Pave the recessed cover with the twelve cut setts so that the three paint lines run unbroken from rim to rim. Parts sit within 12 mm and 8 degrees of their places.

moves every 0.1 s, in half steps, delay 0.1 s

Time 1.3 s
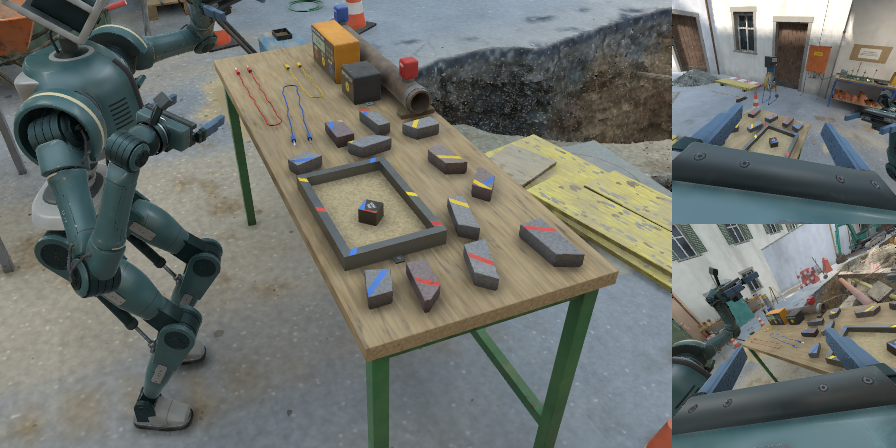C536 R422635539541507591588524458110e367699483 L440608620568507427427512433110e386655713

hold
B502501496
B509503485
B518506470
B526508455
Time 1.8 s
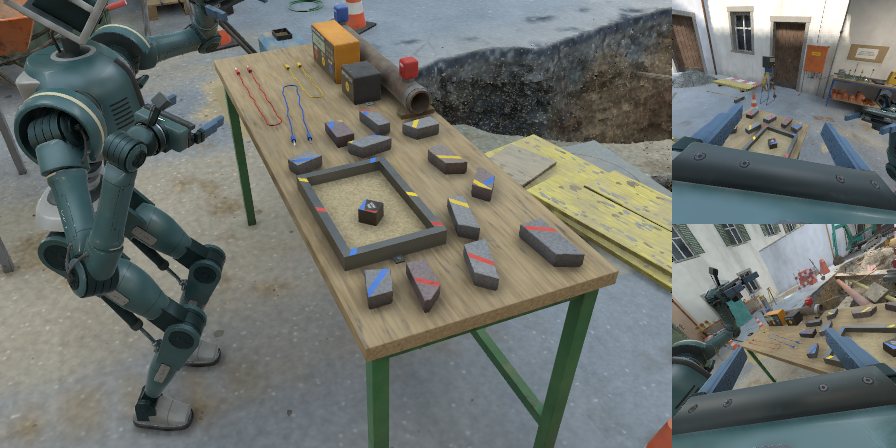C536 R422635538544507589586523455110e366699482 L442608618566507425425513435110e389655712

B533510444
B538512435
B541512431
B542512428
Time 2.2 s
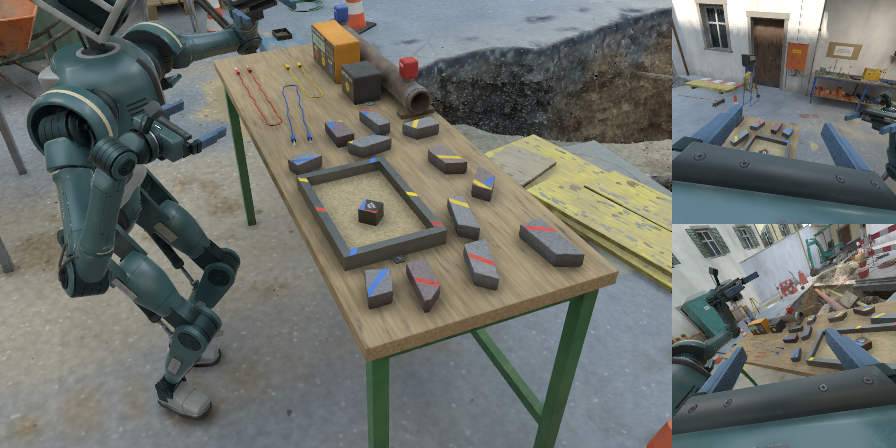C536 R427635527559507580577524441110e362699482 L461608602552507415415512449110e422655705

B540512431
B538512436
B532510445
B526508455
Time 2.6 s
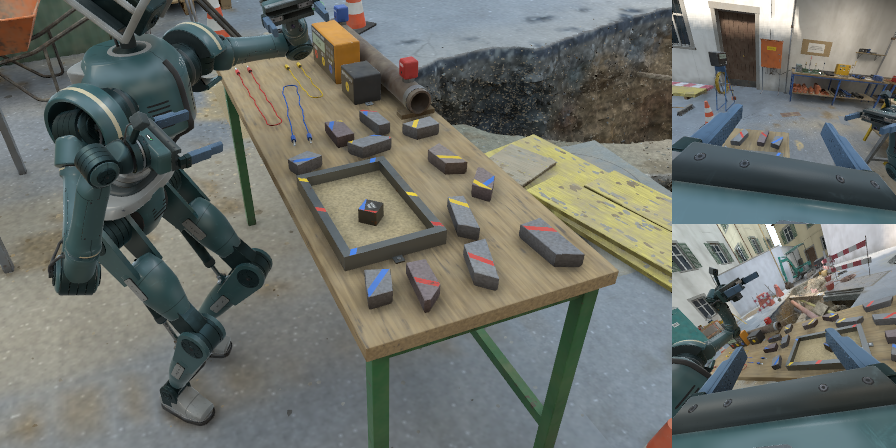C536 R429635513574507566563524426110e356699483 L478608580533507406406512468110e462655688

B518505468
B509503483
hold
hold
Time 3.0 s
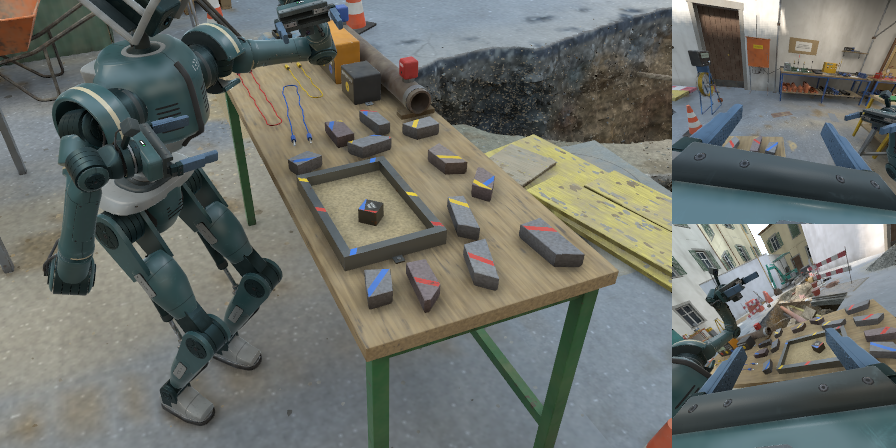C536 R429635507580507560557524421110e353699484 L484608569525507403404512476110e480655677

hold
hold
hold
hold
L523506513505498503500
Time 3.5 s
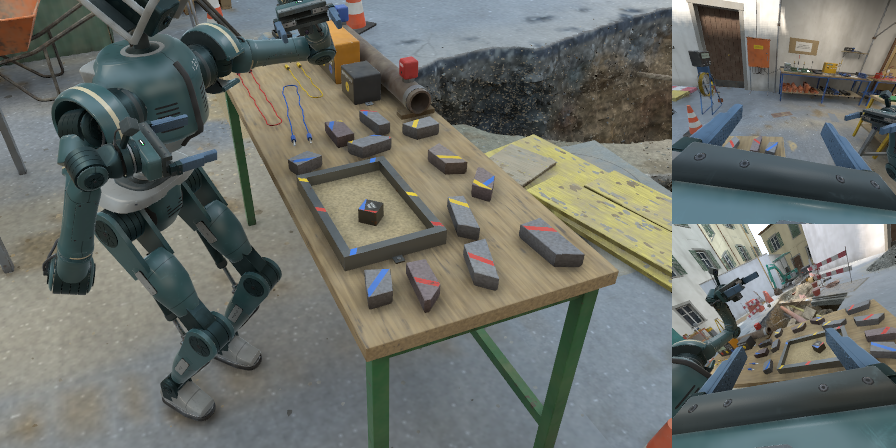C536 R429635508580507560557524421110e353699484 L483608570525507404404512476110e480655677

L546514528512496507461
L563520538516494509500
L574524544519492511500
L580534550521492512500
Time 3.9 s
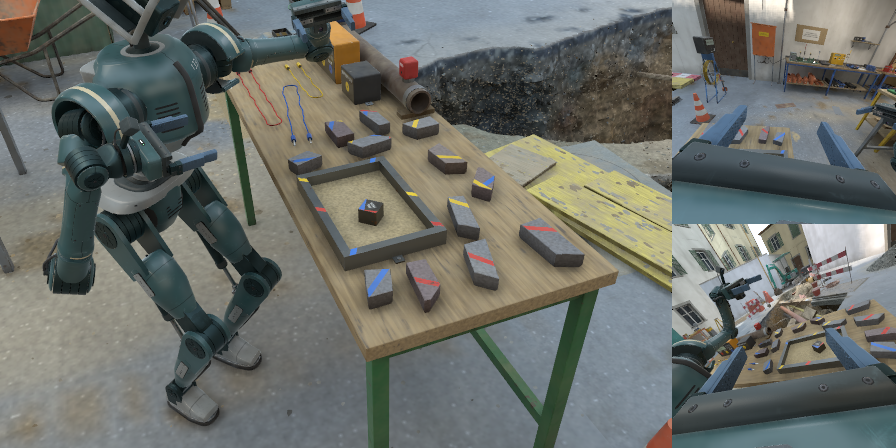C536 R429635508580507560557524421110e353699484 L494611576528518406404510473094e478655681

L585542553523492513500
L589550555524492511500
L585558553524492511500
L580566550521490512500
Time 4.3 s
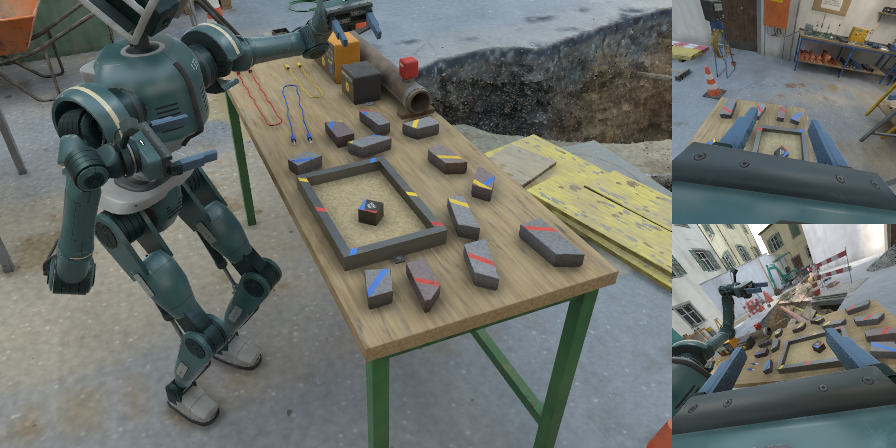C536 R429635508580507560557524421110e353699484 L513621588531536412405506469071e475654686

L575570547519490511500
L571576545519492511500
L569582544519492511500
L564582541518494508500
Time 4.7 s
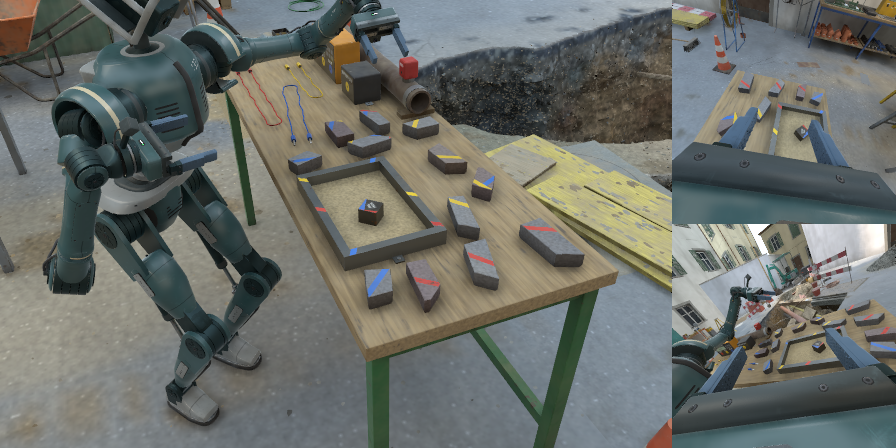C536 R429635508580507560557524421110e353699484 L529638598532551420407502464071e473655688

L561586542517494507500
L559588538514494508500
L559590538516492509500
L555590536517494507500
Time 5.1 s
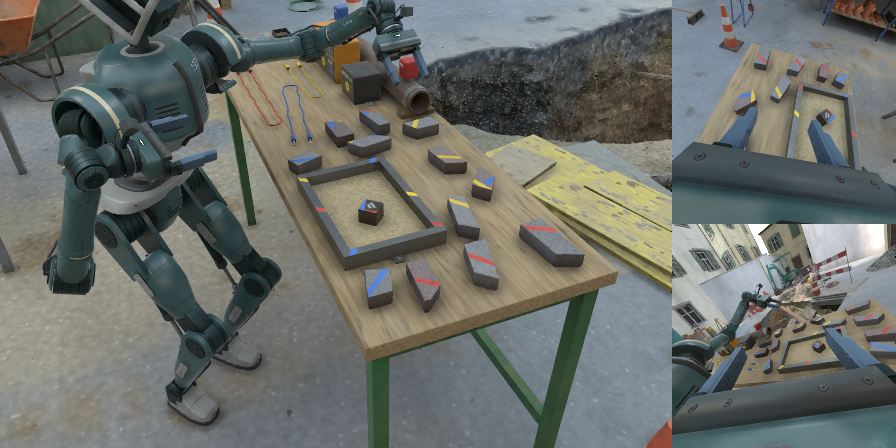C536 R429635508580507560557524421110e353699484 L542657607531563428408501461071e473658688

L554592535515494506500
L552594534514494508500
L550592533514494508500
L545582530513494505500
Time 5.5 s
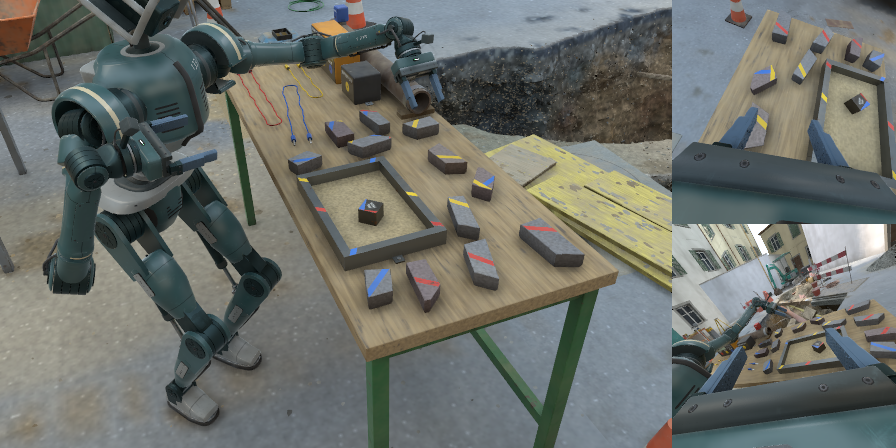C536 R429635508580507560557524421110e353699484 L554678615530572437410500457071e474661684

L540572527511496504500
L535562524509496505500
L529554519507496504500
L520534514506498501500
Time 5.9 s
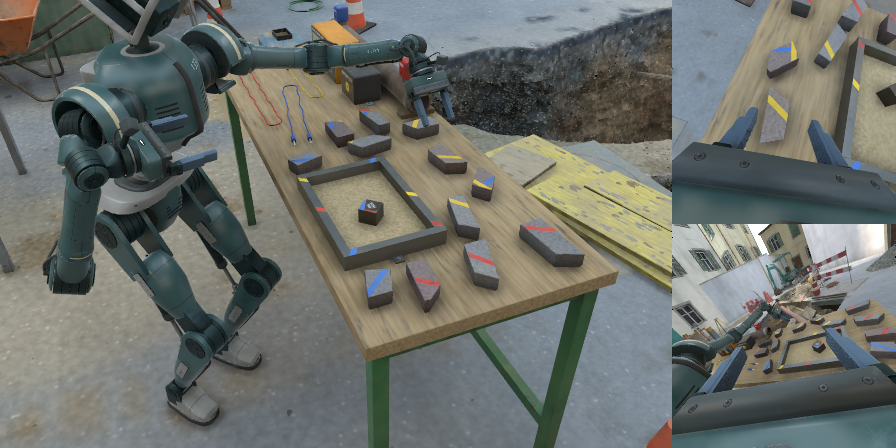C536 R429635508580507560557524421110e353699484 L562693621528578444411500454071e477664679

L509518508504498500500
L503506502
hold
hold
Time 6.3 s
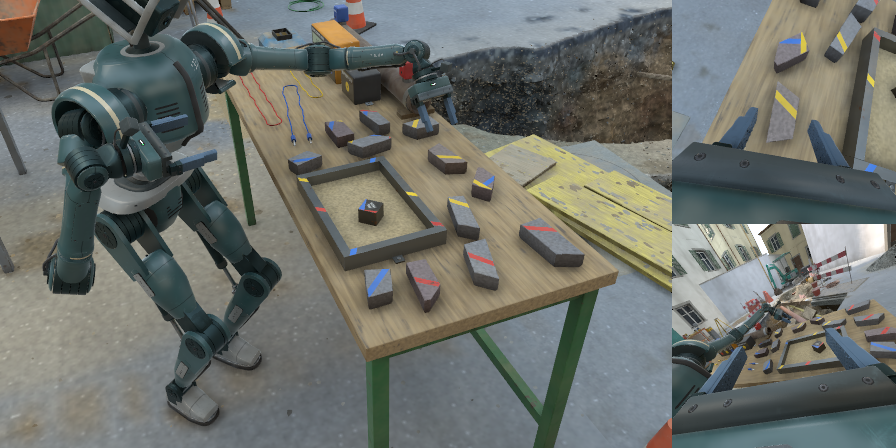C536 R429635508580507560557524421110e353699484 L564697622529579446411500454071e478665676

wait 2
L502528492
L504558481499500502500
L504568477501500503500
L504564481
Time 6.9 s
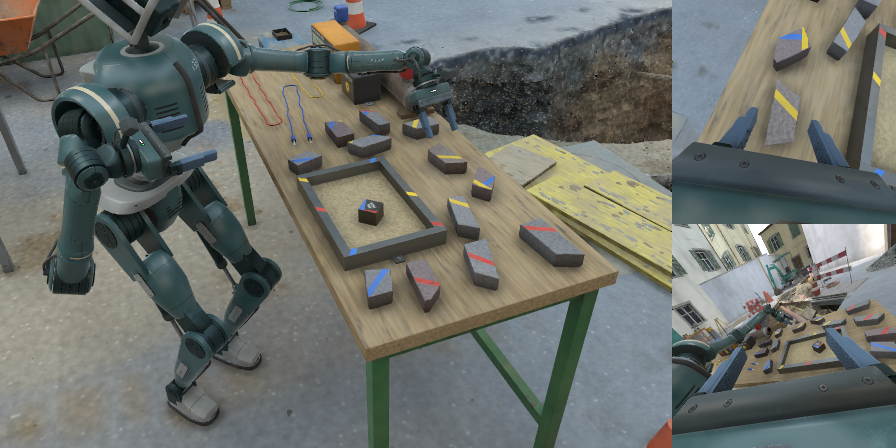C536 R429635508580507560557524421110e353699484 L565703620528579446411500454071e478667674

L501552489
L500542496
L500524500
L500514500
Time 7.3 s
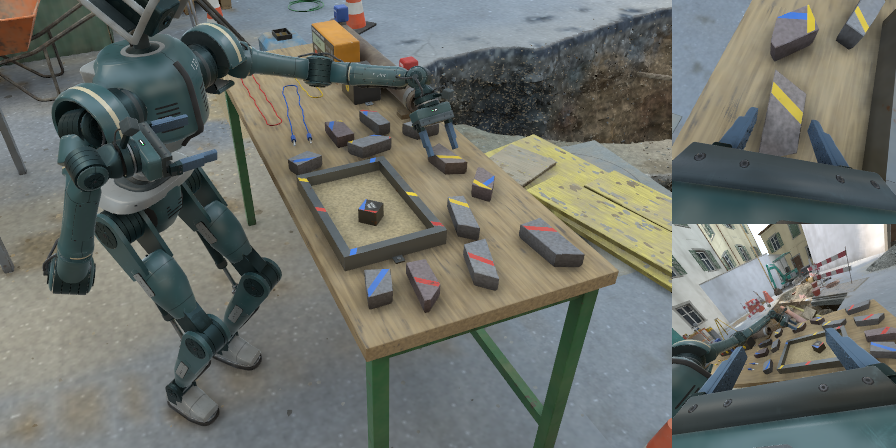C536 R429635508580507560557524421110e353699484 L565715618528580446411499453071e478672671

hold
hold
L500500500500500500467
hold
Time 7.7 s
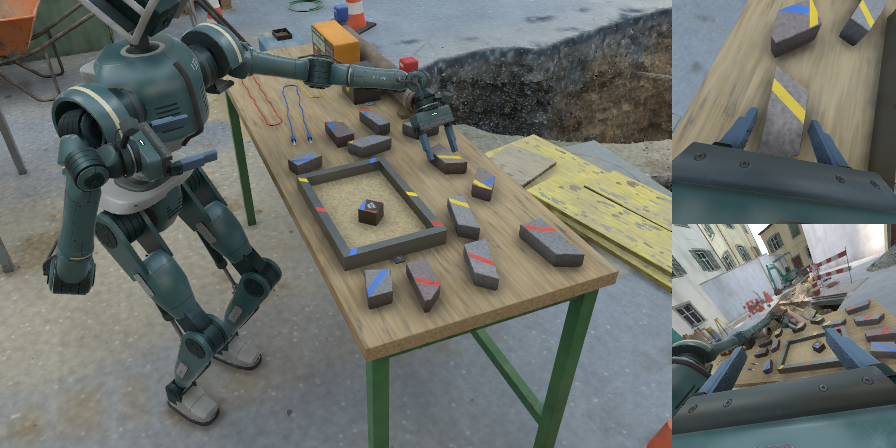C536 R429635508580507560557524421110e353699484 L565717617528580446411499454071e478672671

hold
hold
hold
hold
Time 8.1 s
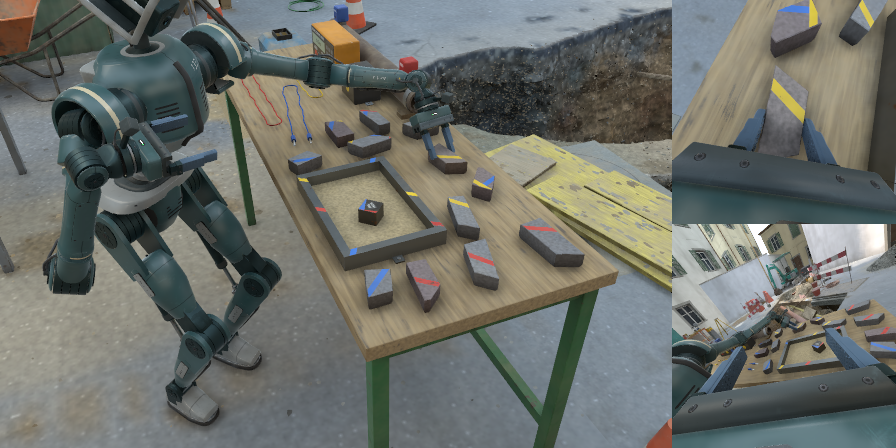C536 R429635508580507560557524421110e353699484 L565717617528580446411499454051e478672671

hold
hold
L500476500
L498448499
L489424487
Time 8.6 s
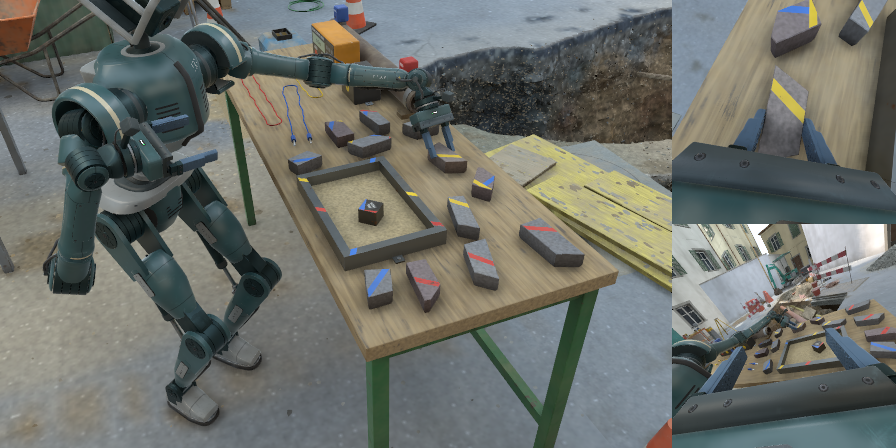C536 R429635508580507560557524421110e353699484 L565714618527580447411499454051e478672671

L474422474498502499500
L451440452498506499500
L434462435498508499500
L423484424500508500500
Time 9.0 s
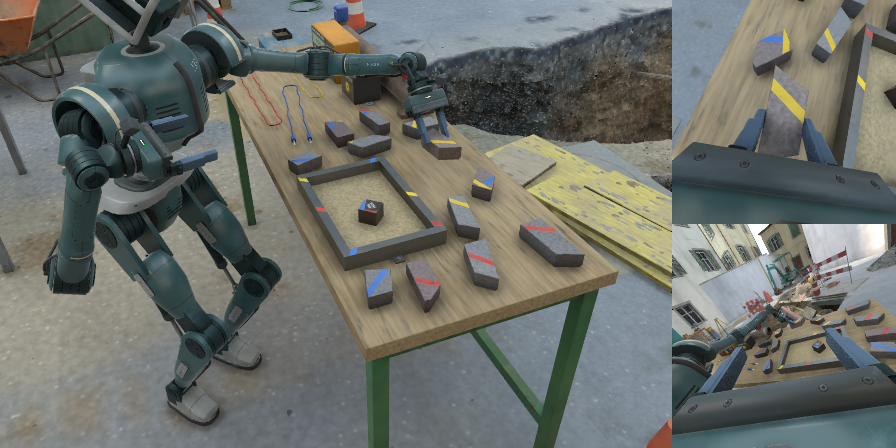C536 R429635508580507560557524421110e353699484 L557701610526580446410500456051e478668675

L422492423500508500500
L419496420498510499500
L422496423497510501500
L428498429497508501500
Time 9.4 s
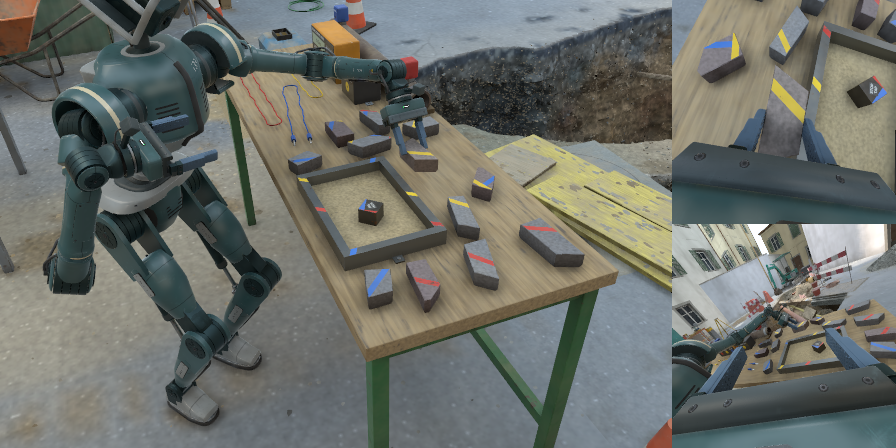C536 R429635508580507560557524421110e353699484 L540699593523580445408500461051e476669677

L440498440498506499500
L448496450498506499500
L456498457500506500500
L472500473500504500500
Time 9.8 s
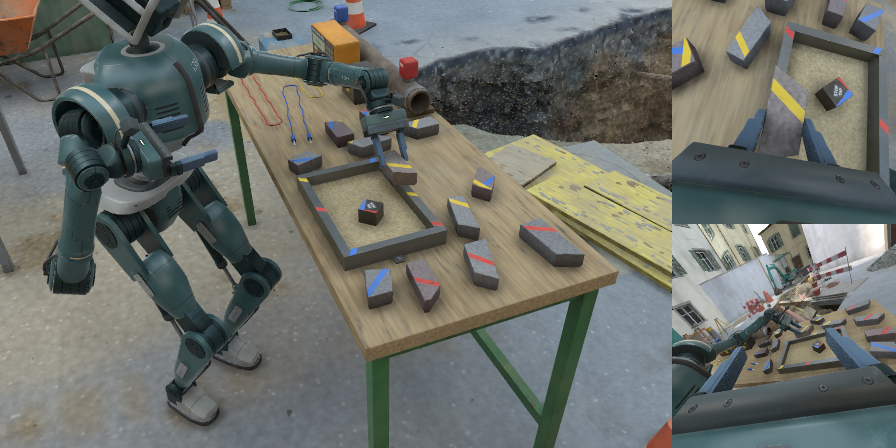C536 R429635508580507560557524421110e353699484 L527700580520580444406500466051e477672674

L486500485
hold
hold
L500496500
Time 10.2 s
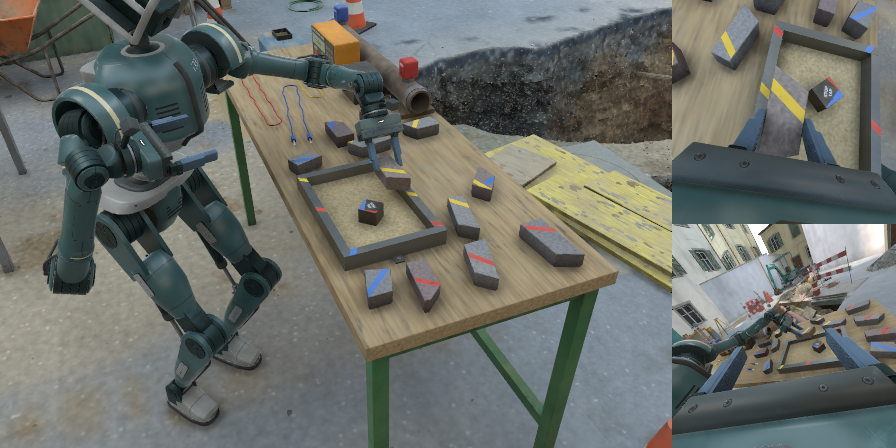C536 R429635508580507560557524421110e353699484 L524700577520580444406500467051e478673672

L500496500498500499500
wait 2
L497500501
L496504500498502499500
L497516501
L500524500
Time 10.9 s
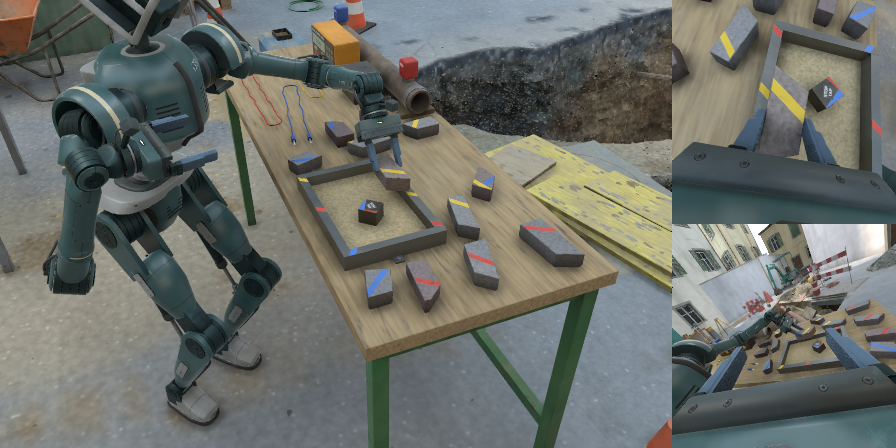C536 R429635508580507560557524421110e353699484 L524701577520580443405500468051e477673673

L500530500
L502528501
L501526503
L502520501
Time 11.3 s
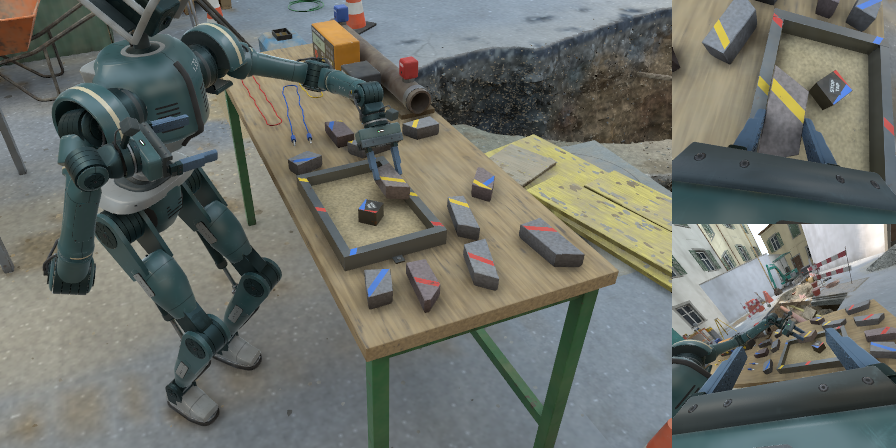C536 R429635508580507560557524421110e353699484 L524708577519580443405500468051e476675673

L500514500
L500510500500498500511
hold
hold
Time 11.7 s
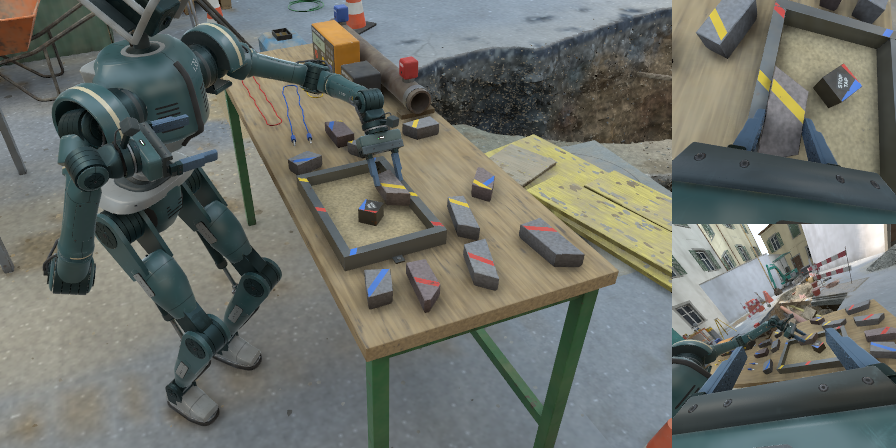C536 R429635508580507560557524421110e353699484 L525712577520580443405500467056e475677673

L499504502
hold
hold
hold
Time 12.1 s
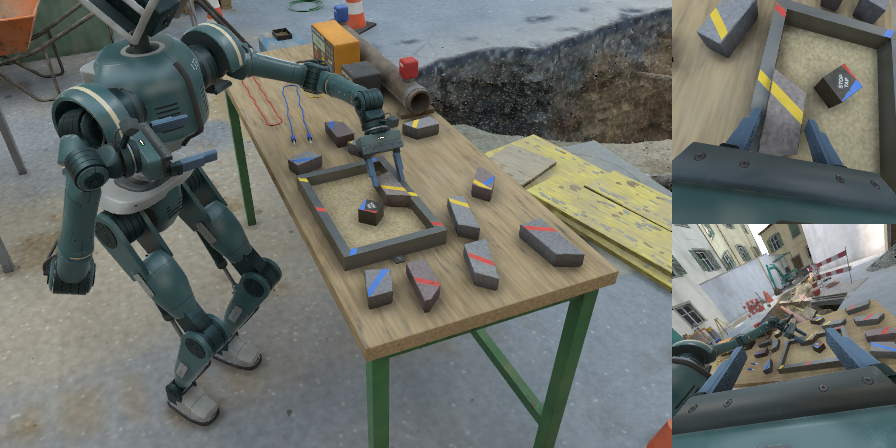C536 R429635508580507560557524421110e353699484 L524712577520580443406500467062e475677673

L500482500
L500462504
L498448524504500498500
L497444546507498495500
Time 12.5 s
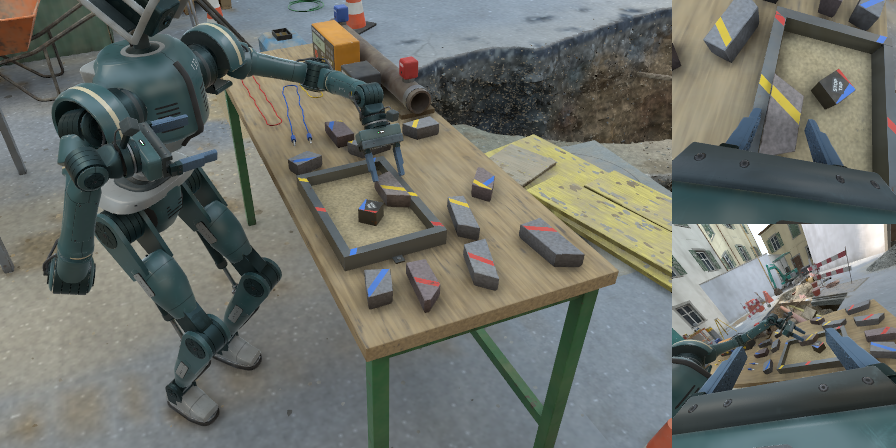C536 R429635508580507560557524421110e353699484 L524707578520580443406500467062e476675673

L499456575515492490500
L499474596524490486500
L500488606529490485500
L500498606529488485500
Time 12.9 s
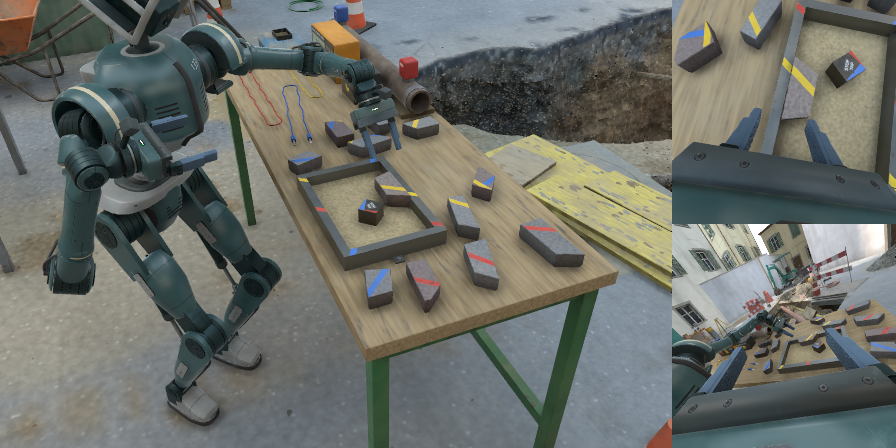C536 R429635508580507560557524421110e353699484 L524698596530585456408514463062e473667683

L498502605529488485500
L497502606528490486500
L496502608526490491500
L495500610521492496500
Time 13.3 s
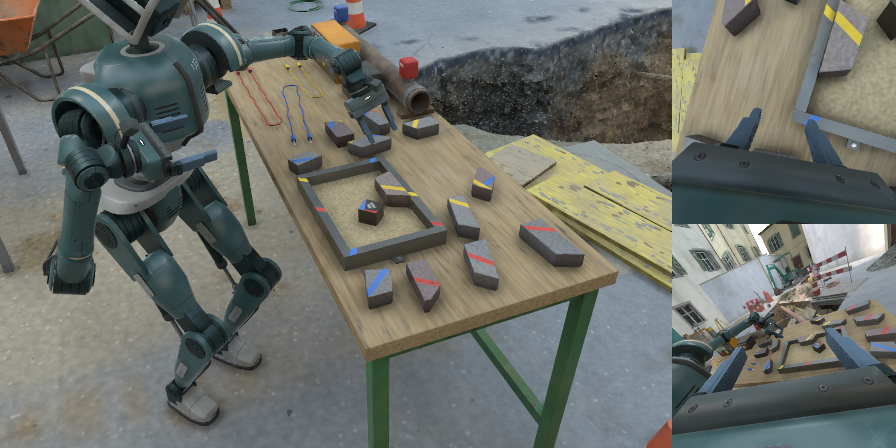C536 R429635508580507560557524421110e353699484 L524698619543588478414532460062e465659696

L493500609515494497500
L493500606509494500500
L493500606502496505500
L493500606494498510500
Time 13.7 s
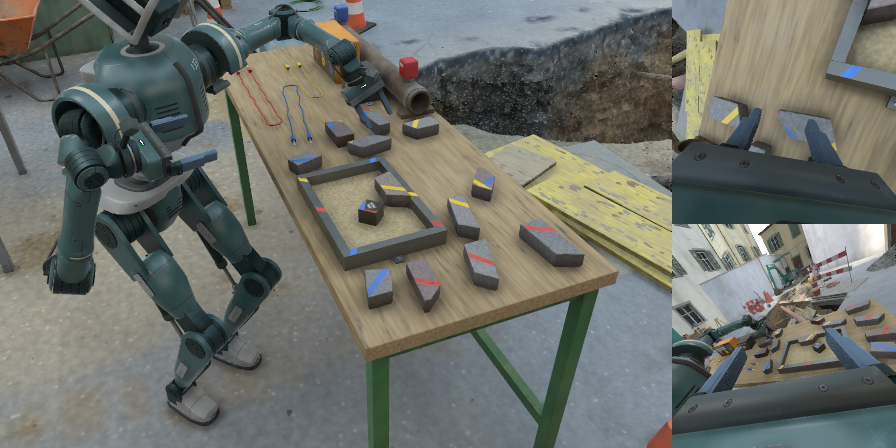C536 R429635508580507560557524421110e353699484 L522698643544589489416537459062e453645707

L489502600485502514500
L491500594475504516500e440452517
L493498590471504515500
L492498583469504515500
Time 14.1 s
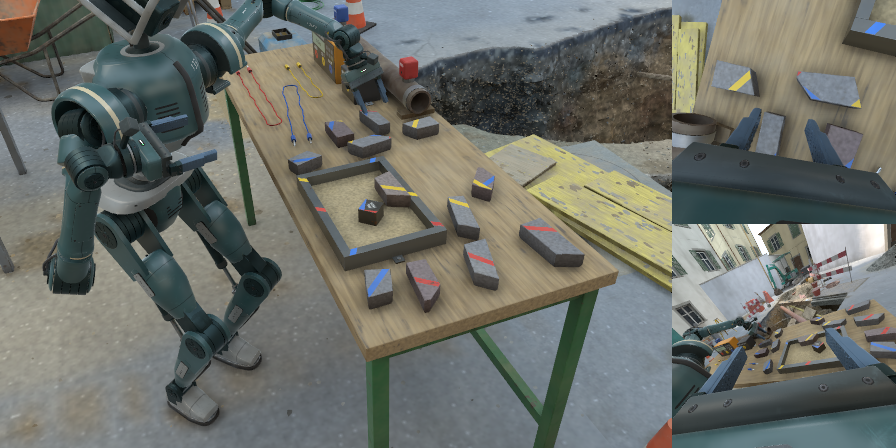C536 R429635508580507560557524421110e353699484 L520699663536591478413524457062e438630712

L493498569470504513500
L494498554474504509500
L494500543480504507500
L496502532485504506500
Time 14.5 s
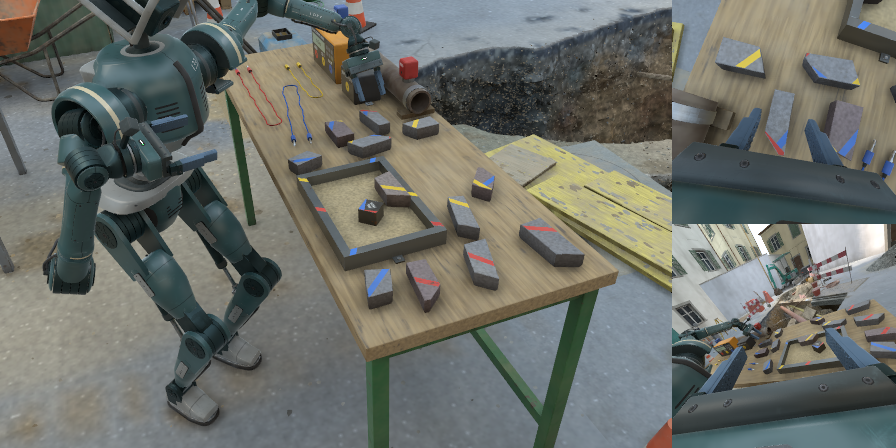C536 R429635508580507560557524421110e353699484 L519698680526586456410505456062e432630714

L496502519491502504500
L499502511494500503500
L500502504
hold
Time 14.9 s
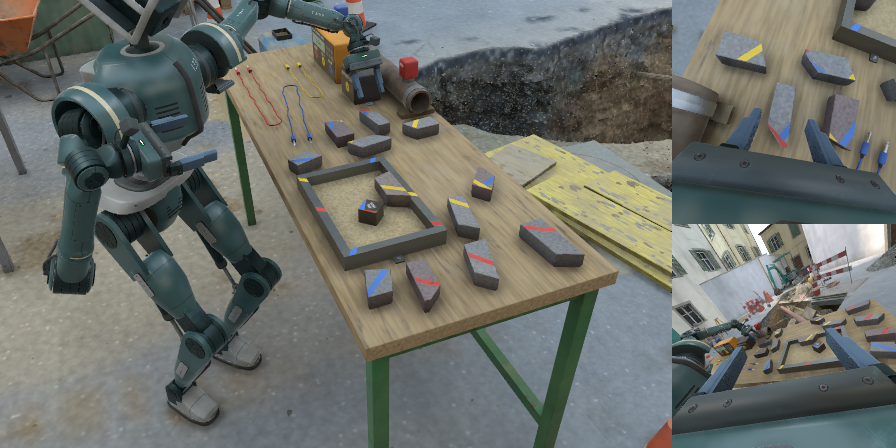C536 R429635508580507560557524421110e353699484 L518698684523583450410499457062e433632714

hold
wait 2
L506518485
L514536471
L517552466501498498500
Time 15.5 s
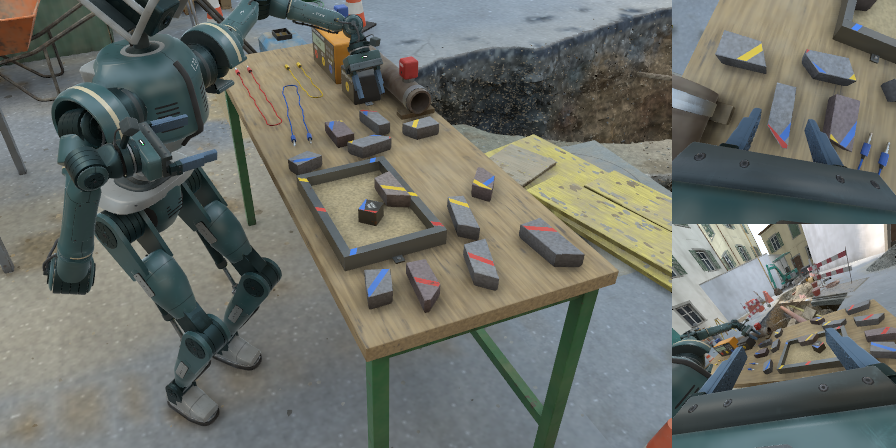C536 R429635508580507560557524421110e353699484 L519700683523583450410499457062e434632714

L517560470
L510554483
L503540495
L500524500
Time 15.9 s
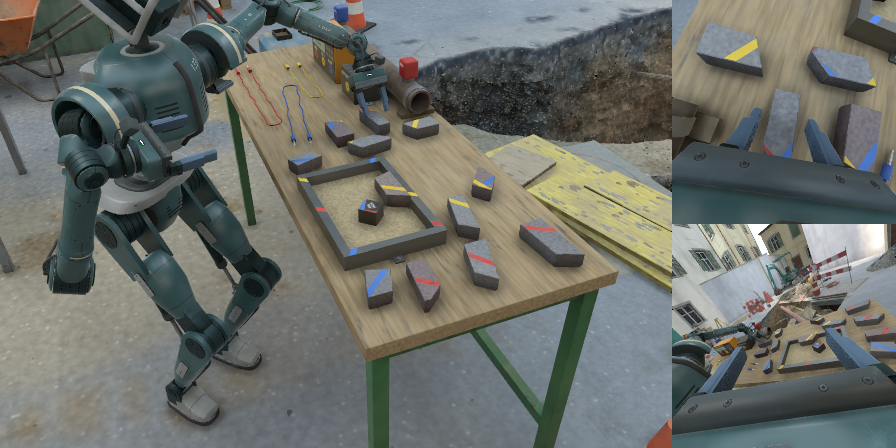C536 R429635508580507560557524421110e353699484 L522712676524583450410500456062e440636713

L500512500
L500506500
hold
hold
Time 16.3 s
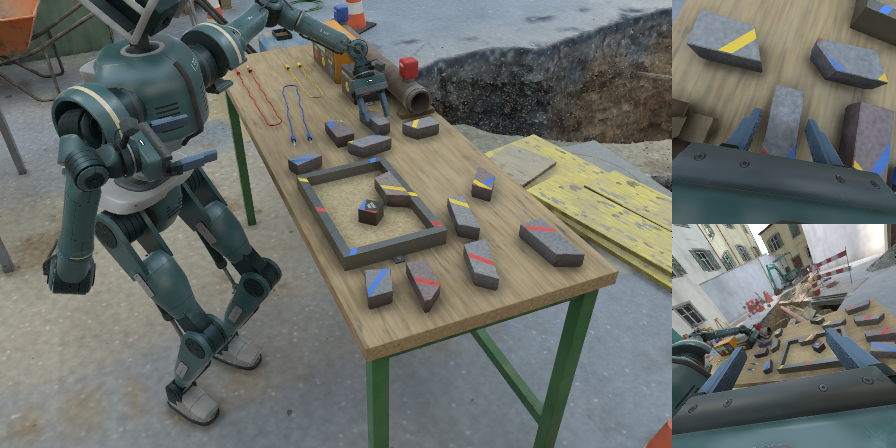C536 R429635508580507560557524421110e353699484 L522715676524583450410500456062e441637713

L500500500502500501469
hold
hold
hold
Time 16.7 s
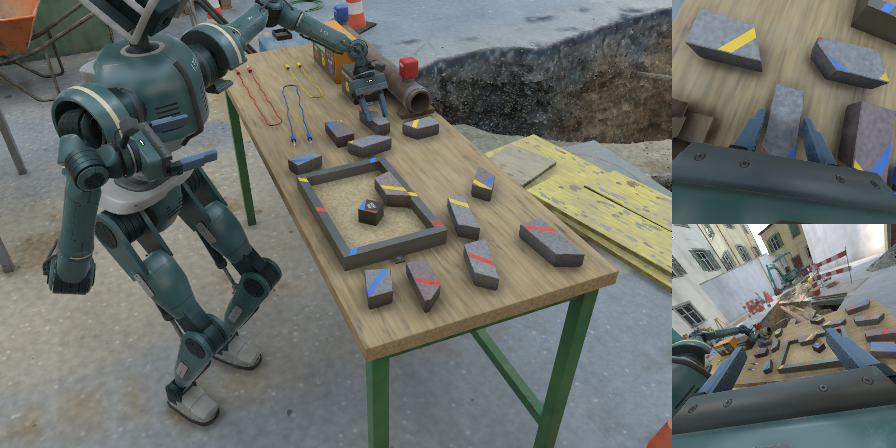C536 R429635508580507560557524421110e353699484 L522716676524584451410500456046e441637712

hold
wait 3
L500482500498500499500
L501460498
L500436491498500499500
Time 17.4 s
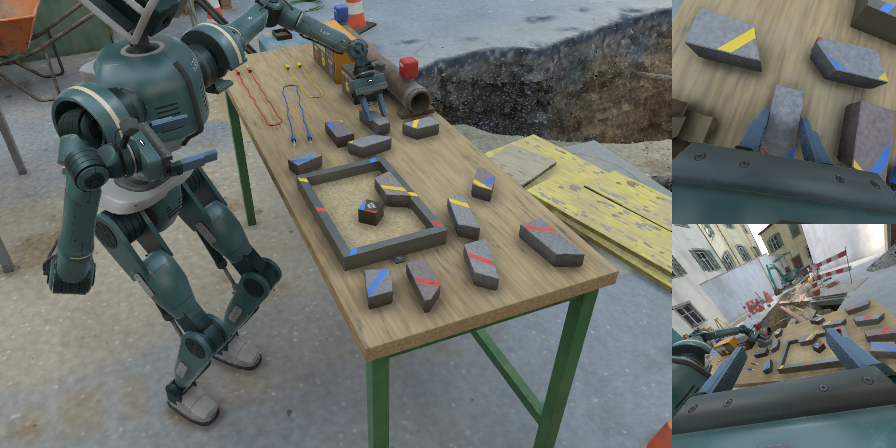C536 R429635508580507560557524421110e353699484 L522715676524584451410500456042e440637713

L498424478
L497432448
L494454416
L493476399498502499500e516514495
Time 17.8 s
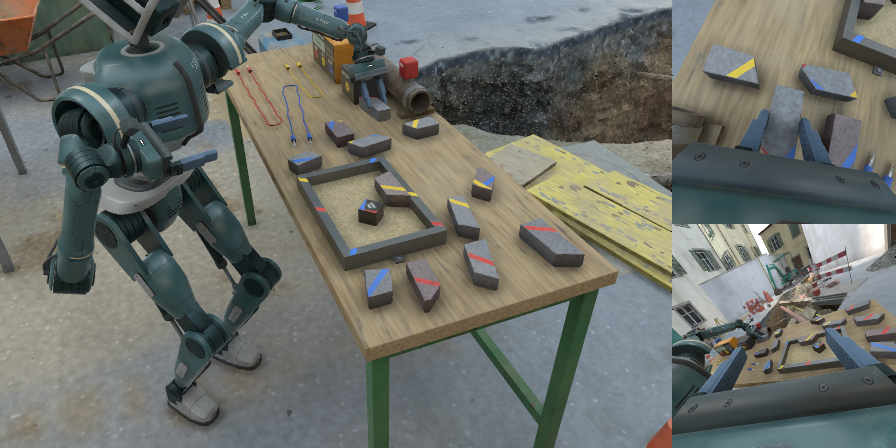C536 R429635508580507560557524421110e353699484 L522701671524583451410500456042e437633713

L493490395
L493496395498502499500
L493498395499502502500
L493496395499502502500
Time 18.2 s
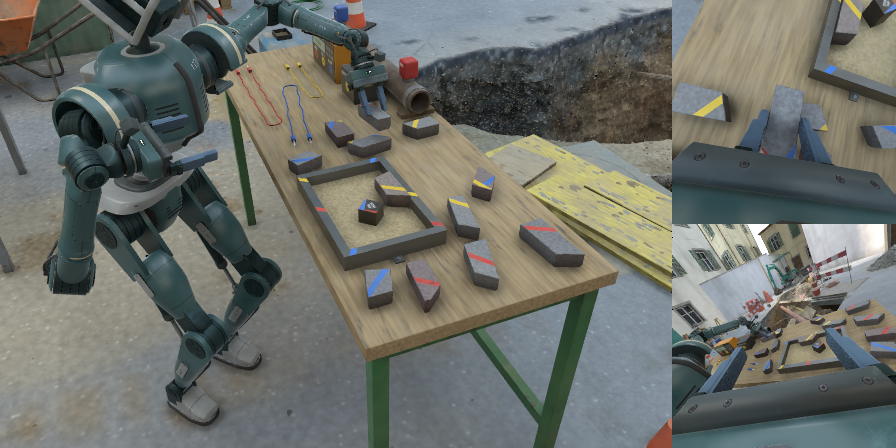C536 R429635508580507560557524421110e353699484 L520698648524583450410500457042e442637712

L493496395500502500500
L493496395498502499500
L493496395498502499500
L493496395
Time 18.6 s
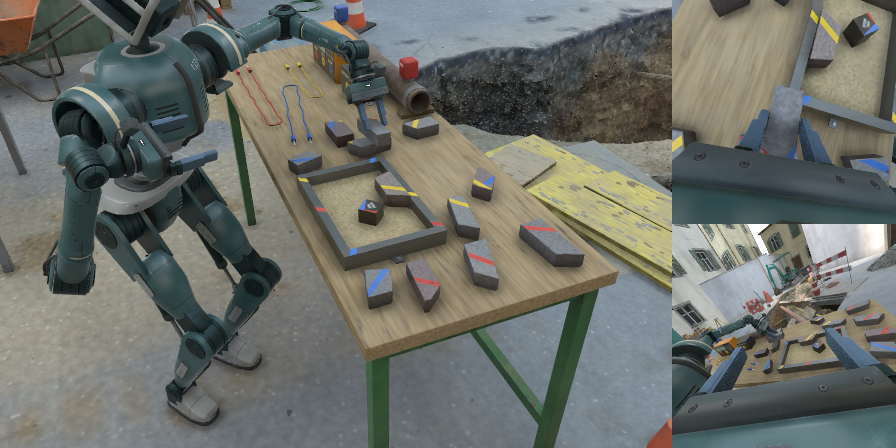C536 R429635508580507560557524421110e353699484 L519698628523584450409500458042e454646706

L495496396500502500500e561544445
L493496395
L493496395497502501500
L492498397497504501500
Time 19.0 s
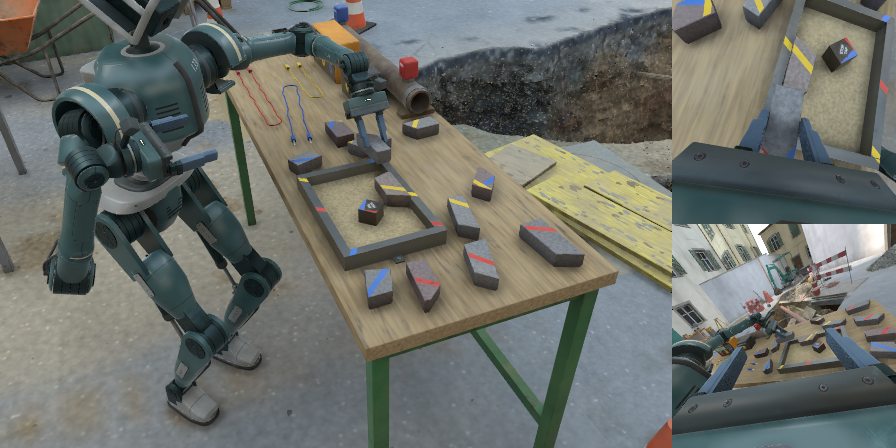C536 R429635508580507560557524421110e353699484 L518698604523584450409500459042e468657694

L492498397
L492496397
L493496395500502500500
L493496395
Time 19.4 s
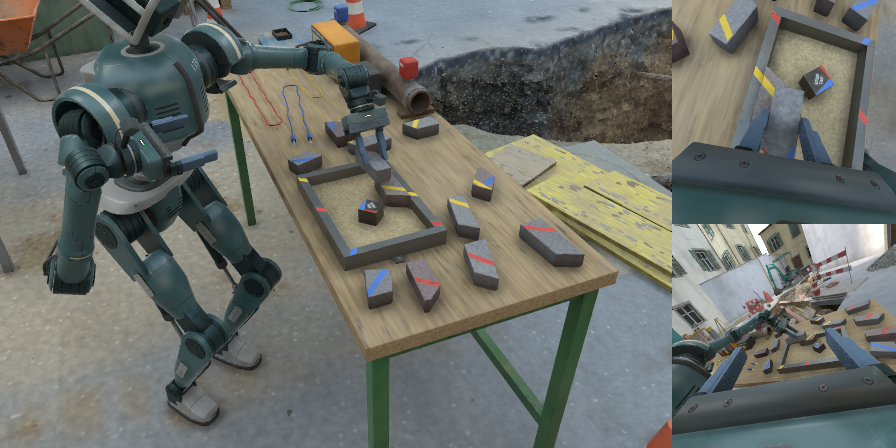C536 R429635508580507560557524421110e353699484 L516698581521583449408500461042e479665676

L493496395
L493496395498502499500
L494496398
L495494407498502499500
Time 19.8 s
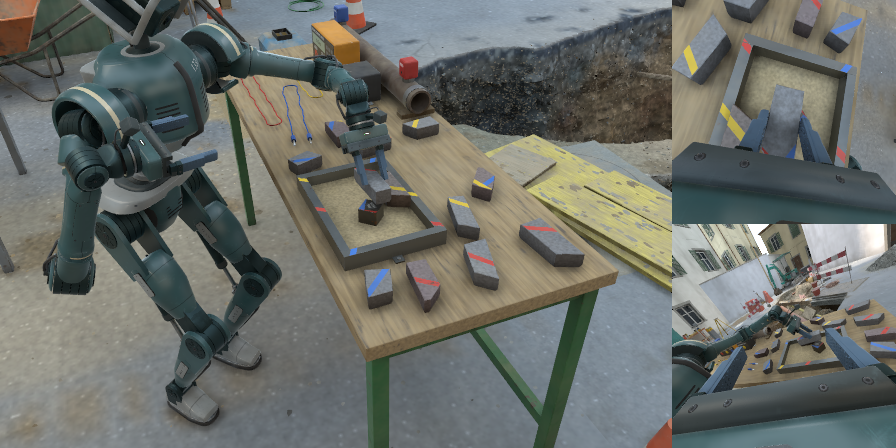C536 R429635508580507560557524421110e353699484 L515698554521583449407500462042e485668654

L495496419
L498498439
L498500455500502500500
L498500471
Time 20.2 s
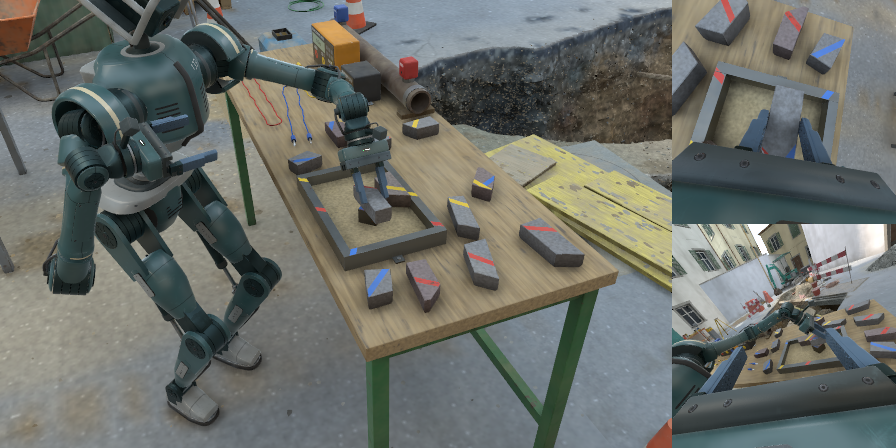C536 R429635508580507560557524421110e353699484 L514697537520583448407500463042e486668637

L499498486
L500498496
hold
hold
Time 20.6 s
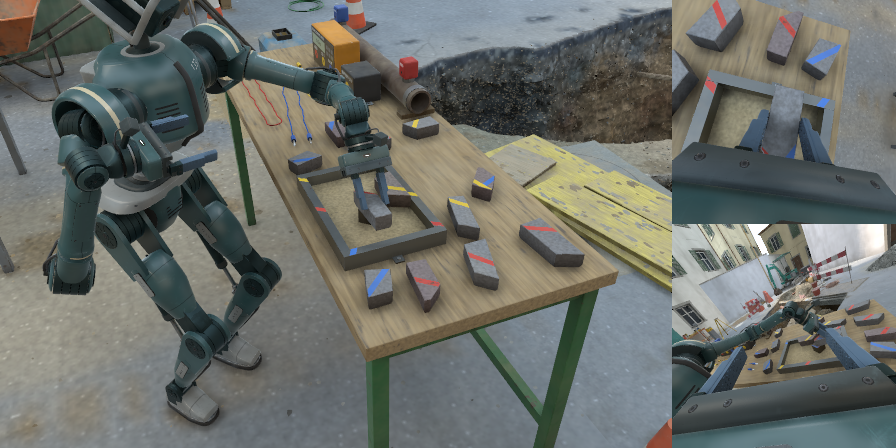C536 R429635508580507560557524421110e353699484 L514698532520583448407500464042e486667632

hold
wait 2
L493508501500498500500
L487518502501498498500
L492526502
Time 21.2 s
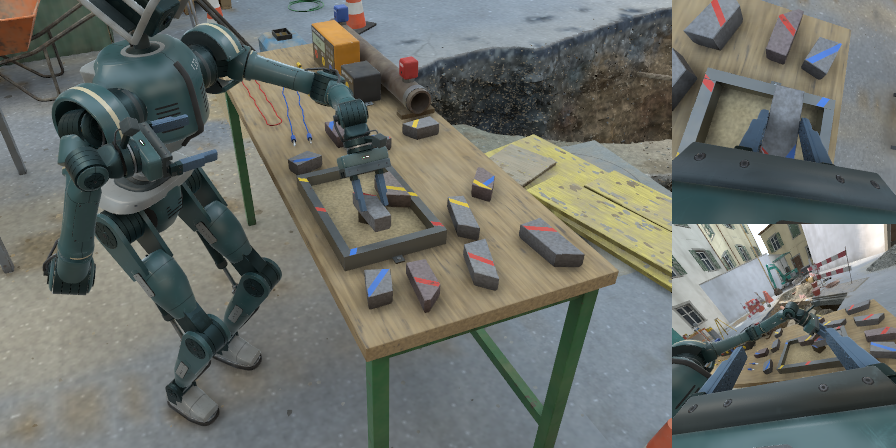C536 R429635508580507560557524421110e353699484 L513700532520583449407500463042e486668632

L499528502500500500500
L502534501
L503534499
L504530498
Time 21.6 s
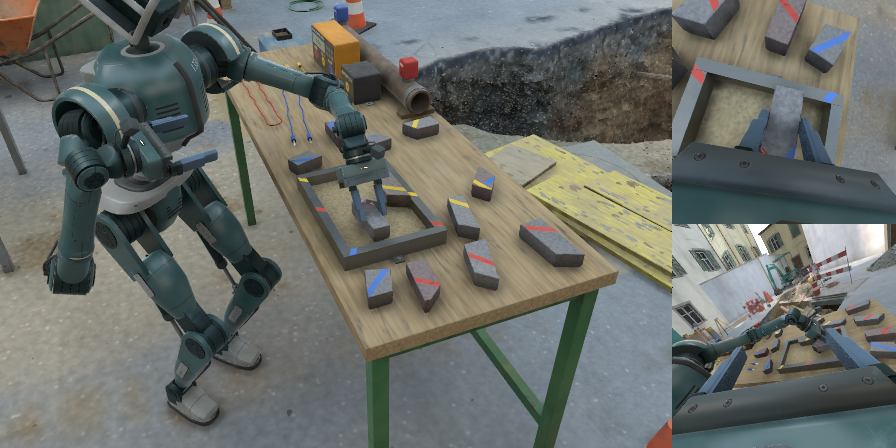C536 R429635508580507560557524421110e353699484 L512707532521584449407501463042e485671633

L504524500
L502516501
L500510500500500500511
L500504500
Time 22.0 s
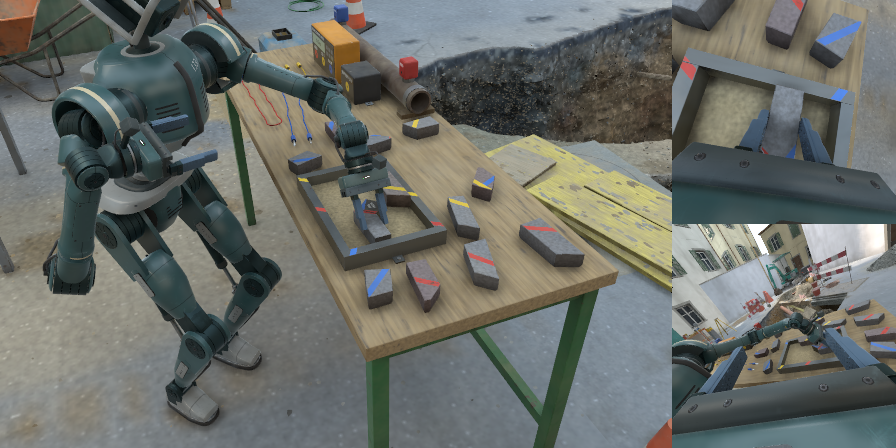C536 R429635508580507560557524421110e353699484 L513712532521583449407501463043e484673633

hold
hold
hold
L500502500
L500502500
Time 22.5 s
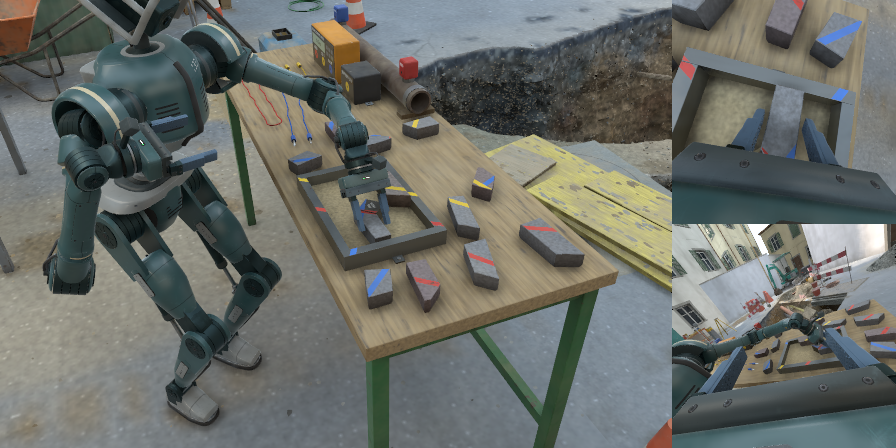C536 R429635508580507560557524421110e353699484 L513713531521583449407501463053e484674633

hold
hold
L500482500
L500462504502498501500
L499446518502494501500
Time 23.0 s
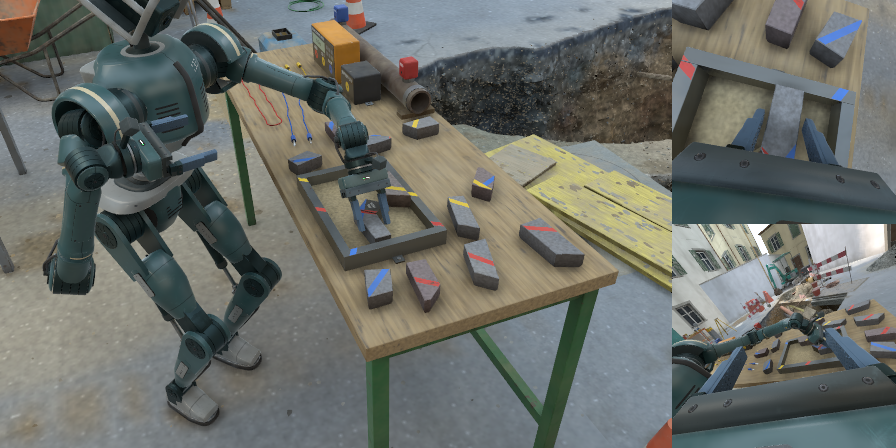C536 R429635508580507560557524421110e353699484 L513711531521584449407501463053e484673633

L499442534504488500516
L499452555507478499500e513470535
L498468568507470499500
L502484574506466501500
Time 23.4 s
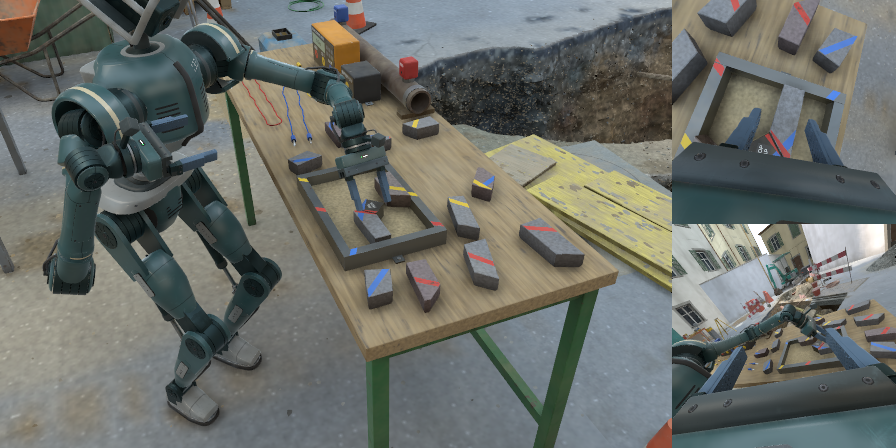C536 R429635508580507560557524421110e353699484 L513700539525585454411502454067e486667637

L502494574504464500500
L499498575502464501500
L499500575497464501500
L500500578496464500500
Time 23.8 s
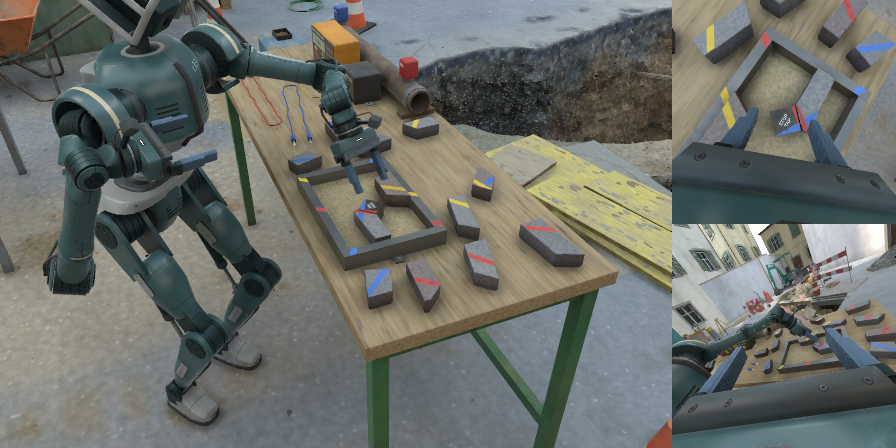C536 R429635508580507560557524421110e353699484 L513698555536586465427503432069e487666648

L498500577495466502500
L498500577493466505500
L498502577492466507500
L498500577493466508500
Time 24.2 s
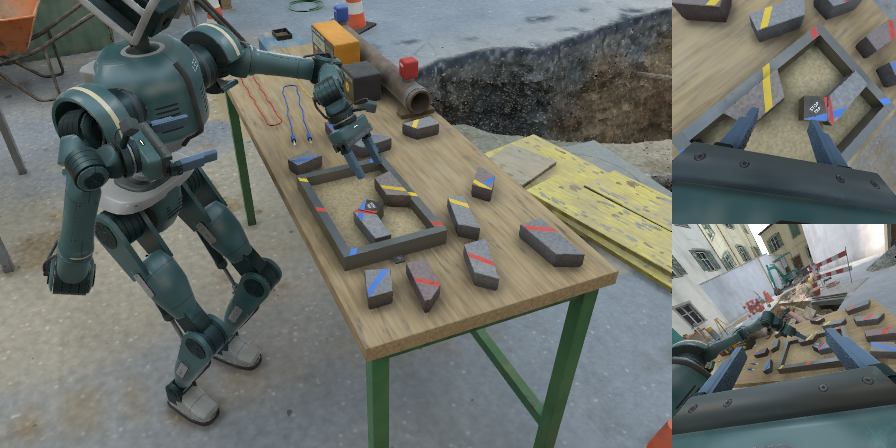C536 R429635508580507560557524421110e353699484 L513697573544585471447499415069e484667662

L495500578493466508500
L495502578493466508500
L496502576495466509500
L496500576497466510500
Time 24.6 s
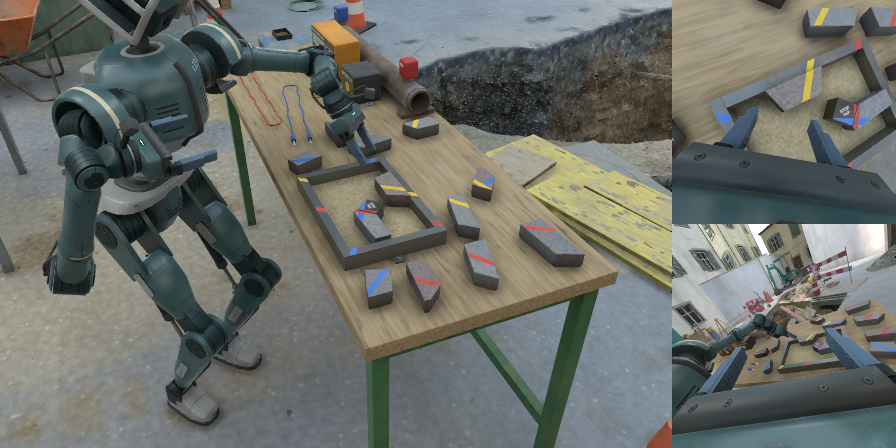C536 R429635508580507560557524421110e353699484 L512698590546586478472491404069e478666675

L496500576498466508500
L496502576502466505500
L497502574506464506500
L497500574508464507500
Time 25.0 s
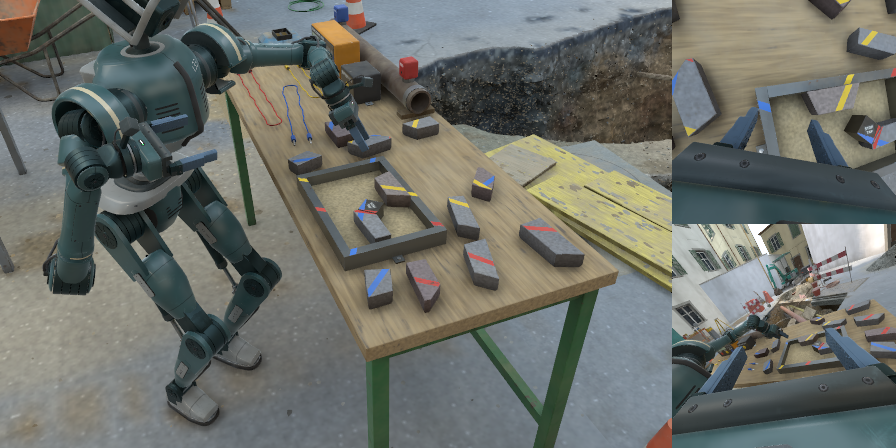C536 R429635508580507560557524421110e353699484 L511698605546588487495488401069e473662686

L496500571508466502500
L496500571510466499500
L496500571510466499500
L497500563511470497500
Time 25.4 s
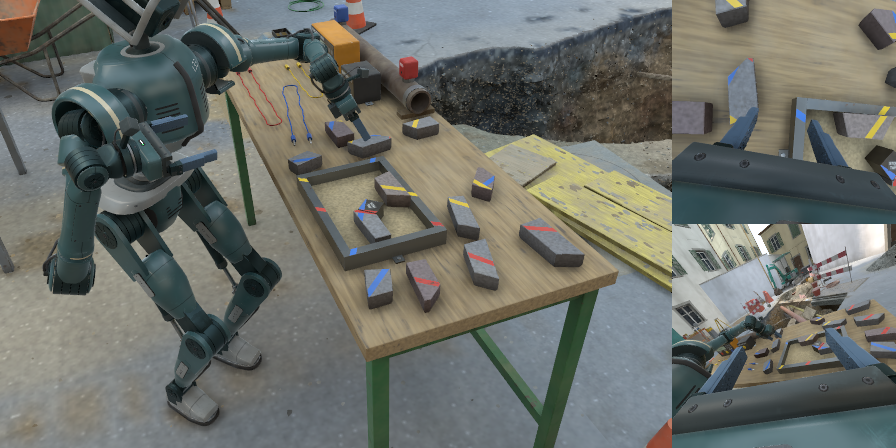C536 R429635508580507560557524421110e353699484 L510698623545589506525494403069e469659692

L497500554509474496500
L498500540507480495500
L499502530506486497500
L498504520505492498500
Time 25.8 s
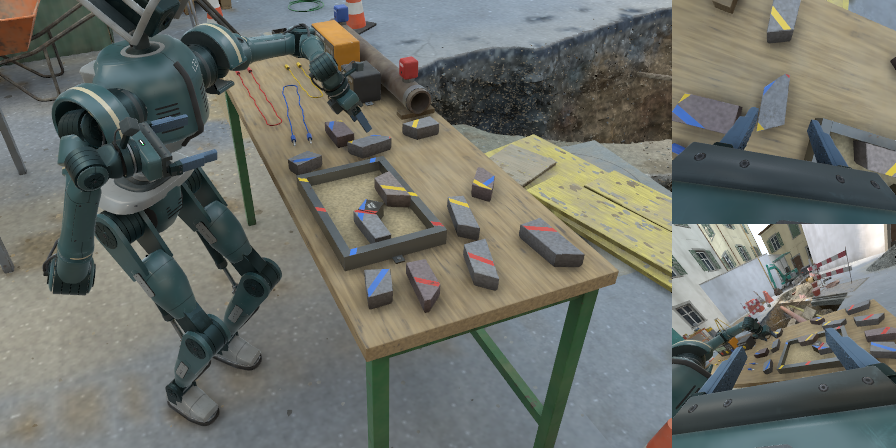C536 R429635508580507560557524421110e353699484 L510698635545587521544499410069e465657696

L500502512503494499500
L500500504
hold
hold
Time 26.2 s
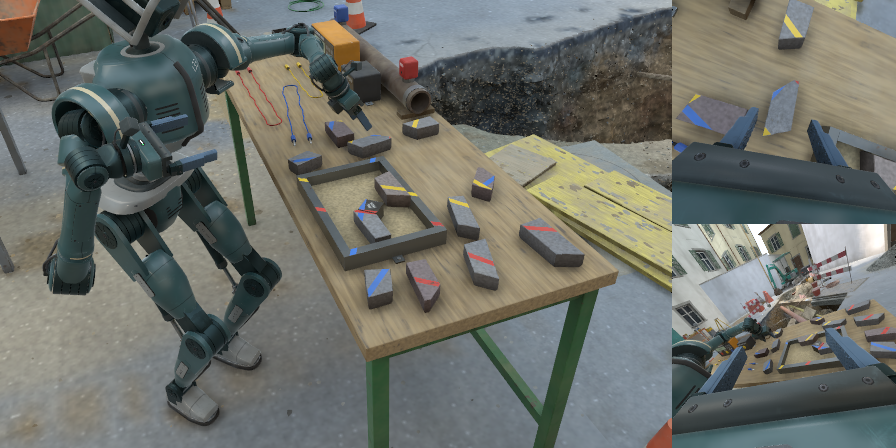C536 R429635508580507560557524421110e353699484 L509698638544586525548501412069e465657697

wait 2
L514518508
L530538517
L535554520
L531560518500502500500
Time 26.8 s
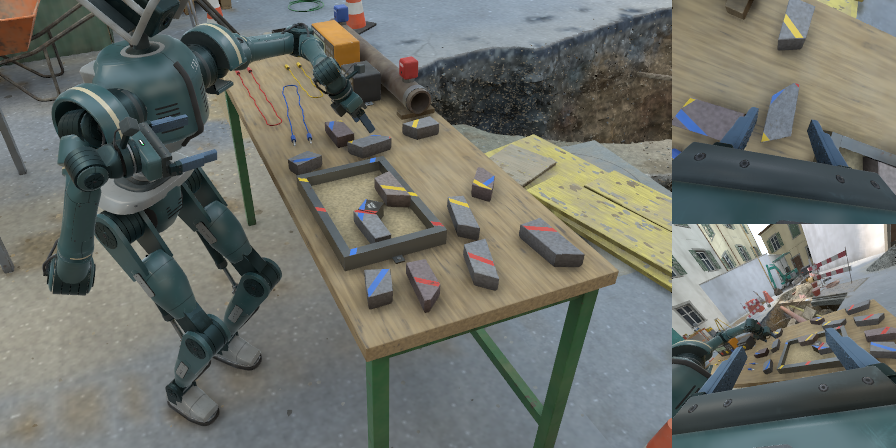C536 R429635508580507560557524421110e353699484 L512702640544586525548501412069e464657697

L518552513e496500502
L506540506
L502524501
L498514499
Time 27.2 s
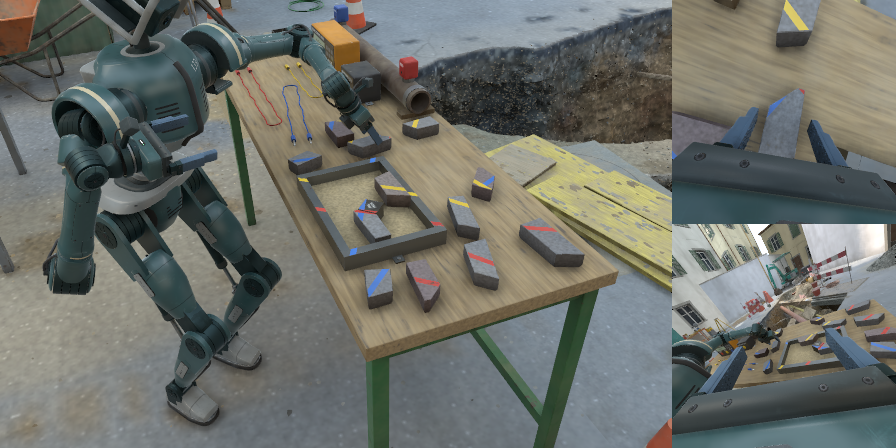C536 R429635508580507560557524421110e353699484 L517712642544586525547501412069e463658698

hold
hold
L501500498500500500467
hold
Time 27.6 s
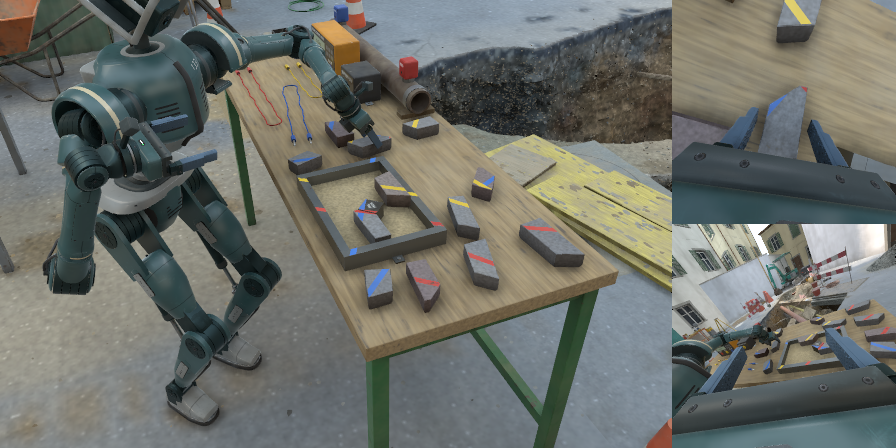C536 R429635508580507560557524421110e353699484 L517715642544586525547501412069e463658698

L500500500
hold
hold
hold
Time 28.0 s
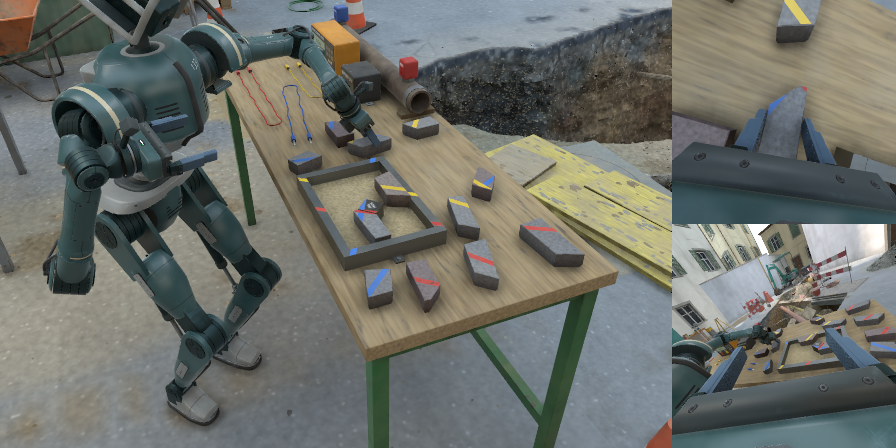C536 R429635508580507560557524421110e353699484 L517715642544586525547501412049e463658698

hold
hold
L500474500
L499448497
L498432483498506499500
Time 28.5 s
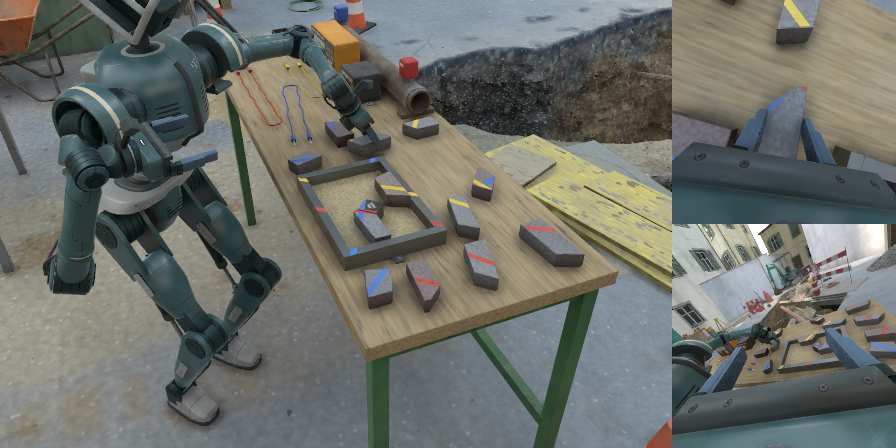C536 R429635508580507560557524421110e353699484 L517712642544586525547501412049e463658698

L494432469498514499500
L492446454501524498500
L490464444501532498500
L489480439500538500500
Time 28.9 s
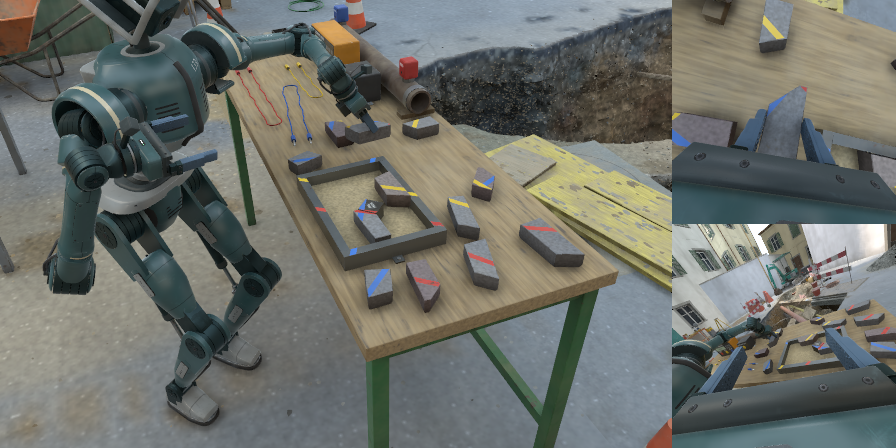C536 R429635508580507560557524421110e353699484 L515700634547586518535501406049e465656696

L489488439500538500500
L489494439498536499500
L488496440498536499500
L488498440500538500500
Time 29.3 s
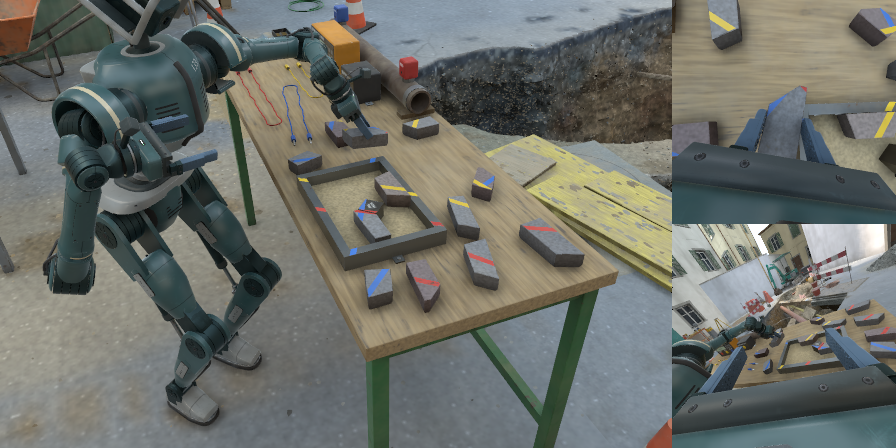C536 R429635508580507560557524421110e353699484 L513698621550586504507500400049e469659692

L488498440500538500500
L488498440500536500500
L488496440498536499500e516504477
L489496439498538499500e516504477
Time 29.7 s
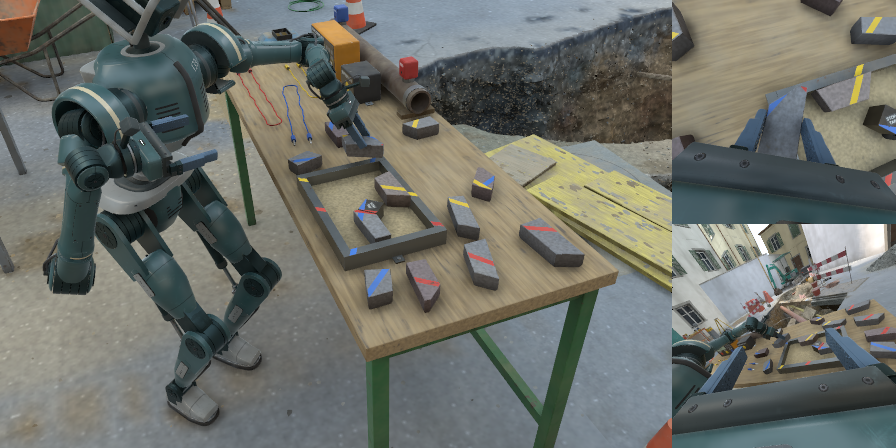C536 R429635508580507560557524421110e353699484 L511698607549586489478500402049e472661688

L490496441500536500500e517506475
L488498440500536500500
L487498442500536500500
L486496439498538499500
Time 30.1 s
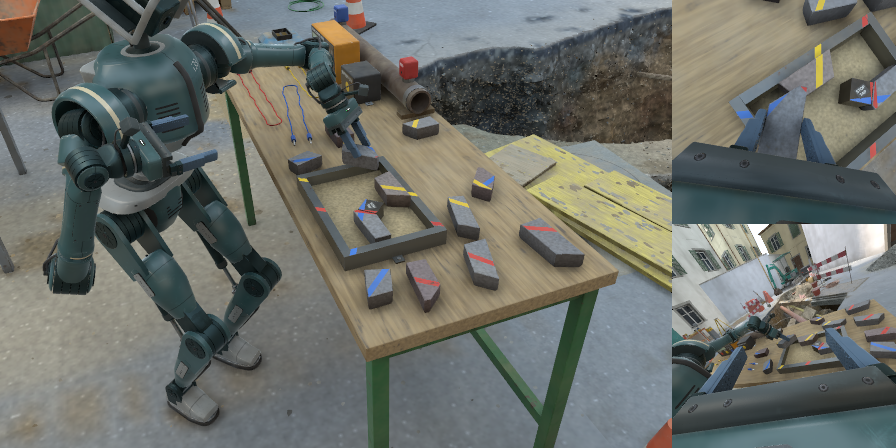C536 R429635508580507560557524421110e353699484 L508698594544586476452500412049e475663682

L488496440498538499500
L487496442500538500500
L487496442500536500500
L487496442500536500500
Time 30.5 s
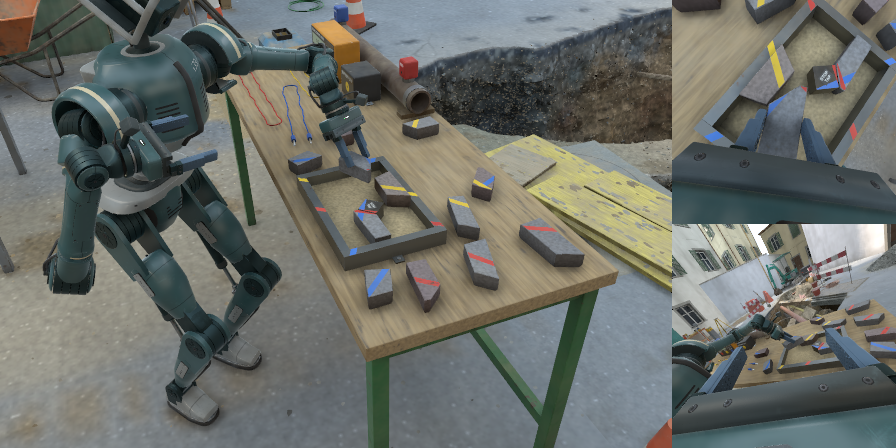C536 R429635508580507560557524421110e353699484 L506698581535586464429500430049e479665675

L487498442498536499500
L488496447498532499500
L491498456500528500500
L492498461500526500500
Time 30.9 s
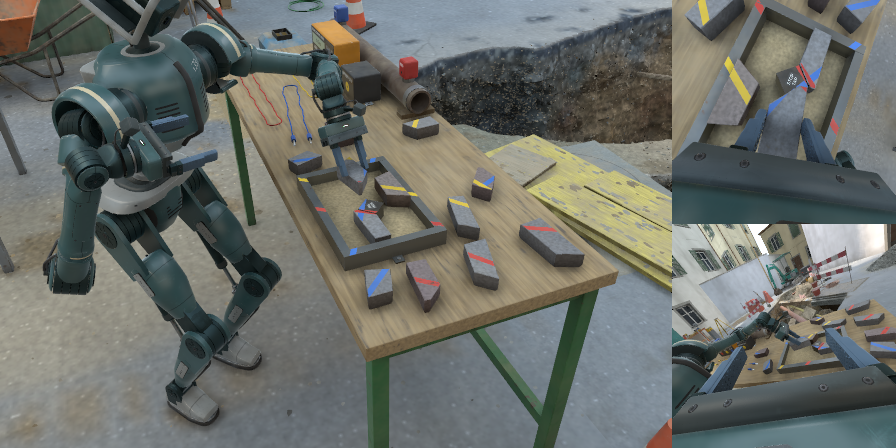C536 R429635508580507560557524421110e353699484 L503698569525586456413500450049e482667667

L493500468500520500500
L494498478498514499500
L497498489
L500498496500502500500
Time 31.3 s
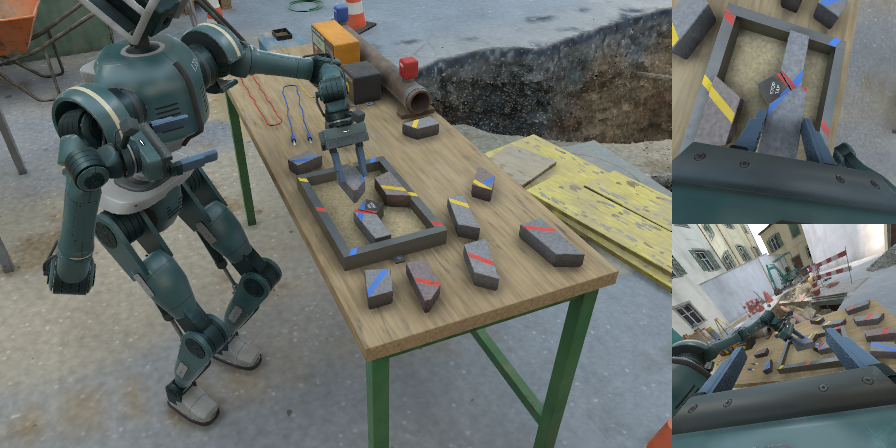C536 R429635508580507560557524421110e353699484 L502698562519586453407500463049e483668662

hold
hold
L499498502
hold
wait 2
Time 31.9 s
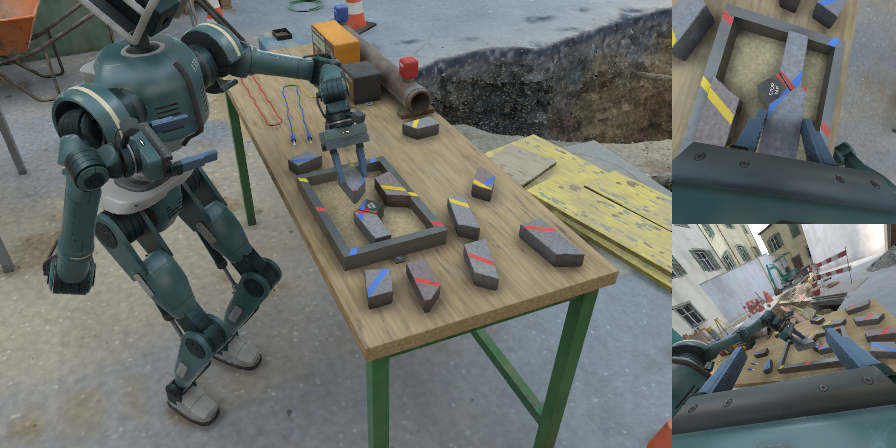C536 R429635508580507560557524421110e353699484 L502699562518586453407500463049e483668661

L495504504501500498500
L492512507
L494522503
L497528501
L500534500
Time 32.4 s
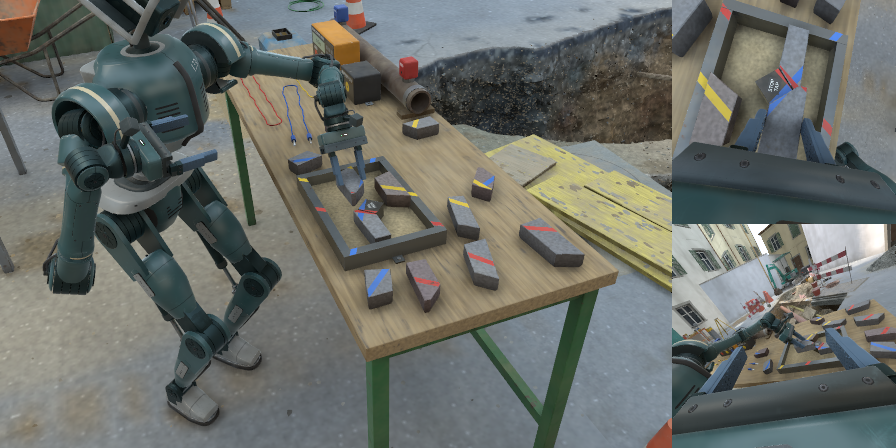C536 R429635508580507560557524421110e353699484 L501702563519586453407501463049e483669662

L503532499
L501530498
L501524498
L500516500
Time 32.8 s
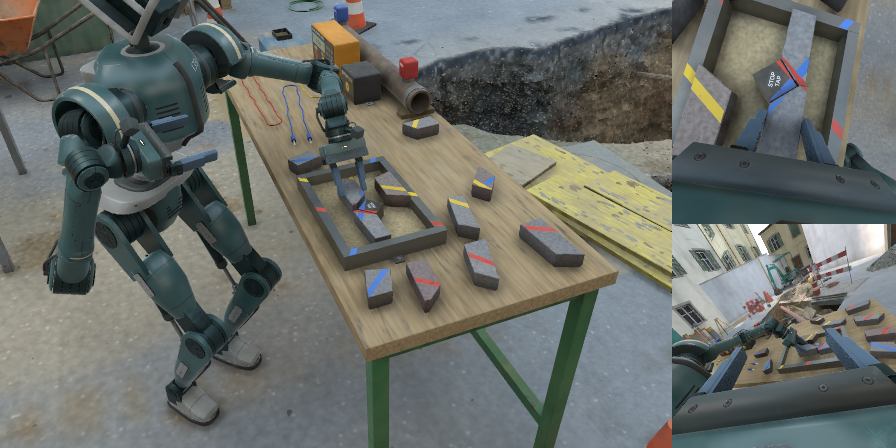C536 R429635508580507560557524421110e353699484 L501709562519586453407501463049e482672663

L500510500500500500511
L500504500
L500502500
hold
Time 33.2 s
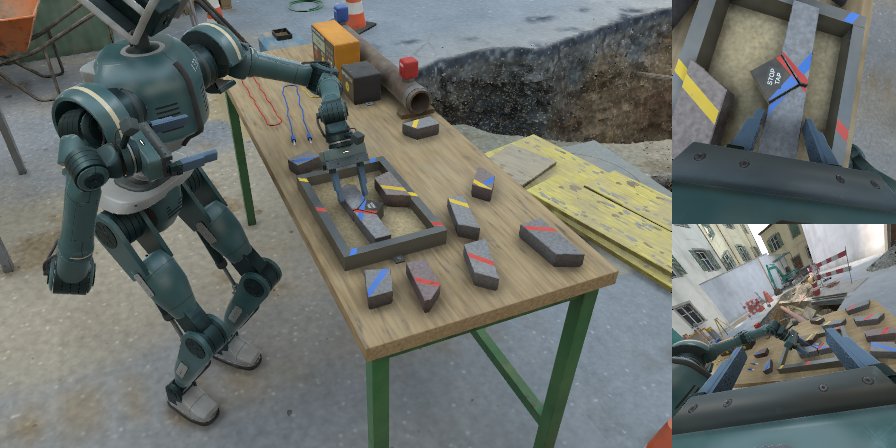C536 R429635508580507560557524421110e353699484 L501712562519586453407501463058e481673662

hold
hold
L499482502e505486503
L500462504502500501500
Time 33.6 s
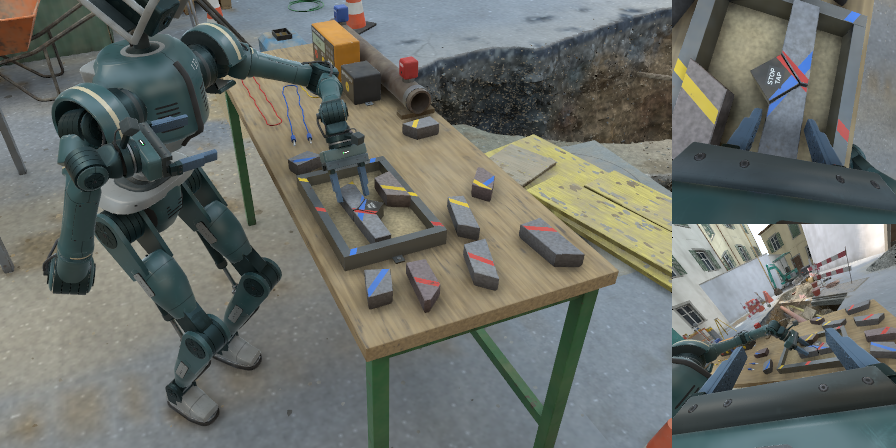C536 R429635508580507560557524421110e353699484 L501712562519586453407501463060e481673662

L508446518504494500500
L517444535505486498515
L527454554508476498500
L532472564511470497500
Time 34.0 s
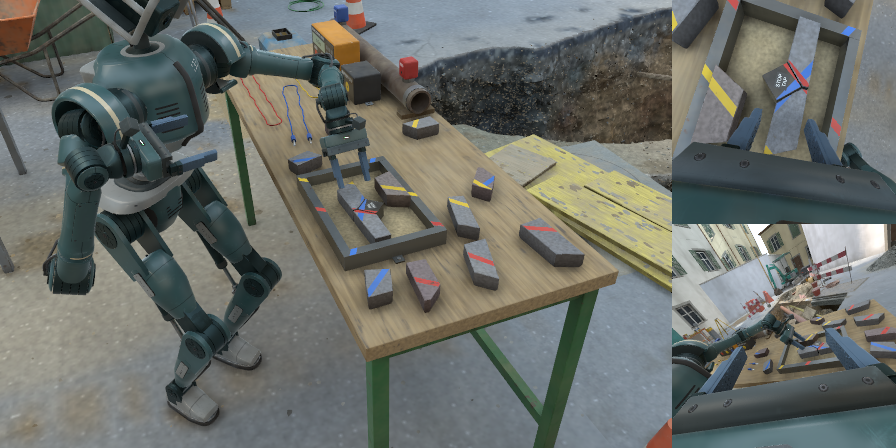C536 R429635508580507560557524421110e353699484 L502704565521587456408501460060e483668664

L535486568510466494500
L534494570508464493500
L536498571504464493500
L536500571502464492500
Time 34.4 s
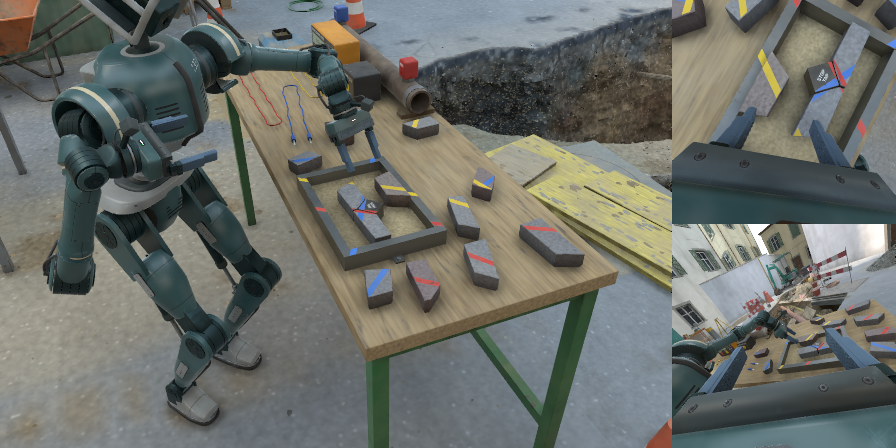C536 R429635508580507560557524421110e353699484 L511698581535589470423509437075e481664671

L535500573501464494500
L538500575498464495500
L538500575496464495500
L536500575492464498500
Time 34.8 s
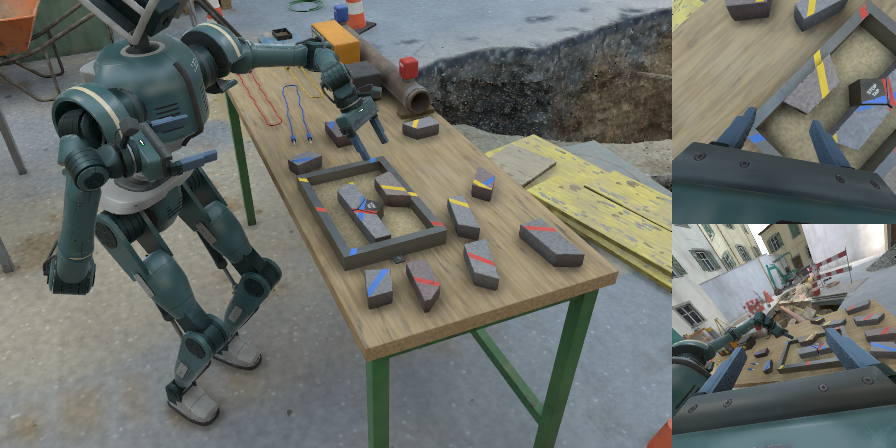C536 R429635508580507560557524421110e353699484 L519698598546587481443512419075e477662681

L536498578491464500500
L536500578493464501500
L536500578493464501500
L538500579490464501500
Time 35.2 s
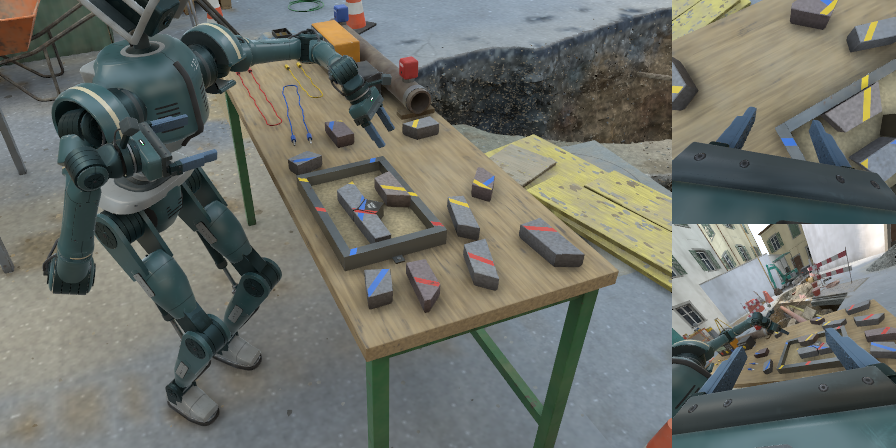C536 R429635508580507560557524421110e353699484 L526698613550586488465508407075e471659690

L535500580492464502500
L534500579494464503500
L535500577496462502500
L535500577497462501500
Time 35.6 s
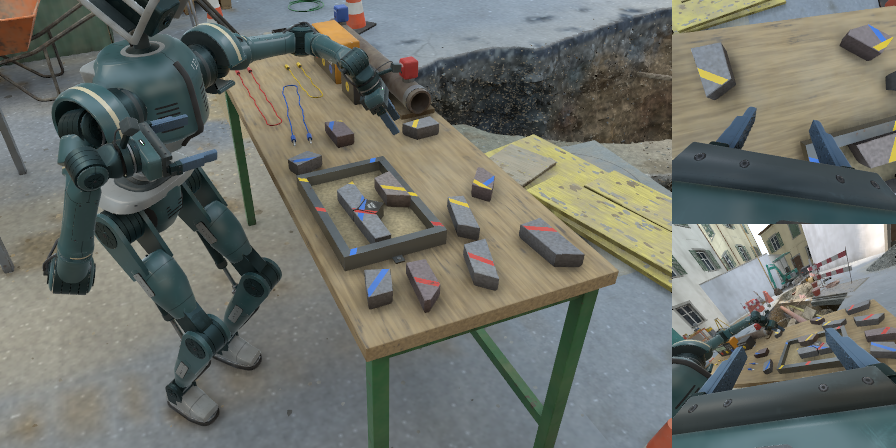C536 R429635508580507560557524421110e353699484 L535698632551586498495501400075e465655696

L535500577500464500500
L533498576501464498500e493490508
L531500568503468495500e498490503
L527500559504472493500
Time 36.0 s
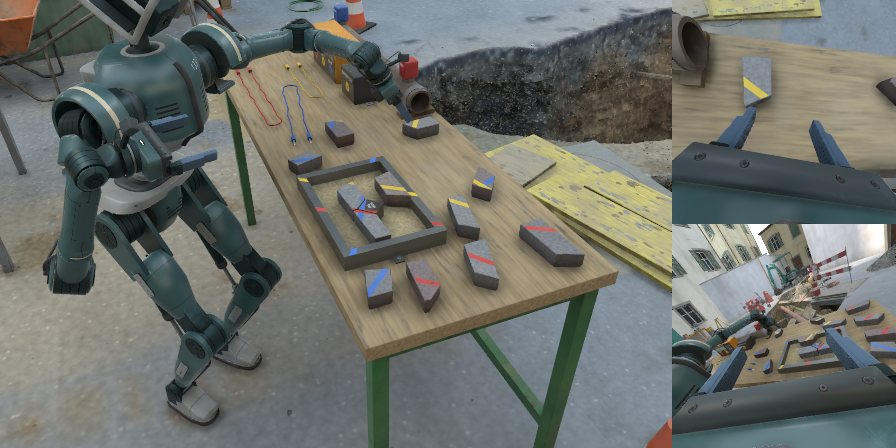C536 R429635508580507560557524421110e353699484 L542698649550586512523500403075e464654698

L520500546503478495500
L514500533502484497500
L509502521502490497500
L505502512502494497500
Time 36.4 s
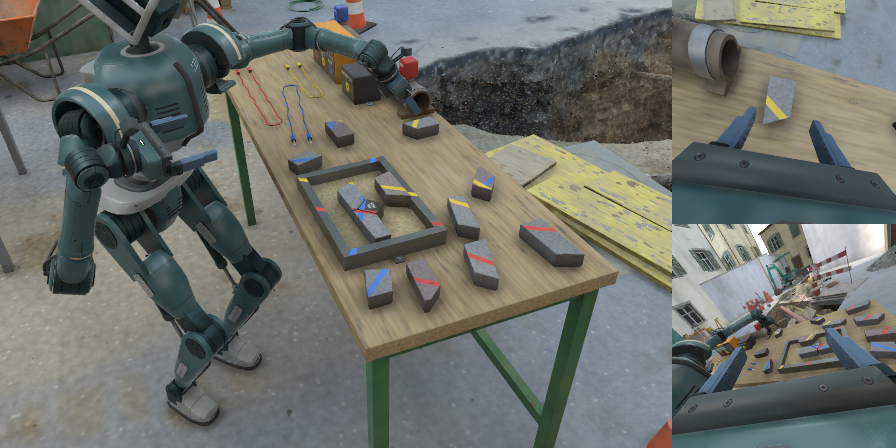C536 R429635508580507560557524421110e353699484 L547698660550584522540500408075e463653699

L502502505
hold
hold
L500500500
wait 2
L512524507
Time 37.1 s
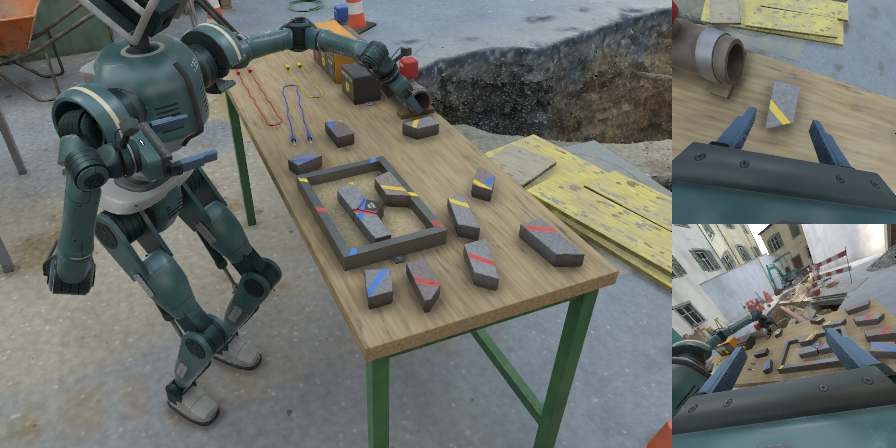C536 R429635508580507560557524421110e353699484 L547698661551583524542501409075e463653699

L527546513
L533562514501500503500
L528562511
L516552509
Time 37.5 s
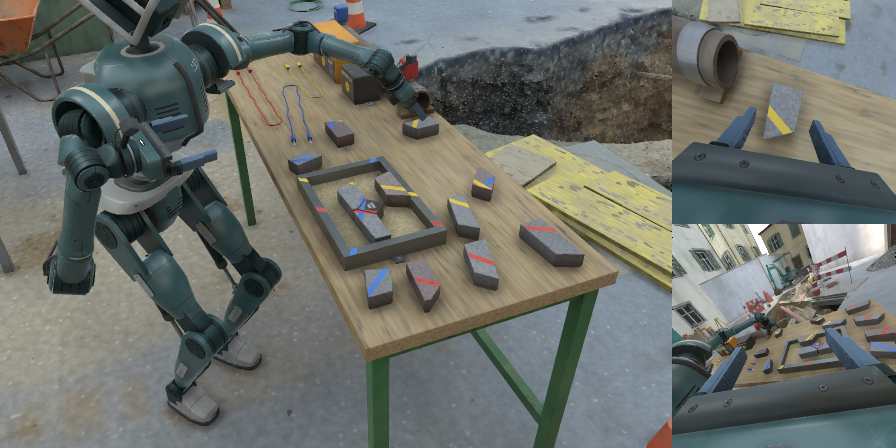C536 R429635508580507560557524421110e353699484 L552707664550583524542501409075e465656697

L505538503
L500526500
L500514500
L500504500
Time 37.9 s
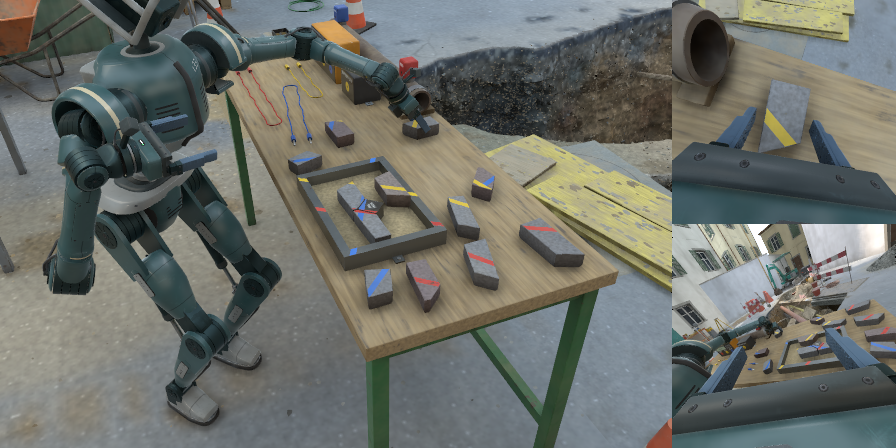C536 R429635508580507560557524421110e353699484 L554716665550583524542501409075e466659695

hold
L500500500500500500465
hold
hold
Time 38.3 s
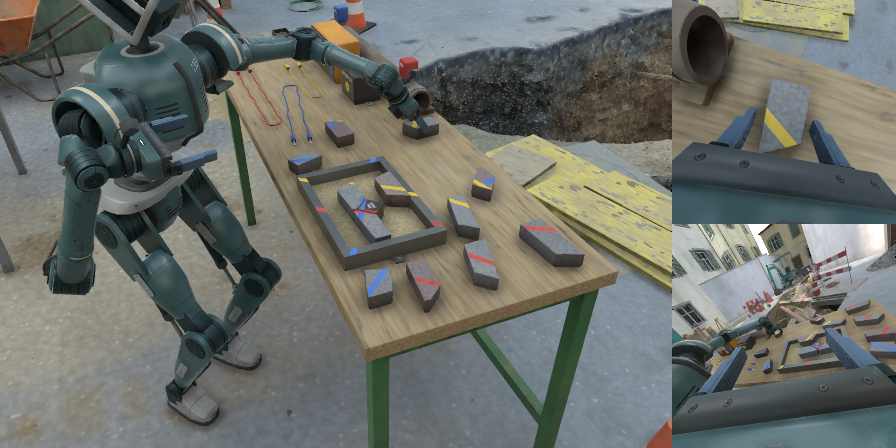C536 R429635508580507560557524421110e353699484 L554716665550583524542501409075e466659695

hold
hold
hold
hold
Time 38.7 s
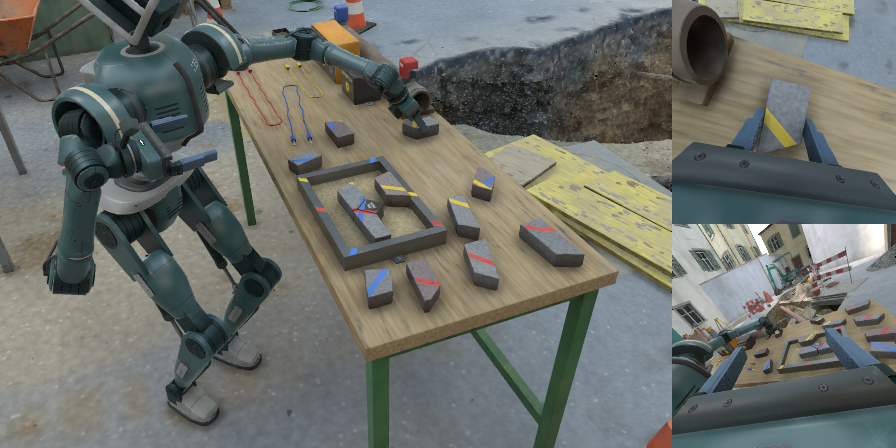C536 R429635508580507560557524421110e353699484 L554717665550583524542501409054e466659695

hold
L500482500
L498460499499498497500
L492432502
L480416507499496497500
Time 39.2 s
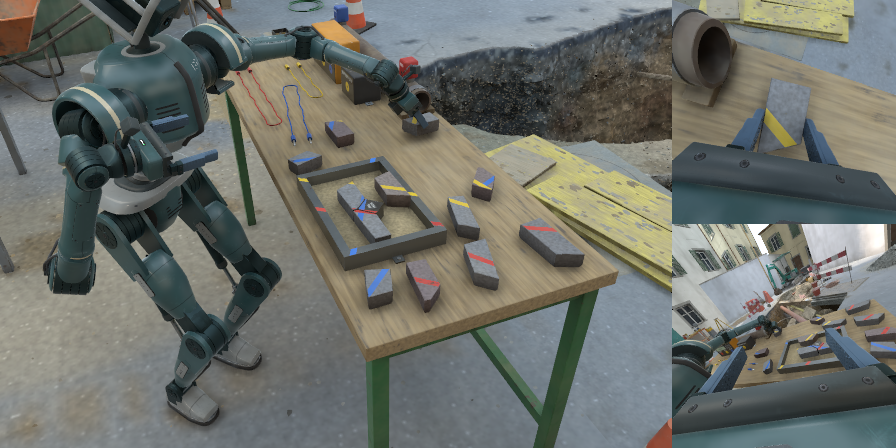C536 R429635508580507560557524421110e353699484 L554711665550583524543501410053e466658695

L460414519500486500500
L439424530500474500500
L426446536501466498500
L421466538500462500500
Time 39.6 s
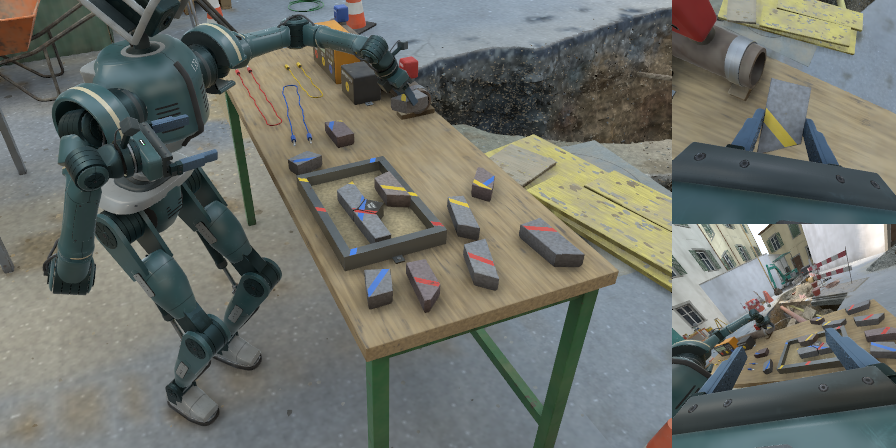C536 R429635508580507560557524421110e353699484 L543695670546583531555500416053e461652701

L421484538500462500500
L421494538500464500500
L417498540502464501500
L416498540502462501500
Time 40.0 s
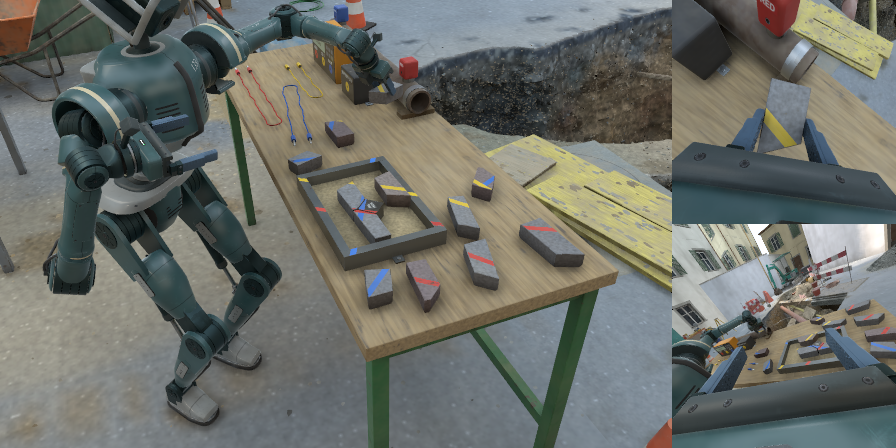C536 R429635508580507560557524421110e353699484 L526691678536583542576500435053e453645707

L418498539500462500500
L418500539500462500500
L418500539500462500500
L417498538502462501500e454474516
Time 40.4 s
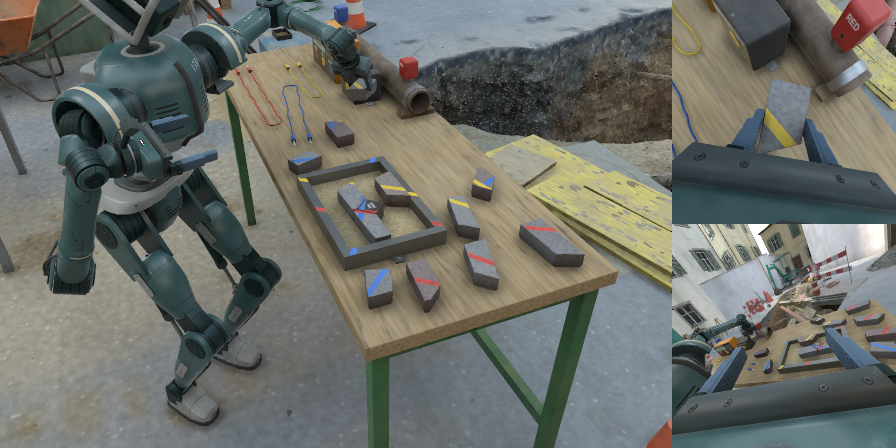C536 R429635508580507560557524421110e353699484 L508691687523583550591500459053e444638711

L417498538502462501500e454476513
L418500539500462500500e451470509
L418504539500462500500e447470509
L417508538502462501500
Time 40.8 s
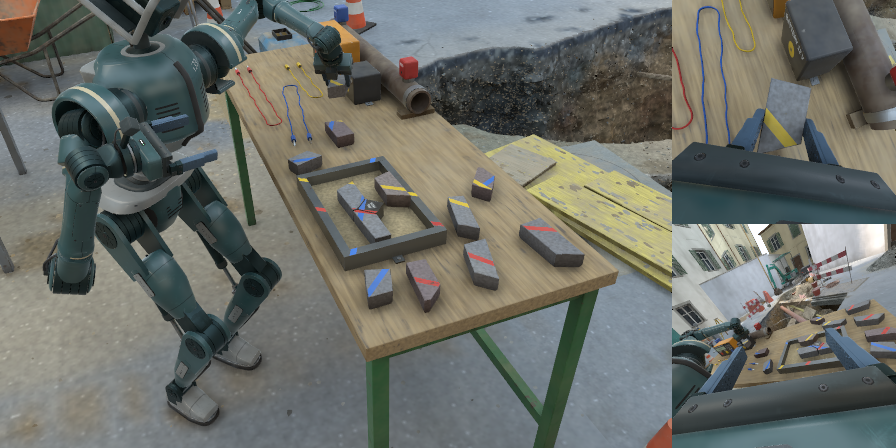C536 R429635508580507560557524421110e353699484 L490692695508583555599500486053e433631714

L426516534502466501500
L436522528502470501500
L451528521500478500500
L471528511500488500500
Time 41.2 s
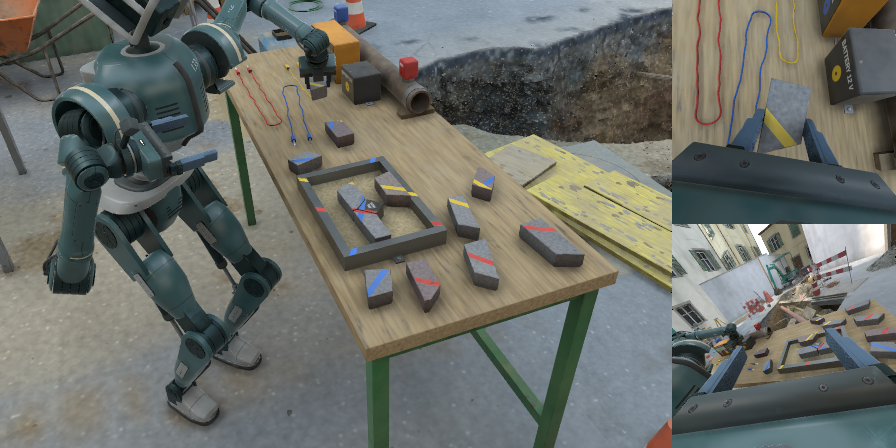C536 R429635508580507560557524421110e353699484 L475696702494583555599500511053e423626715

L488516505
L497502501
hold
hold
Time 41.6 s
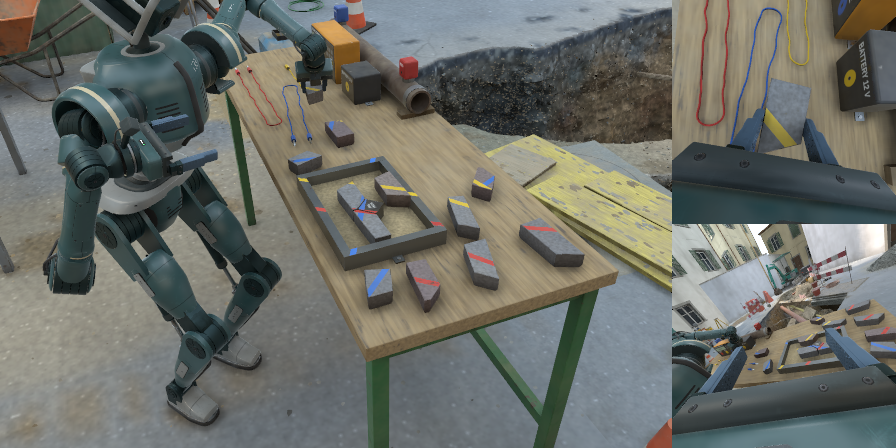C536 R429635508580507560557524421110e353699484 L472700703492583555599500514053e421625715

hold
L501498498502498501500 B501498501
B503496502
B506493502
B509489503
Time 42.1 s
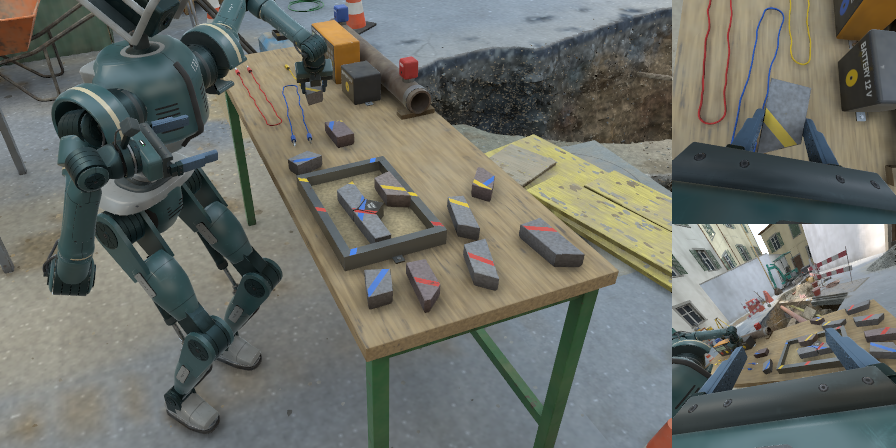C536 R429635507579507560557524422110e354699483 L472700702491583555599500515053e422625714

B511486504
B514484505
B516482506
B518479507
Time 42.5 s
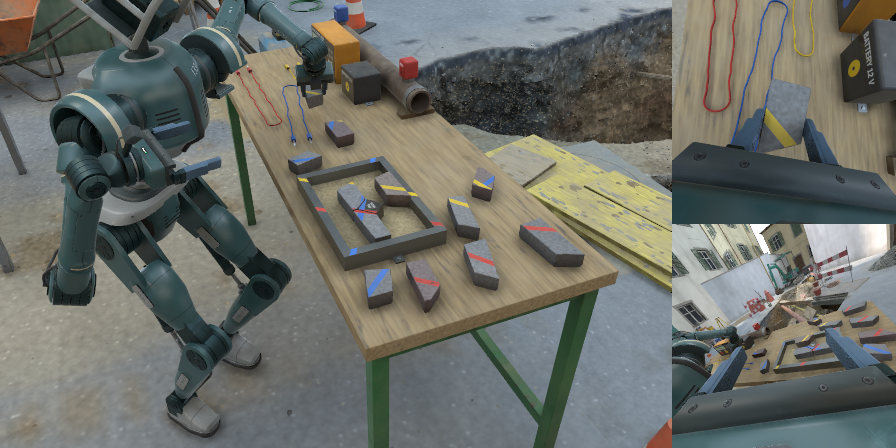C536 R432635499579507561558523422110e357699476 L472700695491583555599500516053e422625708

B520476508
B522474508
B524472509
B526469510
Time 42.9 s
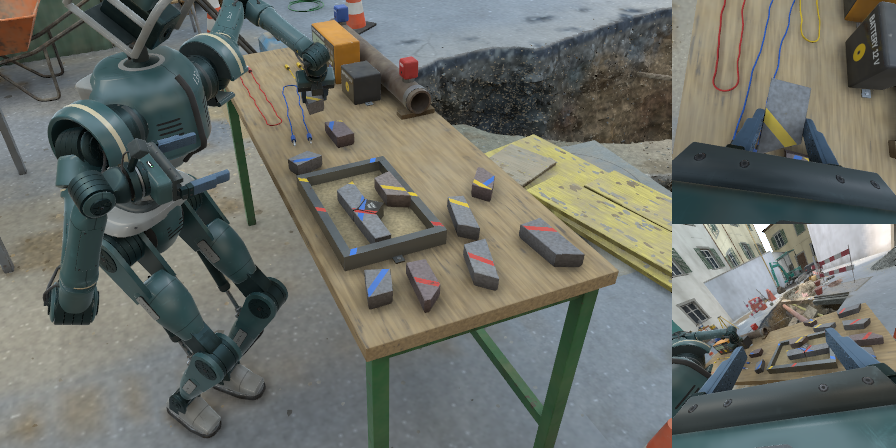C536 R438635487577507563560524424110e362699462 L473700684489583555598500519053e422625696

B527468510
B529466511
B530465511
B531464512
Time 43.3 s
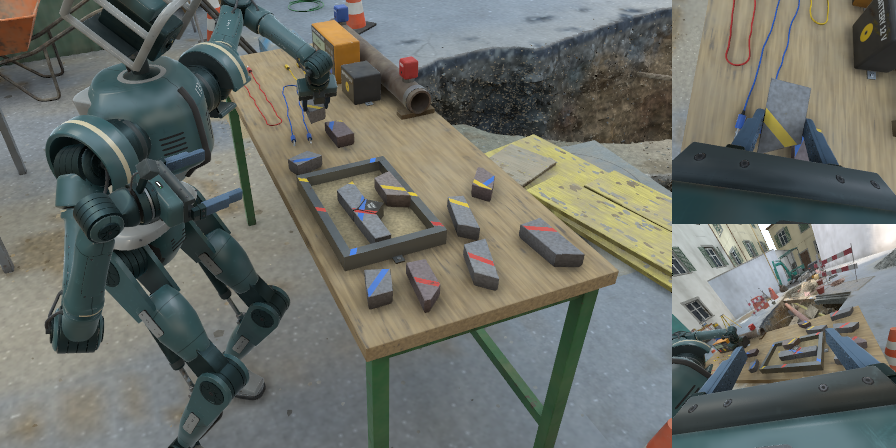C536 R446635471575507566563523426110e371699444 L474700669487583554598500522053e423625679

B532463512
B532462512
B533461512
B533462512
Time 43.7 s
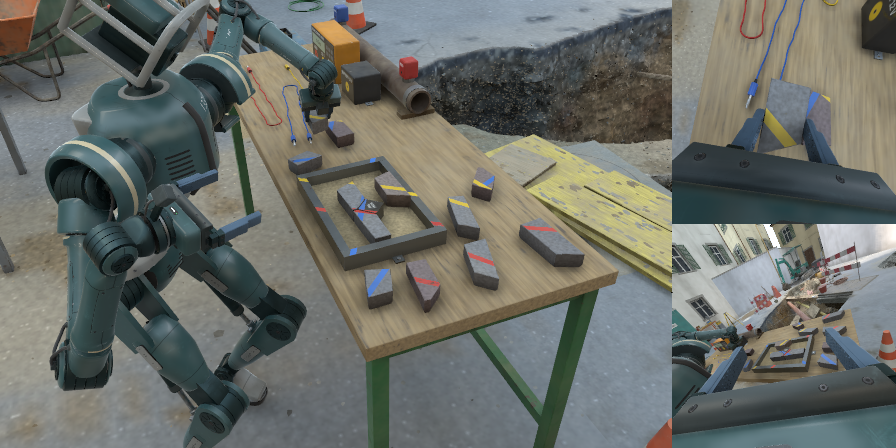C536 R455635452573507568565524428110e381699423 L477700651485583554597500526053e425625660

B533461513
B532462513
B532462512
B532463512
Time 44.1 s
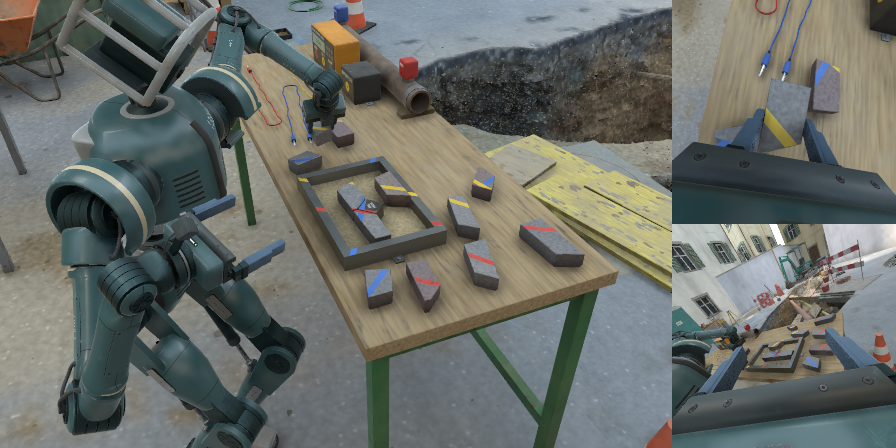C536 R466635433570507571568524431110e393699401 L479700633483583553596500529053e427625640

B532464512
B531465511
B529466511
B527467510
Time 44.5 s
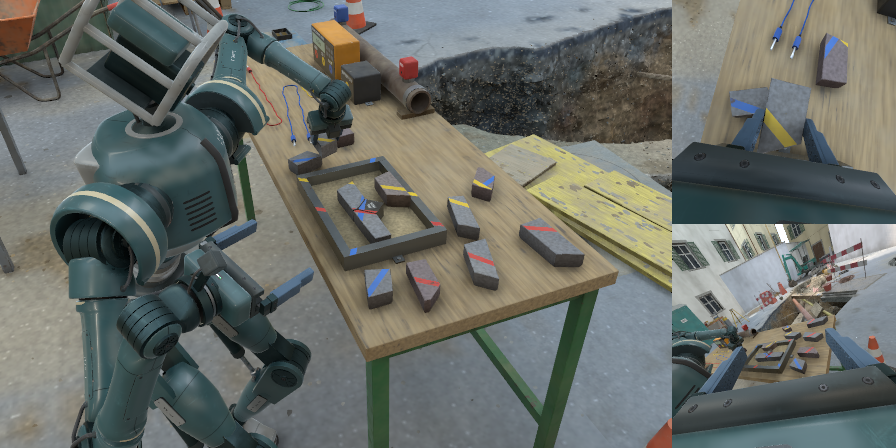C536 R475635418568507573570524433110e405699381 L483700618482583553595500532053e431625621

B526469510
B524471509
B523473509
B521476508
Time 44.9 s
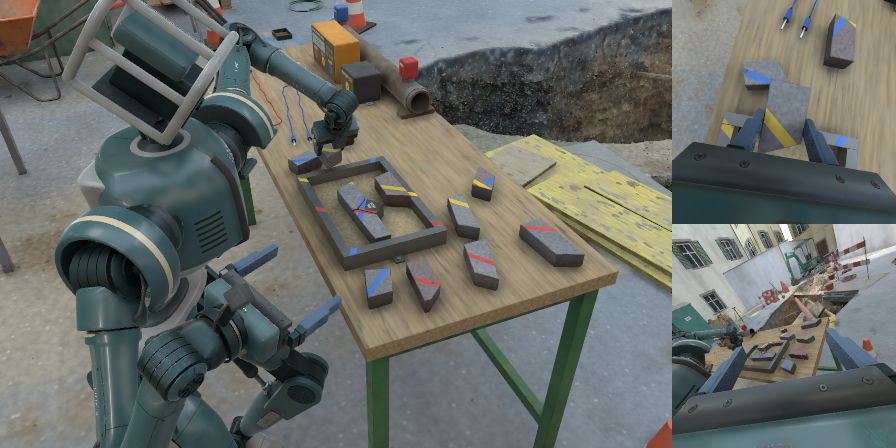C536 R486635402565507576573524435110e416699365 L486700602480583552593500535053e434625605

B518479507
B516481506
B514483505
B512486504
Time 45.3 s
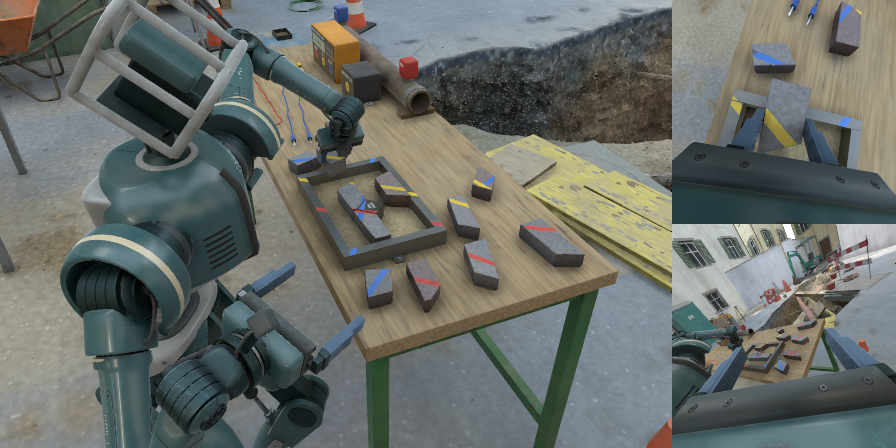C536 R492635393563507577574524437110e424699353 L489700593479583552593500537053e437625594

B509489503
B507492503
B504495502
hold
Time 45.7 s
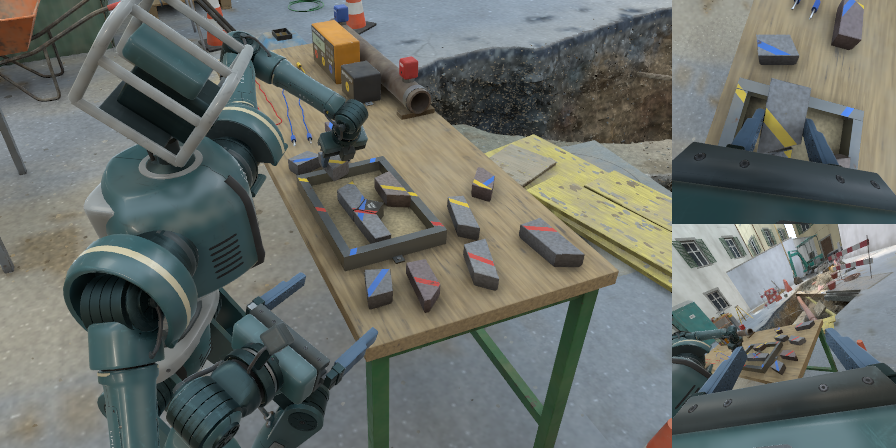C536 R496635388563507578575524438110e428699347 L490700588478583552592500538053e438625588

hold
hold
hold
hold
hold
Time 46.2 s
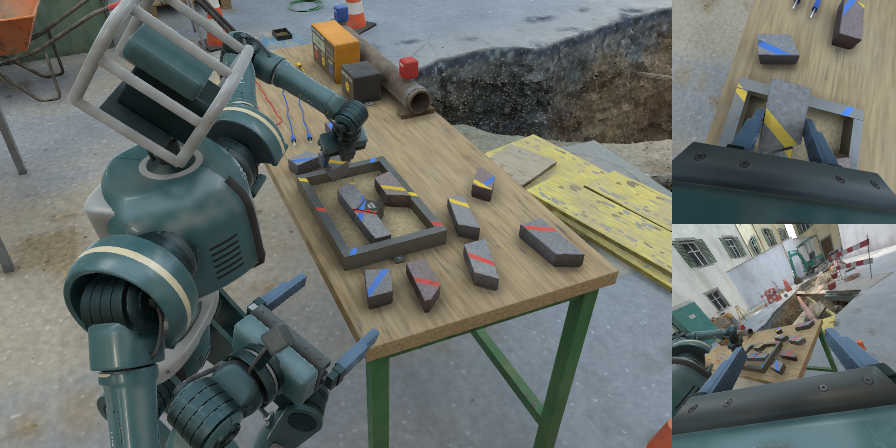C536 R496635388563507578574524438110e428699347 L490700588478583551592500538053e438625587

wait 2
L502500488502502501500
L505506480502504501500
L504518484
L501528494
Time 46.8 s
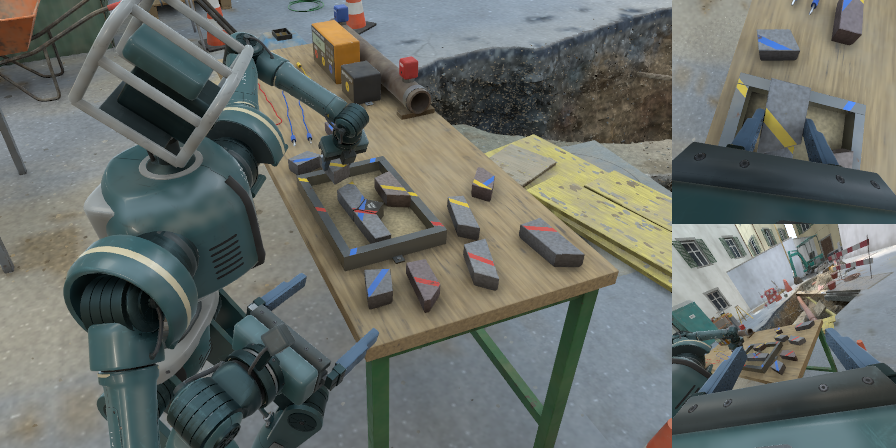C536 R496635388563507578574524438110e428699347 L491701586479583552593500537053e440626588

L502534501
L503534502500500500500
L505530503
L503524502
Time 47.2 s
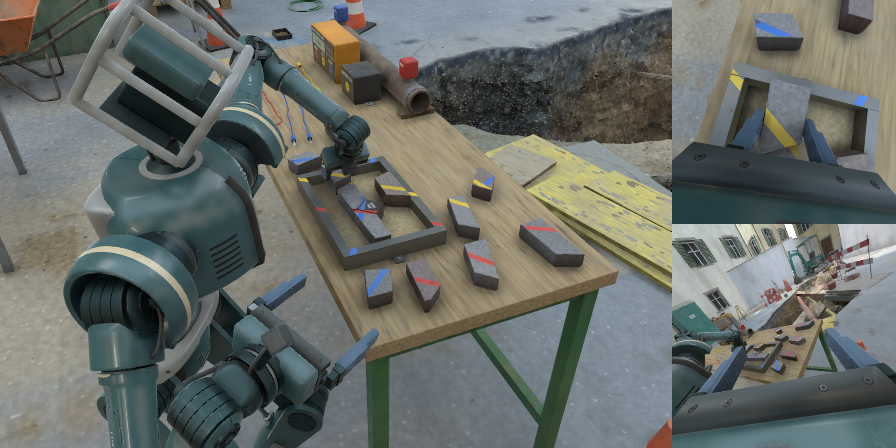C536 R496635388563507578574524438110e428699347 L491709586479583552593500537053e444627588

L503516499
L502510501500500500511
L500504500
hold
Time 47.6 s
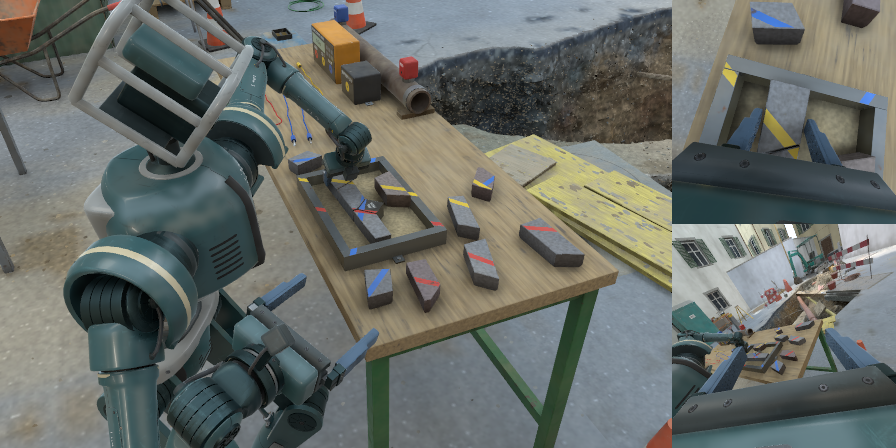C536 R496635388563507578574524438110e428699347 L492713586479583552593500537060e447629589

hold
L500502500
hold
hold
hold
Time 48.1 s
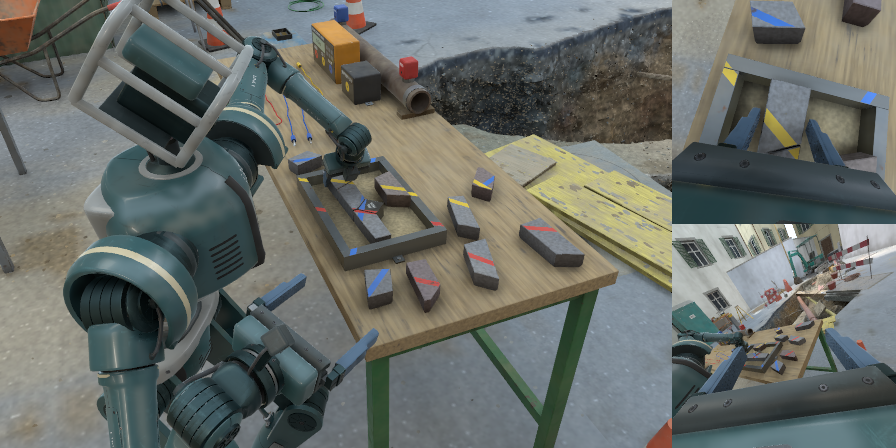C536 R496635388563507578574524438110e428699347 L492713586479583552593500537064e447629589

L500480500
L503460499
L517444498498504495500
L539438497496508491506
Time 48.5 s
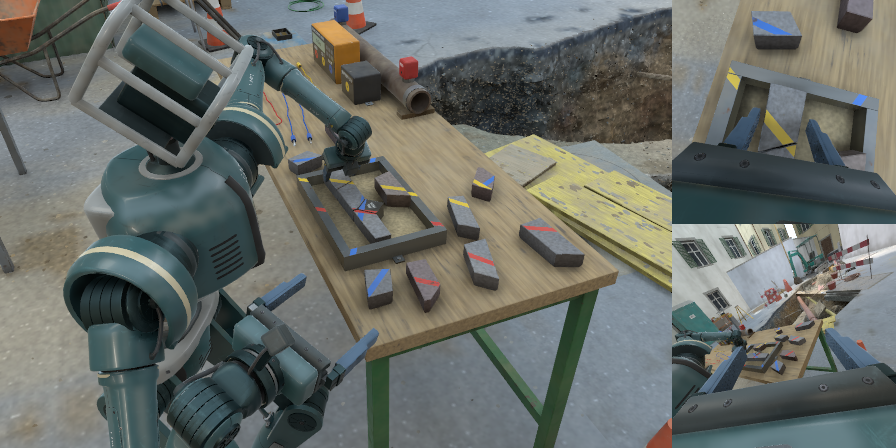C536 R496635388563507578575524438110e428699347 L493707586480583552593500536064e445628589

L561450493493514484500e490508501
L578470492490520476500e495518504
L584484490490524473500e502516504
L584494490490524473500
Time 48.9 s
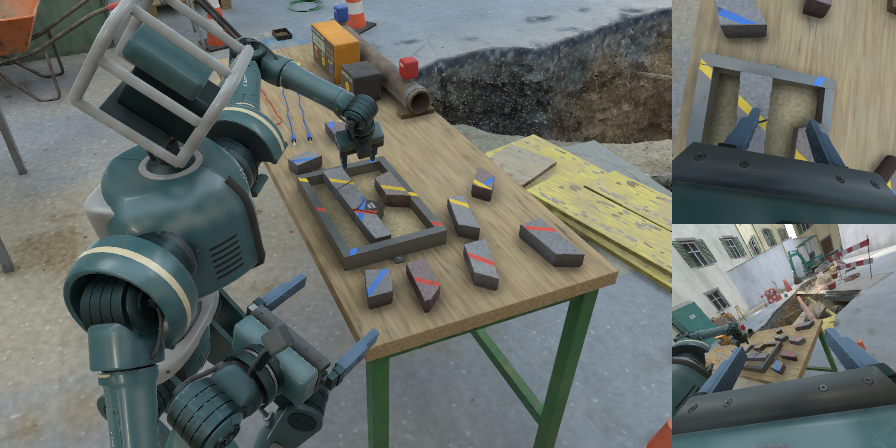C536 R496635388563507578574524438110e428699347 L505698584495587549596491527064e442629589

L589500489488524473500
L592500488490524473500
L602498486494526478500
L609498486498526483500
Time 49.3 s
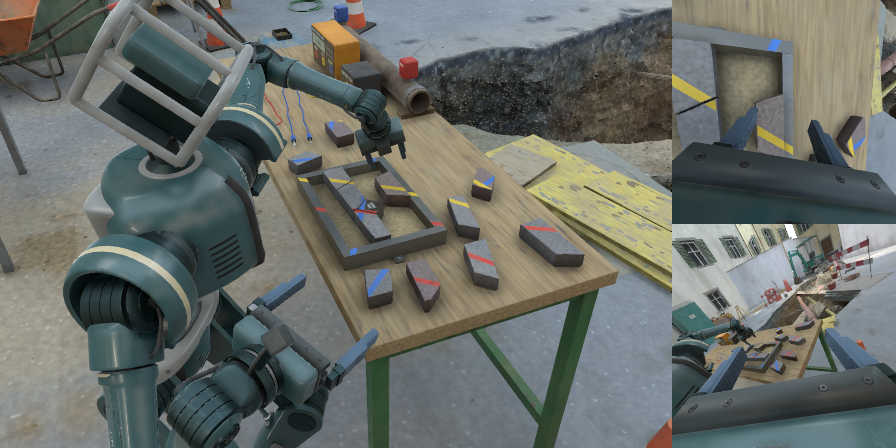C536 R496635388563507578575524438110e428699347 L527697582523589539595471509070e445632589

L614500486501526489500
L610500489505524498500
L609500490512520507500
L606500491517518514500
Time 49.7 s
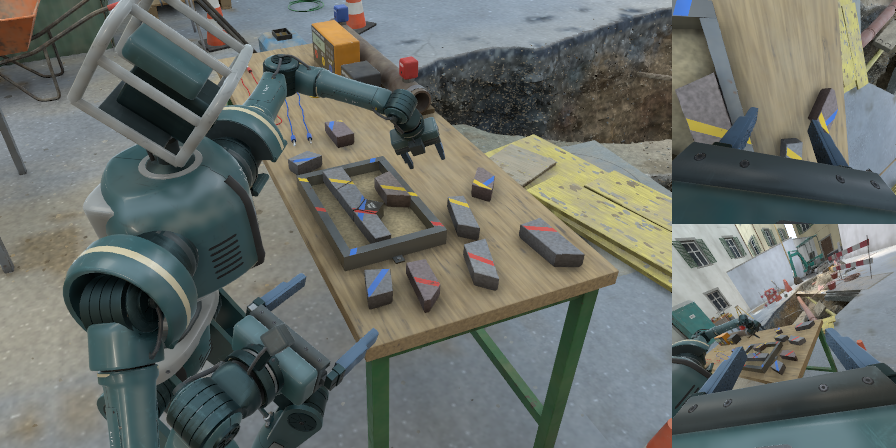C536 R496635388563507578574524438110e428699347 L552697579534587535594467490070e461640589

L599500492520514521500
L591500494523512524500
L581500495523510524500
L566500496520508521500e586518438
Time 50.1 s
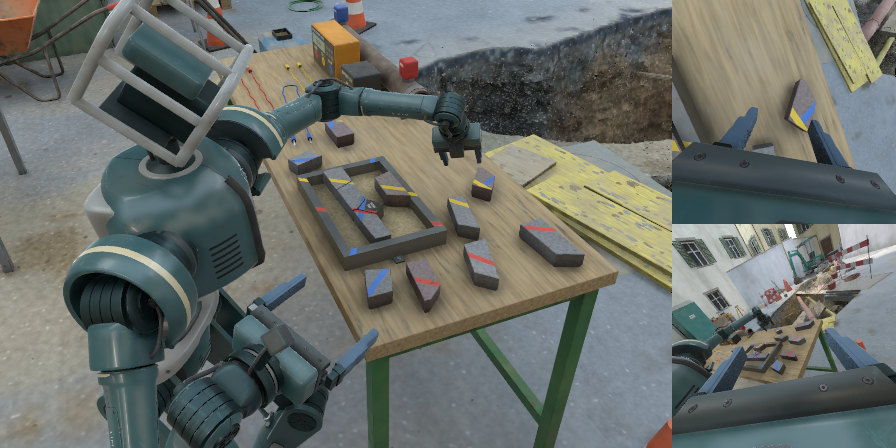C536 R496635388563507578574524438110e428699347 L573697577524586545596485476070e486653580

L552500497517506514500e564506449
L538500498513504510500e542500462
L523502499508502507500e529500473
L513502501504502505500e517506482
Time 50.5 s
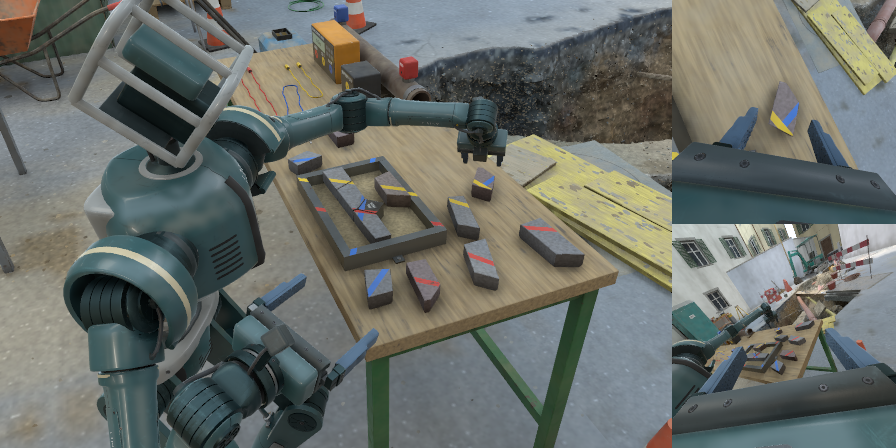C536 R496635388563507578574524438110e428699347 L584697576517583553596499471070e501655568

L506502501e507502492
hold
hold
hold
hold
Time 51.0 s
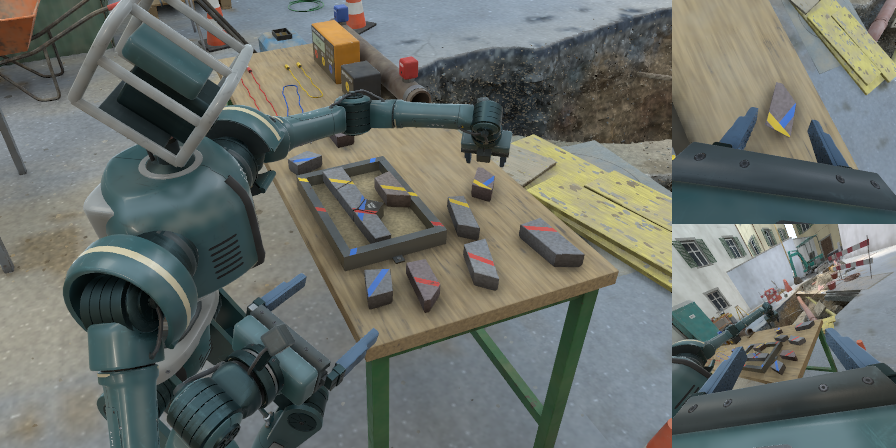C536 R496635388563507578575524438110e428699347 L585698577516583554596501470070e503656566

L505516516
L511534534503502499500
L514550540
L513558535500504500500
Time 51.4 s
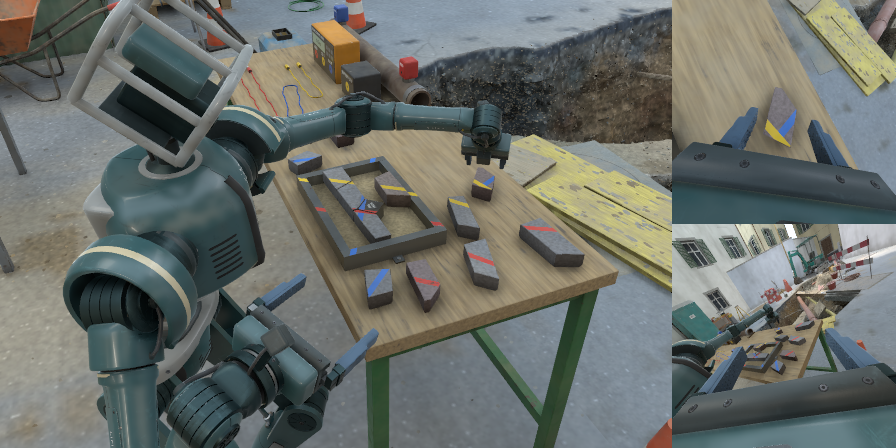C536 R496635388563507578575524438110e428699347 L586701580517582555595501470070e503657566

L507552520
L502540508
L500524500
L500512500
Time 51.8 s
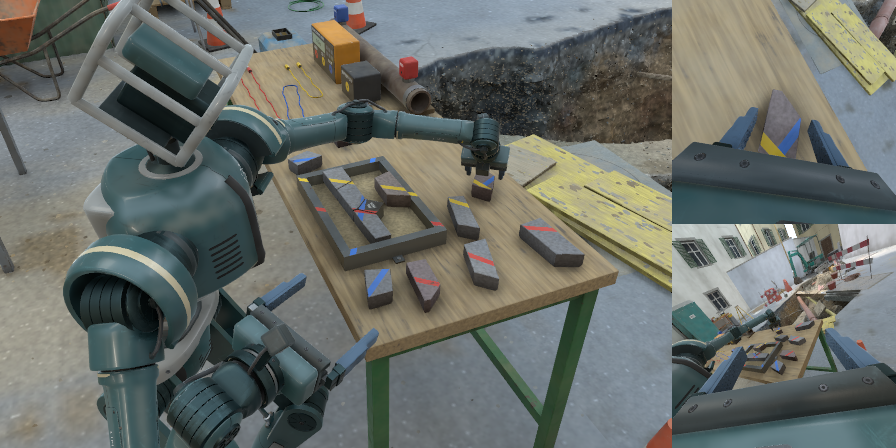C536 R496635388563507578574524438110e428699347 L588713585517582554595501468070e503660564

L500504500
L500502500
L500500500500500500467
L500500500
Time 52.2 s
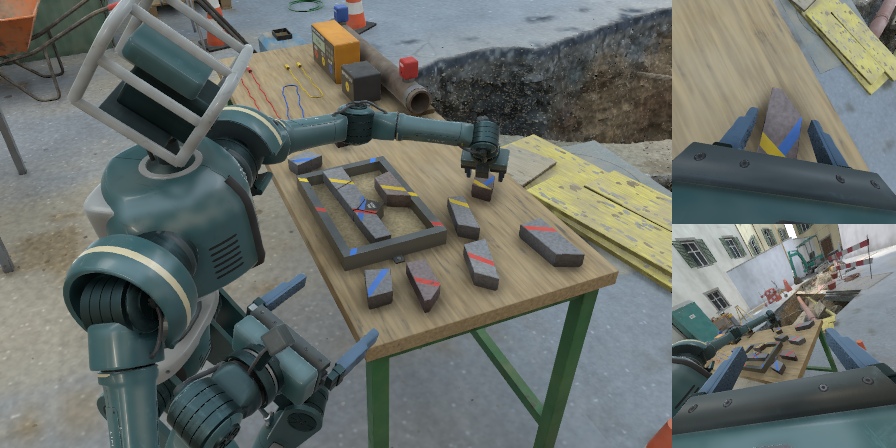C536 R496635388563507578575524438110e428699347 L588714585518582554595501468070e503661564

L500502500
hold
hold
hold
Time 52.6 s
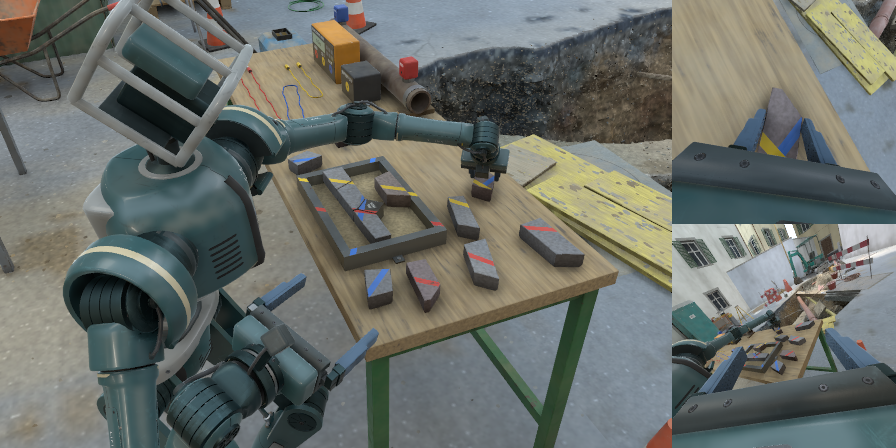C536 R496635388563507578575524438110e428699347 L588714585518582554595501468050e504661564

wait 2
L498482499
L499462497
L499444490501504498500
L496436479501510498500
L493450475500522500500
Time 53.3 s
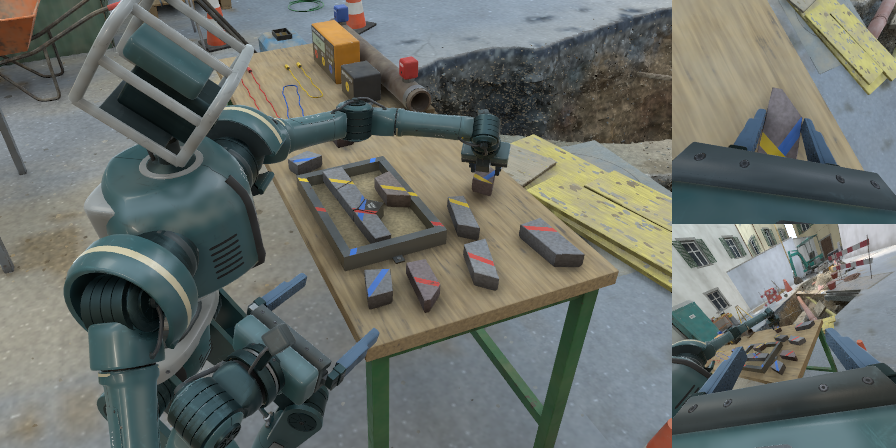C536 R496635388563507578574524438110e428699347 L588709585518582554595501468050e503659565

L495466472500532500500
L494478469500536500500
L494482469500538500500
L494486469500536500500
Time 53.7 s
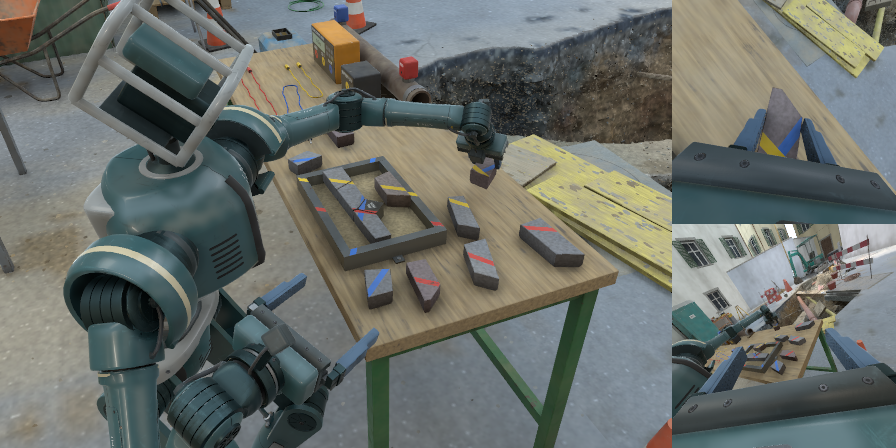C536 R496635388563507578575524438110e428699347 L586700578530582549585501447050e497656571

L494488469500536500500
L494490469500536500500
L493492468500538500500
L493494468500536500500
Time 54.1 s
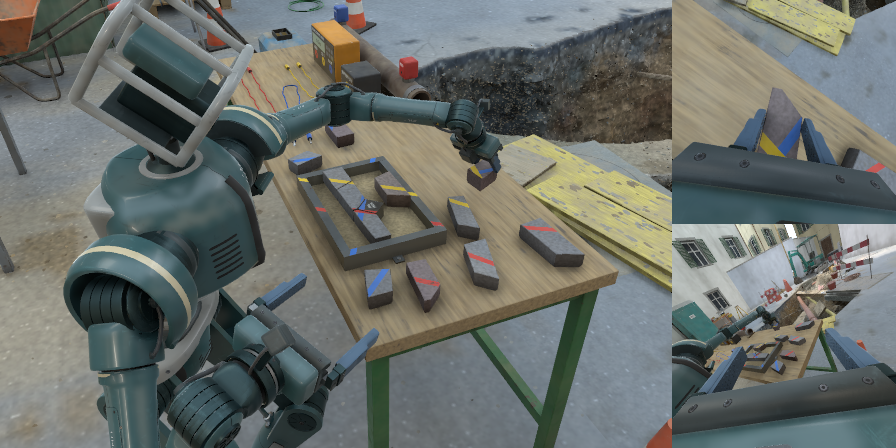C536 R496635388563507578575524438110e428699347 L585698572542582539567501426050e491654576

L493494471500536500500
L494496469500536500500
L493496468500536500500
L493496468500538500500
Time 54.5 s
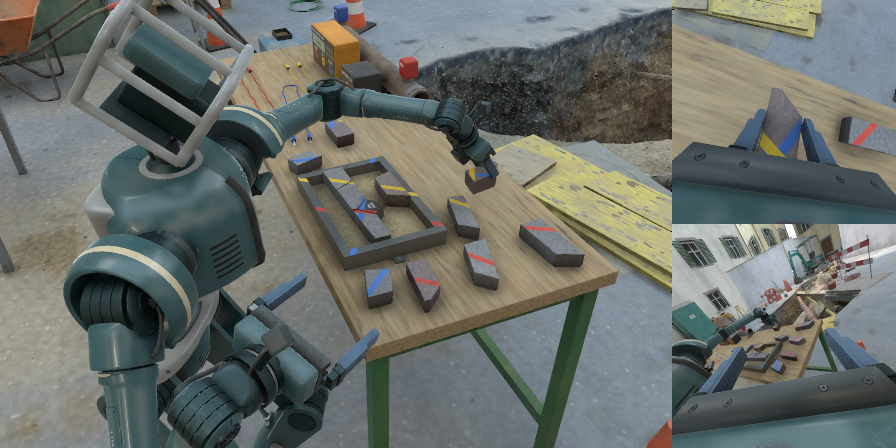C536 R496635388563507578575524438110e428699347 L584697566550582527547501412050e486652580

L492496470500538500500
L492498470500536500500
L493498468500536500500
L493496468500536500500
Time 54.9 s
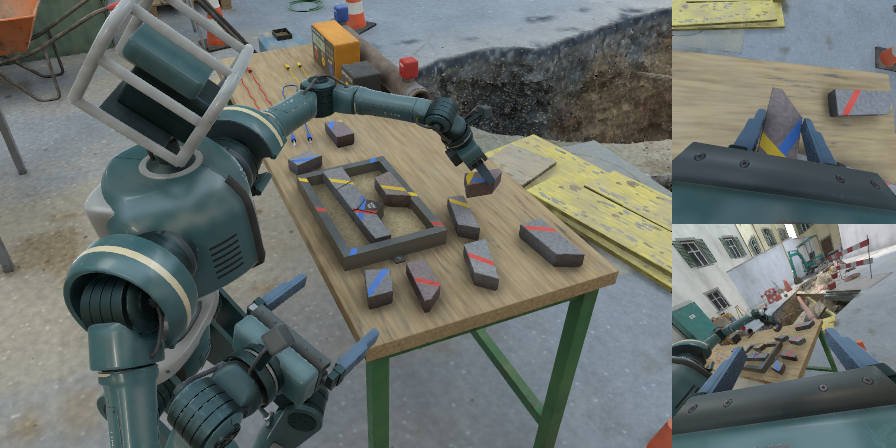C536 R496635388563507578575524438110e428699347 L582697558556582510517501401050e482651582

L492496470500536500500
L492498470500536500500
L493498468500536500500
L493496468500538500500
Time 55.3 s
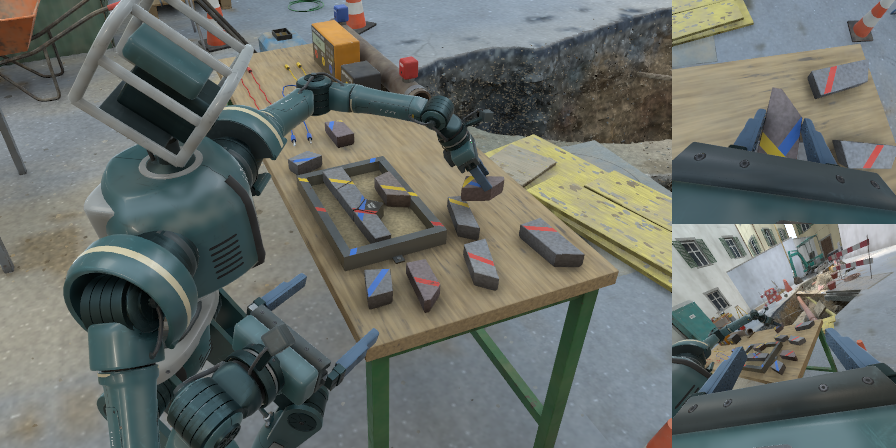C536 R496635388563507578575524438110e428699347 L581697551556583494489501401050e480650583

L493496471500536500500
L492496470500536500500
L492498470500536500500
L492498470501536498500
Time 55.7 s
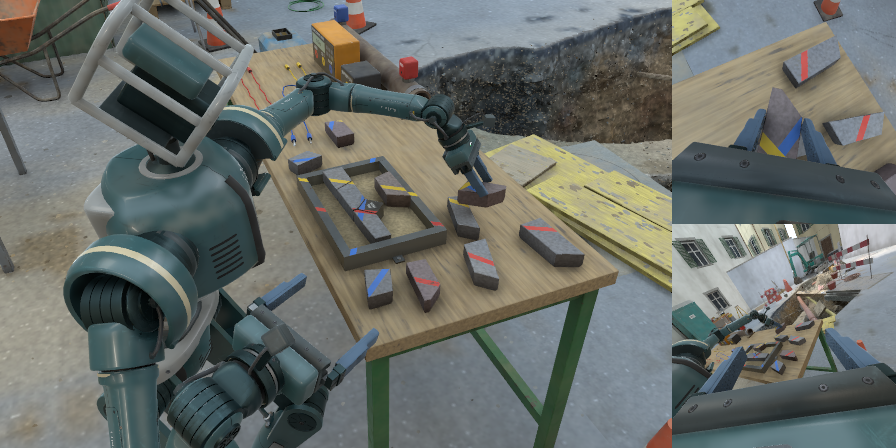C536 R496635388563507578575524438110e428699347 L579697545553583481465500406050e480650583

L492498470501536498500
L492498470500536500500
L492498470500536500500
L492496470500536500500
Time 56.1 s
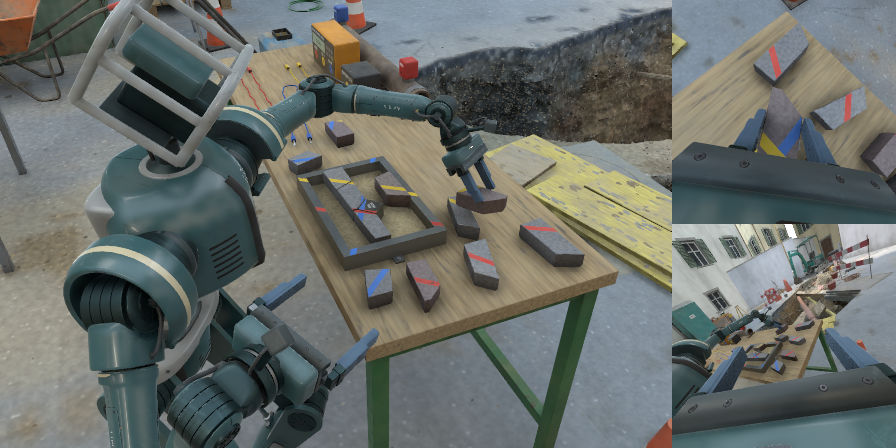C536 R496635388563507578574524438110e428699347 L578697538544583465438500422050e482651582

L491496472500538500500
L492498470500536500500
L492498470500536500500e521504487
L492498473500534500500e521500487
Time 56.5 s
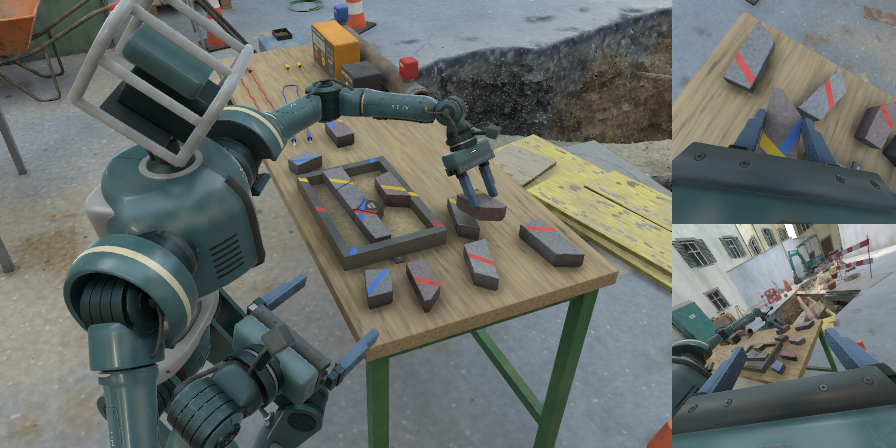C536 R496635388563507578574524438110e428699347 L576697531532583454418500442050e486654579

L492500477500530500500
L494502483500522500500
L496500486500516500500
hold
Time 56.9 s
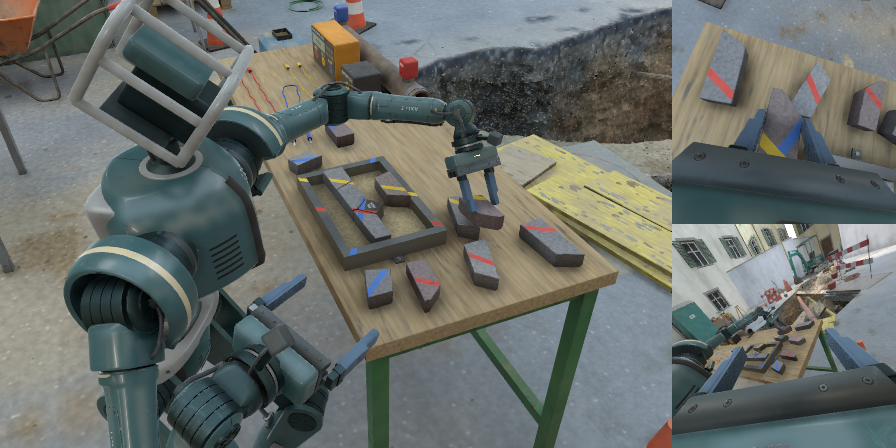C536 R496635388563507578574524438110e428699347 L574698526522583448408500461050e491654577

hold
hold
hold
B499500500
B494502500
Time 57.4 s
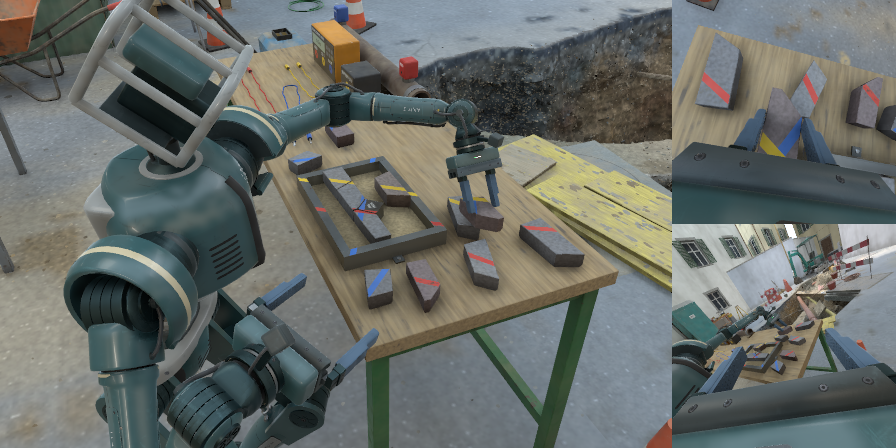C536 R496635388563507578574524438110e428699347 L574698525519583447406499466050e491655576

B485506500
B473510499
B462514499
B454517499
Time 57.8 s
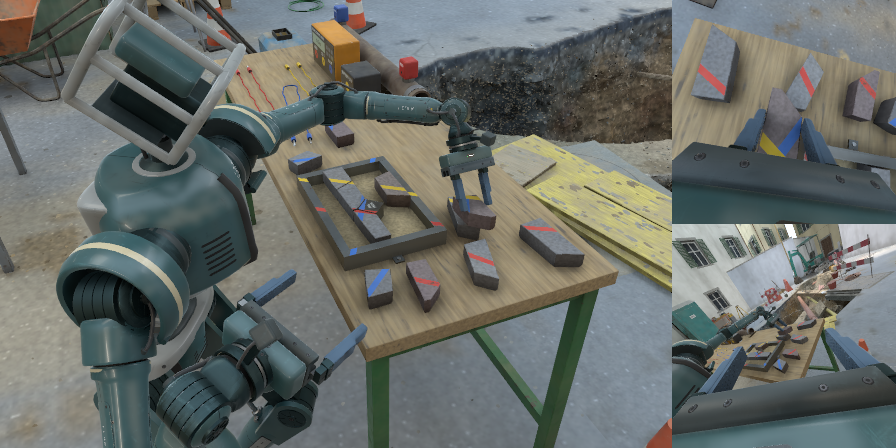C536 R491635391563507578574524438110e422699350 L569698528519583447406499466050e486655580

B448519499
B443521498
B440522498
B440522499
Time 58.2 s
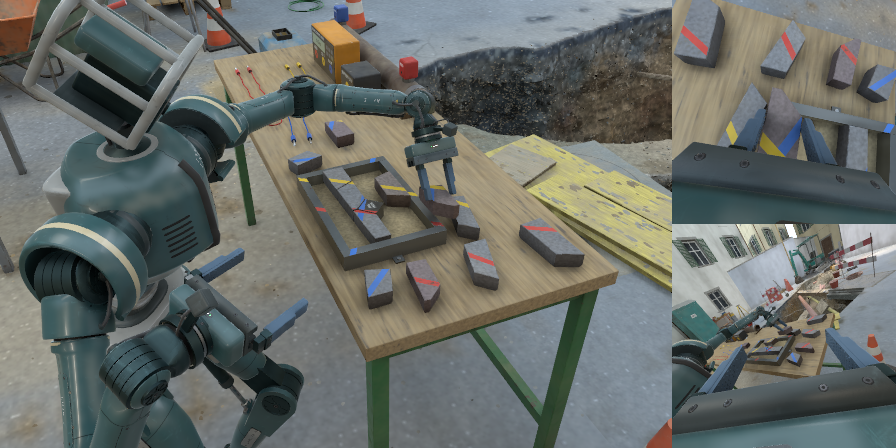C536 R470635405563507577574524437110e402699364 L549698541519583447406499466050e467655593

B442521499
B445520499
B452517499
B460514499
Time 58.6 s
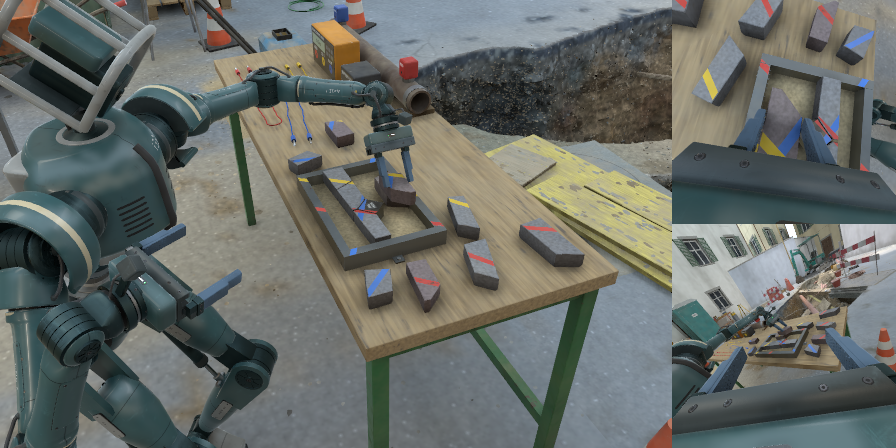C536 R449635418563507577574524437110e379699379 L529698555519583447406499466050e444655608

L502498497500502500500 B469511499
B480508499
L503498499 B490504499
hold
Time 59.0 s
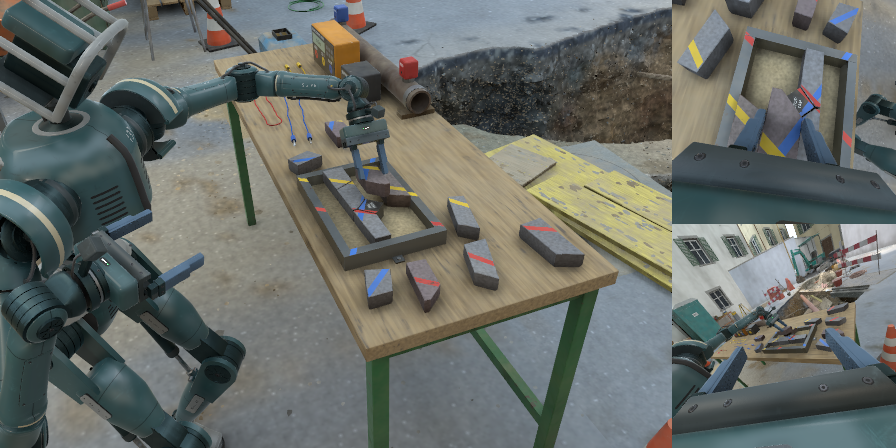C536 R434635428564507577574523437110e366699388 L514698564518583447406500467050e432655616

hold
hold
L499498502
hold
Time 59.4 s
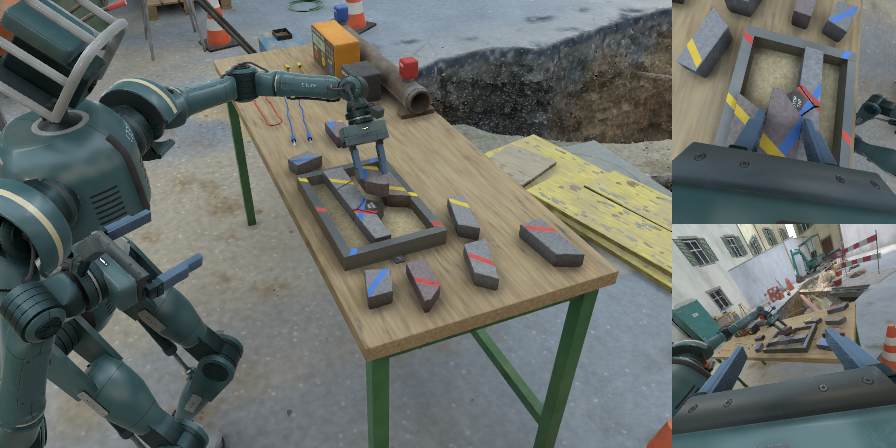C536 R434635428564507577574524437110e365699388 L514698564518583447405500467050e432655616

hold
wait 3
L501500503
L503506506
L502516504
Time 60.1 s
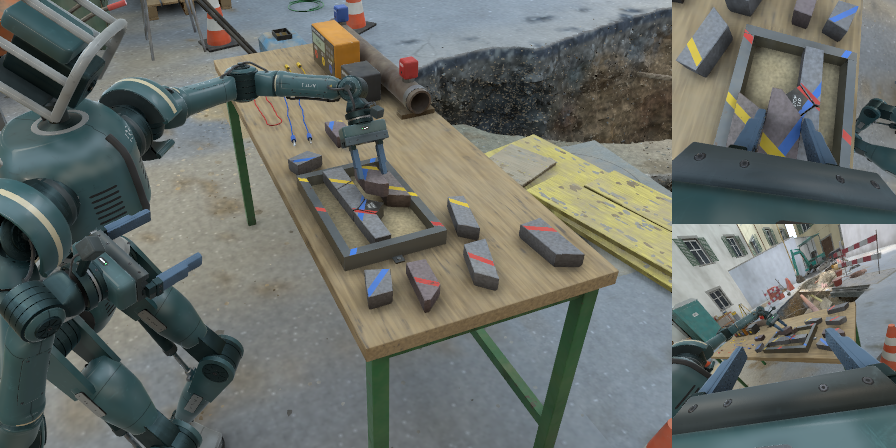C536 R433635428564507577574524437110e365699388 L514698565518583447405500467050e432655616

L500524500
L498528499
L501530498
L501526498
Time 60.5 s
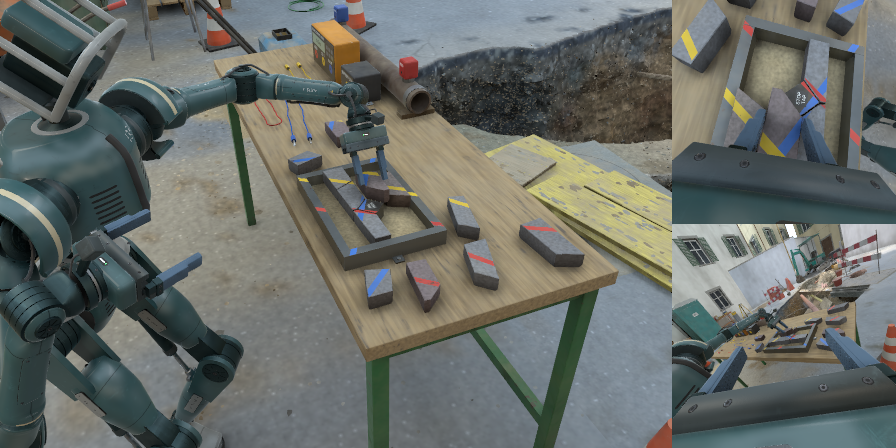C536 R433635428564507577574524437110e365699388 L514704565518583447405500467050e432656616

L499520497
L498512499
L500508500500500500511
L500504500
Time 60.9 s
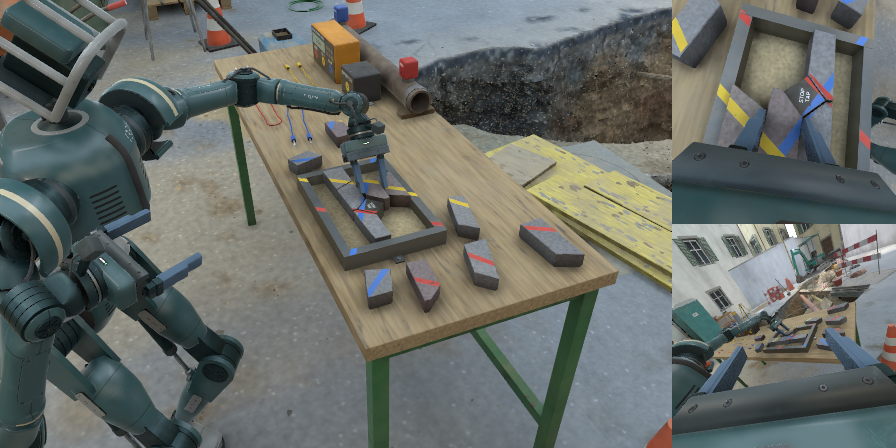C536 R433635428564507577574524437110e365699388 L514709564518583447405500467050e432658616

L500502500
hold
hold
hold
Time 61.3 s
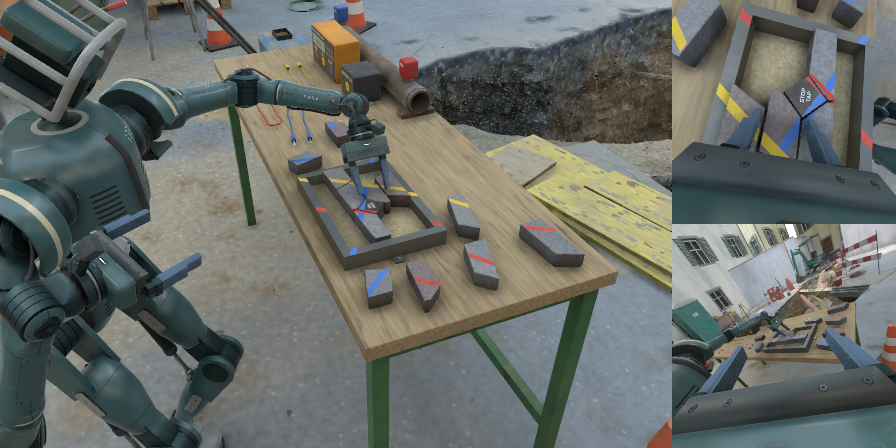C536 R433635428564507577574524437110e365699388 L514709564518583447405500467061e432658615

hold
L496482502502500501500
L492466507503498499506
L488462514510492499500
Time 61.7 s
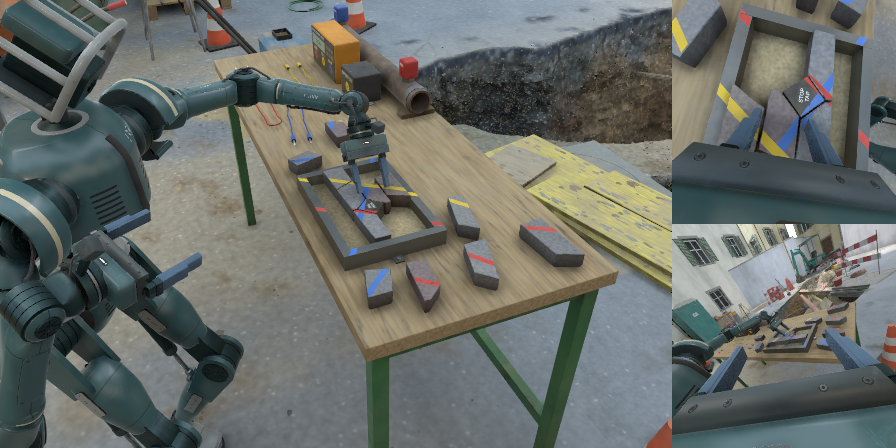C536 R433635428564507577574524437110e365699388 L514707565518583447406500467063e432658616

L485468519517484498500
L483478522520478497500
L480484523523474497500
L479488525523472497500
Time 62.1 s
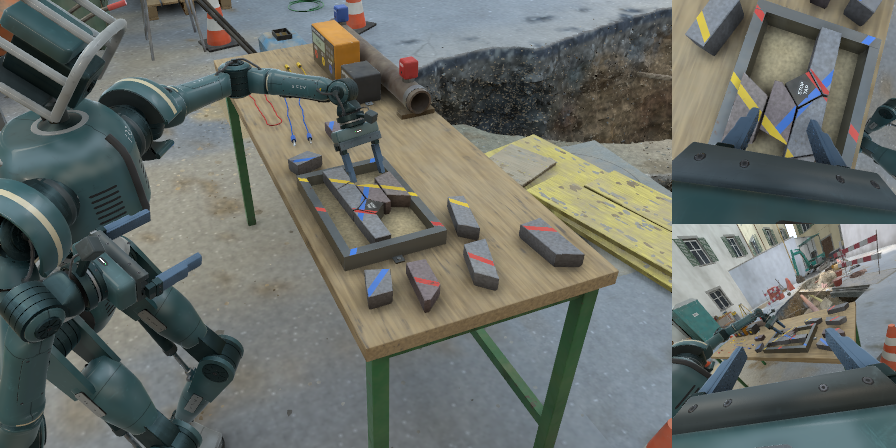C536 R433635428564507577574524437110e365699388 L510701569526589461411506455067e427653620

L478490527522472494500
L477492528520470493500
L475494527517470494500
L475496527517468494500
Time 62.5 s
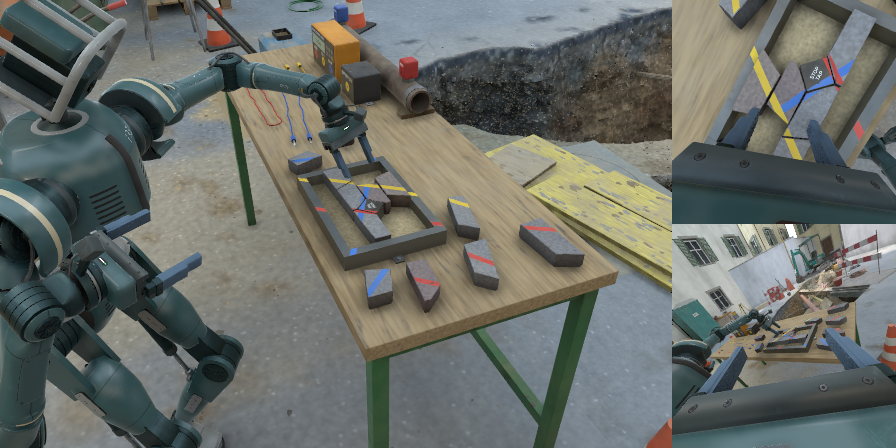C536 R433635428564507577574524437110e365699388 L506699575535591481422518440067e421650623

L475498527517468491500
L473500528513468489500
L471500532510466490500
L468498532507464492500
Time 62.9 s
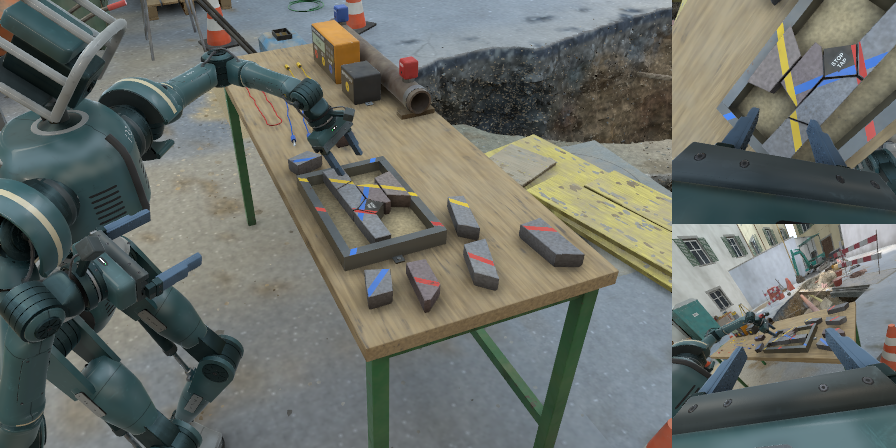C536 R433635428564507577574524437110e365699388 L500698582545589504442532425067e416648626

L466498531502464492500
L463500532497464494500
L462500531491464495500
L462500531489466496500
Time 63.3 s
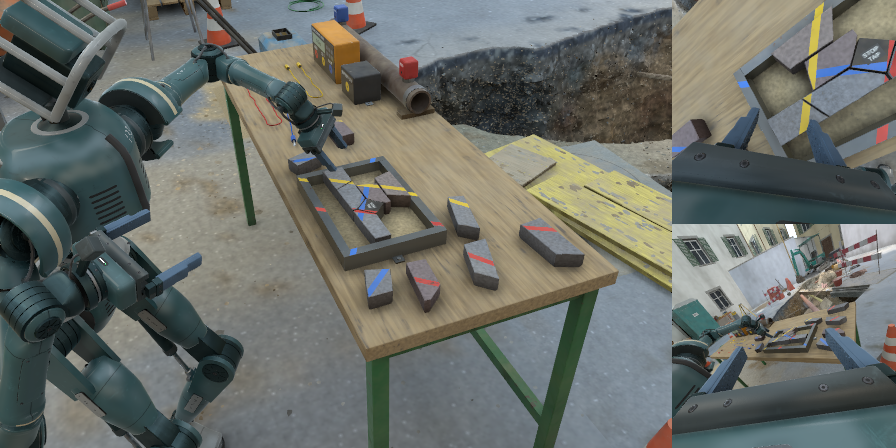C536 R433635428564507577574524437110e365699388 L492698589547587517467535412067e410645628

L462500531488466498500
L460502530488466498500
L461502528485466498500
L461500528485466498500
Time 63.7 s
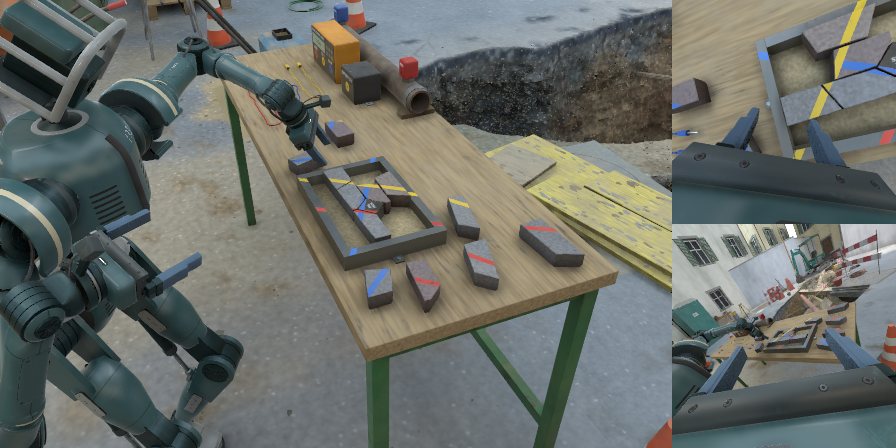C536 R433635428564507577574524437110e365699388 L483698596545587520492527404067e401640630

L463500529485466498500e459490504
L463500529484466500500
L462500527485466498500
L461500528488466498500
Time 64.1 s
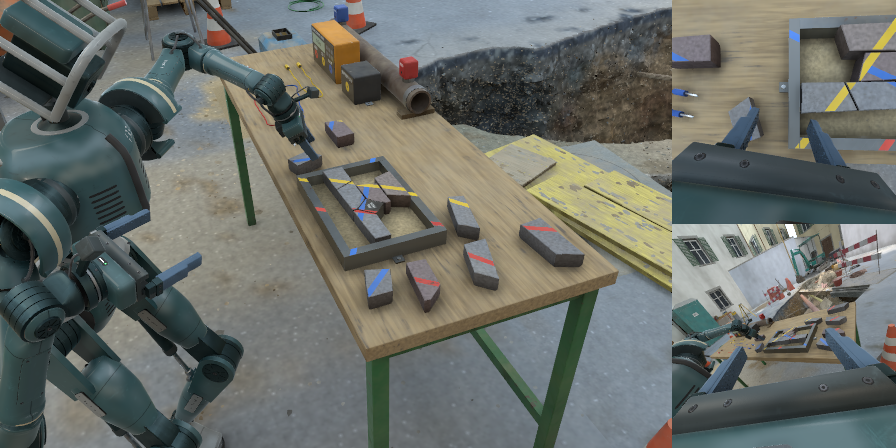C536 R433635428564507577574524437110e365699388 L475698602540589521518515403067e391637631

L462500531489466496500
L462500531492466493500
L463500529496464491500
L468498528499468490500
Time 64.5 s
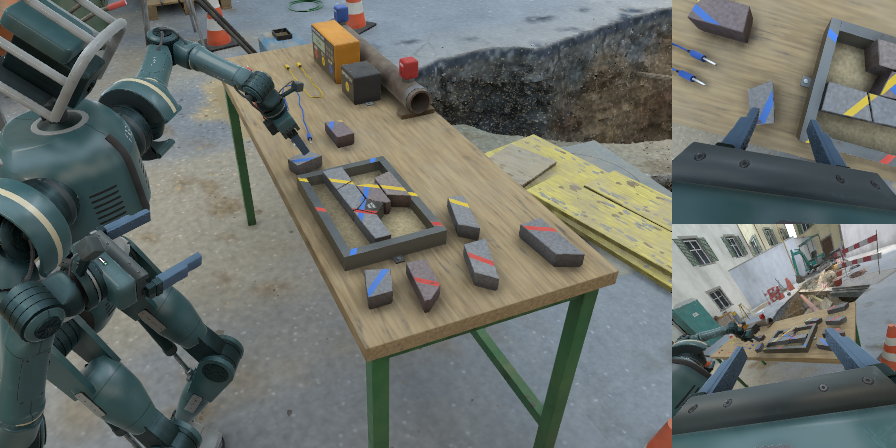C536 R433635428564507577574524437110e365699388 L466698609539589525544506410067e381634631

L473500524499474490500
L479502520500480491500
L485502514501486494500
L491502508500490496500
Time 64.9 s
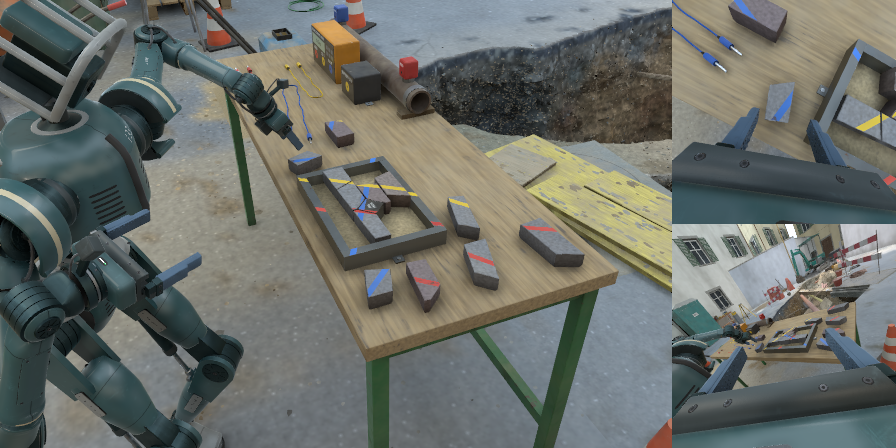C536 R433635428564507577574524437110e365699388 L461698614540586532560502420067e374631630

L495500504
L496500502501498498500
hold
hold
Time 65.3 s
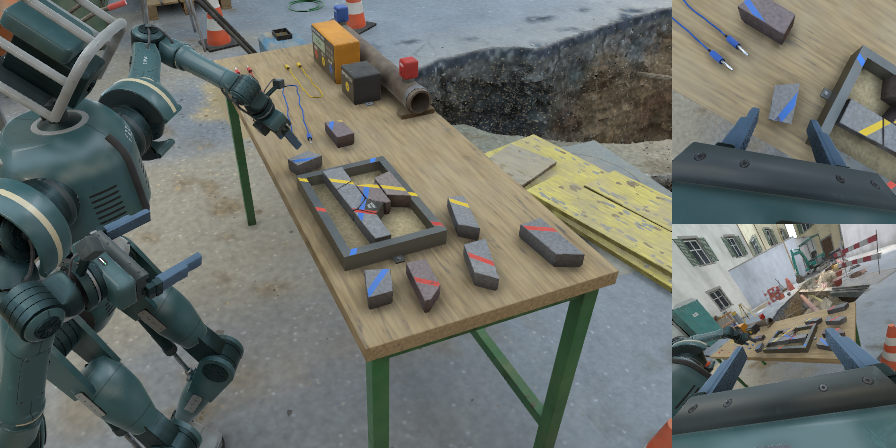C536 R433635428564507577574524437110e365699388 L459698614540585534563501422067e373631629

hold
hold
L513524510
L524548518
L527560522
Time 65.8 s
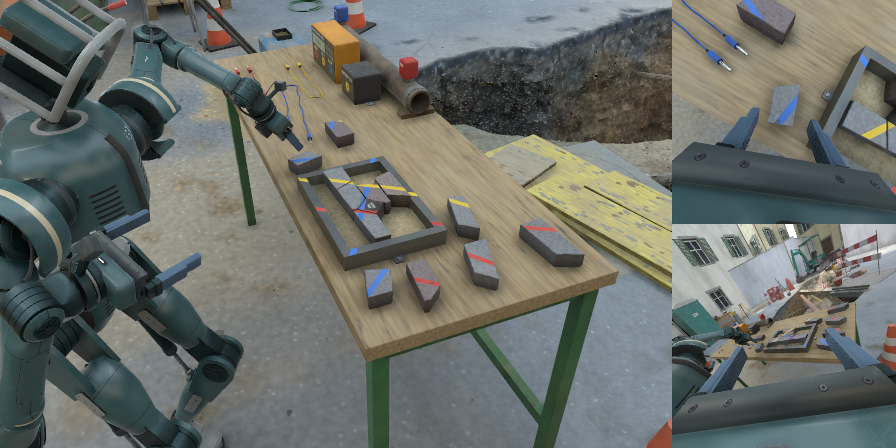C536 R433635428564507577574524437110e365699388 L460700615540585534563501422067e374631629

L523562520
L515552511
L503538502
L498524499
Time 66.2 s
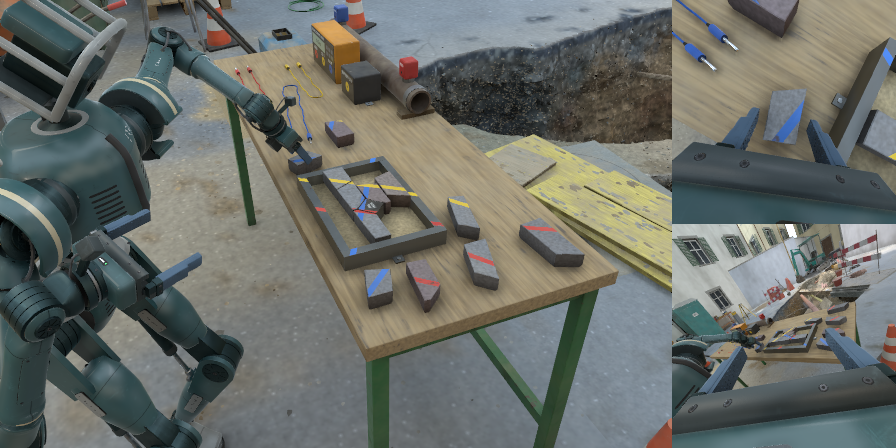C536 R433635428564507577574524437110e365699388 L465714619540585534563501422067e382634631

L500512500
L500506500
L500502500
hold
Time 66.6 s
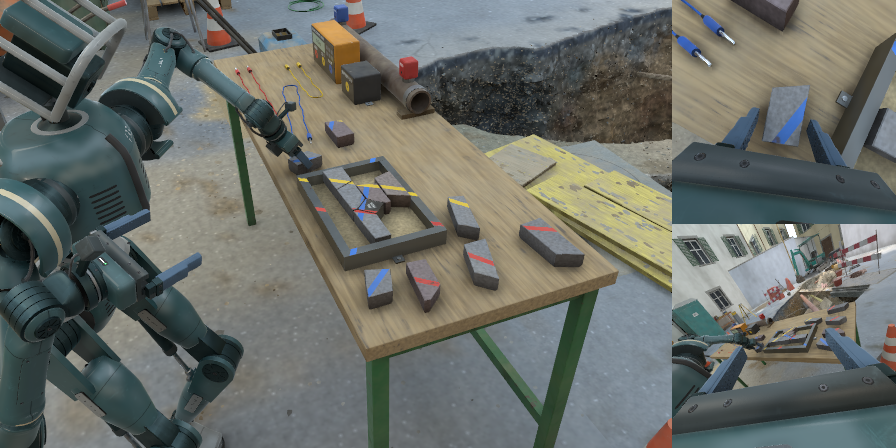C536 R433635428564507577574524437110e365699388 L465716619540585534563501422067e384634631

L500498500498500499467
L500500500
hold
hold
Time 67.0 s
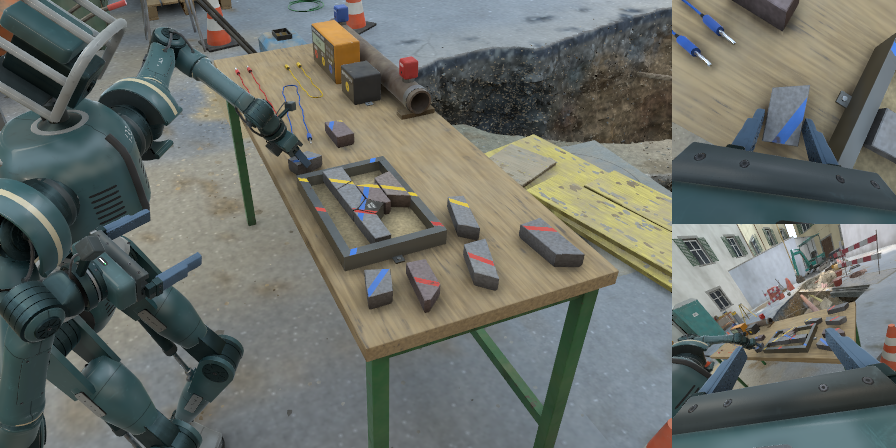C536 R433635428564507577574524437110e365699388 L465716619541585533563500422049e383634631

hold
hold
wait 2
L500482500502500501500
L502462501502502501500e482498499
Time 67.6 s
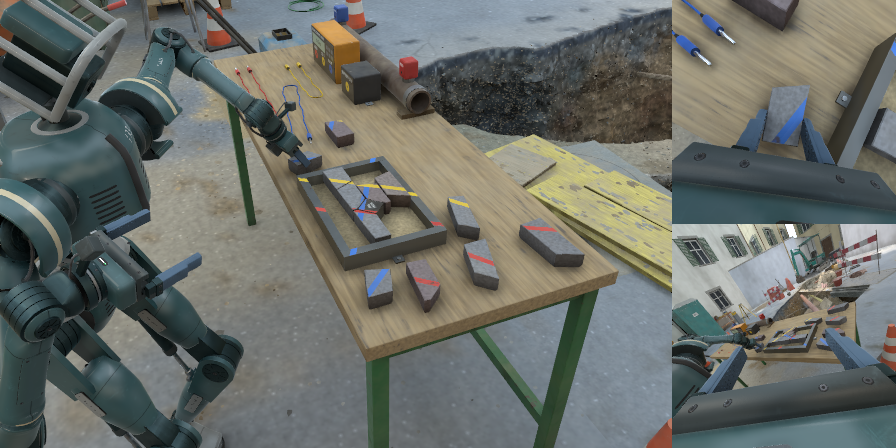C536 R433635428564507577574524437110e365699388 L465716619541585533563500422047e383634631

L511444497501506498500e480500498
L521436491501510498500
L527450488500522500500
L532466488500532500500
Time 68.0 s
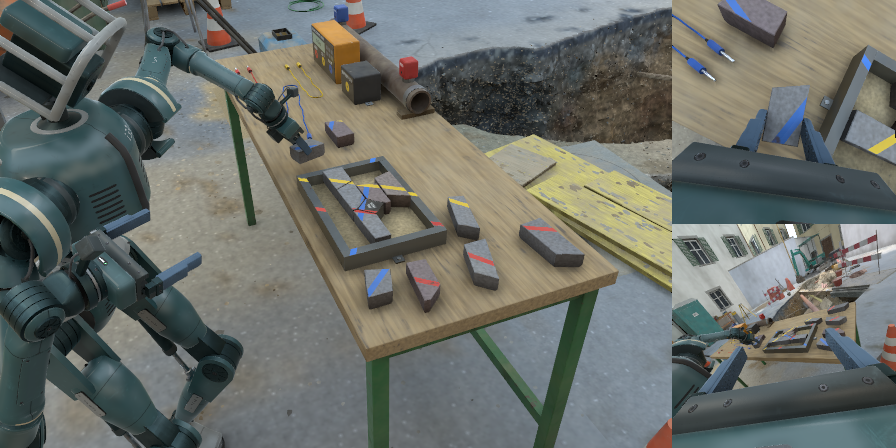C536 R433635429564507577574524437110e365699388 L467706618542585532560501420047e380634631

L534476489501536498500
L535482487501536498500
L535486487501536498500
L535488487500538500500
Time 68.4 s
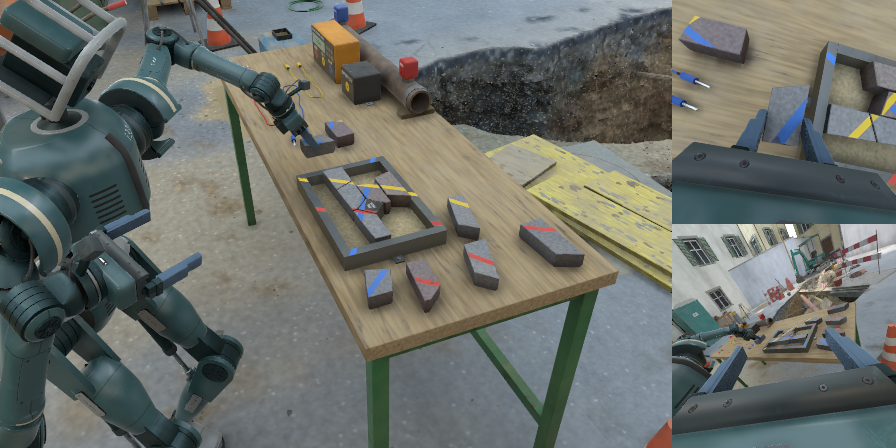C536 R433635429564507577574524437110e365699388 L476700615549585518534501406047e380633631

L533492486500538500500
L533494486501536498500
L533494486501536498500
L533496486500536500500e522514501
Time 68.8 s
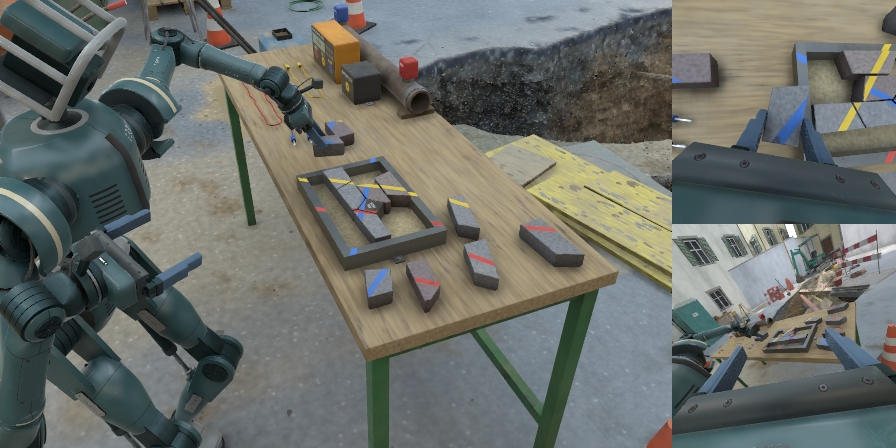C536 R433635428564507577574524437110e365699388 L483699612552586504506501400047e384634631

L533496486501536498500e522516501
L533496486501536498500e527518501
L532496488501536498500
L532500488501538498500
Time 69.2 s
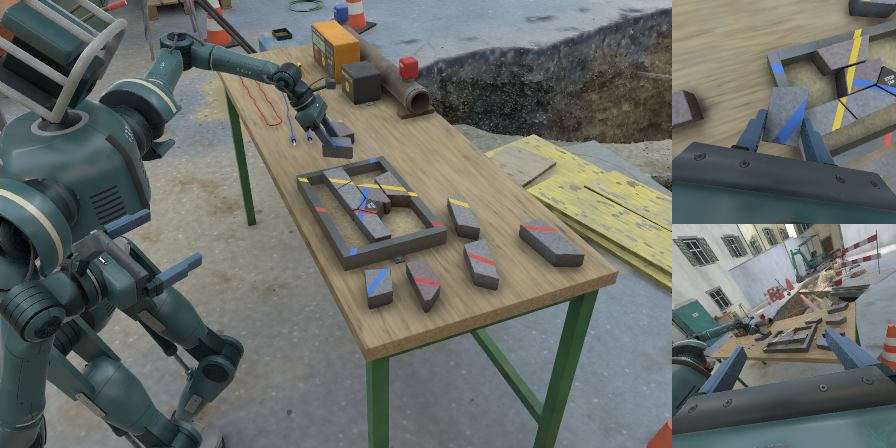C536 R433635428564507577574524437110e365699388 L491699609550586489478500402047e389637631

L533500486501538498500
L533496486500536500500
L532496488500536500500
L532498488501536498500
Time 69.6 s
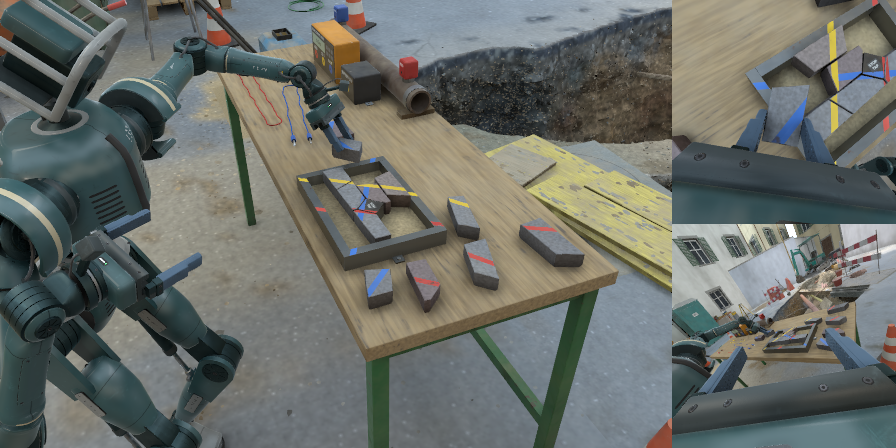C536 R433635428564507577574524437110e365699388 L498699606545586475452500412047e398641631

L532498488501536498500
L533498486500536500500
L533498486500536500500
L532498488501536498500
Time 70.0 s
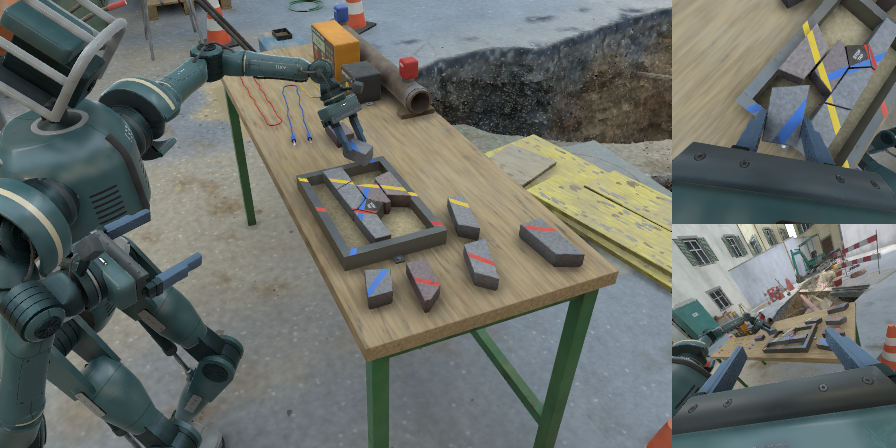C536 R433635429564507577574524437110e365699388 L505699604536586463429500429047e409645628

L530498487501536498500
L530498487500536500500
L528498491500532500500
L526500491500528500500
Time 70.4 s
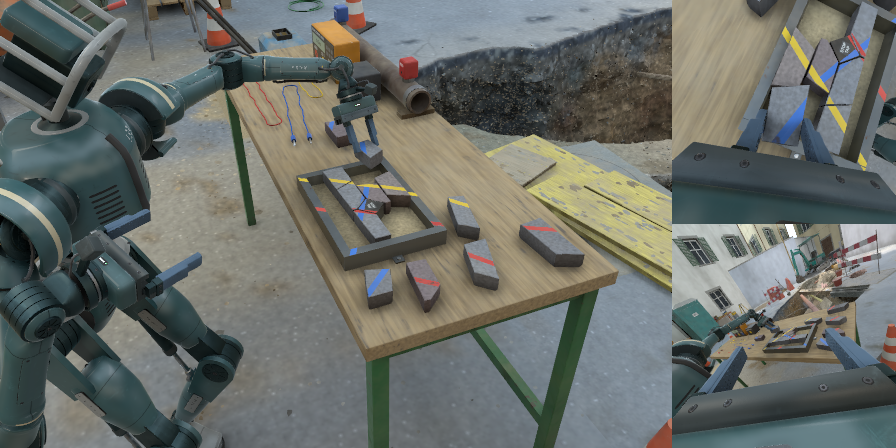C536 R433635429564507577574524437110e365699388 L511699601526586456414500449047e421649623

L520500493500522500500
L515500494499516497500
L508500498499510497500
L504500498500506500500
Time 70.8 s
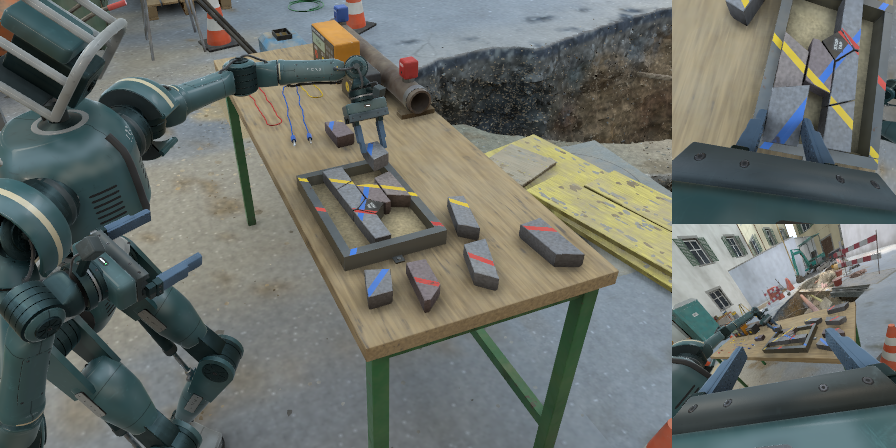C536 R433635428564507577574524437110e365699388 L516700599518586451406500466047e431651617

hold
L500498500
hold
hold
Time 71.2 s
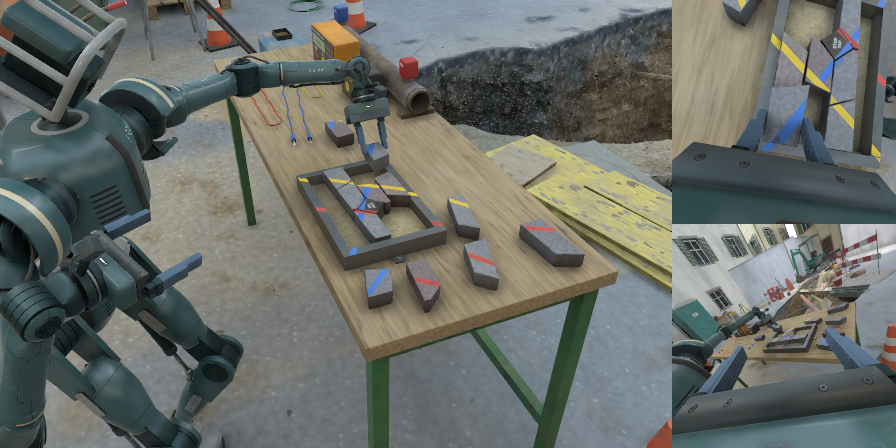C536 R433635428564507577574524437110e365699388 L516700599517586451405500467047e432651616

hold
L496500500501500503500
L493506501502500505500
L495516502
L497526501
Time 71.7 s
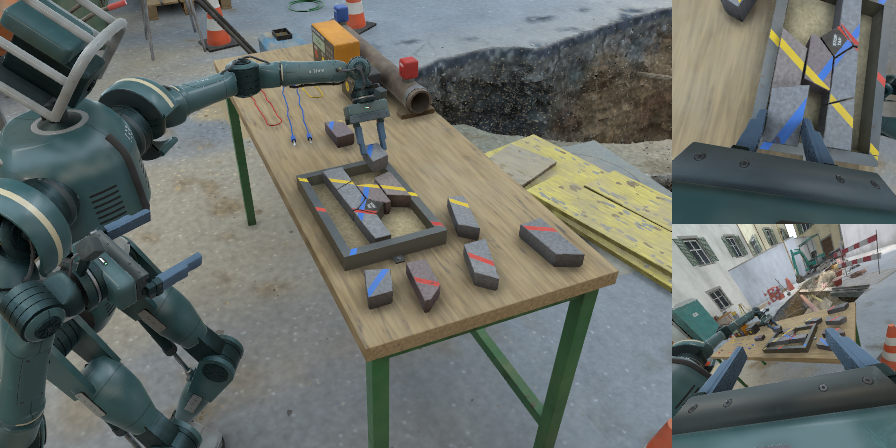C536 R433635428564507577574524437110e365699388 L516701599515587452406498467047e433651616

L502532501
L503532502
L503528502
L503522502500500500500
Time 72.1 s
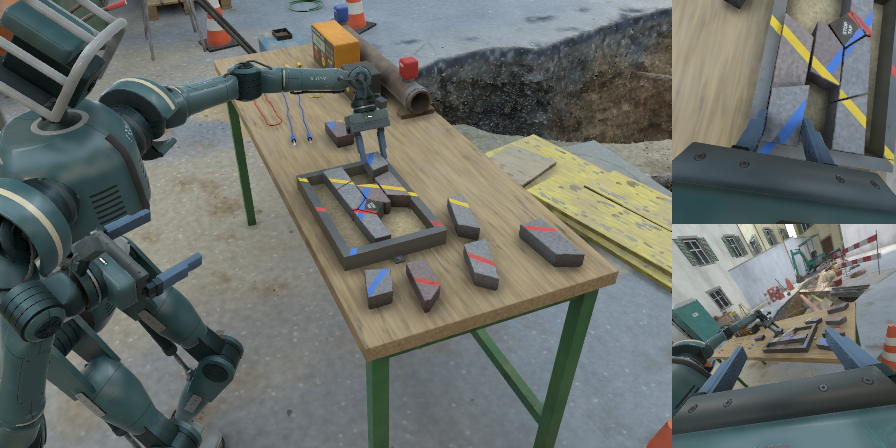C536 R433635428564507577574524437110e365699388 L516709600514587452406498467047e434653615

L503514502
L502510501502500501511
L500504500
L497502501500500500500
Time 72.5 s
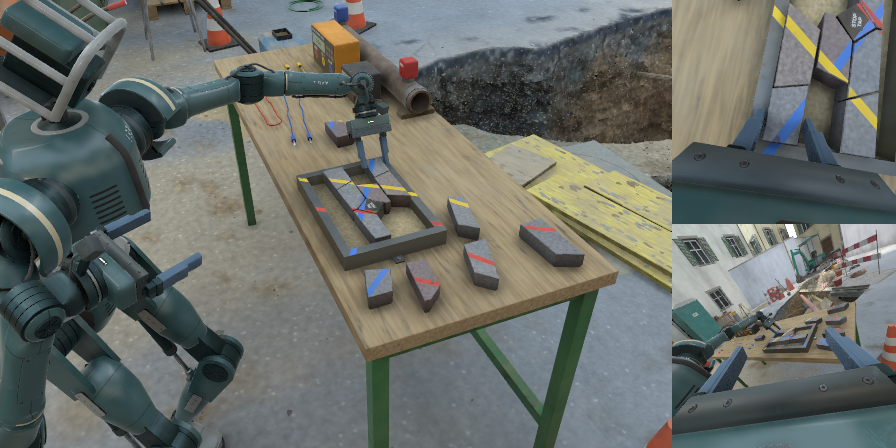C536 R433635428564507577574524437110e365699388 L517712600514587452405497467052e435655614

hold
hold
hold
L502476501499500497500
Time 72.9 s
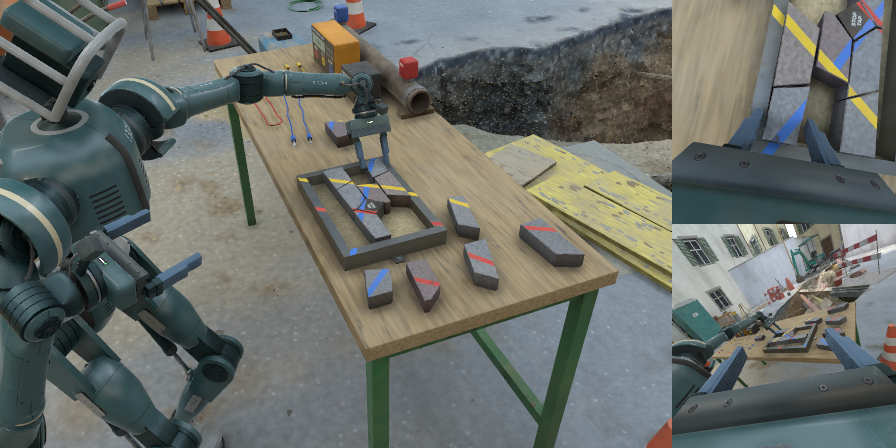C536 R433635428564507577574524437110e365699388 L516712600514587452405497467058e435655614

L501452507496498495517
L492442526498492496500
L484448548501484498500
L480462567501474498500
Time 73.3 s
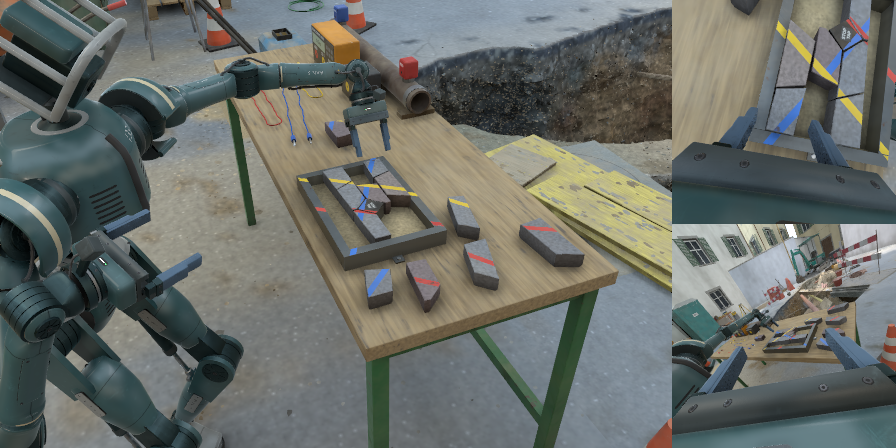C536 R433635428564507577574524437110e365699388 L516702604518586452407500463075e432652616

L476476578500468500500
L476488583500466500500
L477496581498464499500
L476500578498466496500
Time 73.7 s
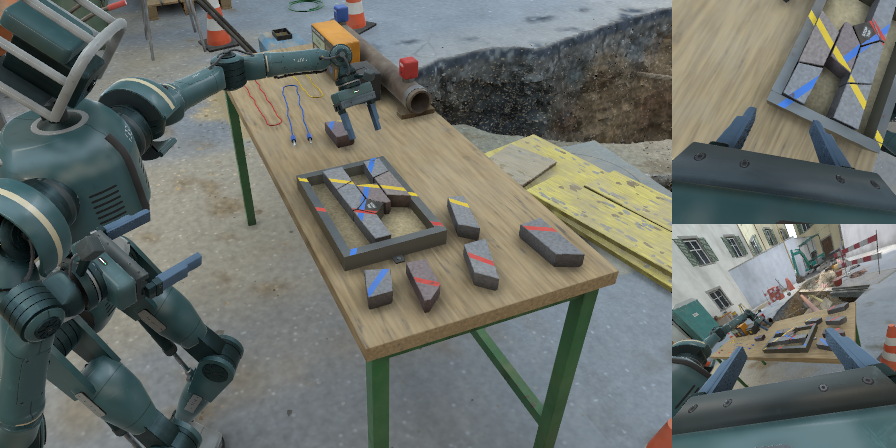C536 R433635428564507577574524437110e365699388 L511698621530586458419500442075e423649623

L477502577498468496500
L483504559497476498500
L489504540498484499500
L495502520500492500500
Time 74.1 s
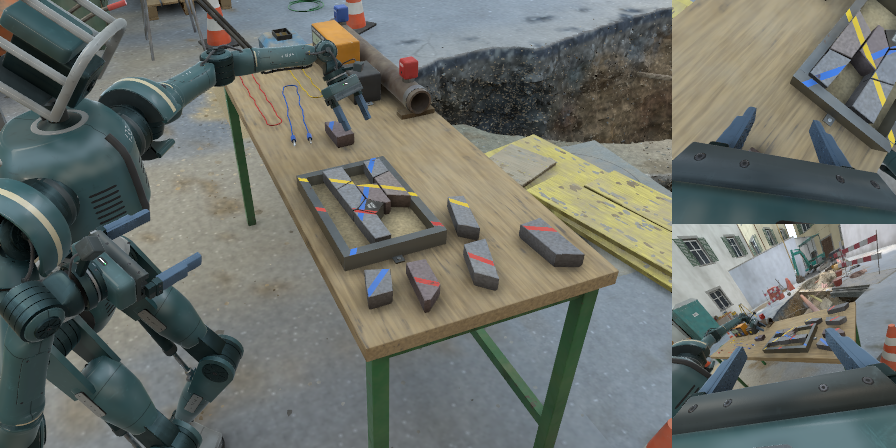C536 R433635428564507577574524437110e365699388 L506698636540584464433500426075e415647626

hold
hold
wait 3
L501500498
hold
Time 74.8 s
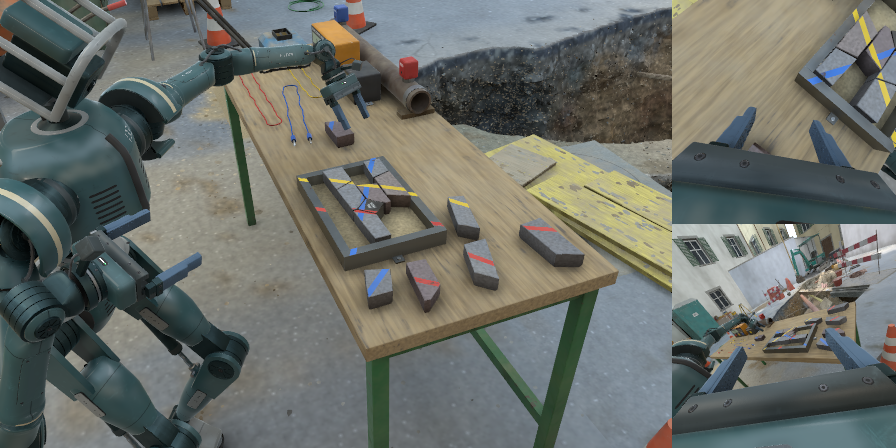C536 R433635428564507577574524437110e365699388 L506698637541584465434500425075e415647626

hold
hold
B503500497
B512499490
B524498479
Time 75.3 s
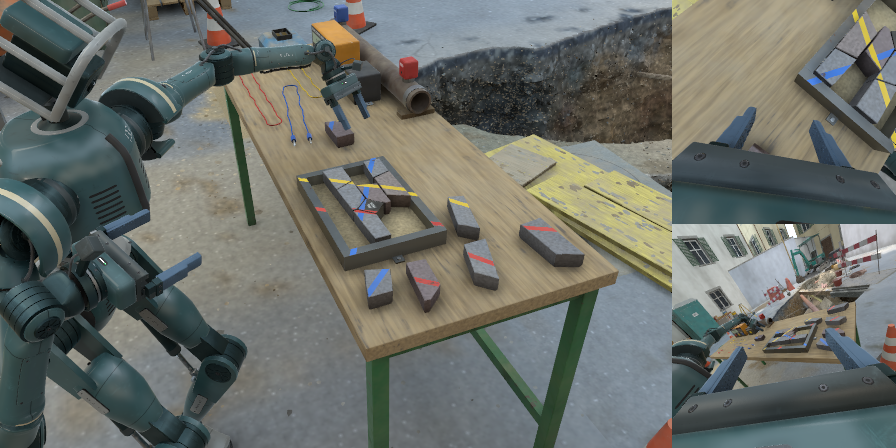C536 R433635428564507577574523436110e365699388 L506698637541584464434500425075e415647626

L504502498500500500500 B535497468
B545496458
B553494450
B559493445
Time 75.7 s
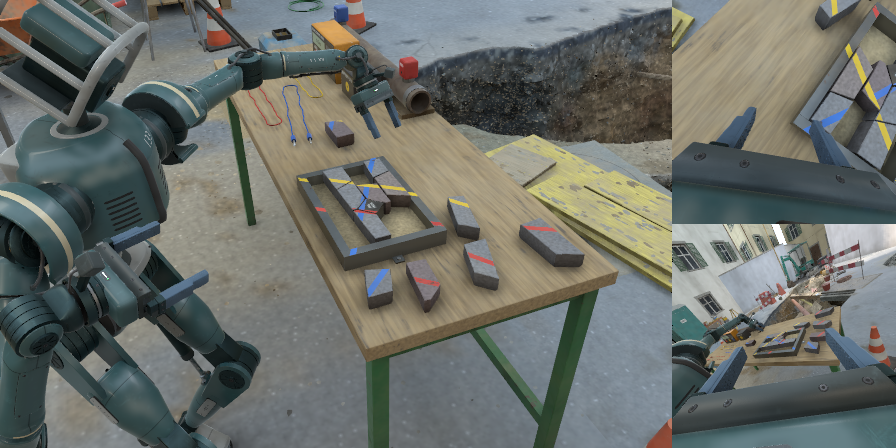C536 R440635417571507570567523430110e368699383 L531698618538584461428500431075e440647616

B563493441
B563493441
B561493442
B557493447
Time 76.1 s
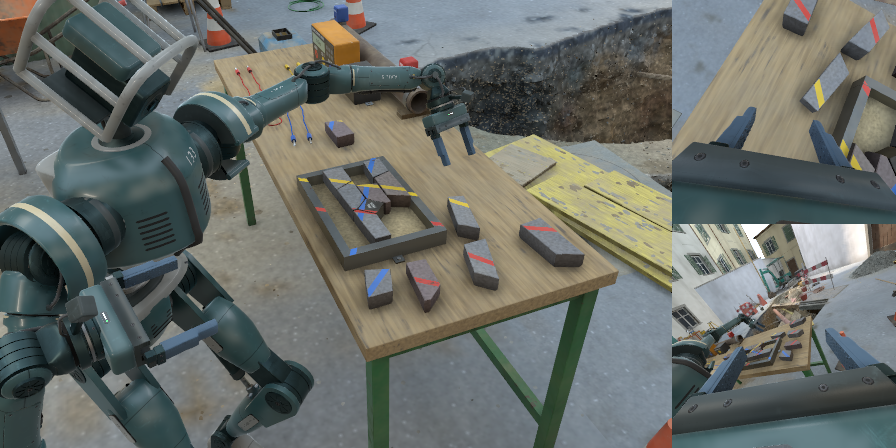C536 R449635393582507557554524419110e372699373 L575698575530584455416500445075e484647589

L497498501 B552494452
B543496459
B533497468
B522498479
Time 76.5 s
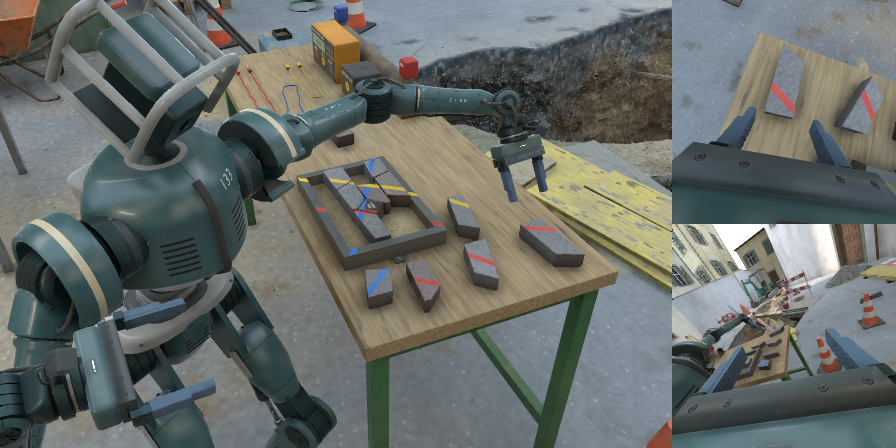C536 R453635374589507545543524413110e374699364 L602699537523584451410500457075e517647561

B510499491
hold
hold
hold
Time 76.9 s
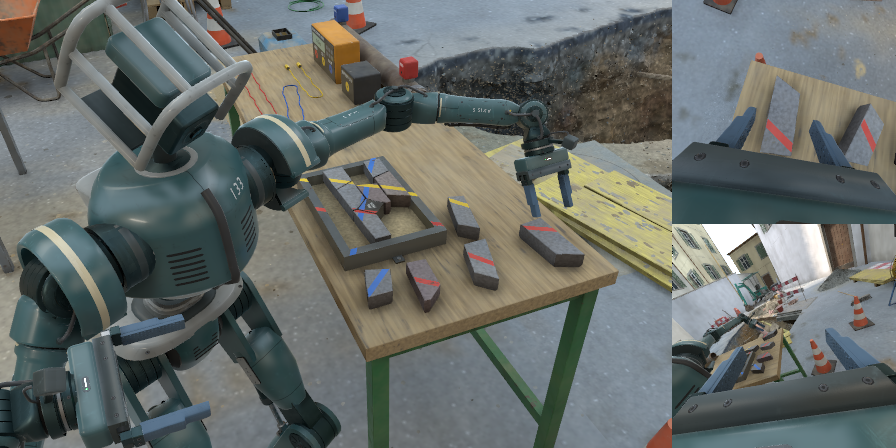C536 R454635367591507541538524411110e375699361 L611698522521584450408500462075e524647553

hold
hold
hold
hold
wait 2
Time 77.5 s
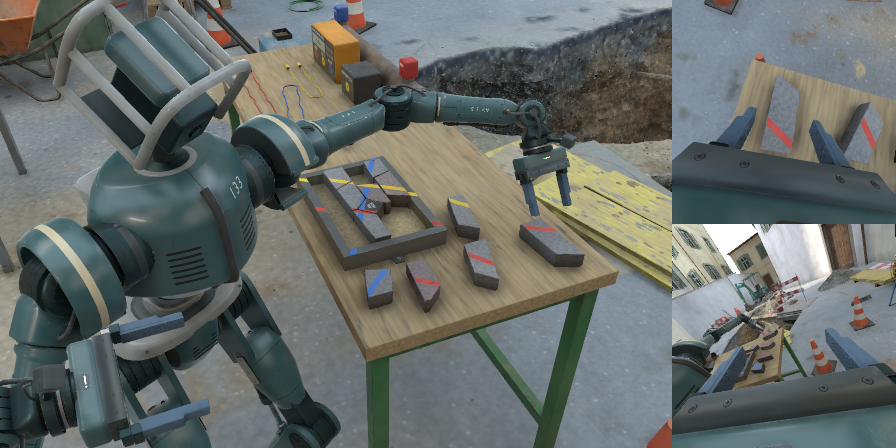C536 R454635367591507541538524411110e375699361 L611698522521584450408500461075e524647553

hold
hold
L499500502
hold
L499500502
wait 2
L503518490
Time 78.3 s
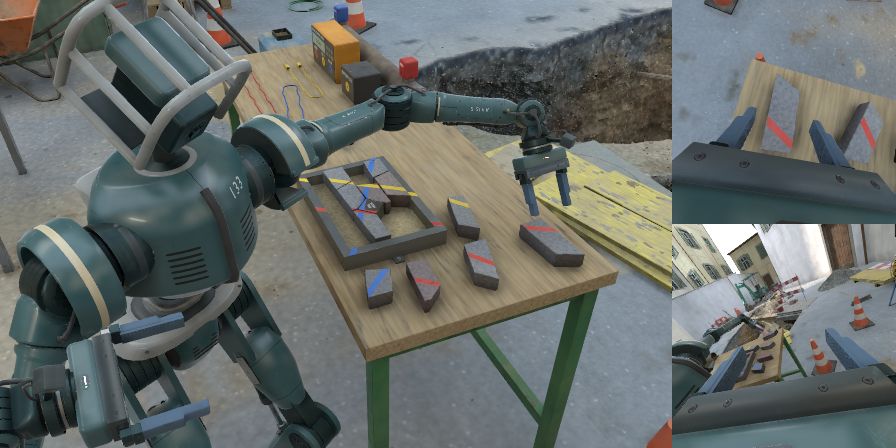C536 R454635367591507541538524411110e375699361 L611698522521584450408500461075e524647553

L507536479500498500500
L510552474
L508558477500498500500
L505554487
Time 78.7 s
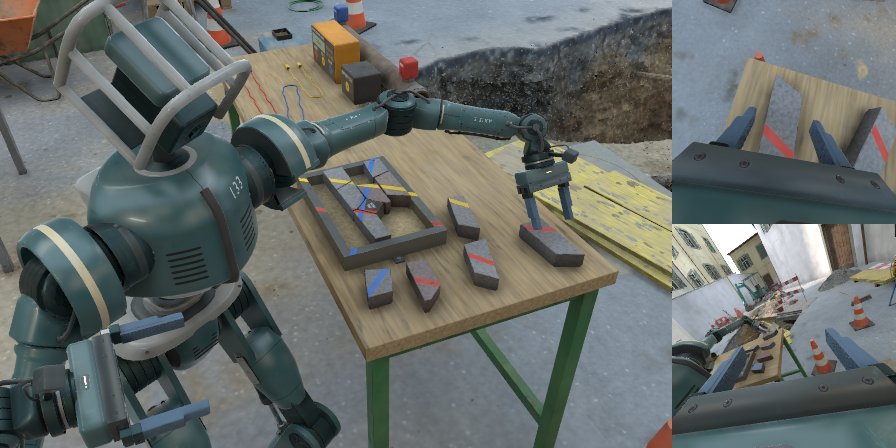C536 R454635367591507541538524411110e375699361 L612707518521584450408500461075e526649551

L502542497
L500524500
L500512500
hold
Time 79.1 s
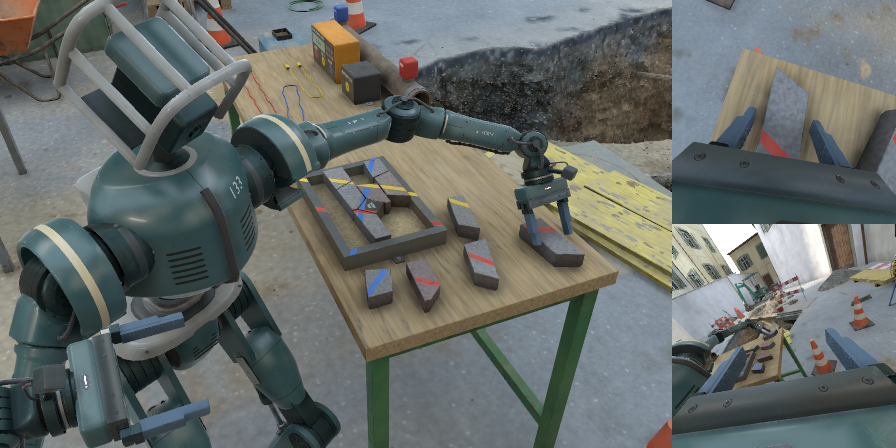C536 R454635367591507541538524411110e375699361 L613715517522584450408500460075e527651549

L499502502
L499500502500500500467
L500500500
hold
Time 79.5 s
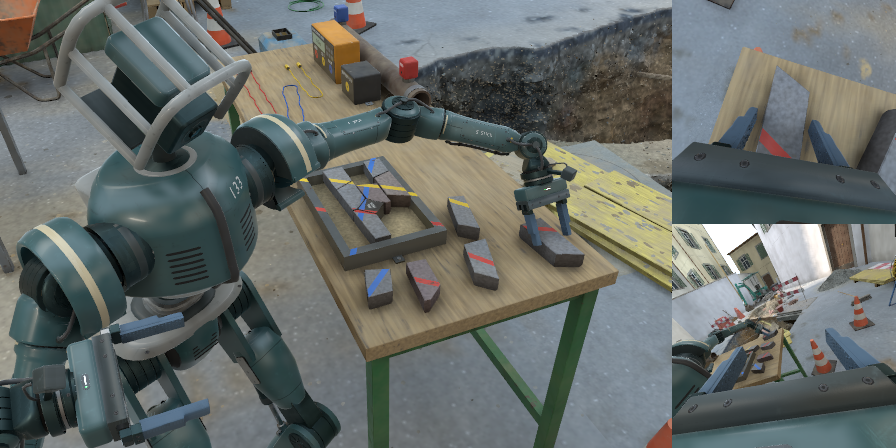C536 R454635367591507541538524411110e375699361 L613715517522584450408500460072e527652549

hold
L502500501
hold
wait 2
L502482501
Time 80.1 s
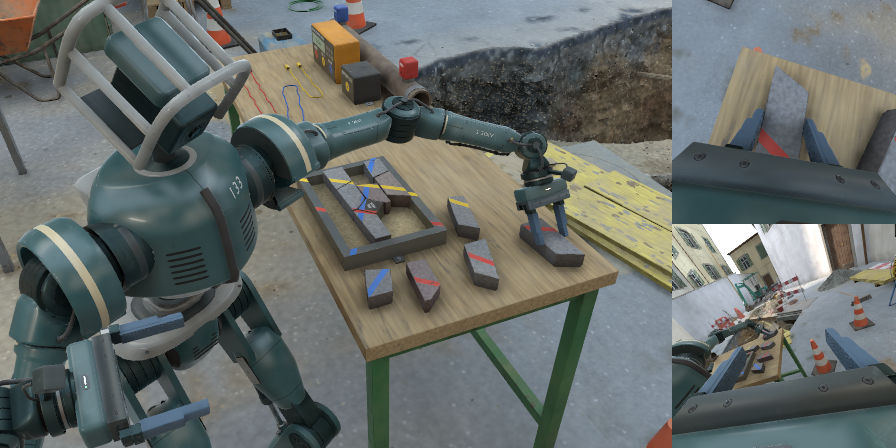C536 R453635367591507541538524411110e375699361 L612715517521584450408500460055e528652549

L499462502499498502500
L491440504497494501500
L480428507498490499500
L473440510499478497500
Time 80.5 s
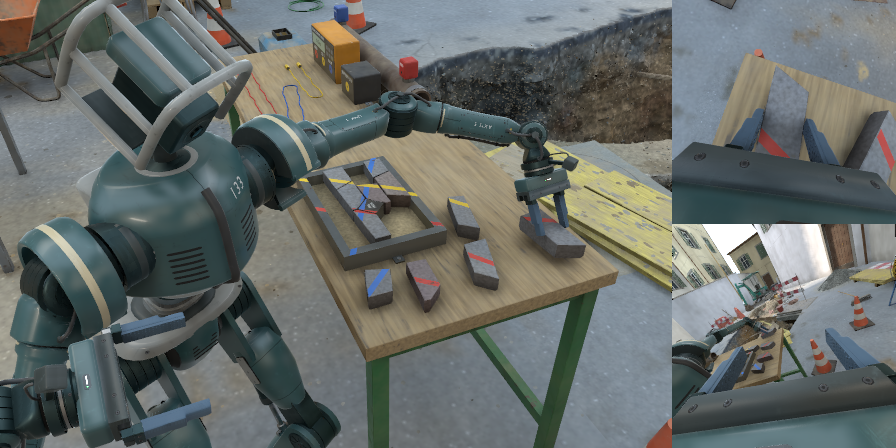C536 R454635367591507541538524411110e375699361 L612709517521584451409499458055e526649551

L469462510498468499500
L465476513498464499500
L467480514500464500500
L470482513500464500500
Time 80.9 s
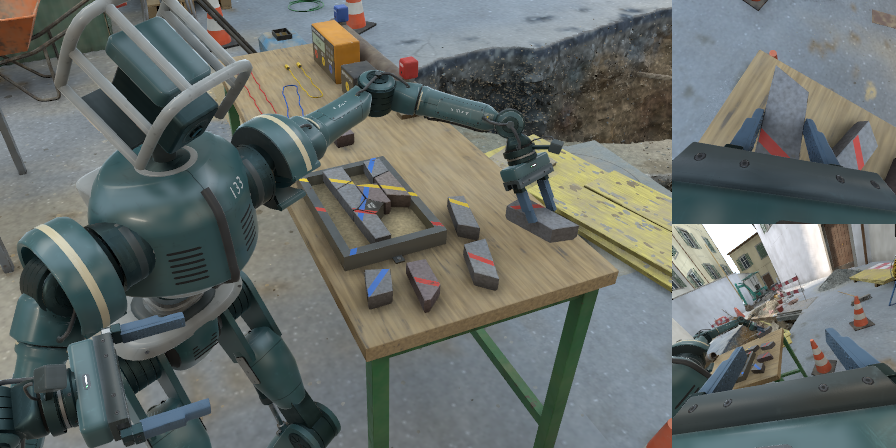C536 R454635367591507541538524411110e375699361 L605700520535584458423500437055e515641561

L470484513500464500500
L467488514499464502500e463476520
L467490514497464501500
L468492512498464499500
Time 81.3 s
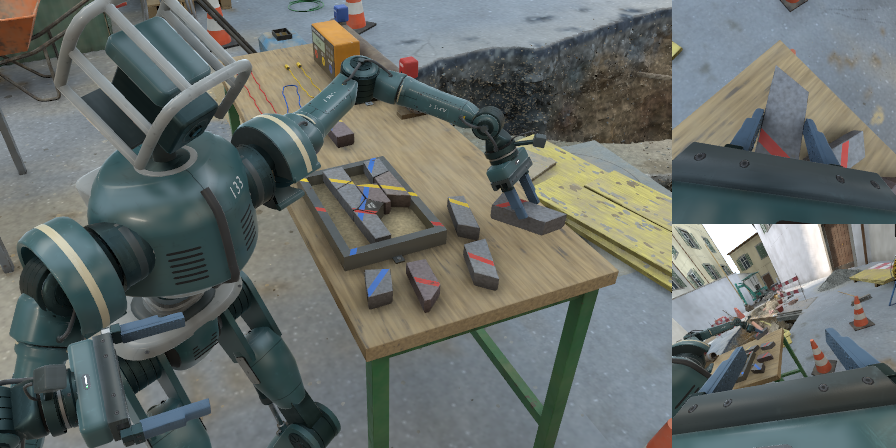C536 R454635367591507541538524411110e375699361 L598698523544584469443500418055e506635567

L467494514500464500500
L468494512500464500500
L468496512499464502500
L467496514499462502500
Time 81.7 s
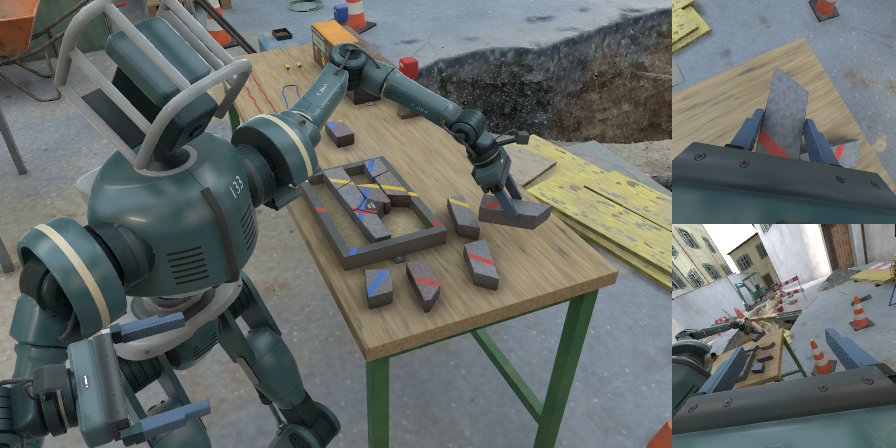C536 R454635367591507541538524411110e375699361 L591698526552584483468501405055e500628569

L467494514500462500500
L467496514498462499500
L467496514498462499500e486496504
L466496515500464500500
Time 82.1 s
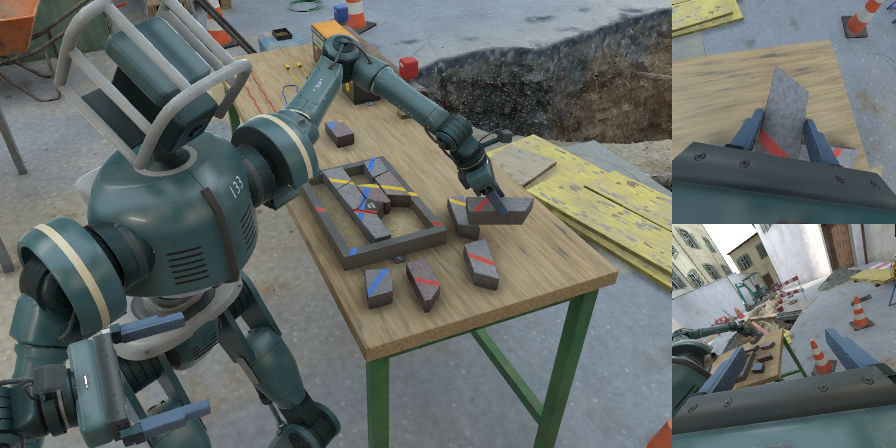C536 R454635367591507541538524411110e375699361 L584698529555584498496500400055e497623569

L467496514500464500500
L467496514500464500500
L468496512500464500500
L465496513500462500500
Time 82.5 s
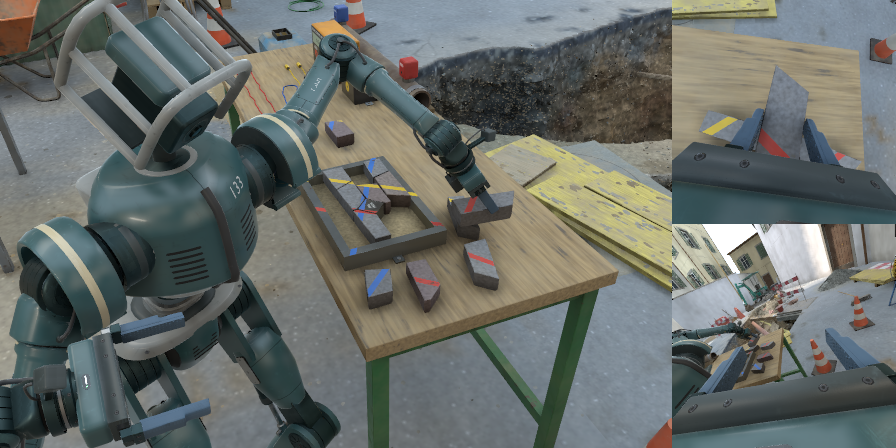C536 R454635367591507541538524411110e375699361 L577698532553584513524501403055e495623570

L465496513500462500500
L467496514500464500500
L468496512500464500500
L465496513500462500500
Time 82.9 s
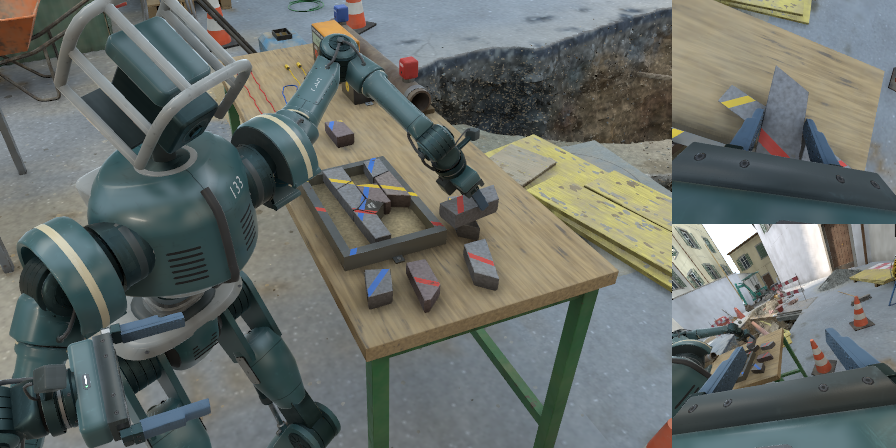C536 R454635367591507541538524411110e375699361 L570698535547584528550500414055e495623570

L465496513500464500500
L467496514500464500500
L466496511500464500500
L466496511500464500500
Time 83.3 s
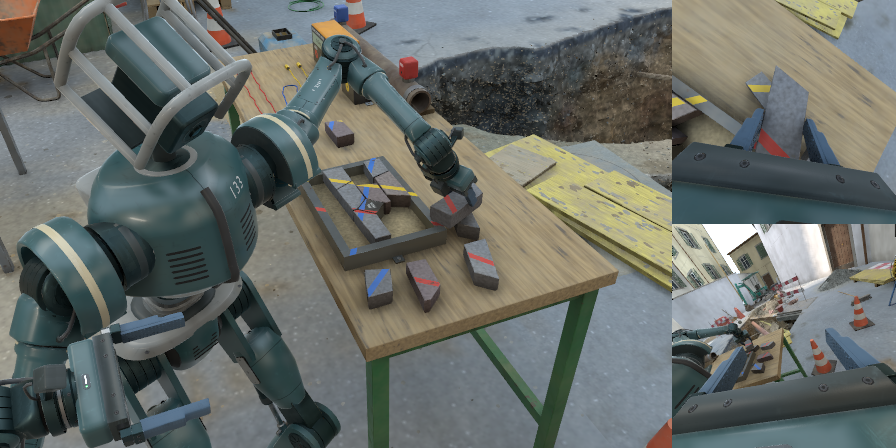C536 R454635367591507541538524411110e375699361 L564698538539584539570500429055e496624569

L465496513500464500500
L467496514500464500500
L466496511500464500500e505510498
L466496511502462501500e506512501
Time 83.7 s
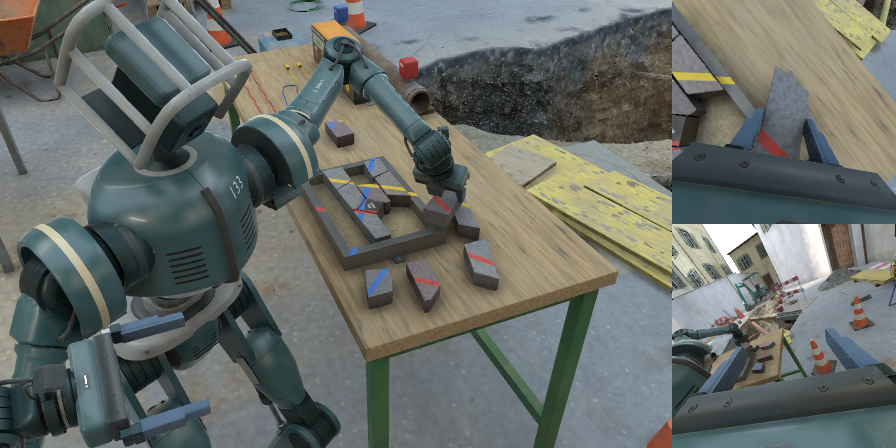C536 R454635367591507541538524411110e375699361 L556698541525584549589500454055e498624569

L466496511502464501500
L465496513500464500500
L465496513500464500500
L468494512501462498500
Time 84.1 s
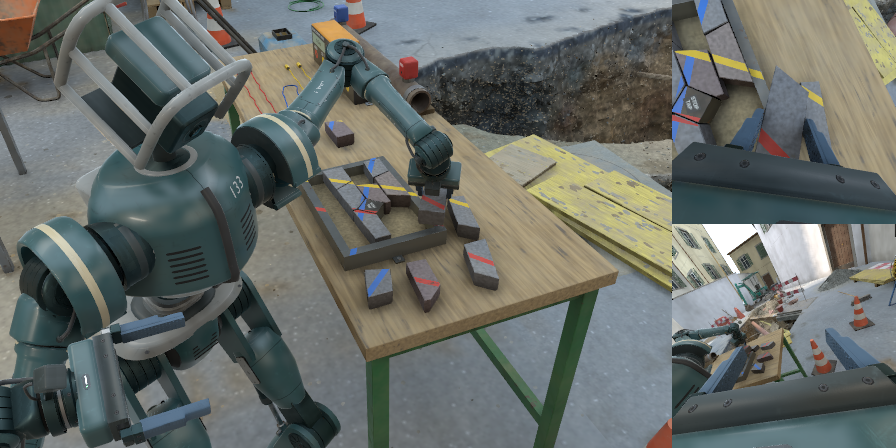C536 R454635367591507541538524411110e375699361 L548698544510584554598501481055e498626569

L469494510501462498500
L466496511500464500500
L466496511500466500500
L469496510502468501500
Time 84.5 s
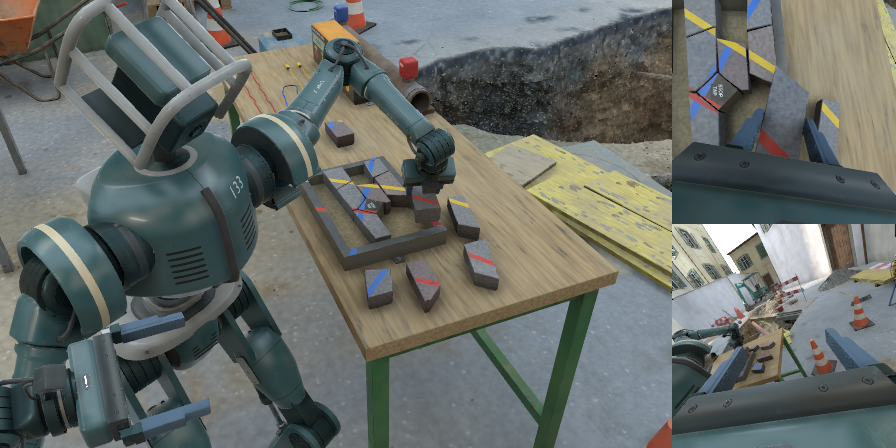C536 R454635367591507541538524411110e375699361 L541698547495584555600500509055e497625569

L474496509502472501500
L481498505500478500500
L485498503500484500500
L490498501500490500500
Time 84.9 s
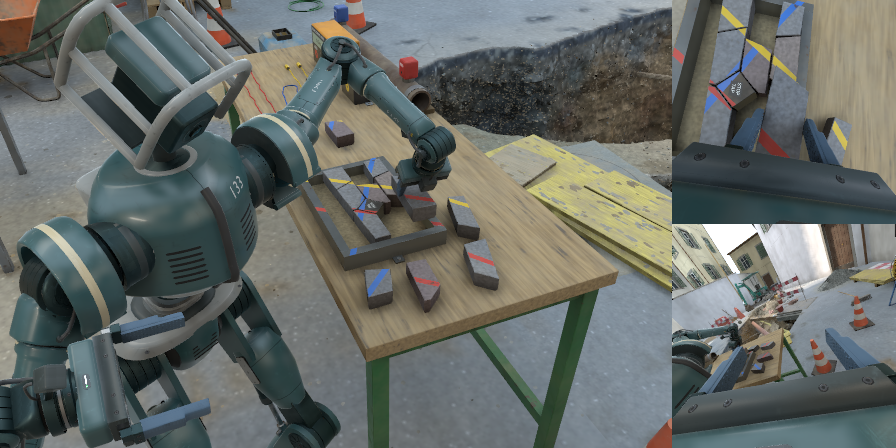C536 R454635367591507541538524411110e375699361 L536698548484584553596500529055e496624570

L493498501502494501500
hold
L498496499500498500500
hold
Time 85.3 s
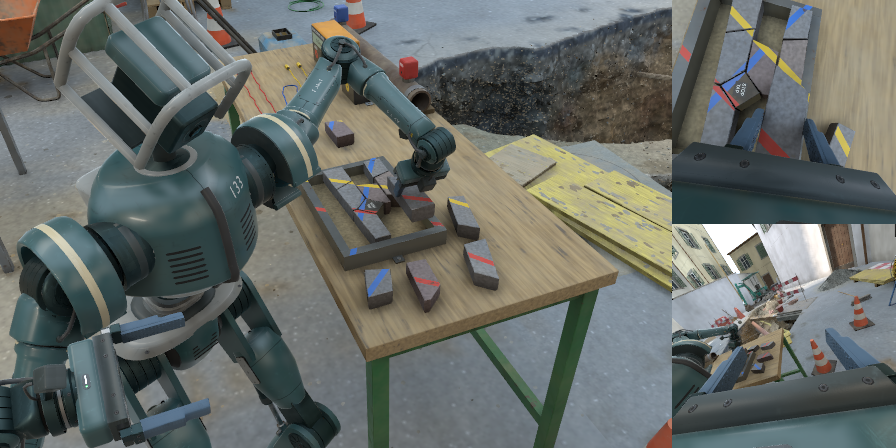C536 R454635367591507541538524411110e375699361 L535698549481583552594501533055e496624570

L501494498
hold
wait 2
L498502496501502498500
L498508495
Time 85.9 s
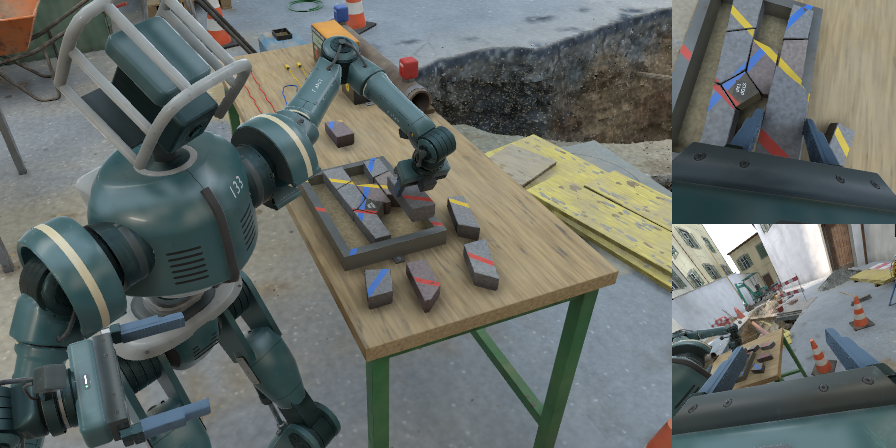C536 R454635367591507541538524411110e375699361 L535698549481583552594501533055e496624570

L498518495502502501500e510512499
L499526497e513514498
L501530498
L501532498
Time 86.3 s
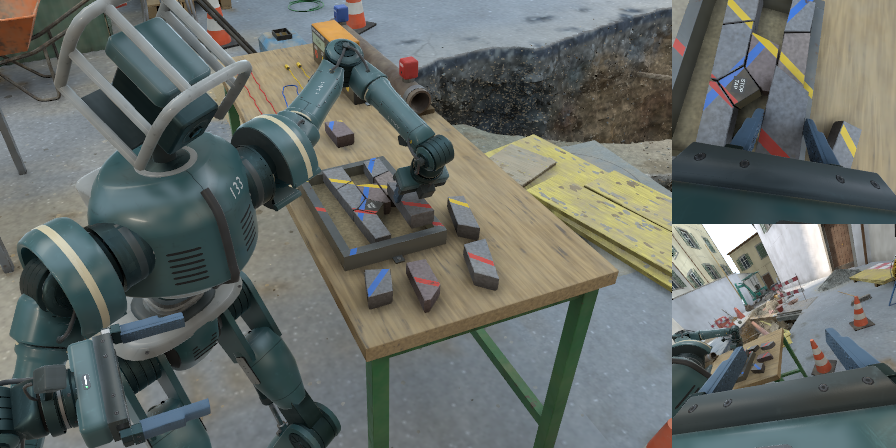C536 R454635367591507541538524411110e375699361 L535703548482583553595500532055e498626569

L501528498
L499522497
L499514497
L500510500500500500511
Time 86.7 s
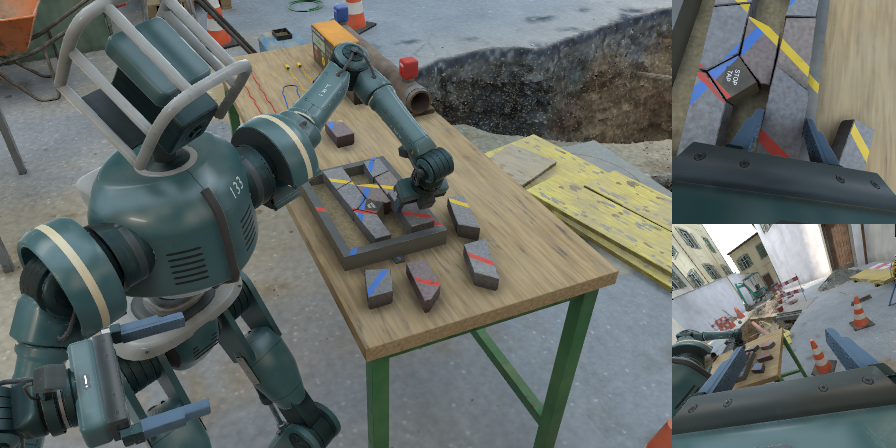C536 R454635367591507541538524411110e375699361 L535710548482583553595500532055e501628568

L500504500
L499502497
hold
hold
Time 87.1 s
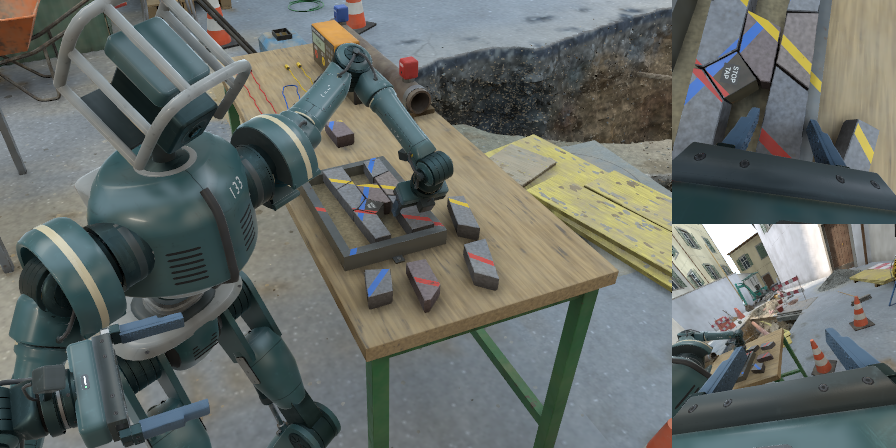C536 R453635367591507541538524411110e375699361 L535712548482583553595500532066e502628568

hold
L499474502
L502450505498500499508
L512446516495504493500
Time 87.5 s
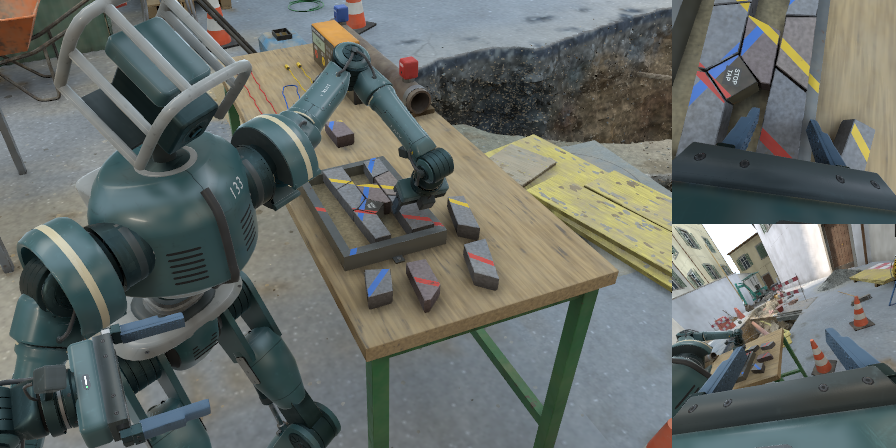C536 R454635367591507541538524411110e375699361 L535708548482583553595500532066e501628568

L523456529490508485500
L531466538488512477500e430476518
L538476547487514474500e428484517
L545486562492516482500
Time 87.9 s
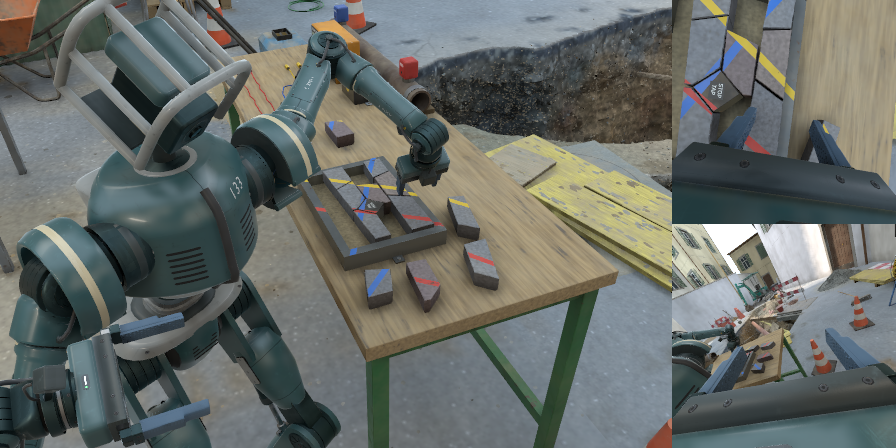C536 R454635367591507541538524411110e375699361 L539700554494588548596492527074e489622572

L551492580498516495500
L545498578505510512500
L533500567510504524500
L523502545510502522500
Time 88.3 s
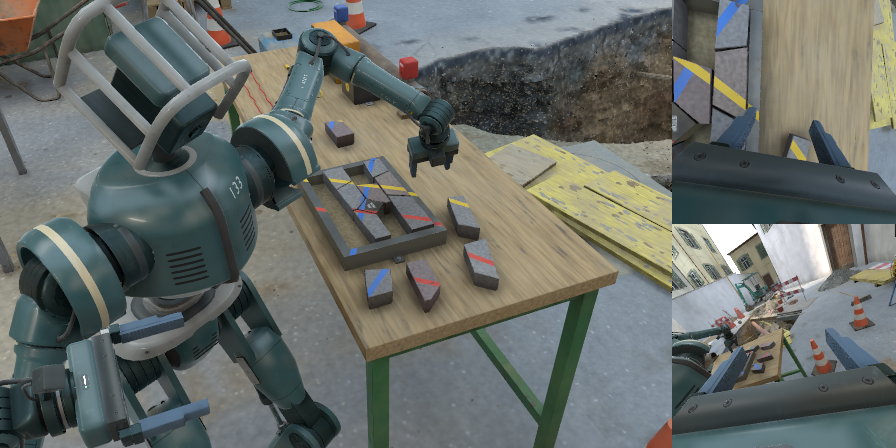C536 R453635367591507541538524411110e375699361 L550698571500589546598491517074e484620572

L515502531507502516500
L506502515502500508500
L502502504501500503500
L500500500
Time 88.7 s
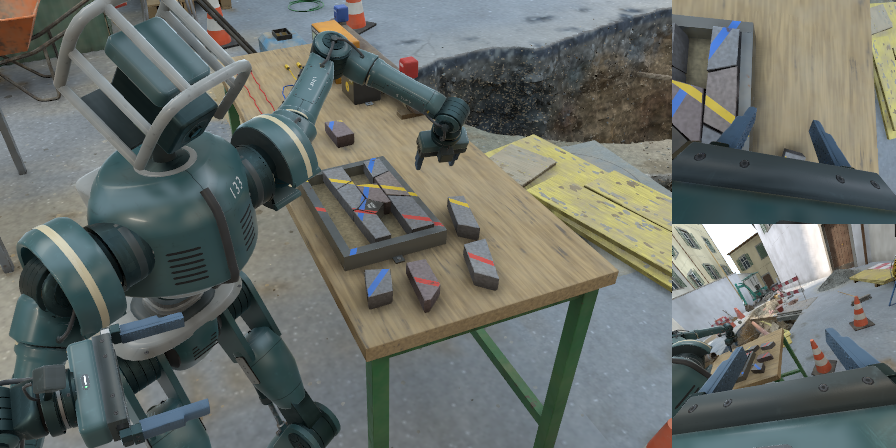C536 R454635367591507541538524411110e375699361 L553698577491586550599501516074e491622571

hold
B499500500
B493503503
B483508509
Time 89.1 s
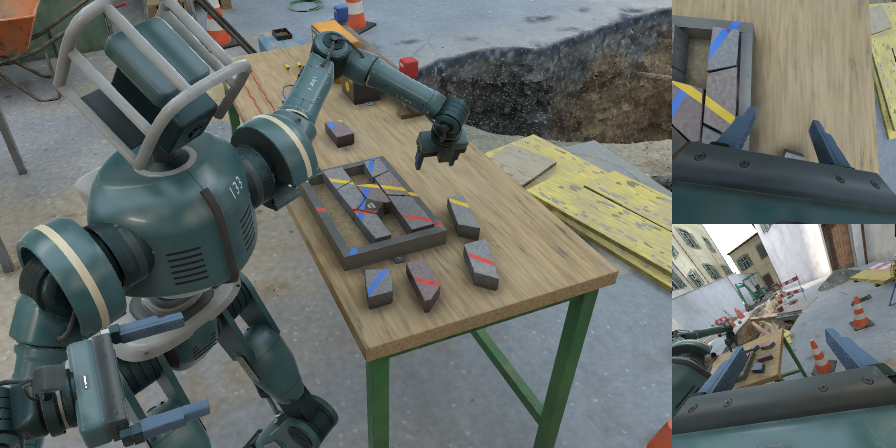C536 R453635367591507541538524411110e374699361 L552698577491586550599501516074e491622571

B472513515
B462517520
B453520525
B447523528
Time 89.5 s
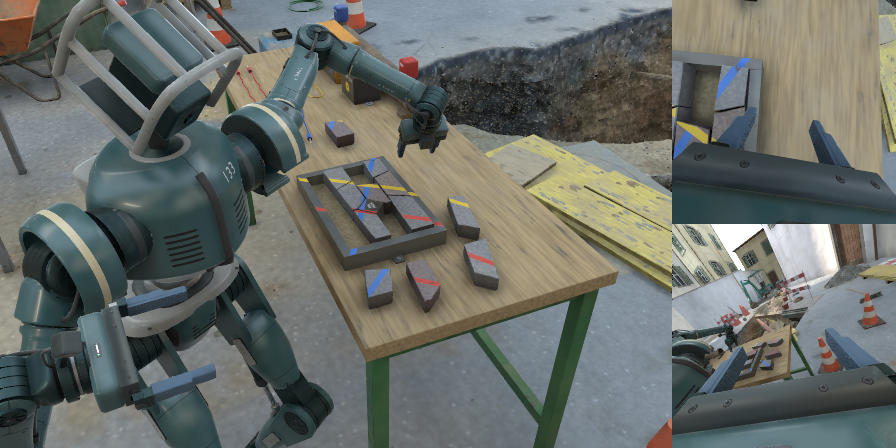C536 R452635383589507545543524413110e374699371 L540698597489586550598501521074e481622585

B444524529
B443525529
B445524529
B449522527
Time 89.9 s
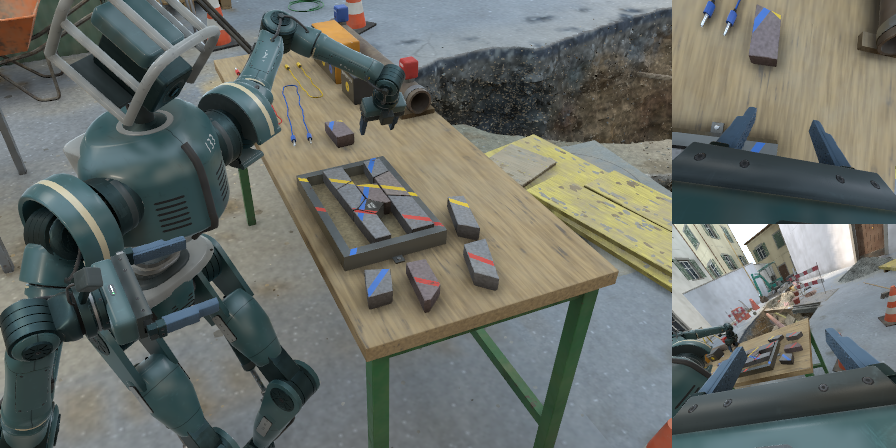C536 R447635410584507553550524417110e370699391 L516698632484586548595500530074e458622613

B457519523
B466515518
B476511513
B487506507
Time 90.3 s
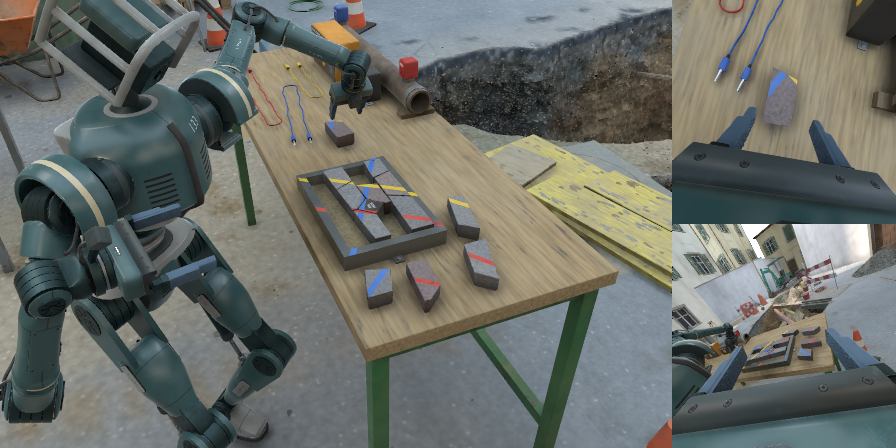C536 R442635428581507558555523420110e366699406 L497698654482586547593500536074e438622635

hold
hold
hold
hold
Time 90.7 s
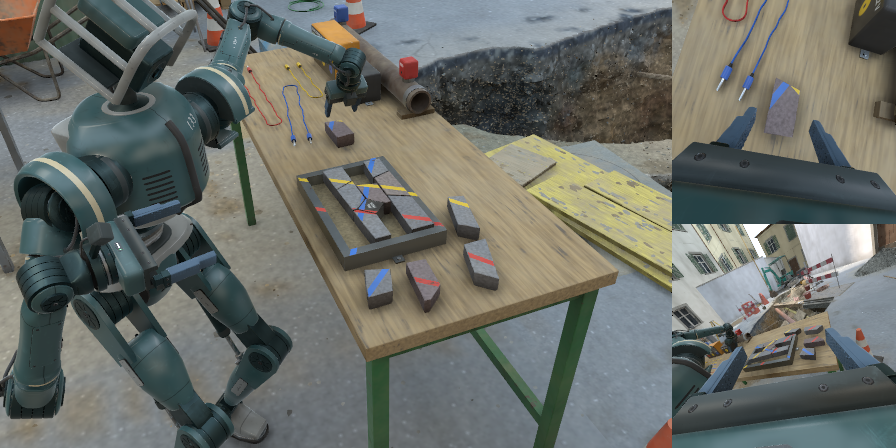C536 R441635431580507559556524421110e365699409 L494698657481586547593500537074e434622639

hold
hold
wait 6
L501500498
hold
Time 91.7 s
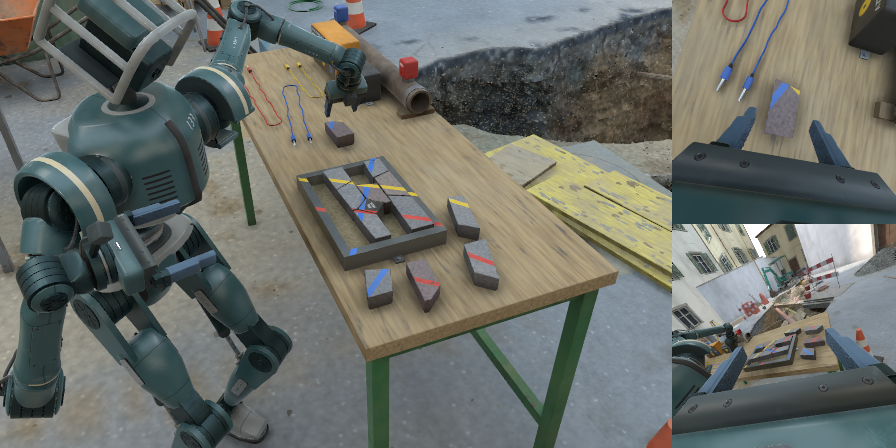C536 R441635432580507559556524421110e365699409 L493698657481586547593501537074e435622639

hold
hold
L497514514
L490532529
L487548534
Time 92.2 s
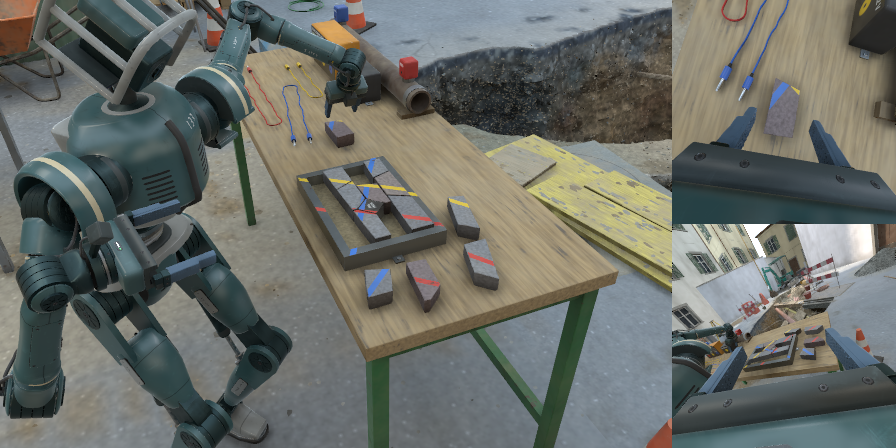C536 R441635432580507559556524421110e365699409 L493699658481586547593500537074e435622639

L488558533
L492552518
L497540505
L500524500
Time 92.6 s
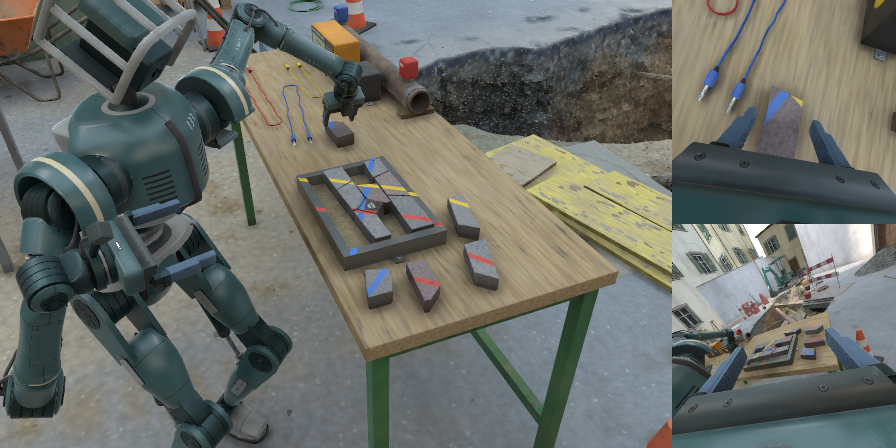C536 R441635432580507559556524421110e365699409 L491711665481586547593501537074e437624639

L500514500
hold
hold
L500500500502498501466
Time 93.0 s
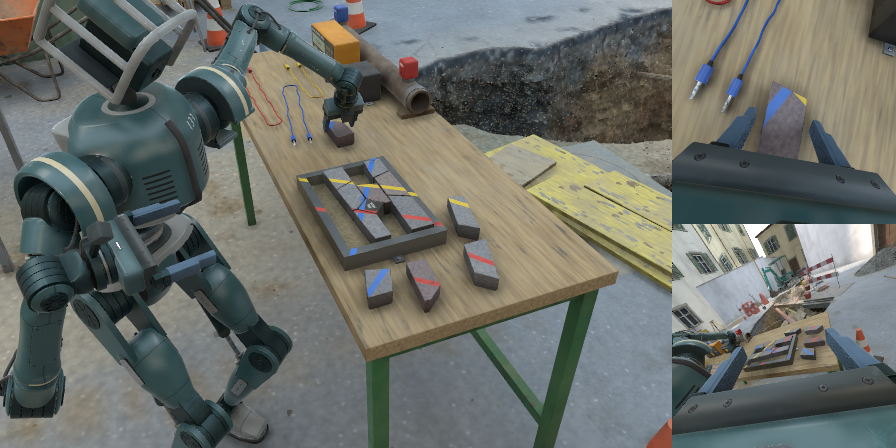C536 R441635432580507559556524421110e365699409 L491714665481586547593500537074e439625639

hold
L500500500500500500500
L500500500
hold
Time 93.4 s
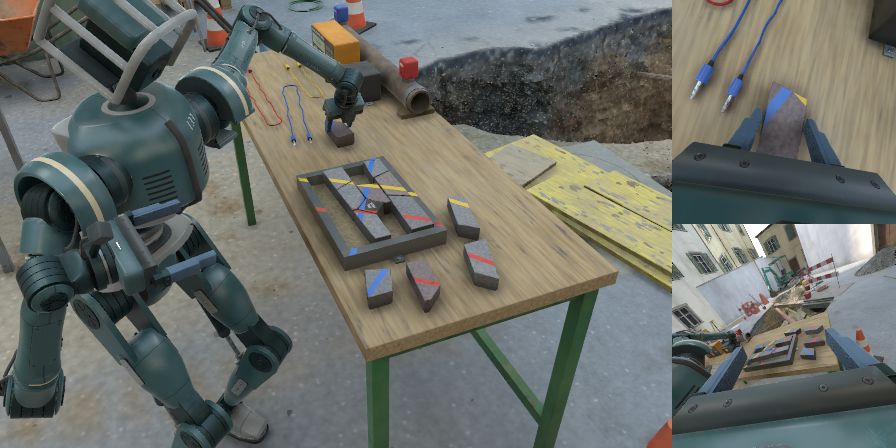C536 R441635432580507559556524421110e365699409 L491714665480586547593501537054e439625639

hold
hold
hold
L500482500
L501462498
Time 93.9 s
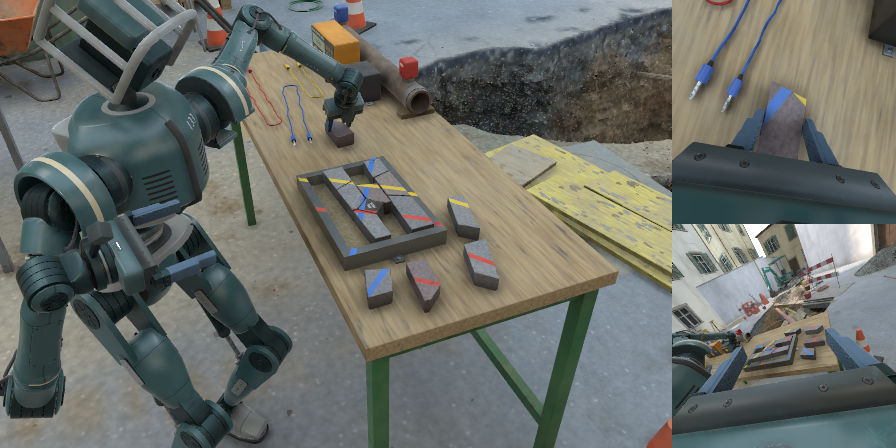C536 R441635432580507559556524421110e365699409 L491714665480586547593501537054e439625639

L502444492501504498500e472486500
L504436481501512498500
L506448473500522500500
L507466472500532500500
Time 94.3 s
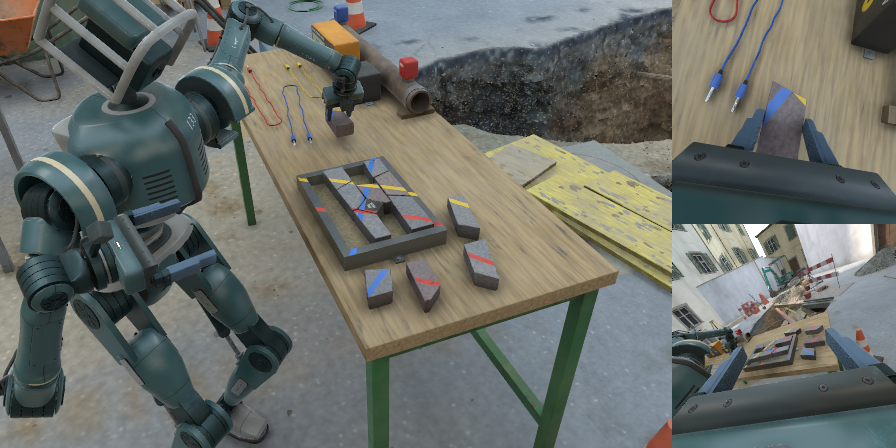C536 R441635432580507559556524421110e365699409 L492703662484586548595500531054e434622639

L508478470500536500500
L508482470500536500500
L508484470500538500500
L508488470500538500500
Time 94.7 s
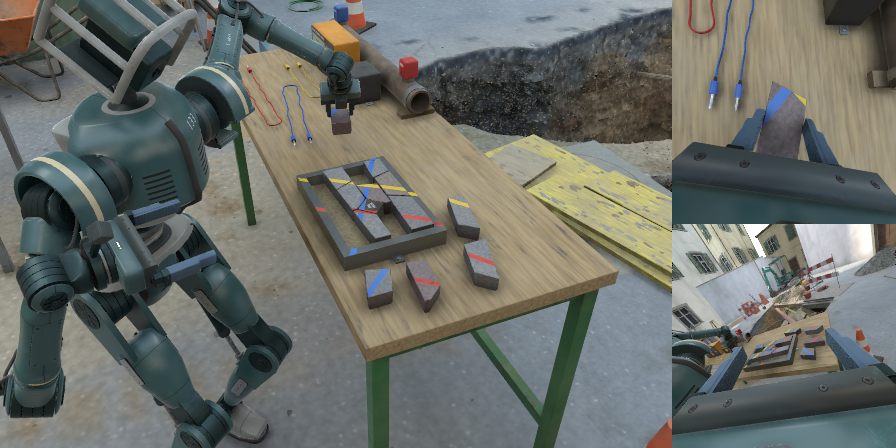C536 R441635432580507559556524421110e365699409 L493699656496586551600500508054e428618638

L505490471500536500500
L506492469500536500500
L506492469500536500500
L506494469500536500500e476500498
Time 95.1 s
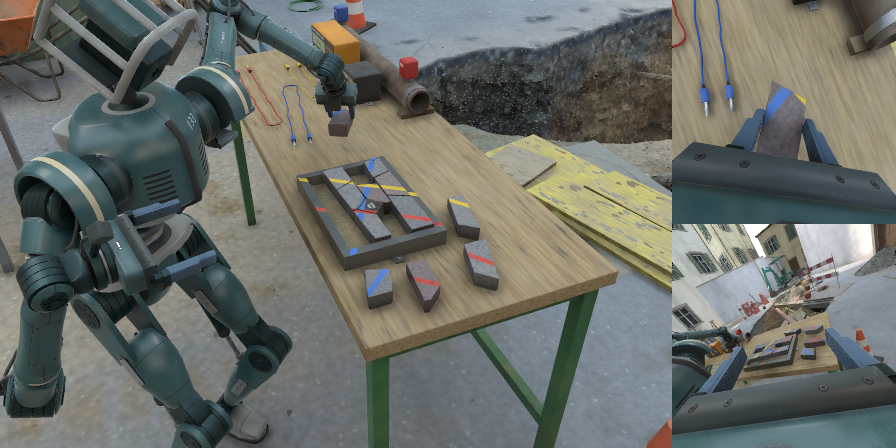C536 R441635432580507559556524421110e365699409 L495697649512586549597500476054e423615637

L506496469500536500500e479500497
L508496470501536498500
L507496472500536500500
L506496469500538500500
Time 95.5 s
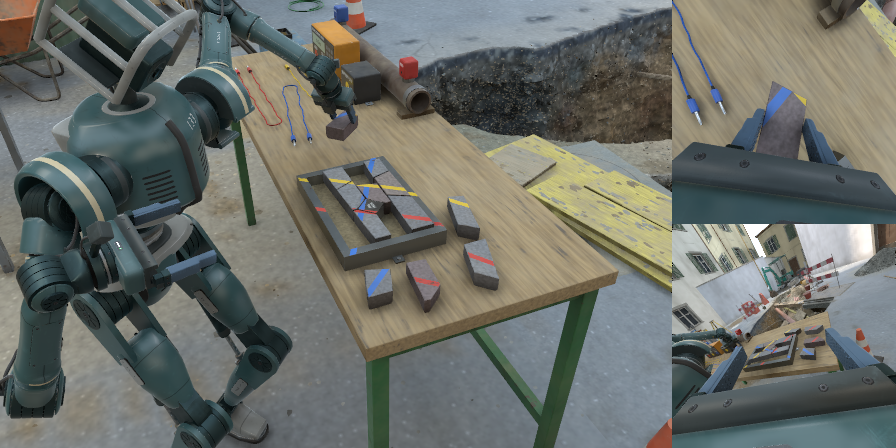C536 R441635432580507559556524421110e365699409 L497697643525586544587500450054e419615636

L506496469500536500500
L506496469500536500500
L505496471500536500500
L506498469500536500500
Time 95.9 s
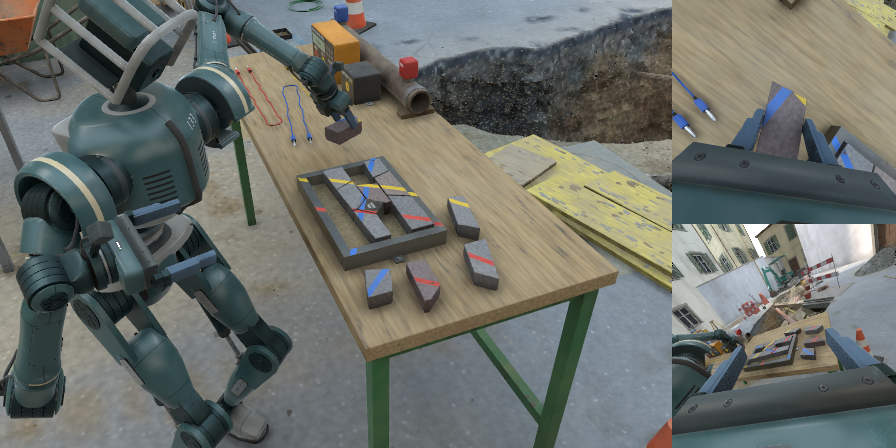C536 R441635432580507559556524421110e365699409 L498697636536586535569500428054e415613635

L506498469501536498500
L506496469501536498500
L504496468500536500500
L504496468500536500500
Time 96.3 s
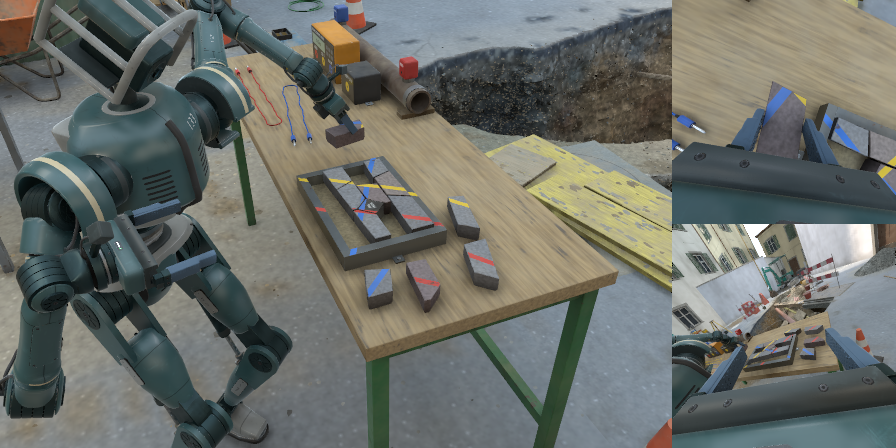C536 R441635432580507559556524421110e365699409 L500697629545586524547500412054e412612634

L505496471500538500500
L505496471500536500500
L506496469501536498500
L506496469501536498500
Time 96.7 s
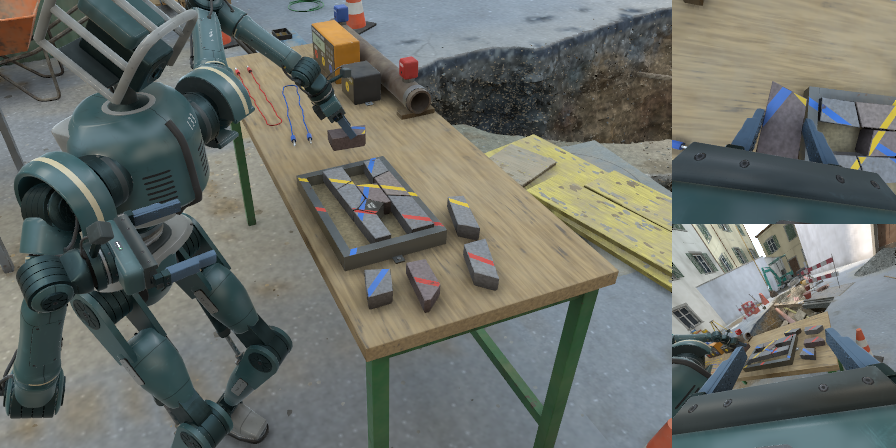C536 R441635432580507559556524421110e365699409 L501697623550586510520500402054e412610633

L505496471500536500500
L505496471500536500500
L506496469502536501500
L503496470502536501500
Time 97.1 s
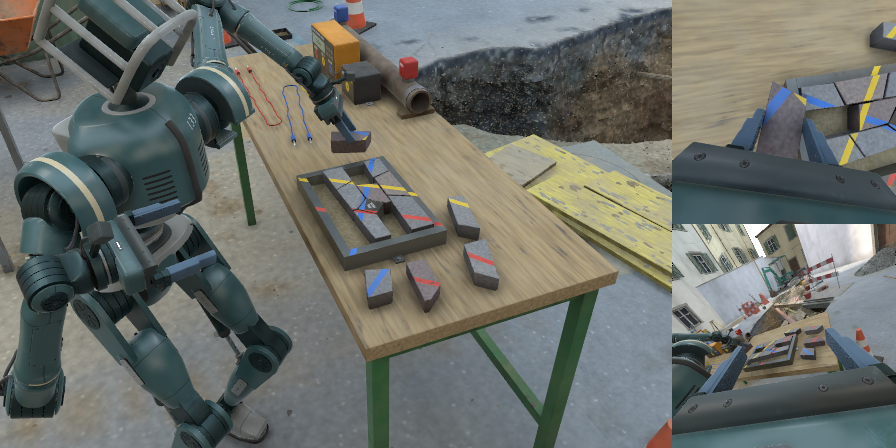C536 R441635432580507559556524421110e365699409 L502697617551586498496500400054e413607632

L504498468501538498500
L505498471501538498500
L505496471500538500500
L503496470500536500500
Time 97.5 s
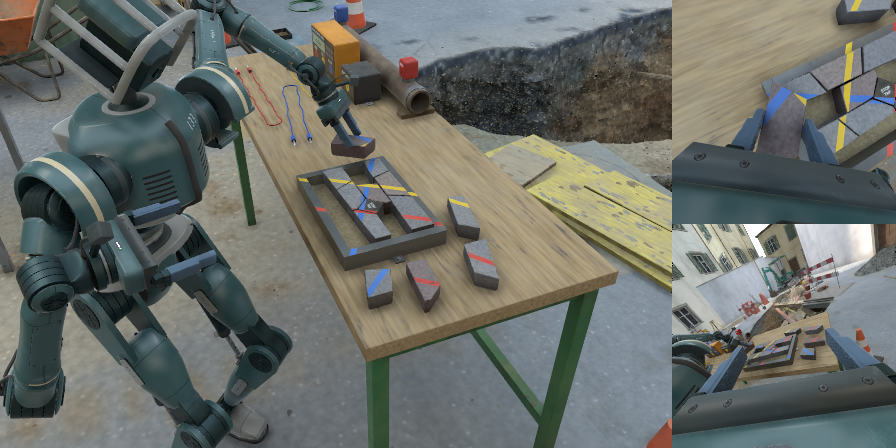C536 R441635432580507559556524421110e365699409 L504697609547586483465500406054e414612634

L503498470501536498500
L503498470501538498500
L503496470500538500500
L503496470500536500500
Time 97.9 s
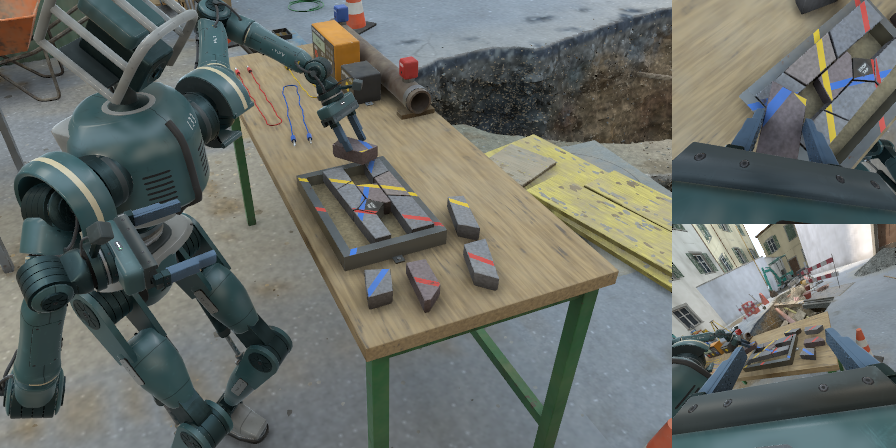C536 R441635432580507559556524421110e365699409 L505697603540586470440500420054e415619637

L505496471500536500500
L505496471500536500500
L505498471500536500500
L504498472500536500500
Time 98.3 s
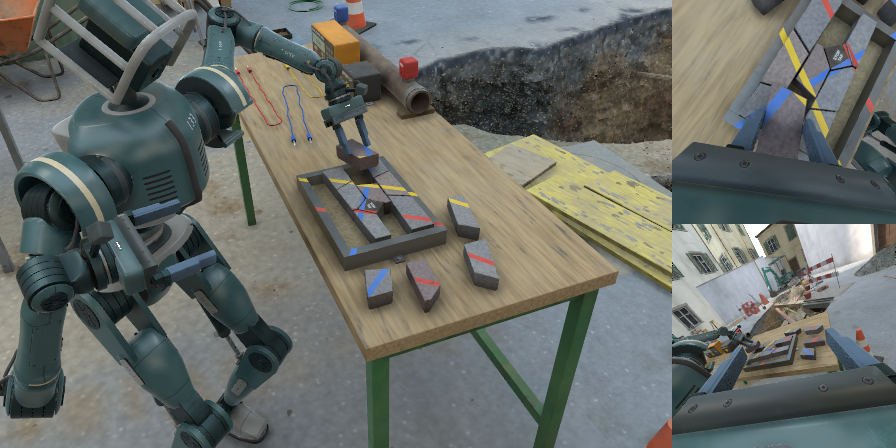C536 R441635432580507559556524421110e365699409 L506697596530587460420500440054e420625640

L503498474498532499500
L502498476499528497500
L501498482501522498500
L502498488500516500500
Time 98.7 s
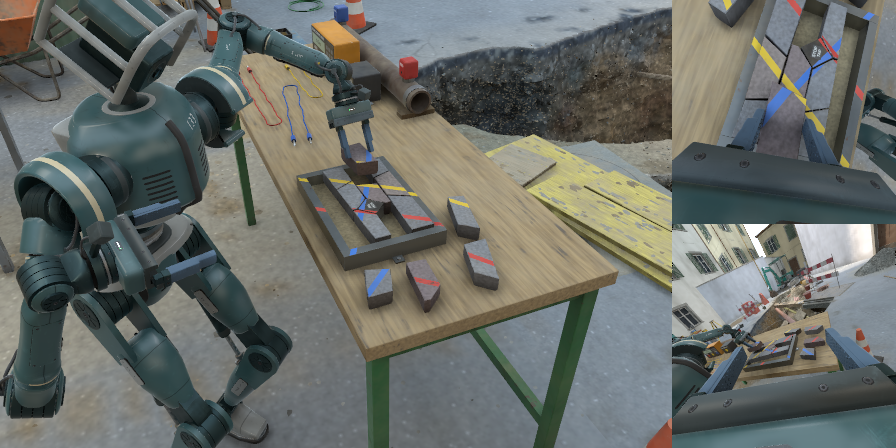C536 R441635432580507559556524421110e365699409 L506697590520586454408500461054e427629641

L502500492500510500500
L500500496500506500500
hold
hold
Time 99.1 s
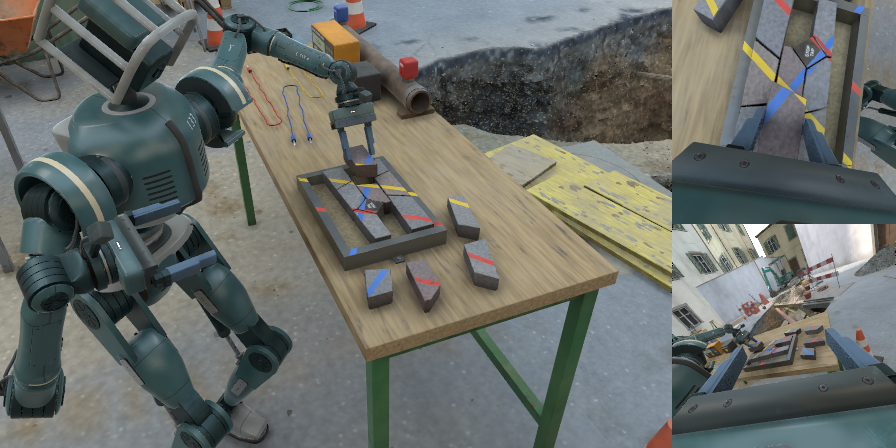C536 R441635432580507559556524421110e365699409 L507698589516586452405500467054e430631641

L500496500
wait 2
L497502498
L495508497
L496516500501500503500
L497524501e509508500
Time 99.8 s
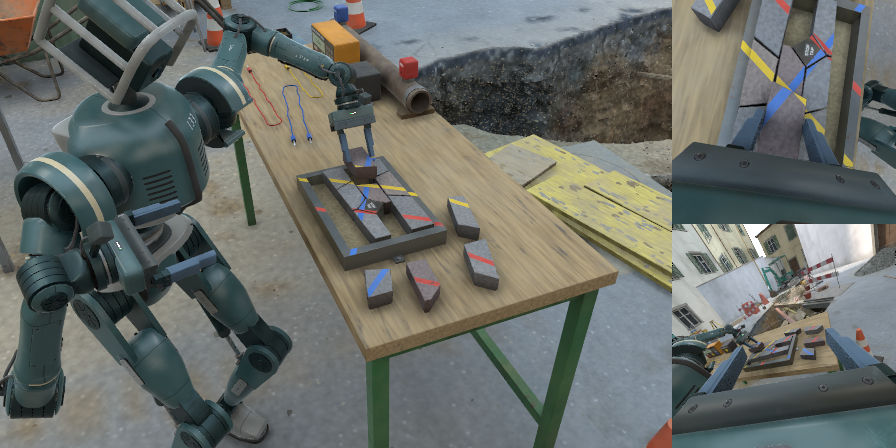C536 R441635432580507559556524421110e365699409 L506700588516586452406500467054e430631641

L500528500500500500500e509508500
L499528502e503508502
L498522503
L499518502
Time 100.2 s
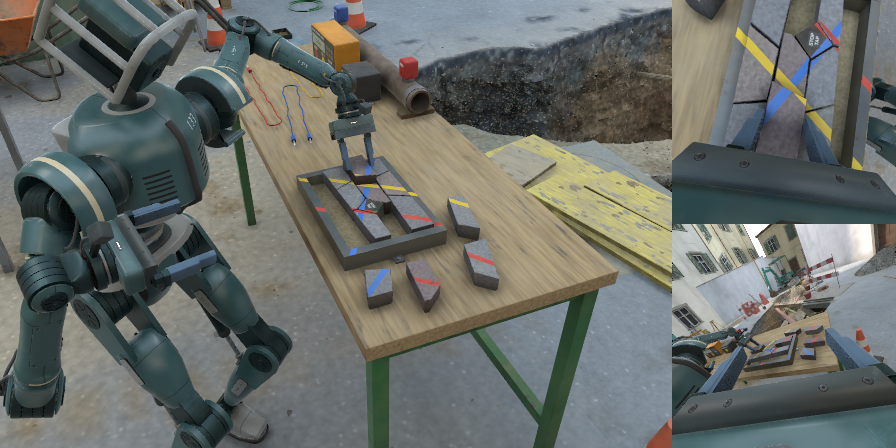C536 R441635432580507559556524421110e365699409 L506706589516587453406499467054e432632641

L499512502
L500510500500500500511
hold
hold
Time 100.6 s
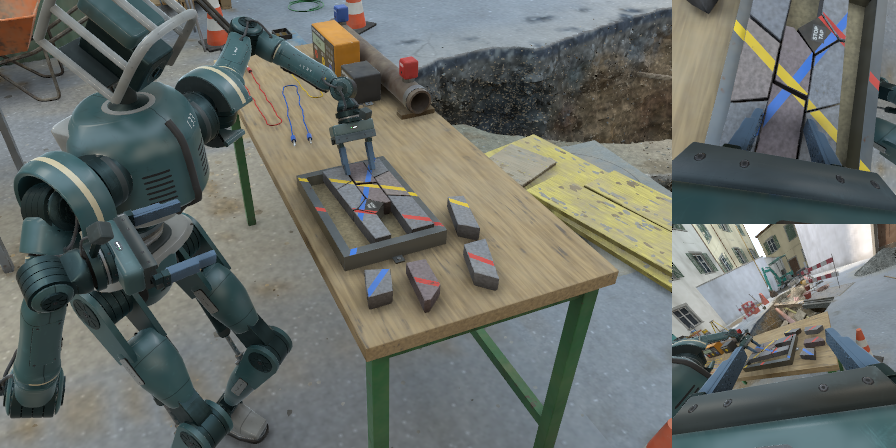C536 R441635432580507559556524421110e365699409 L506709589516587452406499467063e433633641

hold
hold
hold
L501484498
L507466492503500499504
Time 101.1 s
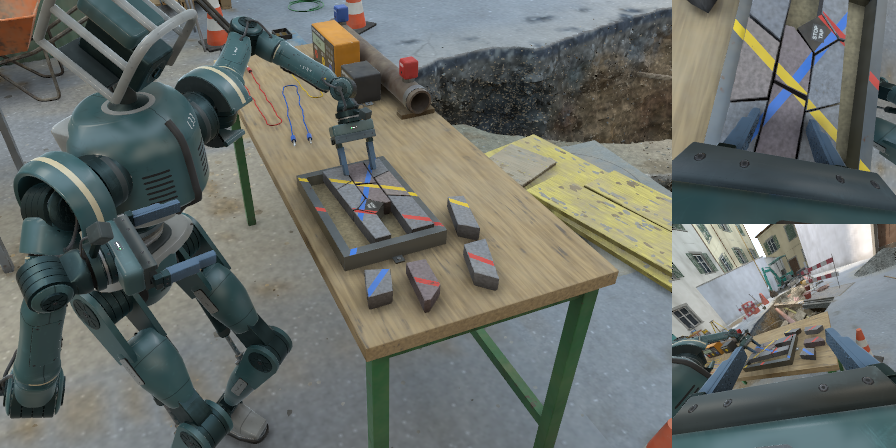C536 R441635432580507559556524421110e365699409 L506709589516587453406499467065e433633641

L520456477510500494500
L533458461518500492500
L547468449525502489500
L556482442528502484500
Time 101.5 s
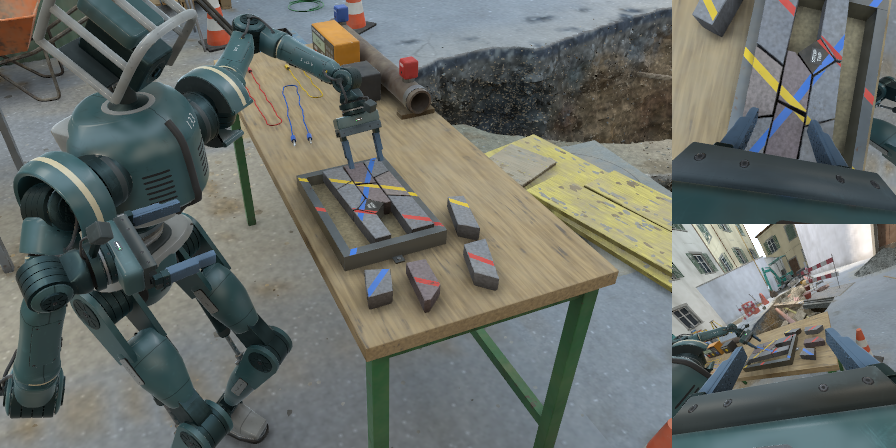C536 R441635432580507559556524421110e365699409 L512700583520590462406507468069e436631641

L561492438530500480500
L562498436528500479500
L567500430524502477500
L570500425519504479500
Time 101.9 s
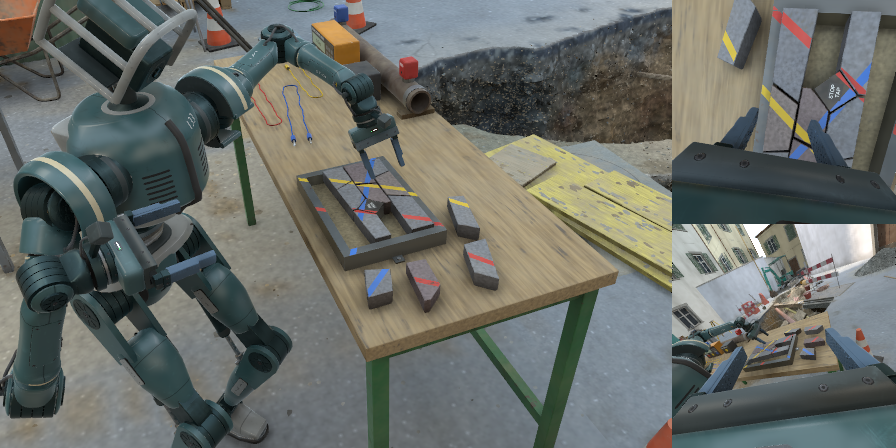C536 R441635432580507559556524421110e365699409 L525698568533592481408527473069e455637637

L569498422512506484500
L568498421504506489500
L568498417498508492500e572538437
L567500414493512496500e565530434
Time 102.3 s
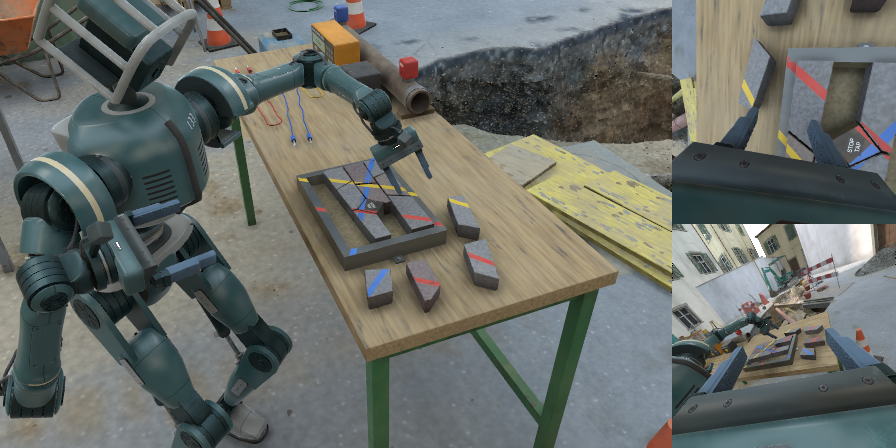C536 R441635432580507559556524421110e365699409 L541698551542590486410539479069e475651625

L564498415486514504500e556528433
L561502417480514511500e551526430
L555500423477514517500e543522432
L547500430477514521500
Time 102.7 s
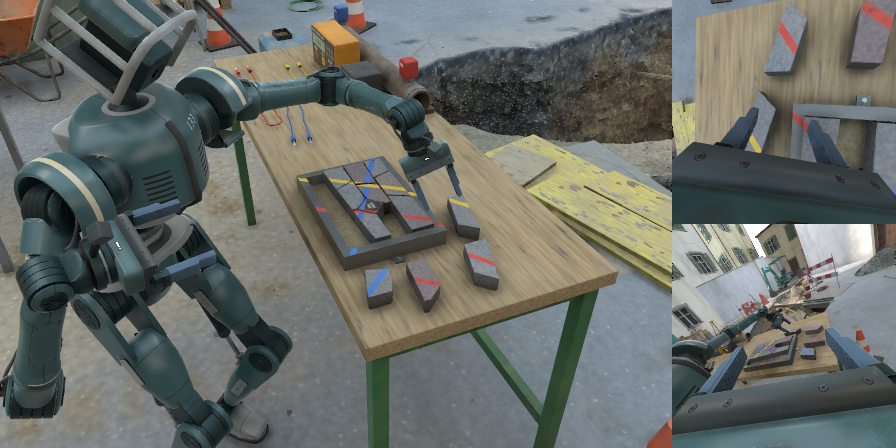C536 R441635432580507559556524421110e365699409 L554698532535589472407532484069e489657609

L545500433477514524500
L544498435477514524500
L538498441479512520500
L532500452483510518500
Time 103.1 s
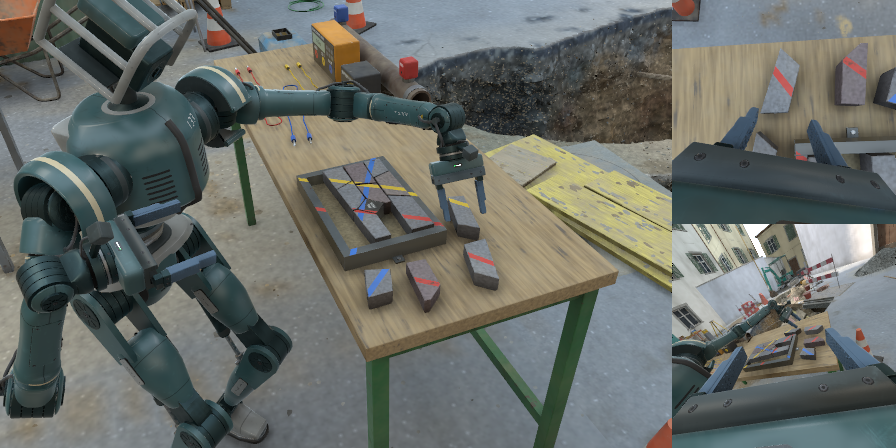C536 R441635432580507559556524421110e365699409 L564698517515588454401512490069e497660592

L526500462488508514500
L519502474492506509500
L513502485494504506500
L508502491497502505500
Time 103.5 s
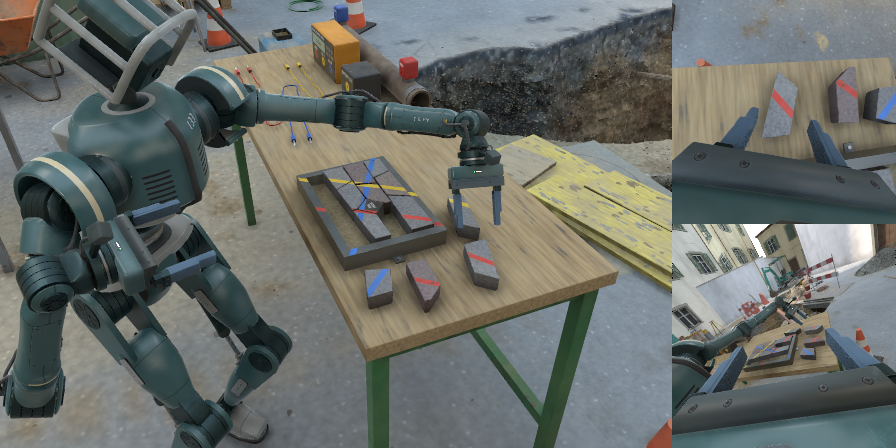C536 R441635432580507559556524421110e365699409 L569698510503584446400501496069e501660577

L504502498499500502500
hold
hold
hold
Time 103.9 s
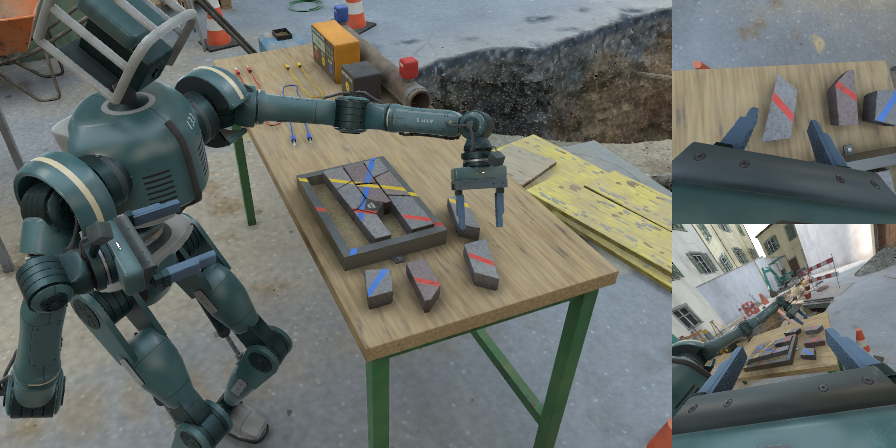C536 R441635432580507559556524421110e365699409 L569699509501584445400500497069e502659574

hold
L503514483
L503530467
L502546460
L504558465
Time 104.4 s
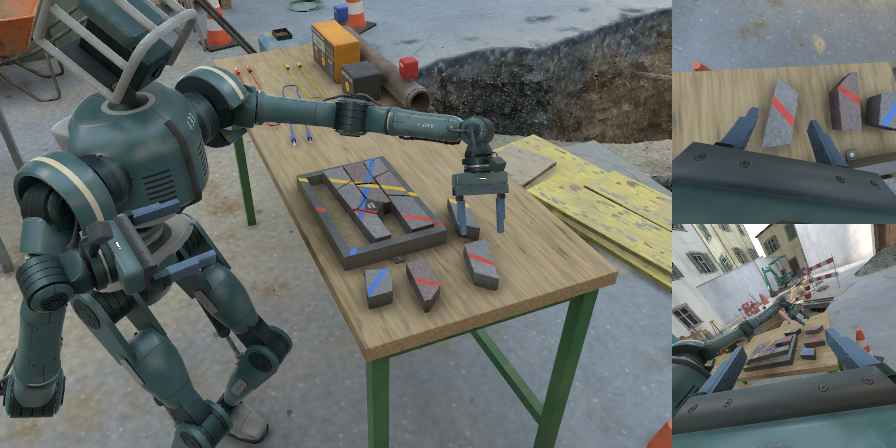C536 R441635432580507559556524421110e365699409 L569702505501584445400500497069e502660570

L503554479
L501540494
L500524500
L500514500
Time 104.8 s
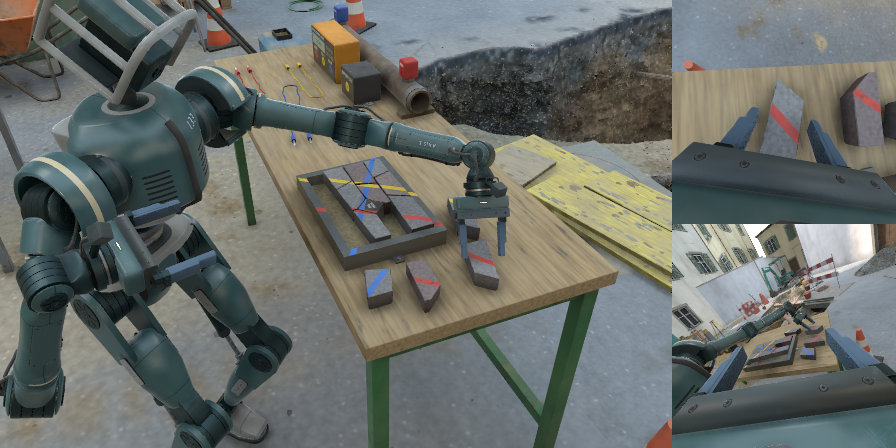C536 R441635432580507559556524421110e365699409 L570712500501584445400500497069e501663563

hold
hold
L500498500500500500468
L500500500
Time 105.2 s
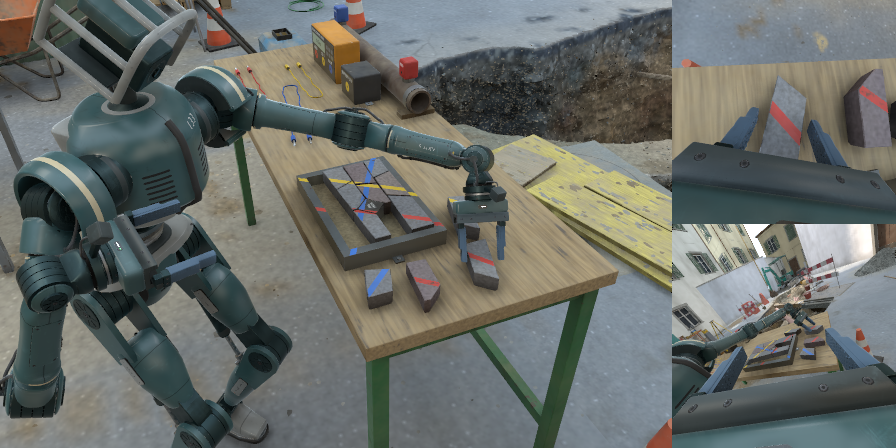C536 R441635432580507559556524421110e365699409 L570715500501584445400500497069e501664563

hold
hold
hold
hold
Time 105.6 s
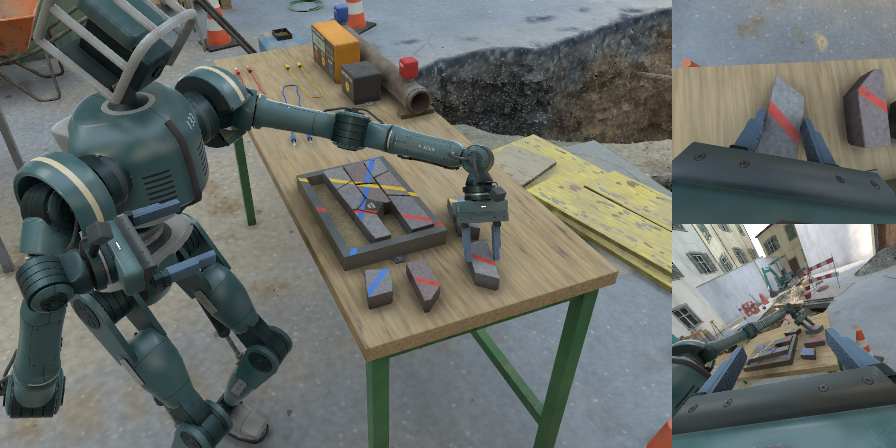C536 R441635432580507559556524421110e365699409 L570715500501584445400499497049e501664563

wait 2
L500482500
L499460502500498500500
L495434509500496500500
L487424523500490500500
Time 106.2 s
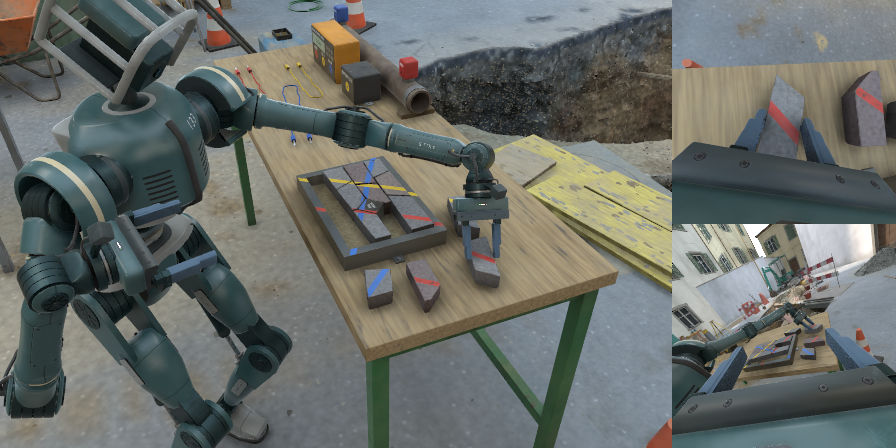C536 R442635432580507559556524421110e365699409 L570711501502584446400499496049e502663565

L480436535498478499500
L474456545498468499500
L471476548500464500500
L469482547500464500500
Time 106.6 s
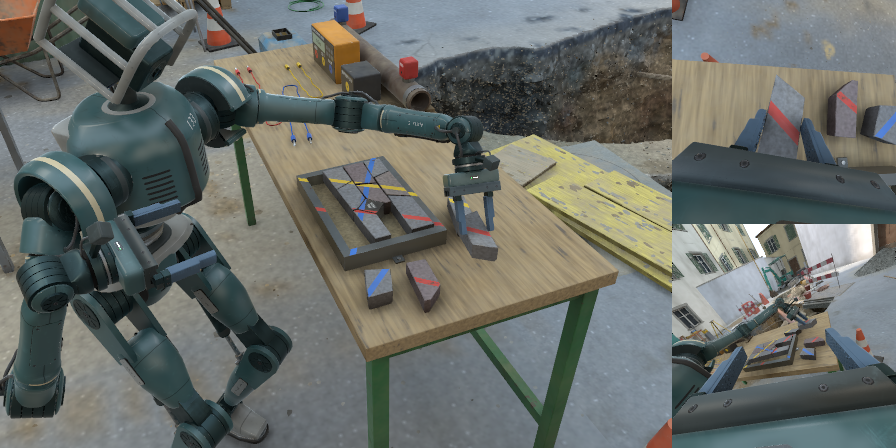C536 R441635432580507559556524421110e365699409 L566699508511584447402500480049e500662582

L470490545498464499500
L472492546498464499500
L471496548499464502500
L471496548499464502500
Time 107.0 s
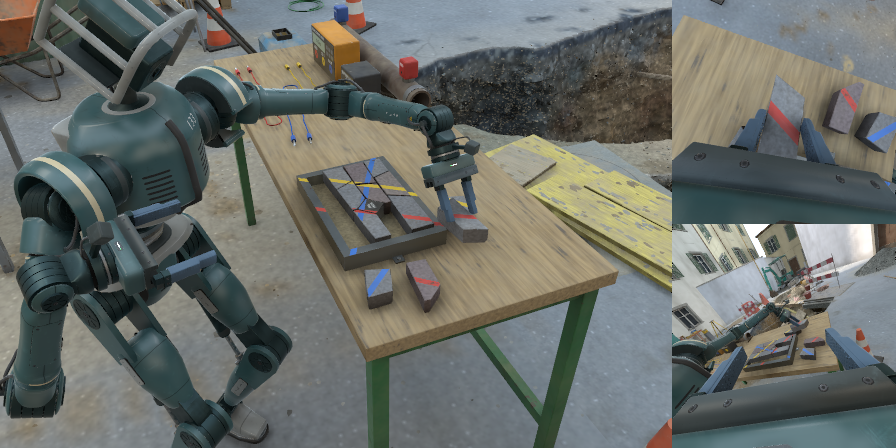C536 R441635432580507559556524421110e365699409 L560697518526584452412501453049e494661599

L472496546500462500500
L472496546500462500500
L472498549500464500500
L472498549500464500500
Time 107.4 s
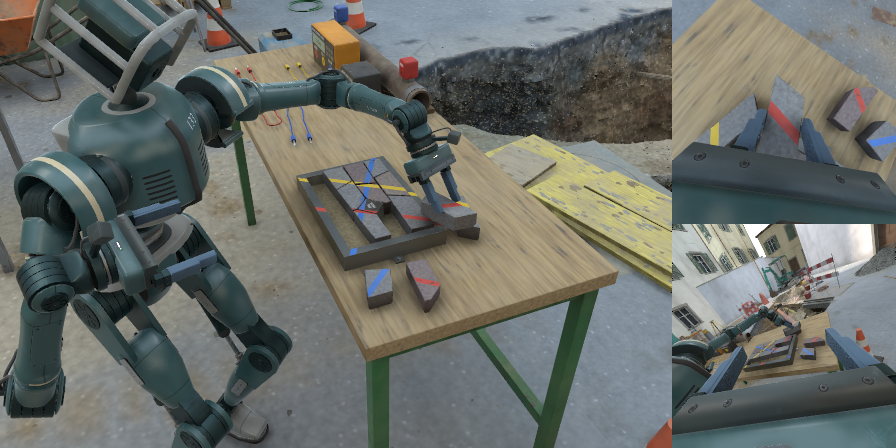C536 R441635432580507559556524421110e365699409 L554697529539584462429501430049e488658610

L472496549500462500500
L471496548500462500500
L472496549500462500500
L471498550500462500500
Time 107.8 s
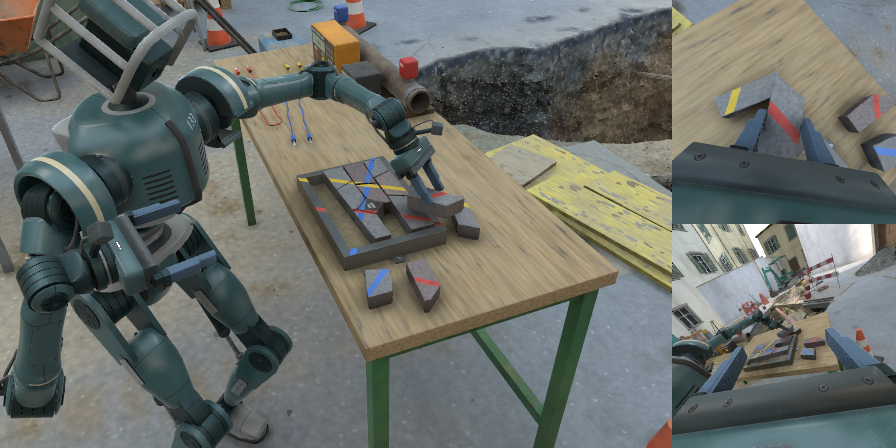C536 R441635432580507559556524421110e365699409 L548697540549583474451501413049e482655618

L471498550500464500500
L471496548500464500500
L471496548500462500500
L472498549500462500500
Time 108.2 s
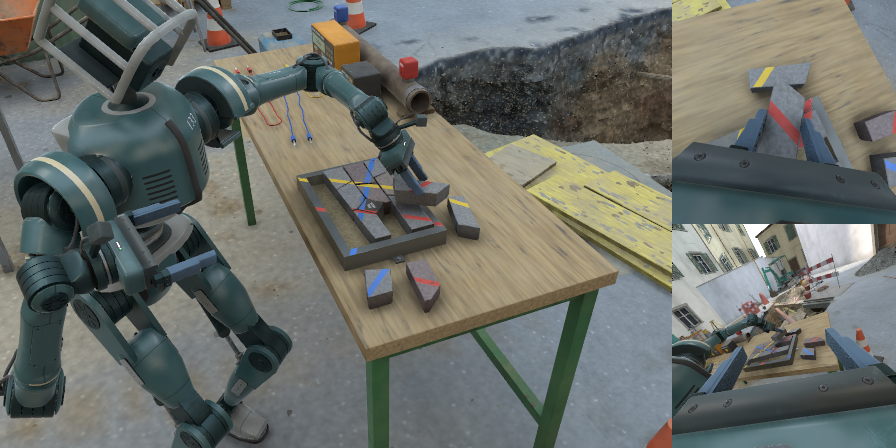C536 R441635432580507559556524421110e365699409 L543697549554583487474501403049e477652623

L471498550500462500500
L470496549500462500500
L471496548500462500500
L472496549500464500500
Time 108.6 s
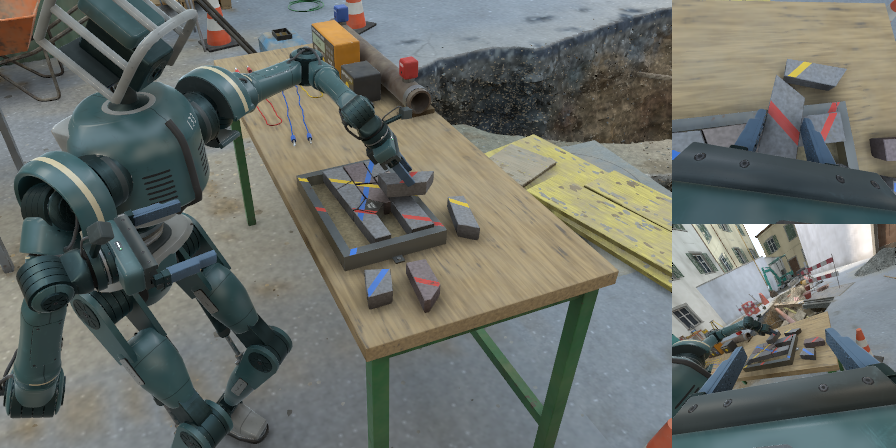C536 R441635432580507559556524421110e365699409 L536697562555583505507501400049e473649627

L470498549500462500500
L470498549500462500500
L471498548500464500500
L471496548500462500500
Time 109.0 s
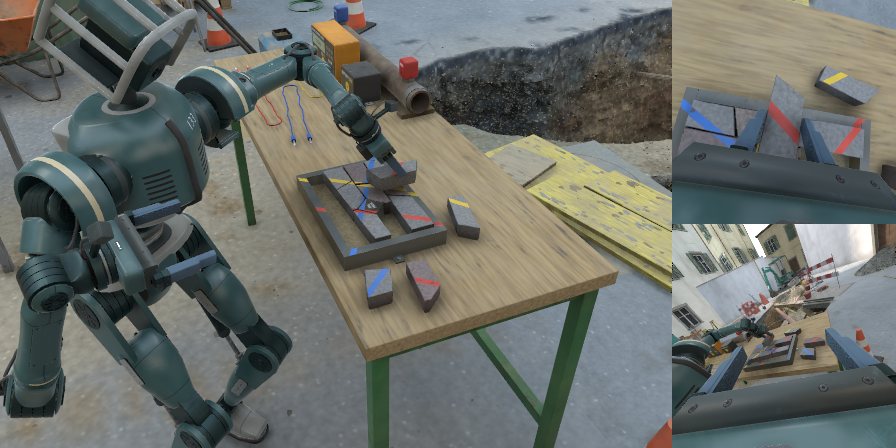C536 R441635432580507559556524421110e365699409 L529697572552583520535501406049e469647630

L471496548500462500500
L471496548501462498500
L470496549500462500500
L471498548500464500500
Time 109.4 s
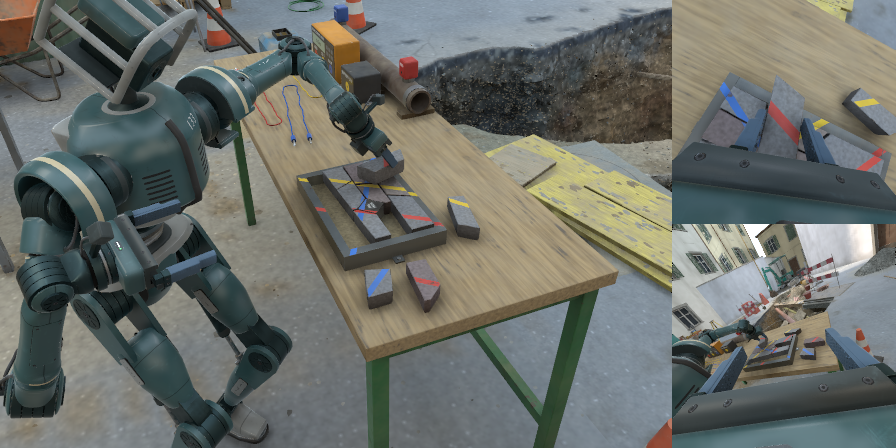C536 R441635432580507559556524421110e365699409 L523697583544583534560501420049e465644632

L471498548500464500500
L469498547500464500500
L470496549502462501500
L469496547502462501500
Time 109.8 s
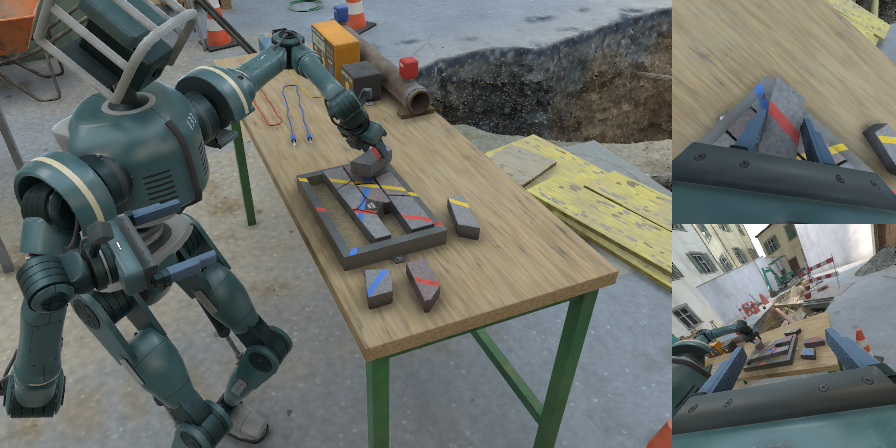C536 R441635432580507559556524421110e365699409 L516697594533583545580500440049e461640634

L470496545500462500500
L471496548501464498500e477490508
L471496548501464498500
L469496547500462500500
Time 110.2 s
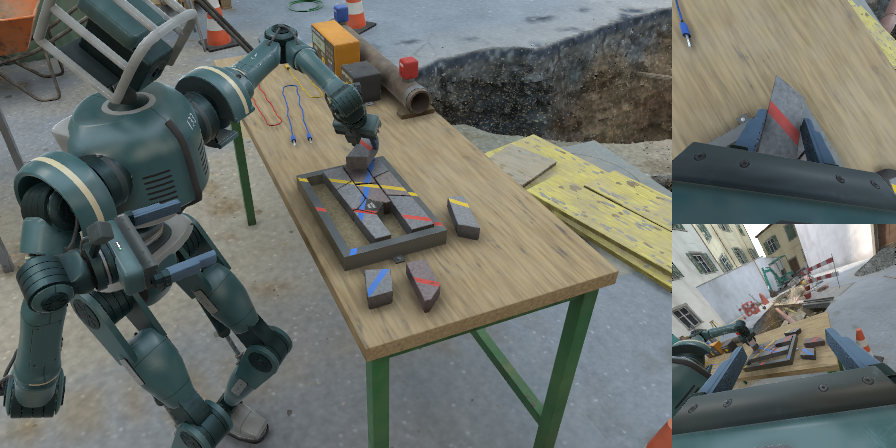C536 R441635432580507559556524421110e365699409 L510697605519583553594500466049e456637636

L469496547500462500500
L470496545500464500500
L472496542500466500500
L477498537500470500500
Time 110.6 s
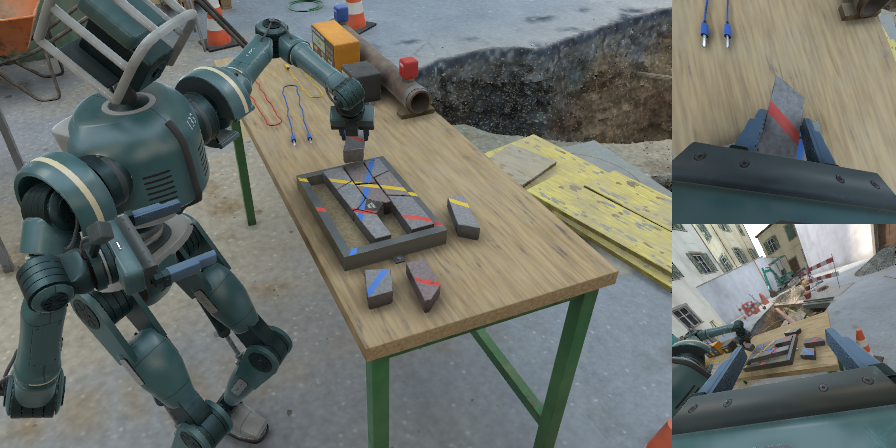C536 R441635432580507559556524421110e365699409 L503697615503583556600500494049e451633638

L481500529502476501500
L486500520502484501500
L492498509501492498500
hold
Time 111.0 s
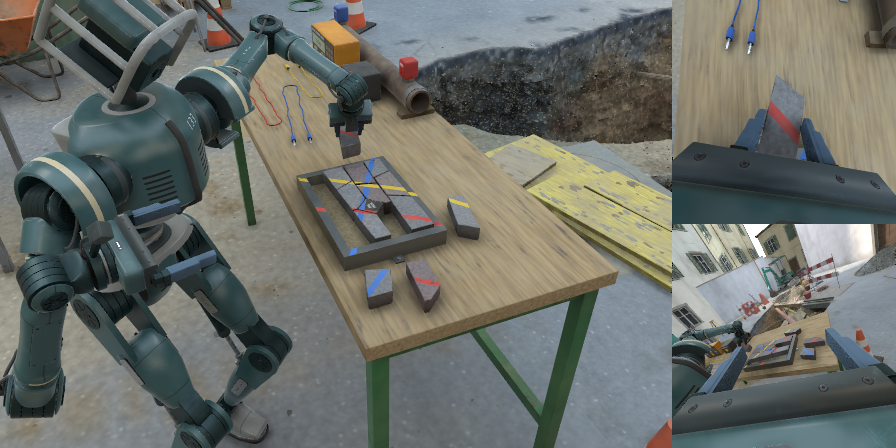C536 R441635432580507559556524421110e365699409 L499697622493583556599501512049e448631638

hold
hold
hold
B501500500
B502498501
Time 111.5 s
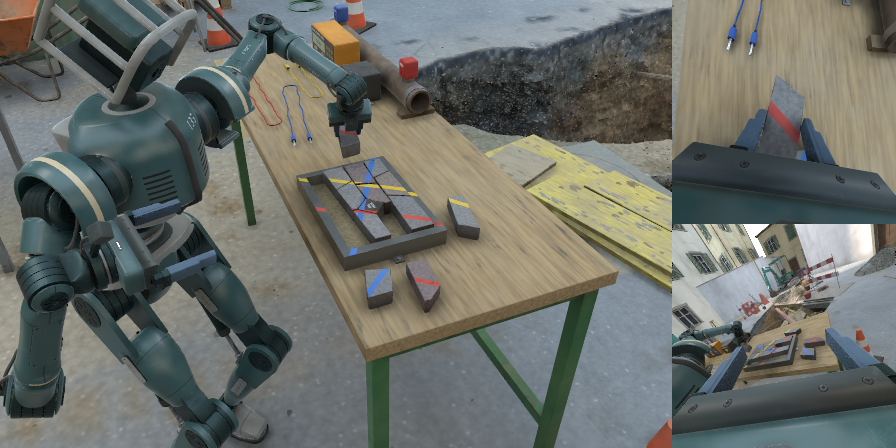C536 R441635432580507559556524421110e365699409 L499697622493583556599500514049e447631638

B504494502
B506490504
B508487505
B511483507
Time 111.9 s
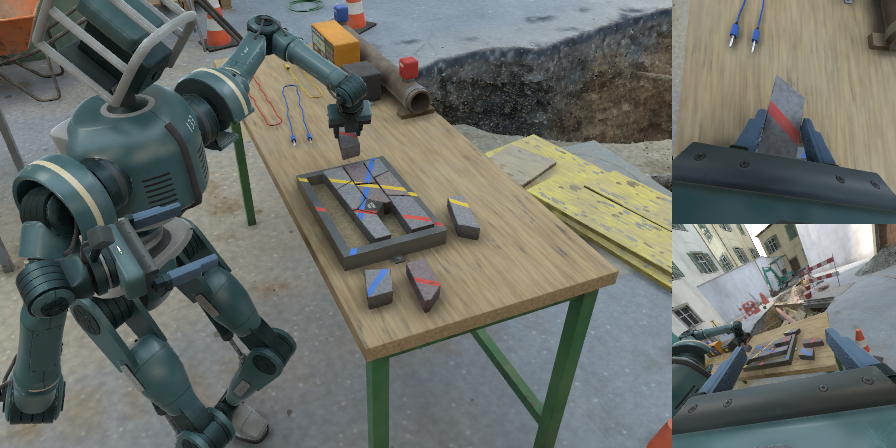C536 R442635429580507560557524421110e366699406 L498697620492583555599500514049e447631636

B514480509
B516476510
B518474511
B520471512
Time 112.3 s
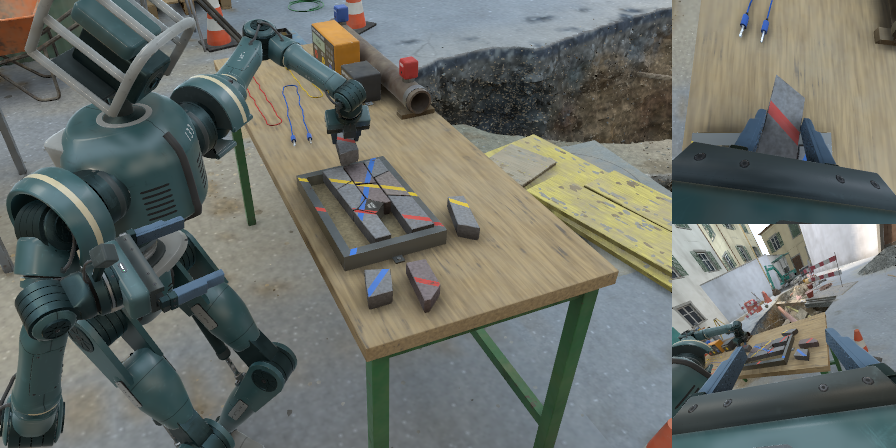C536 R446635419578507562559524423110e370699395 L497697611491583555599500517049e445631627

B521469513
B522467514
B524466515
B525464515
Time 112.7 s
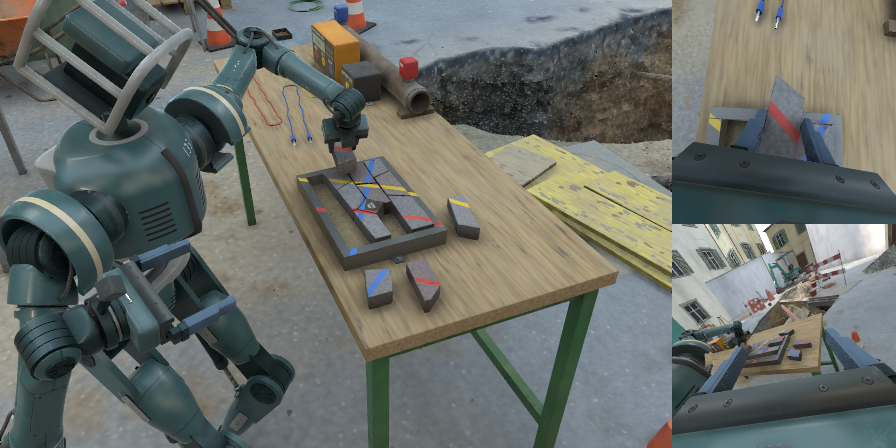C536 R452635404576507565562524425110e377699378 L494697599489583555598500521049e442631613

B525463515
B525463515
B526463516
B525463516
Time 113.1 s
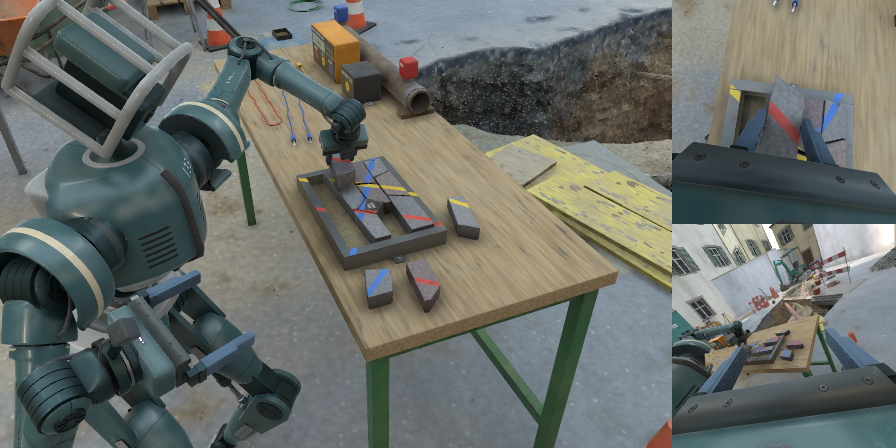C536 R460635388572507569566524428110e386699358 L493697584486583554597500526049e440631596

B525463516
B524465515
B523466514
B522468513
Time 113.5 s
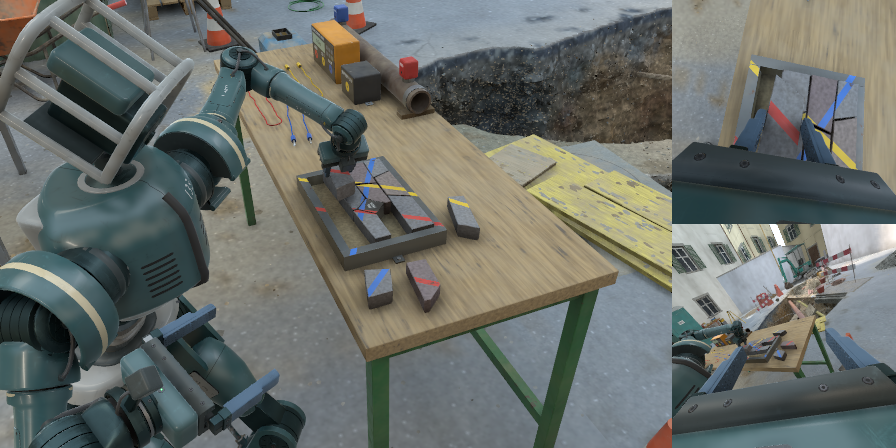C536 R468635372569507572569524432110e396699339 L492697570483583554595500530049e438631579

B520470512
B518473512
B516476510
B515479509
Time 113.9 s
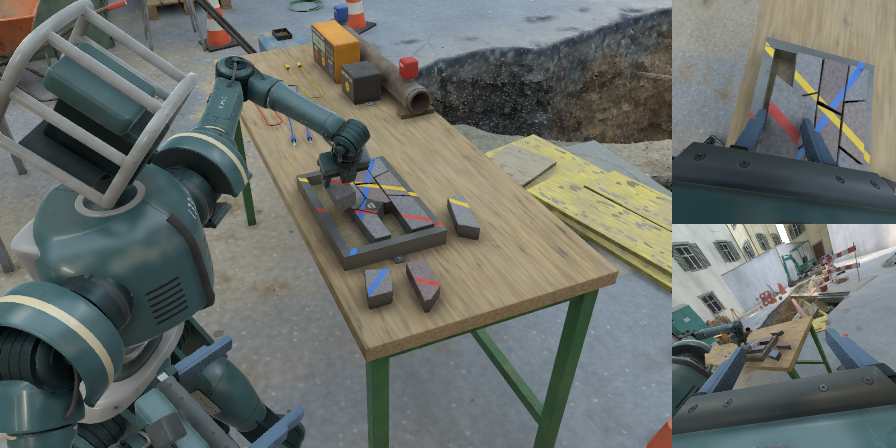C536 R475635360566507575572524434110e405699323 L492697558481583553594500534049e438631565

B512482507
B510486506
B507490505
B505493503
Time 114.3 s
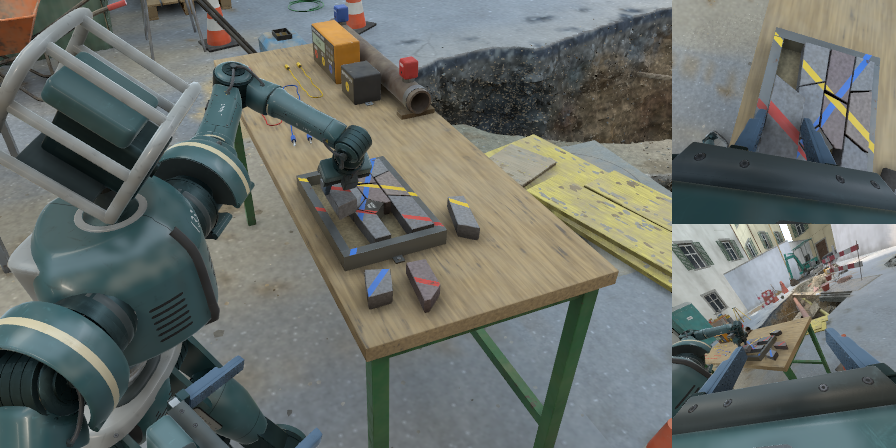C536 R480635353565507576573524436110e411699314 L492697552480583552593500536049e438631556

hold
hold
hold
hold
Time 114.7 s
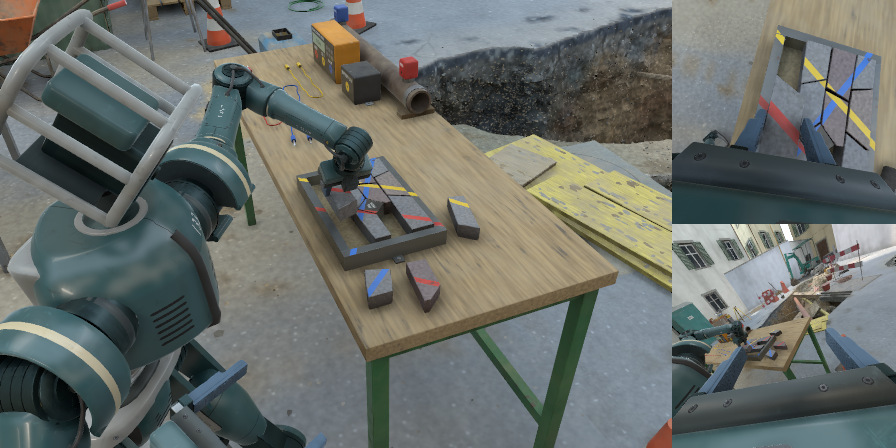C536 R481635352564507576573524436110e412699312 L492697551480583552593500536049e438631554

hold
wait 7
L498496499
hold
hold
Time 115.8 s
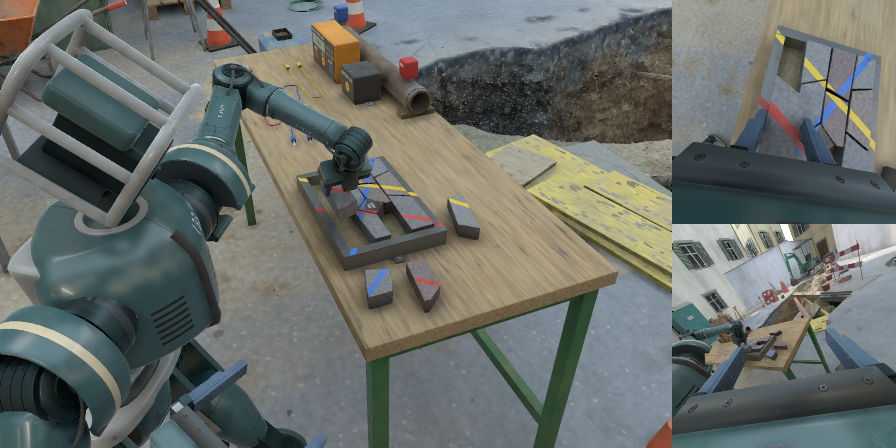C536 R481635352564507576573524436110e412699312 L492697551480583552593500536049e438630554

hold
L499502502
L498510503
L498520503
L500526500
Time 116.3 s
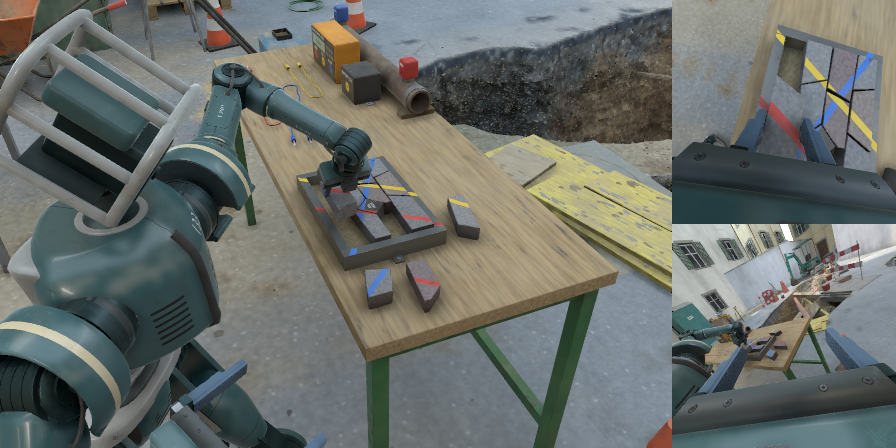C536 R481635352564507576573524436110e412699312 L492698551480583552593500536049e438630554

L501526498
L498526499
L498524499499500502500
L498520499
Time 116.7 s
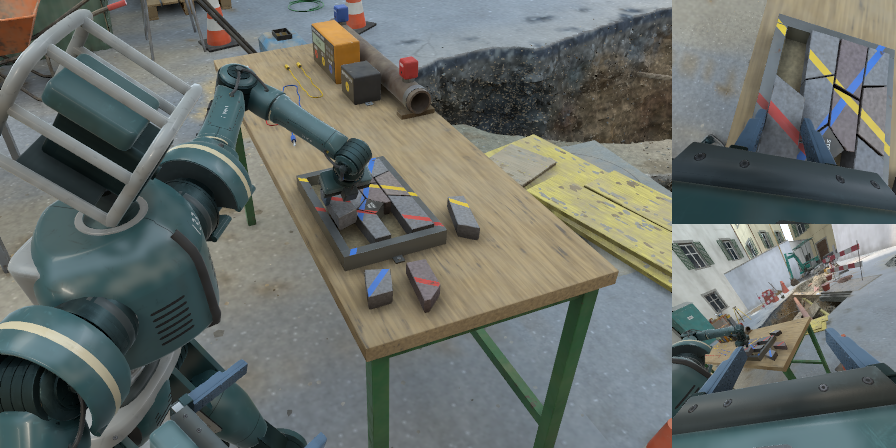C536 R481635352564507576573524436110e412699312 L491705551480583552593500536049e440631554

L500512500
L500508500500500500511
hold
hold
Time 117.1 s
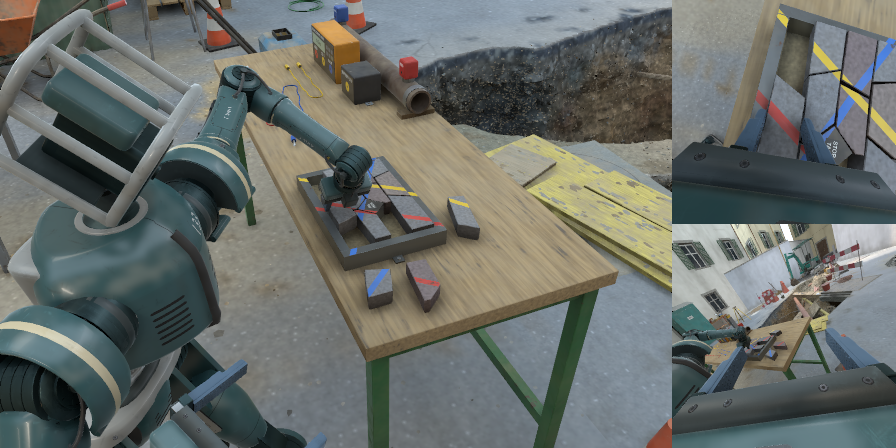C536 R481635352564507576573524436110e412699312 L491709552480583552593500536050e441632554

hold
L500502500
hold
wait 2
L499482497
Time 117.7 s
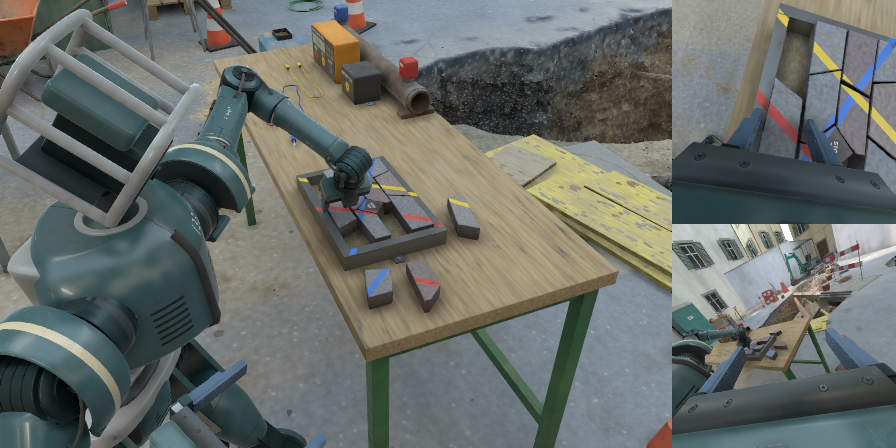C536 R480635352564507576573524436110e412699312 L491709551479583552593500536060e442632554

L503464490499500497514
L512454470493504492500
L520456449485508487500
L525466431480512482500
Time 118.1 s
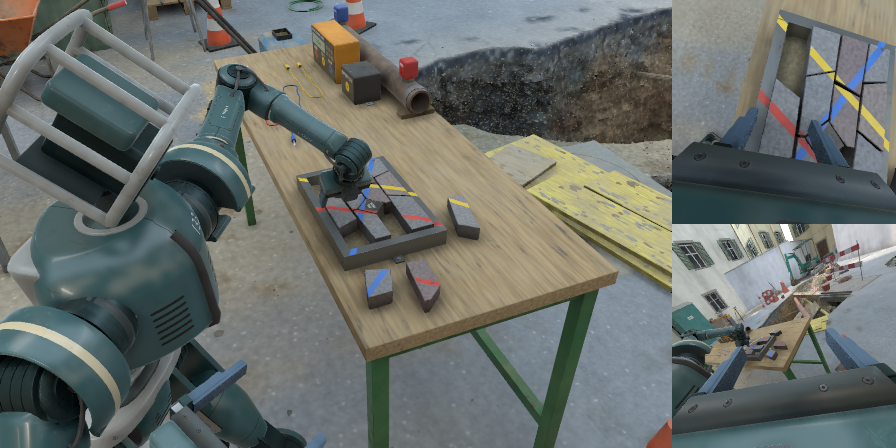C536 R480635352564507576573524436110e412699312 L492703548482585550594499535074e439631554

L528482422478516478500
L533492413476518477500
L535498405477518480500
L537502399478518485500
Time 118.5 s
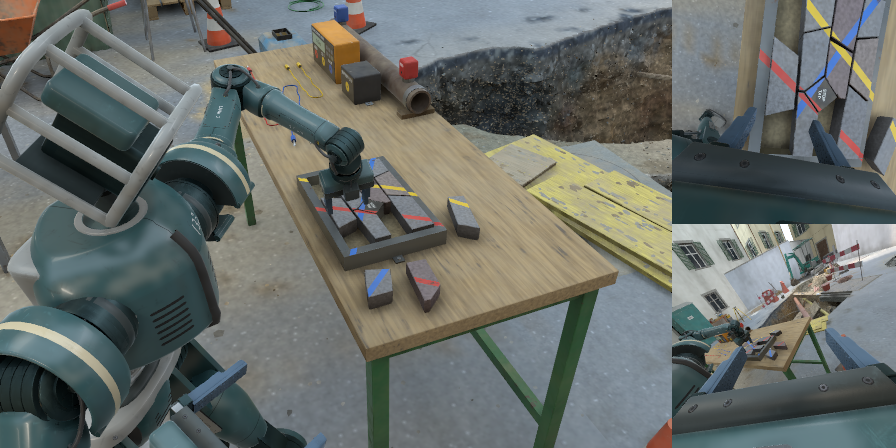C536 R480635352564507576573524436110e412699312 L498698534499592539596490527074e438632554

L536502392477518492500
L533502390477516501500
L530502395477516508500
L526502405479514513500
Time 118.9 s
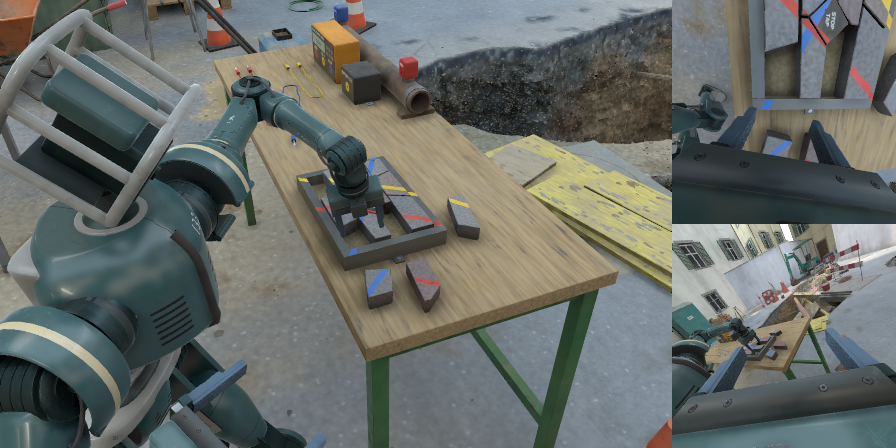C536 R480635352564507576573524436110e412699312 L506698508511597520598486515074e451639554

L521502415480512514500
L518504432484510512500
L513504452488508509500
L508504470491504504500
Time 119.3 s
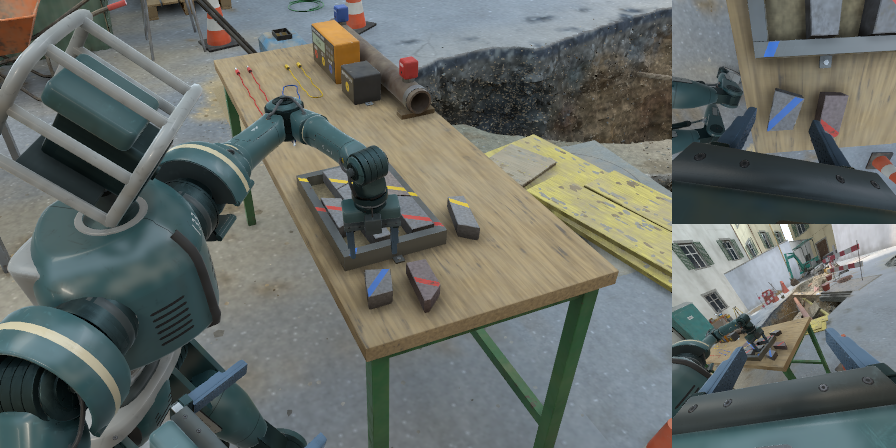C536 R481635352564507576573524436110e412699312 L511698489503600505600497506074e467649548

L505504482495502502500
hold
hold
hold
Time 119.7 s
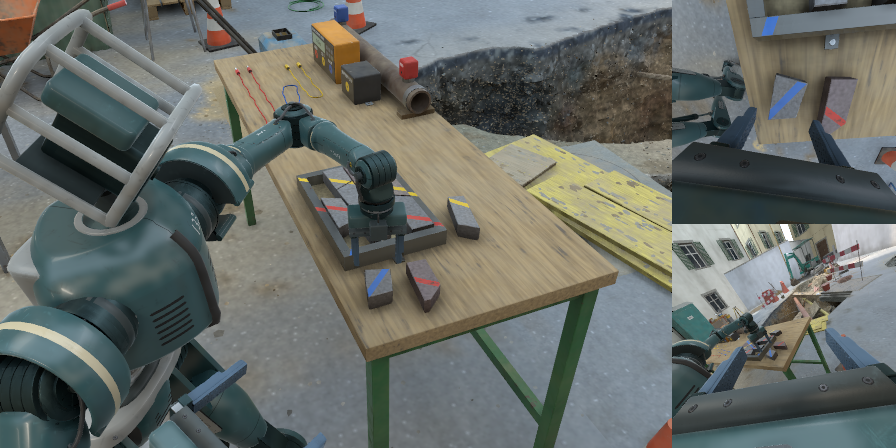C536 R480635352564507576573524436110e412699312 L513699485500600500600500504074e470651547

hold
L500500500
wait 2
L500516500
L502532501
L503548502499502502500
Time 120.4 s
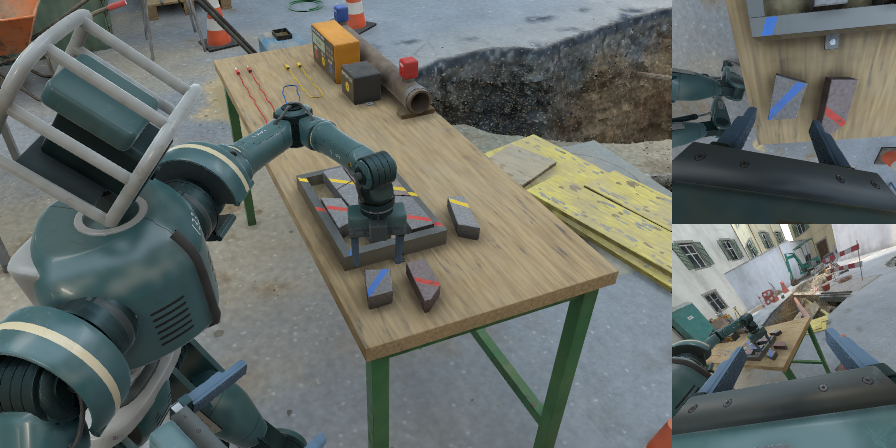C536 R480635352564507576573524436110e412699312 L513700485500600500600500504074e470651547

L503556502e500502500
L502554501
L502540501
L498524499
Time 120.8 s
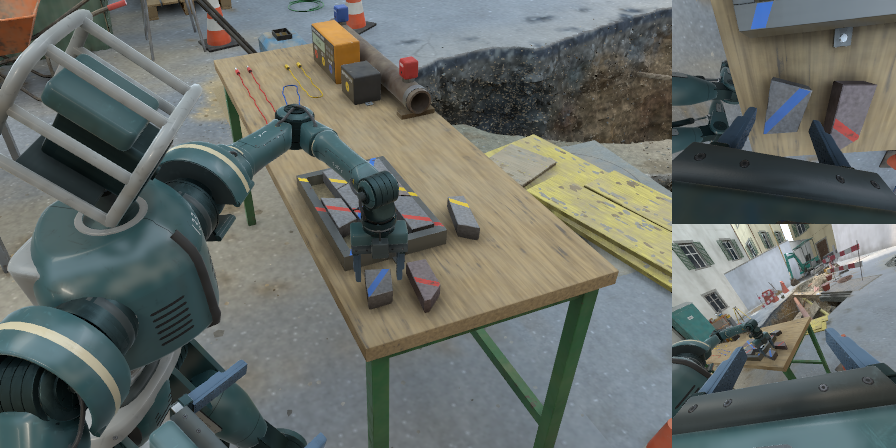C536 R481635352564507576573524436110e412699312 L513712485499600500600501503074e470652547

L498512499
L500504500
hold
hold
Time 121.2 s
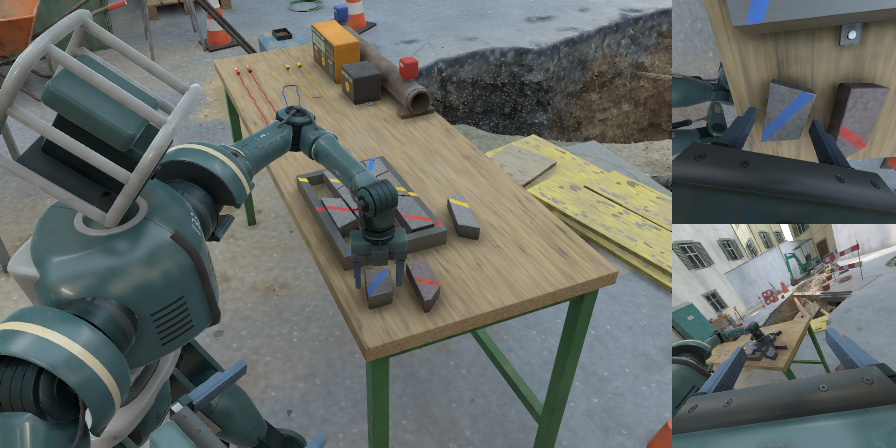C536 R480635352564507576573524436110e412699312 L513715485499600500600501503074e470653547

L500500500500500500467
L500502500
hold
hold
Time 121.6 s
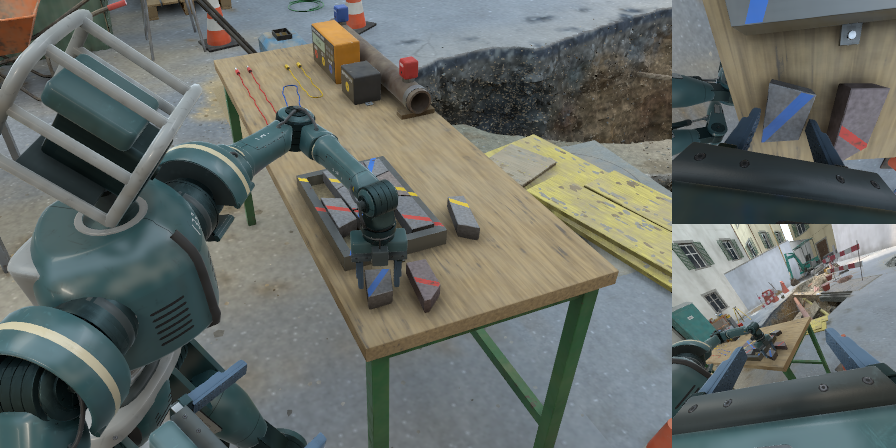C536 R480635352564507576573524436110e412699312 L513716485499600500600501503059e470653547

hold
hold
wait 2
L500482500
L499460502
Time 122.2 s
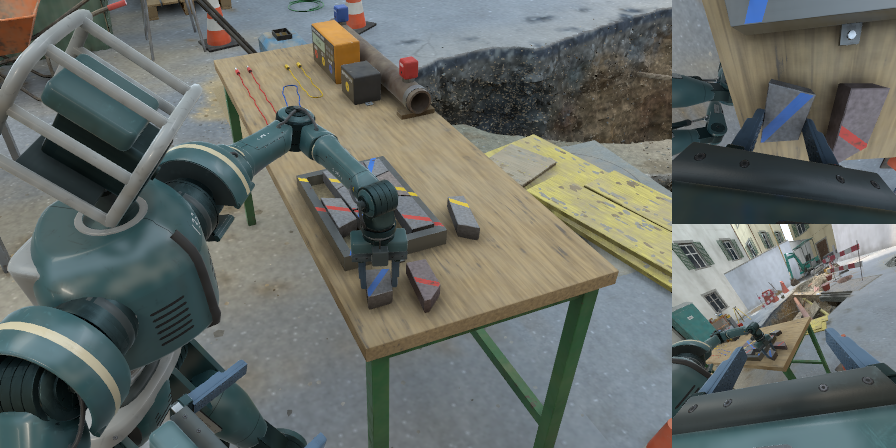C536 R480635352564507576573524436110e412699312 L513716485500600500600500503054e470653547

L498442508501504498500
L497438514501510498500
L495452518500522500500
L494472519500532500500
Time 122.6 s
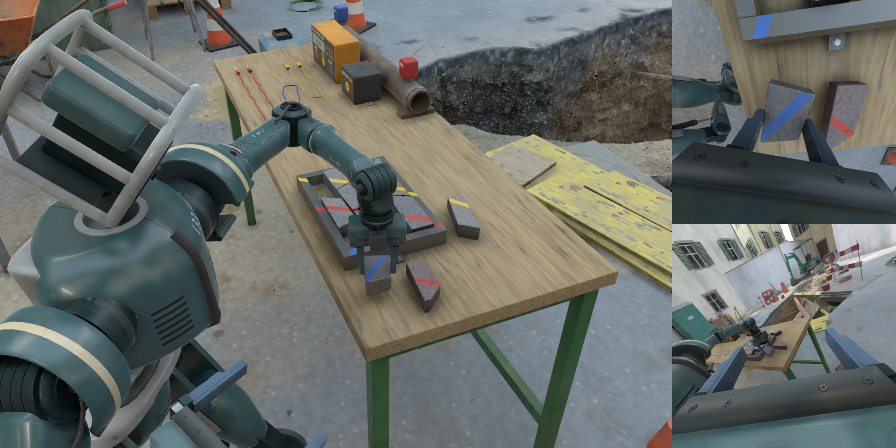C536 R481635352564507576573524436110e412699312 L513705487500600500600500500054e468650548

L496482519500536500500
L496486519500538500500
L495488518500536500500
L494490519501536498500
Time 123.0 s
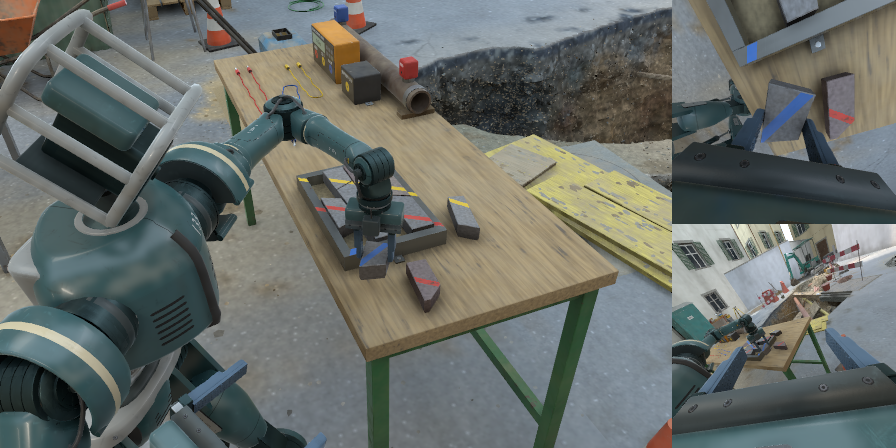C536 R481635352564507576573524436110e412699312 L512701491500600500596500473054e464648550

L494490519501538498500
L495490518500538500500
L495492518500536500500
L494494519500536500500
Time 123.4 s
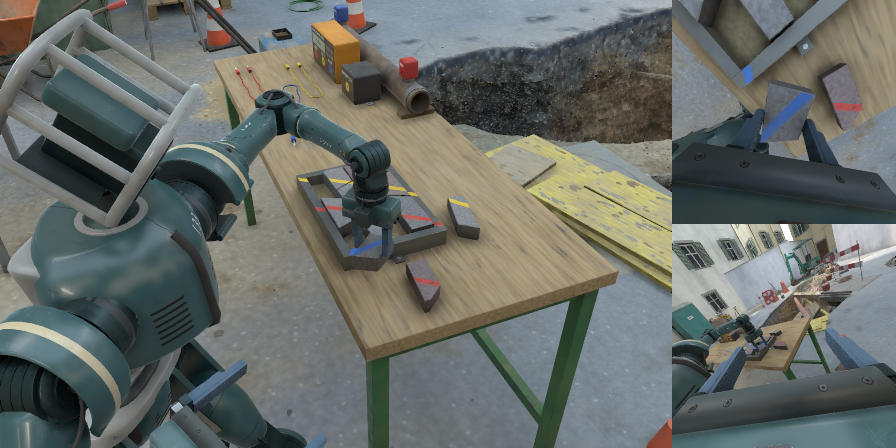C536 R481635352564507576573524436110e412699312 L510699495500600500585500447054e460645551

L494494519500538500500
L496494519502538501500
L496496519502536501500
L494498519500536500500
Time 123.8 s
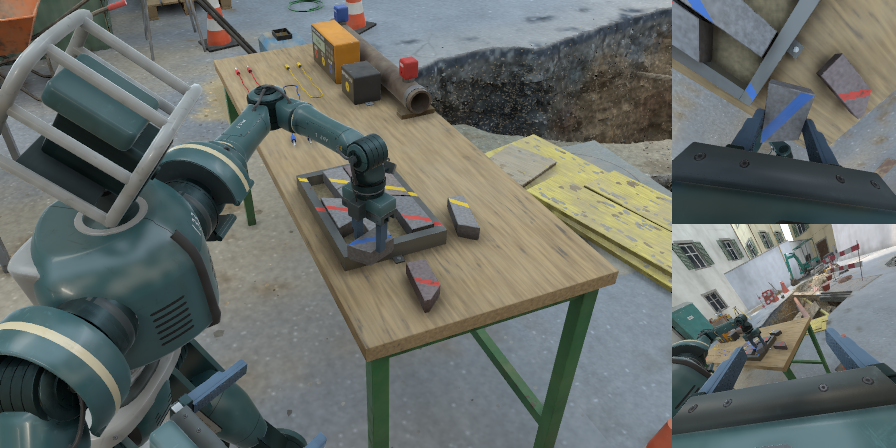C536 R480635352564507576573524436110e412699312 L509698499500600500567500425054e456643553

L492498518501536498500
L495496518501538498500
L495496518500538500500
L494498519500538500500
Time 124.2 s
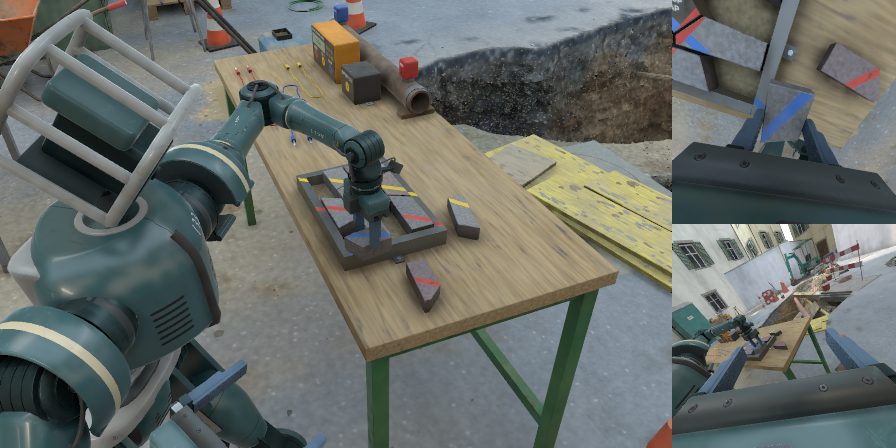C536 R480635352564507576573524436110e412699312 L508698503500600501543501410054e452640553

L494498519500538500500
L496496519500538500500
L496496519500536500500
L495498518500536500500e482500504
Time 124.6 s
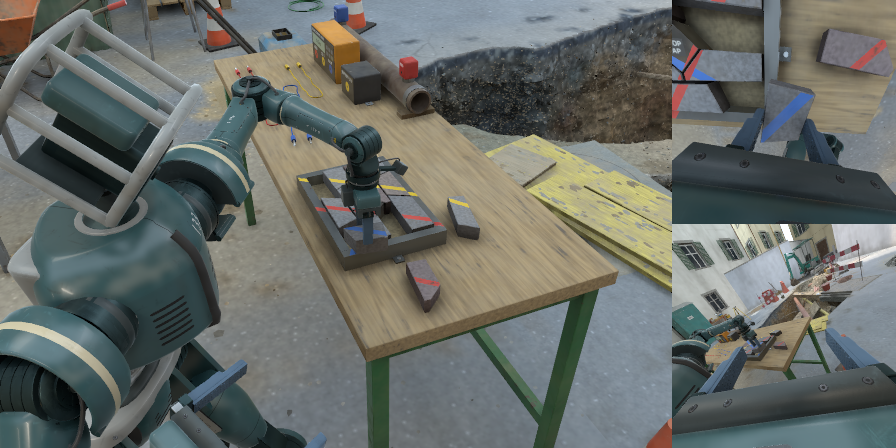C536 R481635352564507576573524436110e412699312 L507698507500600500519500402054e448638554

L495498518500538500500e486498501
L495496518501536498500e484490500
L494496519500536500500e484492500
L494498519500538500500
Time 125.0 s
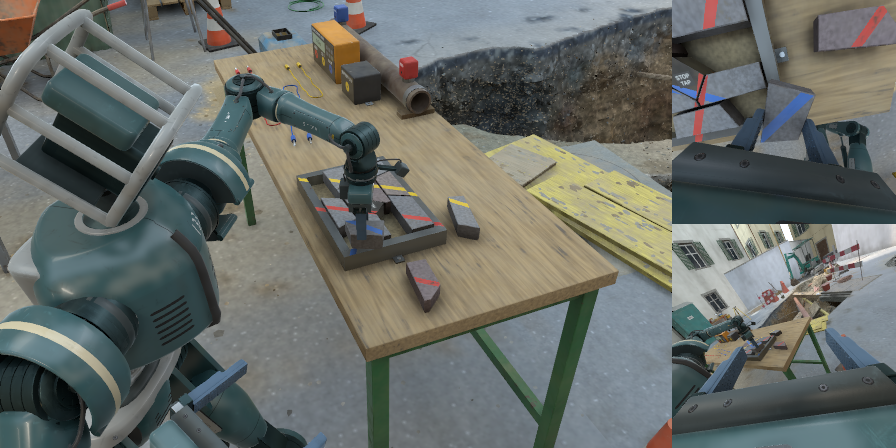C536 R481635352564507576573524436110e412699312 L506698512500600500487500401054e444636554

L495498520500538500500
L494498519500538500500
L495496518500538500500
L495496518501536498500
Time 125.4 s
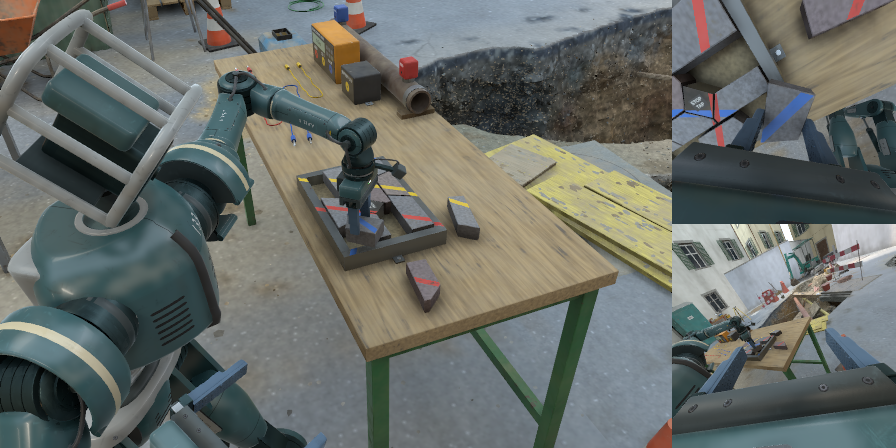C536 R481635352564507576573524436110e412699312 L504698516500600500459500409054e440635555

L494498519501536498500
L495498518500538500500
L495498518500538500500
L495498518500536500500
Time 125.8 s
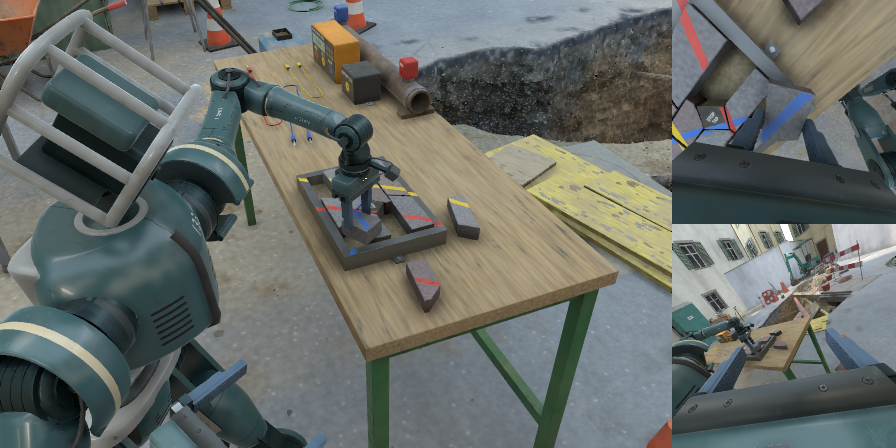C536 R480635352564507576573524436110e412699312 L503698520500600500435500424054e437633555

L495498518500536500500
L496498519502536501500
L495498518502534501500
L496498516500530500500
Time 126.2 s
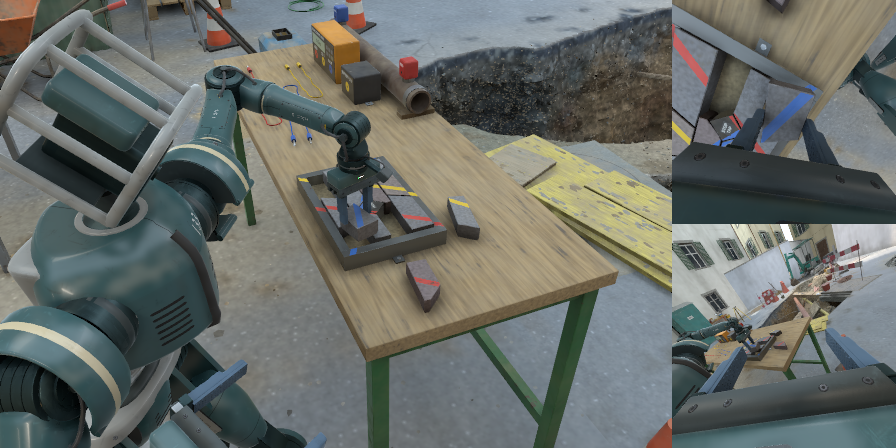C536 R481635352564507576573524436110e412699312 L502698524500600501417500445054e434632554

L496498511500522500500
L498498508500516500500e495508502
L500500504500512500500e495504502
hold
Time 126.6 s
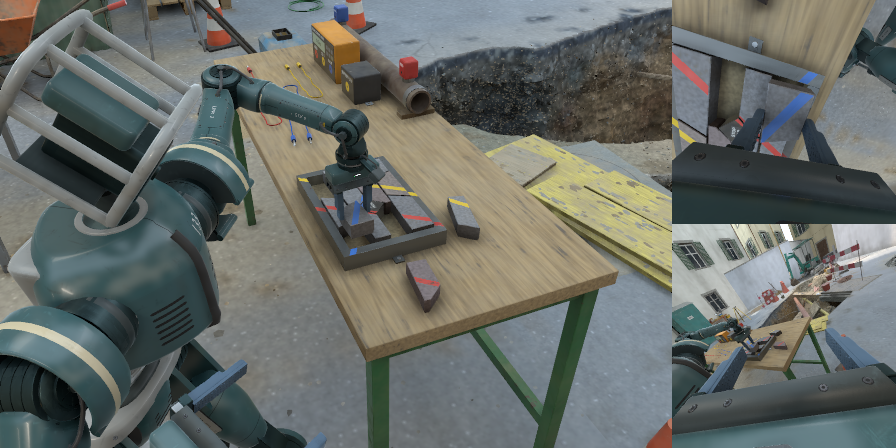C536 R481635352564507576573524436110e412699312 L501699527499600501409500460054e432632554

L497498501500502500500
hold
hold
hold
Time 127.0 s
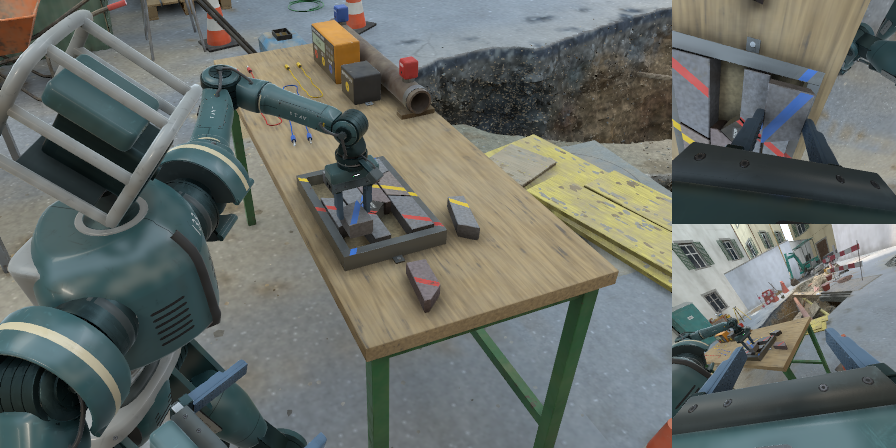C536 R481635352564507576573524436110e412699312 L501699527500600501407500464054e432631554

hold
L503500499
L504506500
L504516500500502500500
L500526500
L498530499500500500500
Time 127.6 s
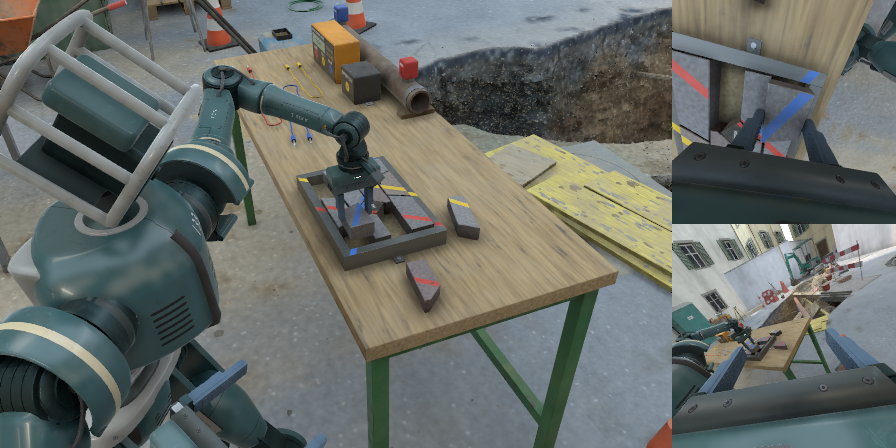C536 R481635352564507576573524436110e412699312 L502701527500600501407500464054e433632554

L498528499
L498524499
L498520499
L498514499
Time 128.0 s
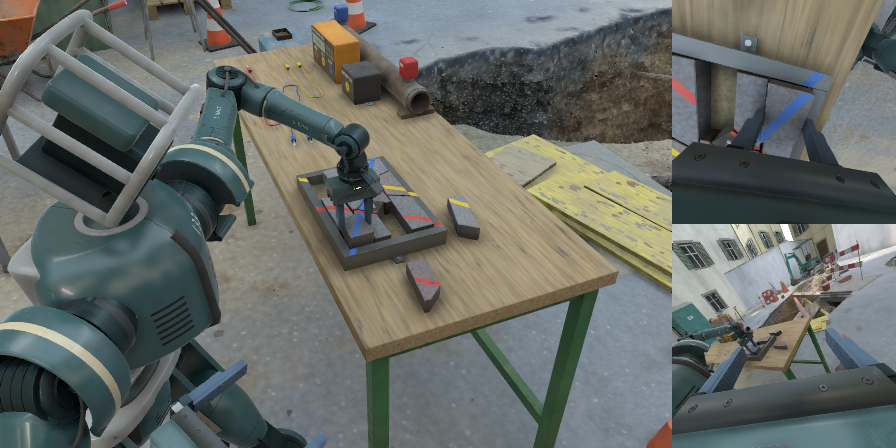C536 R481635352564507576573524436110e412699312 L502708527500600501407500464054e435632554

L499510497500500500511
hold
L500502500
hold
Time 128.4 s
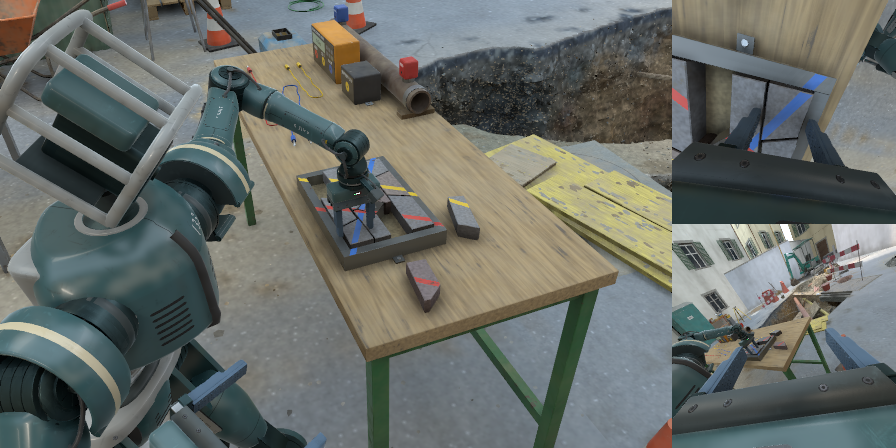C536 R480635352564507576573524436110e412699312 L501710527500600501407500464063e435632554

hold
hold
L501482498
L506464494498500499500
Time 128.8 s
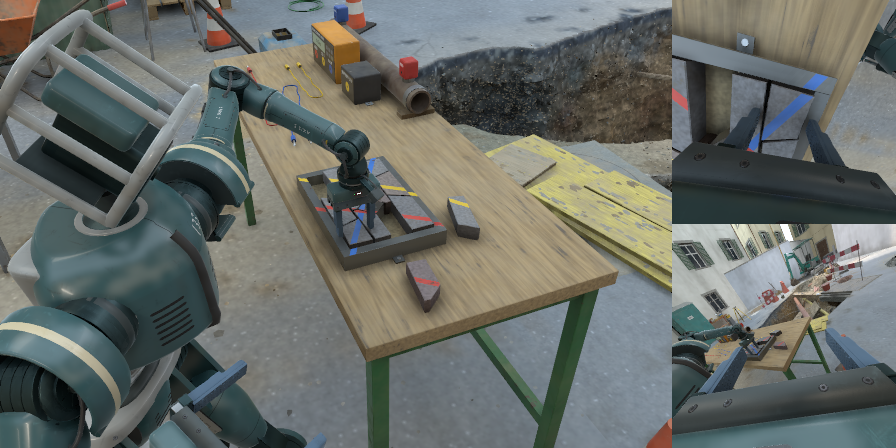C536 R480635352564507576573524436110e412699312 L502711527500600501407500464065e436632554

L521454480492502498500
L540452463486504497500
L560462447478506494500
L574476434472508493500
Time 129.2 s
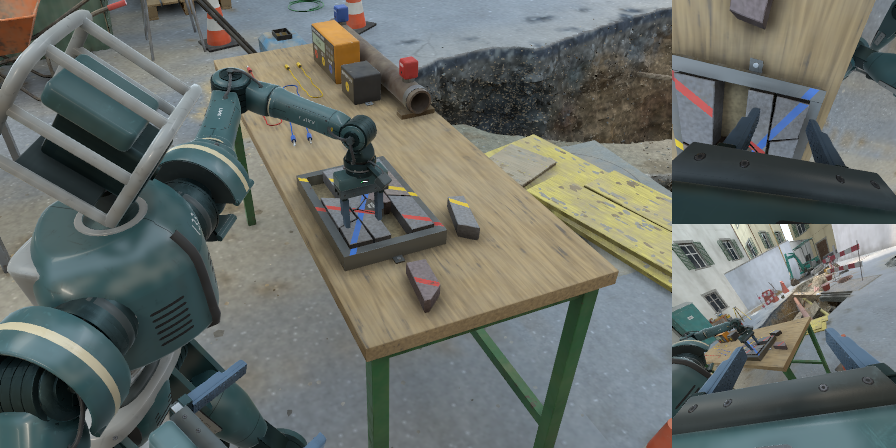C536 R480635352564507576573524436110e412699312 L508700521502600493406499466065e437633555

L577488429468510491500
L578494427467510488500
L571496435471508490500
L561498445475506491500
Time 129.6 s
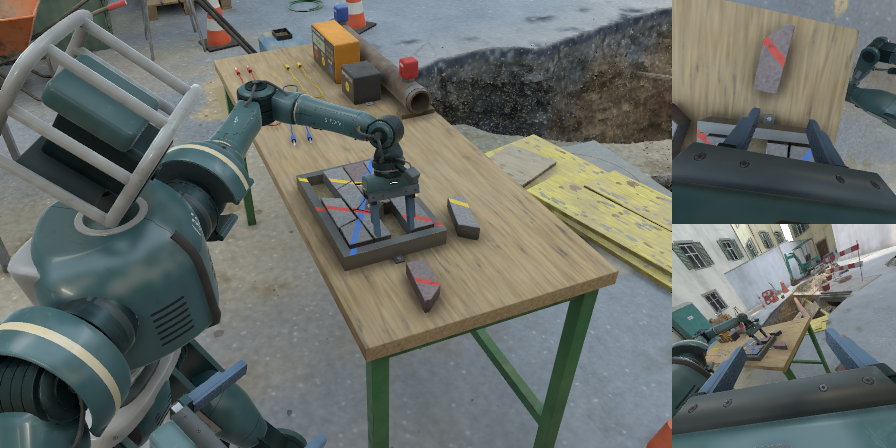C536 R480635352564507576573524436110e412699312 L525698506507595470404498473065e451640554

L548500456482504492500
L534502469487502495500
L522502478490502497500
L513504489495502497500
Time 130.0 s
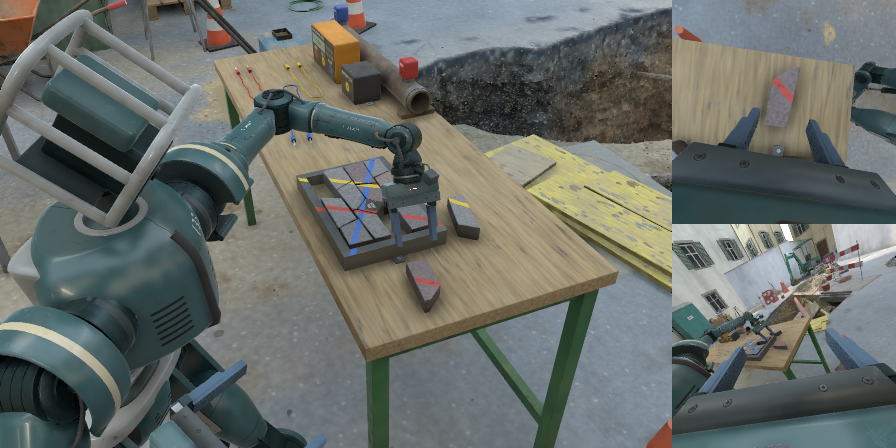C536 R480635352564507576573524436110e412699312 L534698497510590457403499476065e460645551

L505502496
hold
L500500500
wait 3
L503520490499500502500
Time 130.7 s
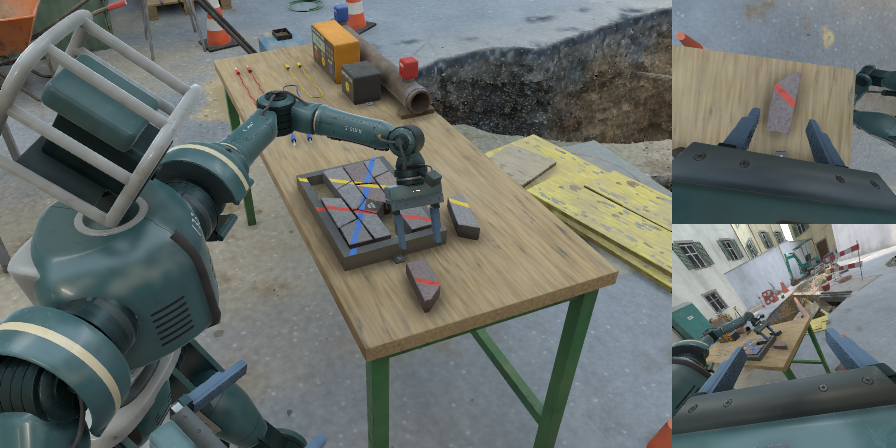C536 R480635352564507576573524436110e412699312 L535698496511589456403500477065e461646551

L506540481
L509554475
L509558480
L505552487
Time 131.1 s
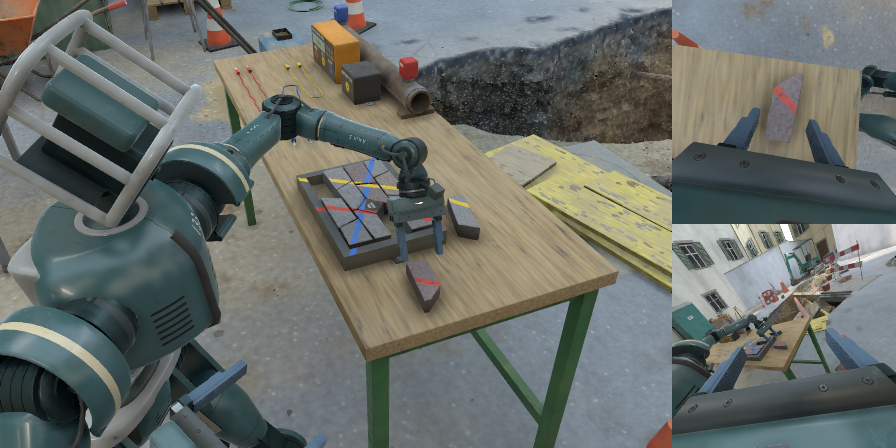C536 R481635352564507576573524436110e412699312 L537706492510589456403499477065e464648550

L502542497
L500526500
L500512500
hold
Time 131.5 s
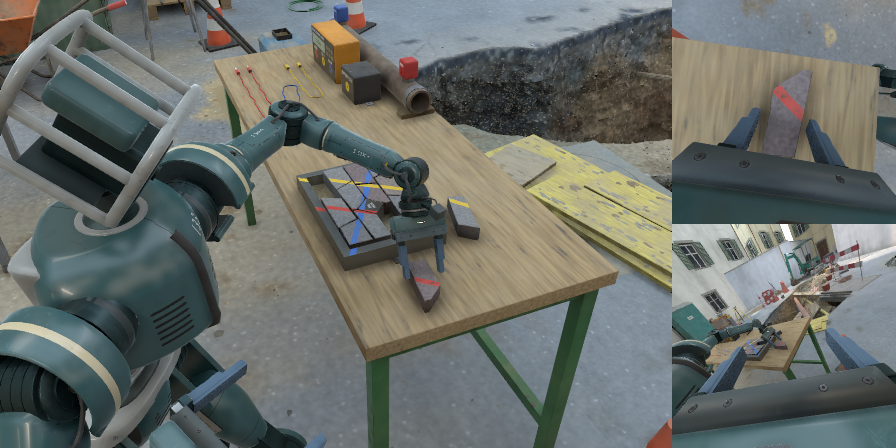C536 R480635352564507576573524436110e412699312 L537715491510589456403499477065e466651549

L500502500
L500500500500500500468
L500500500
hold
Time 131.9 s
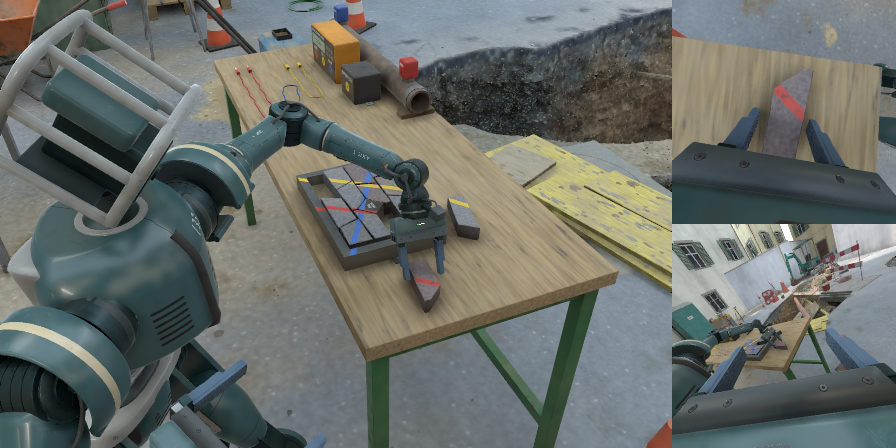C536 R480635352564507576573524436110e412699312 L537716491510589456403499477061e466651549

hold
hold
hold
hold
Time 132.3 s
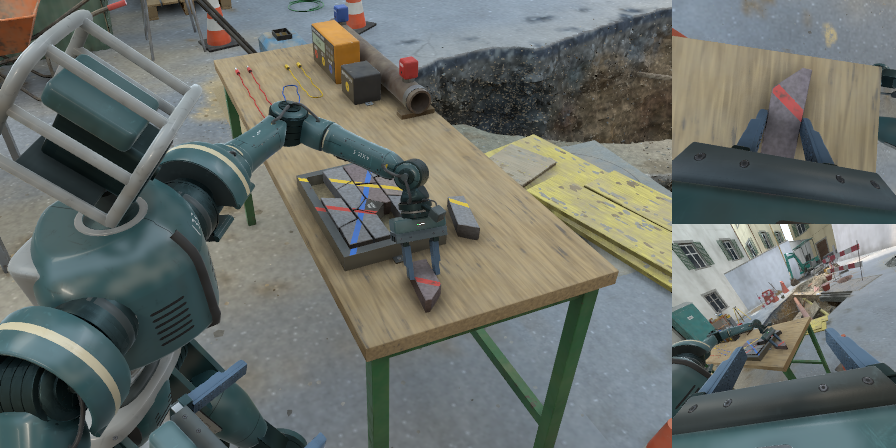C536 R480635352564507576573524436110e412699312 L537716491510589456403499477046e466651549

hold
L500482500
L499462502
L498446508499496497500
L497440514499488497500
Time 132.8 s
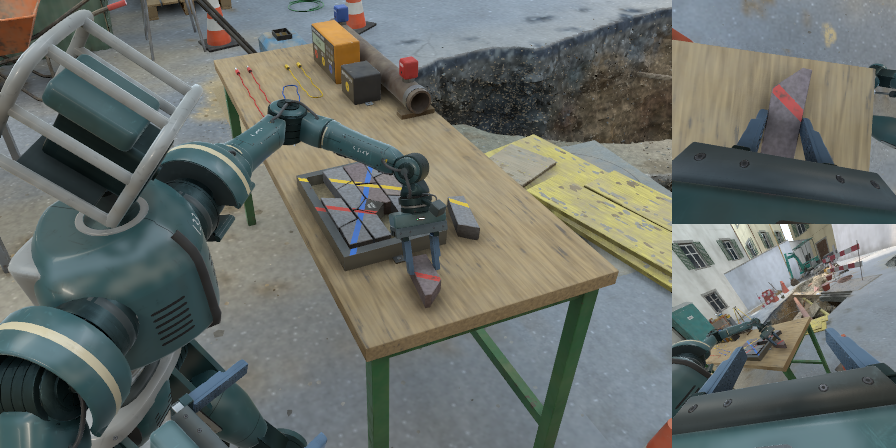C536 R481635352564507576573524436110e412699312 L537711491510589456403499477046e466650549

L495454518498476499500
L496472519498468499500
L497482517498464499500
L496484516499462502500
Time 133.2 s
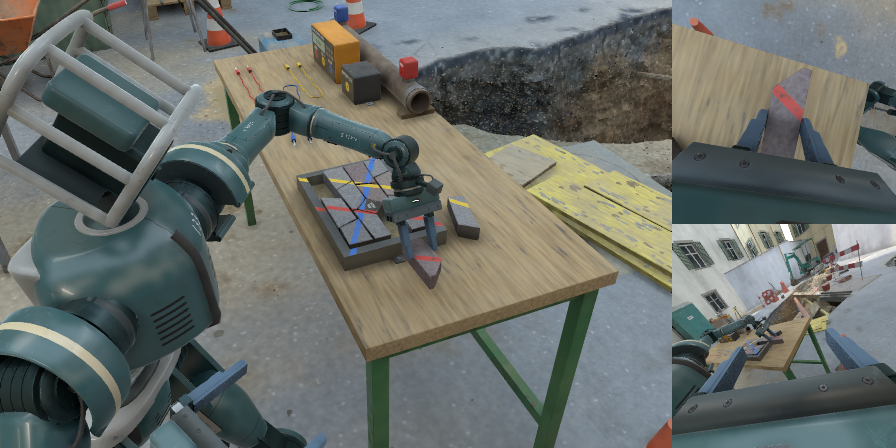C536 R481635352564507576573524436110e412699312 L536703495519589459409500458046e460646551

L495486518499462502500
L495488518498464499500
L495490518498464499500
L495492518500464500500e478492506
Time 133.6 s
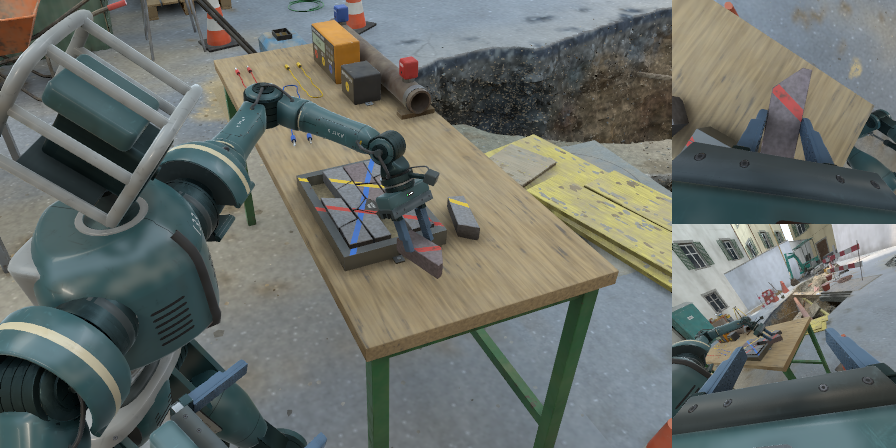C536 R481635352564507576573524436110e412699312 L535700499530589466425500434046e454642553

L496490519500464500500e478498506
L497490517498464499500
L495492518498462499500
L495494518500462500500
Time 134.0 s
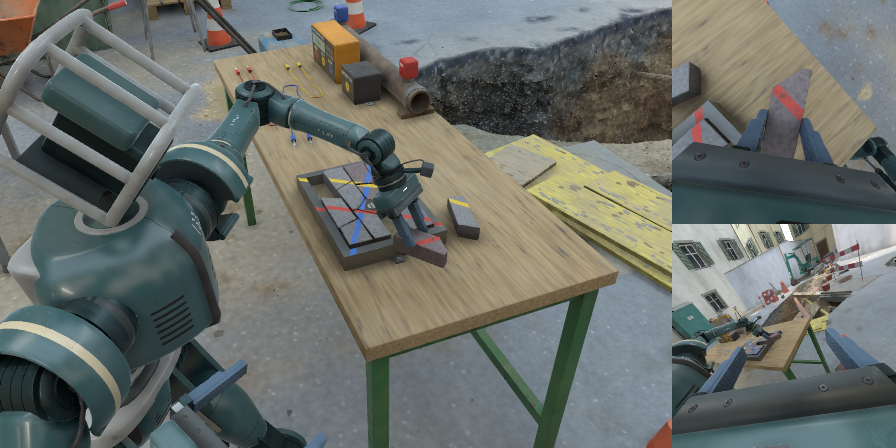C536 R481635352564507576573524436110e412699312 L535699503539589475446500416046e449640554

L495494518500464500500
L495494518500464500500
L495494518500462500500
L495496518498462499500
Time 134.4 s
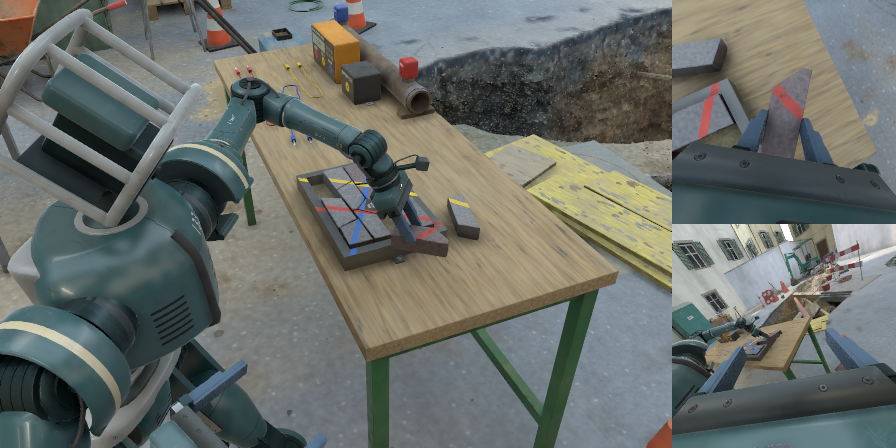C536 R481635352564507576573524436110e412699312 L534699507544589488472500404046e447639554

L495496518498462499500
L493496517500464500500
L495496518500464500500
L495498518498464499500
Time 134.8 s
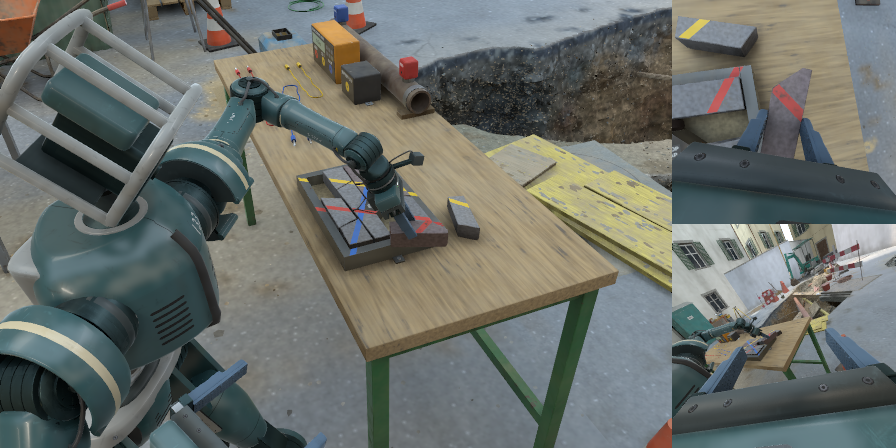C536 R481635352564507576573524436110e412699312 L533698511546589501501500400046e447639554

L495498518498464499500
L495496518500462500500
L495496518501462498500
L493498517501462498500
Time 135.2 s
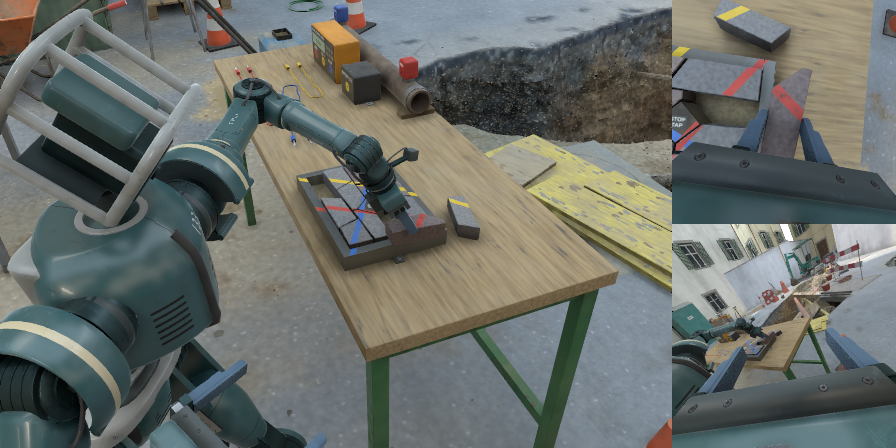C536 R481635352564507576573524436110e412699312 L532698515544589513529500404046e448639554

L493498517500464500500
L493496517500464500500
L495496518500464500500
L495498518500464500500
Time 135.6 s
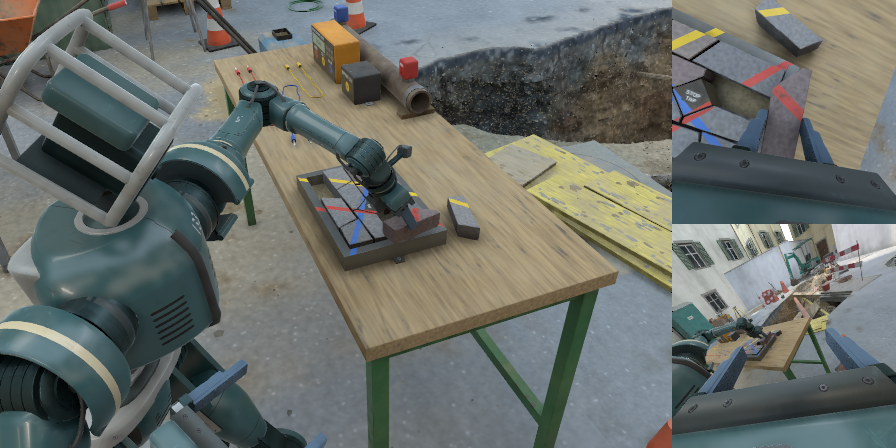C536 R481635352564507576573524436110e412699312 L530698519538589525555500416046e451641554

L494498519500462500500
L493496517501462498500
L493496517501464498500
L493498517500464500500
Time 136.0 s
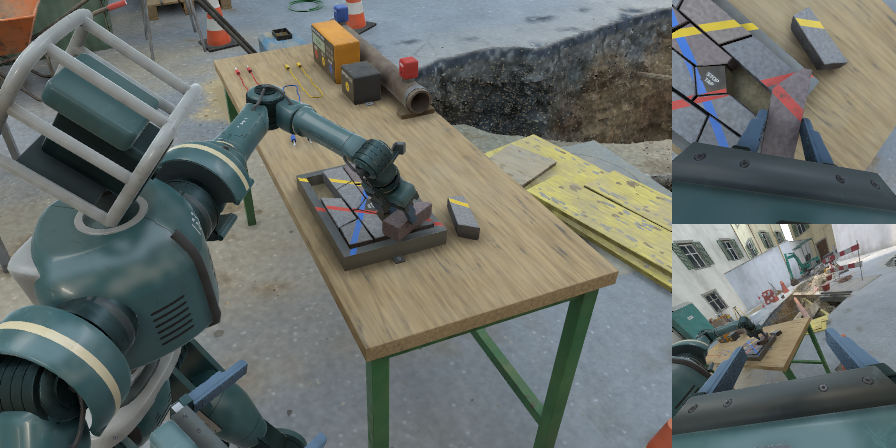C536 R481635352564507576573524436110e412699312 L529698523530589535576500436046e455643553

L493498517500464500500
L495496518500462500500
L493496517501462498500
L493496517501464498500
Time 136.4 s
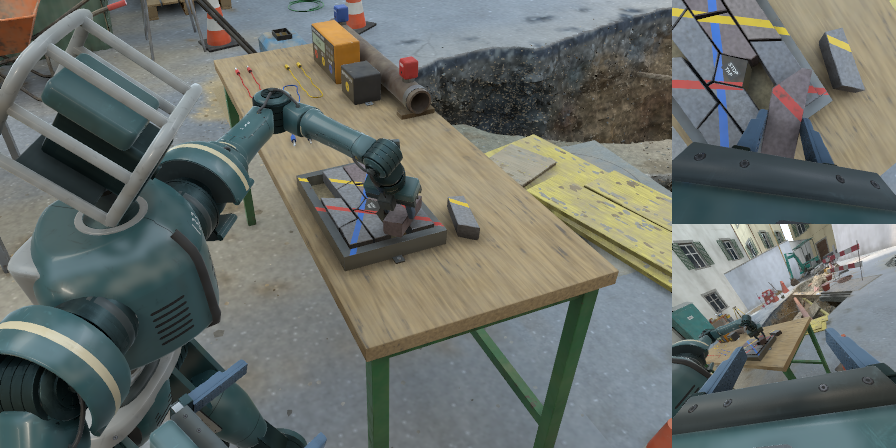C536 R481635352564507576573524436110e412699312 L527698527518589542592500460046e459644552

L493498517500464500500
L493498517502464501500
L495496518502464501500
L494496515500462500500
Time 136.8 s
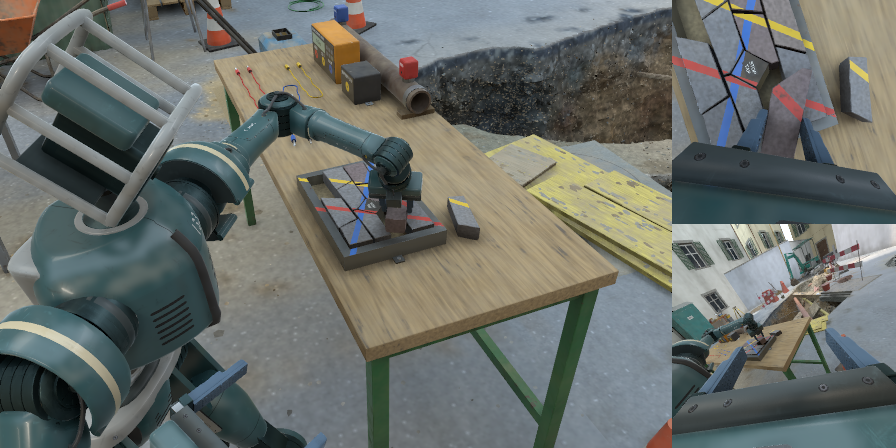C536 R481635352564507576573524436110e412699312 L526698530508589545599500483046e462646551

L494498515501462498500
L493498517503464499500
L494498515500468500500
L496498511500472500500
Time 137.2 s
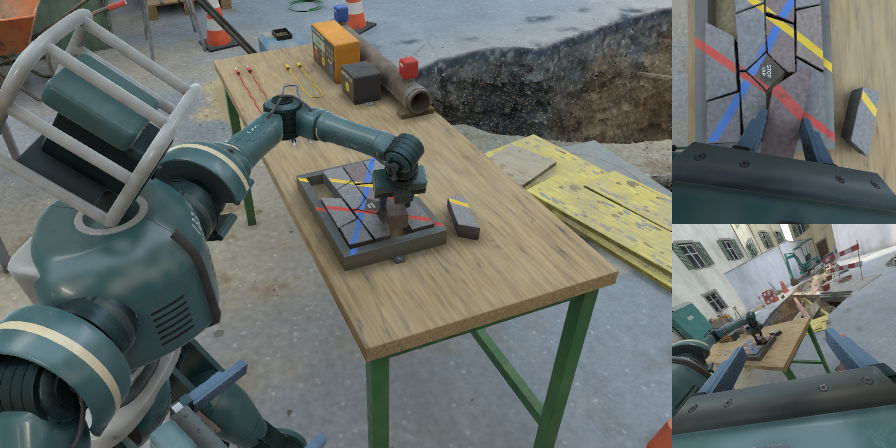C536 R481635352564507576573524436110e412699312 L525699534494589546599500512046e464648550

L495498509502478501500
L497498505502484501500
L498498503500490500500
hold
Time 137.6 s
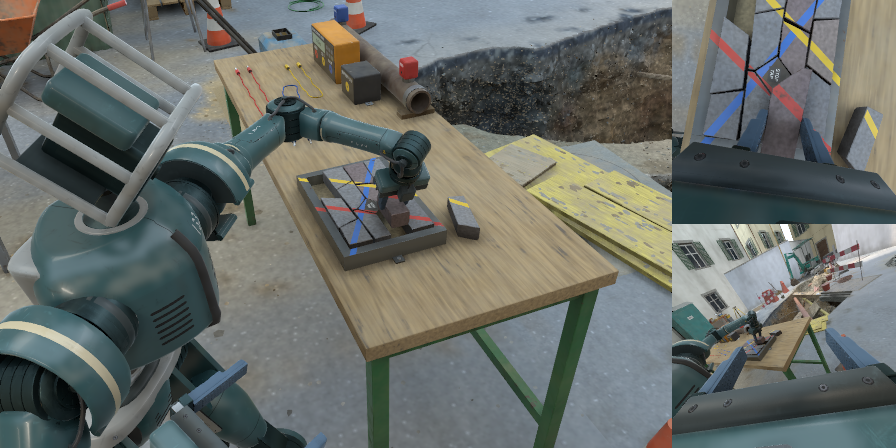C536 R481635352564507576573524436110e412699312 L524699536485589544595500531046e466649549

L499498502501498498500
hold
hold
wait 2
L502500497501500503500
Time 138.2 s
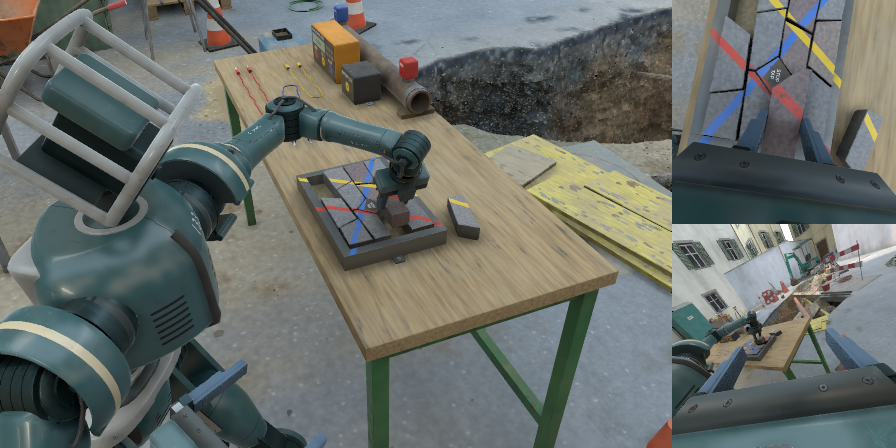C536 R481635352564507576573524436110e412699312 L524699537486589544595500532046e465648549

L503504495
L503514495
L501522498
L500526500
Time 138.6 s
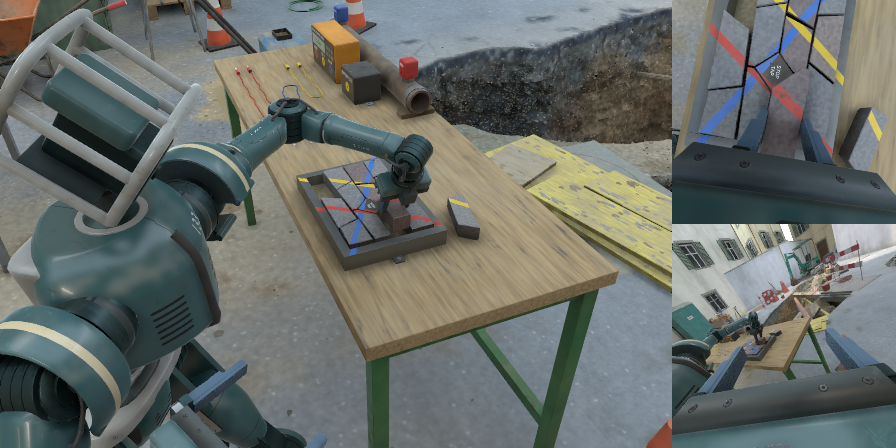C536 R481635352564507576573524436110e412699312 L524702536485589544595501532046e467649548

L498524499
L498518499
L498514499
L500510500
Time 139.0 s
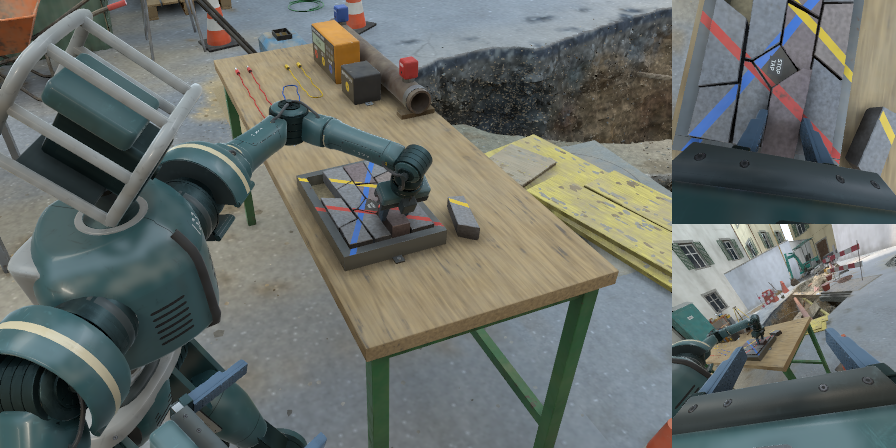C536 R481635352564507576573524436110e412699312 L524707536485589544595501532046e467650548

L500508500500498500511
L501504498
hold
L500502500
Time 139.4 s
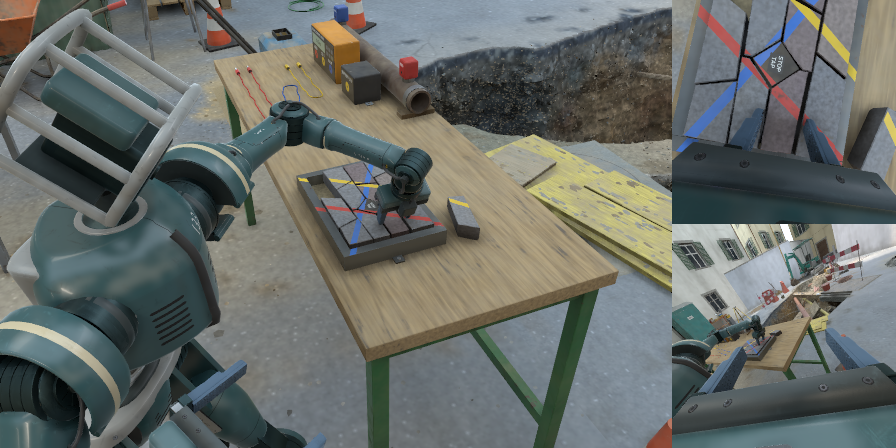C536 R480635352564507576573524436110e412699312 L524709536484589543594501533057e467651548

hold
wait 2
L502484501
L508466502500502500507
L529454502503504499500
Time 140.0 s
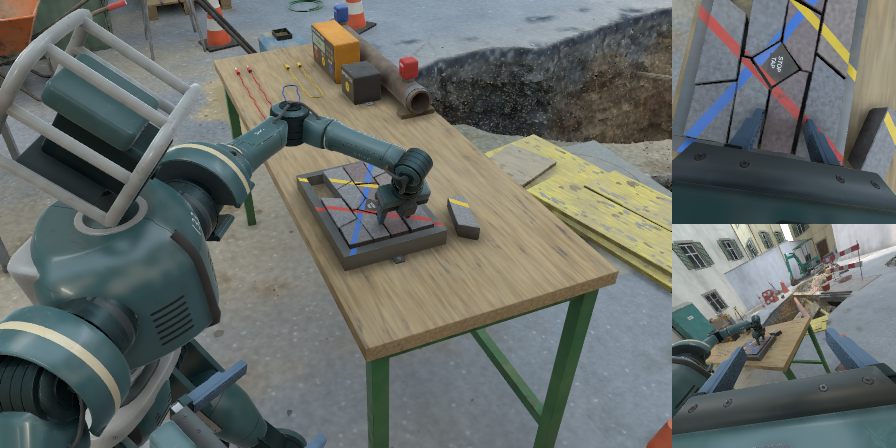C536 R481635352564507576573524436110e412699312 L524708536484589544594501533057e467651548

L550454505504508500500e535502483
L574466507506512501500
L591476510509516500500
L598490510509518500500
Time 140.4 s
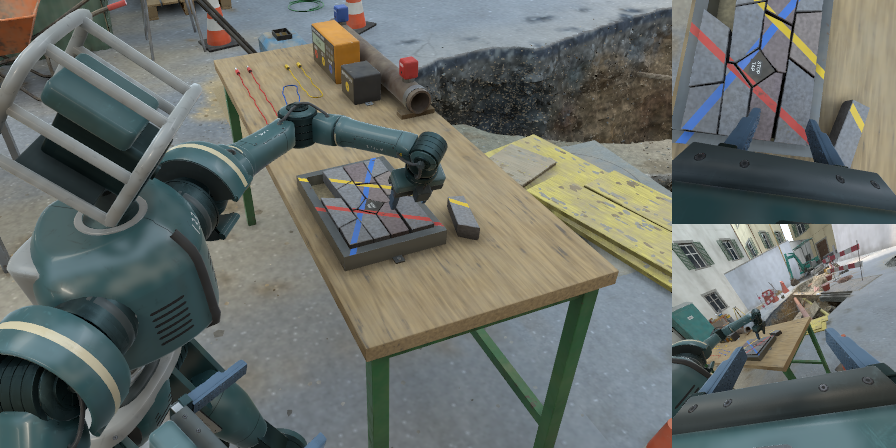C536 R480635352564507576573524436110e412699312 L535699537487587547596500527064e474651544

L598496510511518501500
L589500509511518501500
L578502508509516500500
L562502508507512499500
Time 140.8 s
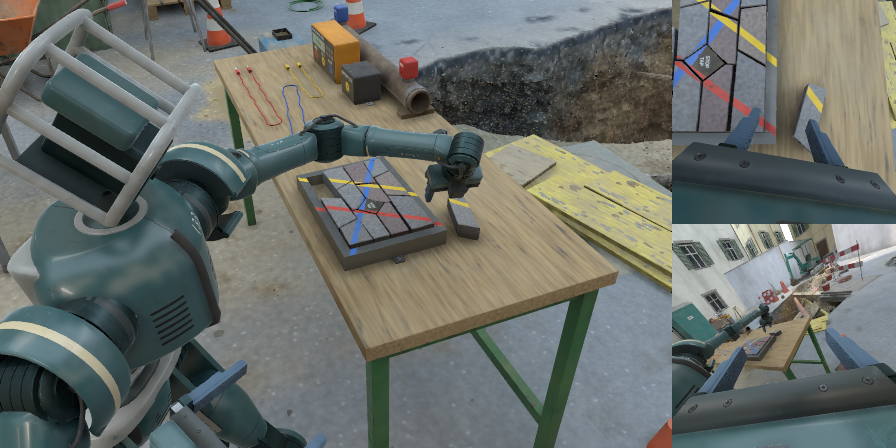C536 R481635352564507576573524436110e412699312 L555697539491584554599501515064e488654533

L545502505504508500500
L528504504504506500500
L515504502
L506504501
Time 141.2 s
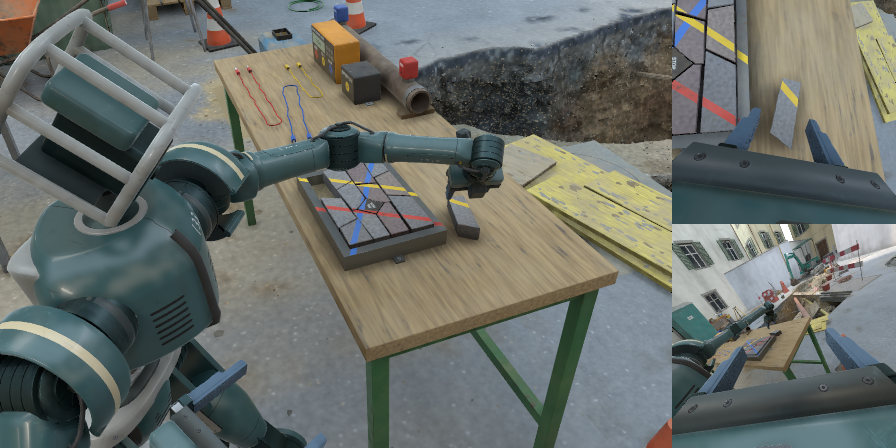C536 R481635352564507576573524436110e412699312 L566697540494582558600501508064e495655525

hold
hold
hold
L500500500
hold
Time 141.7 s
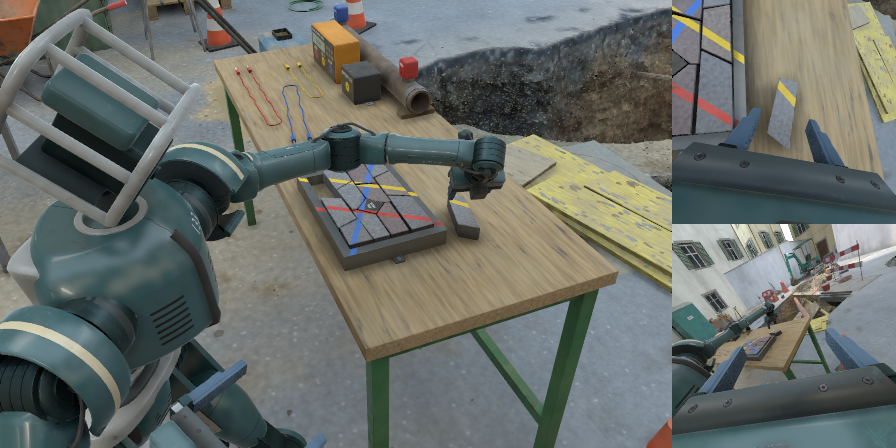C536 R480635352564507576573524436110e412699312 L567698540495581558600501508064e496655525

hold
L501516519
L500534537
L498550545498498499500
L498558540
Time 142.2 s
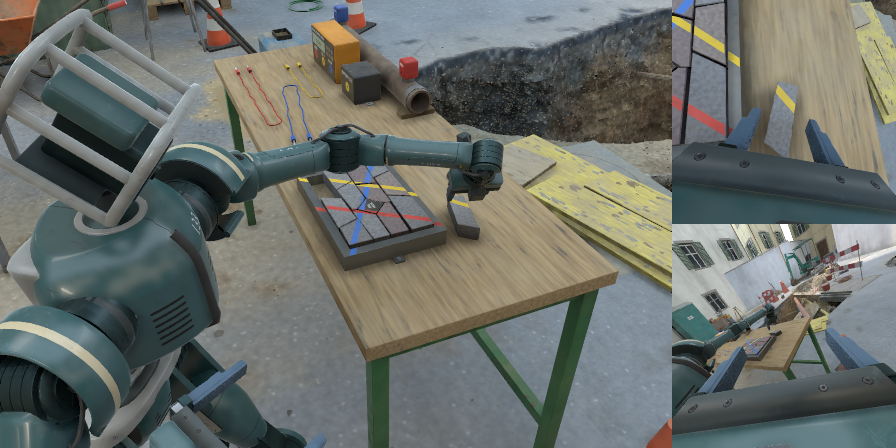C536 R480635352564507576573524436110e412699312 L567703546495581558600501508064e495656525

L500552525
L501540507
L500524500
L500512500
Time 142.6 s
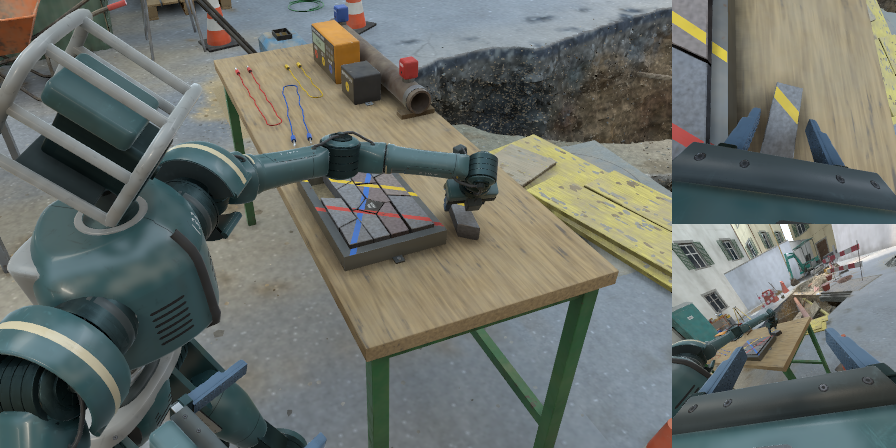C536 R480635352564507576573524436110e412699312 L566713550495582557600500509064e494660525

hold
L500502500
L500500500500500500467
L500500500
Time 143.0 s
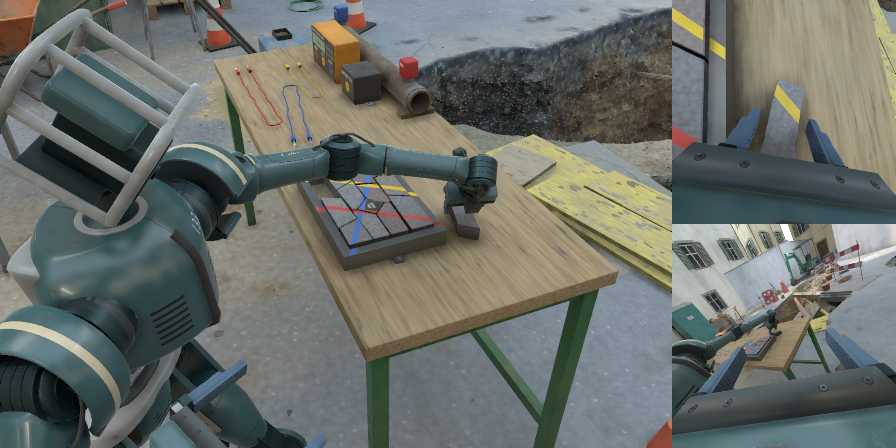C536 R480635352564507576573524436110e412699312 L566714550495582557600500509064e495660525

hold
hold
hold
hold
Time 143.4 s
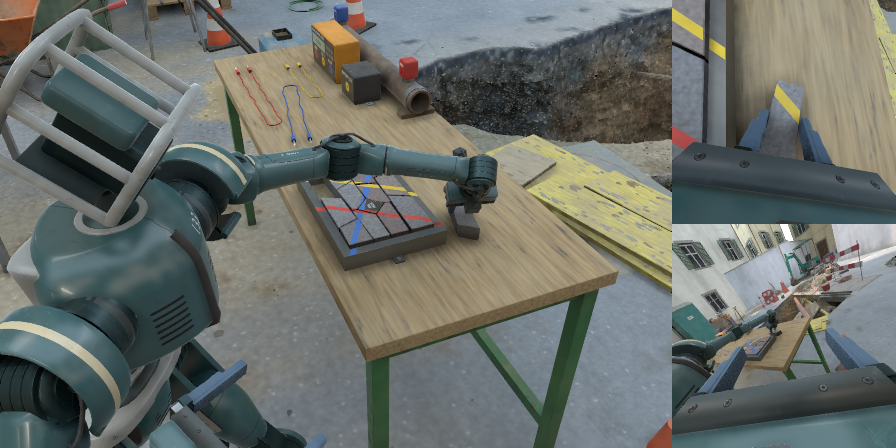C536 R480635352564507576573524436110e412699312 L566714550495582557600500509043e495660525

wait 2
L500482500
L497462501502500501500
L486436504502498501500
L471422507
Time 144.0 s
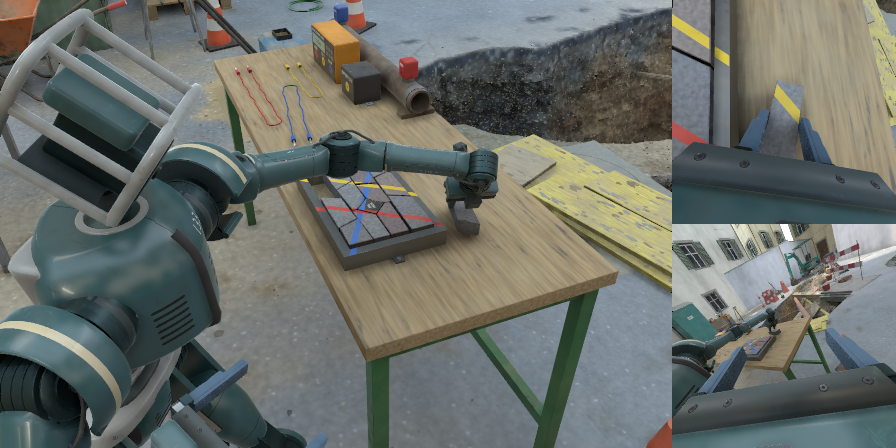C536 R481635352564507576573524436110e412699312 L566709550494581558600501509043e494659526

L444432519500496500500
L414454530500492500500
L400478535500490500500
L394490537500488500500
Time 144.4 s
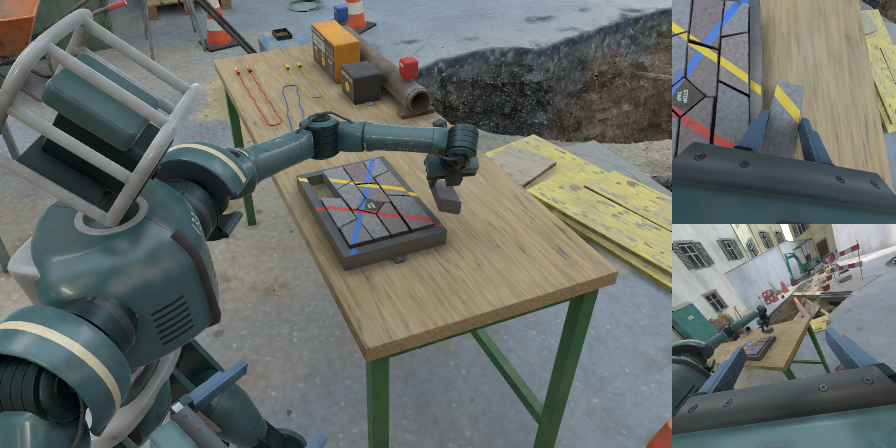C536 R481635352564507576573524436110e412699312 L554698554493582557599501512043e484654537

L392496536500488500500
L394496537500488500500
L394496537501490503500
L395498535501490503500
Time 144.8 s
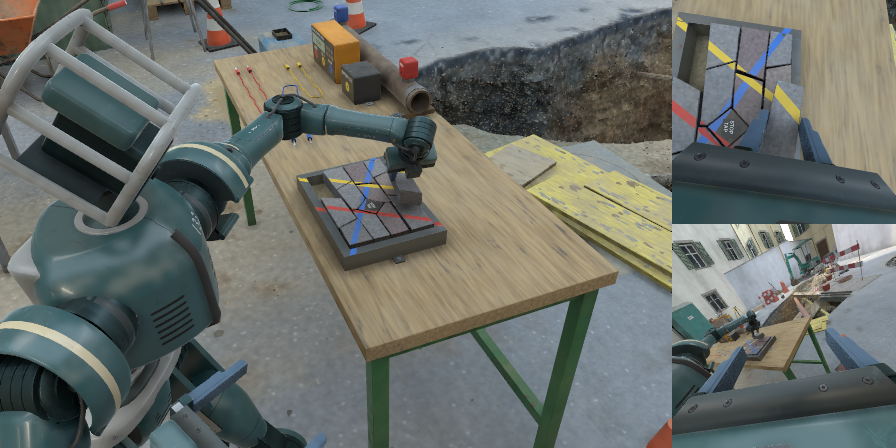C536 R481635352564507576573524436110e412699312 L529697563488581557598500521043e465647549

L392498536500488500500e408460524
L394496537500488500500
L397496536500490500500
L395496535499490502500
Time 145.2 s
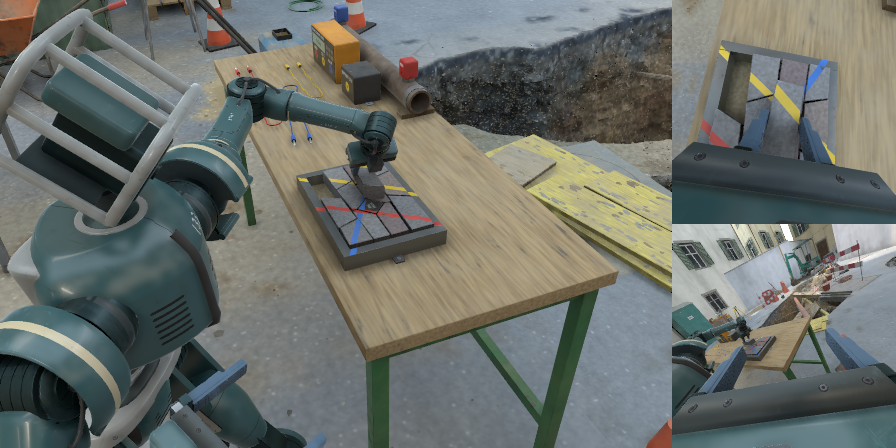C536 R481635352564507576573524436110e412699312 L506697571483581556596500528043e445639555

L403496533500490500500
L418496527500492500500
L437498522502494501500
L454498516502494501500e467492493
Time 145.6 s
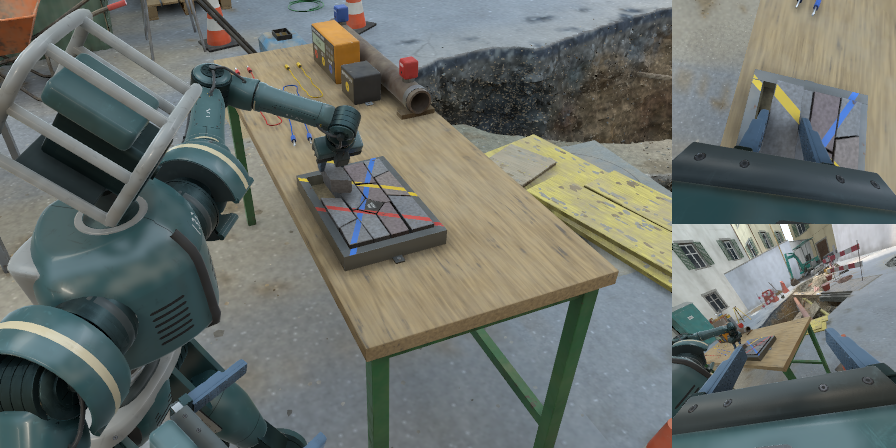C536 R480635352564507576573524436110e412699312 L488697578480582554594500534043e426630554

L472498509
L484500505
hold
hold
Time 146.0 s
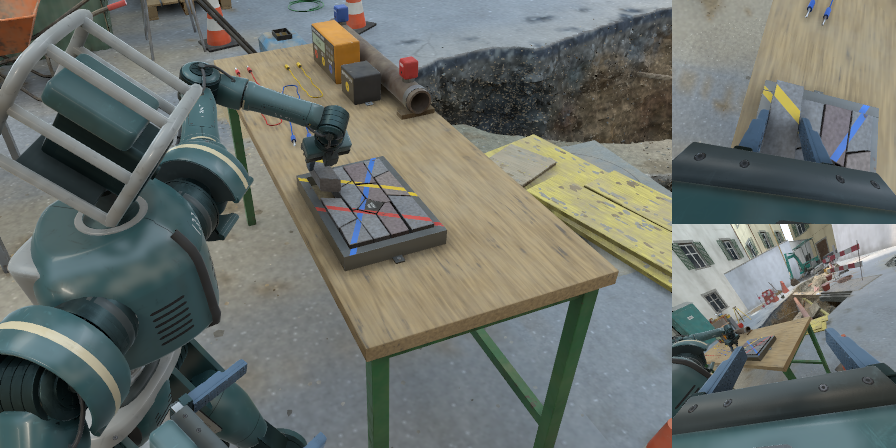C536 R480635352564507576573524436110e412699312 L480697580479581554593500536043e421628552

L501496498
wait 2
L500502500
L499510502
L499518502
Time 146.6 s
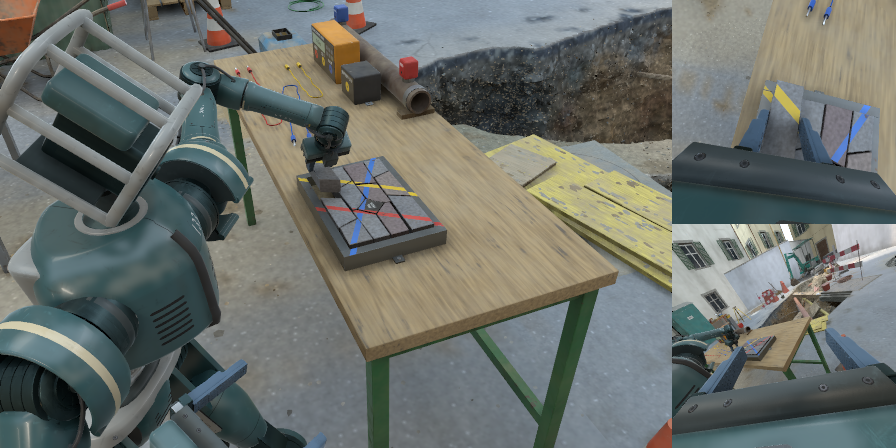C536 R481635352564507576573524436110e412699312 L480698581479581554593500536043e421628552

L500524500
L499528497498500499500
L499526497
L500522500
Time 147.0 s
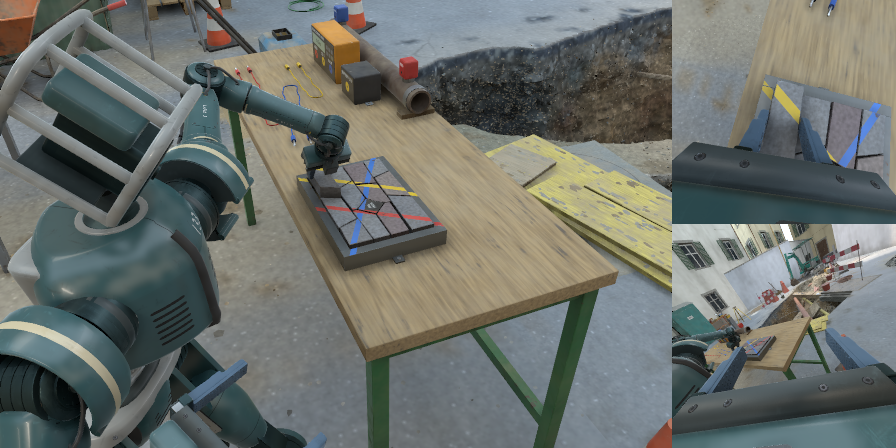C536 R481635352564507576573524436110e412699312 L480704581479582554593500536043e422629553

L500518500
L498512499
L498508499500500500511
L500504500
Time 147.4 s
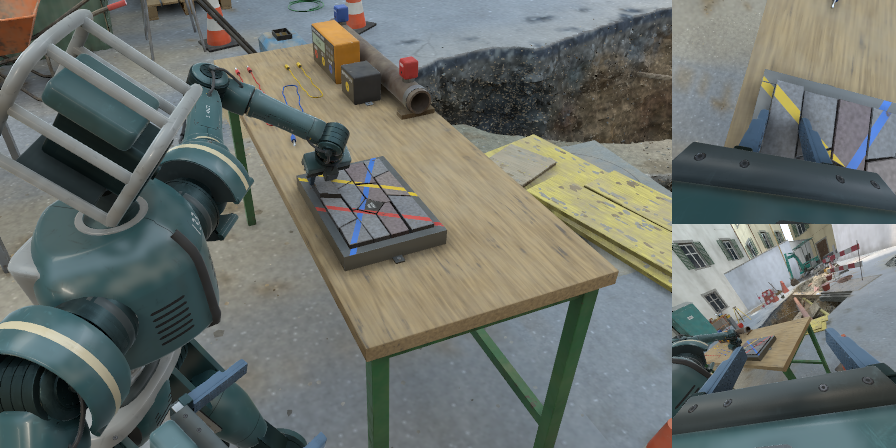C536 R481635352564507576573524436110e412699312 L480709581479582554593500536044e424630553

hold
hold
hold
hold
L501482498
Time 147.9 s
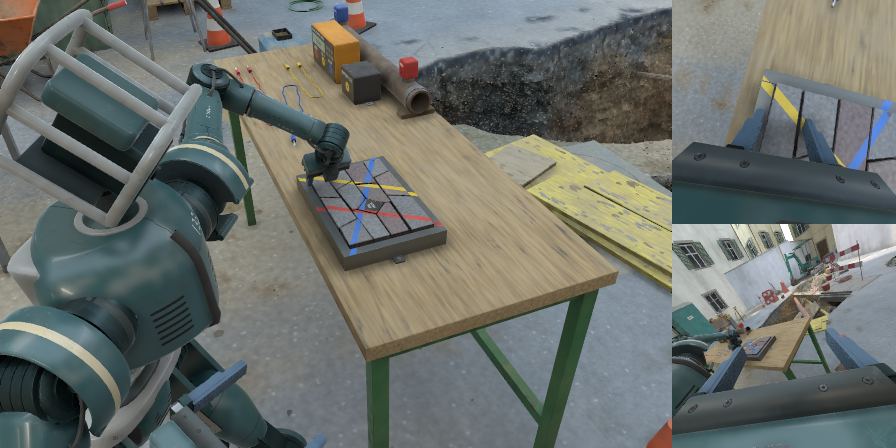C536 R480635352564507576573524436110e412699312 L480709581479582554593500536054e424630553

L499462497500500500526
L492442493e472492493
L484426488e462490490
L470418476e452482484
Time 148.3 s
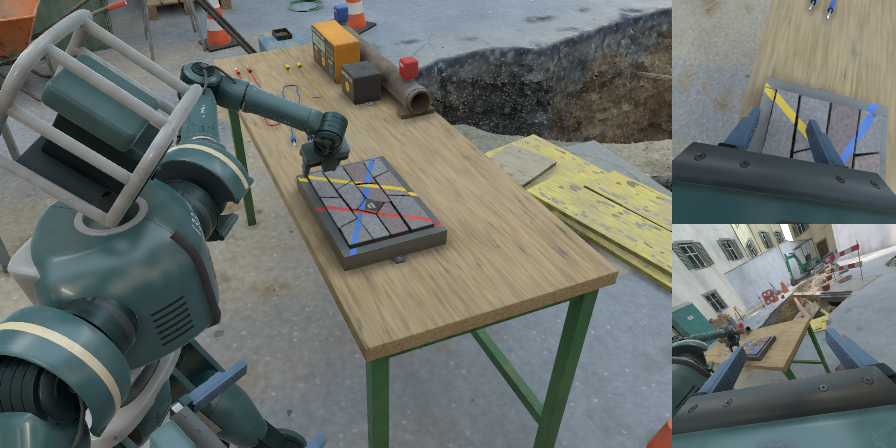C536 R481635352564507576573524436110e412699312 L479699580479582554593500536069e421628552

L458422465e443480479
L450438458
L451460461
L460480468
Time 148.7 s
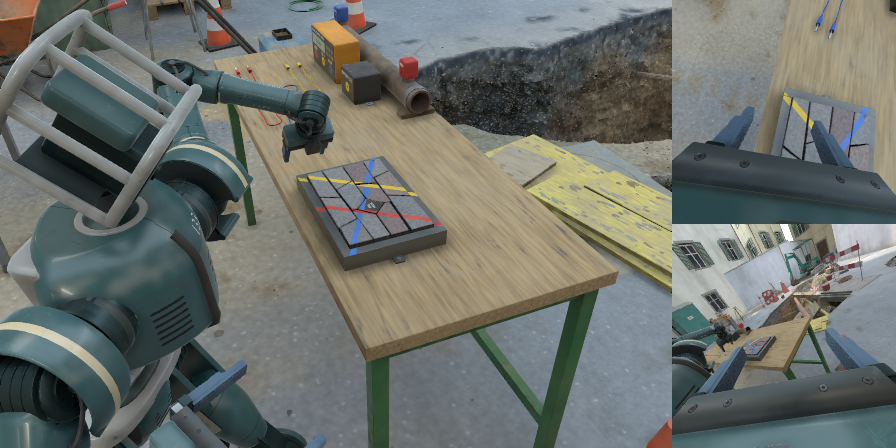C536 R480635352564507576573524436110e412699312 L470684572479582554593500536080e409624548

L473492478
L488498489
hold
L500502500
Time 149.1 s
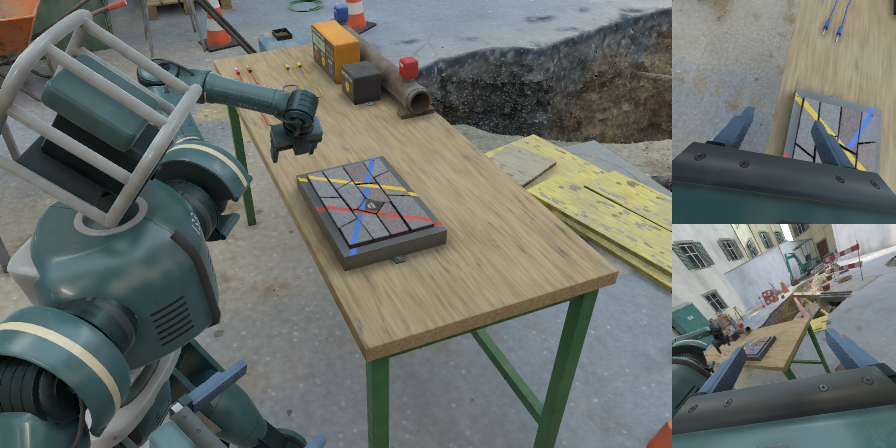C536 R480635352564507576573524436110e412699312 L465682568479582554593500536080e402623545

hold
hold
hold
hold
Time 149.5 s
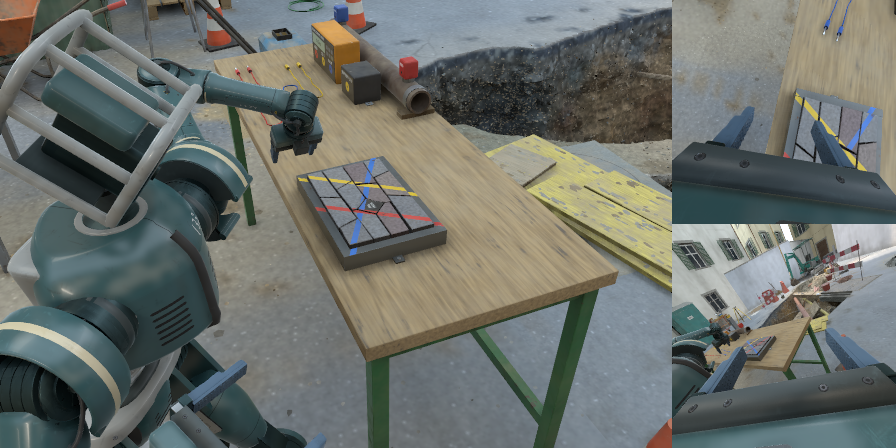C536 R480635352564507576573524436110e412699312 L465682568479582554593500536080e403623545

hold
hold
hold
hold
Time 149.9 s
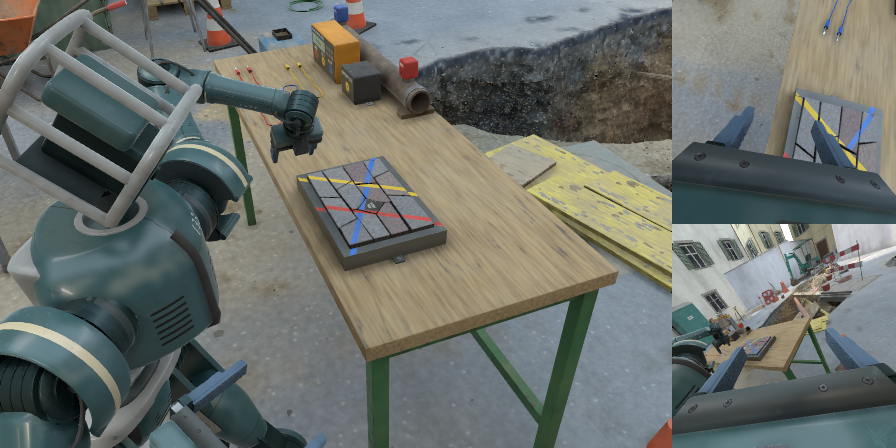C536 R480635352564507576573524436110e412699312 L465682568479582554593500536080e403623545

done
